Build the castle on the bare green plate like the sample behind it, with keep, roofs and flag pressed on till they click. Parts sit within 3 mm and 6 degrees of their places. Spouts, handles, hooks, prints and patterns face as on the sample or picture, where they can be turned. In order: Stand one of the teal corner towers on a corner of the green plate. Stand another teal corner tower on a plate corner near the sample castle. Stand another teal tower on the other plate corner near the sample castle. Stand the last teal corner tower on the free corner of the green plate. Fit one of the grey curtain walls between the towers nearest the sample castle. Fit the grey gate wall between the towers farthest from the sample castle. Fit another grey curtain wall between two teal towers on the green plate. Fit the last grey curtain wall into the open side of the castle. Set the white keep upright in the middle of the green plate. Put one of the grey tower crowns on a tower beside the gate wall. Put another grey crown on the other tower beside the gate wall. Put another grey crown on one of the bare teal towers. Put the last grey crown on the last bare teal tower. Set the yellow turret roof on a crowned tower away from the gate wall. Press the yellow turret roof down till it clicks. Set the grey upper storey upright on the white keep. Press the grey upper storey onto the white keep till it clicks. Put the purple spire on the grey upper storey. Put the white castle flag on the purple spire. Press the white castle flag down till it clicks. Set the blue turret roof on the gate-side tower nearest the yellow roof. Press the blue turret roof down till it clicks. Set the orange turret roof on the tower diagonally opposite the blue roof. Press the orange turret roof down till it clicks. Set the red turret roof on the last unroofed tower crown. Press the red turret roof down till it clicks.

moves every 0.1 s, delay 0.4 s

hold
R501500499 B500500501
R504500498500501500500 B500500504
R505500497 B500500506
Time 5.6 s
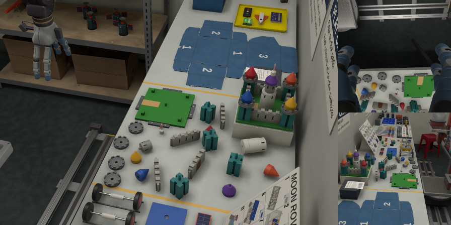C542 R402682518500600500526500596126t518426647i518574647m482574647r482426647e383555451

R504500498
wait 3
R506501498t500501500
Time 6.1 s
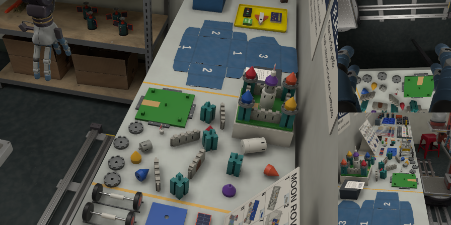C542 R401682518500600500526500597126t518426647i518574647m482574647r482426647e383554451

R515502496500499500500t500504500i500496500m500496500r500504500
R527503493t500507500i500493500m500493500r500507500
R536503490500498500500t500509500i500490500m500490500r500510500
R545505486500497500500t500510500i500490500m500490500r500510500
R550506482500497500500t500508500i500490500m500490500r500510500
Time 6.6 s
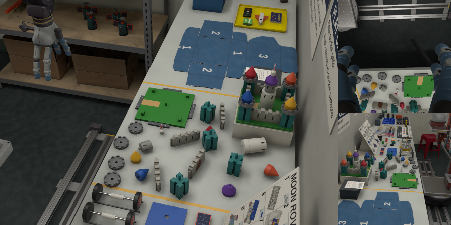C542 R403682517500600500526500597126t518427647i518574647m482574647r482426647e384554451

R553506479500497500500t500507500i500489500m500489500r500511500
R553506477500497499500t500505500i500489500m500489500r500511500
R552506476500497499500t500506500i500489500m500489500r500511500
R550506474500497500500t500506500i500489500m500489500r500511500
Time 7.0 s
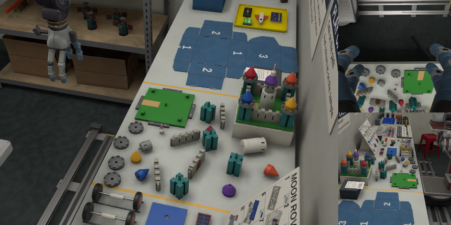C542 R416683513500600500524500597110t518437647i518563647m482563647r482437647e391555449

R550505472500497500500t500507500i500489500m500489500r500511500
R548506470t500508500i500496500m500496500r500504500
R547506468500497499500t500509500i500496500m500496500r500504500
R546506465500497499500t500509500i500497500m500497500r500503500
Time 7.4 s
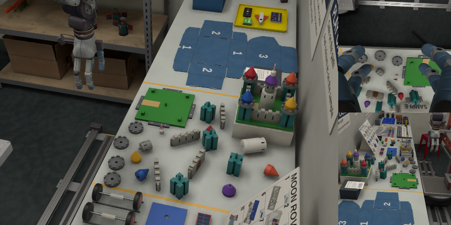C542 R439686503500600500519500598086t518446647i518548647m482548647r482452647e406557444

R545506464500497500500t500501500i500493499m500493499r500507499
R543506463500497500500t500515497i500472493m500472493r500528493
R542506461t500502500i500499500m500499500r500501500
R540505459499497499500t500501500i500507501m500507501r500493501
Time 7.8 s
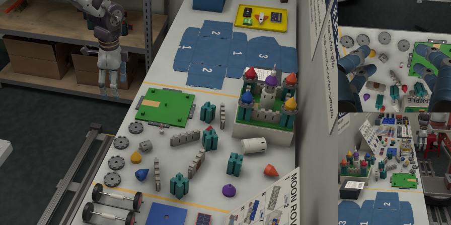C542 R458689490500600501515500599068t518457647i518541647m482541647r482459647e417559437

R539506457499497499500
R537506456500497500500
R536506455500497500500
R534506454
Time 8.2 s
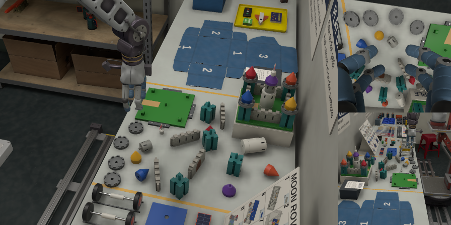C542 R475691475500600501512499599047t518465646i518528645m482528645r482472645e427561429

R532506453499497499500
R530506452500497499500
R526506455500497500500
R521505460500498500500
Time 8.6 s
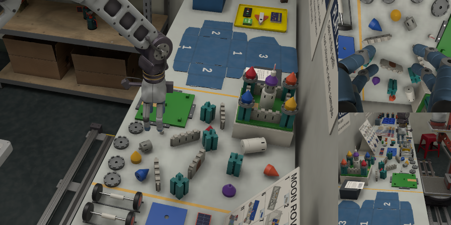C542 R490693457500600500507500600059t518462647i518538647m482538647r482462647e435563419

R515504470
R510502480499499500500
R505501490
hold
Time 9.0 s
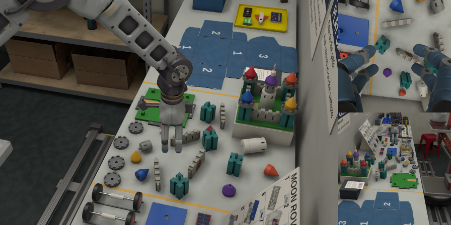C542 R500695440500600501504499600060t518462647i518538647m482538647r482462647e441564411

R500500500500500499500
hold
hold
hold
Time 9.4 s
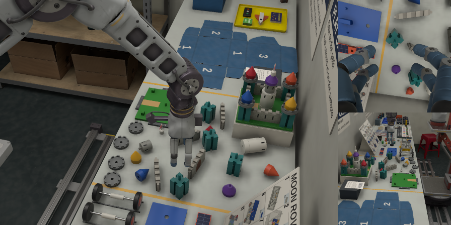C542 R505697430500600500502500600060t518462647i518538647m482538647r482462647e444565406

R500500499
R500500498 B500500501
hold
R501500497 B500500503
R501500496500501500500 B500500503
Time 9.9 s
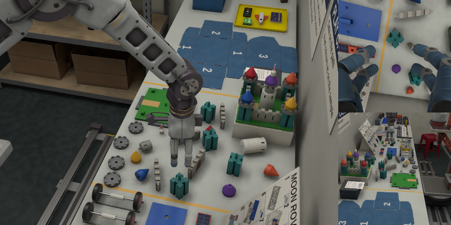C542 R505697431500600500502500600060t518462647i518538647m482538647r482462647e444565406

R502500495 B500500505
R502500494500501500500 B500500505
R502500493500501500500 B500500506
R502500492500502500500 B500500506
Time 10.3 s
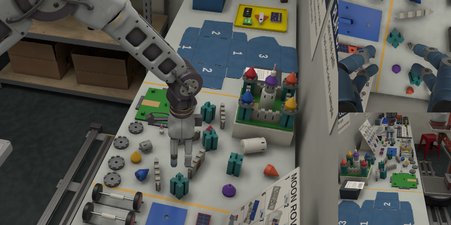C542 R505697430500600500501500600060t518462647i518538647m482538647r482462647e444565406

R503500491 B500500508
R503500490500502500500 B500500509
R503500489 B500500510
R504500488500502500500 B500499510
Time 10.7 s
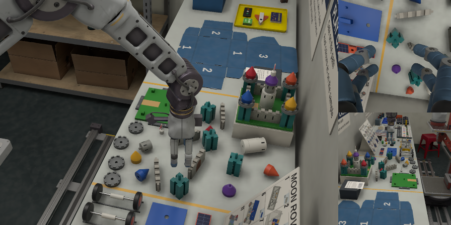C542 R505697430500600500502500600060t518462647i518538647m482538647r482462647e444565406

R504500487500502500500 B500499511
R504500486500503500500 B500500511
R504500485 B500500512
R505500484500502500500 B500500513
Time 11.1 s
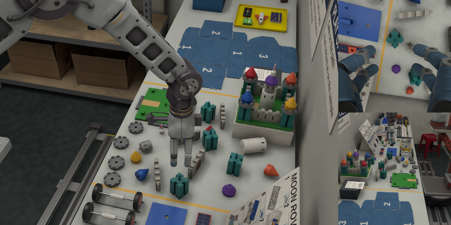C542 R504697431500600500501500600060t518462647i518538647m482538647r482462647e444564407

R505500483500503500500 B500499514
R505500483500503500500 B500500515
R505500482500503500500 B500500516
R505500481500503500500 B500500517
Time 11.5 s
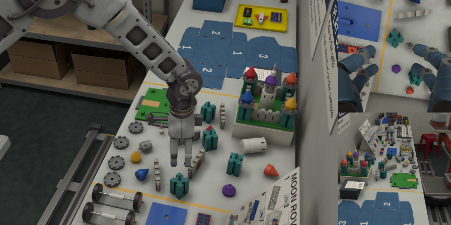C542 R504697431500600500501500600060t518462647i518538647m482538647r482462647e444564407

R506500479500504500500 B500499517
R506500479500503500500 B500499517
R507500478500503500500 B500500518
R507500478500504500500 B500500519
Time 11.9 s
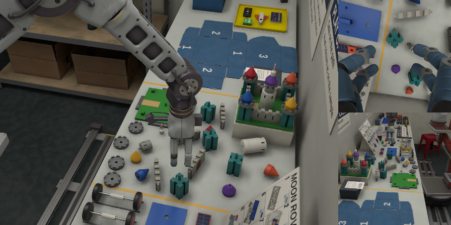C542 R504697431500600500501500600060t518462647i518538647m482538647r482462647e444564408

R507500477500504500500 B500500520
R507500476500504500500 B500499520
R507500476499504500500 B500500521
R507500475499504500500 B500500521
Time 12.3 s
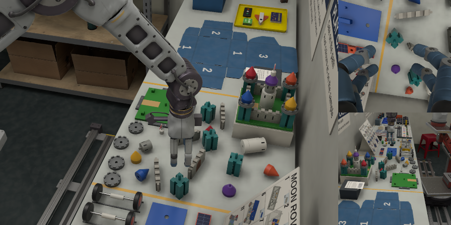C542 R504697431500600501501499600060t518462647i518538647m482538647r482462647e445563409

R507500475500504500500 B500500522
R508500473500504500500 B500499523
R508500473500505500500 B499499523
R508500472500505500500 B499499523
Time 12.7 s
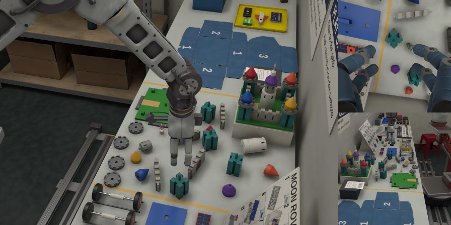C542 R504697431500600500501500600060t518462647i518538647m482538647r482462647e445563410

R508500471500505500500 B500500524
R509500471500504500500 B500500525
R508500472500504500500 B500500525
R509499471500505500500 B500499525
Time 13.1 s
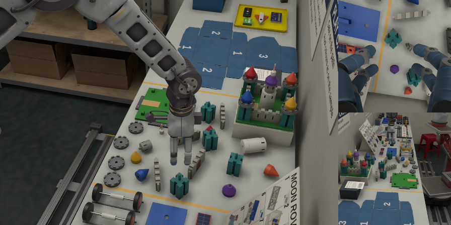C542 R504697432500600500501500600060t518462647i518538647m482538647r482462647e445563411

R510500470500505500500 B500499525
R509500470500505500500 B500499526
R509500469500505500500 B500500526
R509500469499505500500 B499500526
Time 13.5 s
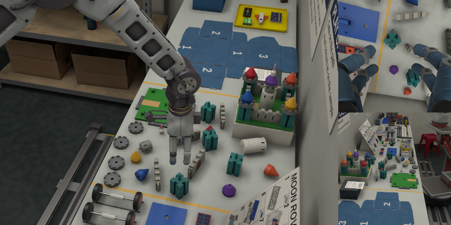C542 R504697433500600501500499600060t518462647i518538647m482538647r482462647e445562413

R509499469499505500500 B500500526
R510500468500506500500 B500499527
R511501468500506500500 B500499527
R509500468500505500500 B499499528
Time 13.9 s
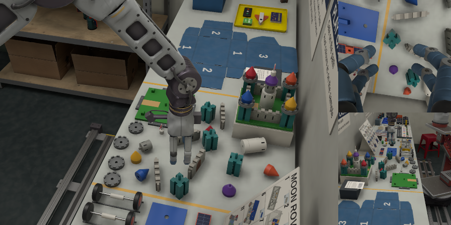C542 R504697433500600501500499600060t518462647i518538647m482538647r482462647e444562414

R510501468500505500500 B500499527
R509500468500505500500 B500500528
R511500467500505500500 B500500527
R510499468500505500500 B499500528
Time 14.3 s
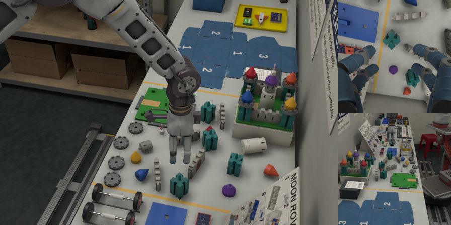C542 R504696433500600500501500600060t518462647i518538647m482538647r482462647e444562415

R511500467500506500500 B499499528
R509500468499506500500 B500499528
R510500468499505500500 B500499527
R510500468500505500500 B499500527
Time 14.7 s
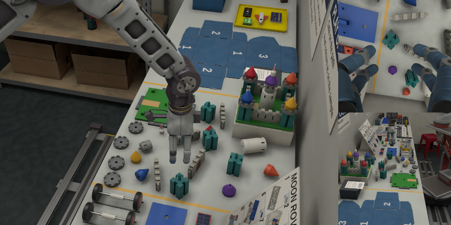C542 R503697434500600500500500600060t518462647i518538647m482538647r482462647e444562416

R510500468500505500500 B499500528
R510500468500505500500 B500499528
R510500468500505500500 B500499527
R510500467500506500500 B500500527
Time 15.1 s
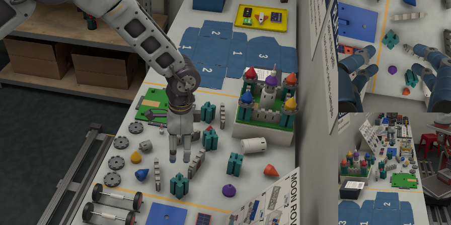C542 R503697435500600500499500600060t518462647i518538647m482538647r482462647e443562418

R510500468500506500500 B500500527
R510500469500505500500 B500500527
R510500469500505499500 B499499526
R510500470499505499500 B499499526
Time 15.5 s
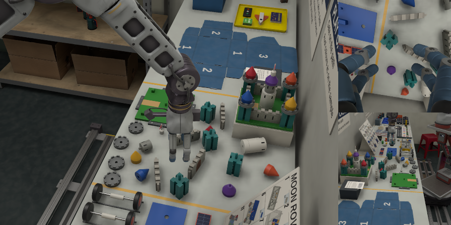C542 R503697435500600501499499600060t518462647i518538647m482538647r482462647e442563419

R510500470499505500500 B499499526
R509500471500505500500 B500500526
R510500470500505500500 B500500525
R509500471500505500500 B500500524
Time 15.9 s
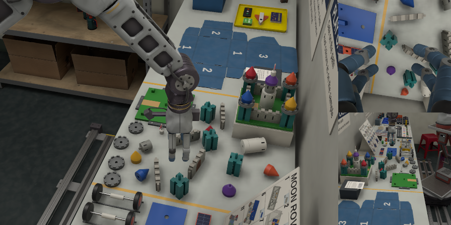C542 R503697436500600501499499600060t518462647i518538647m482538647r482462647e441563420

R509500471500504500500 B499500524
R509501472500504500500 B499500524
R509500473500504500500 B500499524
R510500473500505500500 B500499523
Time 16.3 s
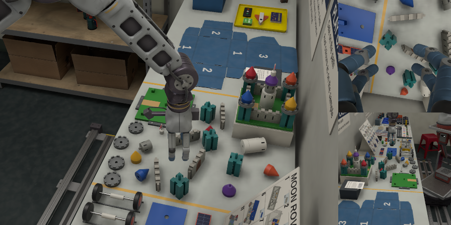C542 R503696436500600500499500600060t518462647i518538647m482538647r482462647e440564421

R509500474500505500500 B500500523
R508500475500504500500 B499500522
R509500475500504500500 B500500522
R508499475499504500500 B499500521
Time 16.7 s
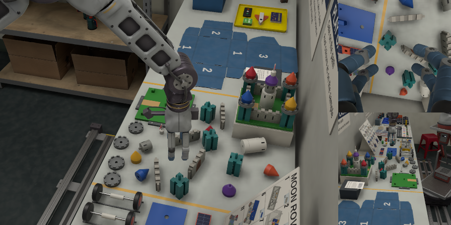C542 R503697437500600501498499600060t518462647i518538647m482538647r482462647e440564422

R508500476499504500500 B500500520
R507500477500504500500 B500499519
R508500477500504500500 B500500519
R508500479500503500500 B499500519
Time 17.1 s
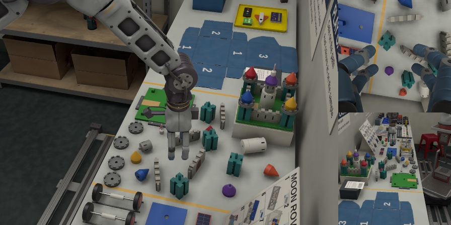C542 R502697437500600501498499600060t518462647i518538647m482538647r482462647e439565423

R507500480500503500500 B499500518
R508501480500503500500 B500499517
R506499481500503500500 B500500516
R507501482500503500500 B500500516
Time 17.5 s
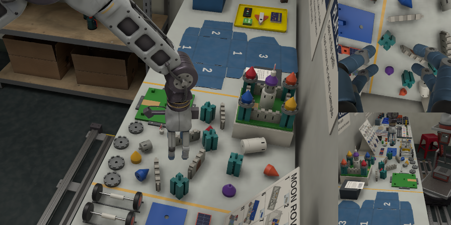C542 R502697437500600500498500600060t518462647i518538647m482538647r482462647e438566424

R505499483500503500500 B500500515
R507501483500503500500 B500500514
R505500485500503500500 B499500513
R505500485500503500500 B499500513
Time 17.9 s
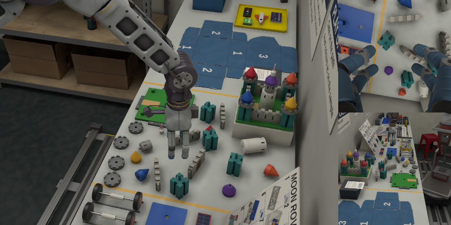C542 R503697438500600500497500600060t518462647i518538647m482538647r482462647e437566424

R505500486 B500500512
R504500487500502500500 B500500511
R505500488500502500500 B500500510
R504500489500502500500 B500500510
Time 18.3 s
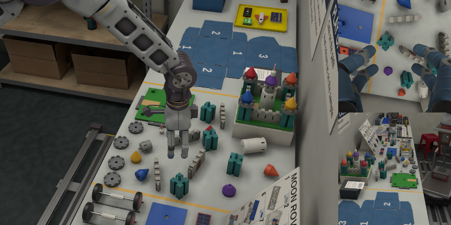C542 R502697438500600500498500600060t518462647i518538647m482538647r482462647e436567424

R504500491 B500500509
R503500491499501500500 B500500508
R503499491500502499500 B500500507
R503500493 B500500506
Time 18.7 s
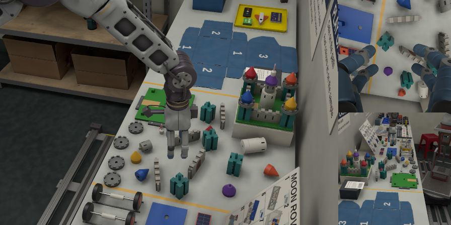C542 R502697438500600501498499600060t518462647i518538647m482538647r482462647e436567425

R502500494500501500500 B500500505
R501500495 B500500504
R501501496 B500500504
R501500497500501500500
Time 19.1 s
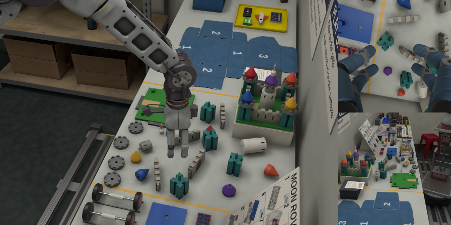C542 R502697439500600500498500600060t518462647i518538647m482538647r482462647e435567425

B500500502
R501500499
hold
R500500499
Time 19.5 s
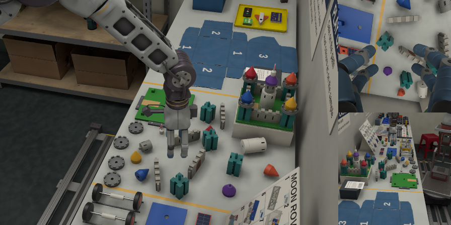C542 R502697439500600500497500600060t518462647i518538647m482538647r482462647e435568425

hold
hold
hold
hold
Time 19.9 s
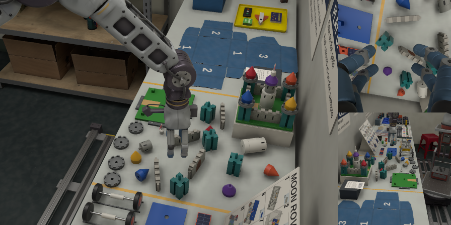C542 R502697439500600500497500600060t518462647i518538647m482538647r482462647e435568425

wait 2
R500499499e500499501
Re500498502
R500500500e500498503
Re500499503
Re499499503
R499500500e499499504
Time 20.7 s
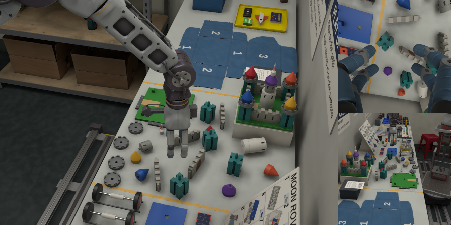C542 R502696439500600500497500600060t518462647i518538647m482538647r482462647e435568425

Re499499505
Re498500505
Re498501505
Re497502505
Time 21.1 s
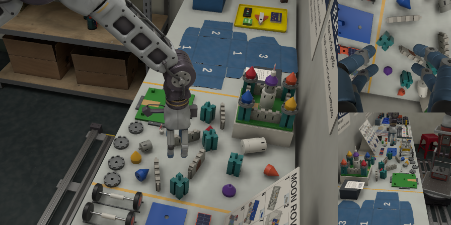C542 R502697439500600500497500600060t518462647i518538647m482538647r482462647e435567427

Re497502505
Re496503505
Re495504505
Re494506506
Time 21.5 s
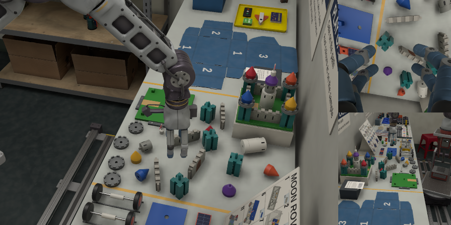C542 R502696439500600500497500600060t518462647i518538647m482538647r482462647e434567429

Re493506506
Re493507505
Re493508505
Re493509505
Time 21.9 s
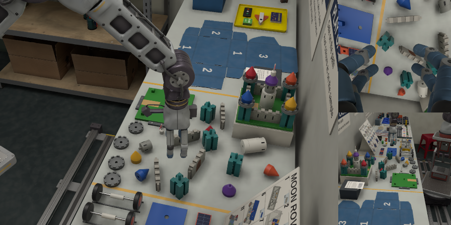C542 R502697439500600500497500600060t518462647i518538647m482538647r482462647e432569431

Re492509505
Re492510505
Re492511505
Re492511505
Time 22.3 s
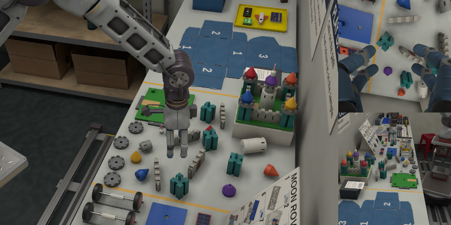C542 R502696439500600500497500600060t518462647i518538647m482538647r482462647e429572434

Re492511504
Re492512504
Re492513504
Re492513504
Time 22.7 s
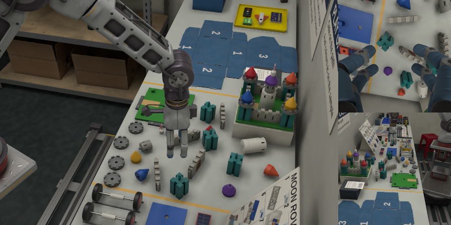C542 R502696439500600500497500600060t518462647i518538647m482538647r482462647e426576435

R500500500e492513504
Re492514504
Re492515504
Re492515504
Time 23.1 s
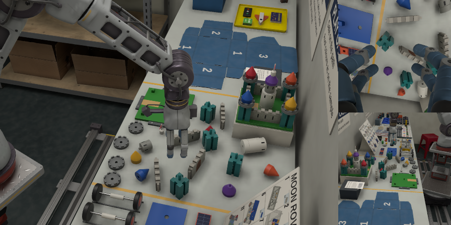C542 R502696439500600500497500600060t518462647i518538647m482538647r482462647e423580437

Re492515504
Re492516503
Re492517503
R500501500e493517503
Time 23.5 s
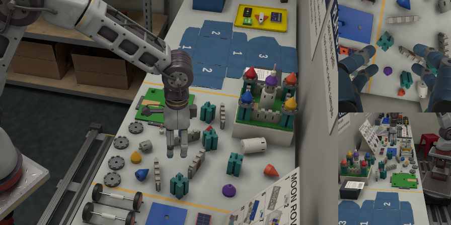C542 R502696439500600500497500600060t518462647i518538647m482538647r482462647e419587439

Re494515503
Re495513502
Re496511502
Re497510502
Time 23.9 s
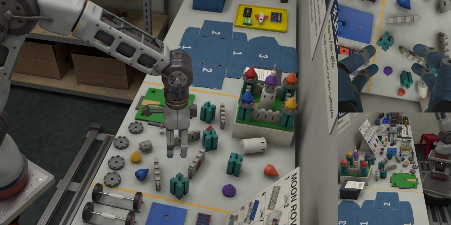C542 R502696439500600500497500600060t518462647i518538647m482538647r482462647e417591440

Re497508501
R500501500e498507501
Re498506501
hold
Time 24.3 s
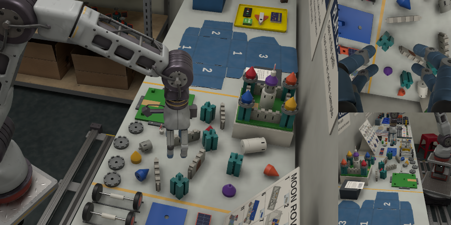C542 R502696439500600500497500600060t518462647i518538647m482538647r482462647e414597441

Re499504501
hold
hold
hold
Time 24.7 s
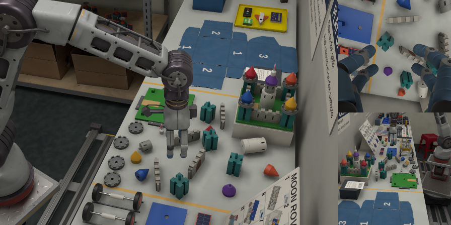C542 R502696439500600500497500600060t518462647i518538647m482538647r482462647e413600441

hold
R501502498t500501500i500499500m500499500r500501500
R503505495t500505500i500496500m500496500r500504500
R505518489500501500500i500495500m500495500r500505500
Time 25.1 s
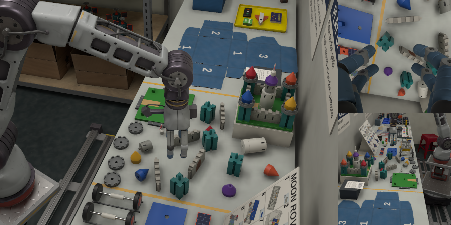C542 R502696439500600500497500600060t518462647i518538647m482538647r482462647e413601441

R506531484500502500500t500504500i500495500m500495500r500505500
R506542484500503500500t500509498i500486497m500486497r500514497
R506542487500503500500t500501500i500499500m500499500r500501500
R503535493i500501501m500501501r500499501
R501523497500501500500
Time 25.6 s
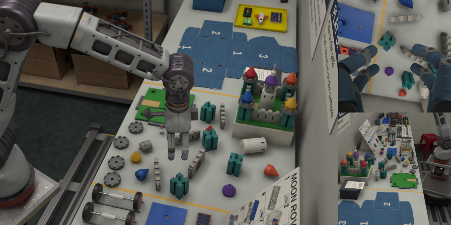C542 R503701436500600500498500600052t518466647i518534647m482534647r482466647e416602440

R500511500
Ri500501500m500501500r500499500
hold
hold
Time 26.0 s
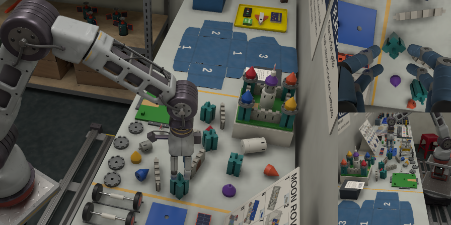C542 R505715431500600501501499600045t518469646i518530646m482530646r482470646e422606438

R500516500t500504500i500496500m500496500r500504500
R500531499t500507500i500492500m500492500r500508500
R500532499t500510500i500489500m500489500r500511500
R499519500t500510500i500488500m500488500r500512500
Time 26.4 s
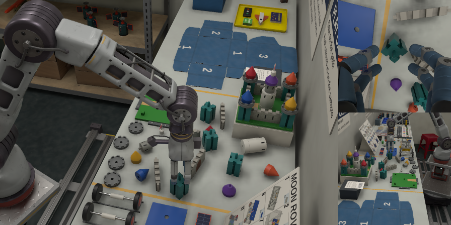C542 R505718431500600501502499600048t518468647i518532647m482532647r482468647e424606438

R500509500t500511500i500488500m500488500r500512500
R500504500t500503499i500495498m500495498r500505498
Rt500509496i500486494m500486494r500514494
Rt500516493i500476489m500476489r500523489
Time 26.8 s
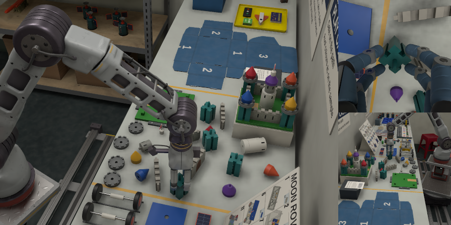C542 R505728431500600500502500600027t518478647i518522647m482522647r482478647e428609437

Rt500514495i500480492m500480492r500521492
R500495501r500520492
R500488502
R497478510500498500500
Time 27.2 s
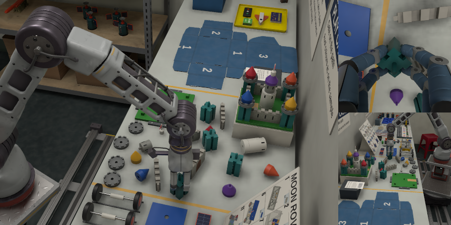C542 R505729431500600500502500600017t519483646i518516646m482516646r482483646e429610437

R492471522500494500500
R486471536500492500500
R482478546500491500500
R480487553500491500500
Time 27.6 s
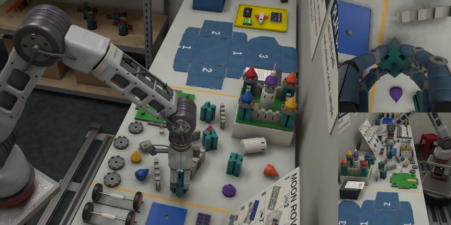C542 R505726431500600500501500600017t519483646i518516646m482516646r482483646e428609438

R480491556500491500500
R480494556500490501500
R479496556500490501500t500514494i500480492m500480492r500521491
R479498555500491500500t500513495i500481493m500482493r500520492
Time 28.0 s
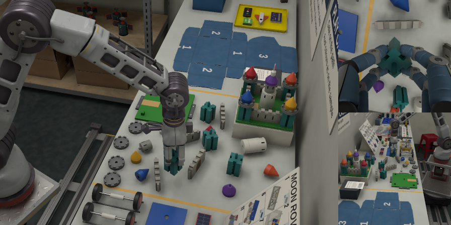C542 R499716447500600500490500600017t519483646i518516646m482516646r482483646e419604443

R479500556500491500500
R480501556500491500500t499515494i500478491m500479491r500522491
R480502556501491501500t499513495i500481492m500481492r500520492
R480502555501491500500t499515493i500478490m500478490r500522490
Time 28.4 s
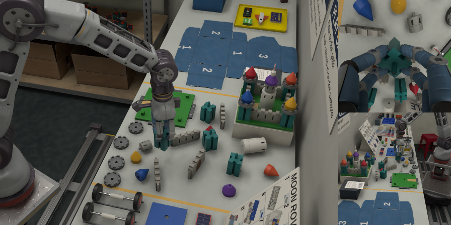C542 R491714469500600499477501597017t519483646i518516646m482516646r482483646e413601451

R480504555501490500500t500513495i500481492m500481492r500519492
R480507555500490500500
R480511553500491501500
R484514543500493501500
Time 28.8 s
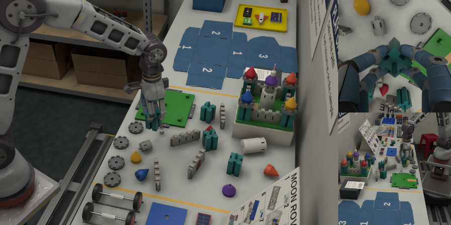C542 R483714492500600499465501594017t518483646i518516646m482516646r482483646e410601459

R490515527501495500500
R496512513t500515493i500478490m500479490r500522490
R498506504t500513495i500481492m500481492r500519492
hold
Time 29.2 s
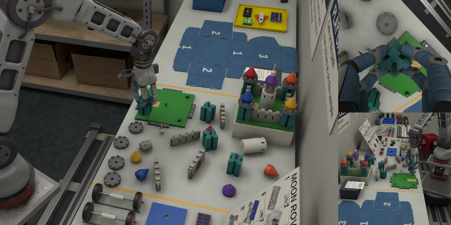C542 R475718516500600498453501588017t519483646i518516646m482516646r482483646e410604471

R500500499t499513495
hold
hold
R500502500500499501500
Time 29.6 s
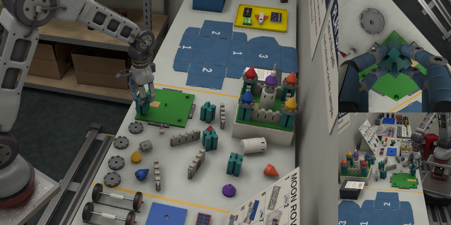C542 R474721519500600499451501587017t519483646i518516646m482516646r482483646e411605473

R500504500
R500506500
R500507500
R500510500
R500512500
R500509500
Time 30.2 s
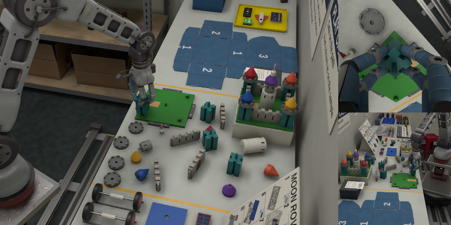C542 R474722519499600499450500587017t518483646i518516646m482516646r482483646e412605473

R500504500
Rt500514494i500480491m500480492r500521491
Rt500513495i500481492m500482493r500519493
Rt500515493i500478490m500479491r500522490
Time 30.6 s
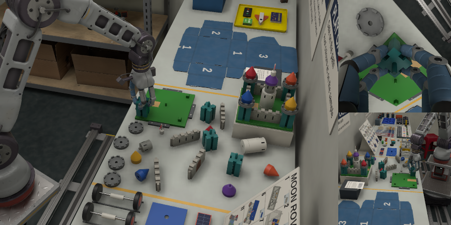C542 R474726519499600499450500587017t518483646i518516646m482516646r482483646e413606475

Rt500508497i500489496m500489496r500511496
R501500500t499500500i500499500m500499500r500501500
Rt500499500i500501500m500501500r500499500
Rt500499500
R500500500t500499500i500501500m500501500r500499500
Rt500499500
Rt500495500i500505500m500505500r500495500
Rt500490500i500511500m500510500r500490500
Rt500489500i500514500m500513500r500488500
Rt500494500i500508500m500508500r500493500
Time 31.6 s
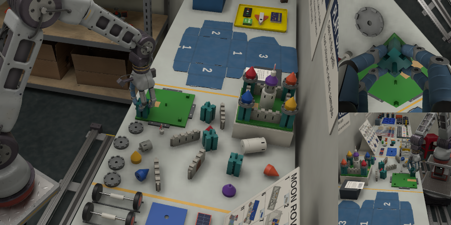C542 R474727519499600499450500587021t519481646i518518646m482519646r482481646e413606475

R500499500t500499500i500501500m500502500r500498500
R501492500t500498500i500501500m500502500r500498500
R502483499r500498500
R508470493500501500500i500502500
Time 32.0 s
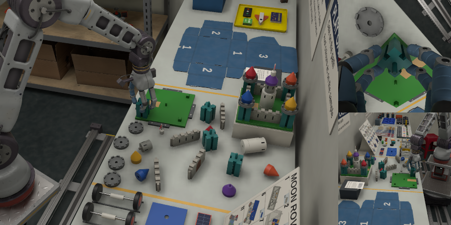C542 R474727519499600499450500587043t519471646i518530647m482529646r482472646e413606475

R516463486500502500500
R528465476500502500500r500499500
R537475468500502500500
R543486463
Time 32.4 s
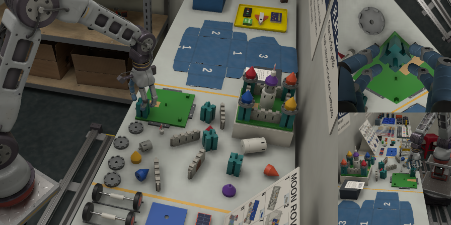C542 R475722518499600499450500587046t519469646i518531646m482531646r482469646e412606474

R544492462500502500500
R545496462
R544498462500502499500
R545501462500502499500
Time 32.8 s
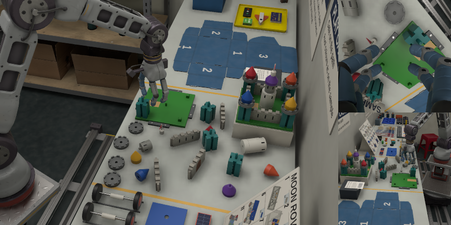C542 R488709506499600500453500588047t519468646i518532646m482532646r482468646e414604466

R544502462
R545503462499502500500
R544503462499502499500
R545505462500502499500
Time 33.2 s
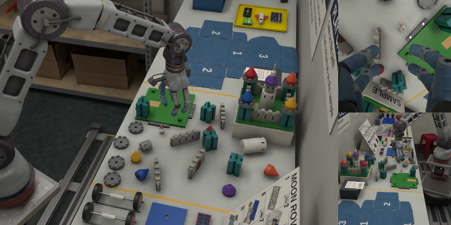C542 R504708492499600500455499589047t519468646i518532646m482532646r482468646e421607463

R544506462500502499500
R545508462500502500500
R544508462500502500500
R543510463500502499500
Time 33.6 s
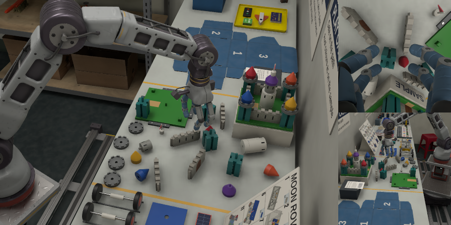C542 R522709477499600500457500590047t519468646i518532646m482532646r482468646e433614458

R539512466500502499500
R529513475
R517513485
R507508494
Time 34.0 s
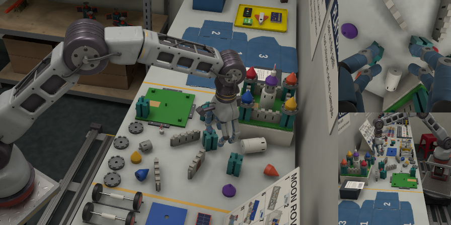C542 R541713459499600501460499591047t519468646i518532646m482532646r482468646e450628450

hold
hold
hold
R500516501t500503500i500497500m500497500r500503500
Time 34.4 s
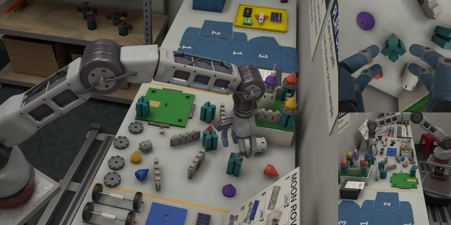C542 R549718452500600501460499592047t519468646i518532646m482532646r482468646e457637447

R500531501t500506500i500493500m500493500r500507500
R500534501t500509500i500490500m500490500r500510500
R500520500t500511500i500489500m500489500r500511500
R500509500t500511500i500488500m500489500r500511500
Rt500501499i500497499m500497499r500503499
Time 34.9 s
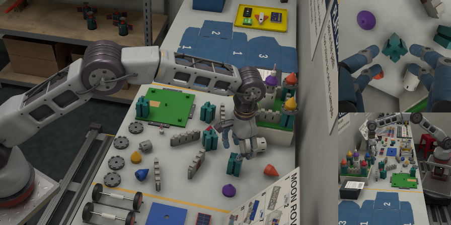C542 R550721452500600501460500592045t519470646i518531646m482530646r482469646e458638447

Rt500508498i500487496m500487496r500513496
R500500500t500515494i500477490m500477490r500523490
Rt500520492i500472487m500472487r500529487
R500496500
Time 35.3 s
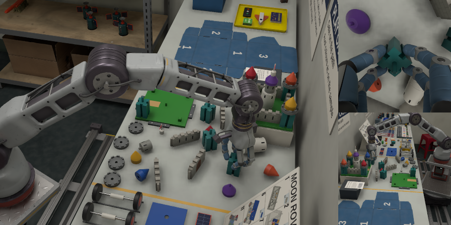C542 R550729452500600500460500592021t519482646i518519647m482519647r482481647e459640447

R500489501r500527487
R499476502
R497462504
R492454510
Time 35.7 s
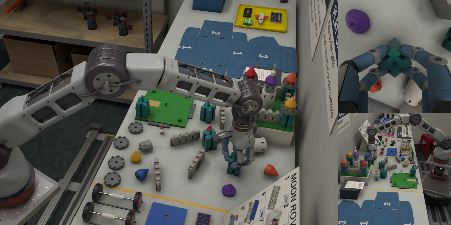C542 R550729452500600500461500592016t519483646i518516646m482516645r482483646e458640447

R485455520500498500500
R478465530
R472476537500497500500
R468487542
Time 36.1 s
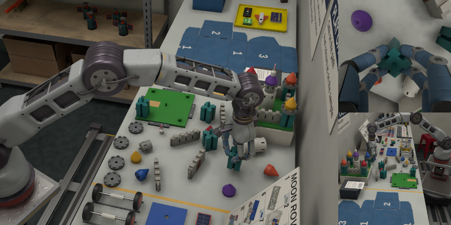C542 R549718453500600500461500592016t519484646i518516646m482516645r482484645e455635448

R467493544500497500500
R467497545
R467501545500497501500
R466504545
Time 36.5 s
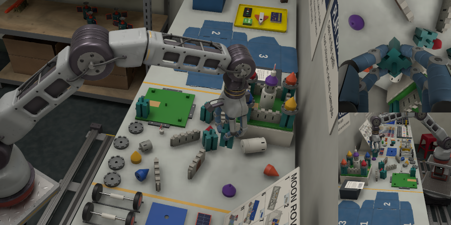C542 R540705466500600500458500591016t519484646i518516646m482516645r482484645e446624454

R466508544500497500500
R467510544
R468515543500497500500
R471521539
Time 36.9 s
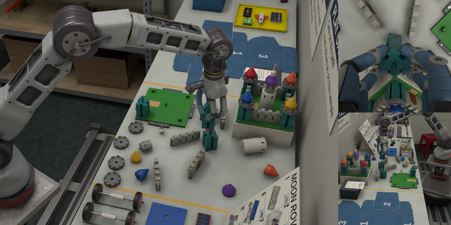C542 R528704482500600500455500589016t519484646i518516646m482516645r482484645e439619460

R475529533501498501500
R482530524
R490526513501499500500
R497516504
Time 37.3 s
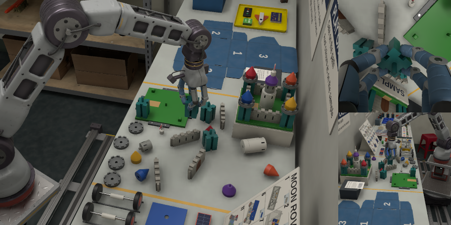C542 R514709502501600500452501587016t519484646i518516646m482516645r482484645e430615469

hold
R500501500500500500500
hold
hold
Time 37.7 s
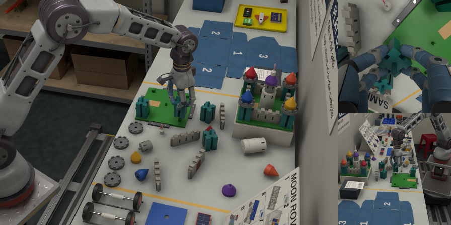C542 R508720510500600500450500587016t519484646i518516646m482516645r482484645e431616472

R500502500499500500500
R501505500498501501500
R500507500
R500507500
R500509500
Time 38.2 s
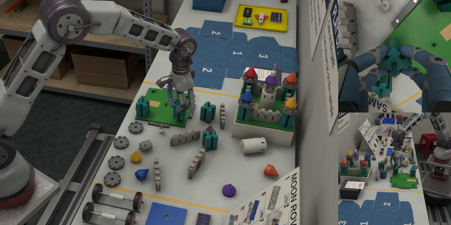C542 R507721510500600500450500587016t519484646i518516646m482516645r482484645e431616473

R501512500
R500510500
hold
hold
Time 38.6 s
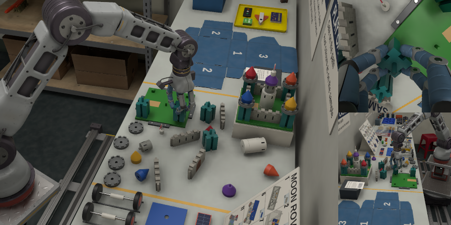C542 R508724510499600499451501587016t519484646i518516646m482516645r482484645e432618474

R500500500t499514494i501480491m501480492r501520491
Rt500505498i500493498m500493498r500507498
Rt500499500i500500501m500500501r500500501
Ri500501500m500501500r500499500
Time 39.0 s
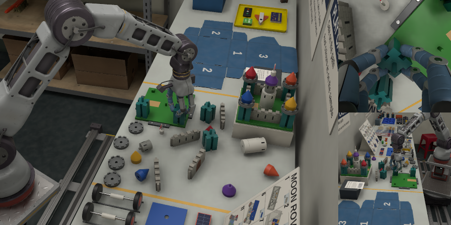C542 R508727510499600499451501587017t519483646i518516646m482516645r482483646e433619474

R501500500
Rt500499500i500501499m500501499r500500499
Rt500497500i500502500m500503500r500498500
Rt500492500i500508500m500508500r500493500
Rt499490500i500513500m500513500r500488500
Rm500510500r500491500
Ri500505500m500505500
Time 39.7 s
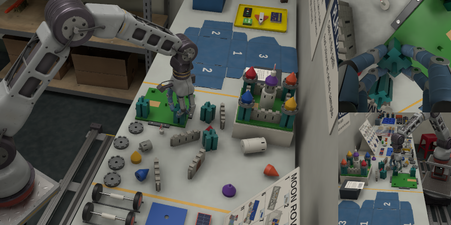C542 R508727510499600499451501587022t519480646i518519646m482519646r482481646e433619474

Rm500501501
R500494500t500497501i500502501m500502501r500497501
R500486500500498500500
R504475496500494500500
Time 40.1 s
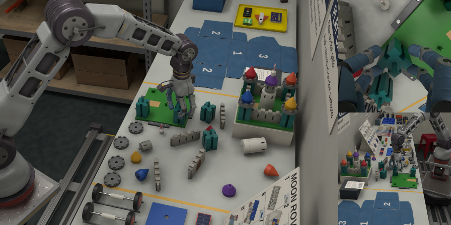C542 R508727510499600499451501587044t518471646i518530646m482530646r482471646e433619474

R509468489500490500500r500499500
R519469477500486500500
R528478466501484500500
R534489458501483500500
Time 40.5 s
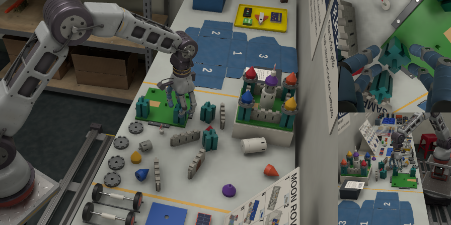C542 R508722510499600499448501585048t518468647i518532647m482531647r482468647e432617473

R536496455501482500500
R536503456500482500500
R534508459500483500500
R525513470500487500500
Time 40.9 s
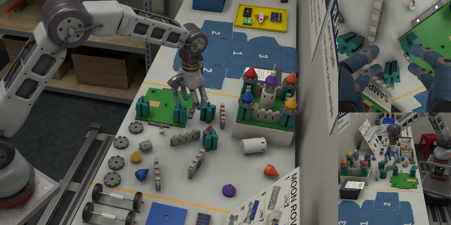C542 R518712497500600500431500573048t518468647i518532647m482532647r482468647e434617467

R514515482500492500500
R506512493
hold
R500501500500500499500
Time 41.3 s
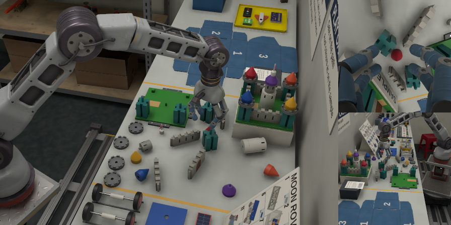C542 R531715481499600500417499555048t518468647i518532647m482532647r482468647e443623460

hold
hold
R500517500t500503500i500497500m500497500r500503500
R500531500t500507500i500493500m500494500r500506500
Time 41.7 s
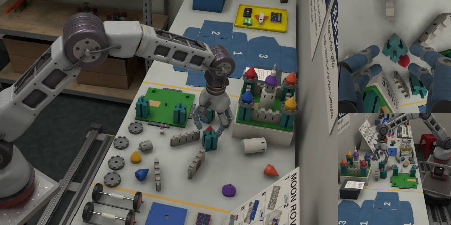C542 R532718479500600500415500553048t518468647i518532647m482532647r482468647e445625459

R500533500t500510500i500490500m500491500r500509500
R500519500t500511500i500489500m500489500r500511500
R500509500t500511500i500489500m500488500r500512500
Rt500506500i500494500m500494500r500507500
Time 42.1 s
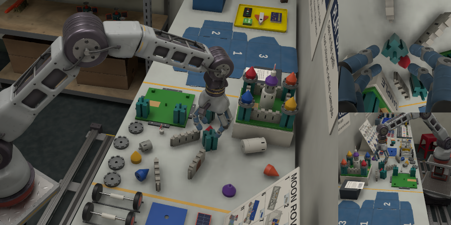C542 R532724479500600500415500553043t518471647i518530647m482529647r482470647e446626460

R500500500t500505500i500494500m500494500r500506500
Rt500506498i500492498m500493498r500506498
Rt500513494i500481492m500481492r500517493
R500496501t500520490i500472486m500472486r500527487
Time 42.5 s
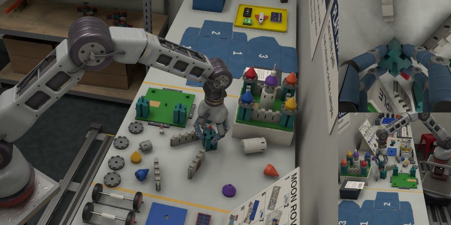C542 R532729479500600500415500553020t518482647i518519647m482519647r482481647e447628460

R500488501500501500500t500520490i500471485m500472486r500527487
R499476506500503500500t500520490i500471485m500472486r500528486
R497465512500506500500m500472486
R494460524500508500500
R491462536500509500500
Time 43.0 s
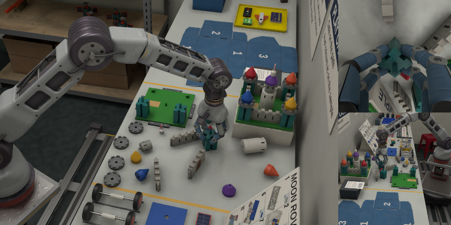C542 R532729479500600500415500553017t519484647i518517647m482517646r482484646e447628460

R488471546500509500500
R487479550500510500500
R486486553500510500500
R486492554500510501500
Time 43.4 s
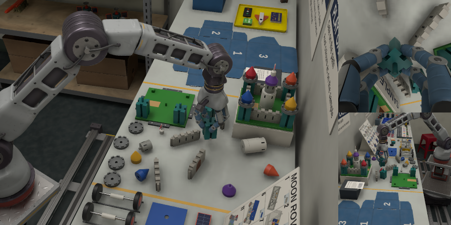C542 R531716484500600500419500559016t519485646i518517647m482516646r482484646e444624462

R486497555500509500500
R486501555500509500500
R486506555501509500500
R486511553501510500500
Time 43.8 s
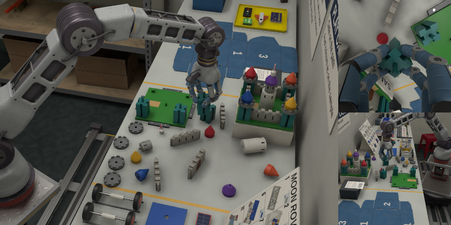C542 R526706506500600500429500570016t519485646i518517647m482516646r482484646e440624473

R488520548500510500500
R489528541500509500500
R493532528500507500500
R496526514501505500500
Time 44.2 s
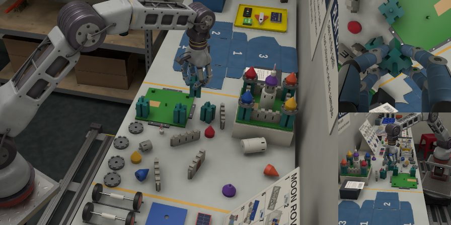C542 R521707526500600500437500578016t519485646i518517647m482516646r482484646e439627481

R499517504
R500507500
Rt499520491i501470485m501472486r501528486
hold
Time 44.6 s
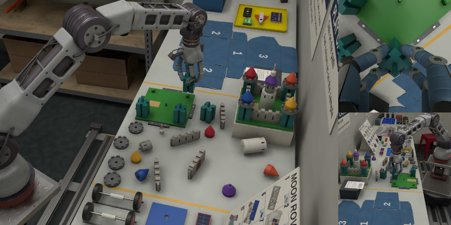C542 R517718543500600499448501586016t519485646i518517647m482516646r482484646e440635491

hold
R500503500500499500500
R500506500500498501500
R500508500
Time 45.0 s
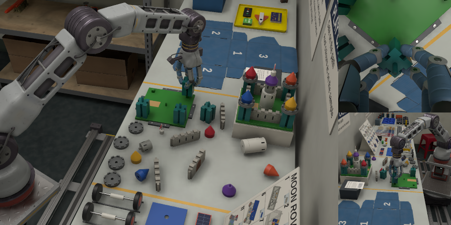C542 R517721543500600500449500586016t519485646i518517647m482516646r482484646e441636491

R500507500
R500510500
R500512500
R500509500
R500503500i501470485m501472486r501527487
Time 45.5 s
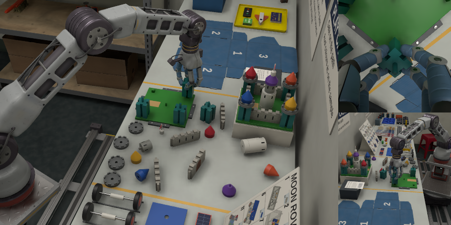C542 R517723543499600500448499585016t519485646i518517647m482516646r482484646e441637492

Ri501470485m501472486r501527487
Ri501470484m501472486r501527486
Ri501470484m501472486r501527486
Rt499510496i501484493m501485494r501515494
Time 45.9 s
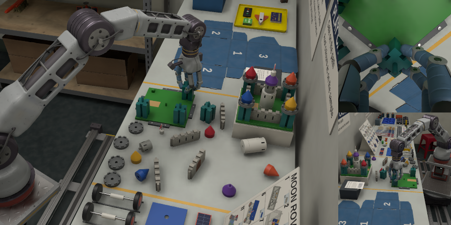C542 R517727543499600500448499585016t519485646i518517647m482516646r482484646e442638492

Rt500501500i500500501m500499500r500500501
R500500500t500499500i500501500m500501500r500499500
hold
Rt500500499i500500499r500500499
R500500500t500499500m500501500r500499500
Rt500495500i500504500m500505500r500495500
Rt500490500i500509500m500509500r500490500
Rt499488500i500513500m500514500r500488500
Rt499492500i500509500m500509500r500492500
Rt500497500i500503500m500503500r500497500
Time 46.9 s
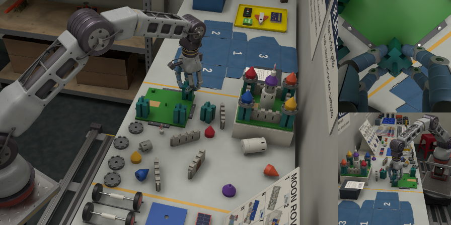C542 R517727543499600500448499585023t519481647i518520647m482520647r482481646e442638492

R500498500t500499500i500501500m500501500r500499500
R501491500500501500500t500498500i500501500m500501500r500498500
R502481497500503500500
R506469490500507500500
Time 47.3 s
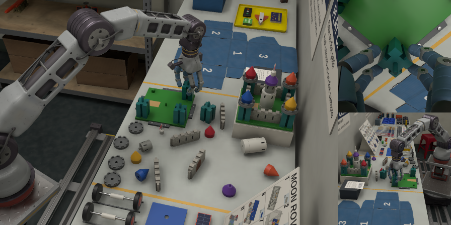C542 R517727543499600500448499585045t518470647i518531647m482531647r482470646e442638492

R512463480500511500500
R519467468500514500500
R524476460500514500500
R528486454500514500500
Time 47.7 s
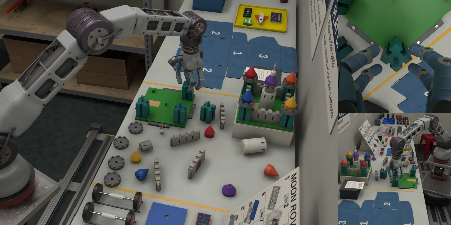C542 R518720542499600500452499588047t518468647i518531647m482532647r482469646e441636491

R528496455500514500500
R524510461500513500500
R516520472499511500500
R509523485499508499500
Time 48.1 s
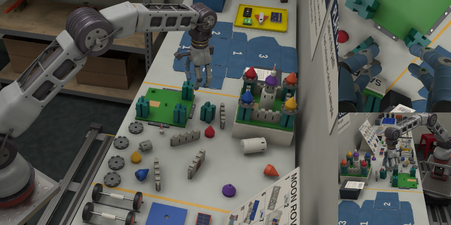C542 R525710529499600500467499594047t518468647i518531647m482532647r482468646e443633485

R503518494500505499500
R501510499
hold
hold
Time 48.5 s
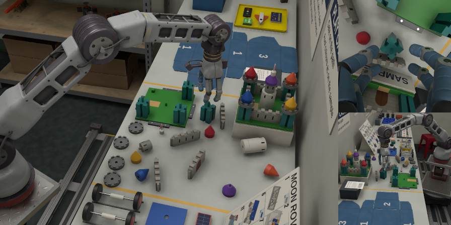C542 R533715515499600500485500599047t518468647i518531647m482532647r482468646e448635477

R500500500
Rt500501500i500499500m500499500
R500512500t500504500i500495500m500496500r500504500
R500527500t500508500i500492500m500492500r500507500
R500533500t500510500i500490500m500490500r500510500
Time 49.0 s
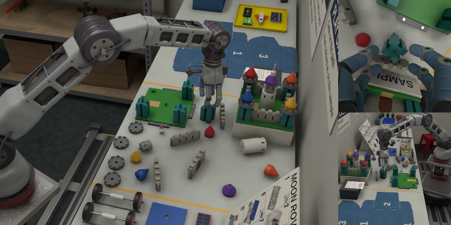C542 R534718515500600501486499599047t518468647i518531647m482532647r482468646e448636477

R500524500t500511500i500489500m500489500r500511500
R500512500t500511500i500489500m500489500r500512500
Rt500505500i500494500m500495500r500505500
Rt500500499i500499500m500494500r500499500
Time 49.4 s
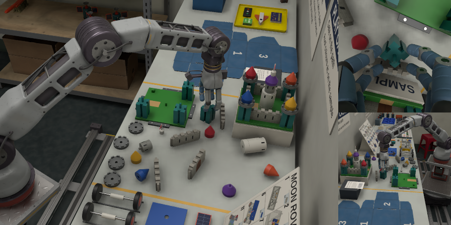C542 R534726515500600500486499599033t518476647i518525647m482525647r482474646e450638478

Rt500507497i500489496m500490496r500508497
Rt500515494i500479491m500480492r500520492
Rt500522490i500471485m500472485r500531485
Rm500473486r500529486
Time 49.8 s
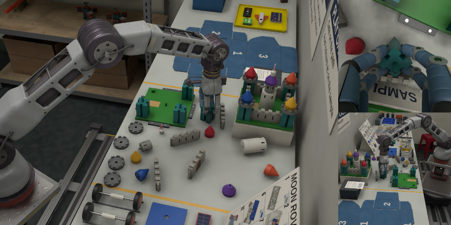C542 R534729515500600501486499599020t518482647i518518648m482519647r482481647e450639478

R500497500t500520491i500472486m500474487r500527487
R499488501500499500500t499514495i500480491m500482492r500520492
R496477503500498500500
R488465509500495500500
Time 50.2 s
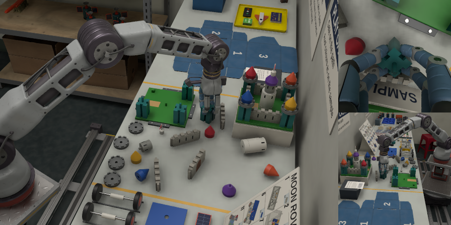C542 R534729515500600501486499599016t519484646i518516646m482516646r482483646e450639478

R477459517500493500500m500481492
R465462525500492500500
R458471531500491500500
R453481534500491500500
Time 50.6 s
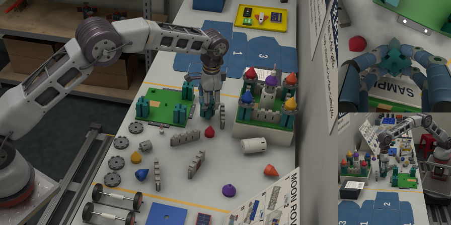C542 R532721516500600501483499599016t519484646i518516646m482516646r482483646e448635478

R451487535500491501500
R450493535500491501500
R451499536500491501500t500515493i500479490m500480491r500520491
R451505536500492500500t500515494i500480491m500481492r500520492
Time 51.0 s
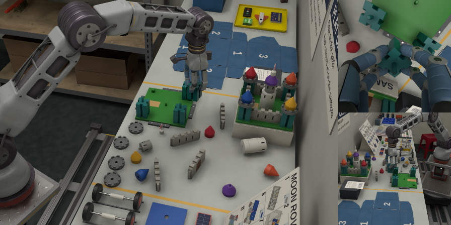C542 R519709526500600501473499596016t519484646i518516646m482516646r482483646e439627480

R453512534500492500500
R458523530500491500500i500479491
R467530524500492501500
R481530514500495501500
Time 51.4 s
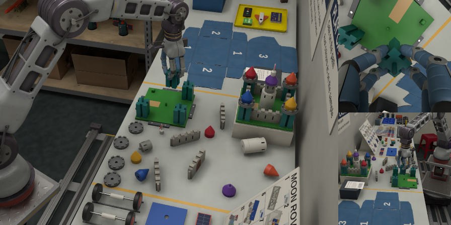C542 R497708542500600500460500592016t519484646i518516646m482516646r482483646e425618486

R492522505500497500500t499516493i500477489m500479490r500522490
R499512501t499517493i500476489m500478490r500523490
Rt499514494i500479491m500481492r500520492
hold
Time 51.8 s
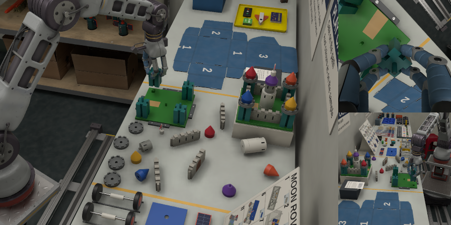C542 R484717552500600500452500587016t519484646i518516646m482516646r482483646e420618490

hold
R500503500500499501500
R500505500499498501500
R500507500
R499506500
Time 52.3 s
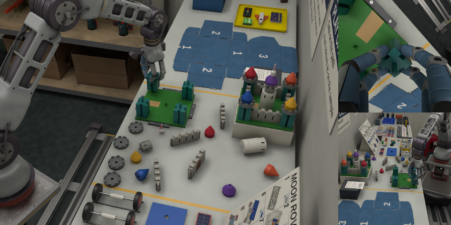C542 R483721553500600500450500587016t519484646i518516646m482516646r482483646e421619492

R500510500
R500512500
R500510500
hold
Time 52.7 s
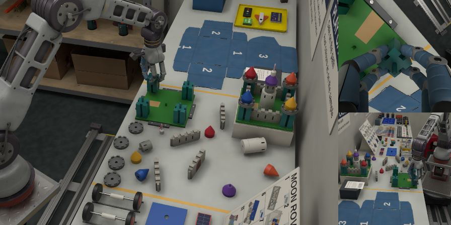C542 R483723553499600499449500586016t519484646i518516646m482516646r482483646e421620493

Rt500516493i501478490m501480491r501521490
Rt500518492i501475488m501477489r501524489
Rt500519491i501473487m501474488r501527487
Rt499510496i500485494m500487495r500514495
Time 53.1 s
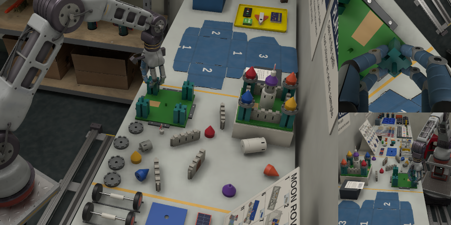C542 R483727552499600499449500586016t519484646i518516646m482516646r482483646e422621494

R500500500t499500500i500500501m500500501r500500501
Rt500499500i500501500m500501500r500499500
R500500500t500499500
Ri500500499m500501499r500499499
Rt500499500i500501500
Rt500495500i500505500m500505500r500495500
Rt500490499i500510499m500510500r500490500
Rt500489499i500514499m500514500r500488500
Rt500494500i500508500m500508500r500493500
hold
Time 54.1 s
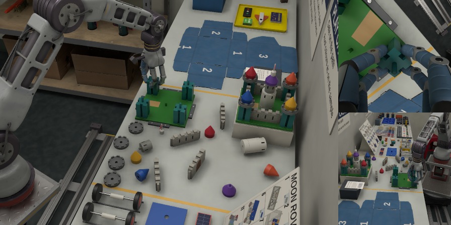C542 R483727552499600499449500586022t519481647i518519647m482519646r482481646e422621494

R500498500t500501501i500498501m500498501r500502501
R500492500t499500500i500499500m500499500r500501500
R501482500500499500500t500506499i500490498m500490498r500510498
R502467499498495499500t500502500i500498500m500498500r500502500
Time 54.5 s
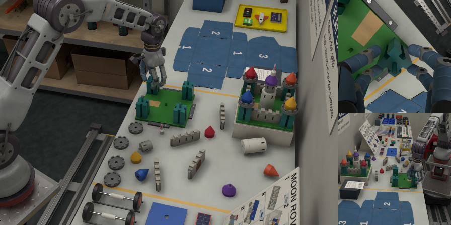C542 R483727552499600499449500586044t519470646i518530646m482530646r482470646e422621494

R505457497497490499500t500503499i500495499m500495499r500505499
R513460493496488499500t500511497i500486496m500486496r500514496
R524473487495487499500t500500501i500501501m500501501r500499501
R536487481494485498500r500495502
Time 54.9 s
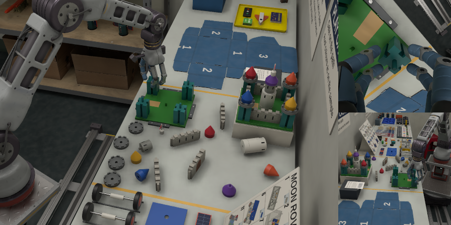C542 R483722552499600499448500585036t519474646i518526646m482525646r482475646e421619493

R545497476494483497500
R549504474494482497500
R550506473494482498500t500499500
R549509474494482498500
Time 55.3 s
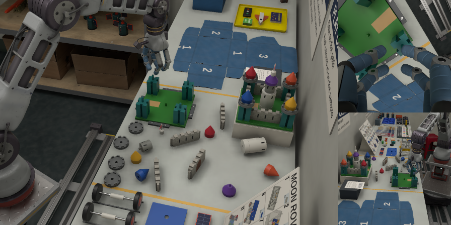C542 R489708549502600493434506575026t519478646i518520645m482520645r482480645e422619491

R549510474494482497500
R549511474494482497500
R549512474494482497500
R548515474494482497500
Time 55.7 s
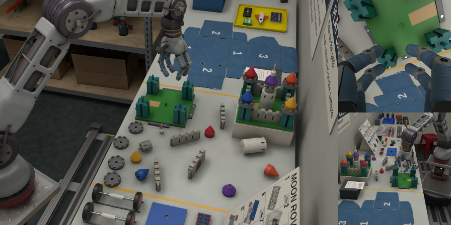C542 R509709538507599486418513555036t519474647i518526647m482526647r482474647e432627490

R547516475494482497500
R544520476494483497500
R538522480495484497500
R524521487497488498500
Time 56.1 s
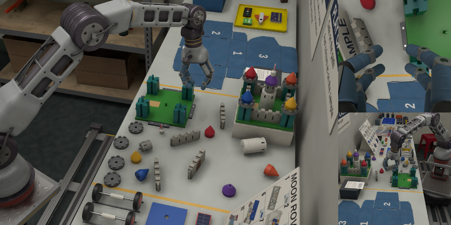C542 R529714527514597481407520532036t519474647i518526647m482526647r482474647e442635488

R512518494498493499500
hold
R501504500
hold
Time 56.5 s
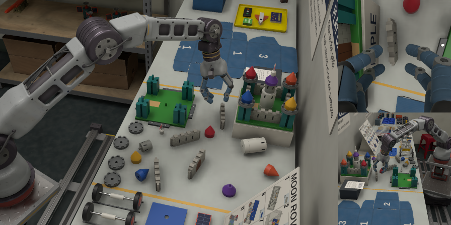C542 R544721518521595478403524510036t519474647i518526647m482526647r482474647e449643487

hold
R499502500t500501500i500499500m500499500r500501500
R499513500t500505500i500496500m500496500r500504500
R500525500t500506500i500494500m500494500r500505500
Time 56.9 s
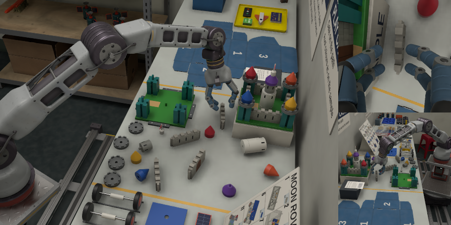C542 R547725516523595478403525504036t519474647i518526647m482526647r482474647e451645486

R500526500t500506500r500505500
R500516500t500506500i500494500m500494500r500505500
R500506500t500506500i500494500m500494500r500505500
Rt500506500i500494500m500494500r500505500
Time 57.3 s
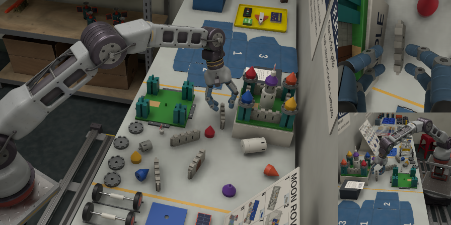C542 R547727516524595478403525504033t519475647i518525647m482525647r482475647e451645487

Rt500506500i500494500m500494500r500505500
Rt500505500i500494500m500494500r500505500
Rt500500499i500499500r500505500
R498497501t500506497i500492496m500492496r500507497
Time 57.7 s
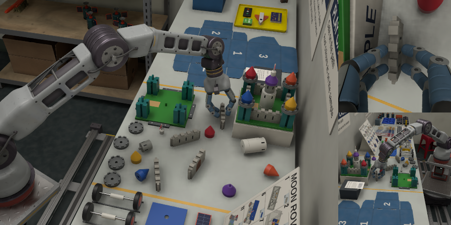C542 R547734516523595478403525504018t519483647i518518647m482518647r482481647e452648487

R496492501t500515493i500480490m500481490r500518491
R488484504501502501500t500522490i500470484m500472484r500528485
R478476508502504504500t500523488i500468482m500469482r500530483
R467471513504506506500
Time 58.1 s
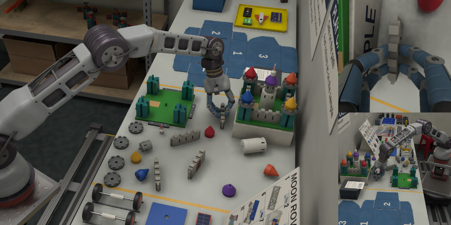C542 R547734516523595478403525504012t519486647i518515648m482513648r482486647e452648487

R462471514504506507500i500467481m500469482
R458472515504507507500t500521489r500528484
R457473516504507507500
R459477516504506507500
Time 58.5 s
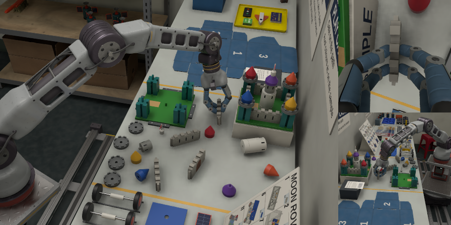C542 R542729518521595479403523507008t519489646i518513646m482512646r482488646e449643487

R463482515504505506500
R471491511503504505500
R482499506502503503500
R492506503
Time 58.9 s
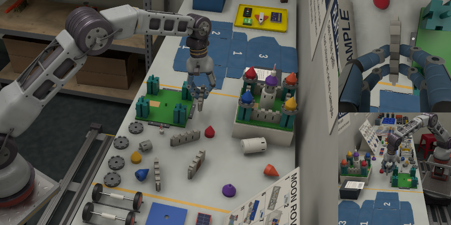C542 R526718525511598483402514517008t519490646i518513646m482512646r482488645e441633487

hold
hold
hold
R500502500499498499500
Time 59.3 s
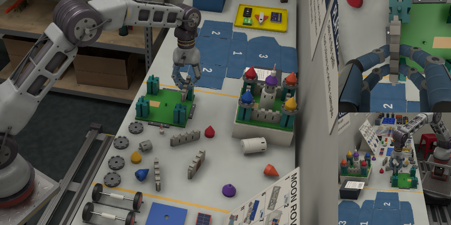C542 R514713530504599487403507523008t519490646i518513646m482512646r482488645e435627487

R499504500498497497500
R499506500498497497500
R499506499
R500506498499500500500
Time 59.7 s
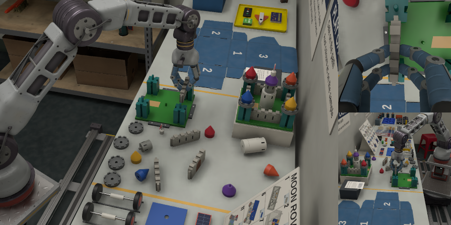C542 R513714530504599487403507523008t519490646i518513646m482512646r482488645e435627487

R500505497498500500500
R500505499496500501500
R500507502494500502500
R501513504494500502500
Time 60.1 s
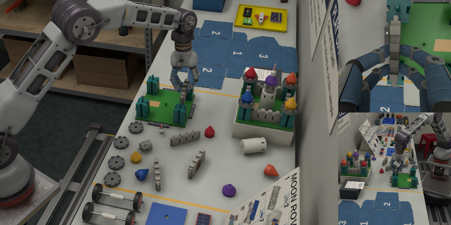C542 R513717529506599485402509520008t519490646i518513646m482512646r482488645e434626487

R501518503496500501500
R500525502498500500500
R500529501
R500526500
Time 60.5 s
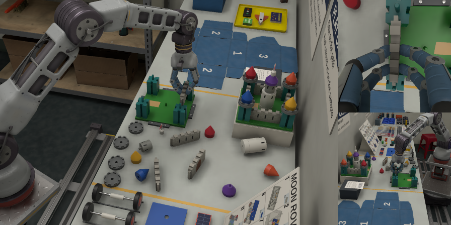C542 R513720529504598478402509519008t519490646i518513646m482512646r482488645e436630490

R500518499
R500510499
hold
Rr500527486
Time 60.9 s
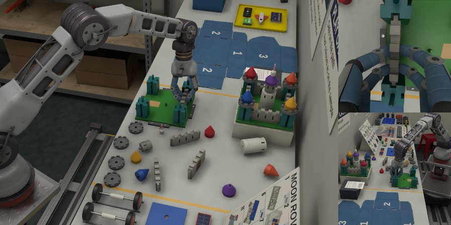C542 R513730530504597476402509519008t519490646i518513646m482512646r482488645e439635493

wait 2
R500501500t500511495i500482492m500483492r500515494
R500500500t500501500i500499500m500499500r500501500
Rt500499500i500501500m500501500r500499500
hold
Rt500499499i500500499m500500499
Rr500499500
Rt500495500i500504500m500504500r500496500
Rt500490500i500509500m500509500r500490500
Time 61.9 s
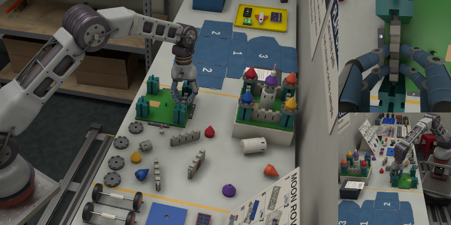C542 R513732530504597477402509519012t519488647i518515647m482514647r482486646e439635493

Rm500509500
Rt500495500i500504500m500506500r500495500
hold
R500494500t500499501r500500501
R500485499500501500500
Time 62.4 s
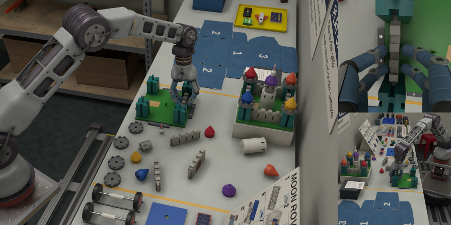C542 R513732530504597477402509519028t519479646i518522647m482521646r482479646e439635493

R501470494502502500500
R502458487503504500500
R503455473504506500500
R504464460505507500500
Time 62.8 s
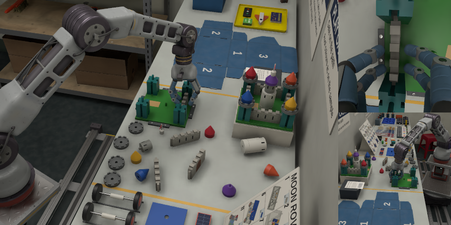C542 R513730530504597476402509520031t519477647i518523647m482523646r482477647e438634493

R505478447505507501500
R506489442505506501500
R507498440505506501500
R506502439505506500500
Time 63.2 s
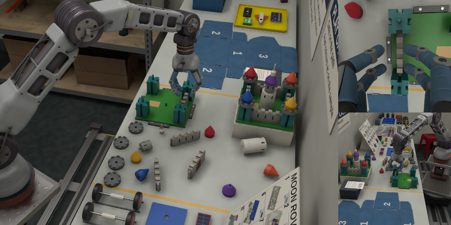C542 R514715523503598481404508526031t519476647i518523647m482524646r482477647e436628487

R506507440504507500500
R506509440504507500500
R507512440504506501500
R506513440505506500500
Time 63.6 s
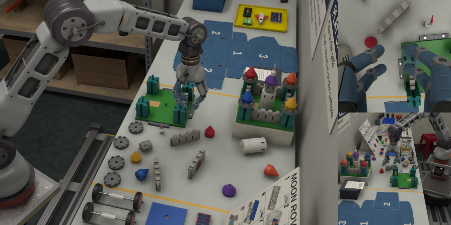C542 R516712497501599489407505536031t519476647i518523647m482524646r482477647e433617469

R506517443505506500500
R505520446504506500500
R504522459503505501500
R503519475502504500500
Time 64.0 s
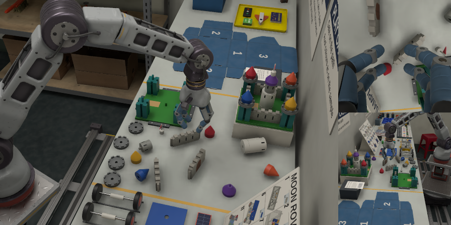C542 R518716473500600495410502544031t519476647i518523647m482524646r482477647e434614457

R501513490
R500506497
R500501500
hold
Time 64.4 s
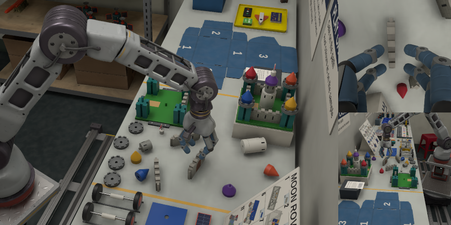C542 R519723457499600500413499550031t519476647i518523647m482524646r482477647e436615449

hold
R500511500t500503500i500498500m500498501r500503500
R501521501t500506500i500495500m500496501r500506500
R500522501t500506500m500495500
R500514500t500506500i500495500m500494500r500506500
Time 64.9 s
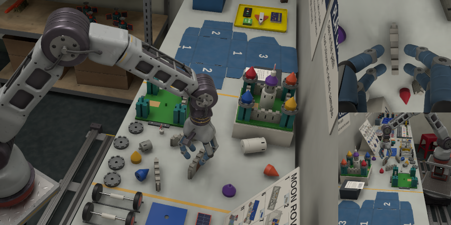C542 R519726455500600500414500551031t519476647i518523647m482524646r482477647e437616448

Rt500506500i500495500m500494500r500506500
Rt500506500i500495500m500494500r500506500
Rt500505500i500495500m500494500r500506500
Rt500501500i500495500m500494500
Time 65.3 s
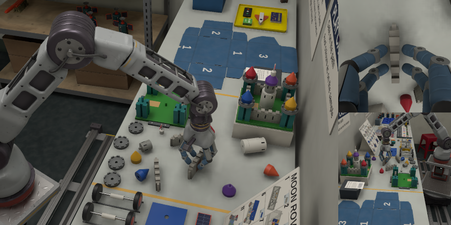C542 R520733455500600500414500551019t519483647i518518647m482519647r482483647e440618448

Rt500508496i500488495m500488495r500512495
R500496501t500517492i500478489m500477488r500523488
R499489502t500520489i500475486m500474485r500527484
R494478509499498500500t500520490i500474486m500473485r500528484
R487469521499497500500t500521488i500471484m500471483r500530482
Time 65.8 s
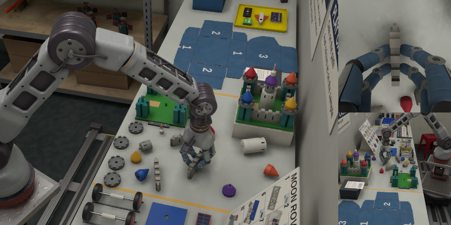C542 R520733455500600500414500551011t519487647i518514647m482514648r482487648e440619448

R480466533499495501500i500470483m500470482
R475470541499495501500r500530482
R473477546498495501500t500521489m500470483
R472481549498495501500
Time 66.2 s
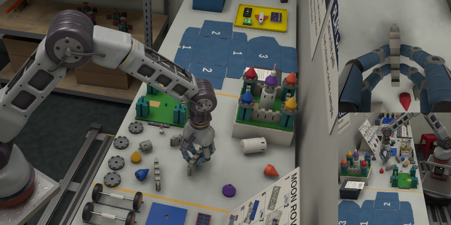C542 R518727457500600500413500550008t519489646i518513646m482513646r482489646e436615450

R472484550499495501500
R472486550499495501500
R473488551499495501500
R473490552499495501500
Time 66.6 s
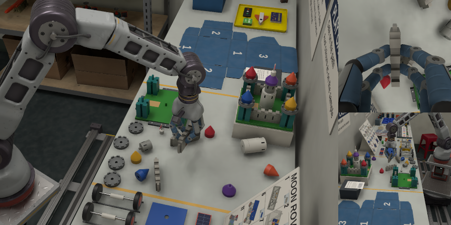C542 R509716474499600497410501544008t519489646i518513646m482513646r482489646e426609457

R473491552499495501500
R474492552499494501500
R474494553499494501500
R475497553499495501500
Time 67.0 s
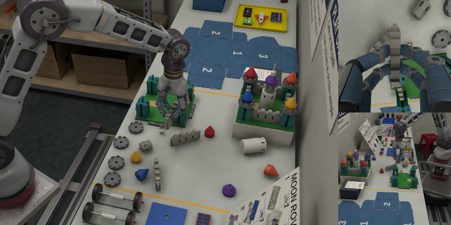C542 R498711495499600495407500537008t519489646i518513646m482513646r482489646e419607465

R475501552499495501500
R477506550499495501500
R482510541500496501500
R490514526500498500500
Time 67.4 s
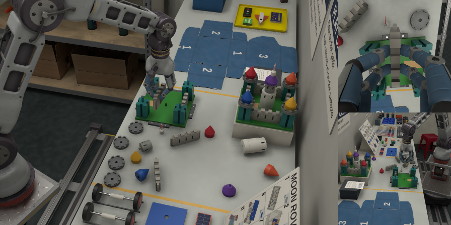C542 R489708513498600493405500531008t519489646i518513646m482513646r482489646e416607471

R496512511500499500500
R498507503
R500502500
hold
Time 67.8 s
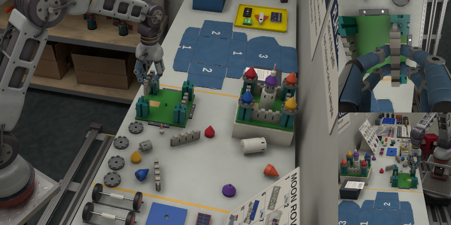C542 R479710534497600492403500524008t519489646i518513646m482513646r482489646e415611483

hold
R500502500
R500504500
R500506500500500501500
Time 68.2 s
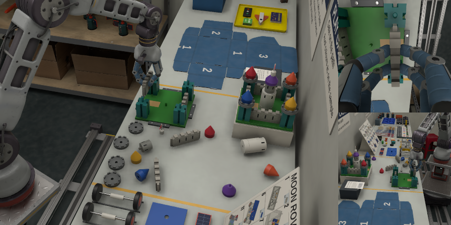C542 R479713536498600491403500524008t519489646i518513646m482513646r482489646e416611484

R500506500
R500505501501500500500
R500504502502500499500
R500504501504500499500
R500507498506500499500
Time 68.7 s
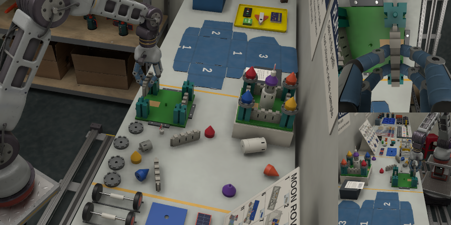C542 R479714536497600491403499524008t519489646i518513646m482513646r482489646e416612484

R500511497506500499500
R499517497504500499500
R499525499
R500529499
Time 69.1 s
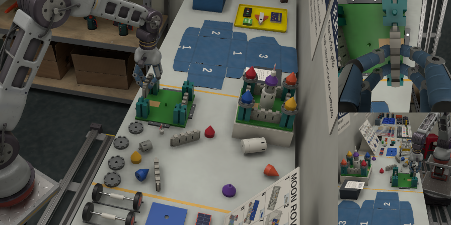C542 R479717536498600495403499524008t519489646i518513646m482513646r482489646e416611483

R500527500
R500518500
R500509500
R500503500
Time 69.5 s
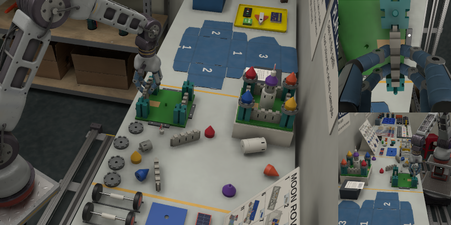C542 R479723536499600500403499524008t519489646i518513646m482513646r482489646e417612483

hold
hold
R500500500t500511496i500484493m500484493r500516493
R500499500t500501500i500499500m500499500r500501500
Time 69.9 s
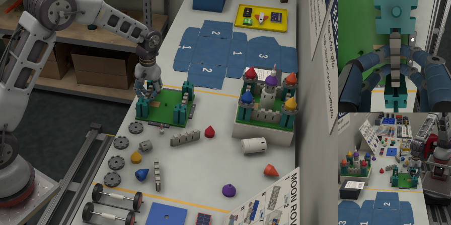C542 R479731535499600500403499524008t519489646i518513646m482513646r482489646e420614485

Rt500499500i500501500m500501500r500499500
hold
Rt500500499i500500499m500500499r500500499
Rt500499499m500500499r500500499
Rt500495500i500504500m500504500r500495500
Rt500490500i500509500m500509500r500490500
Ri500509500r500490500
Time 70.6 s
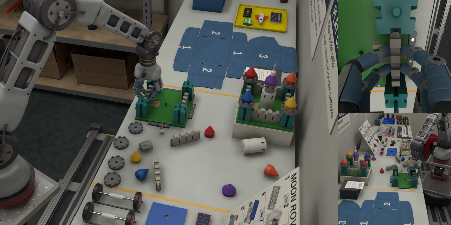C542 R479731536499600500403499524012t519487646i518516646m482515646r482487646e419614485

Ri500505500m500505500r500494500
Rt500499500i500501500m500501500r500498500
R501495500500501500500t500499500
R501487500500503500500
R502474497500508500500
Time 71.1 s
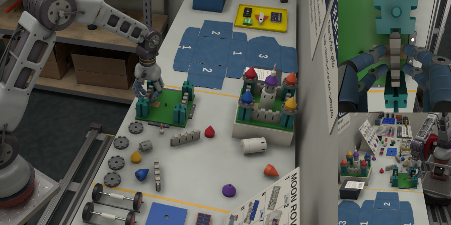C542 R479731536499600500403499524030t519478646i518523646m482523646r482478646e419614485

R504461494500513500500
R510457485500517500500m500501500
R517460475500518500500
R524472465500519500500
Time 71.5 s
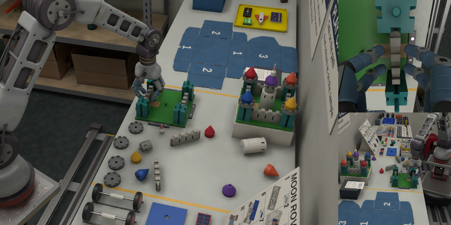C542 R479729535499600500403499525031t519477646i518523646m482523646r482477646e419614484

R528482459500519500500
R530494455500519500500
R530501454500519500500
R530508455499519500500
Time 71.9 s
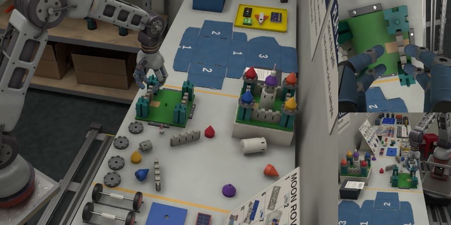C542 R484711528499600500412499548031t519476646i518523646m482524646r482477646e415608476

R530511456499519500500
R530515456499519499500
R529519457500519499500
R526527462500519500500
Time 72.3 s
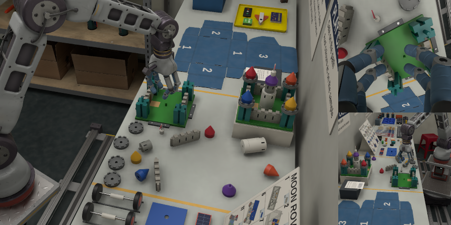C542 R495709510499600501428499569031t519476646i518523646m482524646r482477646e420608468

R522531468500518500500
R514531479499514500500
R507524489499509499500
R502514497500504499500
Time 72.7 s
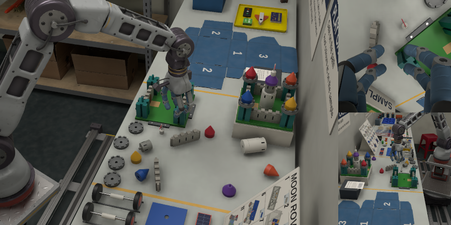C542 R505715495499600501446499584031t519476646i518523646m482524646r482477646e426610464

R500506499
R500501500
hold
hold
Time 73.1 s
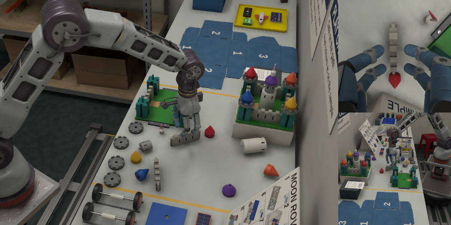C542 R512726485499600500464499593031t519476646i518523646m482524646r482477646e434615462

R500509500t500502500i500498500m500498500r500502500
R500518500t500504500i500496500m500495500r500504500
R500519500r500504500
R499512500t500504500i500496500m500495500r500504500
Rt500504500i500496500m500495500r500504500
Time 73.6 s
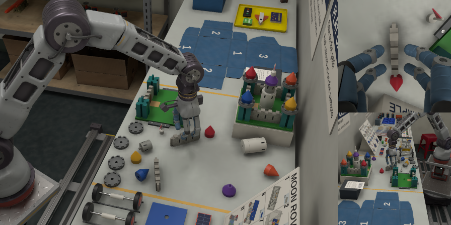C542 R512728485500600501465499594031t519476646i518523646m482524646r482477646e434616462

R500502500t500504500i500496500m500495500r500504500
Rt500504500i500496500m500495500r500504500
Rt500504500i500496500m500495500r500504500
Rt500504500i500496500m500495500r500504500
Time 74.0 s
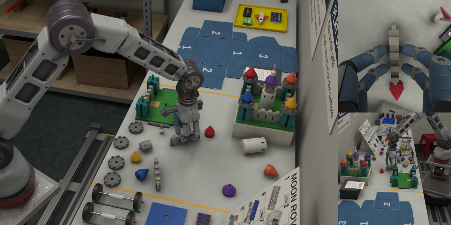C542 R512734485500600501465499594022t519481646i518519646m482519646r482481646e436618462

Rt500504500i500496500m500499500r500502500
Rt500503499i500495498m500494498r500506498
Rt500511495i500482492m500481491r500518492
R500497500t500519490i500472485m500471484r500529485
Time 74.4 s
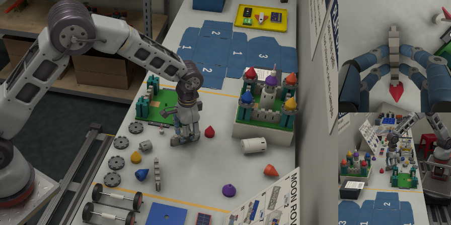C542 R512734485500600501465499594013t519486646i518515646m482513647r482485647e437618462

R500490501500501500500t500521489i500470483m500469482r500531482
R498479504500505501500r500530483
R494467509500510502500
R488460516500514503500
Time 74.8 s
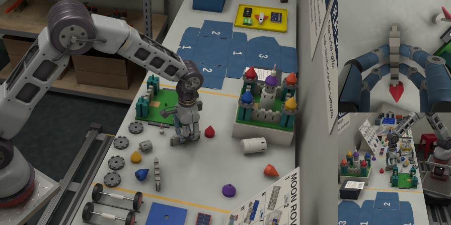C542 R512734485500600501465499594010t519488646i518513646m482512647r482487646e437618462

R483459524499517503500
R478465531499518503500
R475470536499518503500
R473475538500518503500
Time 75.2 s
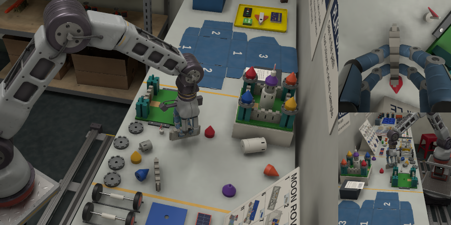C542 R510725487498600501474499596008t519488646i518512646m482511646r482488646e431614462

R472482540500518503500
R475493535500516503500
R480507528500513503500
R488517517500510502500
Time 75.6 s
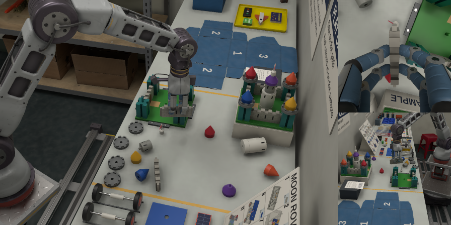C542 R503712498495600500495499600008t519488646i518512646m482511646r482488646e425610465

R494519508500507501500
R498514502
R500507500
hold
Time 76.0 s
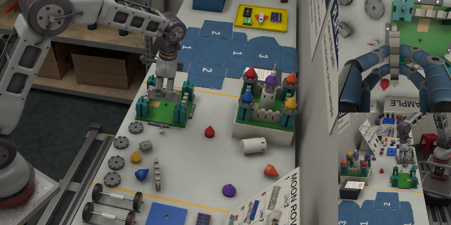C542 R492709513491600502519500598008t519488646i518512646m482511646r482488646e421609471

hold
hold
R500501500
R500503500
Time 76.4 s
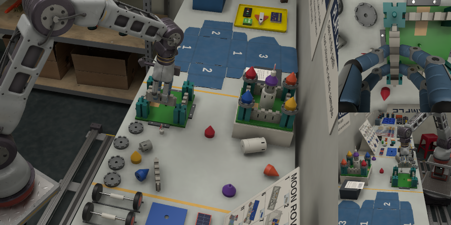C542 R491714514491600502523500597008t519488646i518512646m482511646r482488646e422610472

R500506500
R500507499
R502505499500500499500
R502504499500500498500
R501504500499500496500
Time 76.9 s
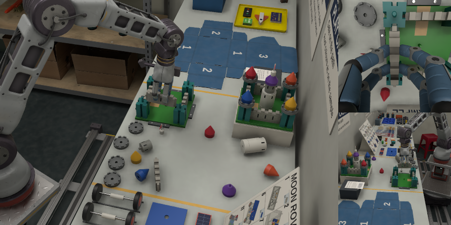C542 R491715514491600502523500597008t519488646i518512646m482511646r482488646e423611472

R498507501499500494500
R497511501499500494500
R497517501499500496500
R498524500
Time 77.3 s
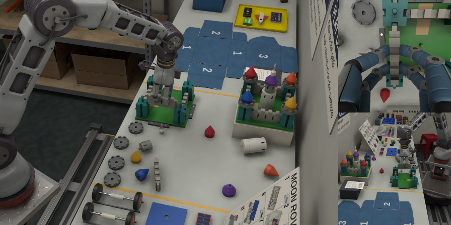C542 R492718514493600502523500597008t519488646i518512646m482511646r482488646e423611472

R499529500
R500526500
R500519500
R500509500
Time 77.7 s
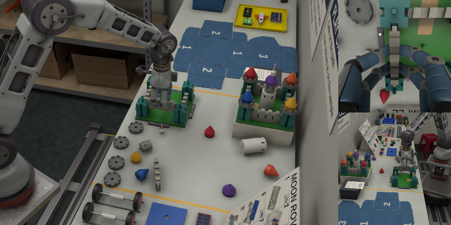C542 R491723514499600500523500597008t519488646i518512646m482511646r482488646e421610473

R500504500
hold
hold
R500500500t500515492i500478489m500477488r500523489
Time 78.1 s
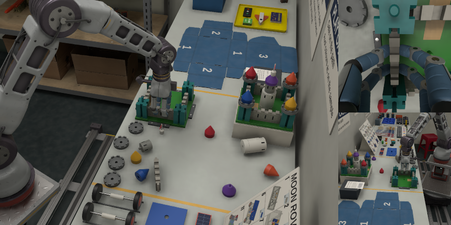C542 R491732514499600500523500597008t519488646i518512646m482511646r482488646e425613475

Rt500505498i500492497m500492497r500508497
Rt500499500i500500501m500500501r500500501
R500500500i500501500m500501500r500499500
R500500500
Rt500500499i500500499m500500499r500500499
Rt500497499i500502499m500502499r500498499
Rt500493500i500507500m500508500r500493500
Rt500491500i500509500m500510500r500491500
Rt500494501i500506501m500507501r500494501
Rt500498501i500502501m500502501r500498501
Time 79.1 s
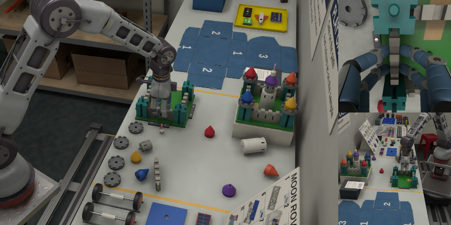C542 R491732514499600500523500597013t519485646i518515646m482514646r482485646e425613475

R500495500500501500500t500499500i500501500m500502500r500499500
R500488500501503500500t500499500i500501500m500501500
R500476497501508501500r500499500
R500465493502513502500
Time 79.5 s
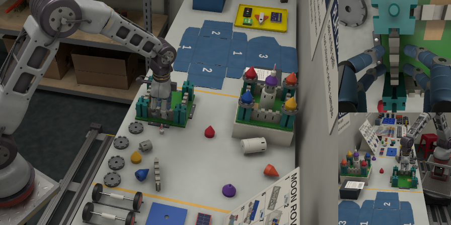C542 R491732514499600500523500597029t519477646i518522646m482522647r482477646e425613475

R500458485502517502500
R500459476502518502500
R499465466502519502500
R499473459503519503500
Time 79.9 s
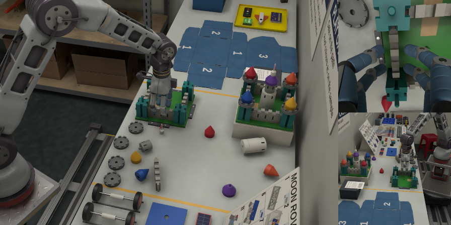C542 R491726514498600501530500595030t519477646i518523646m482523647r482477646e423612474

R498480453503520503500
R499487450502520503500
R498491449502519502500
R499496449502519502500
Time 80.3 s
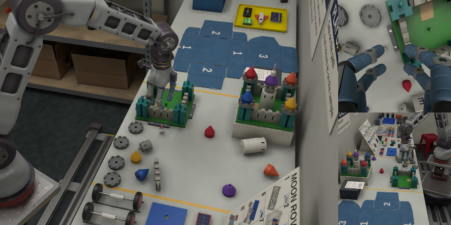C542 R490709501496600506556497583030t519477646i518523646m482523647r482476647e415604463

R498499449502519502500
R498502449502519503500
R498506449502519503500
R498510450502519502500
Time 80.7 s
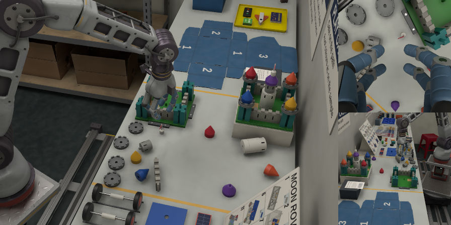C542 R490705483495599510574496567030t519477646i518523646m482523647r482476647e411601455

R499517452502519502500
R498524456502519502500
R499533465502519502500
R499538476502518502500
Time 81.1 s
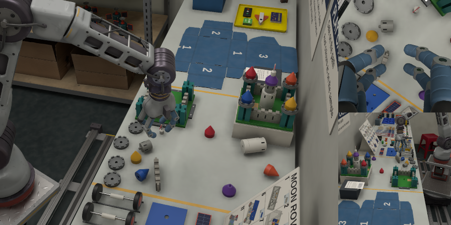C542 R489707461496599516591497542030t519477646i518523646m482523647r482476647e408599445

R499537486501515502500
R500528494501510501500
R500516499500505500500
hold
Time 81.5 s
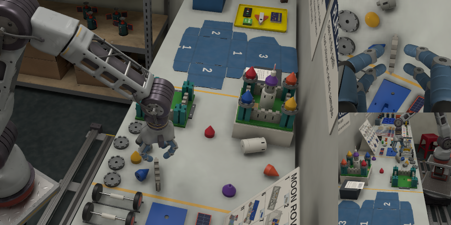C542 R488719446497598520599499516030t519477646i518523646m482523647r482476647e413601439

hold
hold
R500502500m500499500r500501500
R500511500t500503500i500497500m500496500r500504500
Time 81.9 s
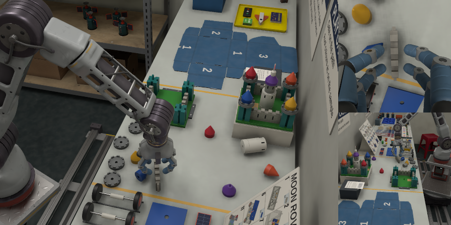C542 R488727445498598521600500507030t519477646i518523646m482523647r482476647e417603438

R500520500t500504500i500496500m500495500r500505500
R500520500t500504500i500496500m500495500r500505500
R500514500t500504500i500496500m500495500r500505500
R500506500t500504500i500496500m500495500r500505500
Rt500504500i500496500m500495500r500505500
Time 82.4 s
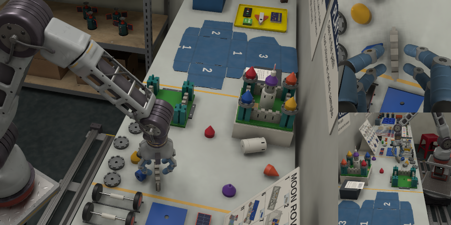C542 R488729445498598521600500507028t519478646i518522646m482521647r482478647e420604438

Rt500504500i500496500m500495500r500505500
Rt500504500i500496500m500495500r500505500
Rt500504500i500496500m500499499r500501499
R500496501500499500500t499500500i500499500m500498499r500502499
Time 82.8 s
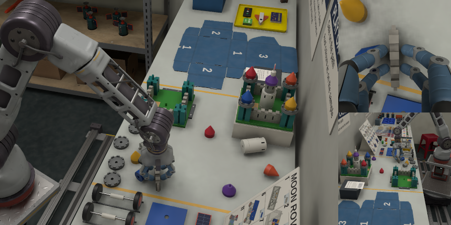C542 R488734445498598521600500507018t519483646i518517646m482515647r482484647e422605438

R500488502500498500500t500507497i500488495m500485494r500514494
R501477511500494500500t500515492i500476488m500474487r500526487
R503468525500489499500t500522488i500470482m500467481r500533481
R504466539499484499500t500521489i500471483
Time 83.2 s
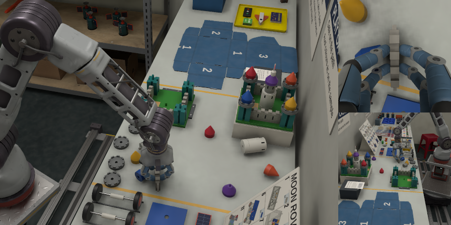C542 R488734445498598521600500507012t519487647i518514647m482514647r482486647e422605438

R505469549499481499500i500471484r500532482
R506475554499480500500t500520490
R506480557500481499500
R506484557499481499500
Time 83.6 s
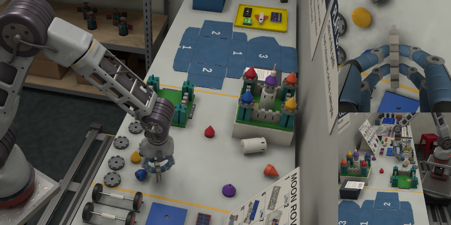C542 R488726449497598521599500515008t519488645i518512646m482512646r482488646e418603440

R506486558499481499500
R506488559499481499500
R506489559500481499500
R506490560500481499500
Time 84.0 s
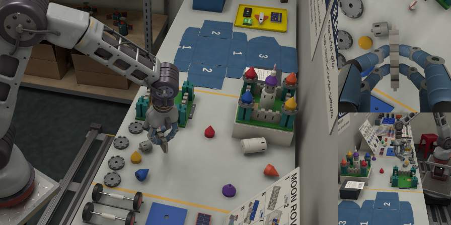C542 R491715473493598518590499543008t519488645i518512645m482512646r482488646e416603451

R506492560500481499500
R506494560500481499500
R506496559499481499500
R506497560499481499500
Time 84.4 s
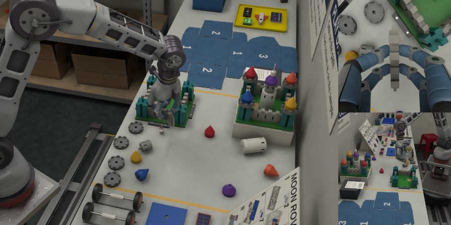C542 R493710493491599514577499563008t519488645i518512645m482512646r482488646e419605459

R506499560499481499500
R506504558500481499500
R506509556500482499500
R504514545500485500500
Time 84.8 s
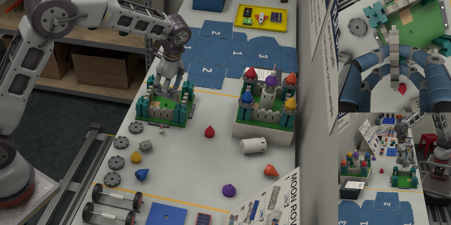C542 R496708517489599510558499582008t519488645i518512645m482512646r482488646e424611471

R503517528500490500500
R501514512500495500500
R501508504500498499500
hold
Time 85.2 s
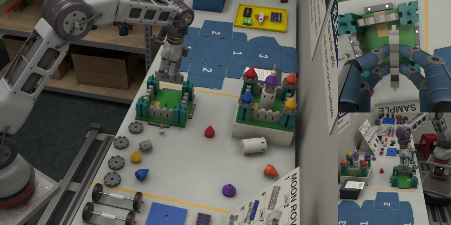C542 R499709540488599505535499594008t519488645i518512645m482512646r482488646e431622485

hold
hold
R500502500
R500504500499500500500
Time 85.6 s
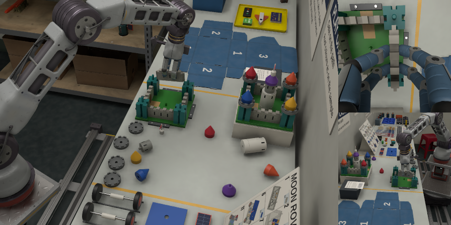C542 R500714548488599503525500597008t519488645i518512645m482512646r482488646e434628491

R500506500
R499506500
R498505500
R497504500500500502500
R499504500501500504500
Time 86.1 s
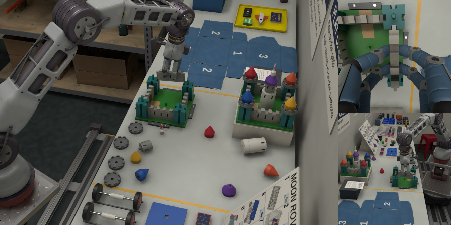C542 R500715548488599503525500597008t519488645i518512645m482512646r482488646e434629491

R502507500502500506500
R503512499501500506500
R503518499501500504500
R502525499
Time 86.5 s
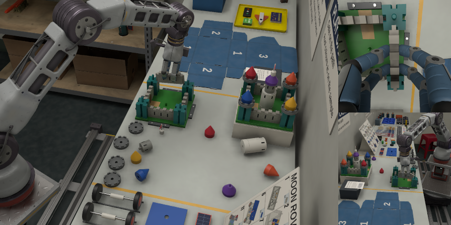C542 R499717548486599503525501597008t519488645i518512645m482512646r482488646e435630492

R501528500
R500526501500500501500
R500519501
R500510500
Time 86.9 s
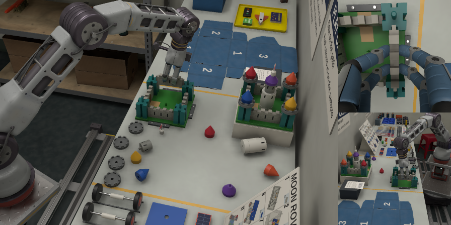C542 R499722548480598504525501597008t519488645i518512645m482512646r482488646e438633492

hold
hold
R500500500t500510496i500485494m500483493r500517493
R500499500t500499500i500499500m500499500r500501500
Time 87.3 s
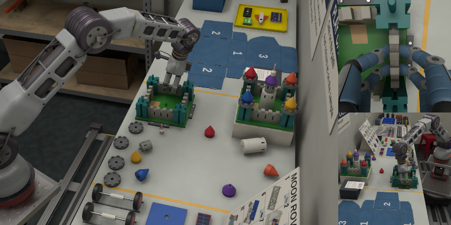C542 R500732548479598505525501597008t519488645i518512645m482512646r482488646e441637494

Ri500501500m500501500r500499500
hold
Rt500500499i500500499m500500499r500500499
Ri500500499m500500499r500500499
Rt500495500i500504500m500504500r500495500
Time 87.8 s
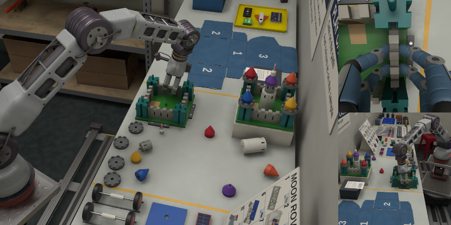C542 R500732548479598505525501597011t519486646i518513646m482513647r482486647e440637493

Rt500490501i500509501m500510500r500490500
Rr500491500
Rt500496501m500506500r500495500
Rm500502500r500499500
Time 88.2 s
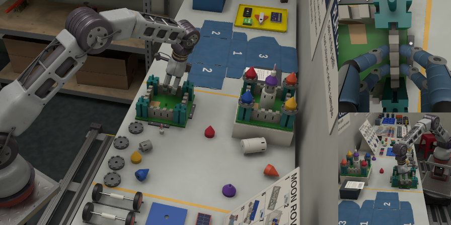C542 R500732548479598505525501597014t519485645i518515645m482515646r482485646e440637493

R500495500t500497500i500504500m500504500r500497500
R500486500501499500500t500493500i500507500m500507500r500493500
R501471498502498499500t500490500i500510500m500510500r500490500
R502457495504497498500t500491500i500510500m500509500r500490500
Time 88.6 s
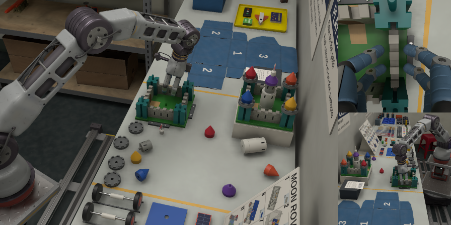C542 R500732548479598505525501597030t519477647i518523646m482523646r482477646e440637493

R504446491505496497500
R507444487505496497500
R512446481504496498500
R517450475504496498500
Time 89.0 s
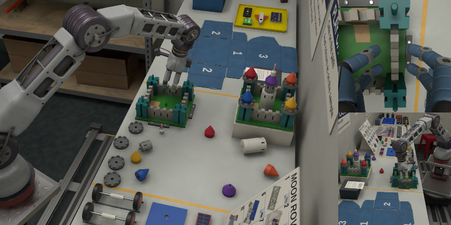C542 R500724548480598506523499597046t519469647i518530647m482531647r482469646e439635492

R521455469505496498500
R524460464505496497500
R529468459505496497500
R531475457504495497500
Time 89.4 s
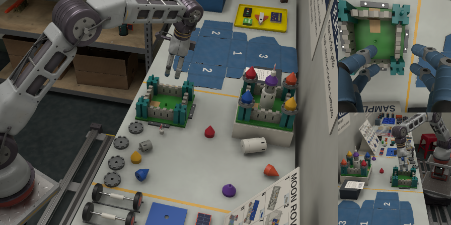C542 R504700540483598512517491598054t519465647i518535646m482535646r482465646e435625483

R534482455505496498500
R535487455505496498500
R537493453505496497500
R538498454504495497500
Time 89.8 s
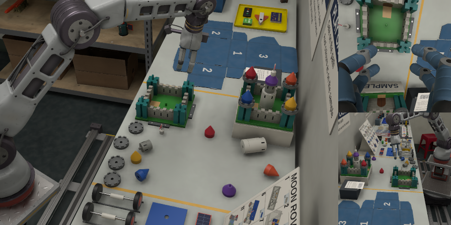C542 R515686525487597518511483598054t519465647i518535646m482535646r482465646e437622474

R539503454504496497500
R539509455504496497500
R538514456505496497500
R538520459505496497500
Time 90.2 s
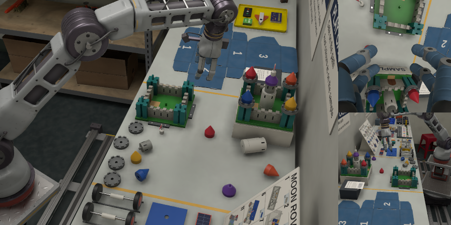C542 R529682506489596524504476597054t519465647i518535646m482535646r482465646e445627465

R536526461505496497500
R534532465505496497500
R531541470505496497500
R526548476505496497500
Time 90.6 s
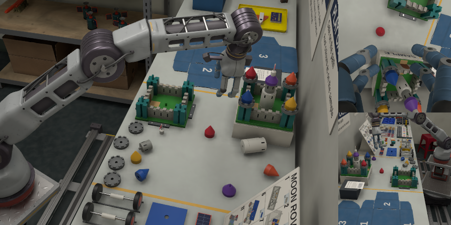C542 R545687488491595530497470595054t519465647i518535646m482535646r482465646e457639456

R519552483504496497500
R513554489503496498500
R507546495502498498500
R503535497501499499500
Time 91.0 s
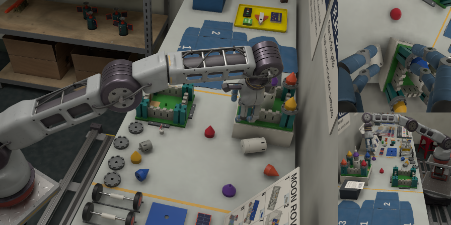C542 R557703476493593536490463593054t519465647i518535646m482535646r482465646e467657448

R500517499
R500509500500500500500
hold
hold
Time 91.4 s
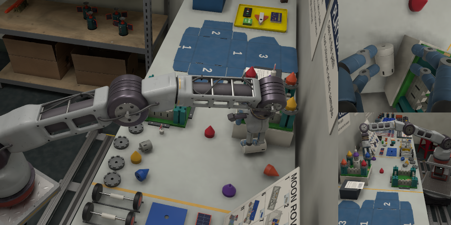C542 R560721473494592539486460591054t519465647i518535646m482535646r482465646e470662446

R501517501
R501534501
R500536501
R500521500
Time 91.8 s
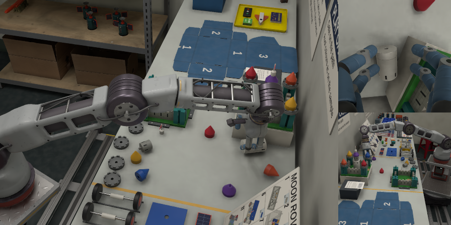C542 R560723473494592539486460591054t519465647i518535646m482535646r482465646e470662446

R500509500
hold
hold
hold
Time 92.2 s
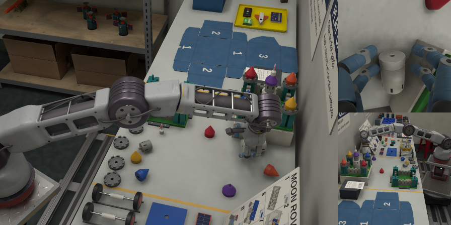C542 R560734473494592539486460591054t519465647i518535646m482535646r482465646e470664446

R500501500t500502500i500498500m500498500r500502500
Rt500505500i500495500m500495500r500505500
hold
R500501500t500505500i500495500m500495500r500505500
Rt500503499i500496499m500496499r500504499
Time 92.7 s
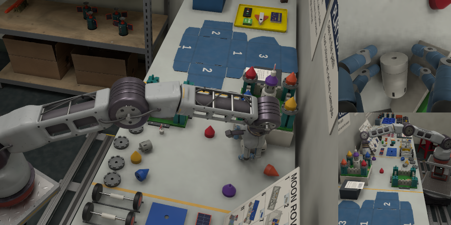C542 R560735473494592539486460591054t519465647i518535646m482535646r482465646e470664446

Rt500513496i500481495m500481495r500519495
Rt500523492i500468488m500466487r500533488
Rt500522492i500468487m500463485r500536486
Rt500489504i500514505m500499501r500501501
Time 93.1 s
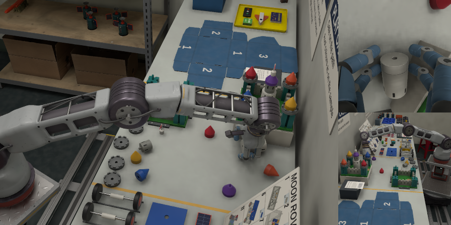C542 R560736473494592539486460591042t519471646i518529646m482531647r482469646e470664446

Rr500501501
Rr500502501
hold
R500500500m500497499r500504500
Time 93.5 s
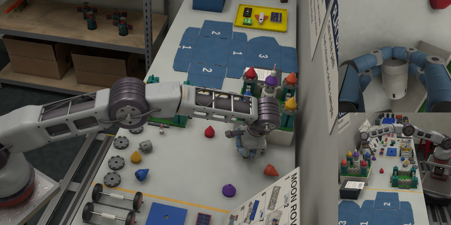C542 R560736473494592539486460591001t519488641i518505639m482529646r482471646e470664446

R499499500500501500500i500501500m500496499
R496496499499503501500r500504499
R491493498498508501500m500495499r500505499
R486491498496513502500
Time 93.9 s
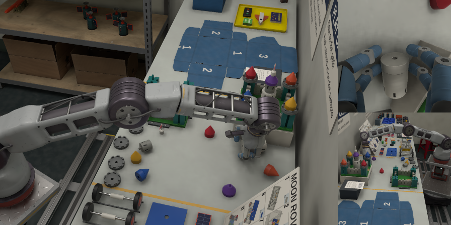C542 R560736473494592539486460591039t519472647i518527647m482531647r482470647e470664446

R482490499495517502500m500494499r500505499
R481493500495519503500r500506499
R480493500495520503500m500493499
R480494500494520503500
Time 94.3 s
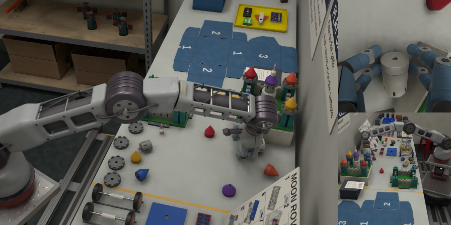C542 R558734472496592538493462592040t519472647i518528647m482530647r482470647e469660446

R480494501494520503500r500507498
R480495501494520503500m500493499
R480496501494520503500m500492498
R480496501494519503500r500508498
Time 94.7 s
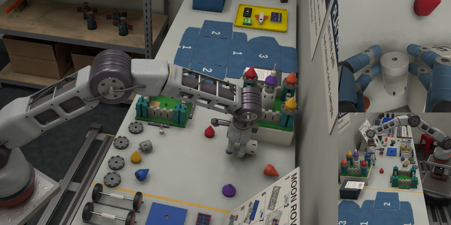C542 R550731472502595531523470593040t519472647i518528647m482530647r482470647e459640448

R480497502495519503500
R480497502495520503500m500491498
R480498502494520503500
R480499502494520503500r500509498
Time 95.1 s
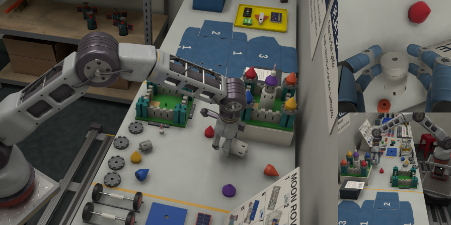C542 R542729473505597522549479585040t519472647i518528647m482530647r482470647e452631451

R480500501494520503500
R480500501495520503500m500490498
R480503502495519503500r500510498
R482505502495519503500
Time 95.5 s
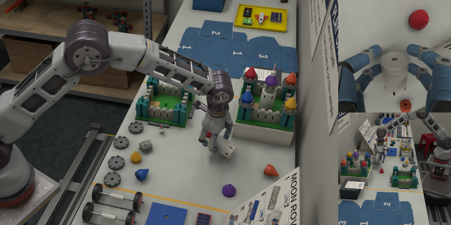C542 R534729473506599513571487569040t519472647i518528647m482530647r482470647e446624453

R484507502495516503500m500489498
R488506502496511502500r500511498
R492504501498506501500
Rm500489497
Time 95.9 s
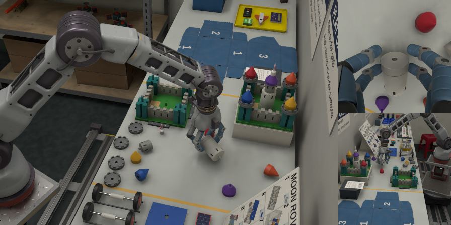C542 R526730474504600505587494548040t519472647i518528647m482530647r482470647e442621456

R499501500
Rm500488497r500512497
hold
hold
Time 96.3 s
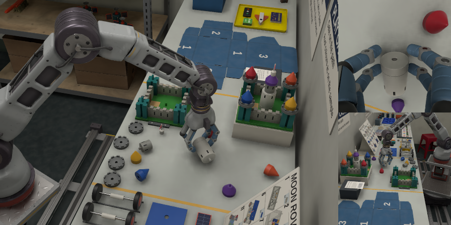C542 R522732474502600501592498539040t519472647i518528647m482529647r482470647e441620457

R500505500m500488497r500513497
R500509500
R500511500
R500508500m500487497r500514497
R500505500
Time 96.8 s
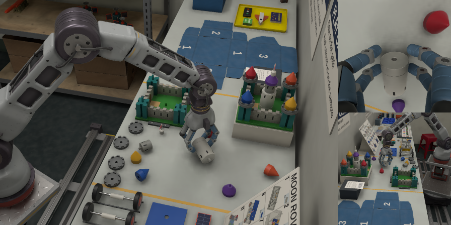C542 R522732474502600501592498539040t519472647i518528647m482529647r482470647e441620457

R500502500
hold
hold
Rt500497500i500504500m500490497r500511497
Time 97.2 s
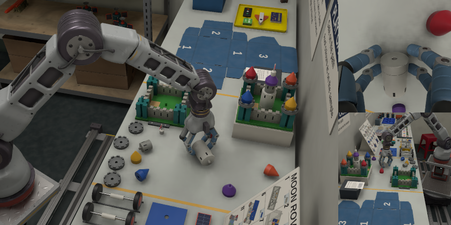C542 R522735474502600501592498539040t519472647i518528647m482529647r482471647e442622457

R500499500t500493500i500507500m500494498r500507498
Rt500490500i500510500m500499498r500502498
Rt500491500i500509500m500502499r500499499
Rm500503499r500497499
Rm500505500r500495500
Rm500506501r500493501
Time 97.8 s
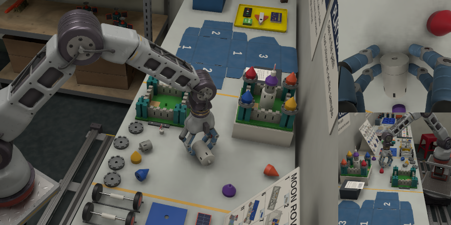C542 R522735474502600501592498539052t519465647i518534647m482530646r482470646e442622458

Rm500506501r500493501
Rm500505501r500495501
Rr500497500
R500498500501500501500t500503500i500497500m500498500r500502500
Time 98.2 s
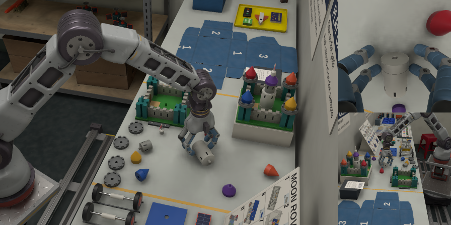C542 R522735474502600501592498539063t519460647i518539647m482535646r482465646e442622458

R500493500503500501500t500508499i500488498m500487498r500512498
R501487499508500503500t500501500i500499500m500499500r500501500
R501482497513500506500t499500500i500501500m500501500r500499500
R502480496517500508500t500498501r500496501
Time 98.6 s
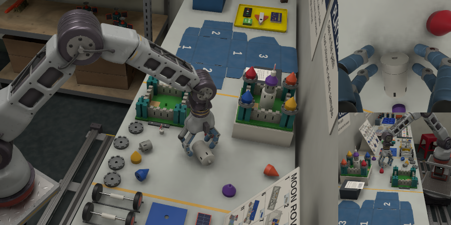C542 R522735474502600501592498539062t519461647i518539647m482539647r482461647e442622457

R502478496518499509500
R503478494519499509500
R504479491519500509500t500500499
R506482487519500509500
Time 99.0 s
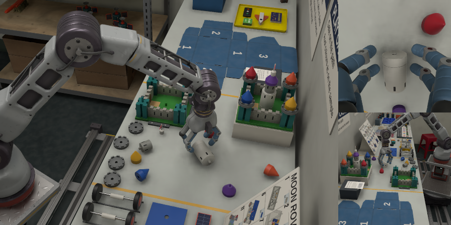C542 R522730474497599514592498538056t518463647i518536647m482536646r482464646e442621454

R508486484519500509500
R509492480519500509500
R509497478519500509500
R509505480519499509500
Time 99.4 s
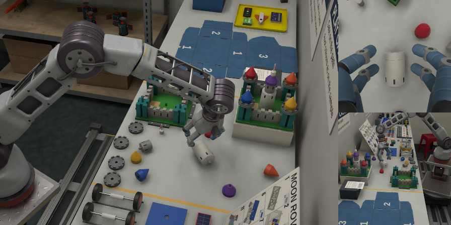C542 R524720471484590541592499538057t519463646i518536647m482536646r482463647e447625444

R507514484519499509500
R504518490516500507500
R502516495510500505500
R501510499505500503500
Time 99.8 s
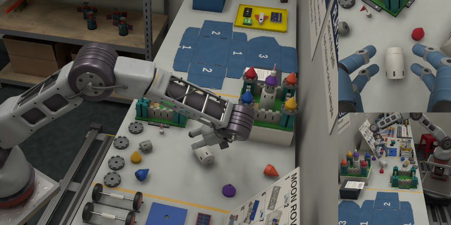C542 R527718464474573563592499538057t518463646i518536647m482536646r482463647e455636434

hold
hold
hold
hold
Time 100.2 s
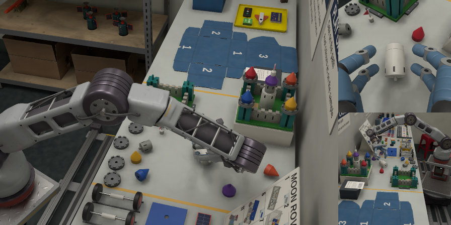C542 R528723461469560573592500539057t518463646i518536647m482536646r482463647e462647428

R500518501
R499534501500499500500
R499535501
R500520500
R500509500
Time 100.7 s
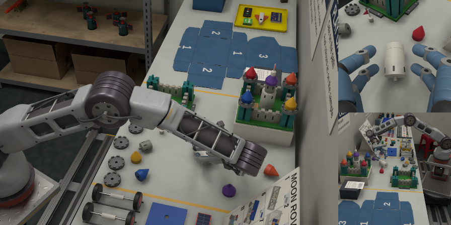C542 R528724461469560574592500539057t518463646i518536647m482536646r482463647e462648428

hold
R500500500
hold
hold
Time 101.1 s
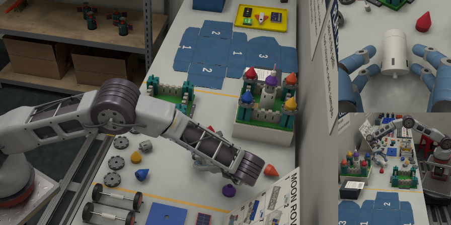C542 R528735461468560574592500539057t518463646i518536647m482536646r482463647e465653428

R500501500t500503500i500497500m500497500r500504500
Rt500507500i500493500m500493500r500507500
Rt500510500i500490500m500490500r500510500
Rt500511500i500488500m500489500r500511500
Rt500501500i500498500m500499500r500502500
Rt500508498i500487496m500487497r500513496
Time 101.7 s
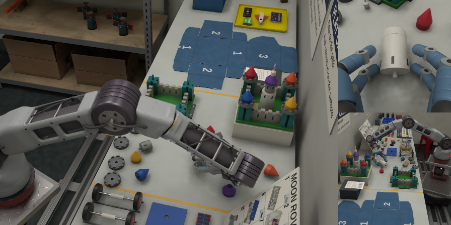C542 R528736462468560574592500539055t518465646i518535647m482535646r482465647e465653428

Rt500518493i500473489m500473489r500528489
R500496500500500499500t500523491i500467485m500467486r500534485
R500489500498499498500i500468487
R500475501495497495500m500470488
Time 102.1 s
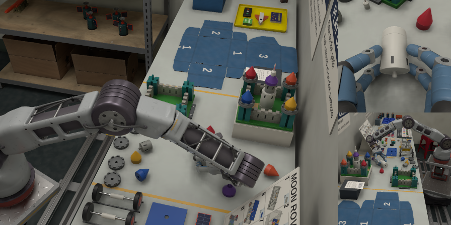C542 R528736461468560574592500539038t518473646i518527647m482528647r482473647e465653428

R499461503491494491500r500532487
R497450506489493488500
R495446510488492487500
R493447514487492487500
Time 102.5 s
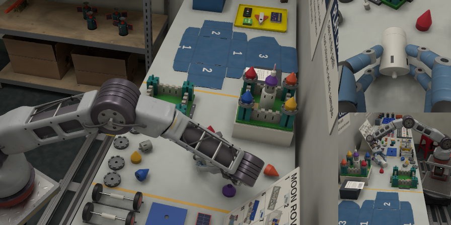C542 R528734461469561573592499540032t519476645i518524645m482524645r482475645e464652428

R490450521487491487500
R486455528487492486500
R482461535487492486500
R479467540487492486500
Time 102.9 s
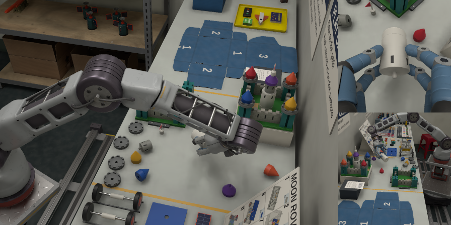C542 R527714464473576559586492550032t519476645i518524646m482524645r482475645e453632436

R478474544487491487500
R477481547487491487500
R476487548488492487500
R475492549488492486500
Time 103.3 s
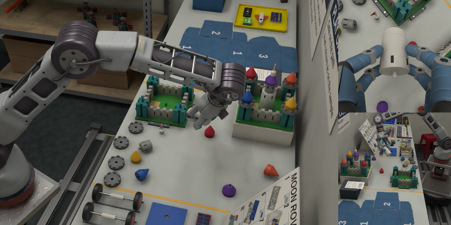C542 R521697475484590541578486561032t519476645i518524646m482524645r482475645e437616447

R475496549488492486500
R475501550487492486500
R475506549487492487500
R475512549487492487500
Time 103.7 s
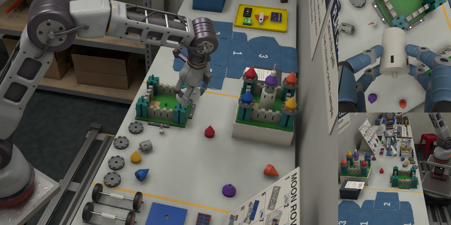C542 R514691491495597525569485571032t519476645i518524646m482524645r482475645e426609455

R477519546488492487500
R479528541488492486500
R482538534488492486500
R486544526488492486500
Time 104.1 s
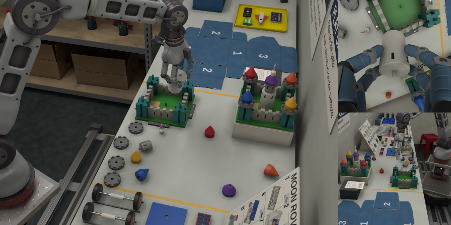C542 R503691513514599505556488582030t519477645i518523645m482522645r482477645e413604468

R491549517488492487500
R495543509490493489500
R497533504493495493500i501471487m501472488r501530487
R499518500496498496500t499523491i501466484m501468485r501534484
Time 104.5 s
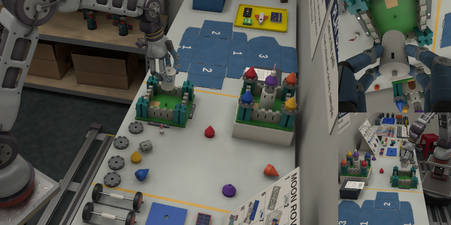C542 R497701527530595492546493588030t519477645i518523645m482522645r482477645e410605476

R500508500t499520493i501471487m501472488r501530487
Rm501472488r501530487
Rm501472488r501529487
hold
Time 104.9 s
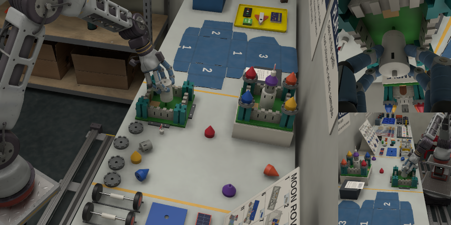C542 R494719532545587482537500593030t519477645i518523645m482522645r482477645e412611487

R500500499501499501500
R501500498503497507500
R503500498506495512500
R504502499505496509500t499521491i501468485m501470487r501532486
R502505500t498520492i501470486m501472488r501529487
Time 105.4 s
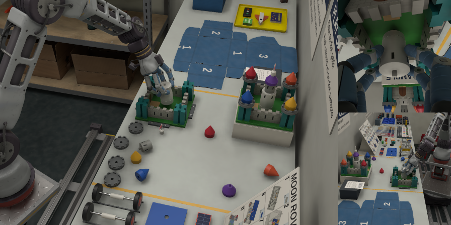C542 R494720532546587481537500593030t520477645i518523645m482522645r482477645e412611487

R499507500500500501500i501470486m501472488r501529487
R500506500i501470486m501472488r501529487
R500508500t499520492i501470487m501472488r501529487
R500510500i501470486m501472488r501529487
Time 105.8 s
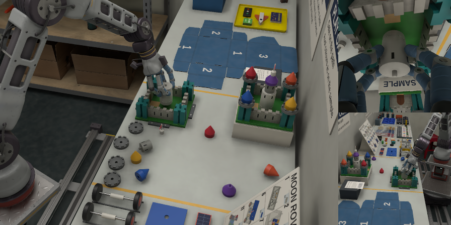C542 R495720531537592489532498595030t520477645i518523645m482522645r482477645e414610484

R500507500i501470486m501472488r501529487
R500503500i501470486m501472488r501529487
R500500500i501470486m501472488r501529487
Ri501470486m501472488r501529487
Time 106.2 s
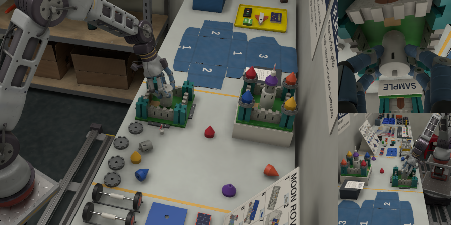C542 R495723531536592489532499595030t519477645i518523645m482522645r482477645e415611485

Ri501470486m502472488r501529487
R500502500i502470486m502472488r502529487
R501506500i502470486m502472488r502529487
R501510499i502470487m502472489r502529488
R502514499t499523490i502466483m502468485r502533484
R502516499t499526488i500462480m500463481r500538480
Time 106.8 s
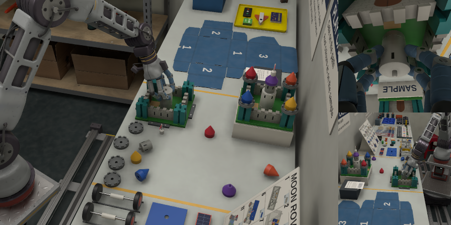C542 R495725531537592489532499595030t519477645i518523645m482522645r482477645e415612486

R502516499500500501500t499529486i500459477m500460478r500541477
R502517499
Rt499528487r500541478
R501513499
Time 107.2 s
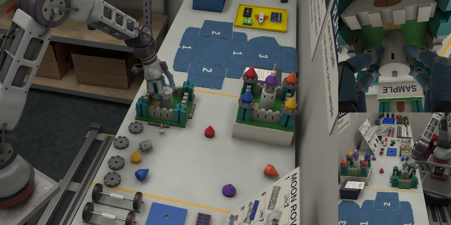C542 R495726531537592489532498595030t519477645i518523645m482522645r482477645e416612486

R500506499
R500502500
R500502500
hold
hold
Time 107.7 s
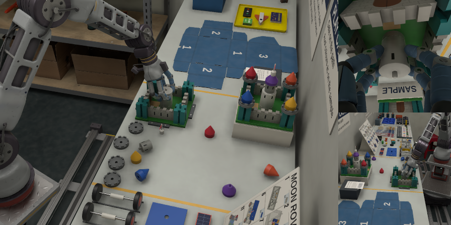C542 R495726531536593490532498595029t519477644i518523645m482522644r482478644e416612486

R500501500t499515495i500477491m500478492r500523492
R500500500500500500500t500499500i500499500m500499500r500501500
R500500500i500501500m500500501r500500501
Rm500500499r500500499
Rt500500499i500501500m500500499
Rt500499500r500500499
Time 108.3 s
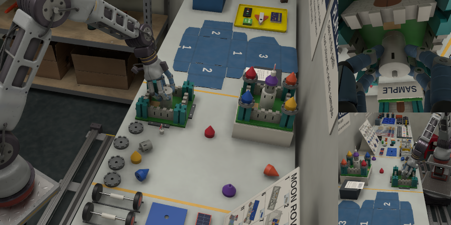C542 R495726531536593489532498595030t519477644i518523645m482522645r482477645e416612485

Rt500495500i500505500m500504500r500496500
Rt499489501i500511500m500511501r500489501
Rt499488502i500513501m500514502r500486502
Rt499494501i500508500m500509501r500492501
Rt499499501i500502501m500502501r500498501
R500494500t500499500i500501500m500501500r500499500
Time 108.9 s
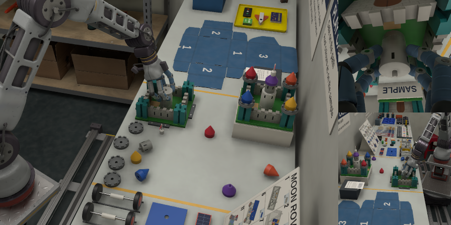C542 R495726531536593489532498595040t520472645i518528646m482526645r482473645e416612485

R500487499500499501500
R497474495500496503500i500501500
R493464490500492505500m500501500
R485463480500490506500
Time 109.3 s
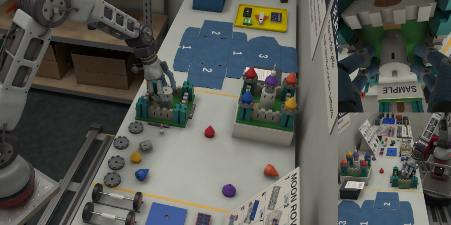C542 R495726531536593489532498595057t518464646i518537646m482536646r482463647e416612485

R477472469500489507500
R471485460499488508500
R468494457499487509500
R467504456499488509500
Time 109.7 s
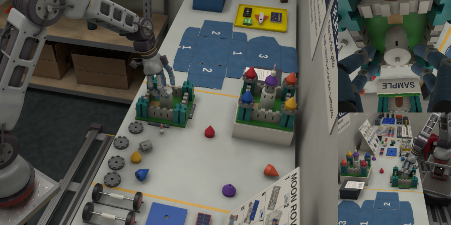C542 R494717530533594491527499596059t519462646i518538646m482537646r482462647e412608481

R466508455500488508500
R467513456500488508500
R468515457499488508500
R470521460499488509500
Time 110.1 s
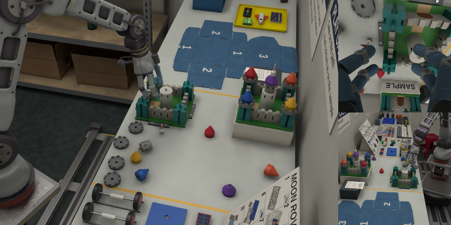C542 R483709516525597496511501599060t519462646i518538646m482538646r482462647e402600468

R470526461499488509500
R475533466499488508500
R480538473499488507500
R488536484499491506500
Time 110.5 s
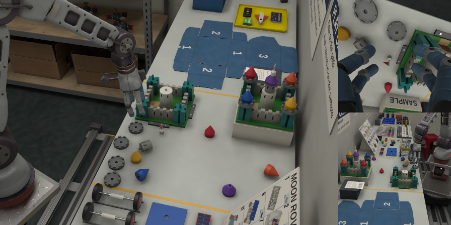C542 R467715496513599500492501600060t519462646i518538646m482538646r482462647e393595456

R494528492500494504500
R498516498500497502500
hold
hold
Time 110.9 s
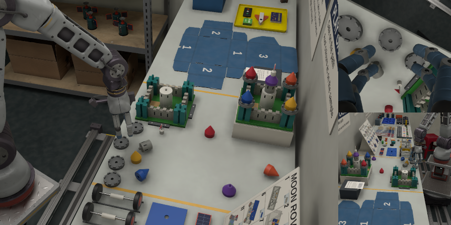C542 R457728484502600501475500597060t519462646i518538646m482538646r482462647e398596456

R501499500
hold
hold
R500508500i500499500m500499500r500501500
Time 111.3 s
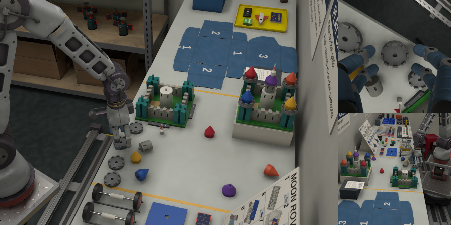C542 R456734483500600501471499596060t519462646i518538646m482538646r482462647e402598457

R500515500t500504500i500496500m500496500r500504500
R500516500t500508500i500492500m500493500r500508500
R500510500t500510500i500490500m500490500r500510500
Rt500510500i500489500m500489500r500511500
Rt500504500i500493499m500493499r500507499
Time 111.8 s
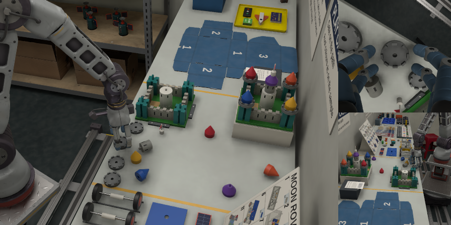C542 R456737483500600500472500596058t519463646i518537646m482537646r482463647e404598458

Rt500509497i500485496m500486496r500516496
Rt500516495i500477492m500478492r500522492
Rt500516494i500476492m500477492r500523492
R500496500t499515495i500478493m500479493
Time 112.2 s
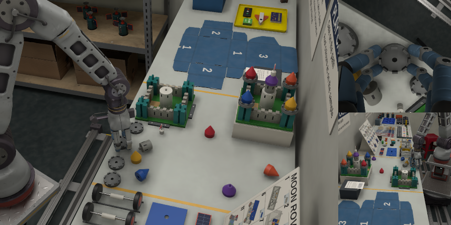C542 R456739483500600500472500596040t519472647i518528647m482528647r482472647e406599459

R501487501500499500500
R504474508500497500500
R510463520500495500500r500521493
R515459532500493500500
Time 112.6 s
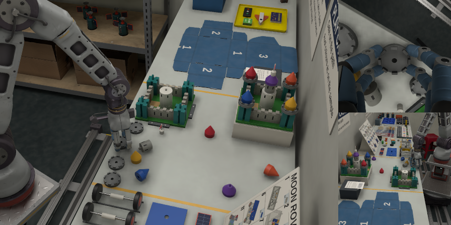C542 R456739483500600500472500596035t519474645i518525646m482525645r482474645e406599459

R519461540499492500500
R521466545499491501500
R523470549500491501500
R523476548500492501500
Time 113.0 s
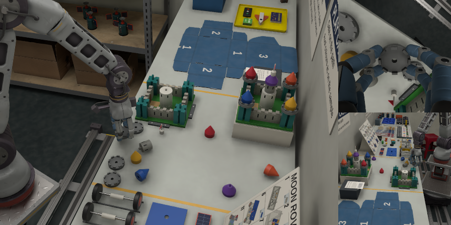C542 R460726490500600500466500594035t519474646i518525646m482525645r482474645e399597458

R522483546500493500500
R517494536500494500500
R510505522501496500500
R505509510501498500500
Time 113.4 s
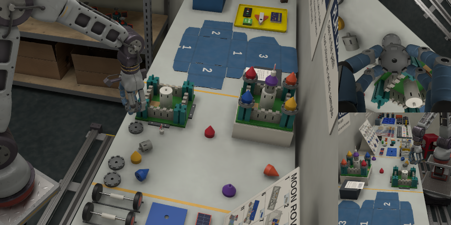C542 R468714506499600499456500590035t519474646i518525646m482525645r482474645e401598462

R502506503
hold
hold
hold
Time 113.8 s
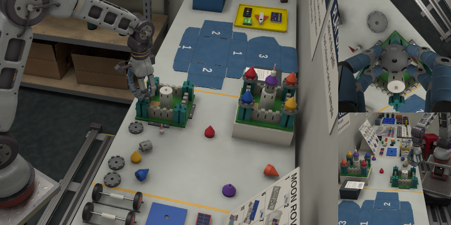C542 R474713518499600499449500586035t519474646i518525646m482525645r482474645e407602470

R500503500
R499506500500500499500
R499507500
R500507500
R501510500
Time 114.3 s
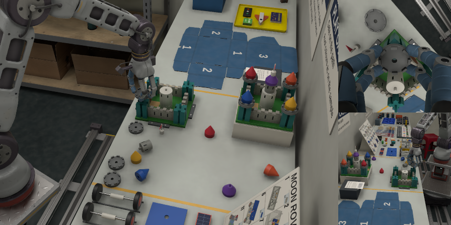C542 R474714519499600500449500586035t519474646i518525646m482525645r482474645e408603471

R500513500
R500513500
R500511500
R500506499
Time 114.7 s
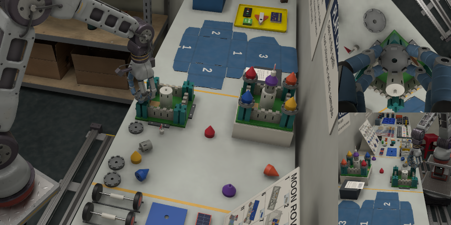C542 R474717519500600500449500586035t519474646i518525646m482525645r482474645e409604472

hold
R500501500
hold
hold
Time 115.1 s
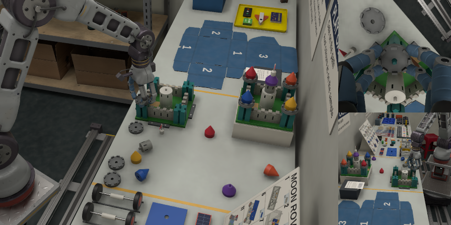C542 R474722519500600500449500586035t519474646i518525646m482525645r482474645e411605473

R500500500t500508498i500489497m500489497r500511497
Rt500501500i500499500m500499500r500501500
Rt500499500i500501500m500501500r500499500
hold
Rt500499500i500500499m500501500
Ri500501500r500499500
Rt500495500i500505500m500505500r500495500
Rt499490500i500510500m500510500r500490500
Ri500509501m500510501r500491501
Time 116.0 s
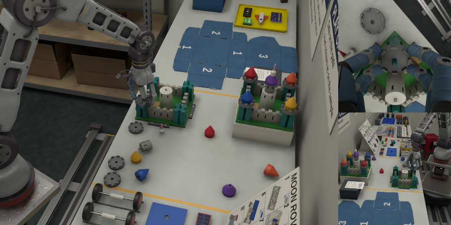C542 R474721519500600500449500586039t519472646i518528646m482527646r482472646e411605473

Rm500506501
Rt500499501
R500495499
R499487498500499500500
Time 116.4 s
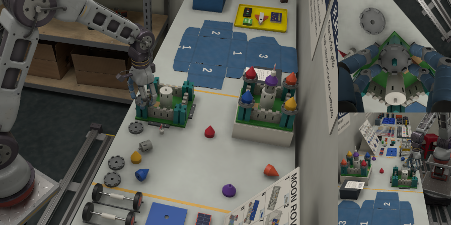C542 R474722519500600500449500586053t519465646i518534646m482534646r482466646e411605473

R497478489500497500500
R493473477500495500500
R488477462500494500500
R484487451500493500500
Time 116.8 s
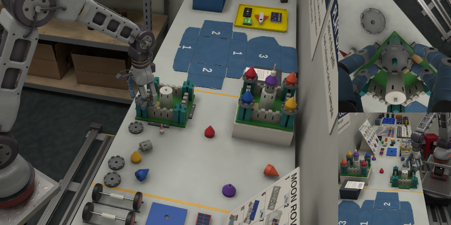C542 R474719518500600500449500586059t518463647i518538647m482537647r482462647e410604472

R482498445500492500500
R482505444500492500500
R482511445500492500500
R483515445499492501500
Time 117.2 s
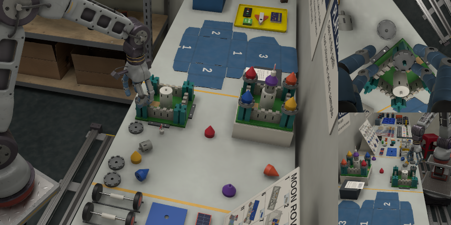C542 R470711505500600500442500582059t518463647i518538647m482537647r482462647e401598462

R483519446499492501500
R484523448499492500500
R485528453500493500500
R487535460500493500500
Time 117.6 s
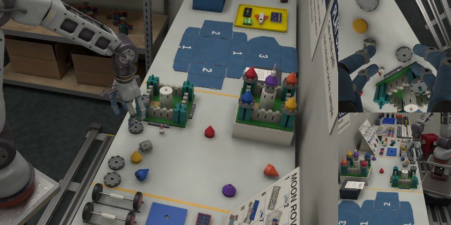C542 R462714483500600501433499574059t518463647i518538647m482537647r482462647e392594452

R491535472499494500500
R495528485499496500500
R498517495499498500500
hold
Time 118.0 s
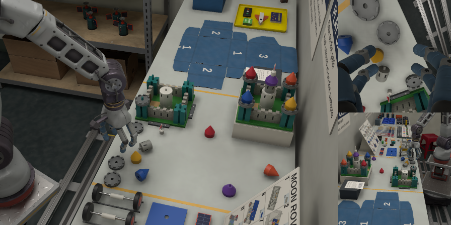C542 R456723466500600501427499568059t518463647i518538647m482537647r482462647e391594448

R500502500
hold
hold
R500507500t500502500i500498500m500498500r500502500
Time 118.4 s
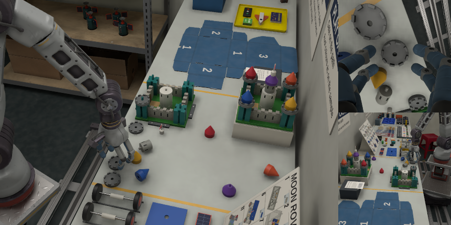C542 R454734460499600500423499564059t518463647i518538647m482537647r482462647e398596448

R500515500t500506500i500494500m500494500r500506500
R500516500t500509500i500491500m500491500r500509500
R500510500t500511500i500489500m500489500r500511500
Rt500506500i500495500m500495500r500505500
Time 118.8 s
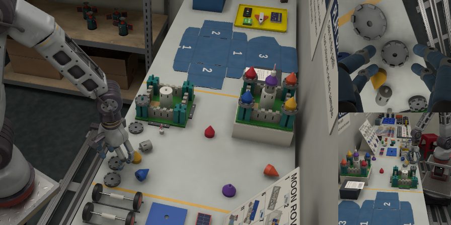C542 R454734460500600500423500564059t518463647i518538647m482537647r482462647e398596448

Rt500505500i500495500m500495500r500505500
R500502500t500505499i500495499m500495499r500504499
Rt500511496i500485496m500485496r500514496
Rt500517494i500476492m500476492r500522493
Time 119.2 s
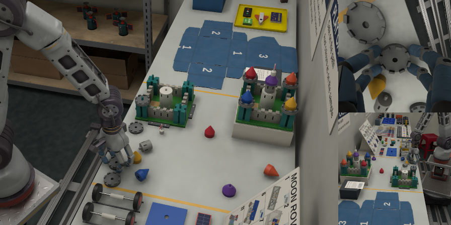C542 R454739460500600500423500564040t518473647i518529647m482529647r482471647e403597449

R500501500t500519493i500474491m500473491r500524492
R500500500t500517494r500522492
R500495500
R501487501
R502476506m500476492
R505465516
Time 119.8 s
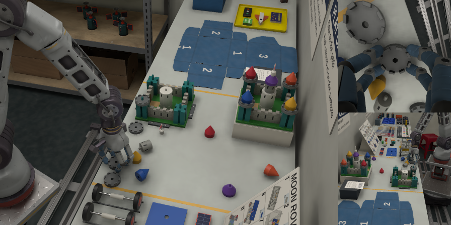C542 R454739460500600500423500564035t519476646i518526646m482527646r482475646e403597449

R508461528500501500500
R512465539
R514473547500501500500
R515479552500501500500
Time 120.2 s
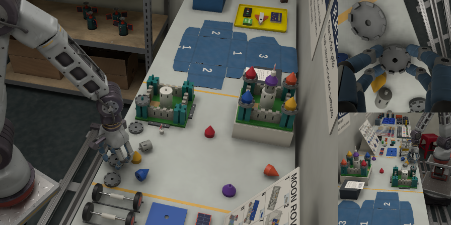C542 R455732461500600500423500564034t519475646i518526646m482526646r482475646e396595449

R515483553
R516486554501501500500
R516488554501502500500
R516490555
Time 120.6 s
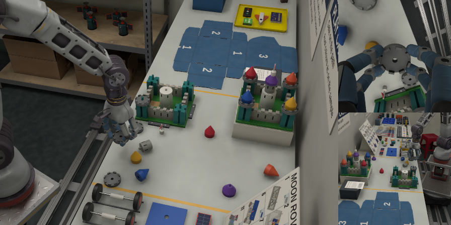C542 R459720475500600500424500565034t519475646i518526646m482526646r482475646e392594451

R516491554
R516491555500501500500
R516492555
R516494555501502500500
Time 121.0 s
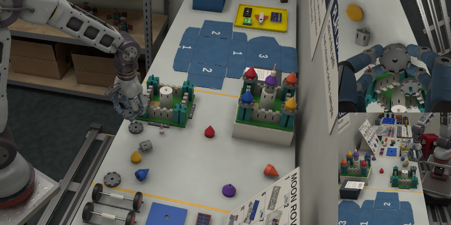C542 R466714499500600499426500567034t519475646i518526646m482526646r482475646e400598461

R516496554
R516497555
R516499555500501500500
R515503552
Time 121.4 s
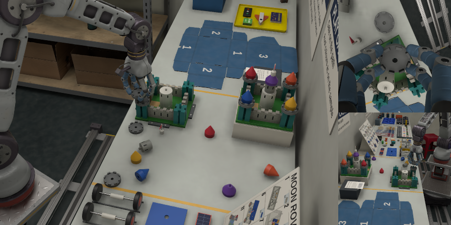C542 R473710521500600499426500568034t519475646i518526646m482526646r482475646e408603472

R512508542
R508512526
R504511512501501500500
hold
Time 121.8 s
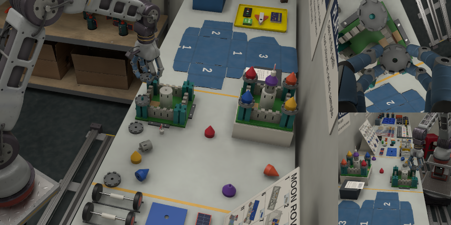C542 R479709540499600499427500569034t519475646i518526646m482526646r482475646e414610482

hold
hold
hold
R500503500t499517494i501476491m501476491r501522492
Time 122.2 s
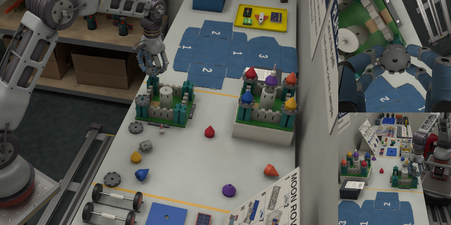C542 R483713552499600499428500569034t519475646i518526646m482526646r482475646e419617491

R500506499501499500500i501476491m501476491r501522492
R499508499i501476491m501476491r501522492
R500507499i501476492m501476492r501522492
R500510501i501476492m501476492r501522492
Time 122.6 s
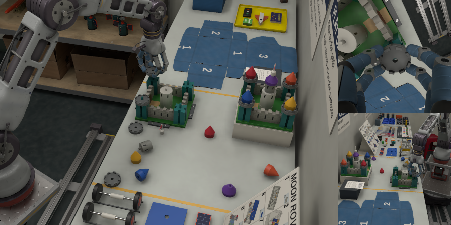C542 R483714553499600500428500570034t519475646i518526646m482526646r482475646e419617491

R500513500i501476492m501476492r501522492
R500513500i501476492m501476492r501522492
R500510500i501476492m501476492r501522492
R500506500i502476492m502476492r502522492
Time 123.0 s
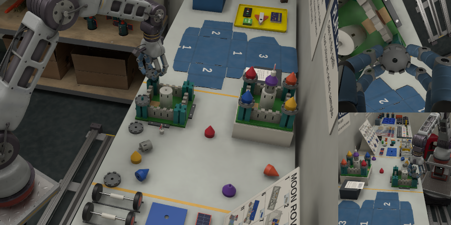C542 R483717552499600501428499569034t519475646i518526646m482526646r482475646e420618491

Ri502476492m502476492r502522492
Ri502476492m502476492r502522492
Ri502476492m502476492r502522492
Ri502476492m502476492r502522492
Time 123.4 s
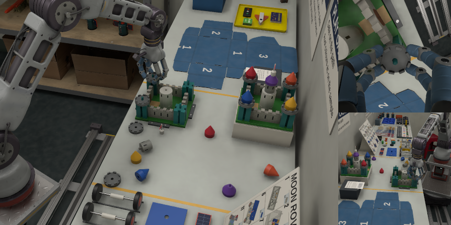C542 R483721552499600501428499569034t519475646i518526646m482526646r482475646e421619492

Rt499509498i501488497m501488497r501512497
Rt500500499i500499500m500499500r500501500
R500499500t500499500i500501500m500501500r500499500
hold
Rt500499500r500500499
Ri500500499m500500499r500499500
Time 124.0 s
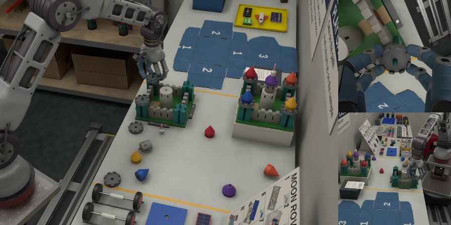C542 R483721552499600501428499569036t519475646i518527646m482527646r482475646e421619492

Rt500495500i500504500m500504500r500496500
Rt500490500i500510500m500510500r500491500
Rt499489500i500512500m500511500r500489500
Rt499494500i500506500m500506500r500493500
hold
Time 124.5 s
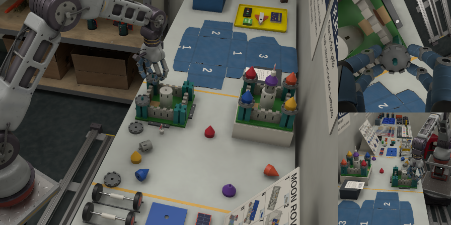C542 R483721552499600501428499569040t519472646i518528646m482529646r482472646e421619492

R500498499
R498491497
R495483491
R489477477
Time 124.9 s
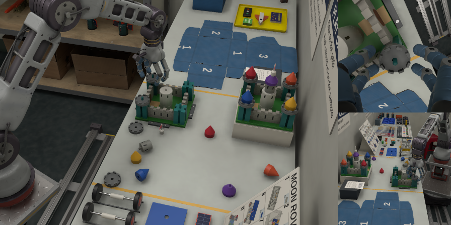C542 R483721552499600501428499569060t518462646i518538646m482538646r482462646e421619492

R485477463
R482480452
R482486447500501500500
R483490444
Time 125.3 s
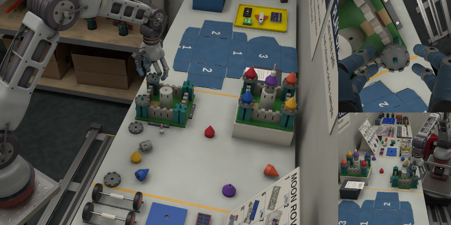C542 R481717550499600501428499569060t518462646i518538646m482538646r482462646e418615488

R485495443499501500500
R487501443499501500500
R489510446
R493525455499501500500
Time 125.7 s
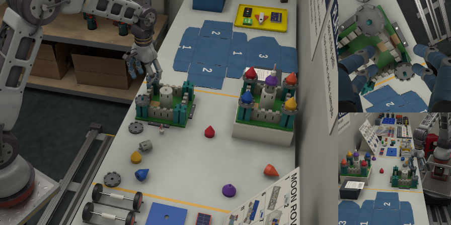C542 R474709531500600501428499570060t518462646i518538646m482538646r482462646e408604474

R496538467499501500500
R499548481
R500548490500501500500
R500540497
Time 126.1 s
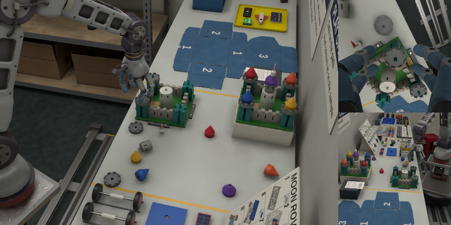C542 R469711509500600501429499570060t518462646i518538646m482538646r482462646e401599463

R500525499
R500511500
R500503500
hold
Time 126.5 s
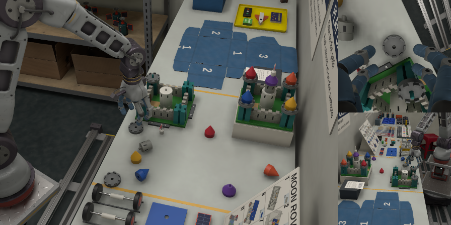C542 R468727502500600501430499571060t518462646i518538646m482538646r482462646e407601465

hold
R500508500t500501500r500500501
R500515500t500504500i500496500m500496500r500504500
R500516500t500508500i500492500m500492500r500508500
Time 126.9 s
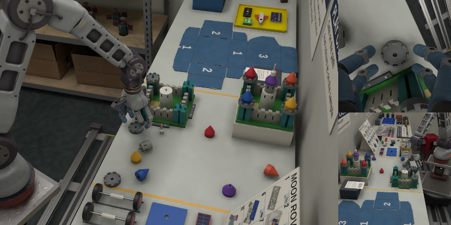C542 R468734501500600501430500572060t518462646i518538646m482538646r482462646e411603467

R500509500t500510500i500490500m500490500r500511500
R500504500t500510500i500489500m500489500r500511500
Rt500504499i500494499m500494499r500506499
Rt500510497i500485496m500486496r500515496
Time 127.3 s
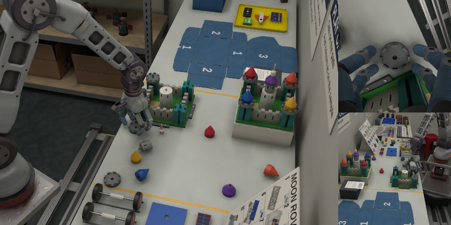C542 R468738501500600501430500572053t518466646i518535646m482535646r482465646e413605469

Rt500516495i500477493m500477493r500523493
Rt500517495i500476493m500477493r500523493
R500496500i500478493r500522493
R500487500
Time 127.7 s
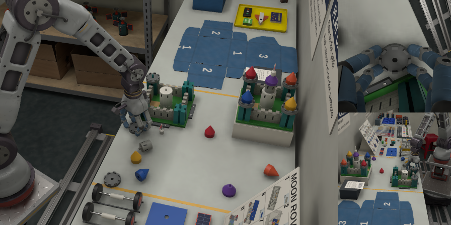C542 R468739501500600501430500572039t518473646i518528646m482528646r482473646e414605469

R501472501500499500500
R501456501500498500500t500515495
R503447503500495500500
R507445505500491500500
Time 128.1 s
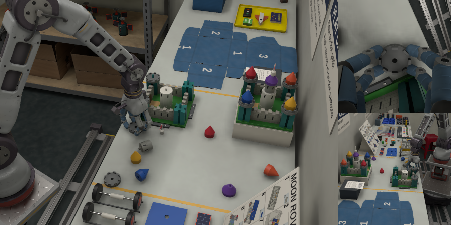C542 R468737501500600501430500572035t519475646i518526646m482525645r482475646e413604468

R516454514500488500500
R526466524500488500500
R536481533500488501500
R542491538500487501500
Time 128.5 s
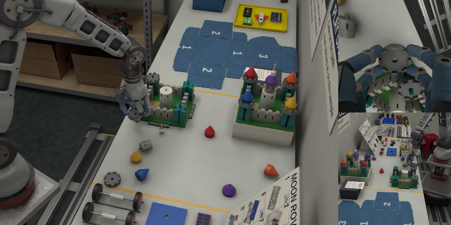C542 R469718503500600501425500567035t519475646i518526646m482525645r482475646e403599463

R545498540500486500500
R545501541500486499500
R545502541500487499500
R545504541500487500500
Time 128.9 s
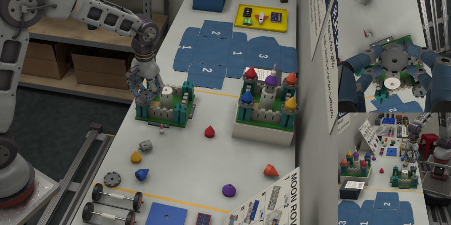C542 R483708514499600501415499553035t519475646i518526646m482525645r482475646e411603468

R544506540500487500500
R543508539501488500500
R536510533501491499500
R525512522
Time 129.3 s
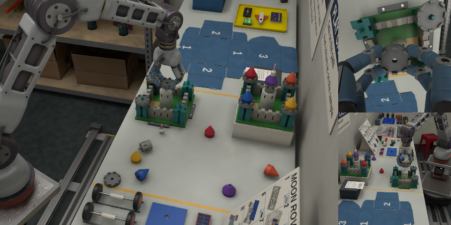C542 R499708528499600500407499538035t519475646i518526646m482525645r482475646e422612477

R513509511
R505505504
hold
R500500500
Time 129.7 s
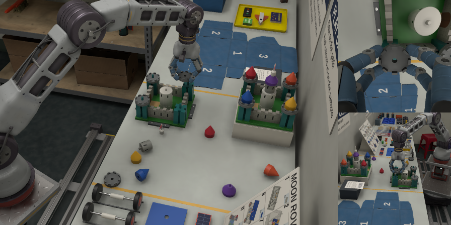C542 R514712542499600500403499523035t519475646i518526646m482525645r482475646e437630488

hold
hold
hold
R500503500
R500506500499500499500
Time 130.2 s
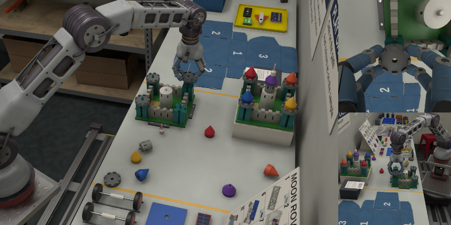C542 R517714544500600501403500523035t519475646i518526646m482525645r482475646e440634491

R500507500
R500507500
R500510500t499515495i501478493m501479494r501522493
R500513500i501478493m501479494r501522493
R500513500i501478493m501479493r501522493
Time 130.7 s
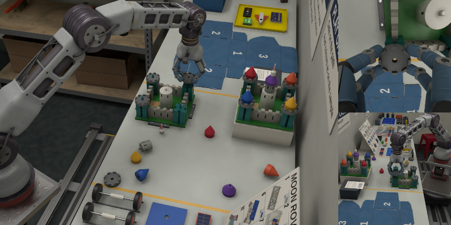C542 R517715544500600500403500524035t519475646i518526646m482525645r482475646e440634491

R500510500i501478493m501479493r501522493
R500506500i501478493m501479493r501522493
Ri501478493m501479493r501522493
Ri501478493m501479493r501522493
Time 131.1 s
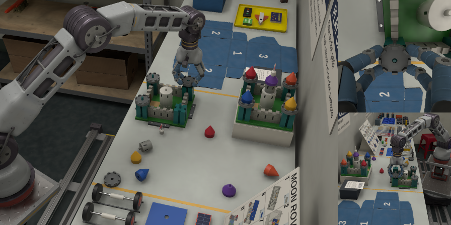C542 R516720544500600500403501524035t519475646i518526646m482525646r482475646e440635491

Ri501478493m501479493r501522493
Ri501478493m501479493r501522493
Rt500508498i501489497m501489497r501511497
R500500500t500501500i500499500m500499500r500501500
Rt500499500i500501500m500501500r500499500
R500500500
Rt500499500i500500499m500501500
Ri500501500r500499500
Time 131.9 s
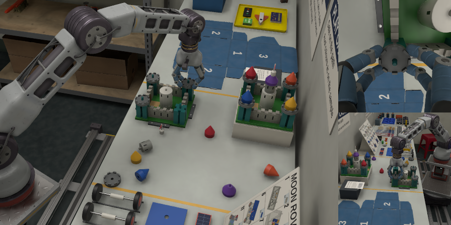C542 R517722544501600500403501524035t519474646i518526646m482526646r482475646e440636492

Rt500495500i500504500m500505500r500495500
Rt500490500i500510501m500510500r500490500
Rr500490500
Rr500494500
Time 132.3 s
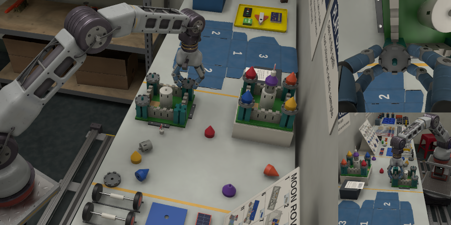C542 R516722544501600500403501524040t519472646i518528646m482528646r482472646e440636492

Ri500502500
R500497500
R499489499
R496481494
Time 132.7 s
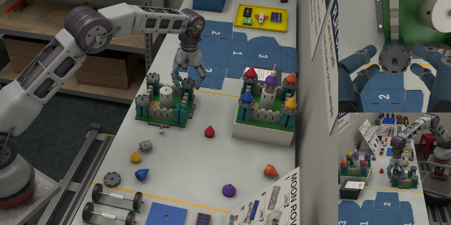C542 R516722544501600500403501524059t519463646i518537646m482537646r482463646e440636492

R489475482
R482475468
R474482457
R470492451
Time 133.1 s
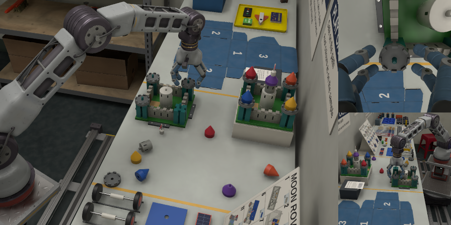C542 R516719543501600500403501524059t519462646i518538646m482538646r482463646e440635491

R468500448
R468503447
R468506448
R468507448
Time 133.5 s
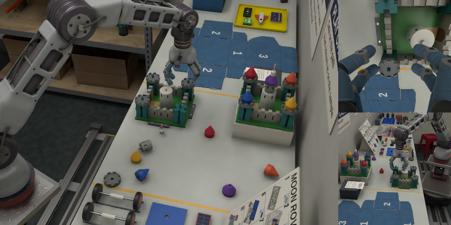C542 R508711530501600500403501524059t519462646i518538646m482538646r482463646e432622483

R468509448
R468509448500500501500
R469510449
R469511449
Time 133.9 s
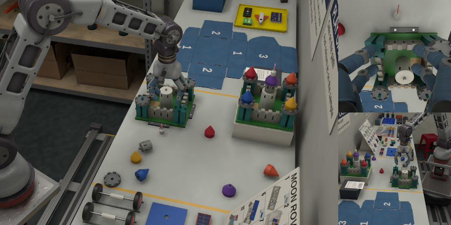C542 R493713507501600500403501524059t519462646i518538646m482538646r482463646e418606468

R469512449
R469512448
R469513449
R469514449
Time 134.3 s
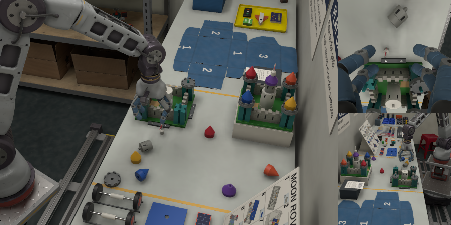C542 R480717486500600501403500524059t519462646i518538646m482538646r482463646e407600457

R469515449
R469517450
R470520452
R474521458
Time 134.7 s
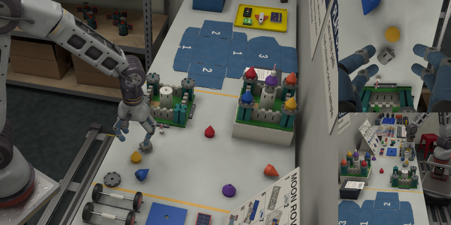C542 R469721468501600501403500524059t519462646i518538646m482538646r482463646e400596451

R482520470
R490516484
R496510494
hold
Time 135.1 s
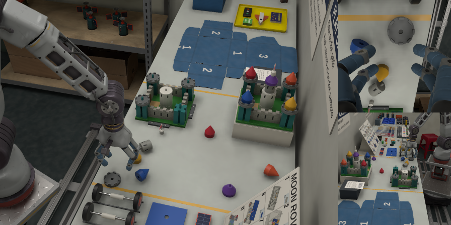C542 R455729447501600501403500524059t519462646i518538646m482538646r482463646e394594443

hold
hold
R501507500t500502500i500498500m500498500r500502500
R501514500t500506500i500494500m500494500r500506500
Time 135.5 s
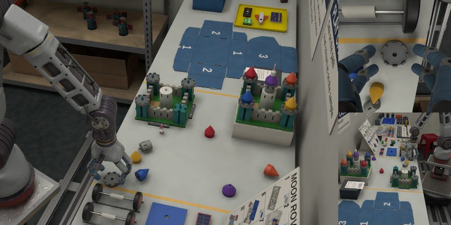C542 R452734443500600500403500524059t519462646i518538646m482538646r482463646e396595442

R500515500t500509500i500491500m500491500r500509500
R500510500t500511500i500489500m500489500r500511500
Rt500502500i500497500m500497500r500503500
R500502500t500507499i500488498m500489498r500511498
R500502500500500500500t500513496i500479494m500480494r500519494
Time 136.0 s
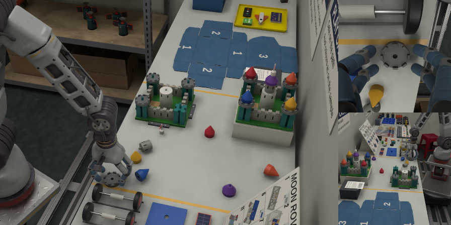C542 R453737443500600500403500524052t519466646i518534646m482535646r482466646e400596442

Rt500517495i500474492m500475492r500524492
Rm500478493
R501497501i500478493
R502490502t499515495
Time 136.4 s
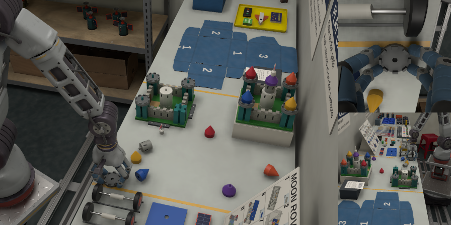C542 R453739443500600500403500524039t519473646i518528646m482527646r482473646e401596442

R507480509
R515473519
R524471530
R529474536
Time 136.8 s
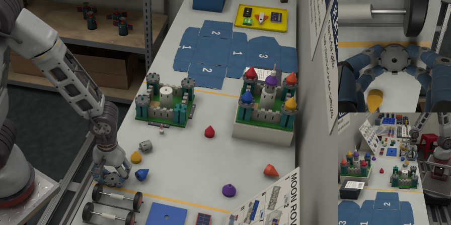C542 R453738443500600500403500524035t519474646i518526646m482525645r482474645e400596443

R532477540500501500500
R533481541
R534483542
R534485542
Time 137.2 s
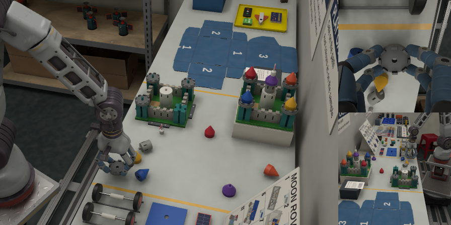C542 R460728451500600500403500524035t519474646i518526646m482525645r482474645e397595446

R534486543
R534487543
R534487543
R534489542500501500500
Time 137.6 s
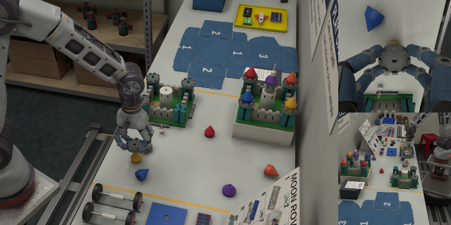C542 R472721465500600500403500525035t519474646i518526646m482525645r482474645e401597450

R534490543
R535491543
R534493543
R533497541
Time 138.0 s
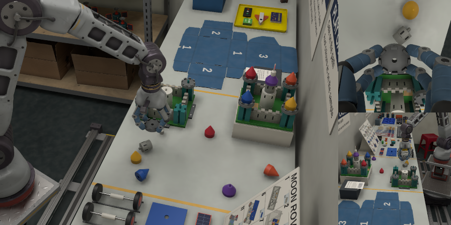C542 R487715485500600500403500525035t519474646i518526646m482525645r482474645e413602459

R527502534
R518506522
R509507511
R504504504
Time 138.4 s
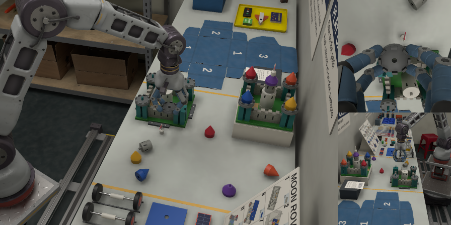C542 R501712502499600499403499525035t519474646i518526646m482525645r482474645e424610468

hold
hold
hold
R499503500
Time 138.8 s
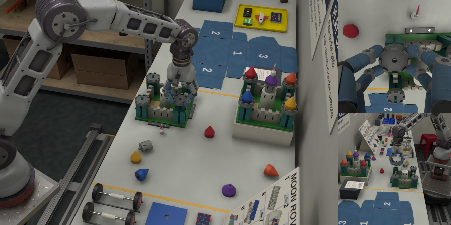C542 R508714510499600499403500525035t519474646i518526646m482525645r482474645e429615472

R499506500
R500507500
R500507500
R500510500
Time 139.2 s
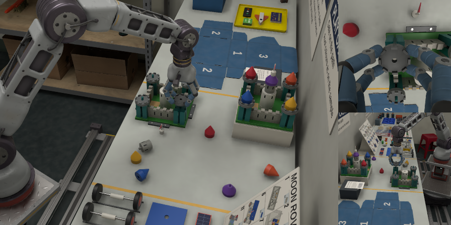C542 R508714510500600500403500525035t519474646i518526646m482525645r482474645e429615472

R500513500
R500513500
R500510500
R500506500
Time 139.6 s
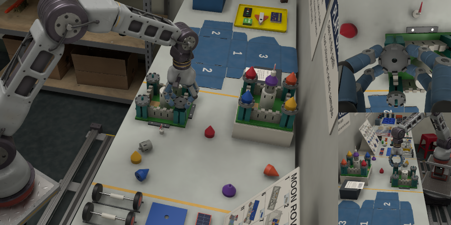C542 R508717510500600500403500525035t519474646i518526646m482525645r482474645e430616472

hold
hold
Rt500508498i500489497m500489497r500511497
R500500500t500499500i500499500m500499500r500501500
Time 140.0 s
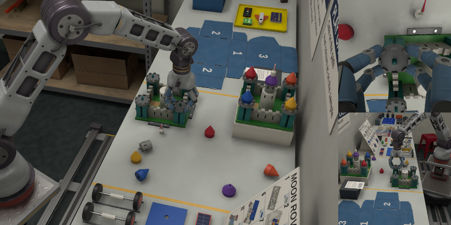C542 R508721510500600500403500525035t519475646i518526646m482525645r482474645e431617473

Ri500501500m500501500r500499500
hold
Rt499500500r500500499
Rt500499500i500501500m500501500r500499500
Rt500495500i500504500m500505500r500496500
Rt500490500i500510500m500510500r500490501
Rt499490500i500511500m500511500r500489501
Rt499494501i500506501m500506501r500494501
R500499500t500500501i500500501m500500501r500500501
R500494500t500505500i500495500m500495500r500505500
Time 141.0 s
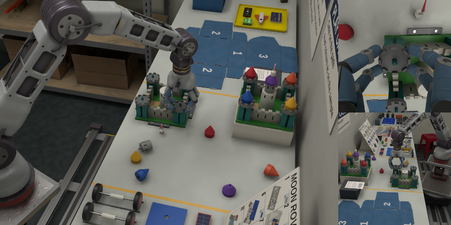C542 R508721510500600500403500525045t519469646i518530646m482530646r482470646e431617473

R500486499i500495500m500495500r500505500
R497476495t500505500i500495500m500495500r500505500
R492468490t500505500i500495500m500495500r500505500
R483471479500502500500t500505500i500495500m500495500r500505500
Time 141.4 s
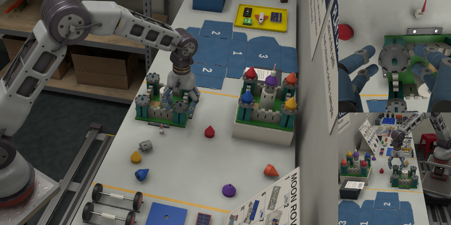C542 R508721510500600500403500525058t518463647i518537647m482537647r482463647e431617473

R474484467500504500500t500504499i500494499m500495499r500506499
R467497458500505500500t500501500i500499500m500500501r500501500
R464506456500506500500m500500501
R464512455500506500500i500501500r500499500
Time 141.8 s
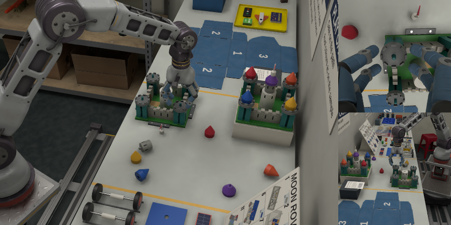C542 R507713508500600500403500525047t518469647i518532647m482532646r482468647e428613470

R464515456500506501500m500499500
R465517456500506501500t500501500
R465518457500506500500
R467522459500506500500
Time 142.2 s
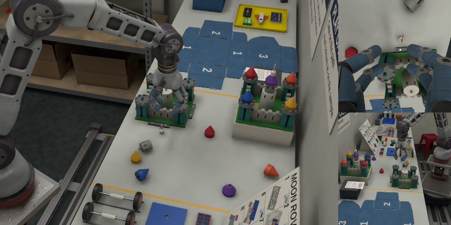C542 R493710491500600500406500533041t518471646i518529646m482529647r482471647e413602459

R469525462500505500500
R478525473500504501500
R488521485
R496515495
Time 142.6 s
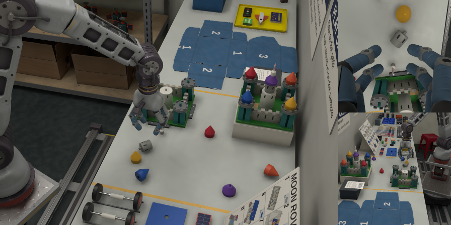C542 R478717474500600501409500540041t518472647i518529646m482529647r482471646e404598452

hold
R500501500
hold
hold
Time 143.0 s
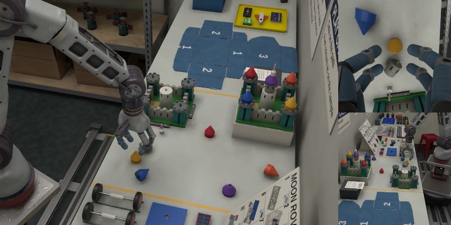C542 R470727464500600501411499545040t518472647i518529646m482529647r482471646e404598450

R500514500t500502500i500498500m500497499r500502500
R500527500t500506500i500495500m500493499r500506500
R500529500t500509500i500492500m500490500r500509500
R500518500t500510500i500490500m500489500r500511500
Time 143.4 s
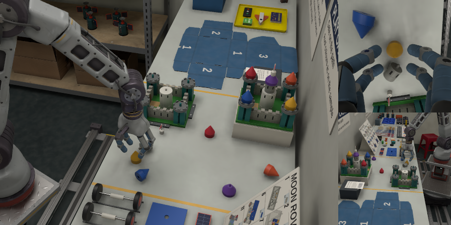C542 R470728464500600501411499545040t518472647i518529646m482529647r482471646e405598450

R500508500t500505500i500494500m500496500r500505500
Rt500504500i500496500m500496500r500505500
R500500500t500501500i500499500r500501500
Rt500504498i500495498m500493498r500506498
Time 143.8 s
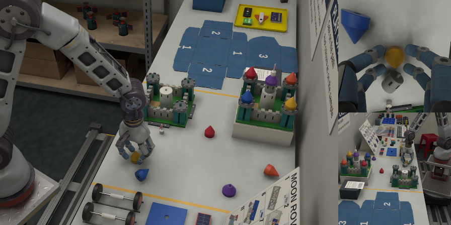C542 R470737464499600501411499545024t518481647i518521646m482520647r482479646e412601451

Rt500507497i500490497m500488496r500510496
R500496501t500509497i500488496m500487495r500512496
R501489501500501500500
R504478505500504500500i500492497
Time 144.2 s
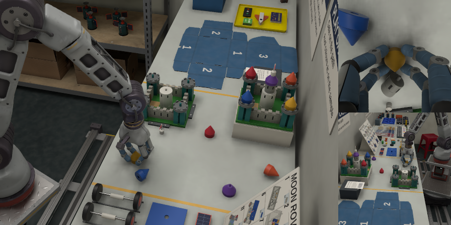C542 R470738464500600501411499545018t519484646i518518646m482516647r482483646e412601451

R510467512500508500500
R517462521499511500500i500492497m500490496
R524464529499513500500
R529471536500514501500
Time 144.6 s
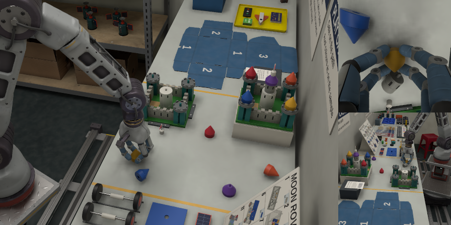C542 R471733465499600501411499547012t519486646i518515645m482514646r482486645e409600451

R531476539500514501500
R532480540500514500500
R533483541500513500500
R534486542500513500500
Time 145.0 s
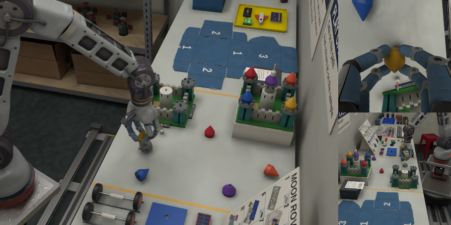C542 R478721473500600500419500559012t519486646i518515645m482514646r482486645e406599452

R535489543500514500500
R534492542500513500500
R532496540500513500500
R526502532500510500500
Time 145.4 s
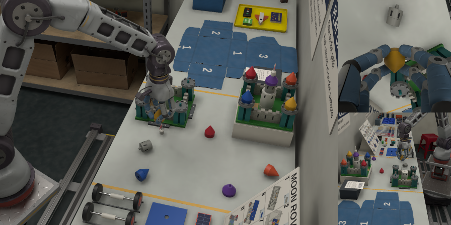C542 R493712492499600500433499575012t519486646i518515645m482514646r482486645e416604461

R517507521500507499500
R508508510
R502504504
R501502501501500500500
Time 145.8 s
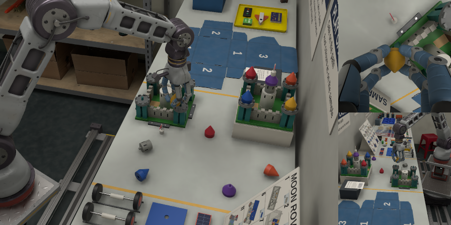C542 R505710506498600499446500584012t519486646i518515645m482514646r482486645e425611468

hold
R500500499
hold
hold
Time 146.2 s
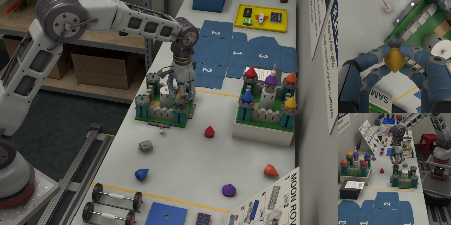C542 R508712510499600499450500586012t519486646i518515645m482514646r482486645e429615472

R500503500
R500506500499500499500
R500508500
R499507500
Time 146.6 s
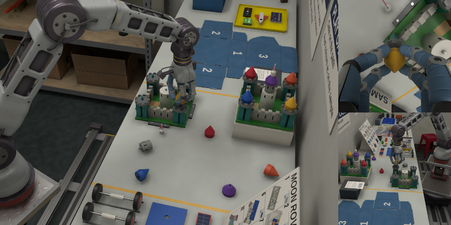C542 R508712510499600500450499586012t519486646i518515645m482514646r482486645e429615471

R500507500
R500506500
R500504500
hold
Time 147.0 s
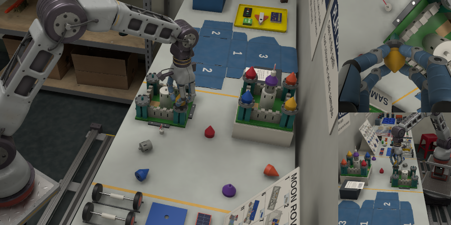C542 R508715510499600499450501586012t519486646i518515645m482514646r482486645e429615472

R500500500
hold
hold
Rt499503498i501496498m501495498r501504498
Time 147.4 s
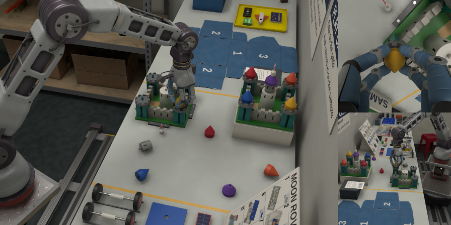C542 R508717510499600499450501586012t519486646i518515645m482514646r482486645e430616472

R500499500t500499500i500499500m500499500r500501500
Ri500501500m500501500r500499500
hold
Rt500499500i500501500m500501500r500499500
Ri500501500m500501500r500499500
Rt500494500i500505500m500505500r500495500
Rt499489500i500511500m500511500r500489500
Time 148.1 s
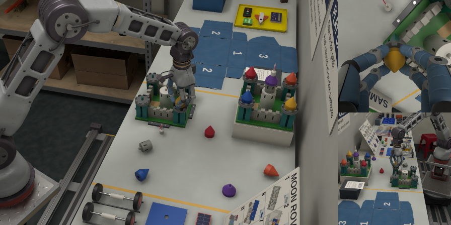C542 R508716510499600499450501586015t519485646i518516645m482515646r482485646e430616472

Rt499487500i500515500m500514500r500486500
Rt499488501i500514501m500513501r500487501
Rt500490501i500512501m500512501r500488501
Rt500491500i500510500m500510500r500490500
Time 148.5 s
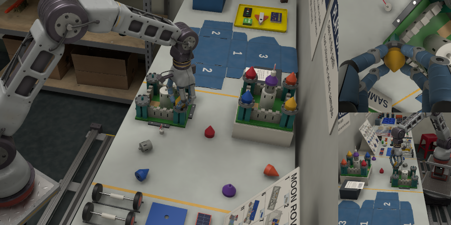C542 R508716510499600499450501586026t519479646i518521646m482520646r482480646e430616472

Ri500505500r500493500
hold
Rm500501500r500499500
R500499500501500500500t500496500i500503500m500504500r500496500
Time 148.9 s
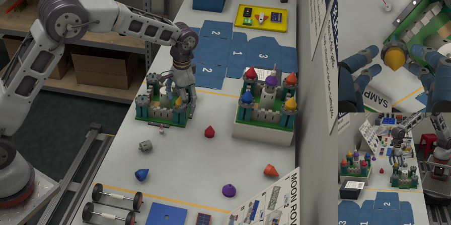C542 R508716510499600499450501586053t518466647i518535646m482534647r482466647e430616472

Rt500493500i500507500m500507500r500493500
R500501500501500500500t500490500i500510500m500510500r500490500
R500506500t500492500i500509500m500509500r500491500
R500512500
R500517500
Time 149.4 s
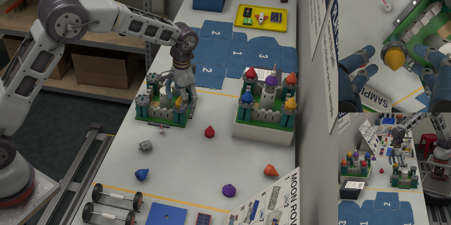C542 R508716510499600500450500586064t518460646i518540646m482540646r482460647e430615472

R500521500m500501500r500499500
R500524500
R500528500
R500530500
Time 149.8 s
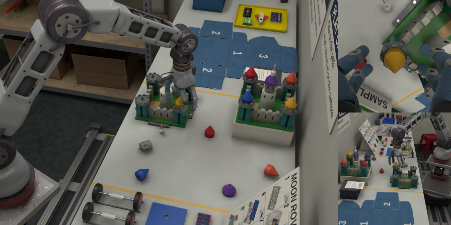C542 R508718510499600500450500586082t518451646i518549646m482549647r482451647e430616472

R500527500
R500522500
R500515500
R499518500500500500500
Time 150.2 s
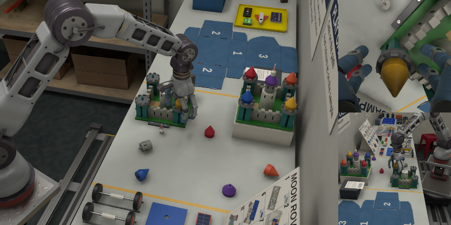C542 R508729510499600500450500586083t518450646i518550646m482550647r482450647e435620474

R499518499
hold
R498508499
R498496499
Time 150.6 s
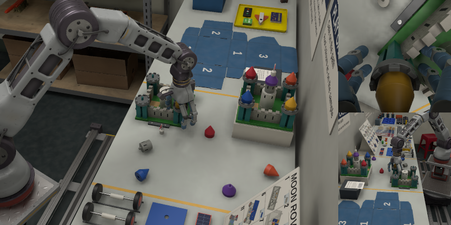C542 R508734510501600501450500586083t518450646i518550646m482550647r482450647e436621475

R499493500
R500494500
hold
hold
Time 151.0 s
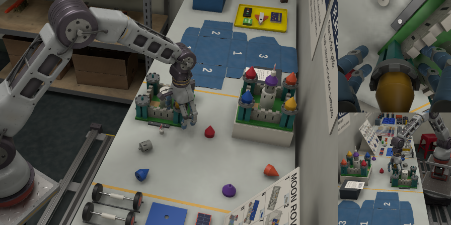C542 R508734510501600501450500586083t518450646i518550646m482550647r482450647e435621474

hold
R500492500t500503500i500497500m500497500r500503500
R499484499t500507500i500493500m500494500r500506500
R497469497501501498500t500510500i500490500m500490500r500509500
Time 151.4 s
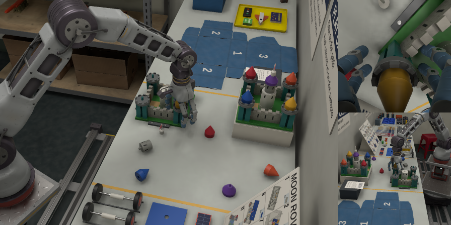C542 R508732510500600500450500586083t518450646i518550646m482550647r482450647e435620474

R494460493502501497500t500510500i500489500m500489500r500511500
R487459486502501497500i500488500m500488500r500511500
R479469478502501498500t500507500i500488500m500488500r500512500
R470484469502501497500t500504500i500495500m500495500r500505500
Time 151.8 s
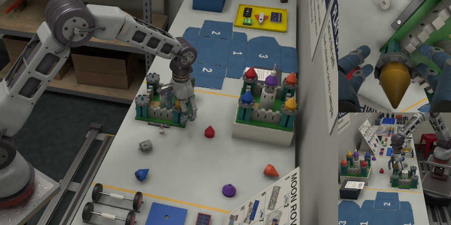C542 R508728509500600500450500586074t518455646i518546646m482546647r482454647e434619474

R465496463502501496500t500505500i500496500m500495500r500505500
R462507461501501497500t500505500i500498500r500503500
R463513461501501497500t500501500i500499500m500499500r500501500
R463518462502501497500t500504500i500493499m500493499r500507499
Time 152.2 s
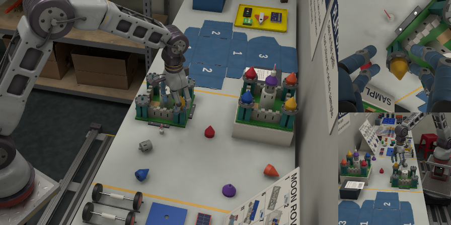C542 R502713503505600504451499587051t518465646i518532646m482532647r482467647e423610467

R464521463502501497500t500501500i500499500m500499500r500501500
R466523466502502497500t500503499i500497499m500497499r500504499
R471525470501501497500t500501500i500502500m500502500r500498500
R480522478501501498500
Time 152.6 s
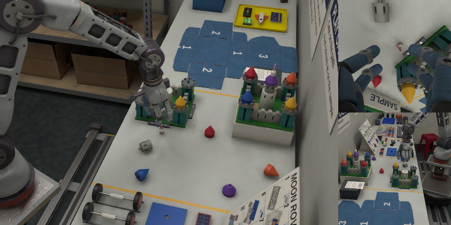C542 R485718486511599506453500588044t518469647i518529646m482529647r482470647e406599456

R489518488t500499501i500502501
R496510496
R499504499
R500500500
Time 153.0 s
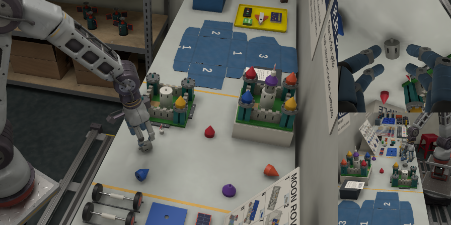C542 R473727474515599508454499589040t518472646i518528646m482528646r482472646e400596451

hold
hold
R500512500500500499500
R500523500
R500524501
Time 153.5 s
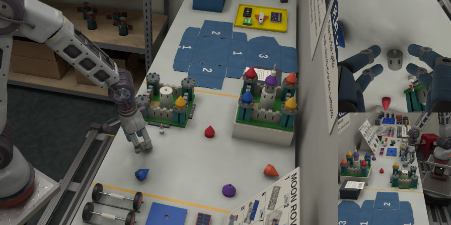C542 R472729473515599508454499589042t518471647i518529647m482529646r482471646e402597451

R500514501
R500506500
hold
hold
hold
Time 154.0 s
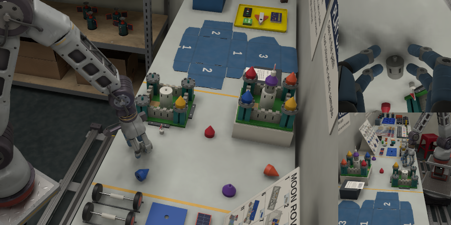C542 R472737473516598508454500589042t518471647i518529647m482529646r482471646e408599453

R500501500t500504500i500496500m500497501r500503501
Rt500506500i500495500m500496501r500504501
Rt500506500i500495500m500495500r500505500
R500501500t500505500i500495500m500494500r500506500
Rt500504499i500495499m500495499r500506499
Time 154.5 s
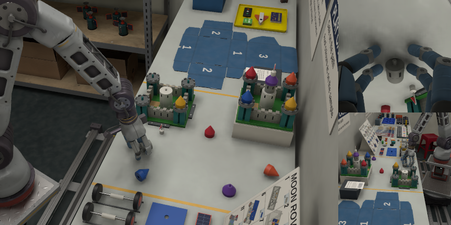C542 R472738473516598508454500589041t518471647i518528647m482528646r482471647e408599453

Rt500507498i500491497m500490497r500510497
Rt500509497i500486496m500485495r500515495
Rt500499501i500501501m500498500r500502500
Rr500502500
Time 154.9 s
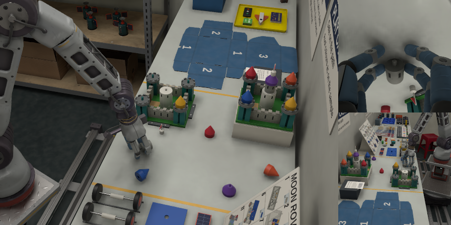C542 R472738473516598508454500589028t518478647i518523646m482523647r482476647e408599453

Rm500498500r500503500
Rt500497501m500497500
Rt500497500m500496499r500504499
Rr500505499
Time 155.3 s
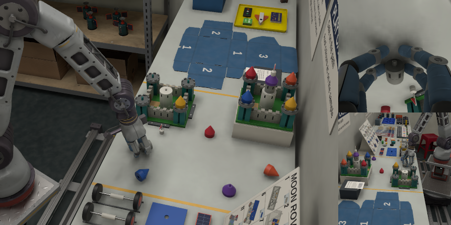C542 R472738473516598508454500589020t518482646i518518646m482523647r482476647e408599453

Rm500495499
Ri500502500m500495499r500506499
R500497500501501501500t500501500m500494499
R500492500502502502500i500502501
R501484500504506505500r500506498
R501478500506510508500i500499500m500493498r500507498
R502473500508512511500
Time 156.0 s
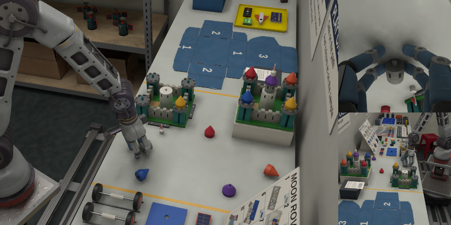C542 R472738473515598509455499589027t518478646i518521646m482523647r482477647e408599453

R502471501509513512500r500507498
R502470501510514512500m500492498r500508498
R502470502510514512500
R503471503509514513500
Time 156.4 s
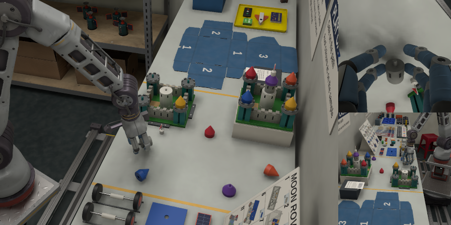C542 R472731473509599514464491593026t518479646i518522647m482523647r482477647e406598451

R503472504509514513500m500491497
R503472505509514513500r500509498
R504472507510514512500
R505474510510514512500m500491497r500510497
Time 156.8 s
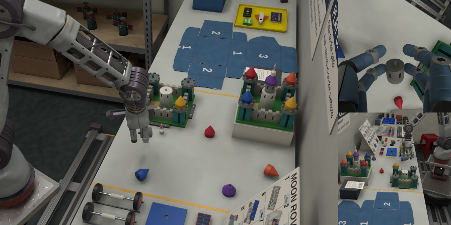C542 R473719474497596526485473595026t518479646i518521647m482523647r482477647e403597448

R505475512510514513500
R506477514510513513500m500490497
R507478516510513512500r500511497
R508480518510514512500
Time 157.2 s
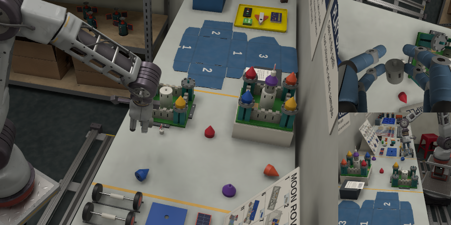C542 R474706478486590542512459590026t518479646i518521647m482522647r482477647e404597445

R509482520509514512500
R509485522509514513500m500489497r500511496
R509487524510514512500r500512496
R510489524510514512500
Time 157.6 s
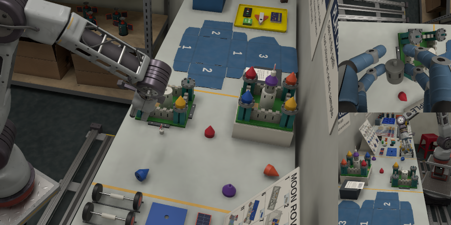C542 R477697485481580557536451580026t518479646i518521647m482522647r482477647e407598444

R510491525510514512500m500488497
R510493526510514513500
R510495526510514512500r500512496
R510497526510514512500
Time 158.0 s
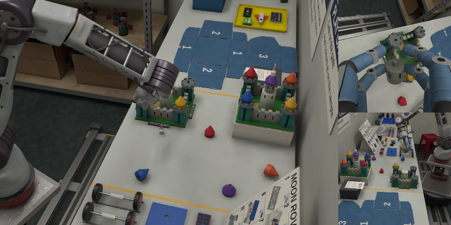C542 R481691494481568571559450564026t518479646i518521647m482523647r482478647e411600445

R510499527510514512500m500487496r500513496
R510500527510514512500
R510502527509514512500m500486496
R510504526509515512500
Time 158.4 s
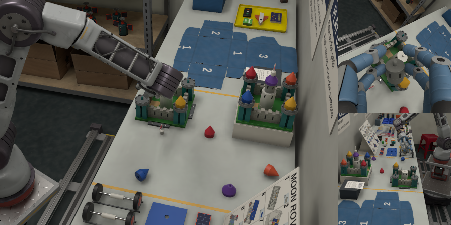C542 R485688505485555582577455544026t518479646i518521647m482523647r482478647e415602446

R509506527510515512500r500513496
R509510525510514512500
R508513525510514512500m500485495r500514496
R508517522509514512500
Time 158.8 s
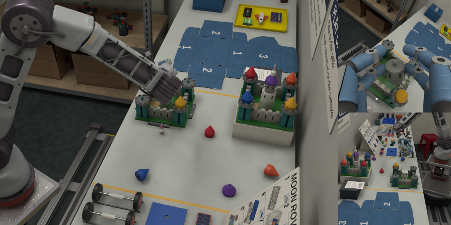C542 R490688516494542591591465522026t518479646i518521647m482523647r482478647e419604449

R506521519509514512500
R505525514510514512500
R502527510510514512500m500485495r500515496
R501525505508512510500m500484495
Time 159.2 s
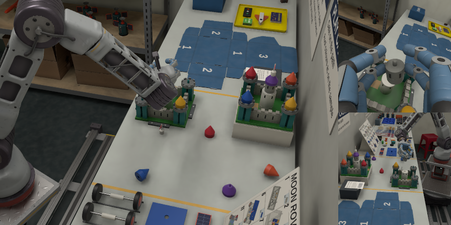C542 R494693526507529595598479500026t518479646i518521647m482522647r482478647e424607453

R500519502505508507500
R500512500502504504500
R500506500501502501500r500516495
Rm500484495
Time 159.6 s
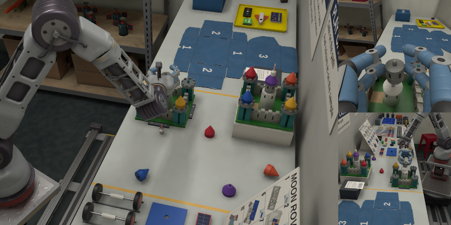C542 R495703530521519596598496480026t518479646i518521647m482522647r482478647e431612458

hold
hold
R500503501m500483495
R500505501499499501500r500517495
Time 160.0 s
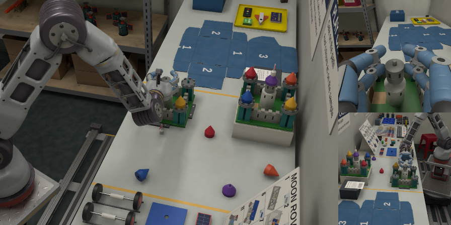C542 R496706530524517596597500476026t518479646i518521647m482522647r482478647e433614459

R500507501r500517494
R500506500
R500508500m500483494
R500507500r500517494
R500505500r500518494
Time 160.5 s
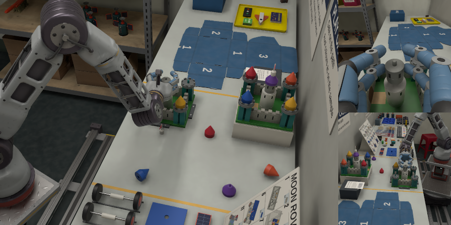C542 R495707531523518596597500476026t518479646i518521647m482522647r482478647e434615459

Rm500482494
hold
hold
R500500500t500496500i500504500m500486494r500514494
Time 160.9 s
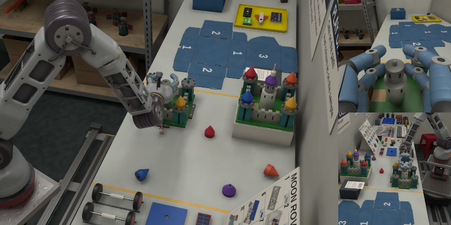C542 R495710531523518596597500477026t518479646i518521647m482522647r482478647e436616459

R500499500t500493500i500507500m500490495r500510495
Rt500490500i500510500m500495496r500505496
Rt500491500i500509500m500498497r500502497
Rm500500498r500500498
Rm500501499r500499499
Rm500502500r500497500
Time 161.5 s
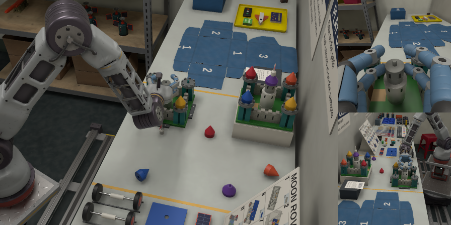C542 R495710531523518596597500477032t518476646i518524647m482522646r482478646e435616459

Rm500504500r500496501
Rm500506501r500494502
Rm500507502r500493502
Rt500503500i500497500m500502502r500498502
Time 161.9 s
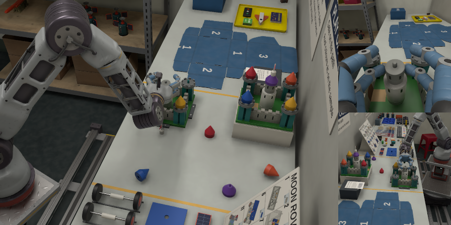C542 R495710531523518596597500477049t518467646i518532647m482524644r482476644e435616459

R500499500i500496499m500497501r500504500
R501495500t500506499i500490498m500491499r500510498
R502489500t500502500i500499500m500500501r500500501
R503486500497500501500m500502501r500497501
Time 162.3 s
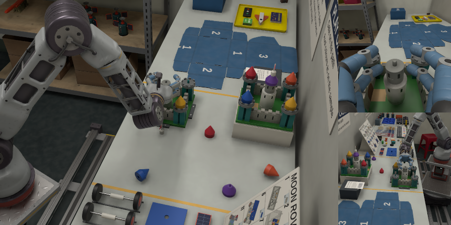C542 R495710531523518596597500477050t518467646i518533647m482530645r482470646e435616459

R502488500490500503500
R502491500484501504500t500499500
R502492500482502505500
R503493500481502506500
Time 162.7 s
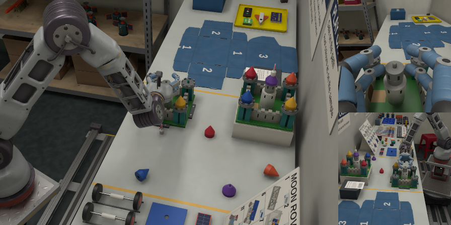C542 R496708531523518596597500477038t518472646i518526645m482526646r482475646e434615459

R503493501481501506500
R503493501480501505500
R503493500480501505500
R503492501481502505500
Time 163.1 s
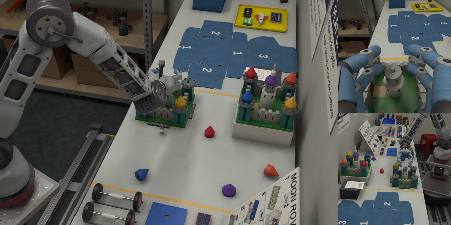C542 R497704530523539589597502475043t518470646i518529646m482529647r482471647e422607458

R503493501481502506500
R502493502481502506500
R501493501480501505500
R500494502480501505500
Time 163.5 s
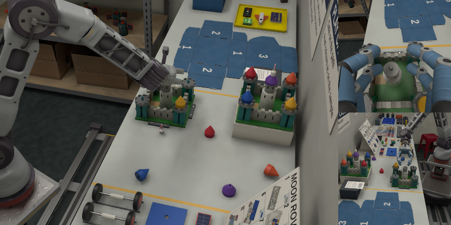C542 R498702530519563575596502473043t518470646i518529646m482529647r482471647e415603459

R498494502481502505500
R497497502481502506500
R495498502481502506500
R495502503480502506500
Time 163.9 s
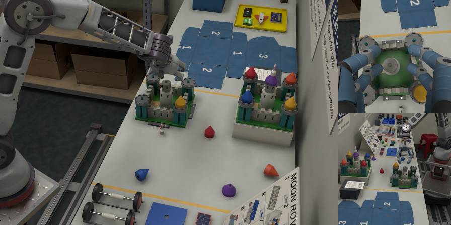C542 R499700530516579559596503471043t518470646i518529646m482529647r482471647e413603461

R495503503480502505500
R497504503481501505500
R498504502482501505500
R499505502485501504500
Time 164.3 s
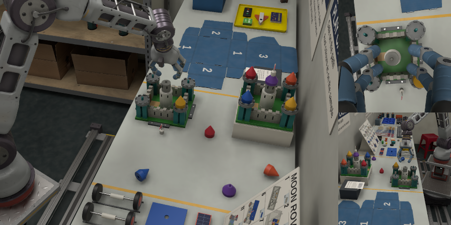C542 R497699531510593536595503468043t518470646i518529646m482529647r482471647e414604466

R499506502489501503500
R499505501494501502500
hold
R500501500
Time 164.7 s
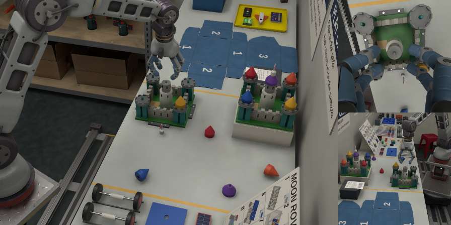C542 R495700531502600508594501466043t518470646i518529646m482529647r482471647e419610476

hold
hold
R500508500t500501500i500499500m500498500r500502500
R500516500t500505500i500495500m500494500r500506500
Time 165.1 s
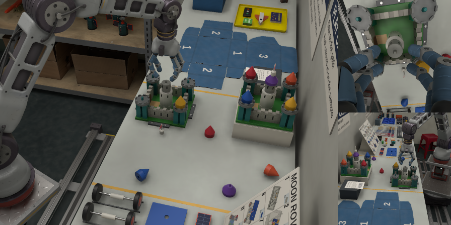C542 R495702531500600500594500465043t518470646i518529646m482529647r482471647e421612479

R500524500t500508500i500492500m500491500r500509500
R500526500t500510500i500489500m500489500r500511500
R500522500t500511500i500489500m500494500r500511500
R500513500t500504500i500495500m500494500r500506500
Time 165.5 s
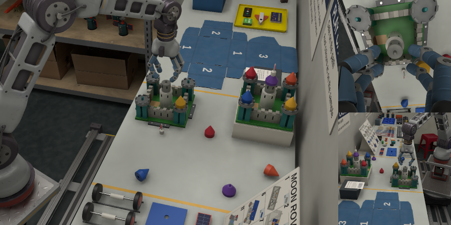C542 R495704531500600501594501465042t518471646i518529646m482528647r482472647e421612479

R500506500t500504500i500495500m500495500r500504500
R500503500t500502499i500496499m500494498r500505498
Rt500506498i500491497m500491496r500509496
Rt500507497i500490496m500489495r500512495
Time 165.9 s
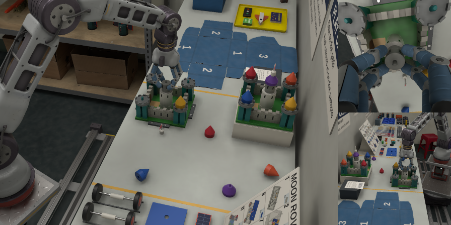C542 R495713531500600501594501465017t518484646i518517646m482518647r482484647e423614480

Rt500505498i500493497m500492497r500509497
hold
hold
Rr500508497
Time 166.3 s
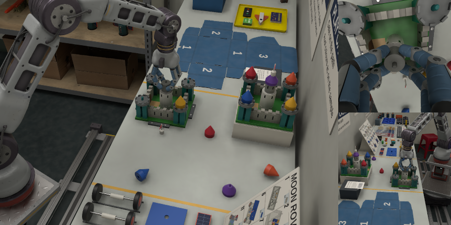C542 R495714531500600501594501465013t518485646i518514646m482514646r482486646e424615481

hold
R500500500500497500500
R500500500500490500500
R500500500500489500500
R500500500501493500500
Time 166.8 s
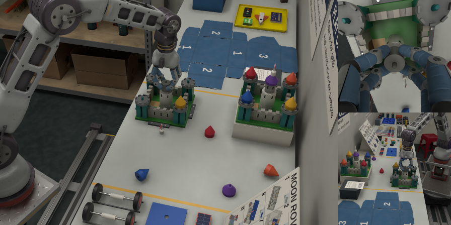C542 R495714531500600501594501465012t518486645i518514646m482514646r482487646e424615481

hold
hold
hold
R500499500t500502500i500497499m500496499r500504499
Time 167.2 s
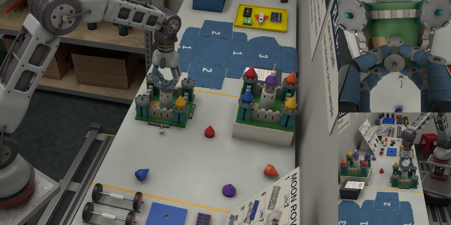C542 R495714531500600501597501475012t518486645i518514646m482514646r482487646e424615481

R500498500t500499500i500499500m500499500r500501500
Ri500501500m500501500r500499500
hold
Rt500499500i500501500m500501500r500499500
Ri500501500m500501500r500499500
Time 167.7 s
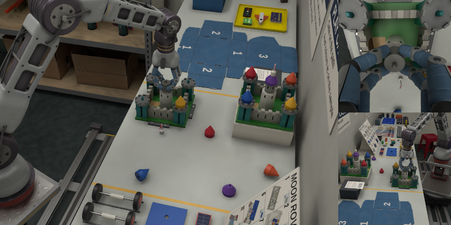C542 R495714531500600501597501476013t519485646i518514646m482514646r482486646e423614480

Rt500495500i500505500m500506500r500494500
Rt500491500i500510500m500511500r500489500
Rm500509500
Rr500494500
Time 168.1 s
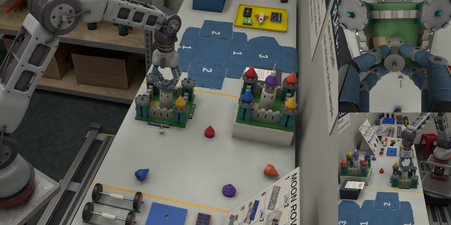C542 R495713531500600501597501476016t519484646i518516646m482515646r482485646e423614480

Ri500502500r500499500
R500496500t500498500i500502500m500502500r500499500
R500491500500502500500r500499500
R500482500500504499500
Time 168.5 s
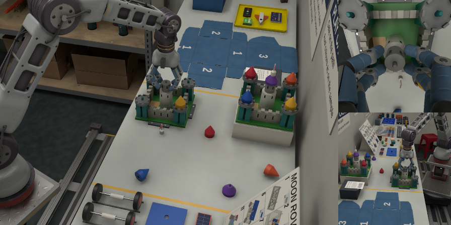C542 R495713531500600501597501476033t519476646i518524646m482525646r482475646e423614480

R500476500499507499500t500499500r500499500
R499480500499507499500
R500494501499505500500
R500503500
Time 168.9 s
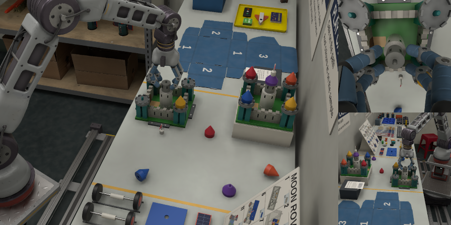C542 R495711531500600501597501474037t519474646i518527646m482527646r482474647e423614480

hold
hold
hold
R500512500i500499500m500499500r500502500
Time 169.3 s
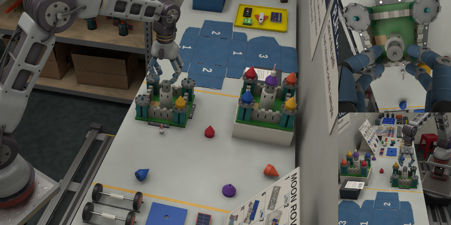C542 R495706531501600500594499467038t519473646i518527646m482527646r482473647e421613479

R500523500t500504500i500496500m500495500r500505500
R500524500t500508500i500492500m500492500r500509500
R500513500t500510501i500490501m500489500r500511500
R500506500t500509500i500490500m500494500r500505500
Rt500503500i500496500m500495500r500505500
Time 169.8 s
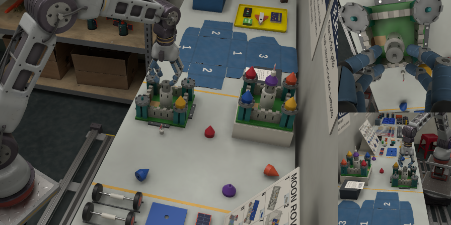C542 R495709531501600500594500467037t519473646i518526646m482526646r482474647e422613479

Rm500499500r500501500
Rt500503499i500495498m500494498r500507498
Rt500506498i500491497m500491497r500510496
Rm500492497r500509497
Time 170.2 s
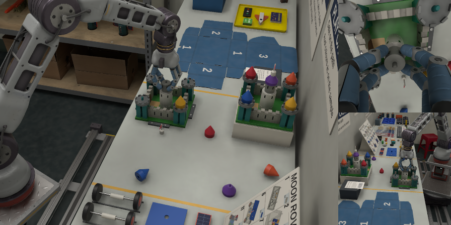C542 R495714531501600500594499467016t519484646i518516647m482517646r482483647e423614481

Rr500508497
hold
hold
R500501500500498500500
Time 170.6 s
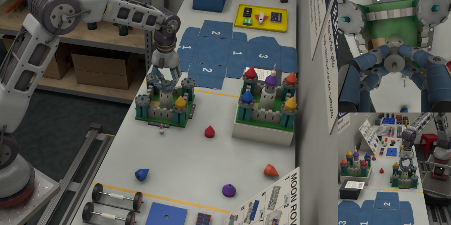C542 R495714531501600500594499467012t519486646i518514646m482514646r482486646e423614481

R500501500500495500500
R500500500500494500500
hold
hold
hold
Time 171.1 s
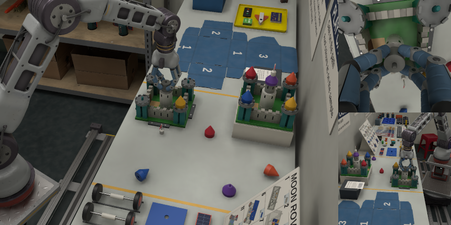C542 R495714531501600500595499470011t519486646i518513646m482514645r482487646e423615481

R500500500500503500500
R500500500500506500500
R500500500500506500500
hold
hold
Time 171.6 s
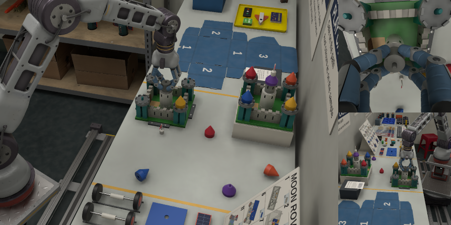C542 R495714531501600500596499473011t519486646i518513646m482514645r482487646e423614481

Rt500503499i500495498m500495498r500506498
R500499500t500501500i500498500m500498500r500502500
Rt500499500i500501500m500501500r500499500
hold
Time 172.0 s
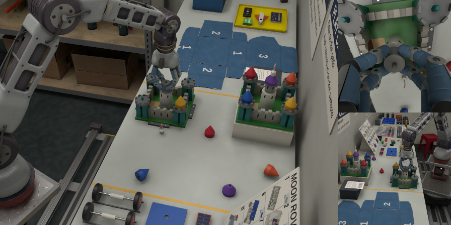C542 R495714531501600500594499467011t519486646i518513646m482514645r482487646e423614481

Rt500499500i500501500m500501500
Rt500499500i500501500m500501500r500499500
Rt500497500i500503500m500503500r500497500
Rt500491500i500509500m500508500r500491500
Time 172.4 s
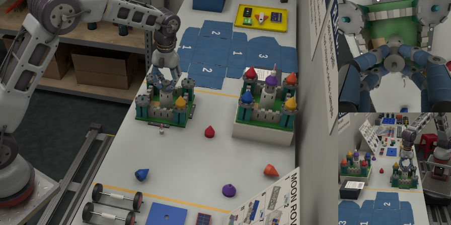C542 R495714531501600500594499467014t519485646i518515646m482515646r482485646e423614481

Rt500491500i500511500m500510500r500490500
Ri500508500m500507500r500493500
Rt500499501i500501501m500501501r500500501
Rt500505501i500494501m500495501r500505501
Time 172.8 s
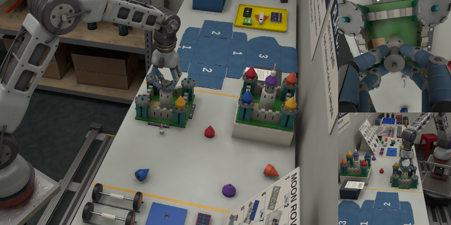C542 R495714531501600500594499467018t519483646i518517646m482517646r482483646e423614481

Rt500508500i500490500m500491500r500505500
Rt500505500i500495500m500495500r500506500
Rt500505500i500495500m500495500r500506500
Rt500502500i500496499m500496499r500505499
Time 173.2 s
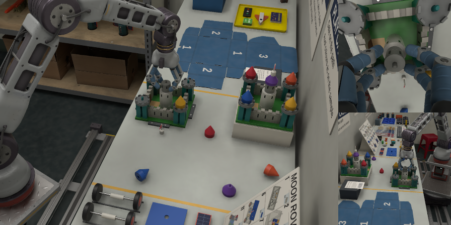C542 R495714531501600500594499467031t519477647i518523647m482523647r482477647e423614481

Rt499500500i500499500m500499500r500501500
Rt500501500i500499500m500499500r500502500
Rt500504499i500494498m500495498r500507498
Rt500505499m500494498
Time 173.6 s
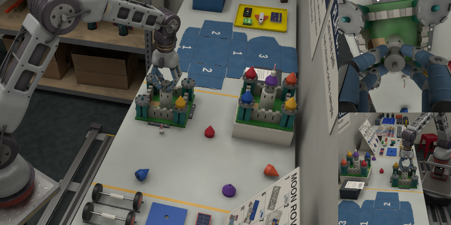C542 R495714531501600500594499467018t519483647i518517647m482517647r482483647e423614481

Ri500494498m500494498
Rr500506497
hold
Ri500496499m500497499r500505498
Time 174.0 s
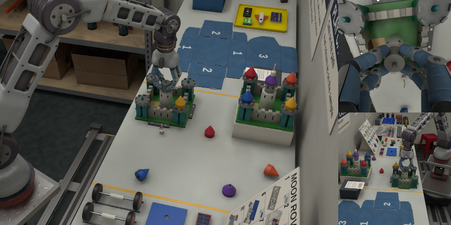C542 R495714531501600500594499467014t519485646i518514646m482515646r482486647e423614481

Rt500502499r500504499
hold
hold
R500500499500496500500
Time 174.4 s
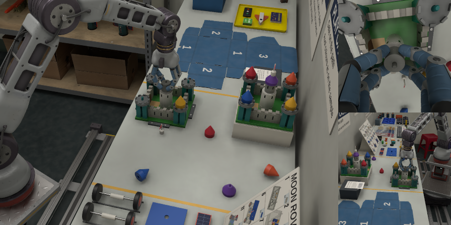C542 R495714531501600500594499467013t519485646i518514646m482514646r482486646e423614481

R500500499500491500500t500503499i500495498m500496499r500505498
R500500500500487500500
R500500500500487500500t500502499i500496498
R500500500500490500500m500497499r500504499
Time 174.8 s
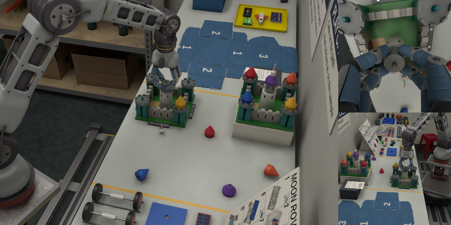C542 R495714531501600500594499467013t519485646i518514646m482514646r482486646e423614481

hold
Rt500504499i500494498m500495498r500506498
Rt500505498i500493498m500493498r500508497
hold
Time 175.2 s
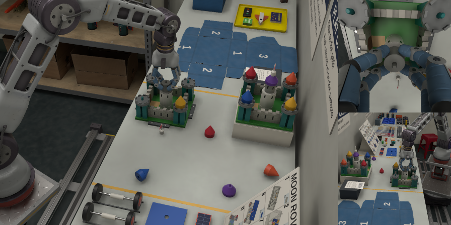C542 R495714531501600500598499483013t519485646i518514646m482514646r482486646e423614480

Rt500503499i500495499m500496499r500505499
Rt500501500i500499500m500499500r500501500
R500499500t500499500i500501500m500501500r500499500
Rt500499500r500499500
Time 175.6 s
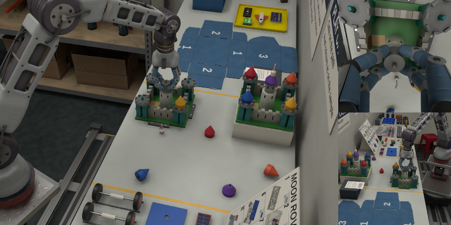C542 R495714531501600500599499485012t519486646i518514646m482513646r482486646e423614480

Rt500498500i500501500m500501500r500499500
Rm500502500r500499500
Rt500496500i500504500m500505500r500496500
Rt500493500i500509500m500509500r500490500
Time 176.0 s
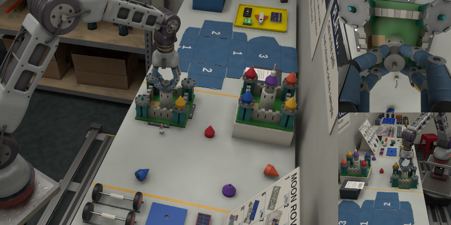C542 R495714531501600500599499485014t519485646i518515646m482515646r482485647e423614480

Rt500490500i500512500m500511500r500488500
Rt500488500i500513500m500512500r500488500
Rt500489500i500511500m500511500r500490500
hold
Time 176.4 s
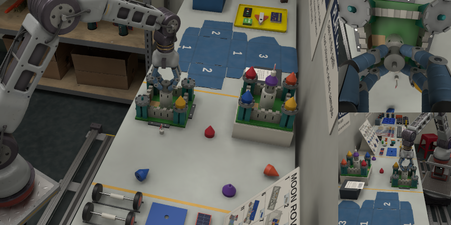C542 R495714531501600500599499485020t519482646i518517646m482518646r482482647e423614480

hold
R500499501500506500500
R500499501500511501500r500499500
R500502501500509501500
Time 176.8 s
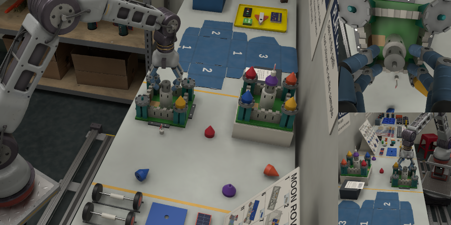C542 R495714531501600500599499485048t519468646i518532646m482531646r482469647e423614480

R500506500
R500510500
R500513500
R500517500
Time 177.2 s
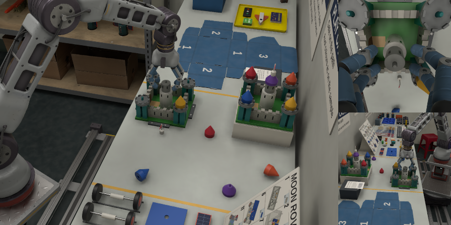C542 R495714531500600500597500475052t519466646i518534646m482533646r482466647e424615481

R500520500
R500522500
R500524500
R500526500
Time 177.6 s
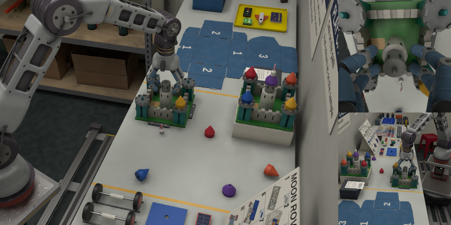C542 R495718531500600500597500475052t519466646i518534646m482534646r482466647e424615481

R500527500
R500524500
R500520500
R499516500
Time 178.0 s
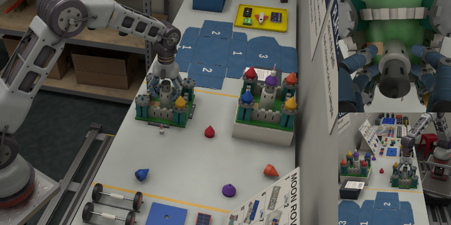C542 R495728531500600500597500475052t519466646i518534646m482534646r482466647e428619484

R499519499
hold
R498516499
R498505499
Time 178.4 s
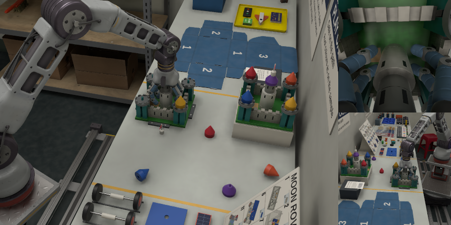C542 R495734532501600501597500475052t519466646i518534646m482534646r482466647e429621485

R498495499
R499493499
hold
hold
hold
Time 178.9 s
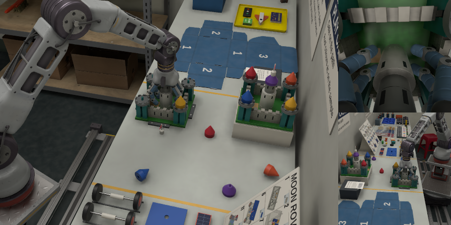C542 R495733531500600500597500475052t519466646i518534646m482534646r482466647e429620485

R500492500t500503500i500497500m500498500r500503500
R500482500i500495500m500496500r500505500
R500466500t500501500i500499500m500499500r500501500
R501455499500499500500t500501500i500498500m500498500r500502500
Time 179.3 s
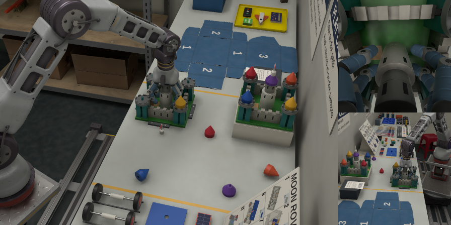C542 R495732531500600500597500475052t519466646i518534646m482534646r482466647e429620484

R503446496500495500500i500501500m500500501r500499500
R505447492500491500500m500499500
R510457482500488500500
R516470472500486500500
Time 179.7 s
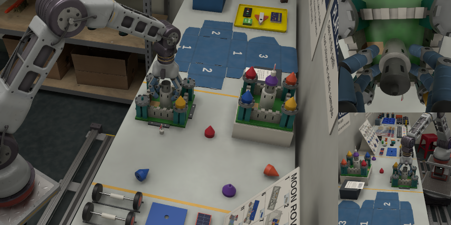C542 R495723531500600500597500475047t519468646i518531647m482531646r482469647e427618483

R523486462500484501500
R525496455500483500500m500501500
R527505450499482500500
R526508449499482500500
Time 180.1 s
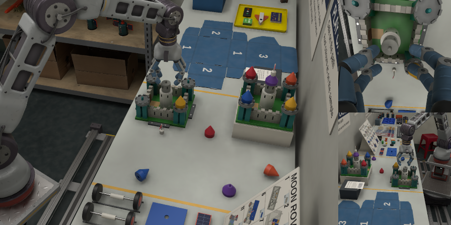C542 R499702525500600501600500490046t519469646i518531647m482530646r482469647e422612476

R527511450499482500500
R526511450500482500500
R525513450500481500500
R525514450500481500500
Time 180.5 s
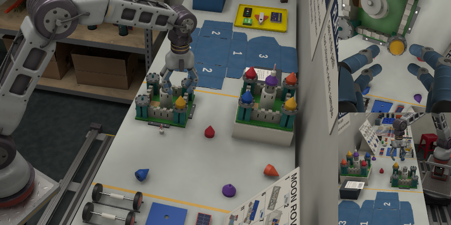C542 R509703505500600501599500515046t519469646i518531647m482531646r482469647e426612468

R525514450500482499500
R525514450499482499500
R524515450499482500500
R523515451499482500500
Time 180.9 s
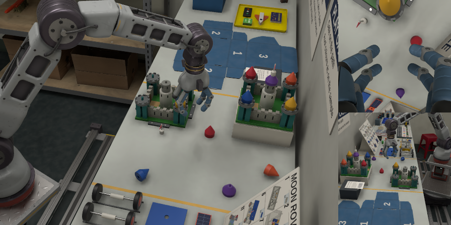C542 R518707488499600501593500537046t519469646i518531647m482531646r482469647e431613462

R523516450500482500500
R523517451500482500500
R523518451500482500500
R523518452500482499500
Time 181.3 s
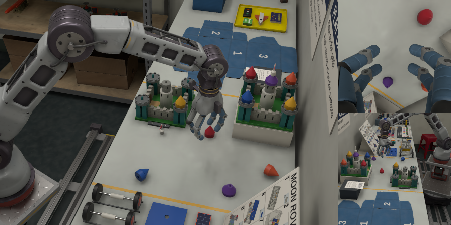C542 R528713465499600501579500561046t519469646i518531647m482531646r482469647e440619452

R522520453500483499500
R519521457499486499500
R513520469499492500500
R507516482
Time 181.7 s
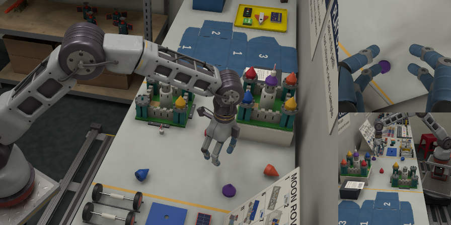C542 R537720445499600501561499579046t519469646i518531647m482531646r482469647e448626443

R503510493
hold
hold
hold
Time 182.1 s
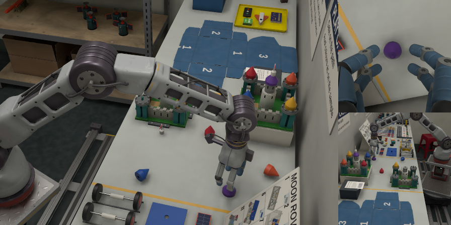C542 R543728432499600501550500586046t519469646i518531647m482531646r482469647e453632438

R500515501t500503500i500497500m500497500r500504500
R500528501t500506500i500493500m500493500r500507500
R499530500t500509500i500490500m500490500r500510500
R499517500t500511500i500489500m500489500r500511500
R500508500t500503500i500495499m500495499r500506499
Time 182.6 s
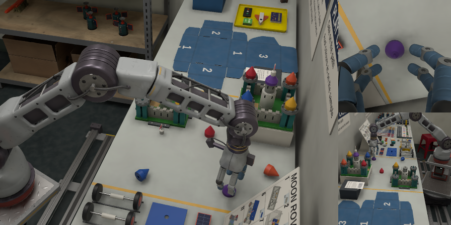C542 R543729431500600500551500586046t519469646i518531647m482531646r482469647e454634437

Ri500499500m500499500r500501500
Rt499503499i500496499m500496499r500505499
R500501500t499509497i500488496m500488496r500513496
Rt500513496i500482494m500482494r500519494
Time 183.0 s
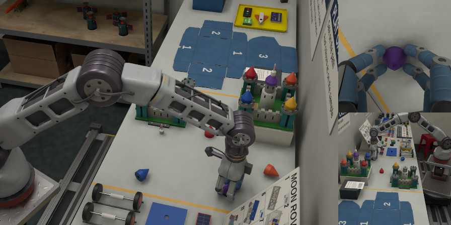C542 R543739431500600500551500586025t519480647i518521647m482521647r482479647e457637437

R500496501500499500500t500512496i500482494m500482494r500518493
R499488502t500512496i500483494m500482494r500518493
R496475508500497500500r500518493
R492464516500494500500i500483493m500483493
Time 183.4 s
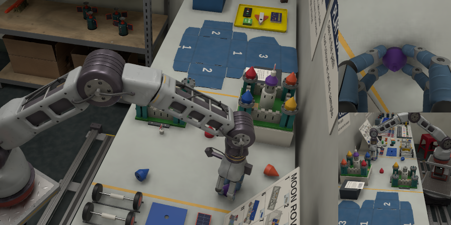C542 R543739431500600500551500586022t518481646i518519646m482519646r482481646e457637437

R487459527500491500500i500482493m500482493r500519493
R482462536500489500500
R479468543500488501500
R477473547500489501500
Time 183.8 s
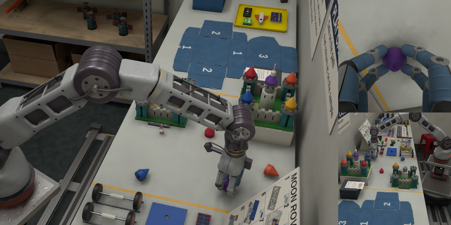C542 R541731434500600500547500588020t519482646i518518646m482518646r482482646e453633439

R476477549500489501500
R475479550500489500500
R475483550501489500500
R475485550501489500500
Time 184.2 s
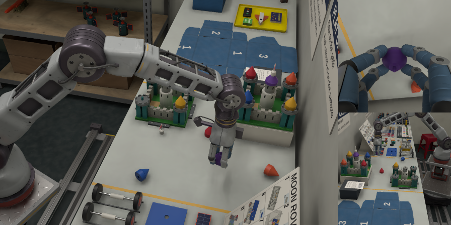C542 R535718448500600500534500594020t519482646i518518646m482518646r482482646e447625444

R475486551500489501500
R474487552500489501500
R474489552500489501500
R474490551501489500500
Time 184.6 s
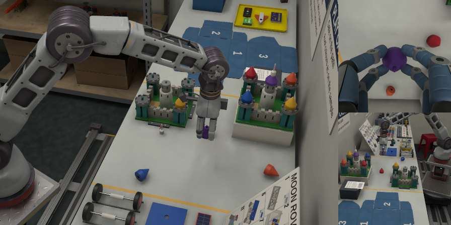C542 R525710468500600500520500598020t519482646i518518646m482518646r482482646e438617453

R474491552501489500500
R474492552500489500500
R474493552500489500500
R474495552500489501500
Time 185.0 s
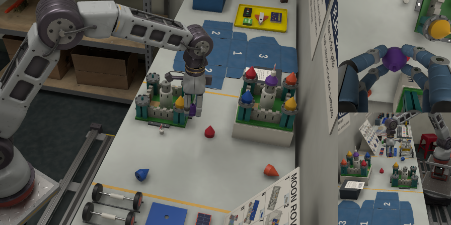C542 R514705492499600500503500600020t519482646i518518646m482518646r482482646e429612463

R475498552501489501500
R476501551501489501500
R479504542500491500500
R486508529500494500500
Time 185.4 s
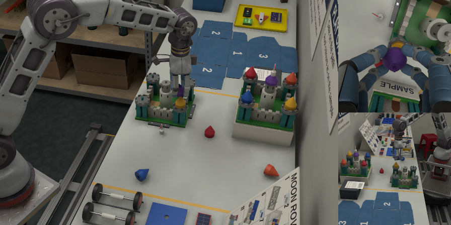C542 R505702510500600500489500599020t519482646i518518646m482518646r482482646e425611469

R493508515500497500500
R498505505
R499501501
R500500500501500500500
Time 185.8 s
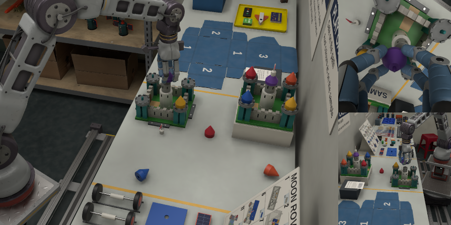C542 R496703529499600499476501597020t519482646i518518646m482518646r482482646e422612477

hold
hold
R500503499
R500506499500500499500
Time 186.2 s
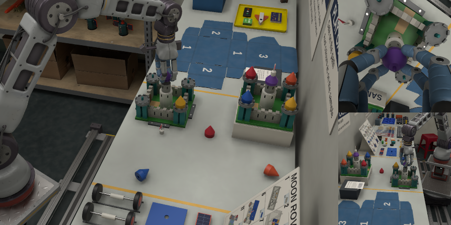C542 R495705531499600499474500597020t519482646i518518646m482518646r482482646e422613480

R500507500
R500506500
R500507500
R500507500
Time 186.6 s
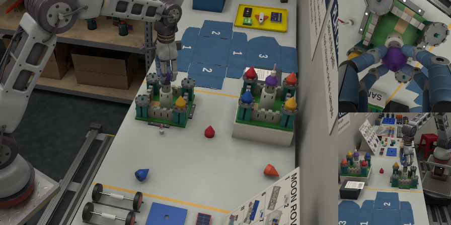C542 R495706531499600500474500597020t519482646i518518646m482518646r482482646e422613479

R500505500
hold
hold
hold
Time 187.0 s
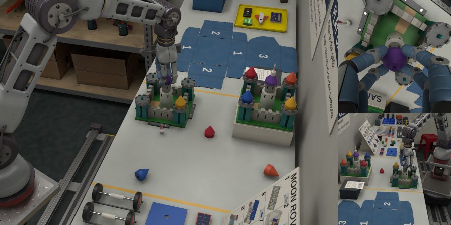C542 R495708531500600500474500597020t519482646i518518646m482518646r482482646e422613480

Rt500506498i500491497m500491497r500510497
R500499500t499500500i500499500m500499500r500501500
Rt500499500i500501500m500501500r500499500
hold
Rt500500499i500501500m500500499
Rt500499500m500501500r500499500
Rt500495500i500505500m500505500r500495500
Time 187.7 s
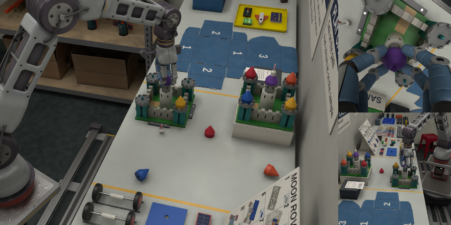C542 R495709531500600500474500597023t519480646i518519646m482520646r482481647e422613480

Rt500490500i500510500m500510500r500489500
Rt500489500i500510500m500511500r500489500
Rt500494500i500506500m500506500r500494500
Rt500500501i500500501m500500501r500501500
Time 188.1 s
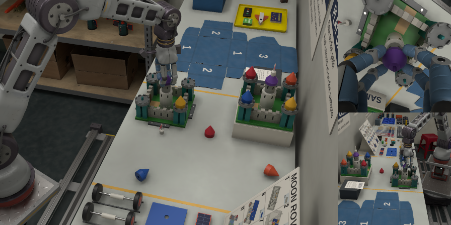C542 R495709531500600500474500597025t519479646i518521646m482521646r482480646e422613480

R500495500t500504500i500496500m500496500r500505500
R500488499t500504500i500495500m500496500
R499476495500497500500t500505500i500495500m500495500r500505500
R497467488500495500500t500504500i500496500m500495500r500504500
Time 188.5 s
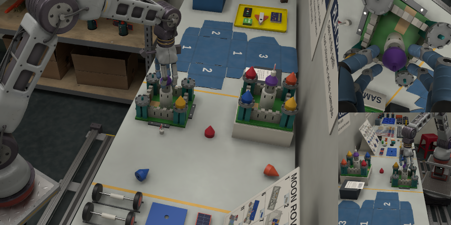C542 R495709531500600500474500597046t519469646i518530646m482531646r482469647e422613480

R495467476500493500500t499500500i500499500m500499500r500501500
R494477464500493500500t500504499i500493498m500493498r500507498
R492493455500492501500t500502500i500499500m500499500r500501500
R491507452500492500500t500503499i500495499m500495499r500505499
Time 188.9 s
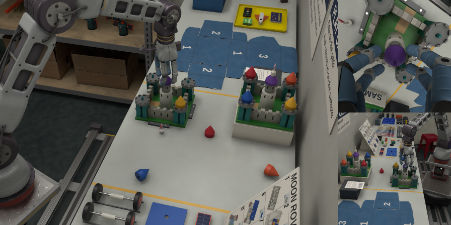C542 R495704531500600500473500596037t519473646i518526646m482527646r482474647e421612479

R491521452500492500500t500499501i500502501m500502501r500498501
R492529456500492500500t500499501r500498501
R493538462499492500500t500500501m500502501
R495543470499492500500
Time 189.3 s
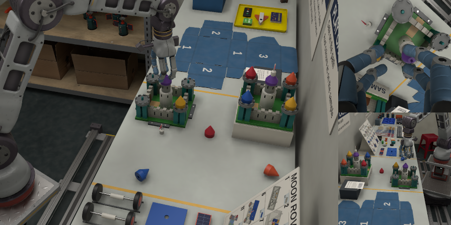C542 R492695515500600501462499592028t519477646i518521646m482522646r482479646e413604468

R496548478499492500500
R498548486500492500500
R498540493500494500500
R499528497500497500500
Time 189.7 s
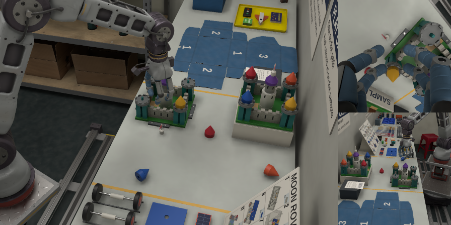C542 R489705500500600501453499588030t519476647i518522646m482523646r482478647e411602463

R500515499500498500500
hold
R500501500500500500500
R500499501
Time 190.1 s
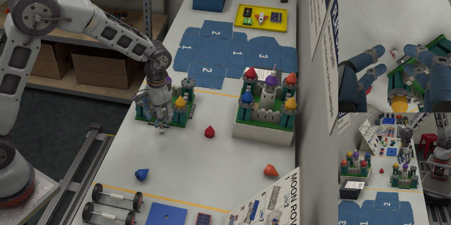C542 R488724494500600500444499583029t519477647i518523647m482523647r482477647e417605463

hold
R500504500t500503500i500498500m500497500r500503500
R500519500t500505500i500495500m500495500r500505500
R500531500t500505500m500495500r500505500
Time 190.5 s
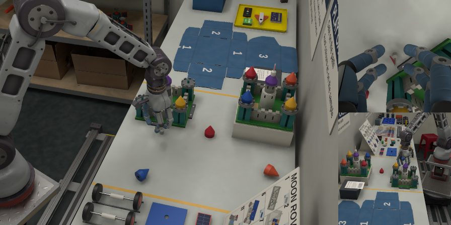C542 R488728493500600500443499582029t519477647i518523647m482523647r482477647e419606464

R500529501t500505500i500495500m500495500r500505500
R499517500t500505500i500495500m500495500r500505500
R500508500t500505500i500495500m500495500r500505500
Rt500505500i500495500m500495500r500506500
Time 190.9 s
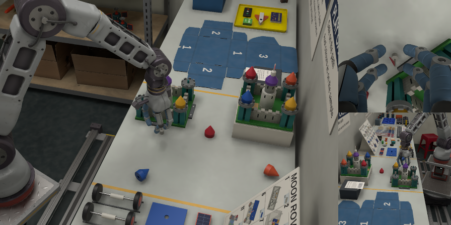C542 R488732493500600500443500582023t519481647i518520647m482520647r482480647e422608465

Rt500505500i500495500m500499500r500501500
Rt500505500i500495500
R500500500t500505500i500495500
Rt500505500i500495500
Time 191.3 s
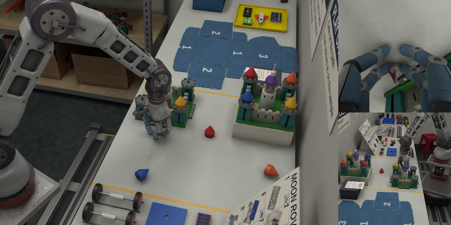C542 R487739493500600500443500582013t519486647i518515647m482515647r482485647e425610466

Ri500495500
Rt500502499i500496498m500494498r500506498
Rt500504497i500493496m500490496r500510496
Rt500503498i500496497m500493498r500507498
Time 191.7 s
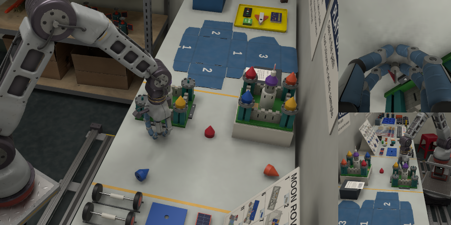C542 R488739493500600500443500582000t519493647i518509647m482515647r482485647e425610466

Rm500494498r500506498
hold
Rt500502499
R500495501
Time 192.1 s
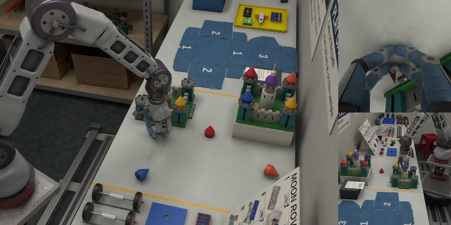C542 R488739493500600500443500582000t519495646i518507646m482514647r482486647e425610466

R500487503
R501474511500498500500
R502463519500496500500
R503456527500494500500
R504454532499494500500
R504455534499494500500
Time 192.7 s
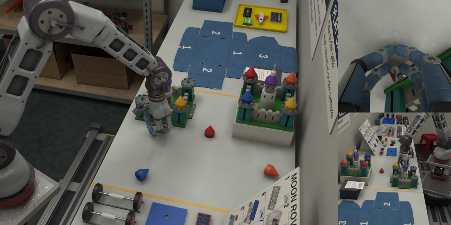C542 R488734495500600500442500582000t519494646i518507646m482514647r482486647e422609466

R504456535500494500500
R504456536500494500500
R504458537500494500500
R504463535500495500500
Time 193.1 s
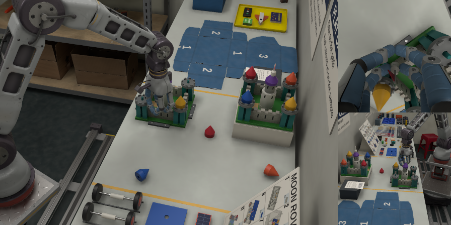C542 R489718505500600500437500577000t519494646i518507646m482514647r482486647e418606467

R504471531500495500500
R503485522
R501500513500498500500
R501506505
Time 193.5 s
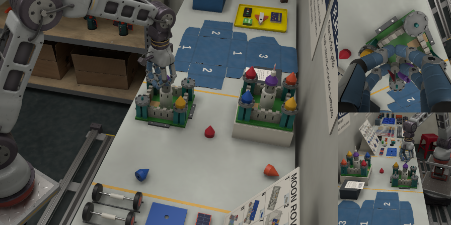C542 R491701520500600499430501572000t519494646i518507646m482514647r482486647e415606471

hold
hold
R500504500
R501507500
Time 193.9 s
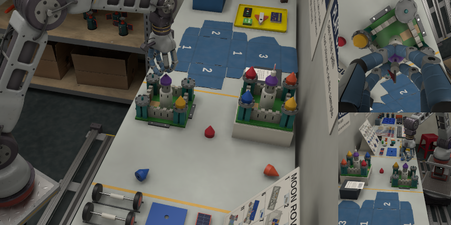C542 R492696528500600499428501569000t519494646i518507646m482514647r482486647e417609476

R501508500
R500506500
R500507500
R500507500
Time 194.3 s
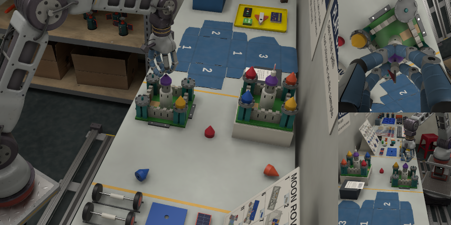C542 R492698528500600499428501569000t519494646i518507646m482514647r482486647e417609476

R500505500
hold
hold
R500500500t500500499i500499499m500496498r500504498
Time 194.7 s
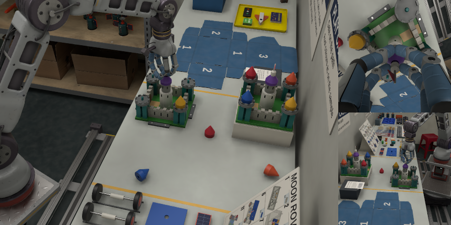C542 R492700528500600499428501569000t519494646i518507646m482514647r482486647e418609476

Rt500490501i500509501m500504500r500496500
Rt500479501i500520501m500513500r500486500
Rt500477500i500522501m500516500r500484500
R500499500r500487500
hold
Rt500498500
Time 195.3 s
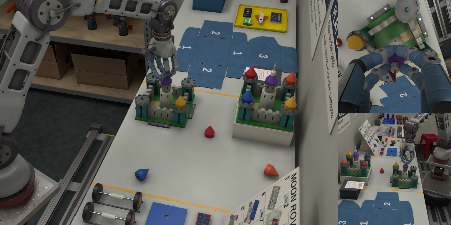C542 R492701528500600499428501569007t519489647i518511646m482516646r482484647e418609476

hold
hold
R503500503
R506499506501501500500
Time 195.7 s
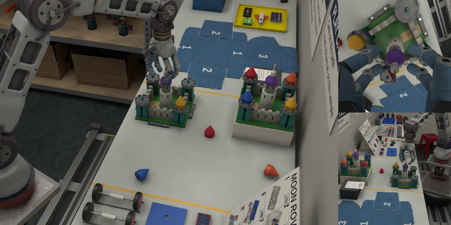C542 R492701528500600499428501569045t519469646i518530647m482531647r482469647e418609476

R507499508501502501500
R507499507
R505504505
R502507502
R500511501
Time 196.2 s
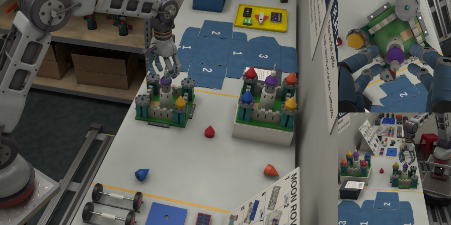C542 R493701529500600500428500569046t519469646i518531647m482531647r482469647e419610477

R499515500
R500520500
R500523500
R500526500
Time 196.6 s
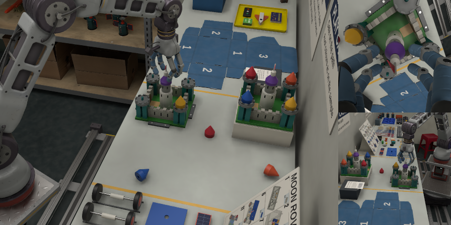C542 R495702531499600500429499570046t519469646i518531647m482531647r482469647e421612479

R500527500
R500524500
R500520500
R499517500
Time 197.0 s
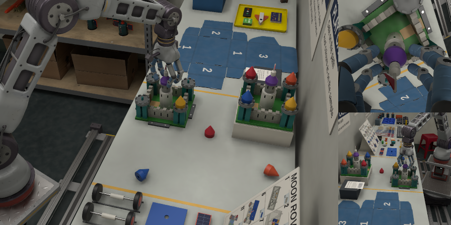C542 R495710531499600500429499570046t519469646i518531647m482531647r482469647e423614480

R500519500
R499519500
R499516499
R499505499
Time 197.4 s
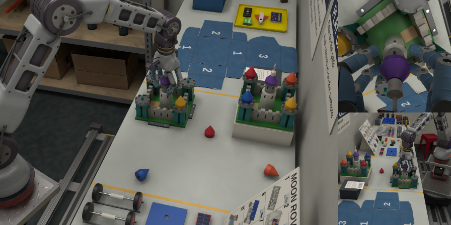C542 R495717531500600501429500570046t519469646i518531647m482531647r482469647e424615481

R499494499
R499493500
hold
R500499500
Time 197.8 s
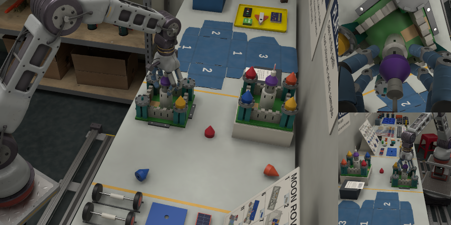C542 R496717531501600501429500570046t519469646i518531647m482531647r482469647e425616481

hold
hold
R500492500
R500482500499500501500
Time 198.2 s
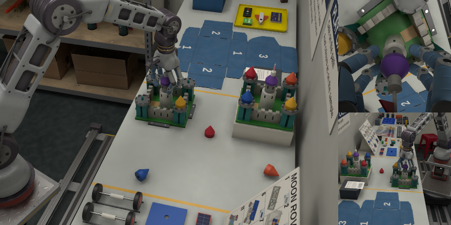C542 R495715531499600500429499570046t519469646i518531647m482531647r482469647e424615481

R500467498496500504500
R499456495493500507500
R498448488492500508500
R497448481491500508500
R495454471491500509500
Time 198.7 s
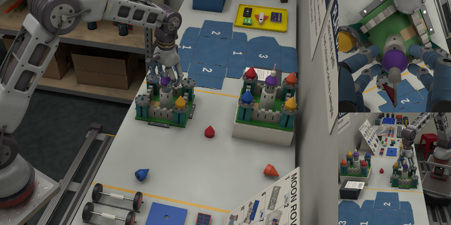C542 R495708531497600498429499570046t519469646i518531647m482531647r482469647e423614480

R493461463491501509500
R491469455491501509500
R490476451491500509500
R490484448490500509500
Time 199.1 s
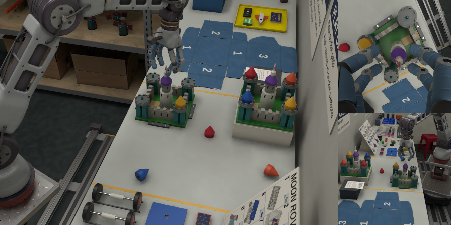C542 R494690525488599488429500570046t519469646i518531647m482531647r482469647e424614480

R489490446490500509500
R488496445490500509500
R488502444491500509500
R489507445491500508500
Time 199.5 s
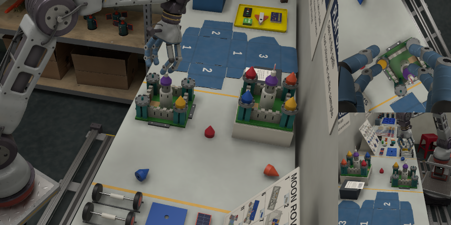C542 R490678507476594477429499571046t519469646i518531647m482531647r482469647e423612475

R489512446491500508500
R489517448491500508500
R490523450491500509500
R491529453490500509500
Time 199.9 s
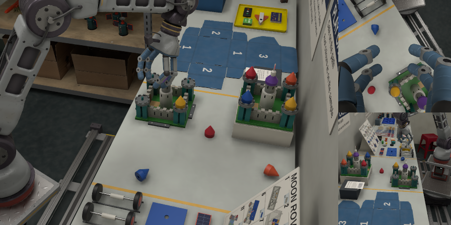C542 R484677482463586465430499571046t519469646i518531647m482531647r482469647e421608466

R491535457490500509500
R492542463491500508500
R494547469491500508500
R496552477491500508500
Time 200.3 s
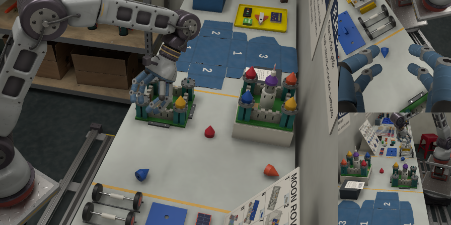C542 R479686461453576455430499571046t519469646i518531647m482531647r482469647e423608460

R497554483491500508500
R498555489492500508500
R499553494492500507500
R500541498494500505500
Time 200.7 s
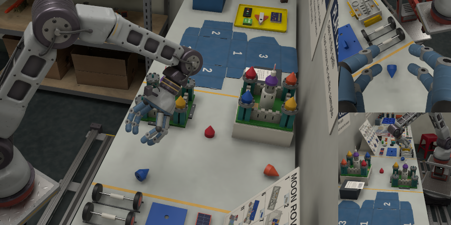C542 R476704448445564447430500572046t519469646i518531647m482531647r482469647e432614460

R500527499497500503500
R500512500499500501500
R500505500
hold
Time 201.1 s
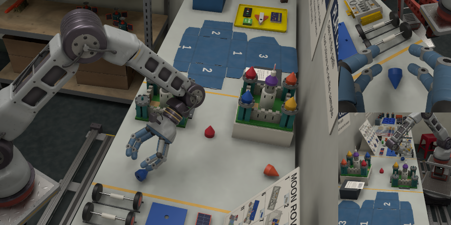C542 R475722445439553441430500572046t519469646i518531647m482531647r482469647e443624462

hold
hold
R499510500
R499519500
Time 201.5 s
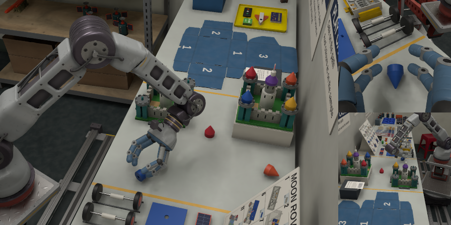C542 R475727444438551440430500572046t519469646i518531647m482531647r482469647e448629464

R500519500
R500511500
R500505500
hold
hold
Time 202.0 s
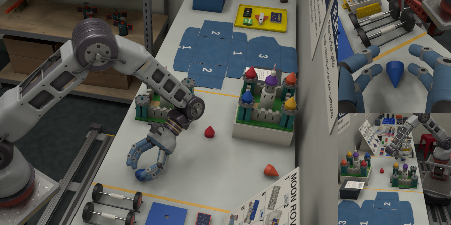C542 R474732444438551440430500572046t519469646i518531647m482531647r482469647e450632465

R500500500t500501500i500498500m500498500r500502500
R500501500t500505500i500494500m500495500r500505500
Rr500505500
Rt500505500i500494500m500495500r500505500
Rt500505500i500496500m500495500r500505500
Rt500502499i500497499m500498499r500503499
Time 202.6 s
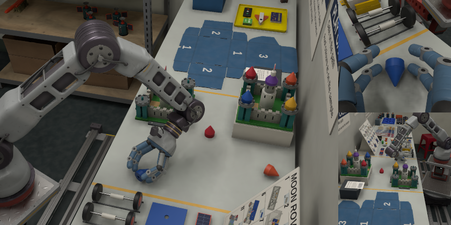C542 R474734444438551440430500572042t519470646i518529647m482529647r482471647e450633465

Rt500504499i500492498m500493498r500508498
Rt500507498i500488496m500487496r500513496
Rt500508498i500487496m500485496r500515496
hold
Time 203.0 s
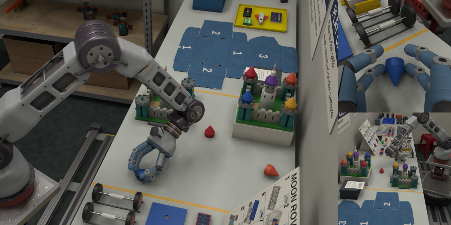C542 R474734444438551440430500572030t519477646i518523647m482525647r482475647e451633465

Rt500496502i500509503m500498500r500501500
Rm500498501
Rr500502500
Rt500498501
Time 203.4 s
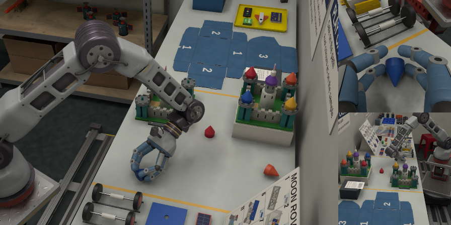C542 R474734444438551440430500572010t519484644i518510643m482523646r482477646e451633465

Rm500496499r500504500
R500497500501500499500m500495499
R500490500502501497500
R500480501504502493500m500495499r500505499
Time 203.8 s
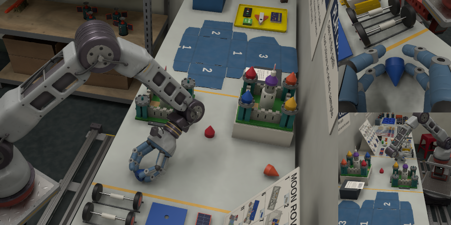C542 R474734444438551440430500572026t519479647i518521646m482525647r482476647e451633465

R499470503506503489500m500494499
R498463507509505486500r500506499
R498461512510505484500r500507498
R498464518510505483500m500494498
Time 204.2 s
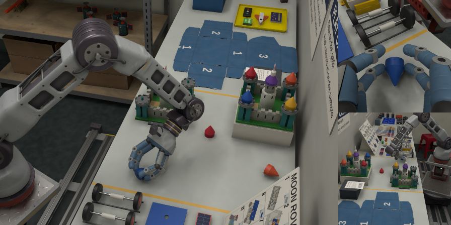C542 R475730445440555442431501573027t519478647i518521646m482524647r482476647e447629463

R497468525510505483500r500507498
R496474530511506484500m500493498r500507498
R495479534511506484500m500493498r500508498
R495484536510505483500m500492498
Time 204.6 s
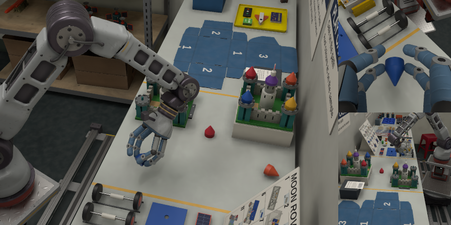C542 R474718448449571452436506577027t519478647i518521646m482524647r482476647e436617460

R495487537510505483500
R496489538511505483500m500492497r500508497
R496491539511506484500r500509497
R495494539511506484500m500491497
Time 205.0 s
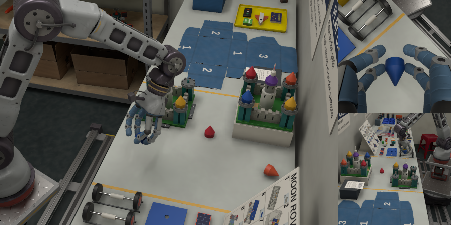C542 R473707463467589468445509583027t519478647i518521646m482524647r482476647e416604458

R495496540510505483500
R494497539511505483500
R494499540511505483500m500490498r500509498
R495500539511505483500r500510497
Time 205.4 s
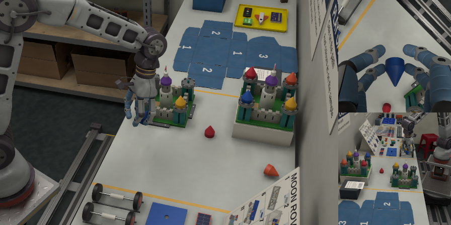C542 R472704479487598483453509588027t519478647i518521646m482524647r482477647e404598457

R495502540510505483500
R495505539510505483500m500489497
R495508539511505483500
R496514535511505483500
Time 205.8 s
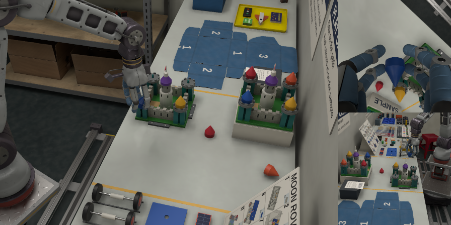C542 R471704495510599496462507592027t519478647i518521646m482524647r482477647e393595456

R496520530510505484500r500511497
R496523522509504487500m500488497
R497520513507503491500
R499514505504501495500
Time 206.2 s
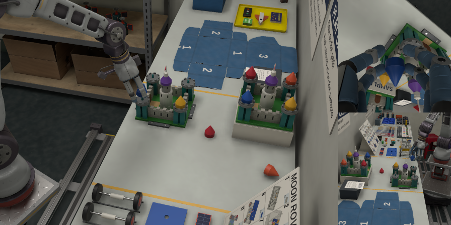C542 R470706511533594508470503595027t519478647i518521646m482524647r482477647e388594457

Rm500488496r500512497
R500502499m500487496
R500500499
hold
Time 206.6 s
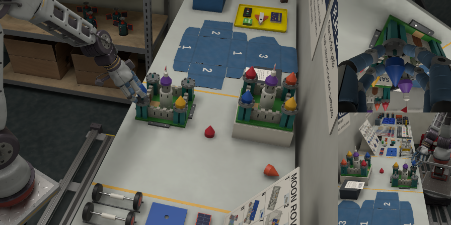C542 R470714518546587514474498596027t519478647i518521646m482523647r482477647e389595461

Rr500513497
Rm500487496
R500502500500501499500
R501505500500501497500r500514496
R501507501m500486496
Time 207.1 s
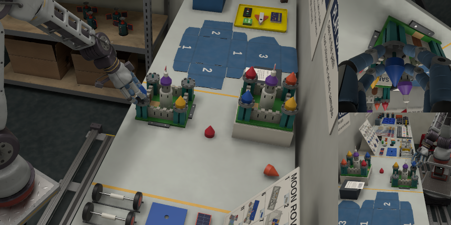C542 R470715517547587515474498596027t519478647i518521646m482523647r482477647e389595461

R500507500
R500506500
R500505500
R500504500r500515496
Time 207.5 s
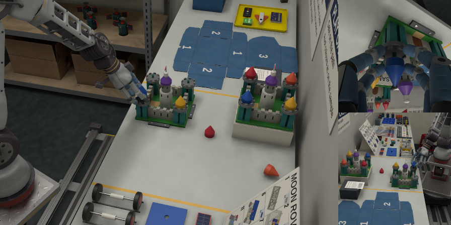C542 R470715517548586514474498597027t519478647i518521646m482523647r482477647e390595462

R500502500r500515495
Rm500485496
hold
Rr500515495
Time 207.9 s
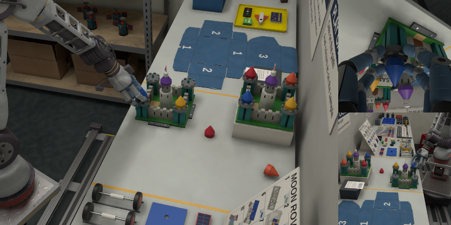C542 R470718518549586514474499597027t519478647i518521646m482523647r482477647e391596463

Rt500498499i500503500m500487495r500513495
R500499500t500494500i500506500m500491496r500509496
Rt500491500i500509500m500495497r500504497
R500499500t500490500i500511500m500500497r500499497
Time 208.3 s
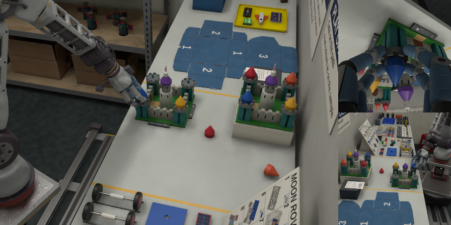C542 R470719518549586514474499597027t519478647i518521646m482523647r482477647e391596463

Rt500489500i500512500m500506499r500493499
Rt500489500i500512500m500512500r500488500
Rt500489500i500512500m500518501r500482501
Rt500492500i500509500m500517502r500484502
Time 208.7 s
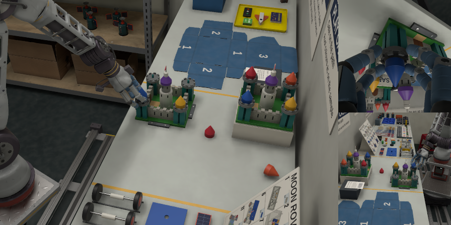C542 R470718518549586514474499597044t519469647i518530647m482524645r482476645e391596463

Rt500495500r500489501
hold
Rt499500500i500501500m500501500r500499500
R501499500499499503500t500497500i500503500m500504500r500496500
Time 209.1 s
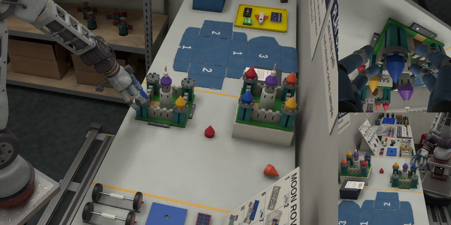C542 R470718518549586514474499597071t519456647i518544647m482540646r482459646e391596463

R503499500496496507500t500496500i500504500m500505500r500495500
R505499501495494511500i500504500
R505500501494493513500t500498500
R505499502494493514500
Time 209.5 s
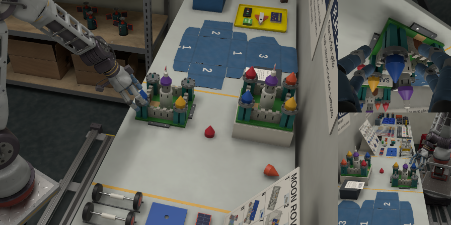C542 R470718517549586514474499597075t518454647i518546647m482545647r482455646e391596463

R505499502494492514500
R505500502494492514500
R505500502493492514500
R505500502493492514500
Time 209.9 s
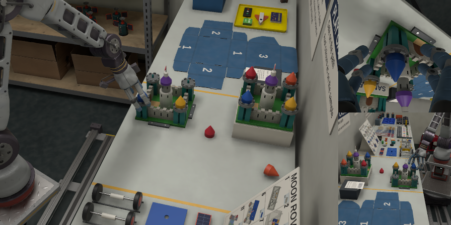C542 R472718518532594511466501594083t518450647i518550647m482550647r482450646e396597465

R506499502494492514500
R505500502495493513500
R503504501496496508500
R501508500
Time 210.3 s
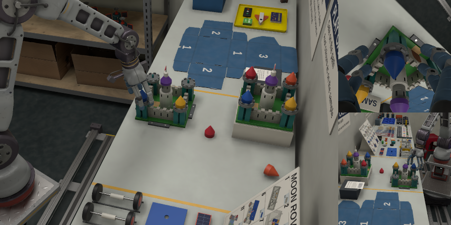C542 R473718518512599505455501590083t518450647i518550647m482550647r482450646e404601469

R500512500
R500516500
R500520500
R500522500
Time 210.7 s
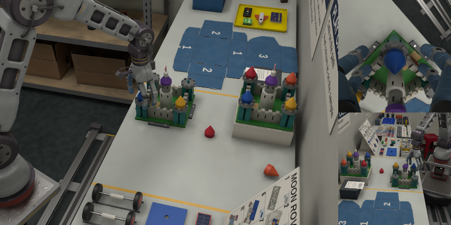C542 R474719519500600500450500586083t518450647i518550647m482550647r482450646e410604472

R500526500
R500526500
R500523500
R500518500
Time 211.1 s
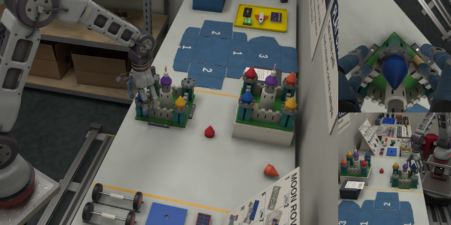C542 R474725519500600500450500586083t518450647i518550647m482550647r482450646e412605474

R500516499
R499518499
R499518499
R498514499
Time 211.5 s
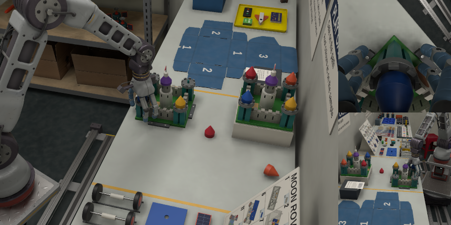C542 R474734519500600500450500587083t518450647i518550647m482550647r482450646e416609477

R498502499
R499493499
R500493500
R500495500
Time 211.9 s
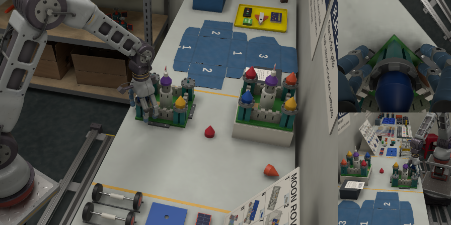C542 R474734519501600501450500587083t518450647i518550647m482550647r482450646e416609477

hold
hold
R500492500500501500500
R501482499501503500500
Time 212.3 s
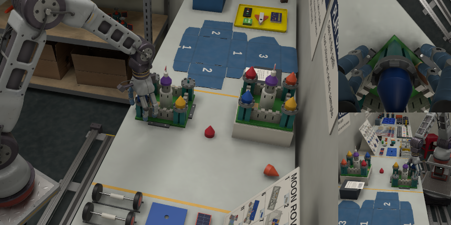C542 R474732519500600500450500587083t518450647i518550647m482550647r482450646e415608476

R503466498502508500500
R505455495502514501500
R511448489503518501500
R518451483503519501500
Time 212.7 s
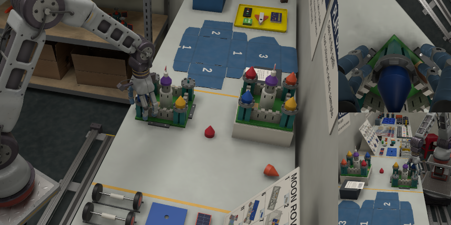C542 R474729519500600501451500587083t518450647i518550647m482550647r482450646e414607475

R527459474503519501500
R534470468503518501500
R540482463503519500500
R542491462503519500500
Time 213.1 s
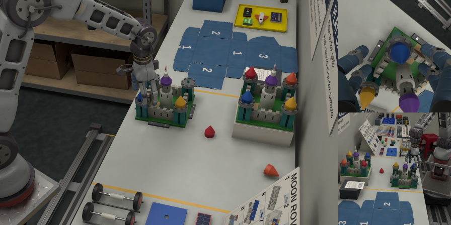C542 R478710515500600505472495596083t518450647i518550647m482550647r482450646e408602467

R543499462503519501500
R543504462503518501500
R543510462503518500500
R543512462503519500500
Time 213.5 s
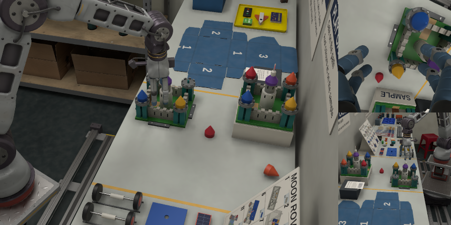C542 R491701503501600509494492599083t518450647i518550647m482550647r482450646e410601462

R543514463503519500500
R543515464503519500500
R542515467503518500500
R541514470502517500500
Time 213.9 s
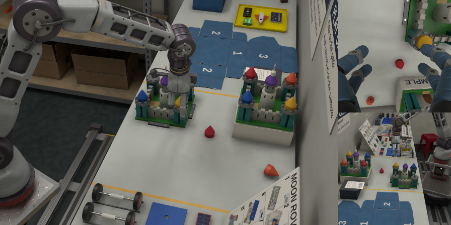C542 R510704485502599513523486596083t518450647i518550647m482550647r482450646e423607456

R533509477502513500500
R522505485501508500500
R511502493
hold
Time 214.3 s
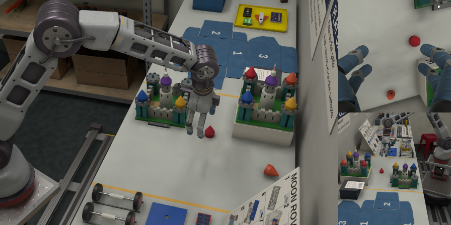C542 R527710472505599516547483587083t518450647i518550647m482550647r482450646e435615451

hold
hold
hold
B504501495
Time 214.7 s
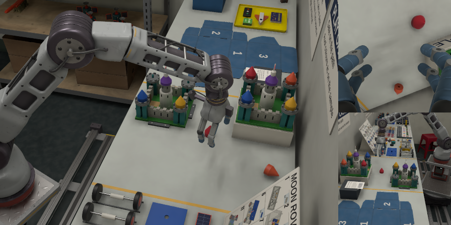C542 R533711467506598517553482583083t518450647i518550647m482550647r482450646e440618449

B516505482
B531511465
B543517452
B545519449
B538517456
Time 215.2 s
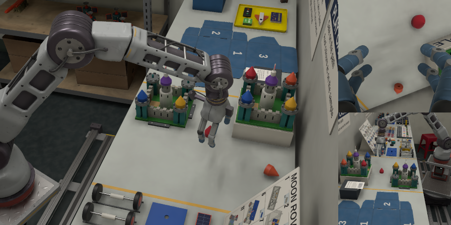C542 R533711467506598517553482583083t518450647i518550647m482550647r482450646e440618449

B523511473
hold
hold
hold
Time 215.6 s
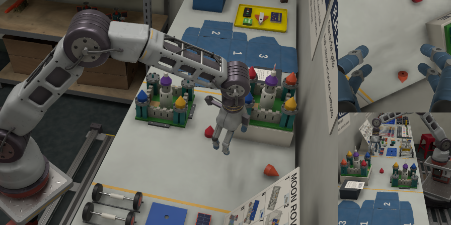C542 R546711458508598516562482577083t518450647i518550647m482550647r482450646e451618450

hold
hold
hold
R504501499t500505500i500497500m500497500r500504500
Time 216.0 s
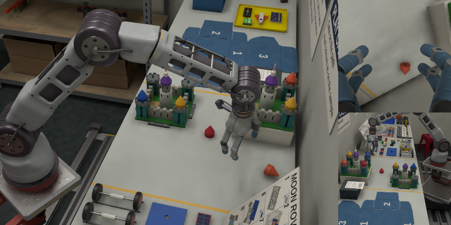C542 R551711454509598516566482573083t518450647i518550647m482550647r482450646e456618451

R510502497t500508500i500493500m500494500r500508500
R520506495t500511500i500490500m500490500r500511500
R528510493t500509500i500489500m500489500r500511500
R535515491t500506500i500488500m500488500r500511500
R539517489t500504500i500489500m500489500r500506500
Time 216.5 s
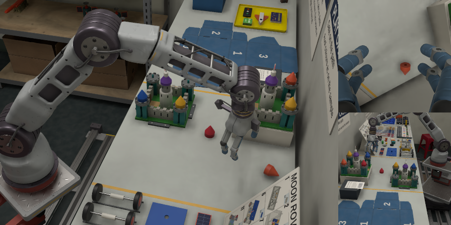C542 R551711454509598516565482574082t518451647i518549647m482549647r482451646e456618451

R540519489t500505500i500495500m500495500r500505500
R538520489t500505500i500496500m500496500r500504500
R534521490t500501500i500499500r500501500
R528522492t500504499i500492498m500492498r500506499
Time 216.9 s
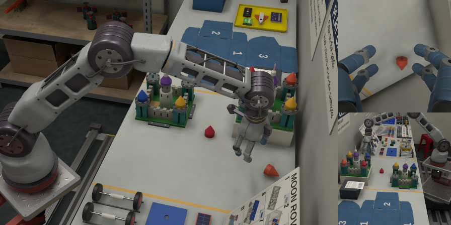C542 R561714451509598516565483574058t518463647i518537647m482537647r482463646e465627449

R518519496t500502500i500499500m500499500r500501500
R508514498t500503500i500497500m500496500r500503500
R502506500t500500501i500503501m500503501r500499501
Rm500502500
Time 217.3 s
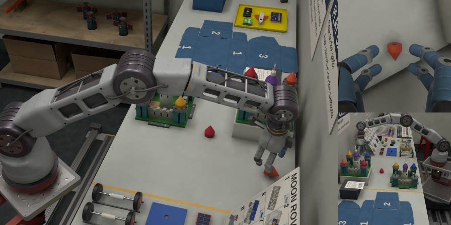C542 R578723446508598516565483574047t518467647i518531647m482531647r482468646e480650446

R500500500i500502500
hold
Rt500500499
R500507500
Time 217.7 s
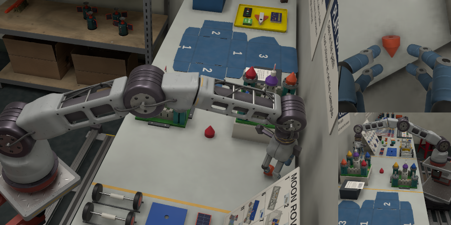C542 R581728445509598516565482574042t518470647i518528646m482528647r482471646e482654445

R500520500
R500526500
R500520500
R500509500
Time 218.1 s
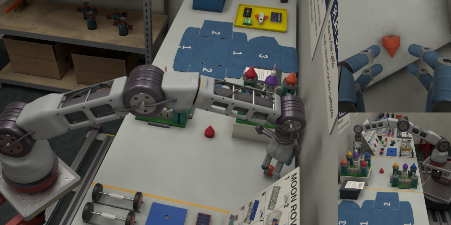C542 R581729445509598516565482574044t518470647i518530646m482530647r482470647e482654445

hold
hold
R500500500
hold
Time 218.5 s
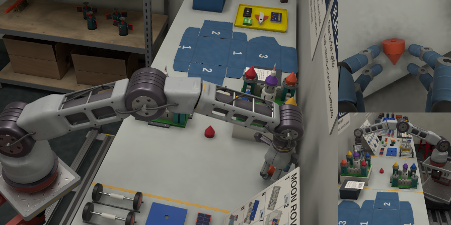C542 R581737445509598516565482574044t518470646i518530646m482530647r482470647e483657445

Rt500501500i500499500m500498500r500502500
R500501500t500504500i500495500m500495500r500506500
hold
Rt500504500i500495500m500495500r500506500
Rt500504500i500495500m500496500
Rt500504500
Ri500496499m500496499r500505499
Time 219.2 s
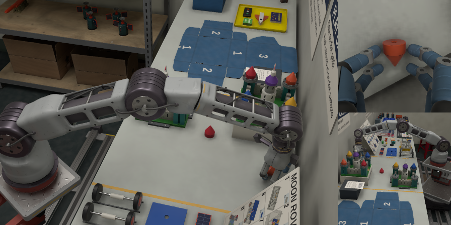C542 R581737445509598516565482574038t518473646i518527646m482526647r482474647e483657445

Rt500506498i500490497m500491497r500510497
Rt500509497i500484495m500486496r500515495
Ri500485495m500489496
Rt500511497i500484495m500491497r500509497
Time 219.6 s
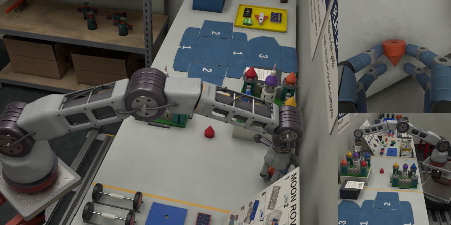C542 R581737445509598516565482574032t518476647i518524647m482523646r482477647e483657445

Rt500510498i500486496m500497500r500503500
Rt500508498i500489497m500502501r500498501
Rt500506498i500491498m500506502r500494502
Rt500505499i500493499m500507503r500493503
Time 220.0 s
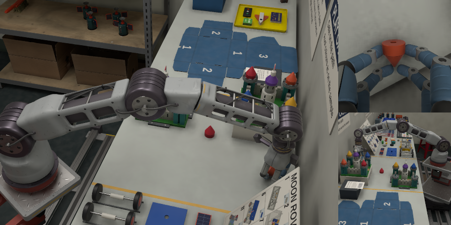C542 R581737445509598516565482574030t518476646i518522646m482509642r482492642e483657445

Rt500504499i500494499m500507502r500493502
Rt500502500i500496499m500505502r500494502
Rm500504501
Ri500496499m500503501r500497501
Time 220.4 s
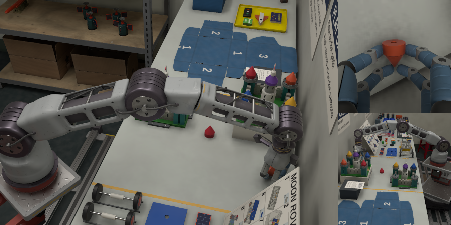C542 R581737445509598516565482574031t518476646i518523647m482512643r482490643e483657445

Ri500497499
Rt500502499
Rm500501500r500499500
hold
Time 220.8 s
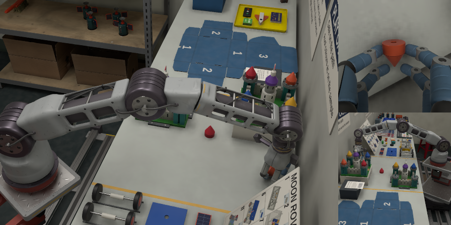C542 R581737445509598516565482574032t518476647i518523647m482518646r482483646e483657445

R500499500t500505499i500493498m500497499r500503499
R500492500t500508498i500488497m500492498r500508498
R500482500t500511497i500485495m500489496r500511496
R500466500499500499500t500509497i500487496m500493497r500507497
R499453501497501498500t500507498i500490498m500499500r500501500
R499444503493502494500t500505498i500493498m500505502r500495502
R497443505489502491500t500504499i500494499m500506503r500494503
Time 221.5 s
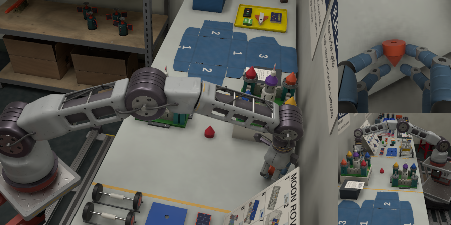C542 R581735445509598516565482574030t518476647i518523647m482515645r482486645e483656445

R494442507487502489500t500503499i500495499m500506502r500494502
R491445512486503489500t500503499i500496499m500505501
R486451521486503488500t500502500r500497501
R479459532486503488500i500496499r500497501
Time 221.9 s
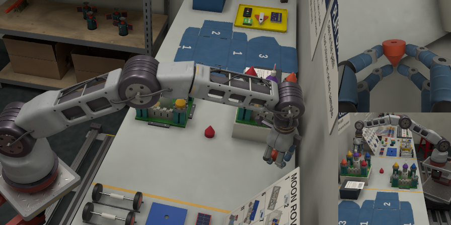C542 R581714445516598507566484574031t518476646i518523647m482514645r482487645e476643449

R473470541487503489500t500503499i500495499r500499500
R470481546487503489500m500499500
R468489548486503489500i500496499m500500501
R466492549486503489500t500504499i500494498m500498500r500502499
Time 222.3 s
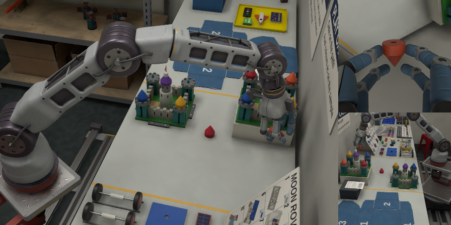C542 R576694453532594487566488574032t518475647i518523647m482519646r482483646e462624458

R467496550486503489500t500506498i500491497m500495498r500505498
R467498549487503489500
R467500549487503488500m500497499
R467500549487503488500t500506499r500501500
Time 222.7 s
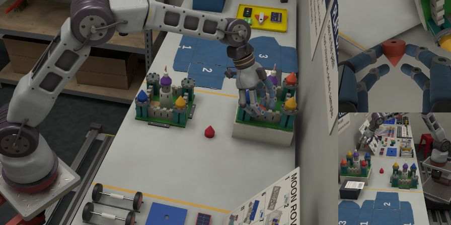C542 R565688469543585471568491573032t518476646i518523647m482519646r482483646e450614467

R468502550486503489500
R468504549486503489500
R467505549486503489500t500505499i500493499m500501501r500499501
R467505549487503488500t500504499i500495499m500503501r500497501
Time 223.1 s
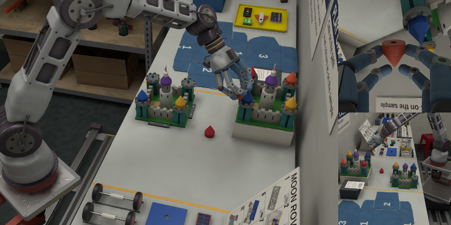C542 R552687488554571454569494572031t518476646i518523647m482514644r482487644e439609479

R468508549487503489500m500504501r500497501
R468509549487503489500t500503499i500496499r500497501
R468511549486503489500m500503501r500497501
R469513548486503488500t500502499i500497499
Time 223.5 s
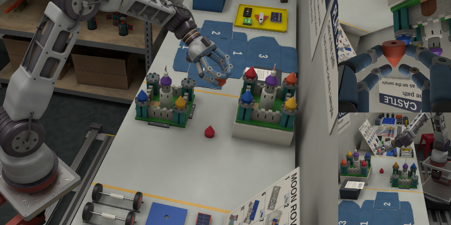C542 R538688510562549438572497570031t518476647i518523647m482515645r482486645e434612496

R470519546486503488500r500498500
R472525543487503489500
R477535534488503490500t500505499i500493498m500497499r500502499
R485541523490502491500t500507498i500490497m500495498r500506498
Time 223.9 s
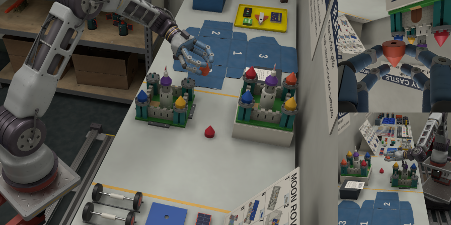C542 R527690528565530430574499568031t518476647i518523647m482518646r482483646e434619509

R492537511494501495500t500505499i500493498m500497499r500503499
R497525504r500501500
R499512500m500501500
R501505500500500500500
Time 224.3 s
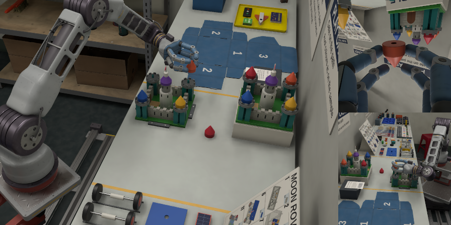C542 R516703544565505424576500565031t518476646i518523647m482517645r482484645e435640530

hold
hold
R500500500t500504499i500494499r500499500
R500502500i500495499m500501500
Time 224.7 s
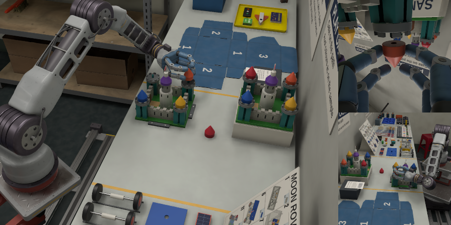C542 R516710545564502424576500564031t518476647i518523647m482516645r482486645e436646533

R500504499
R500506498
R500507499i500493498
R500507500m500499500
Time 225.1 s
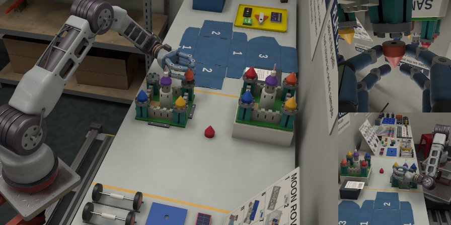C542 R516710545564502424576500564031t518476647i518523647m482516645r482485645e436646533

R500506500
R500505500
hold
hold
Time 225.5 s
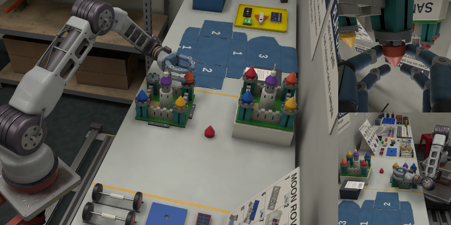C542 R516713545564502424576500564031t518476647i518523647m482517645r482485645e437647534

hold
R500499500t500503499i500495499
Rt500501500i500498500
R500499501t500499500i500501500
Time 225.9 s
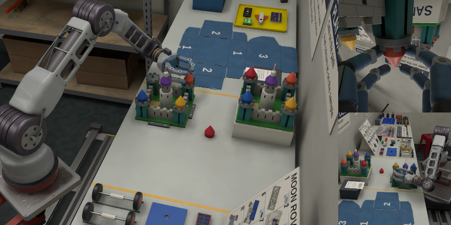C542 R516714545564502424576500564031t518476647i518523647m482516645r482485645e437648534

Rm500501500r500499500
Rt500499500i500501500m500502500r500498500
Rt500499500i500501500
Rt500497500i500503500m500504500r500496500
Rt500494500i500507500m500510501r500490501
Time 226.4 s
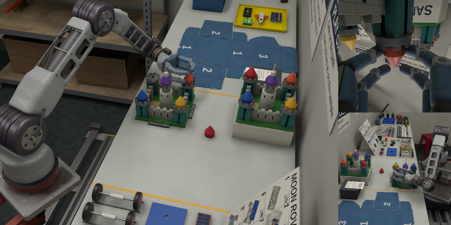C542 R516714545564502424576500564033t518475647i518524647m482516645r482485645e437648534

Rt500491500i500509500m500514501r500485501
Rt500490500i500511500m500516501r500484501
Rt500489500i500511500m500515501r500485501
Rt500489500i500512500m500514501r500486501
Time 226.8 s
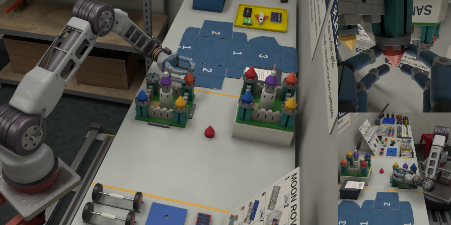C542 R516714545564502424576500564036t518473647i518525647m482518645r482482645e437648534

Rt500491499i500509499m500511500r500489500
Rt500496500i500506500r500493500
Rt500501500i500502500m500502500r500498500
R500499500506501504500t500498500i500504500m500504500r500496500
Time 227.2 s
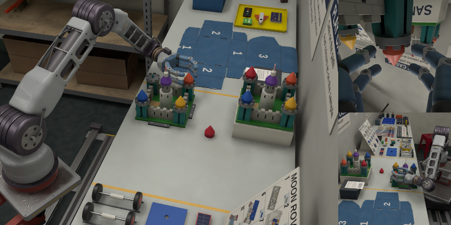C542 R516714545564502424576500564063t518460647i518538647m482537647r482463647e437648534

R501499500512502509500t500496500i500505500m500505500r500495500
R501497499516502511500i500504500
R501498499516501512500
R500497499517501512500
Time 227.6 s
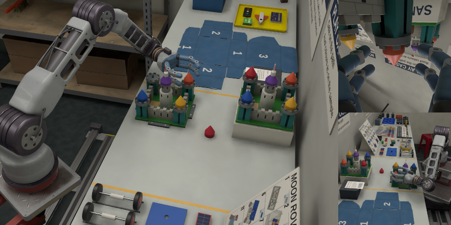C542 R516714545564503424576500564075t518455647i518545647m482545647r482455647e437647534

R501497499517502512500
R501497498517502512500
R501498498516502512500
R501498498516502512500
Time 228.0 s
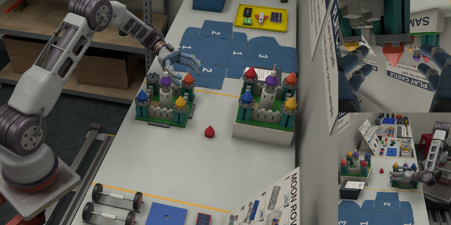C542 R516714545560528425578498562083t518450647i518549647m482550647r482451647e435638528

R502498499517502513500
R501497499517502512500
R501498498517502512500
R501499498516502512500
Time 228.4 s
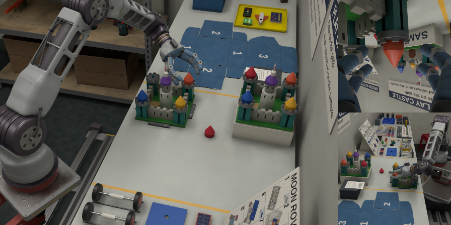C542 R516714544552553433580496559083t518450647i518549647m482550647r482451647e435630521

R502498497517501512500
R502499498517501512500
R502498497517502512500
R502499498516502513500
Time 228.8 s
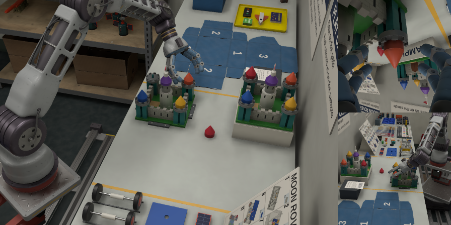C542 R516714544540575447583496556083t518450647i518549647m482550647r482451647e435623512

R502498498516502512500
R501499498516502512500
R501500497517502512500
R502500497517501512500
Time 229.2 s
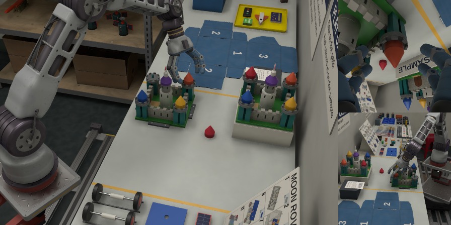C542 R516713544525591466584497554083t518450647i518549647m482550647r482451647e438619504

R502500497516501512500
R501502499511501508500
R500506499
R499511500
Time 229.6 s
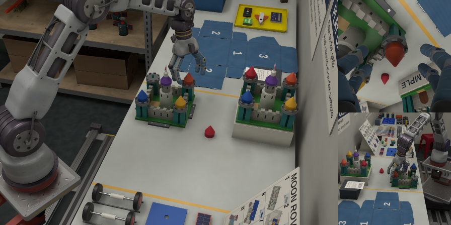C542 R516713544509599487586499551083t518450647i518549647m482550647r482451647e441617497

R500514499
R500517500
R500520500
R500523500
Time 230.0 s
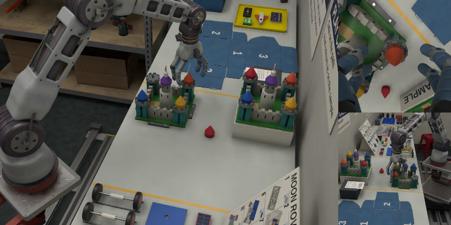C542 R516715544500600500587500550083t518450647i518549647m482550647r482451647e443617495

R500525500
R500527500
R500528500
R500526500
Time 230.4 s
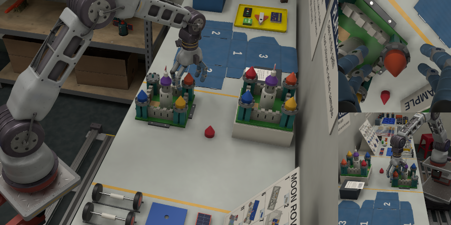C542 R516721544500600500587500550083t518450647i518549647m482550647r482451647e444619496

R500521500
R500515500
R500518499
R499518499
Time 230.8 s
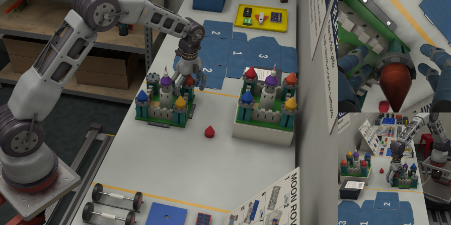C542 R516731544500600500587500550083t518450647i518549647m482550647r482451647e447622498

R499517499
R499507499
R499495499
R499493499
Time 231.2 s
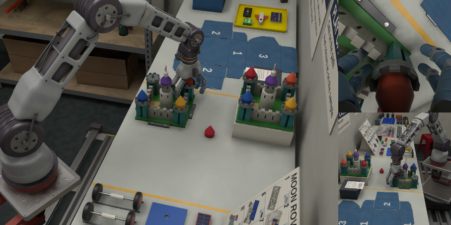C542 R517734544502600501587498550083t518450647i518549647m482550647r482451647e448623498

hold
R500498500
hold
hold
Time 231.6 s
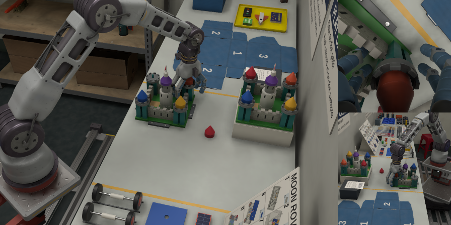C542 R517733544501600500587499550083t518450647i518549647m482550647r482451647e448623498

hold
R500492500t500503500i500499500m500498500r500501500
R501482499t500507500i500496500m500495500r500505500
R502466496t500510500i500492500m500492500r500508500
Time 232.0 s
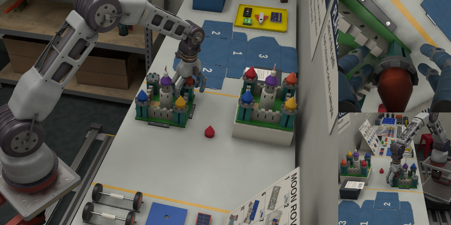C542 R517732544500600500587500550083t518450647i518549647m482550647r482451647e448623498

R503457490t500510500i500490500m500490500r500510500
R507455478i500489500m500489500r500511500
R512463467t500507500i500488500m500488500r500512500
R516477456t500508500i500489500m500489500r500511500
R518490450t500505500i500495500m500495500r500505500
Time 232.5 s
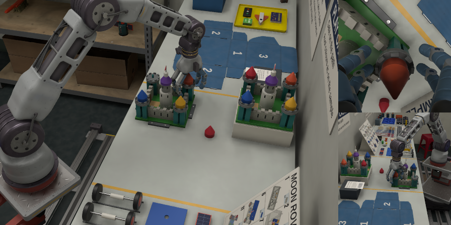C542 R517723543500600500587500550070t518458647i518544647m482544646r482456647e444618495

R519502446t500505500i500496500m500496500r500504500
R519508446t500504499i500494499m500495499r500506499
R519514447t500501500i500498500m500499500r500502500
R518520449t500501500m500499500
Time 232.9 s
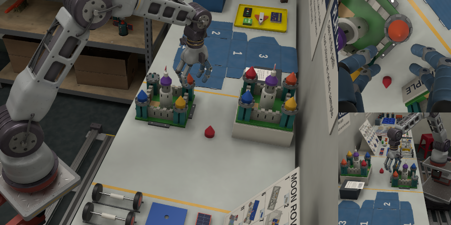C542 R522710528500600500587500550047t518468647i518531647m482531647r482469647e443614485

R516528455499501500500
R513533463
R508531477
R504523489500500500500
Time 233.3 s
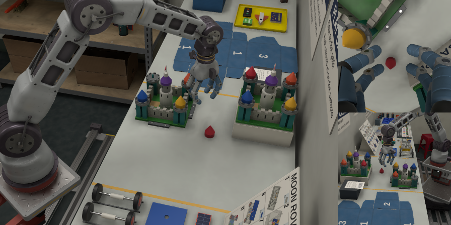C542 R528713509500600500587500550039t518472646i518527646m482528646r482473646e446613479

R501513498
hold
hold
R500514501t500502500i500498500m500499500r500502500
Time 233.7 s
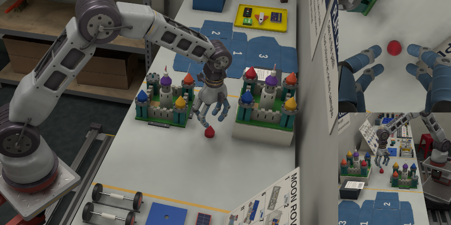C542 R533726494500600500587500549040t518472647i518528647m482528646r482472647e453618473

R500527501t500505500i500494500m500495500r500506500
R500529500t500508500i500491500m500492500r500509500
R500517500t500510500i500489500m500489500r500511500
R500508500t500505500i500494500m500495500r500506500
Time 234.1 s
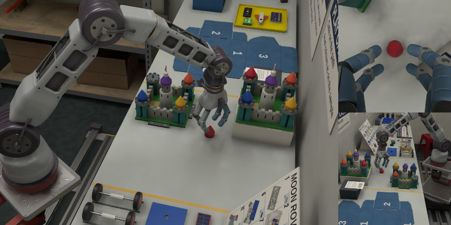C542 R534728493500600500587500549040t518472647i518528647m482528646r482472647e454618473

Rt500505500i500495500m500495500r500505500
Rt500502499i500496498m500497499r500504498
Rt500506498i500491497m500492497r500509497
Rt500508497i500487495m500488496r500513495
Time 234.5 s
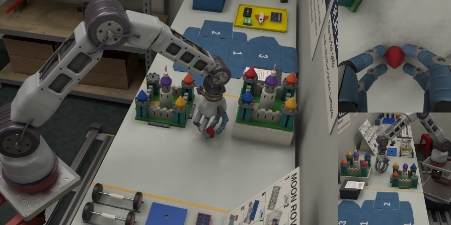C542 R534737494500600500587500549024t518480647i518520647m482521646r482480647e457622474

R500495500t500508497m500488496
R500486500
R499472501m500490496
R498457503
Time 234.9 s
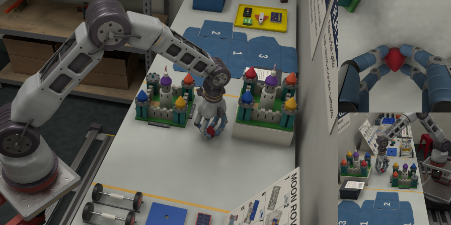C542 R534738494500600500587500549016t518484646i518516646m482517646r482485646e457622474

R495446506
R492442509
R487443514
R483445519
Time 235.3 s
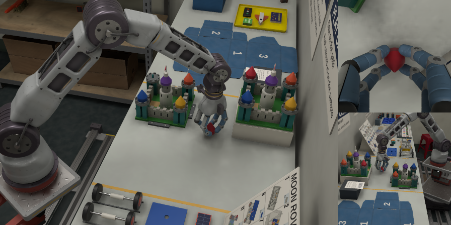C542 R534732494500600500587500549013t519485646i518514646m482515646r482486646e455620474

R479449525
R474455530
R469461534
R466468537501500501500
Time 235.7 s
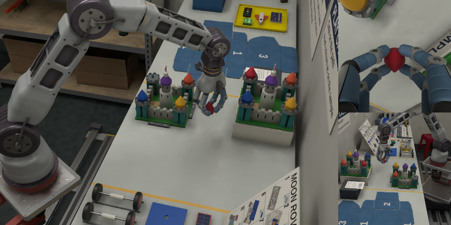C542 R531710497500600500587500549013t519485646i518514646m482515645r482486646e446612473

R464475541
R462482543
R460489545
R460496545
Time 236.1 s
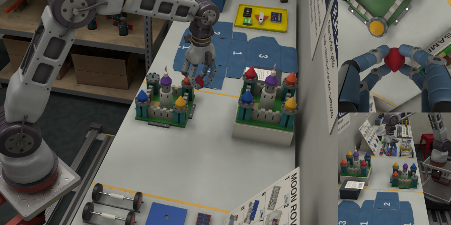C542 R521691509500600500587500549013t519485646i518514646m482515645r482486646e435606475

R460505545
R461514543
R465524540501499501500
R469535535
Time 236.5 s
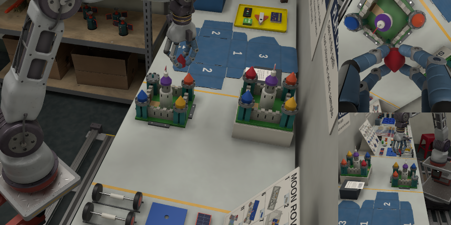C542 R506683526500600500587500549013t519485646i518514646m482515645r482486646e425602479

R476545527
R483551519
R491548511
R495536505
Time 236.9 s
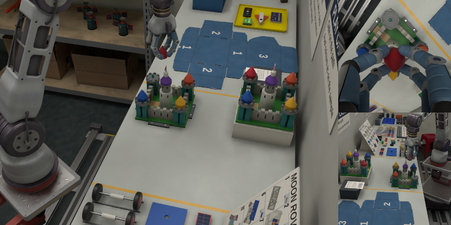C542 R489690546499600501587500550013t519485646i518514646m482515645r482486646e420602486

R499521501
hold
hold
R500500500
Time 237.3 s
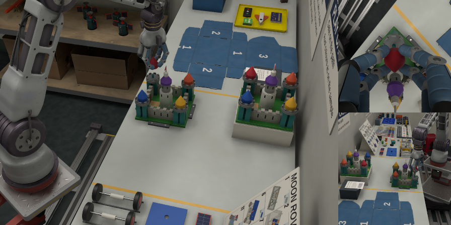C542 R483709553499600501587501550013t519485646i518514646m482515645r482486646e423605493

R500500500
hold
R500502500
R500506500
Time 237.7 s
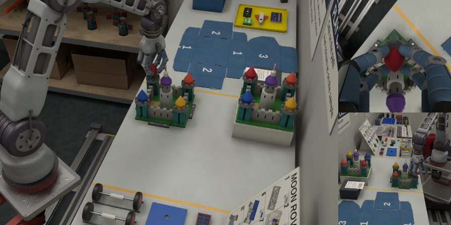C542 R483712553499600501587500550013t519485646i518514646m482515645r482486646e423606493

R500508500
R500507500
R500506500
R500507500
hold
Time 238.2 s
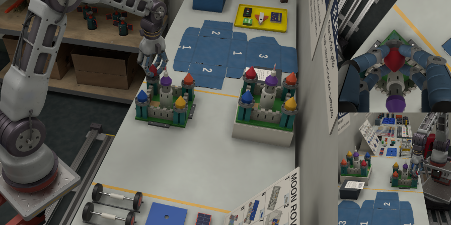C542 R483714553499600501587500550013t519485646i518514646m482515645r482486646e423606493

R500502500
hold
hold
Rt500504498i500495498m500495498r500506498
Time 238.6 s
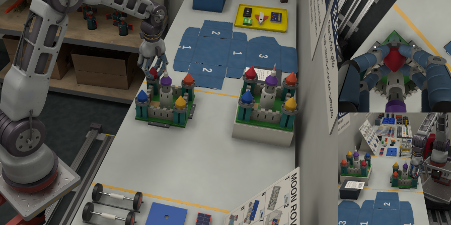C542 R483717553499600501587501550013t519485646i518514646m482515645r482486646e424607494

R500499500t500499500i500499500m500499500r500501500
Ri500501500m500501500r500499500
hold
Rt500499500i500501500m500501500r500499500
Ri500501500m500501500
Rt500495500i500505500m500505500r500495500
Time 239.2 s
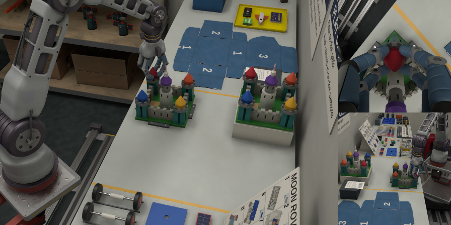C542 R483716553499600501587500550016t519484646i518516646m482516646r482484646e424607494

Rt500491500i500511500m500511500r500489500
Rt500488501i500513500m500513501r500486500
Rt500488501i500513500m500513501r500487500
Rt500488500i500512500m500512500r500488500
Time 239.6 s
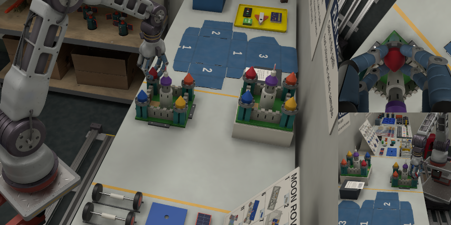C542 R483716553499600501587500550020t519482646i518518646m482518646r482483646e424607494

Rt500491500i500510500m500509500r500491500
Ri500506500
hold
hold
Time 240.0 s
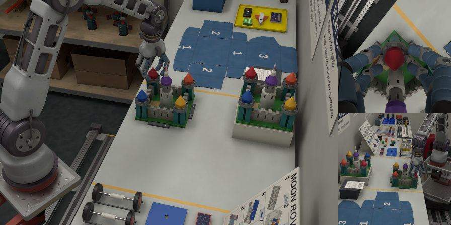C542 R483716553499600501587500550046t519469647i518531646m482531647r482469647e424607494

R500499500499500499500t500496500i500504500m500504500r500496500
Rt500493500i500507500m500507500r500493500
R499502500499500499500t500490500i500510500m500510500r500490500
R500506500t500492500i500509500m500509500r500491500
R500512500
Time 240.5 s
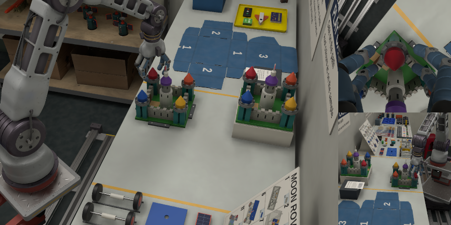C542 R483716553499600501587500550060t519462647i518538646m482538647r482462646e424607494

R500516500
R500521500
R500523500
R500527500
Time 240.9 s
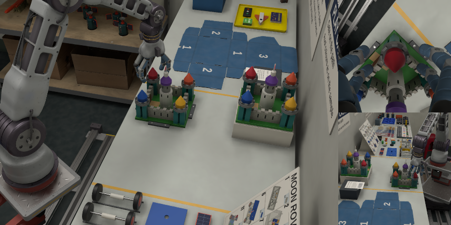C542 R483718553500600500587500550082t519451647i518549647m482549647r482451647e425607495

R500529500
R500527500
R500522500
R500516500
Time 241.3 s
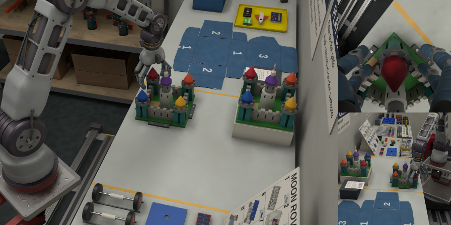C542 R483726553500600500587500550083t519451647i518550646m482550647r482450647e427609497

R500518499
R499518499
R499517499
R498507499
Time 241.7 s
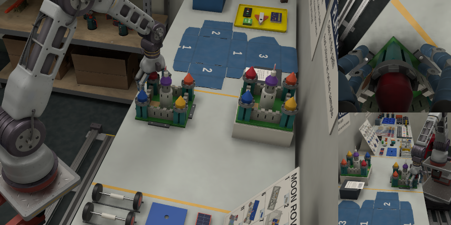C542 R483734553501600500587499550083t519451647i518550646m482550647r482450647e430612501

R498496498
R499493499
R500494500
hold
hold
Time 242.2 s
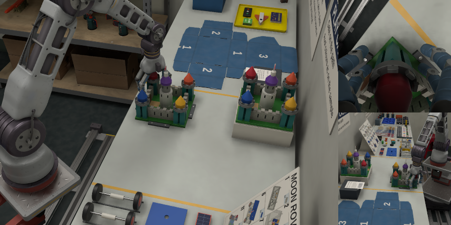C542 R483734553501600501587499550083t519451647i518550646m482550647r482450647e430612500

hold
R500492501t500498500i500502500m500502500r500498500
R499482502t500494500i500505500m500505500r500494500
R497466505t500491500i500509500m500509500r500491500
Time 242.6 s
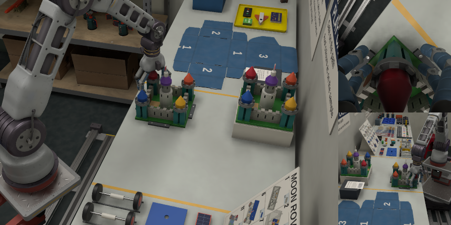C542 R483732553500600500587500550083t519451647i518550646m482550647r482450647e429611500

R495455508t500490500i500511500m500511500r500490500
R494446510t500492500r500492500
R494445511i500505500
R493444511
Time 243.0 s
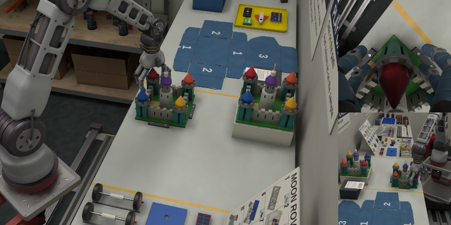C542 R482725554500600500587500550093t519445647i518554647m482554647r482445647e427609498

R493445511
R494446510m500501500
R495449509
R497460506
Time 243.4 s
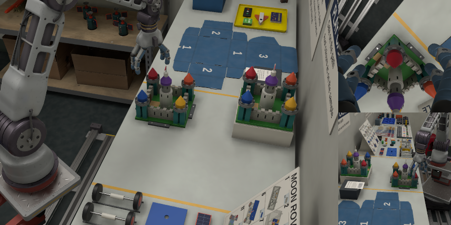C542 R480703558500600500587500550109t519437647i518563647m482562647r482438647e420605493

R498474503
R500488501
hold
hold
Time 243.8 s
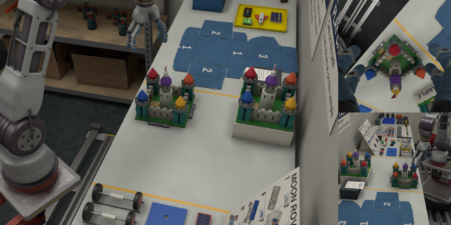C542 R478685561500600500587500550110t519437647i518563647m482563647r482438647e417603492

hold
hold
hold
hold
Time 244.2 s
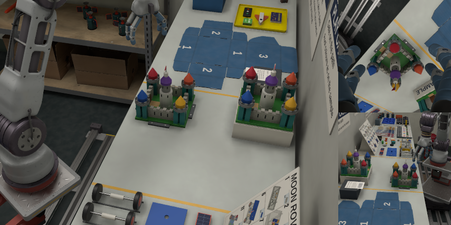C542 R478680562500600500587500550110t519437647i518563647m482563647r482438647e416602491

hold
hold
hold
hold
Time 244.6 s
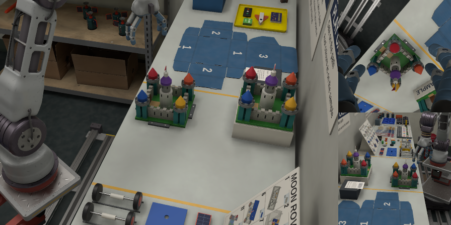C542 R478680562500600500587500550110t519437647i518563647m482563647r482438647e416602491

hold
hold
hold
hold
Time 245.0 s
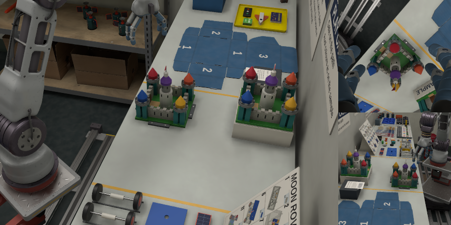C542 R478680562500600500587500550110t519437647i518563647m482563647r482438647e416602491

done
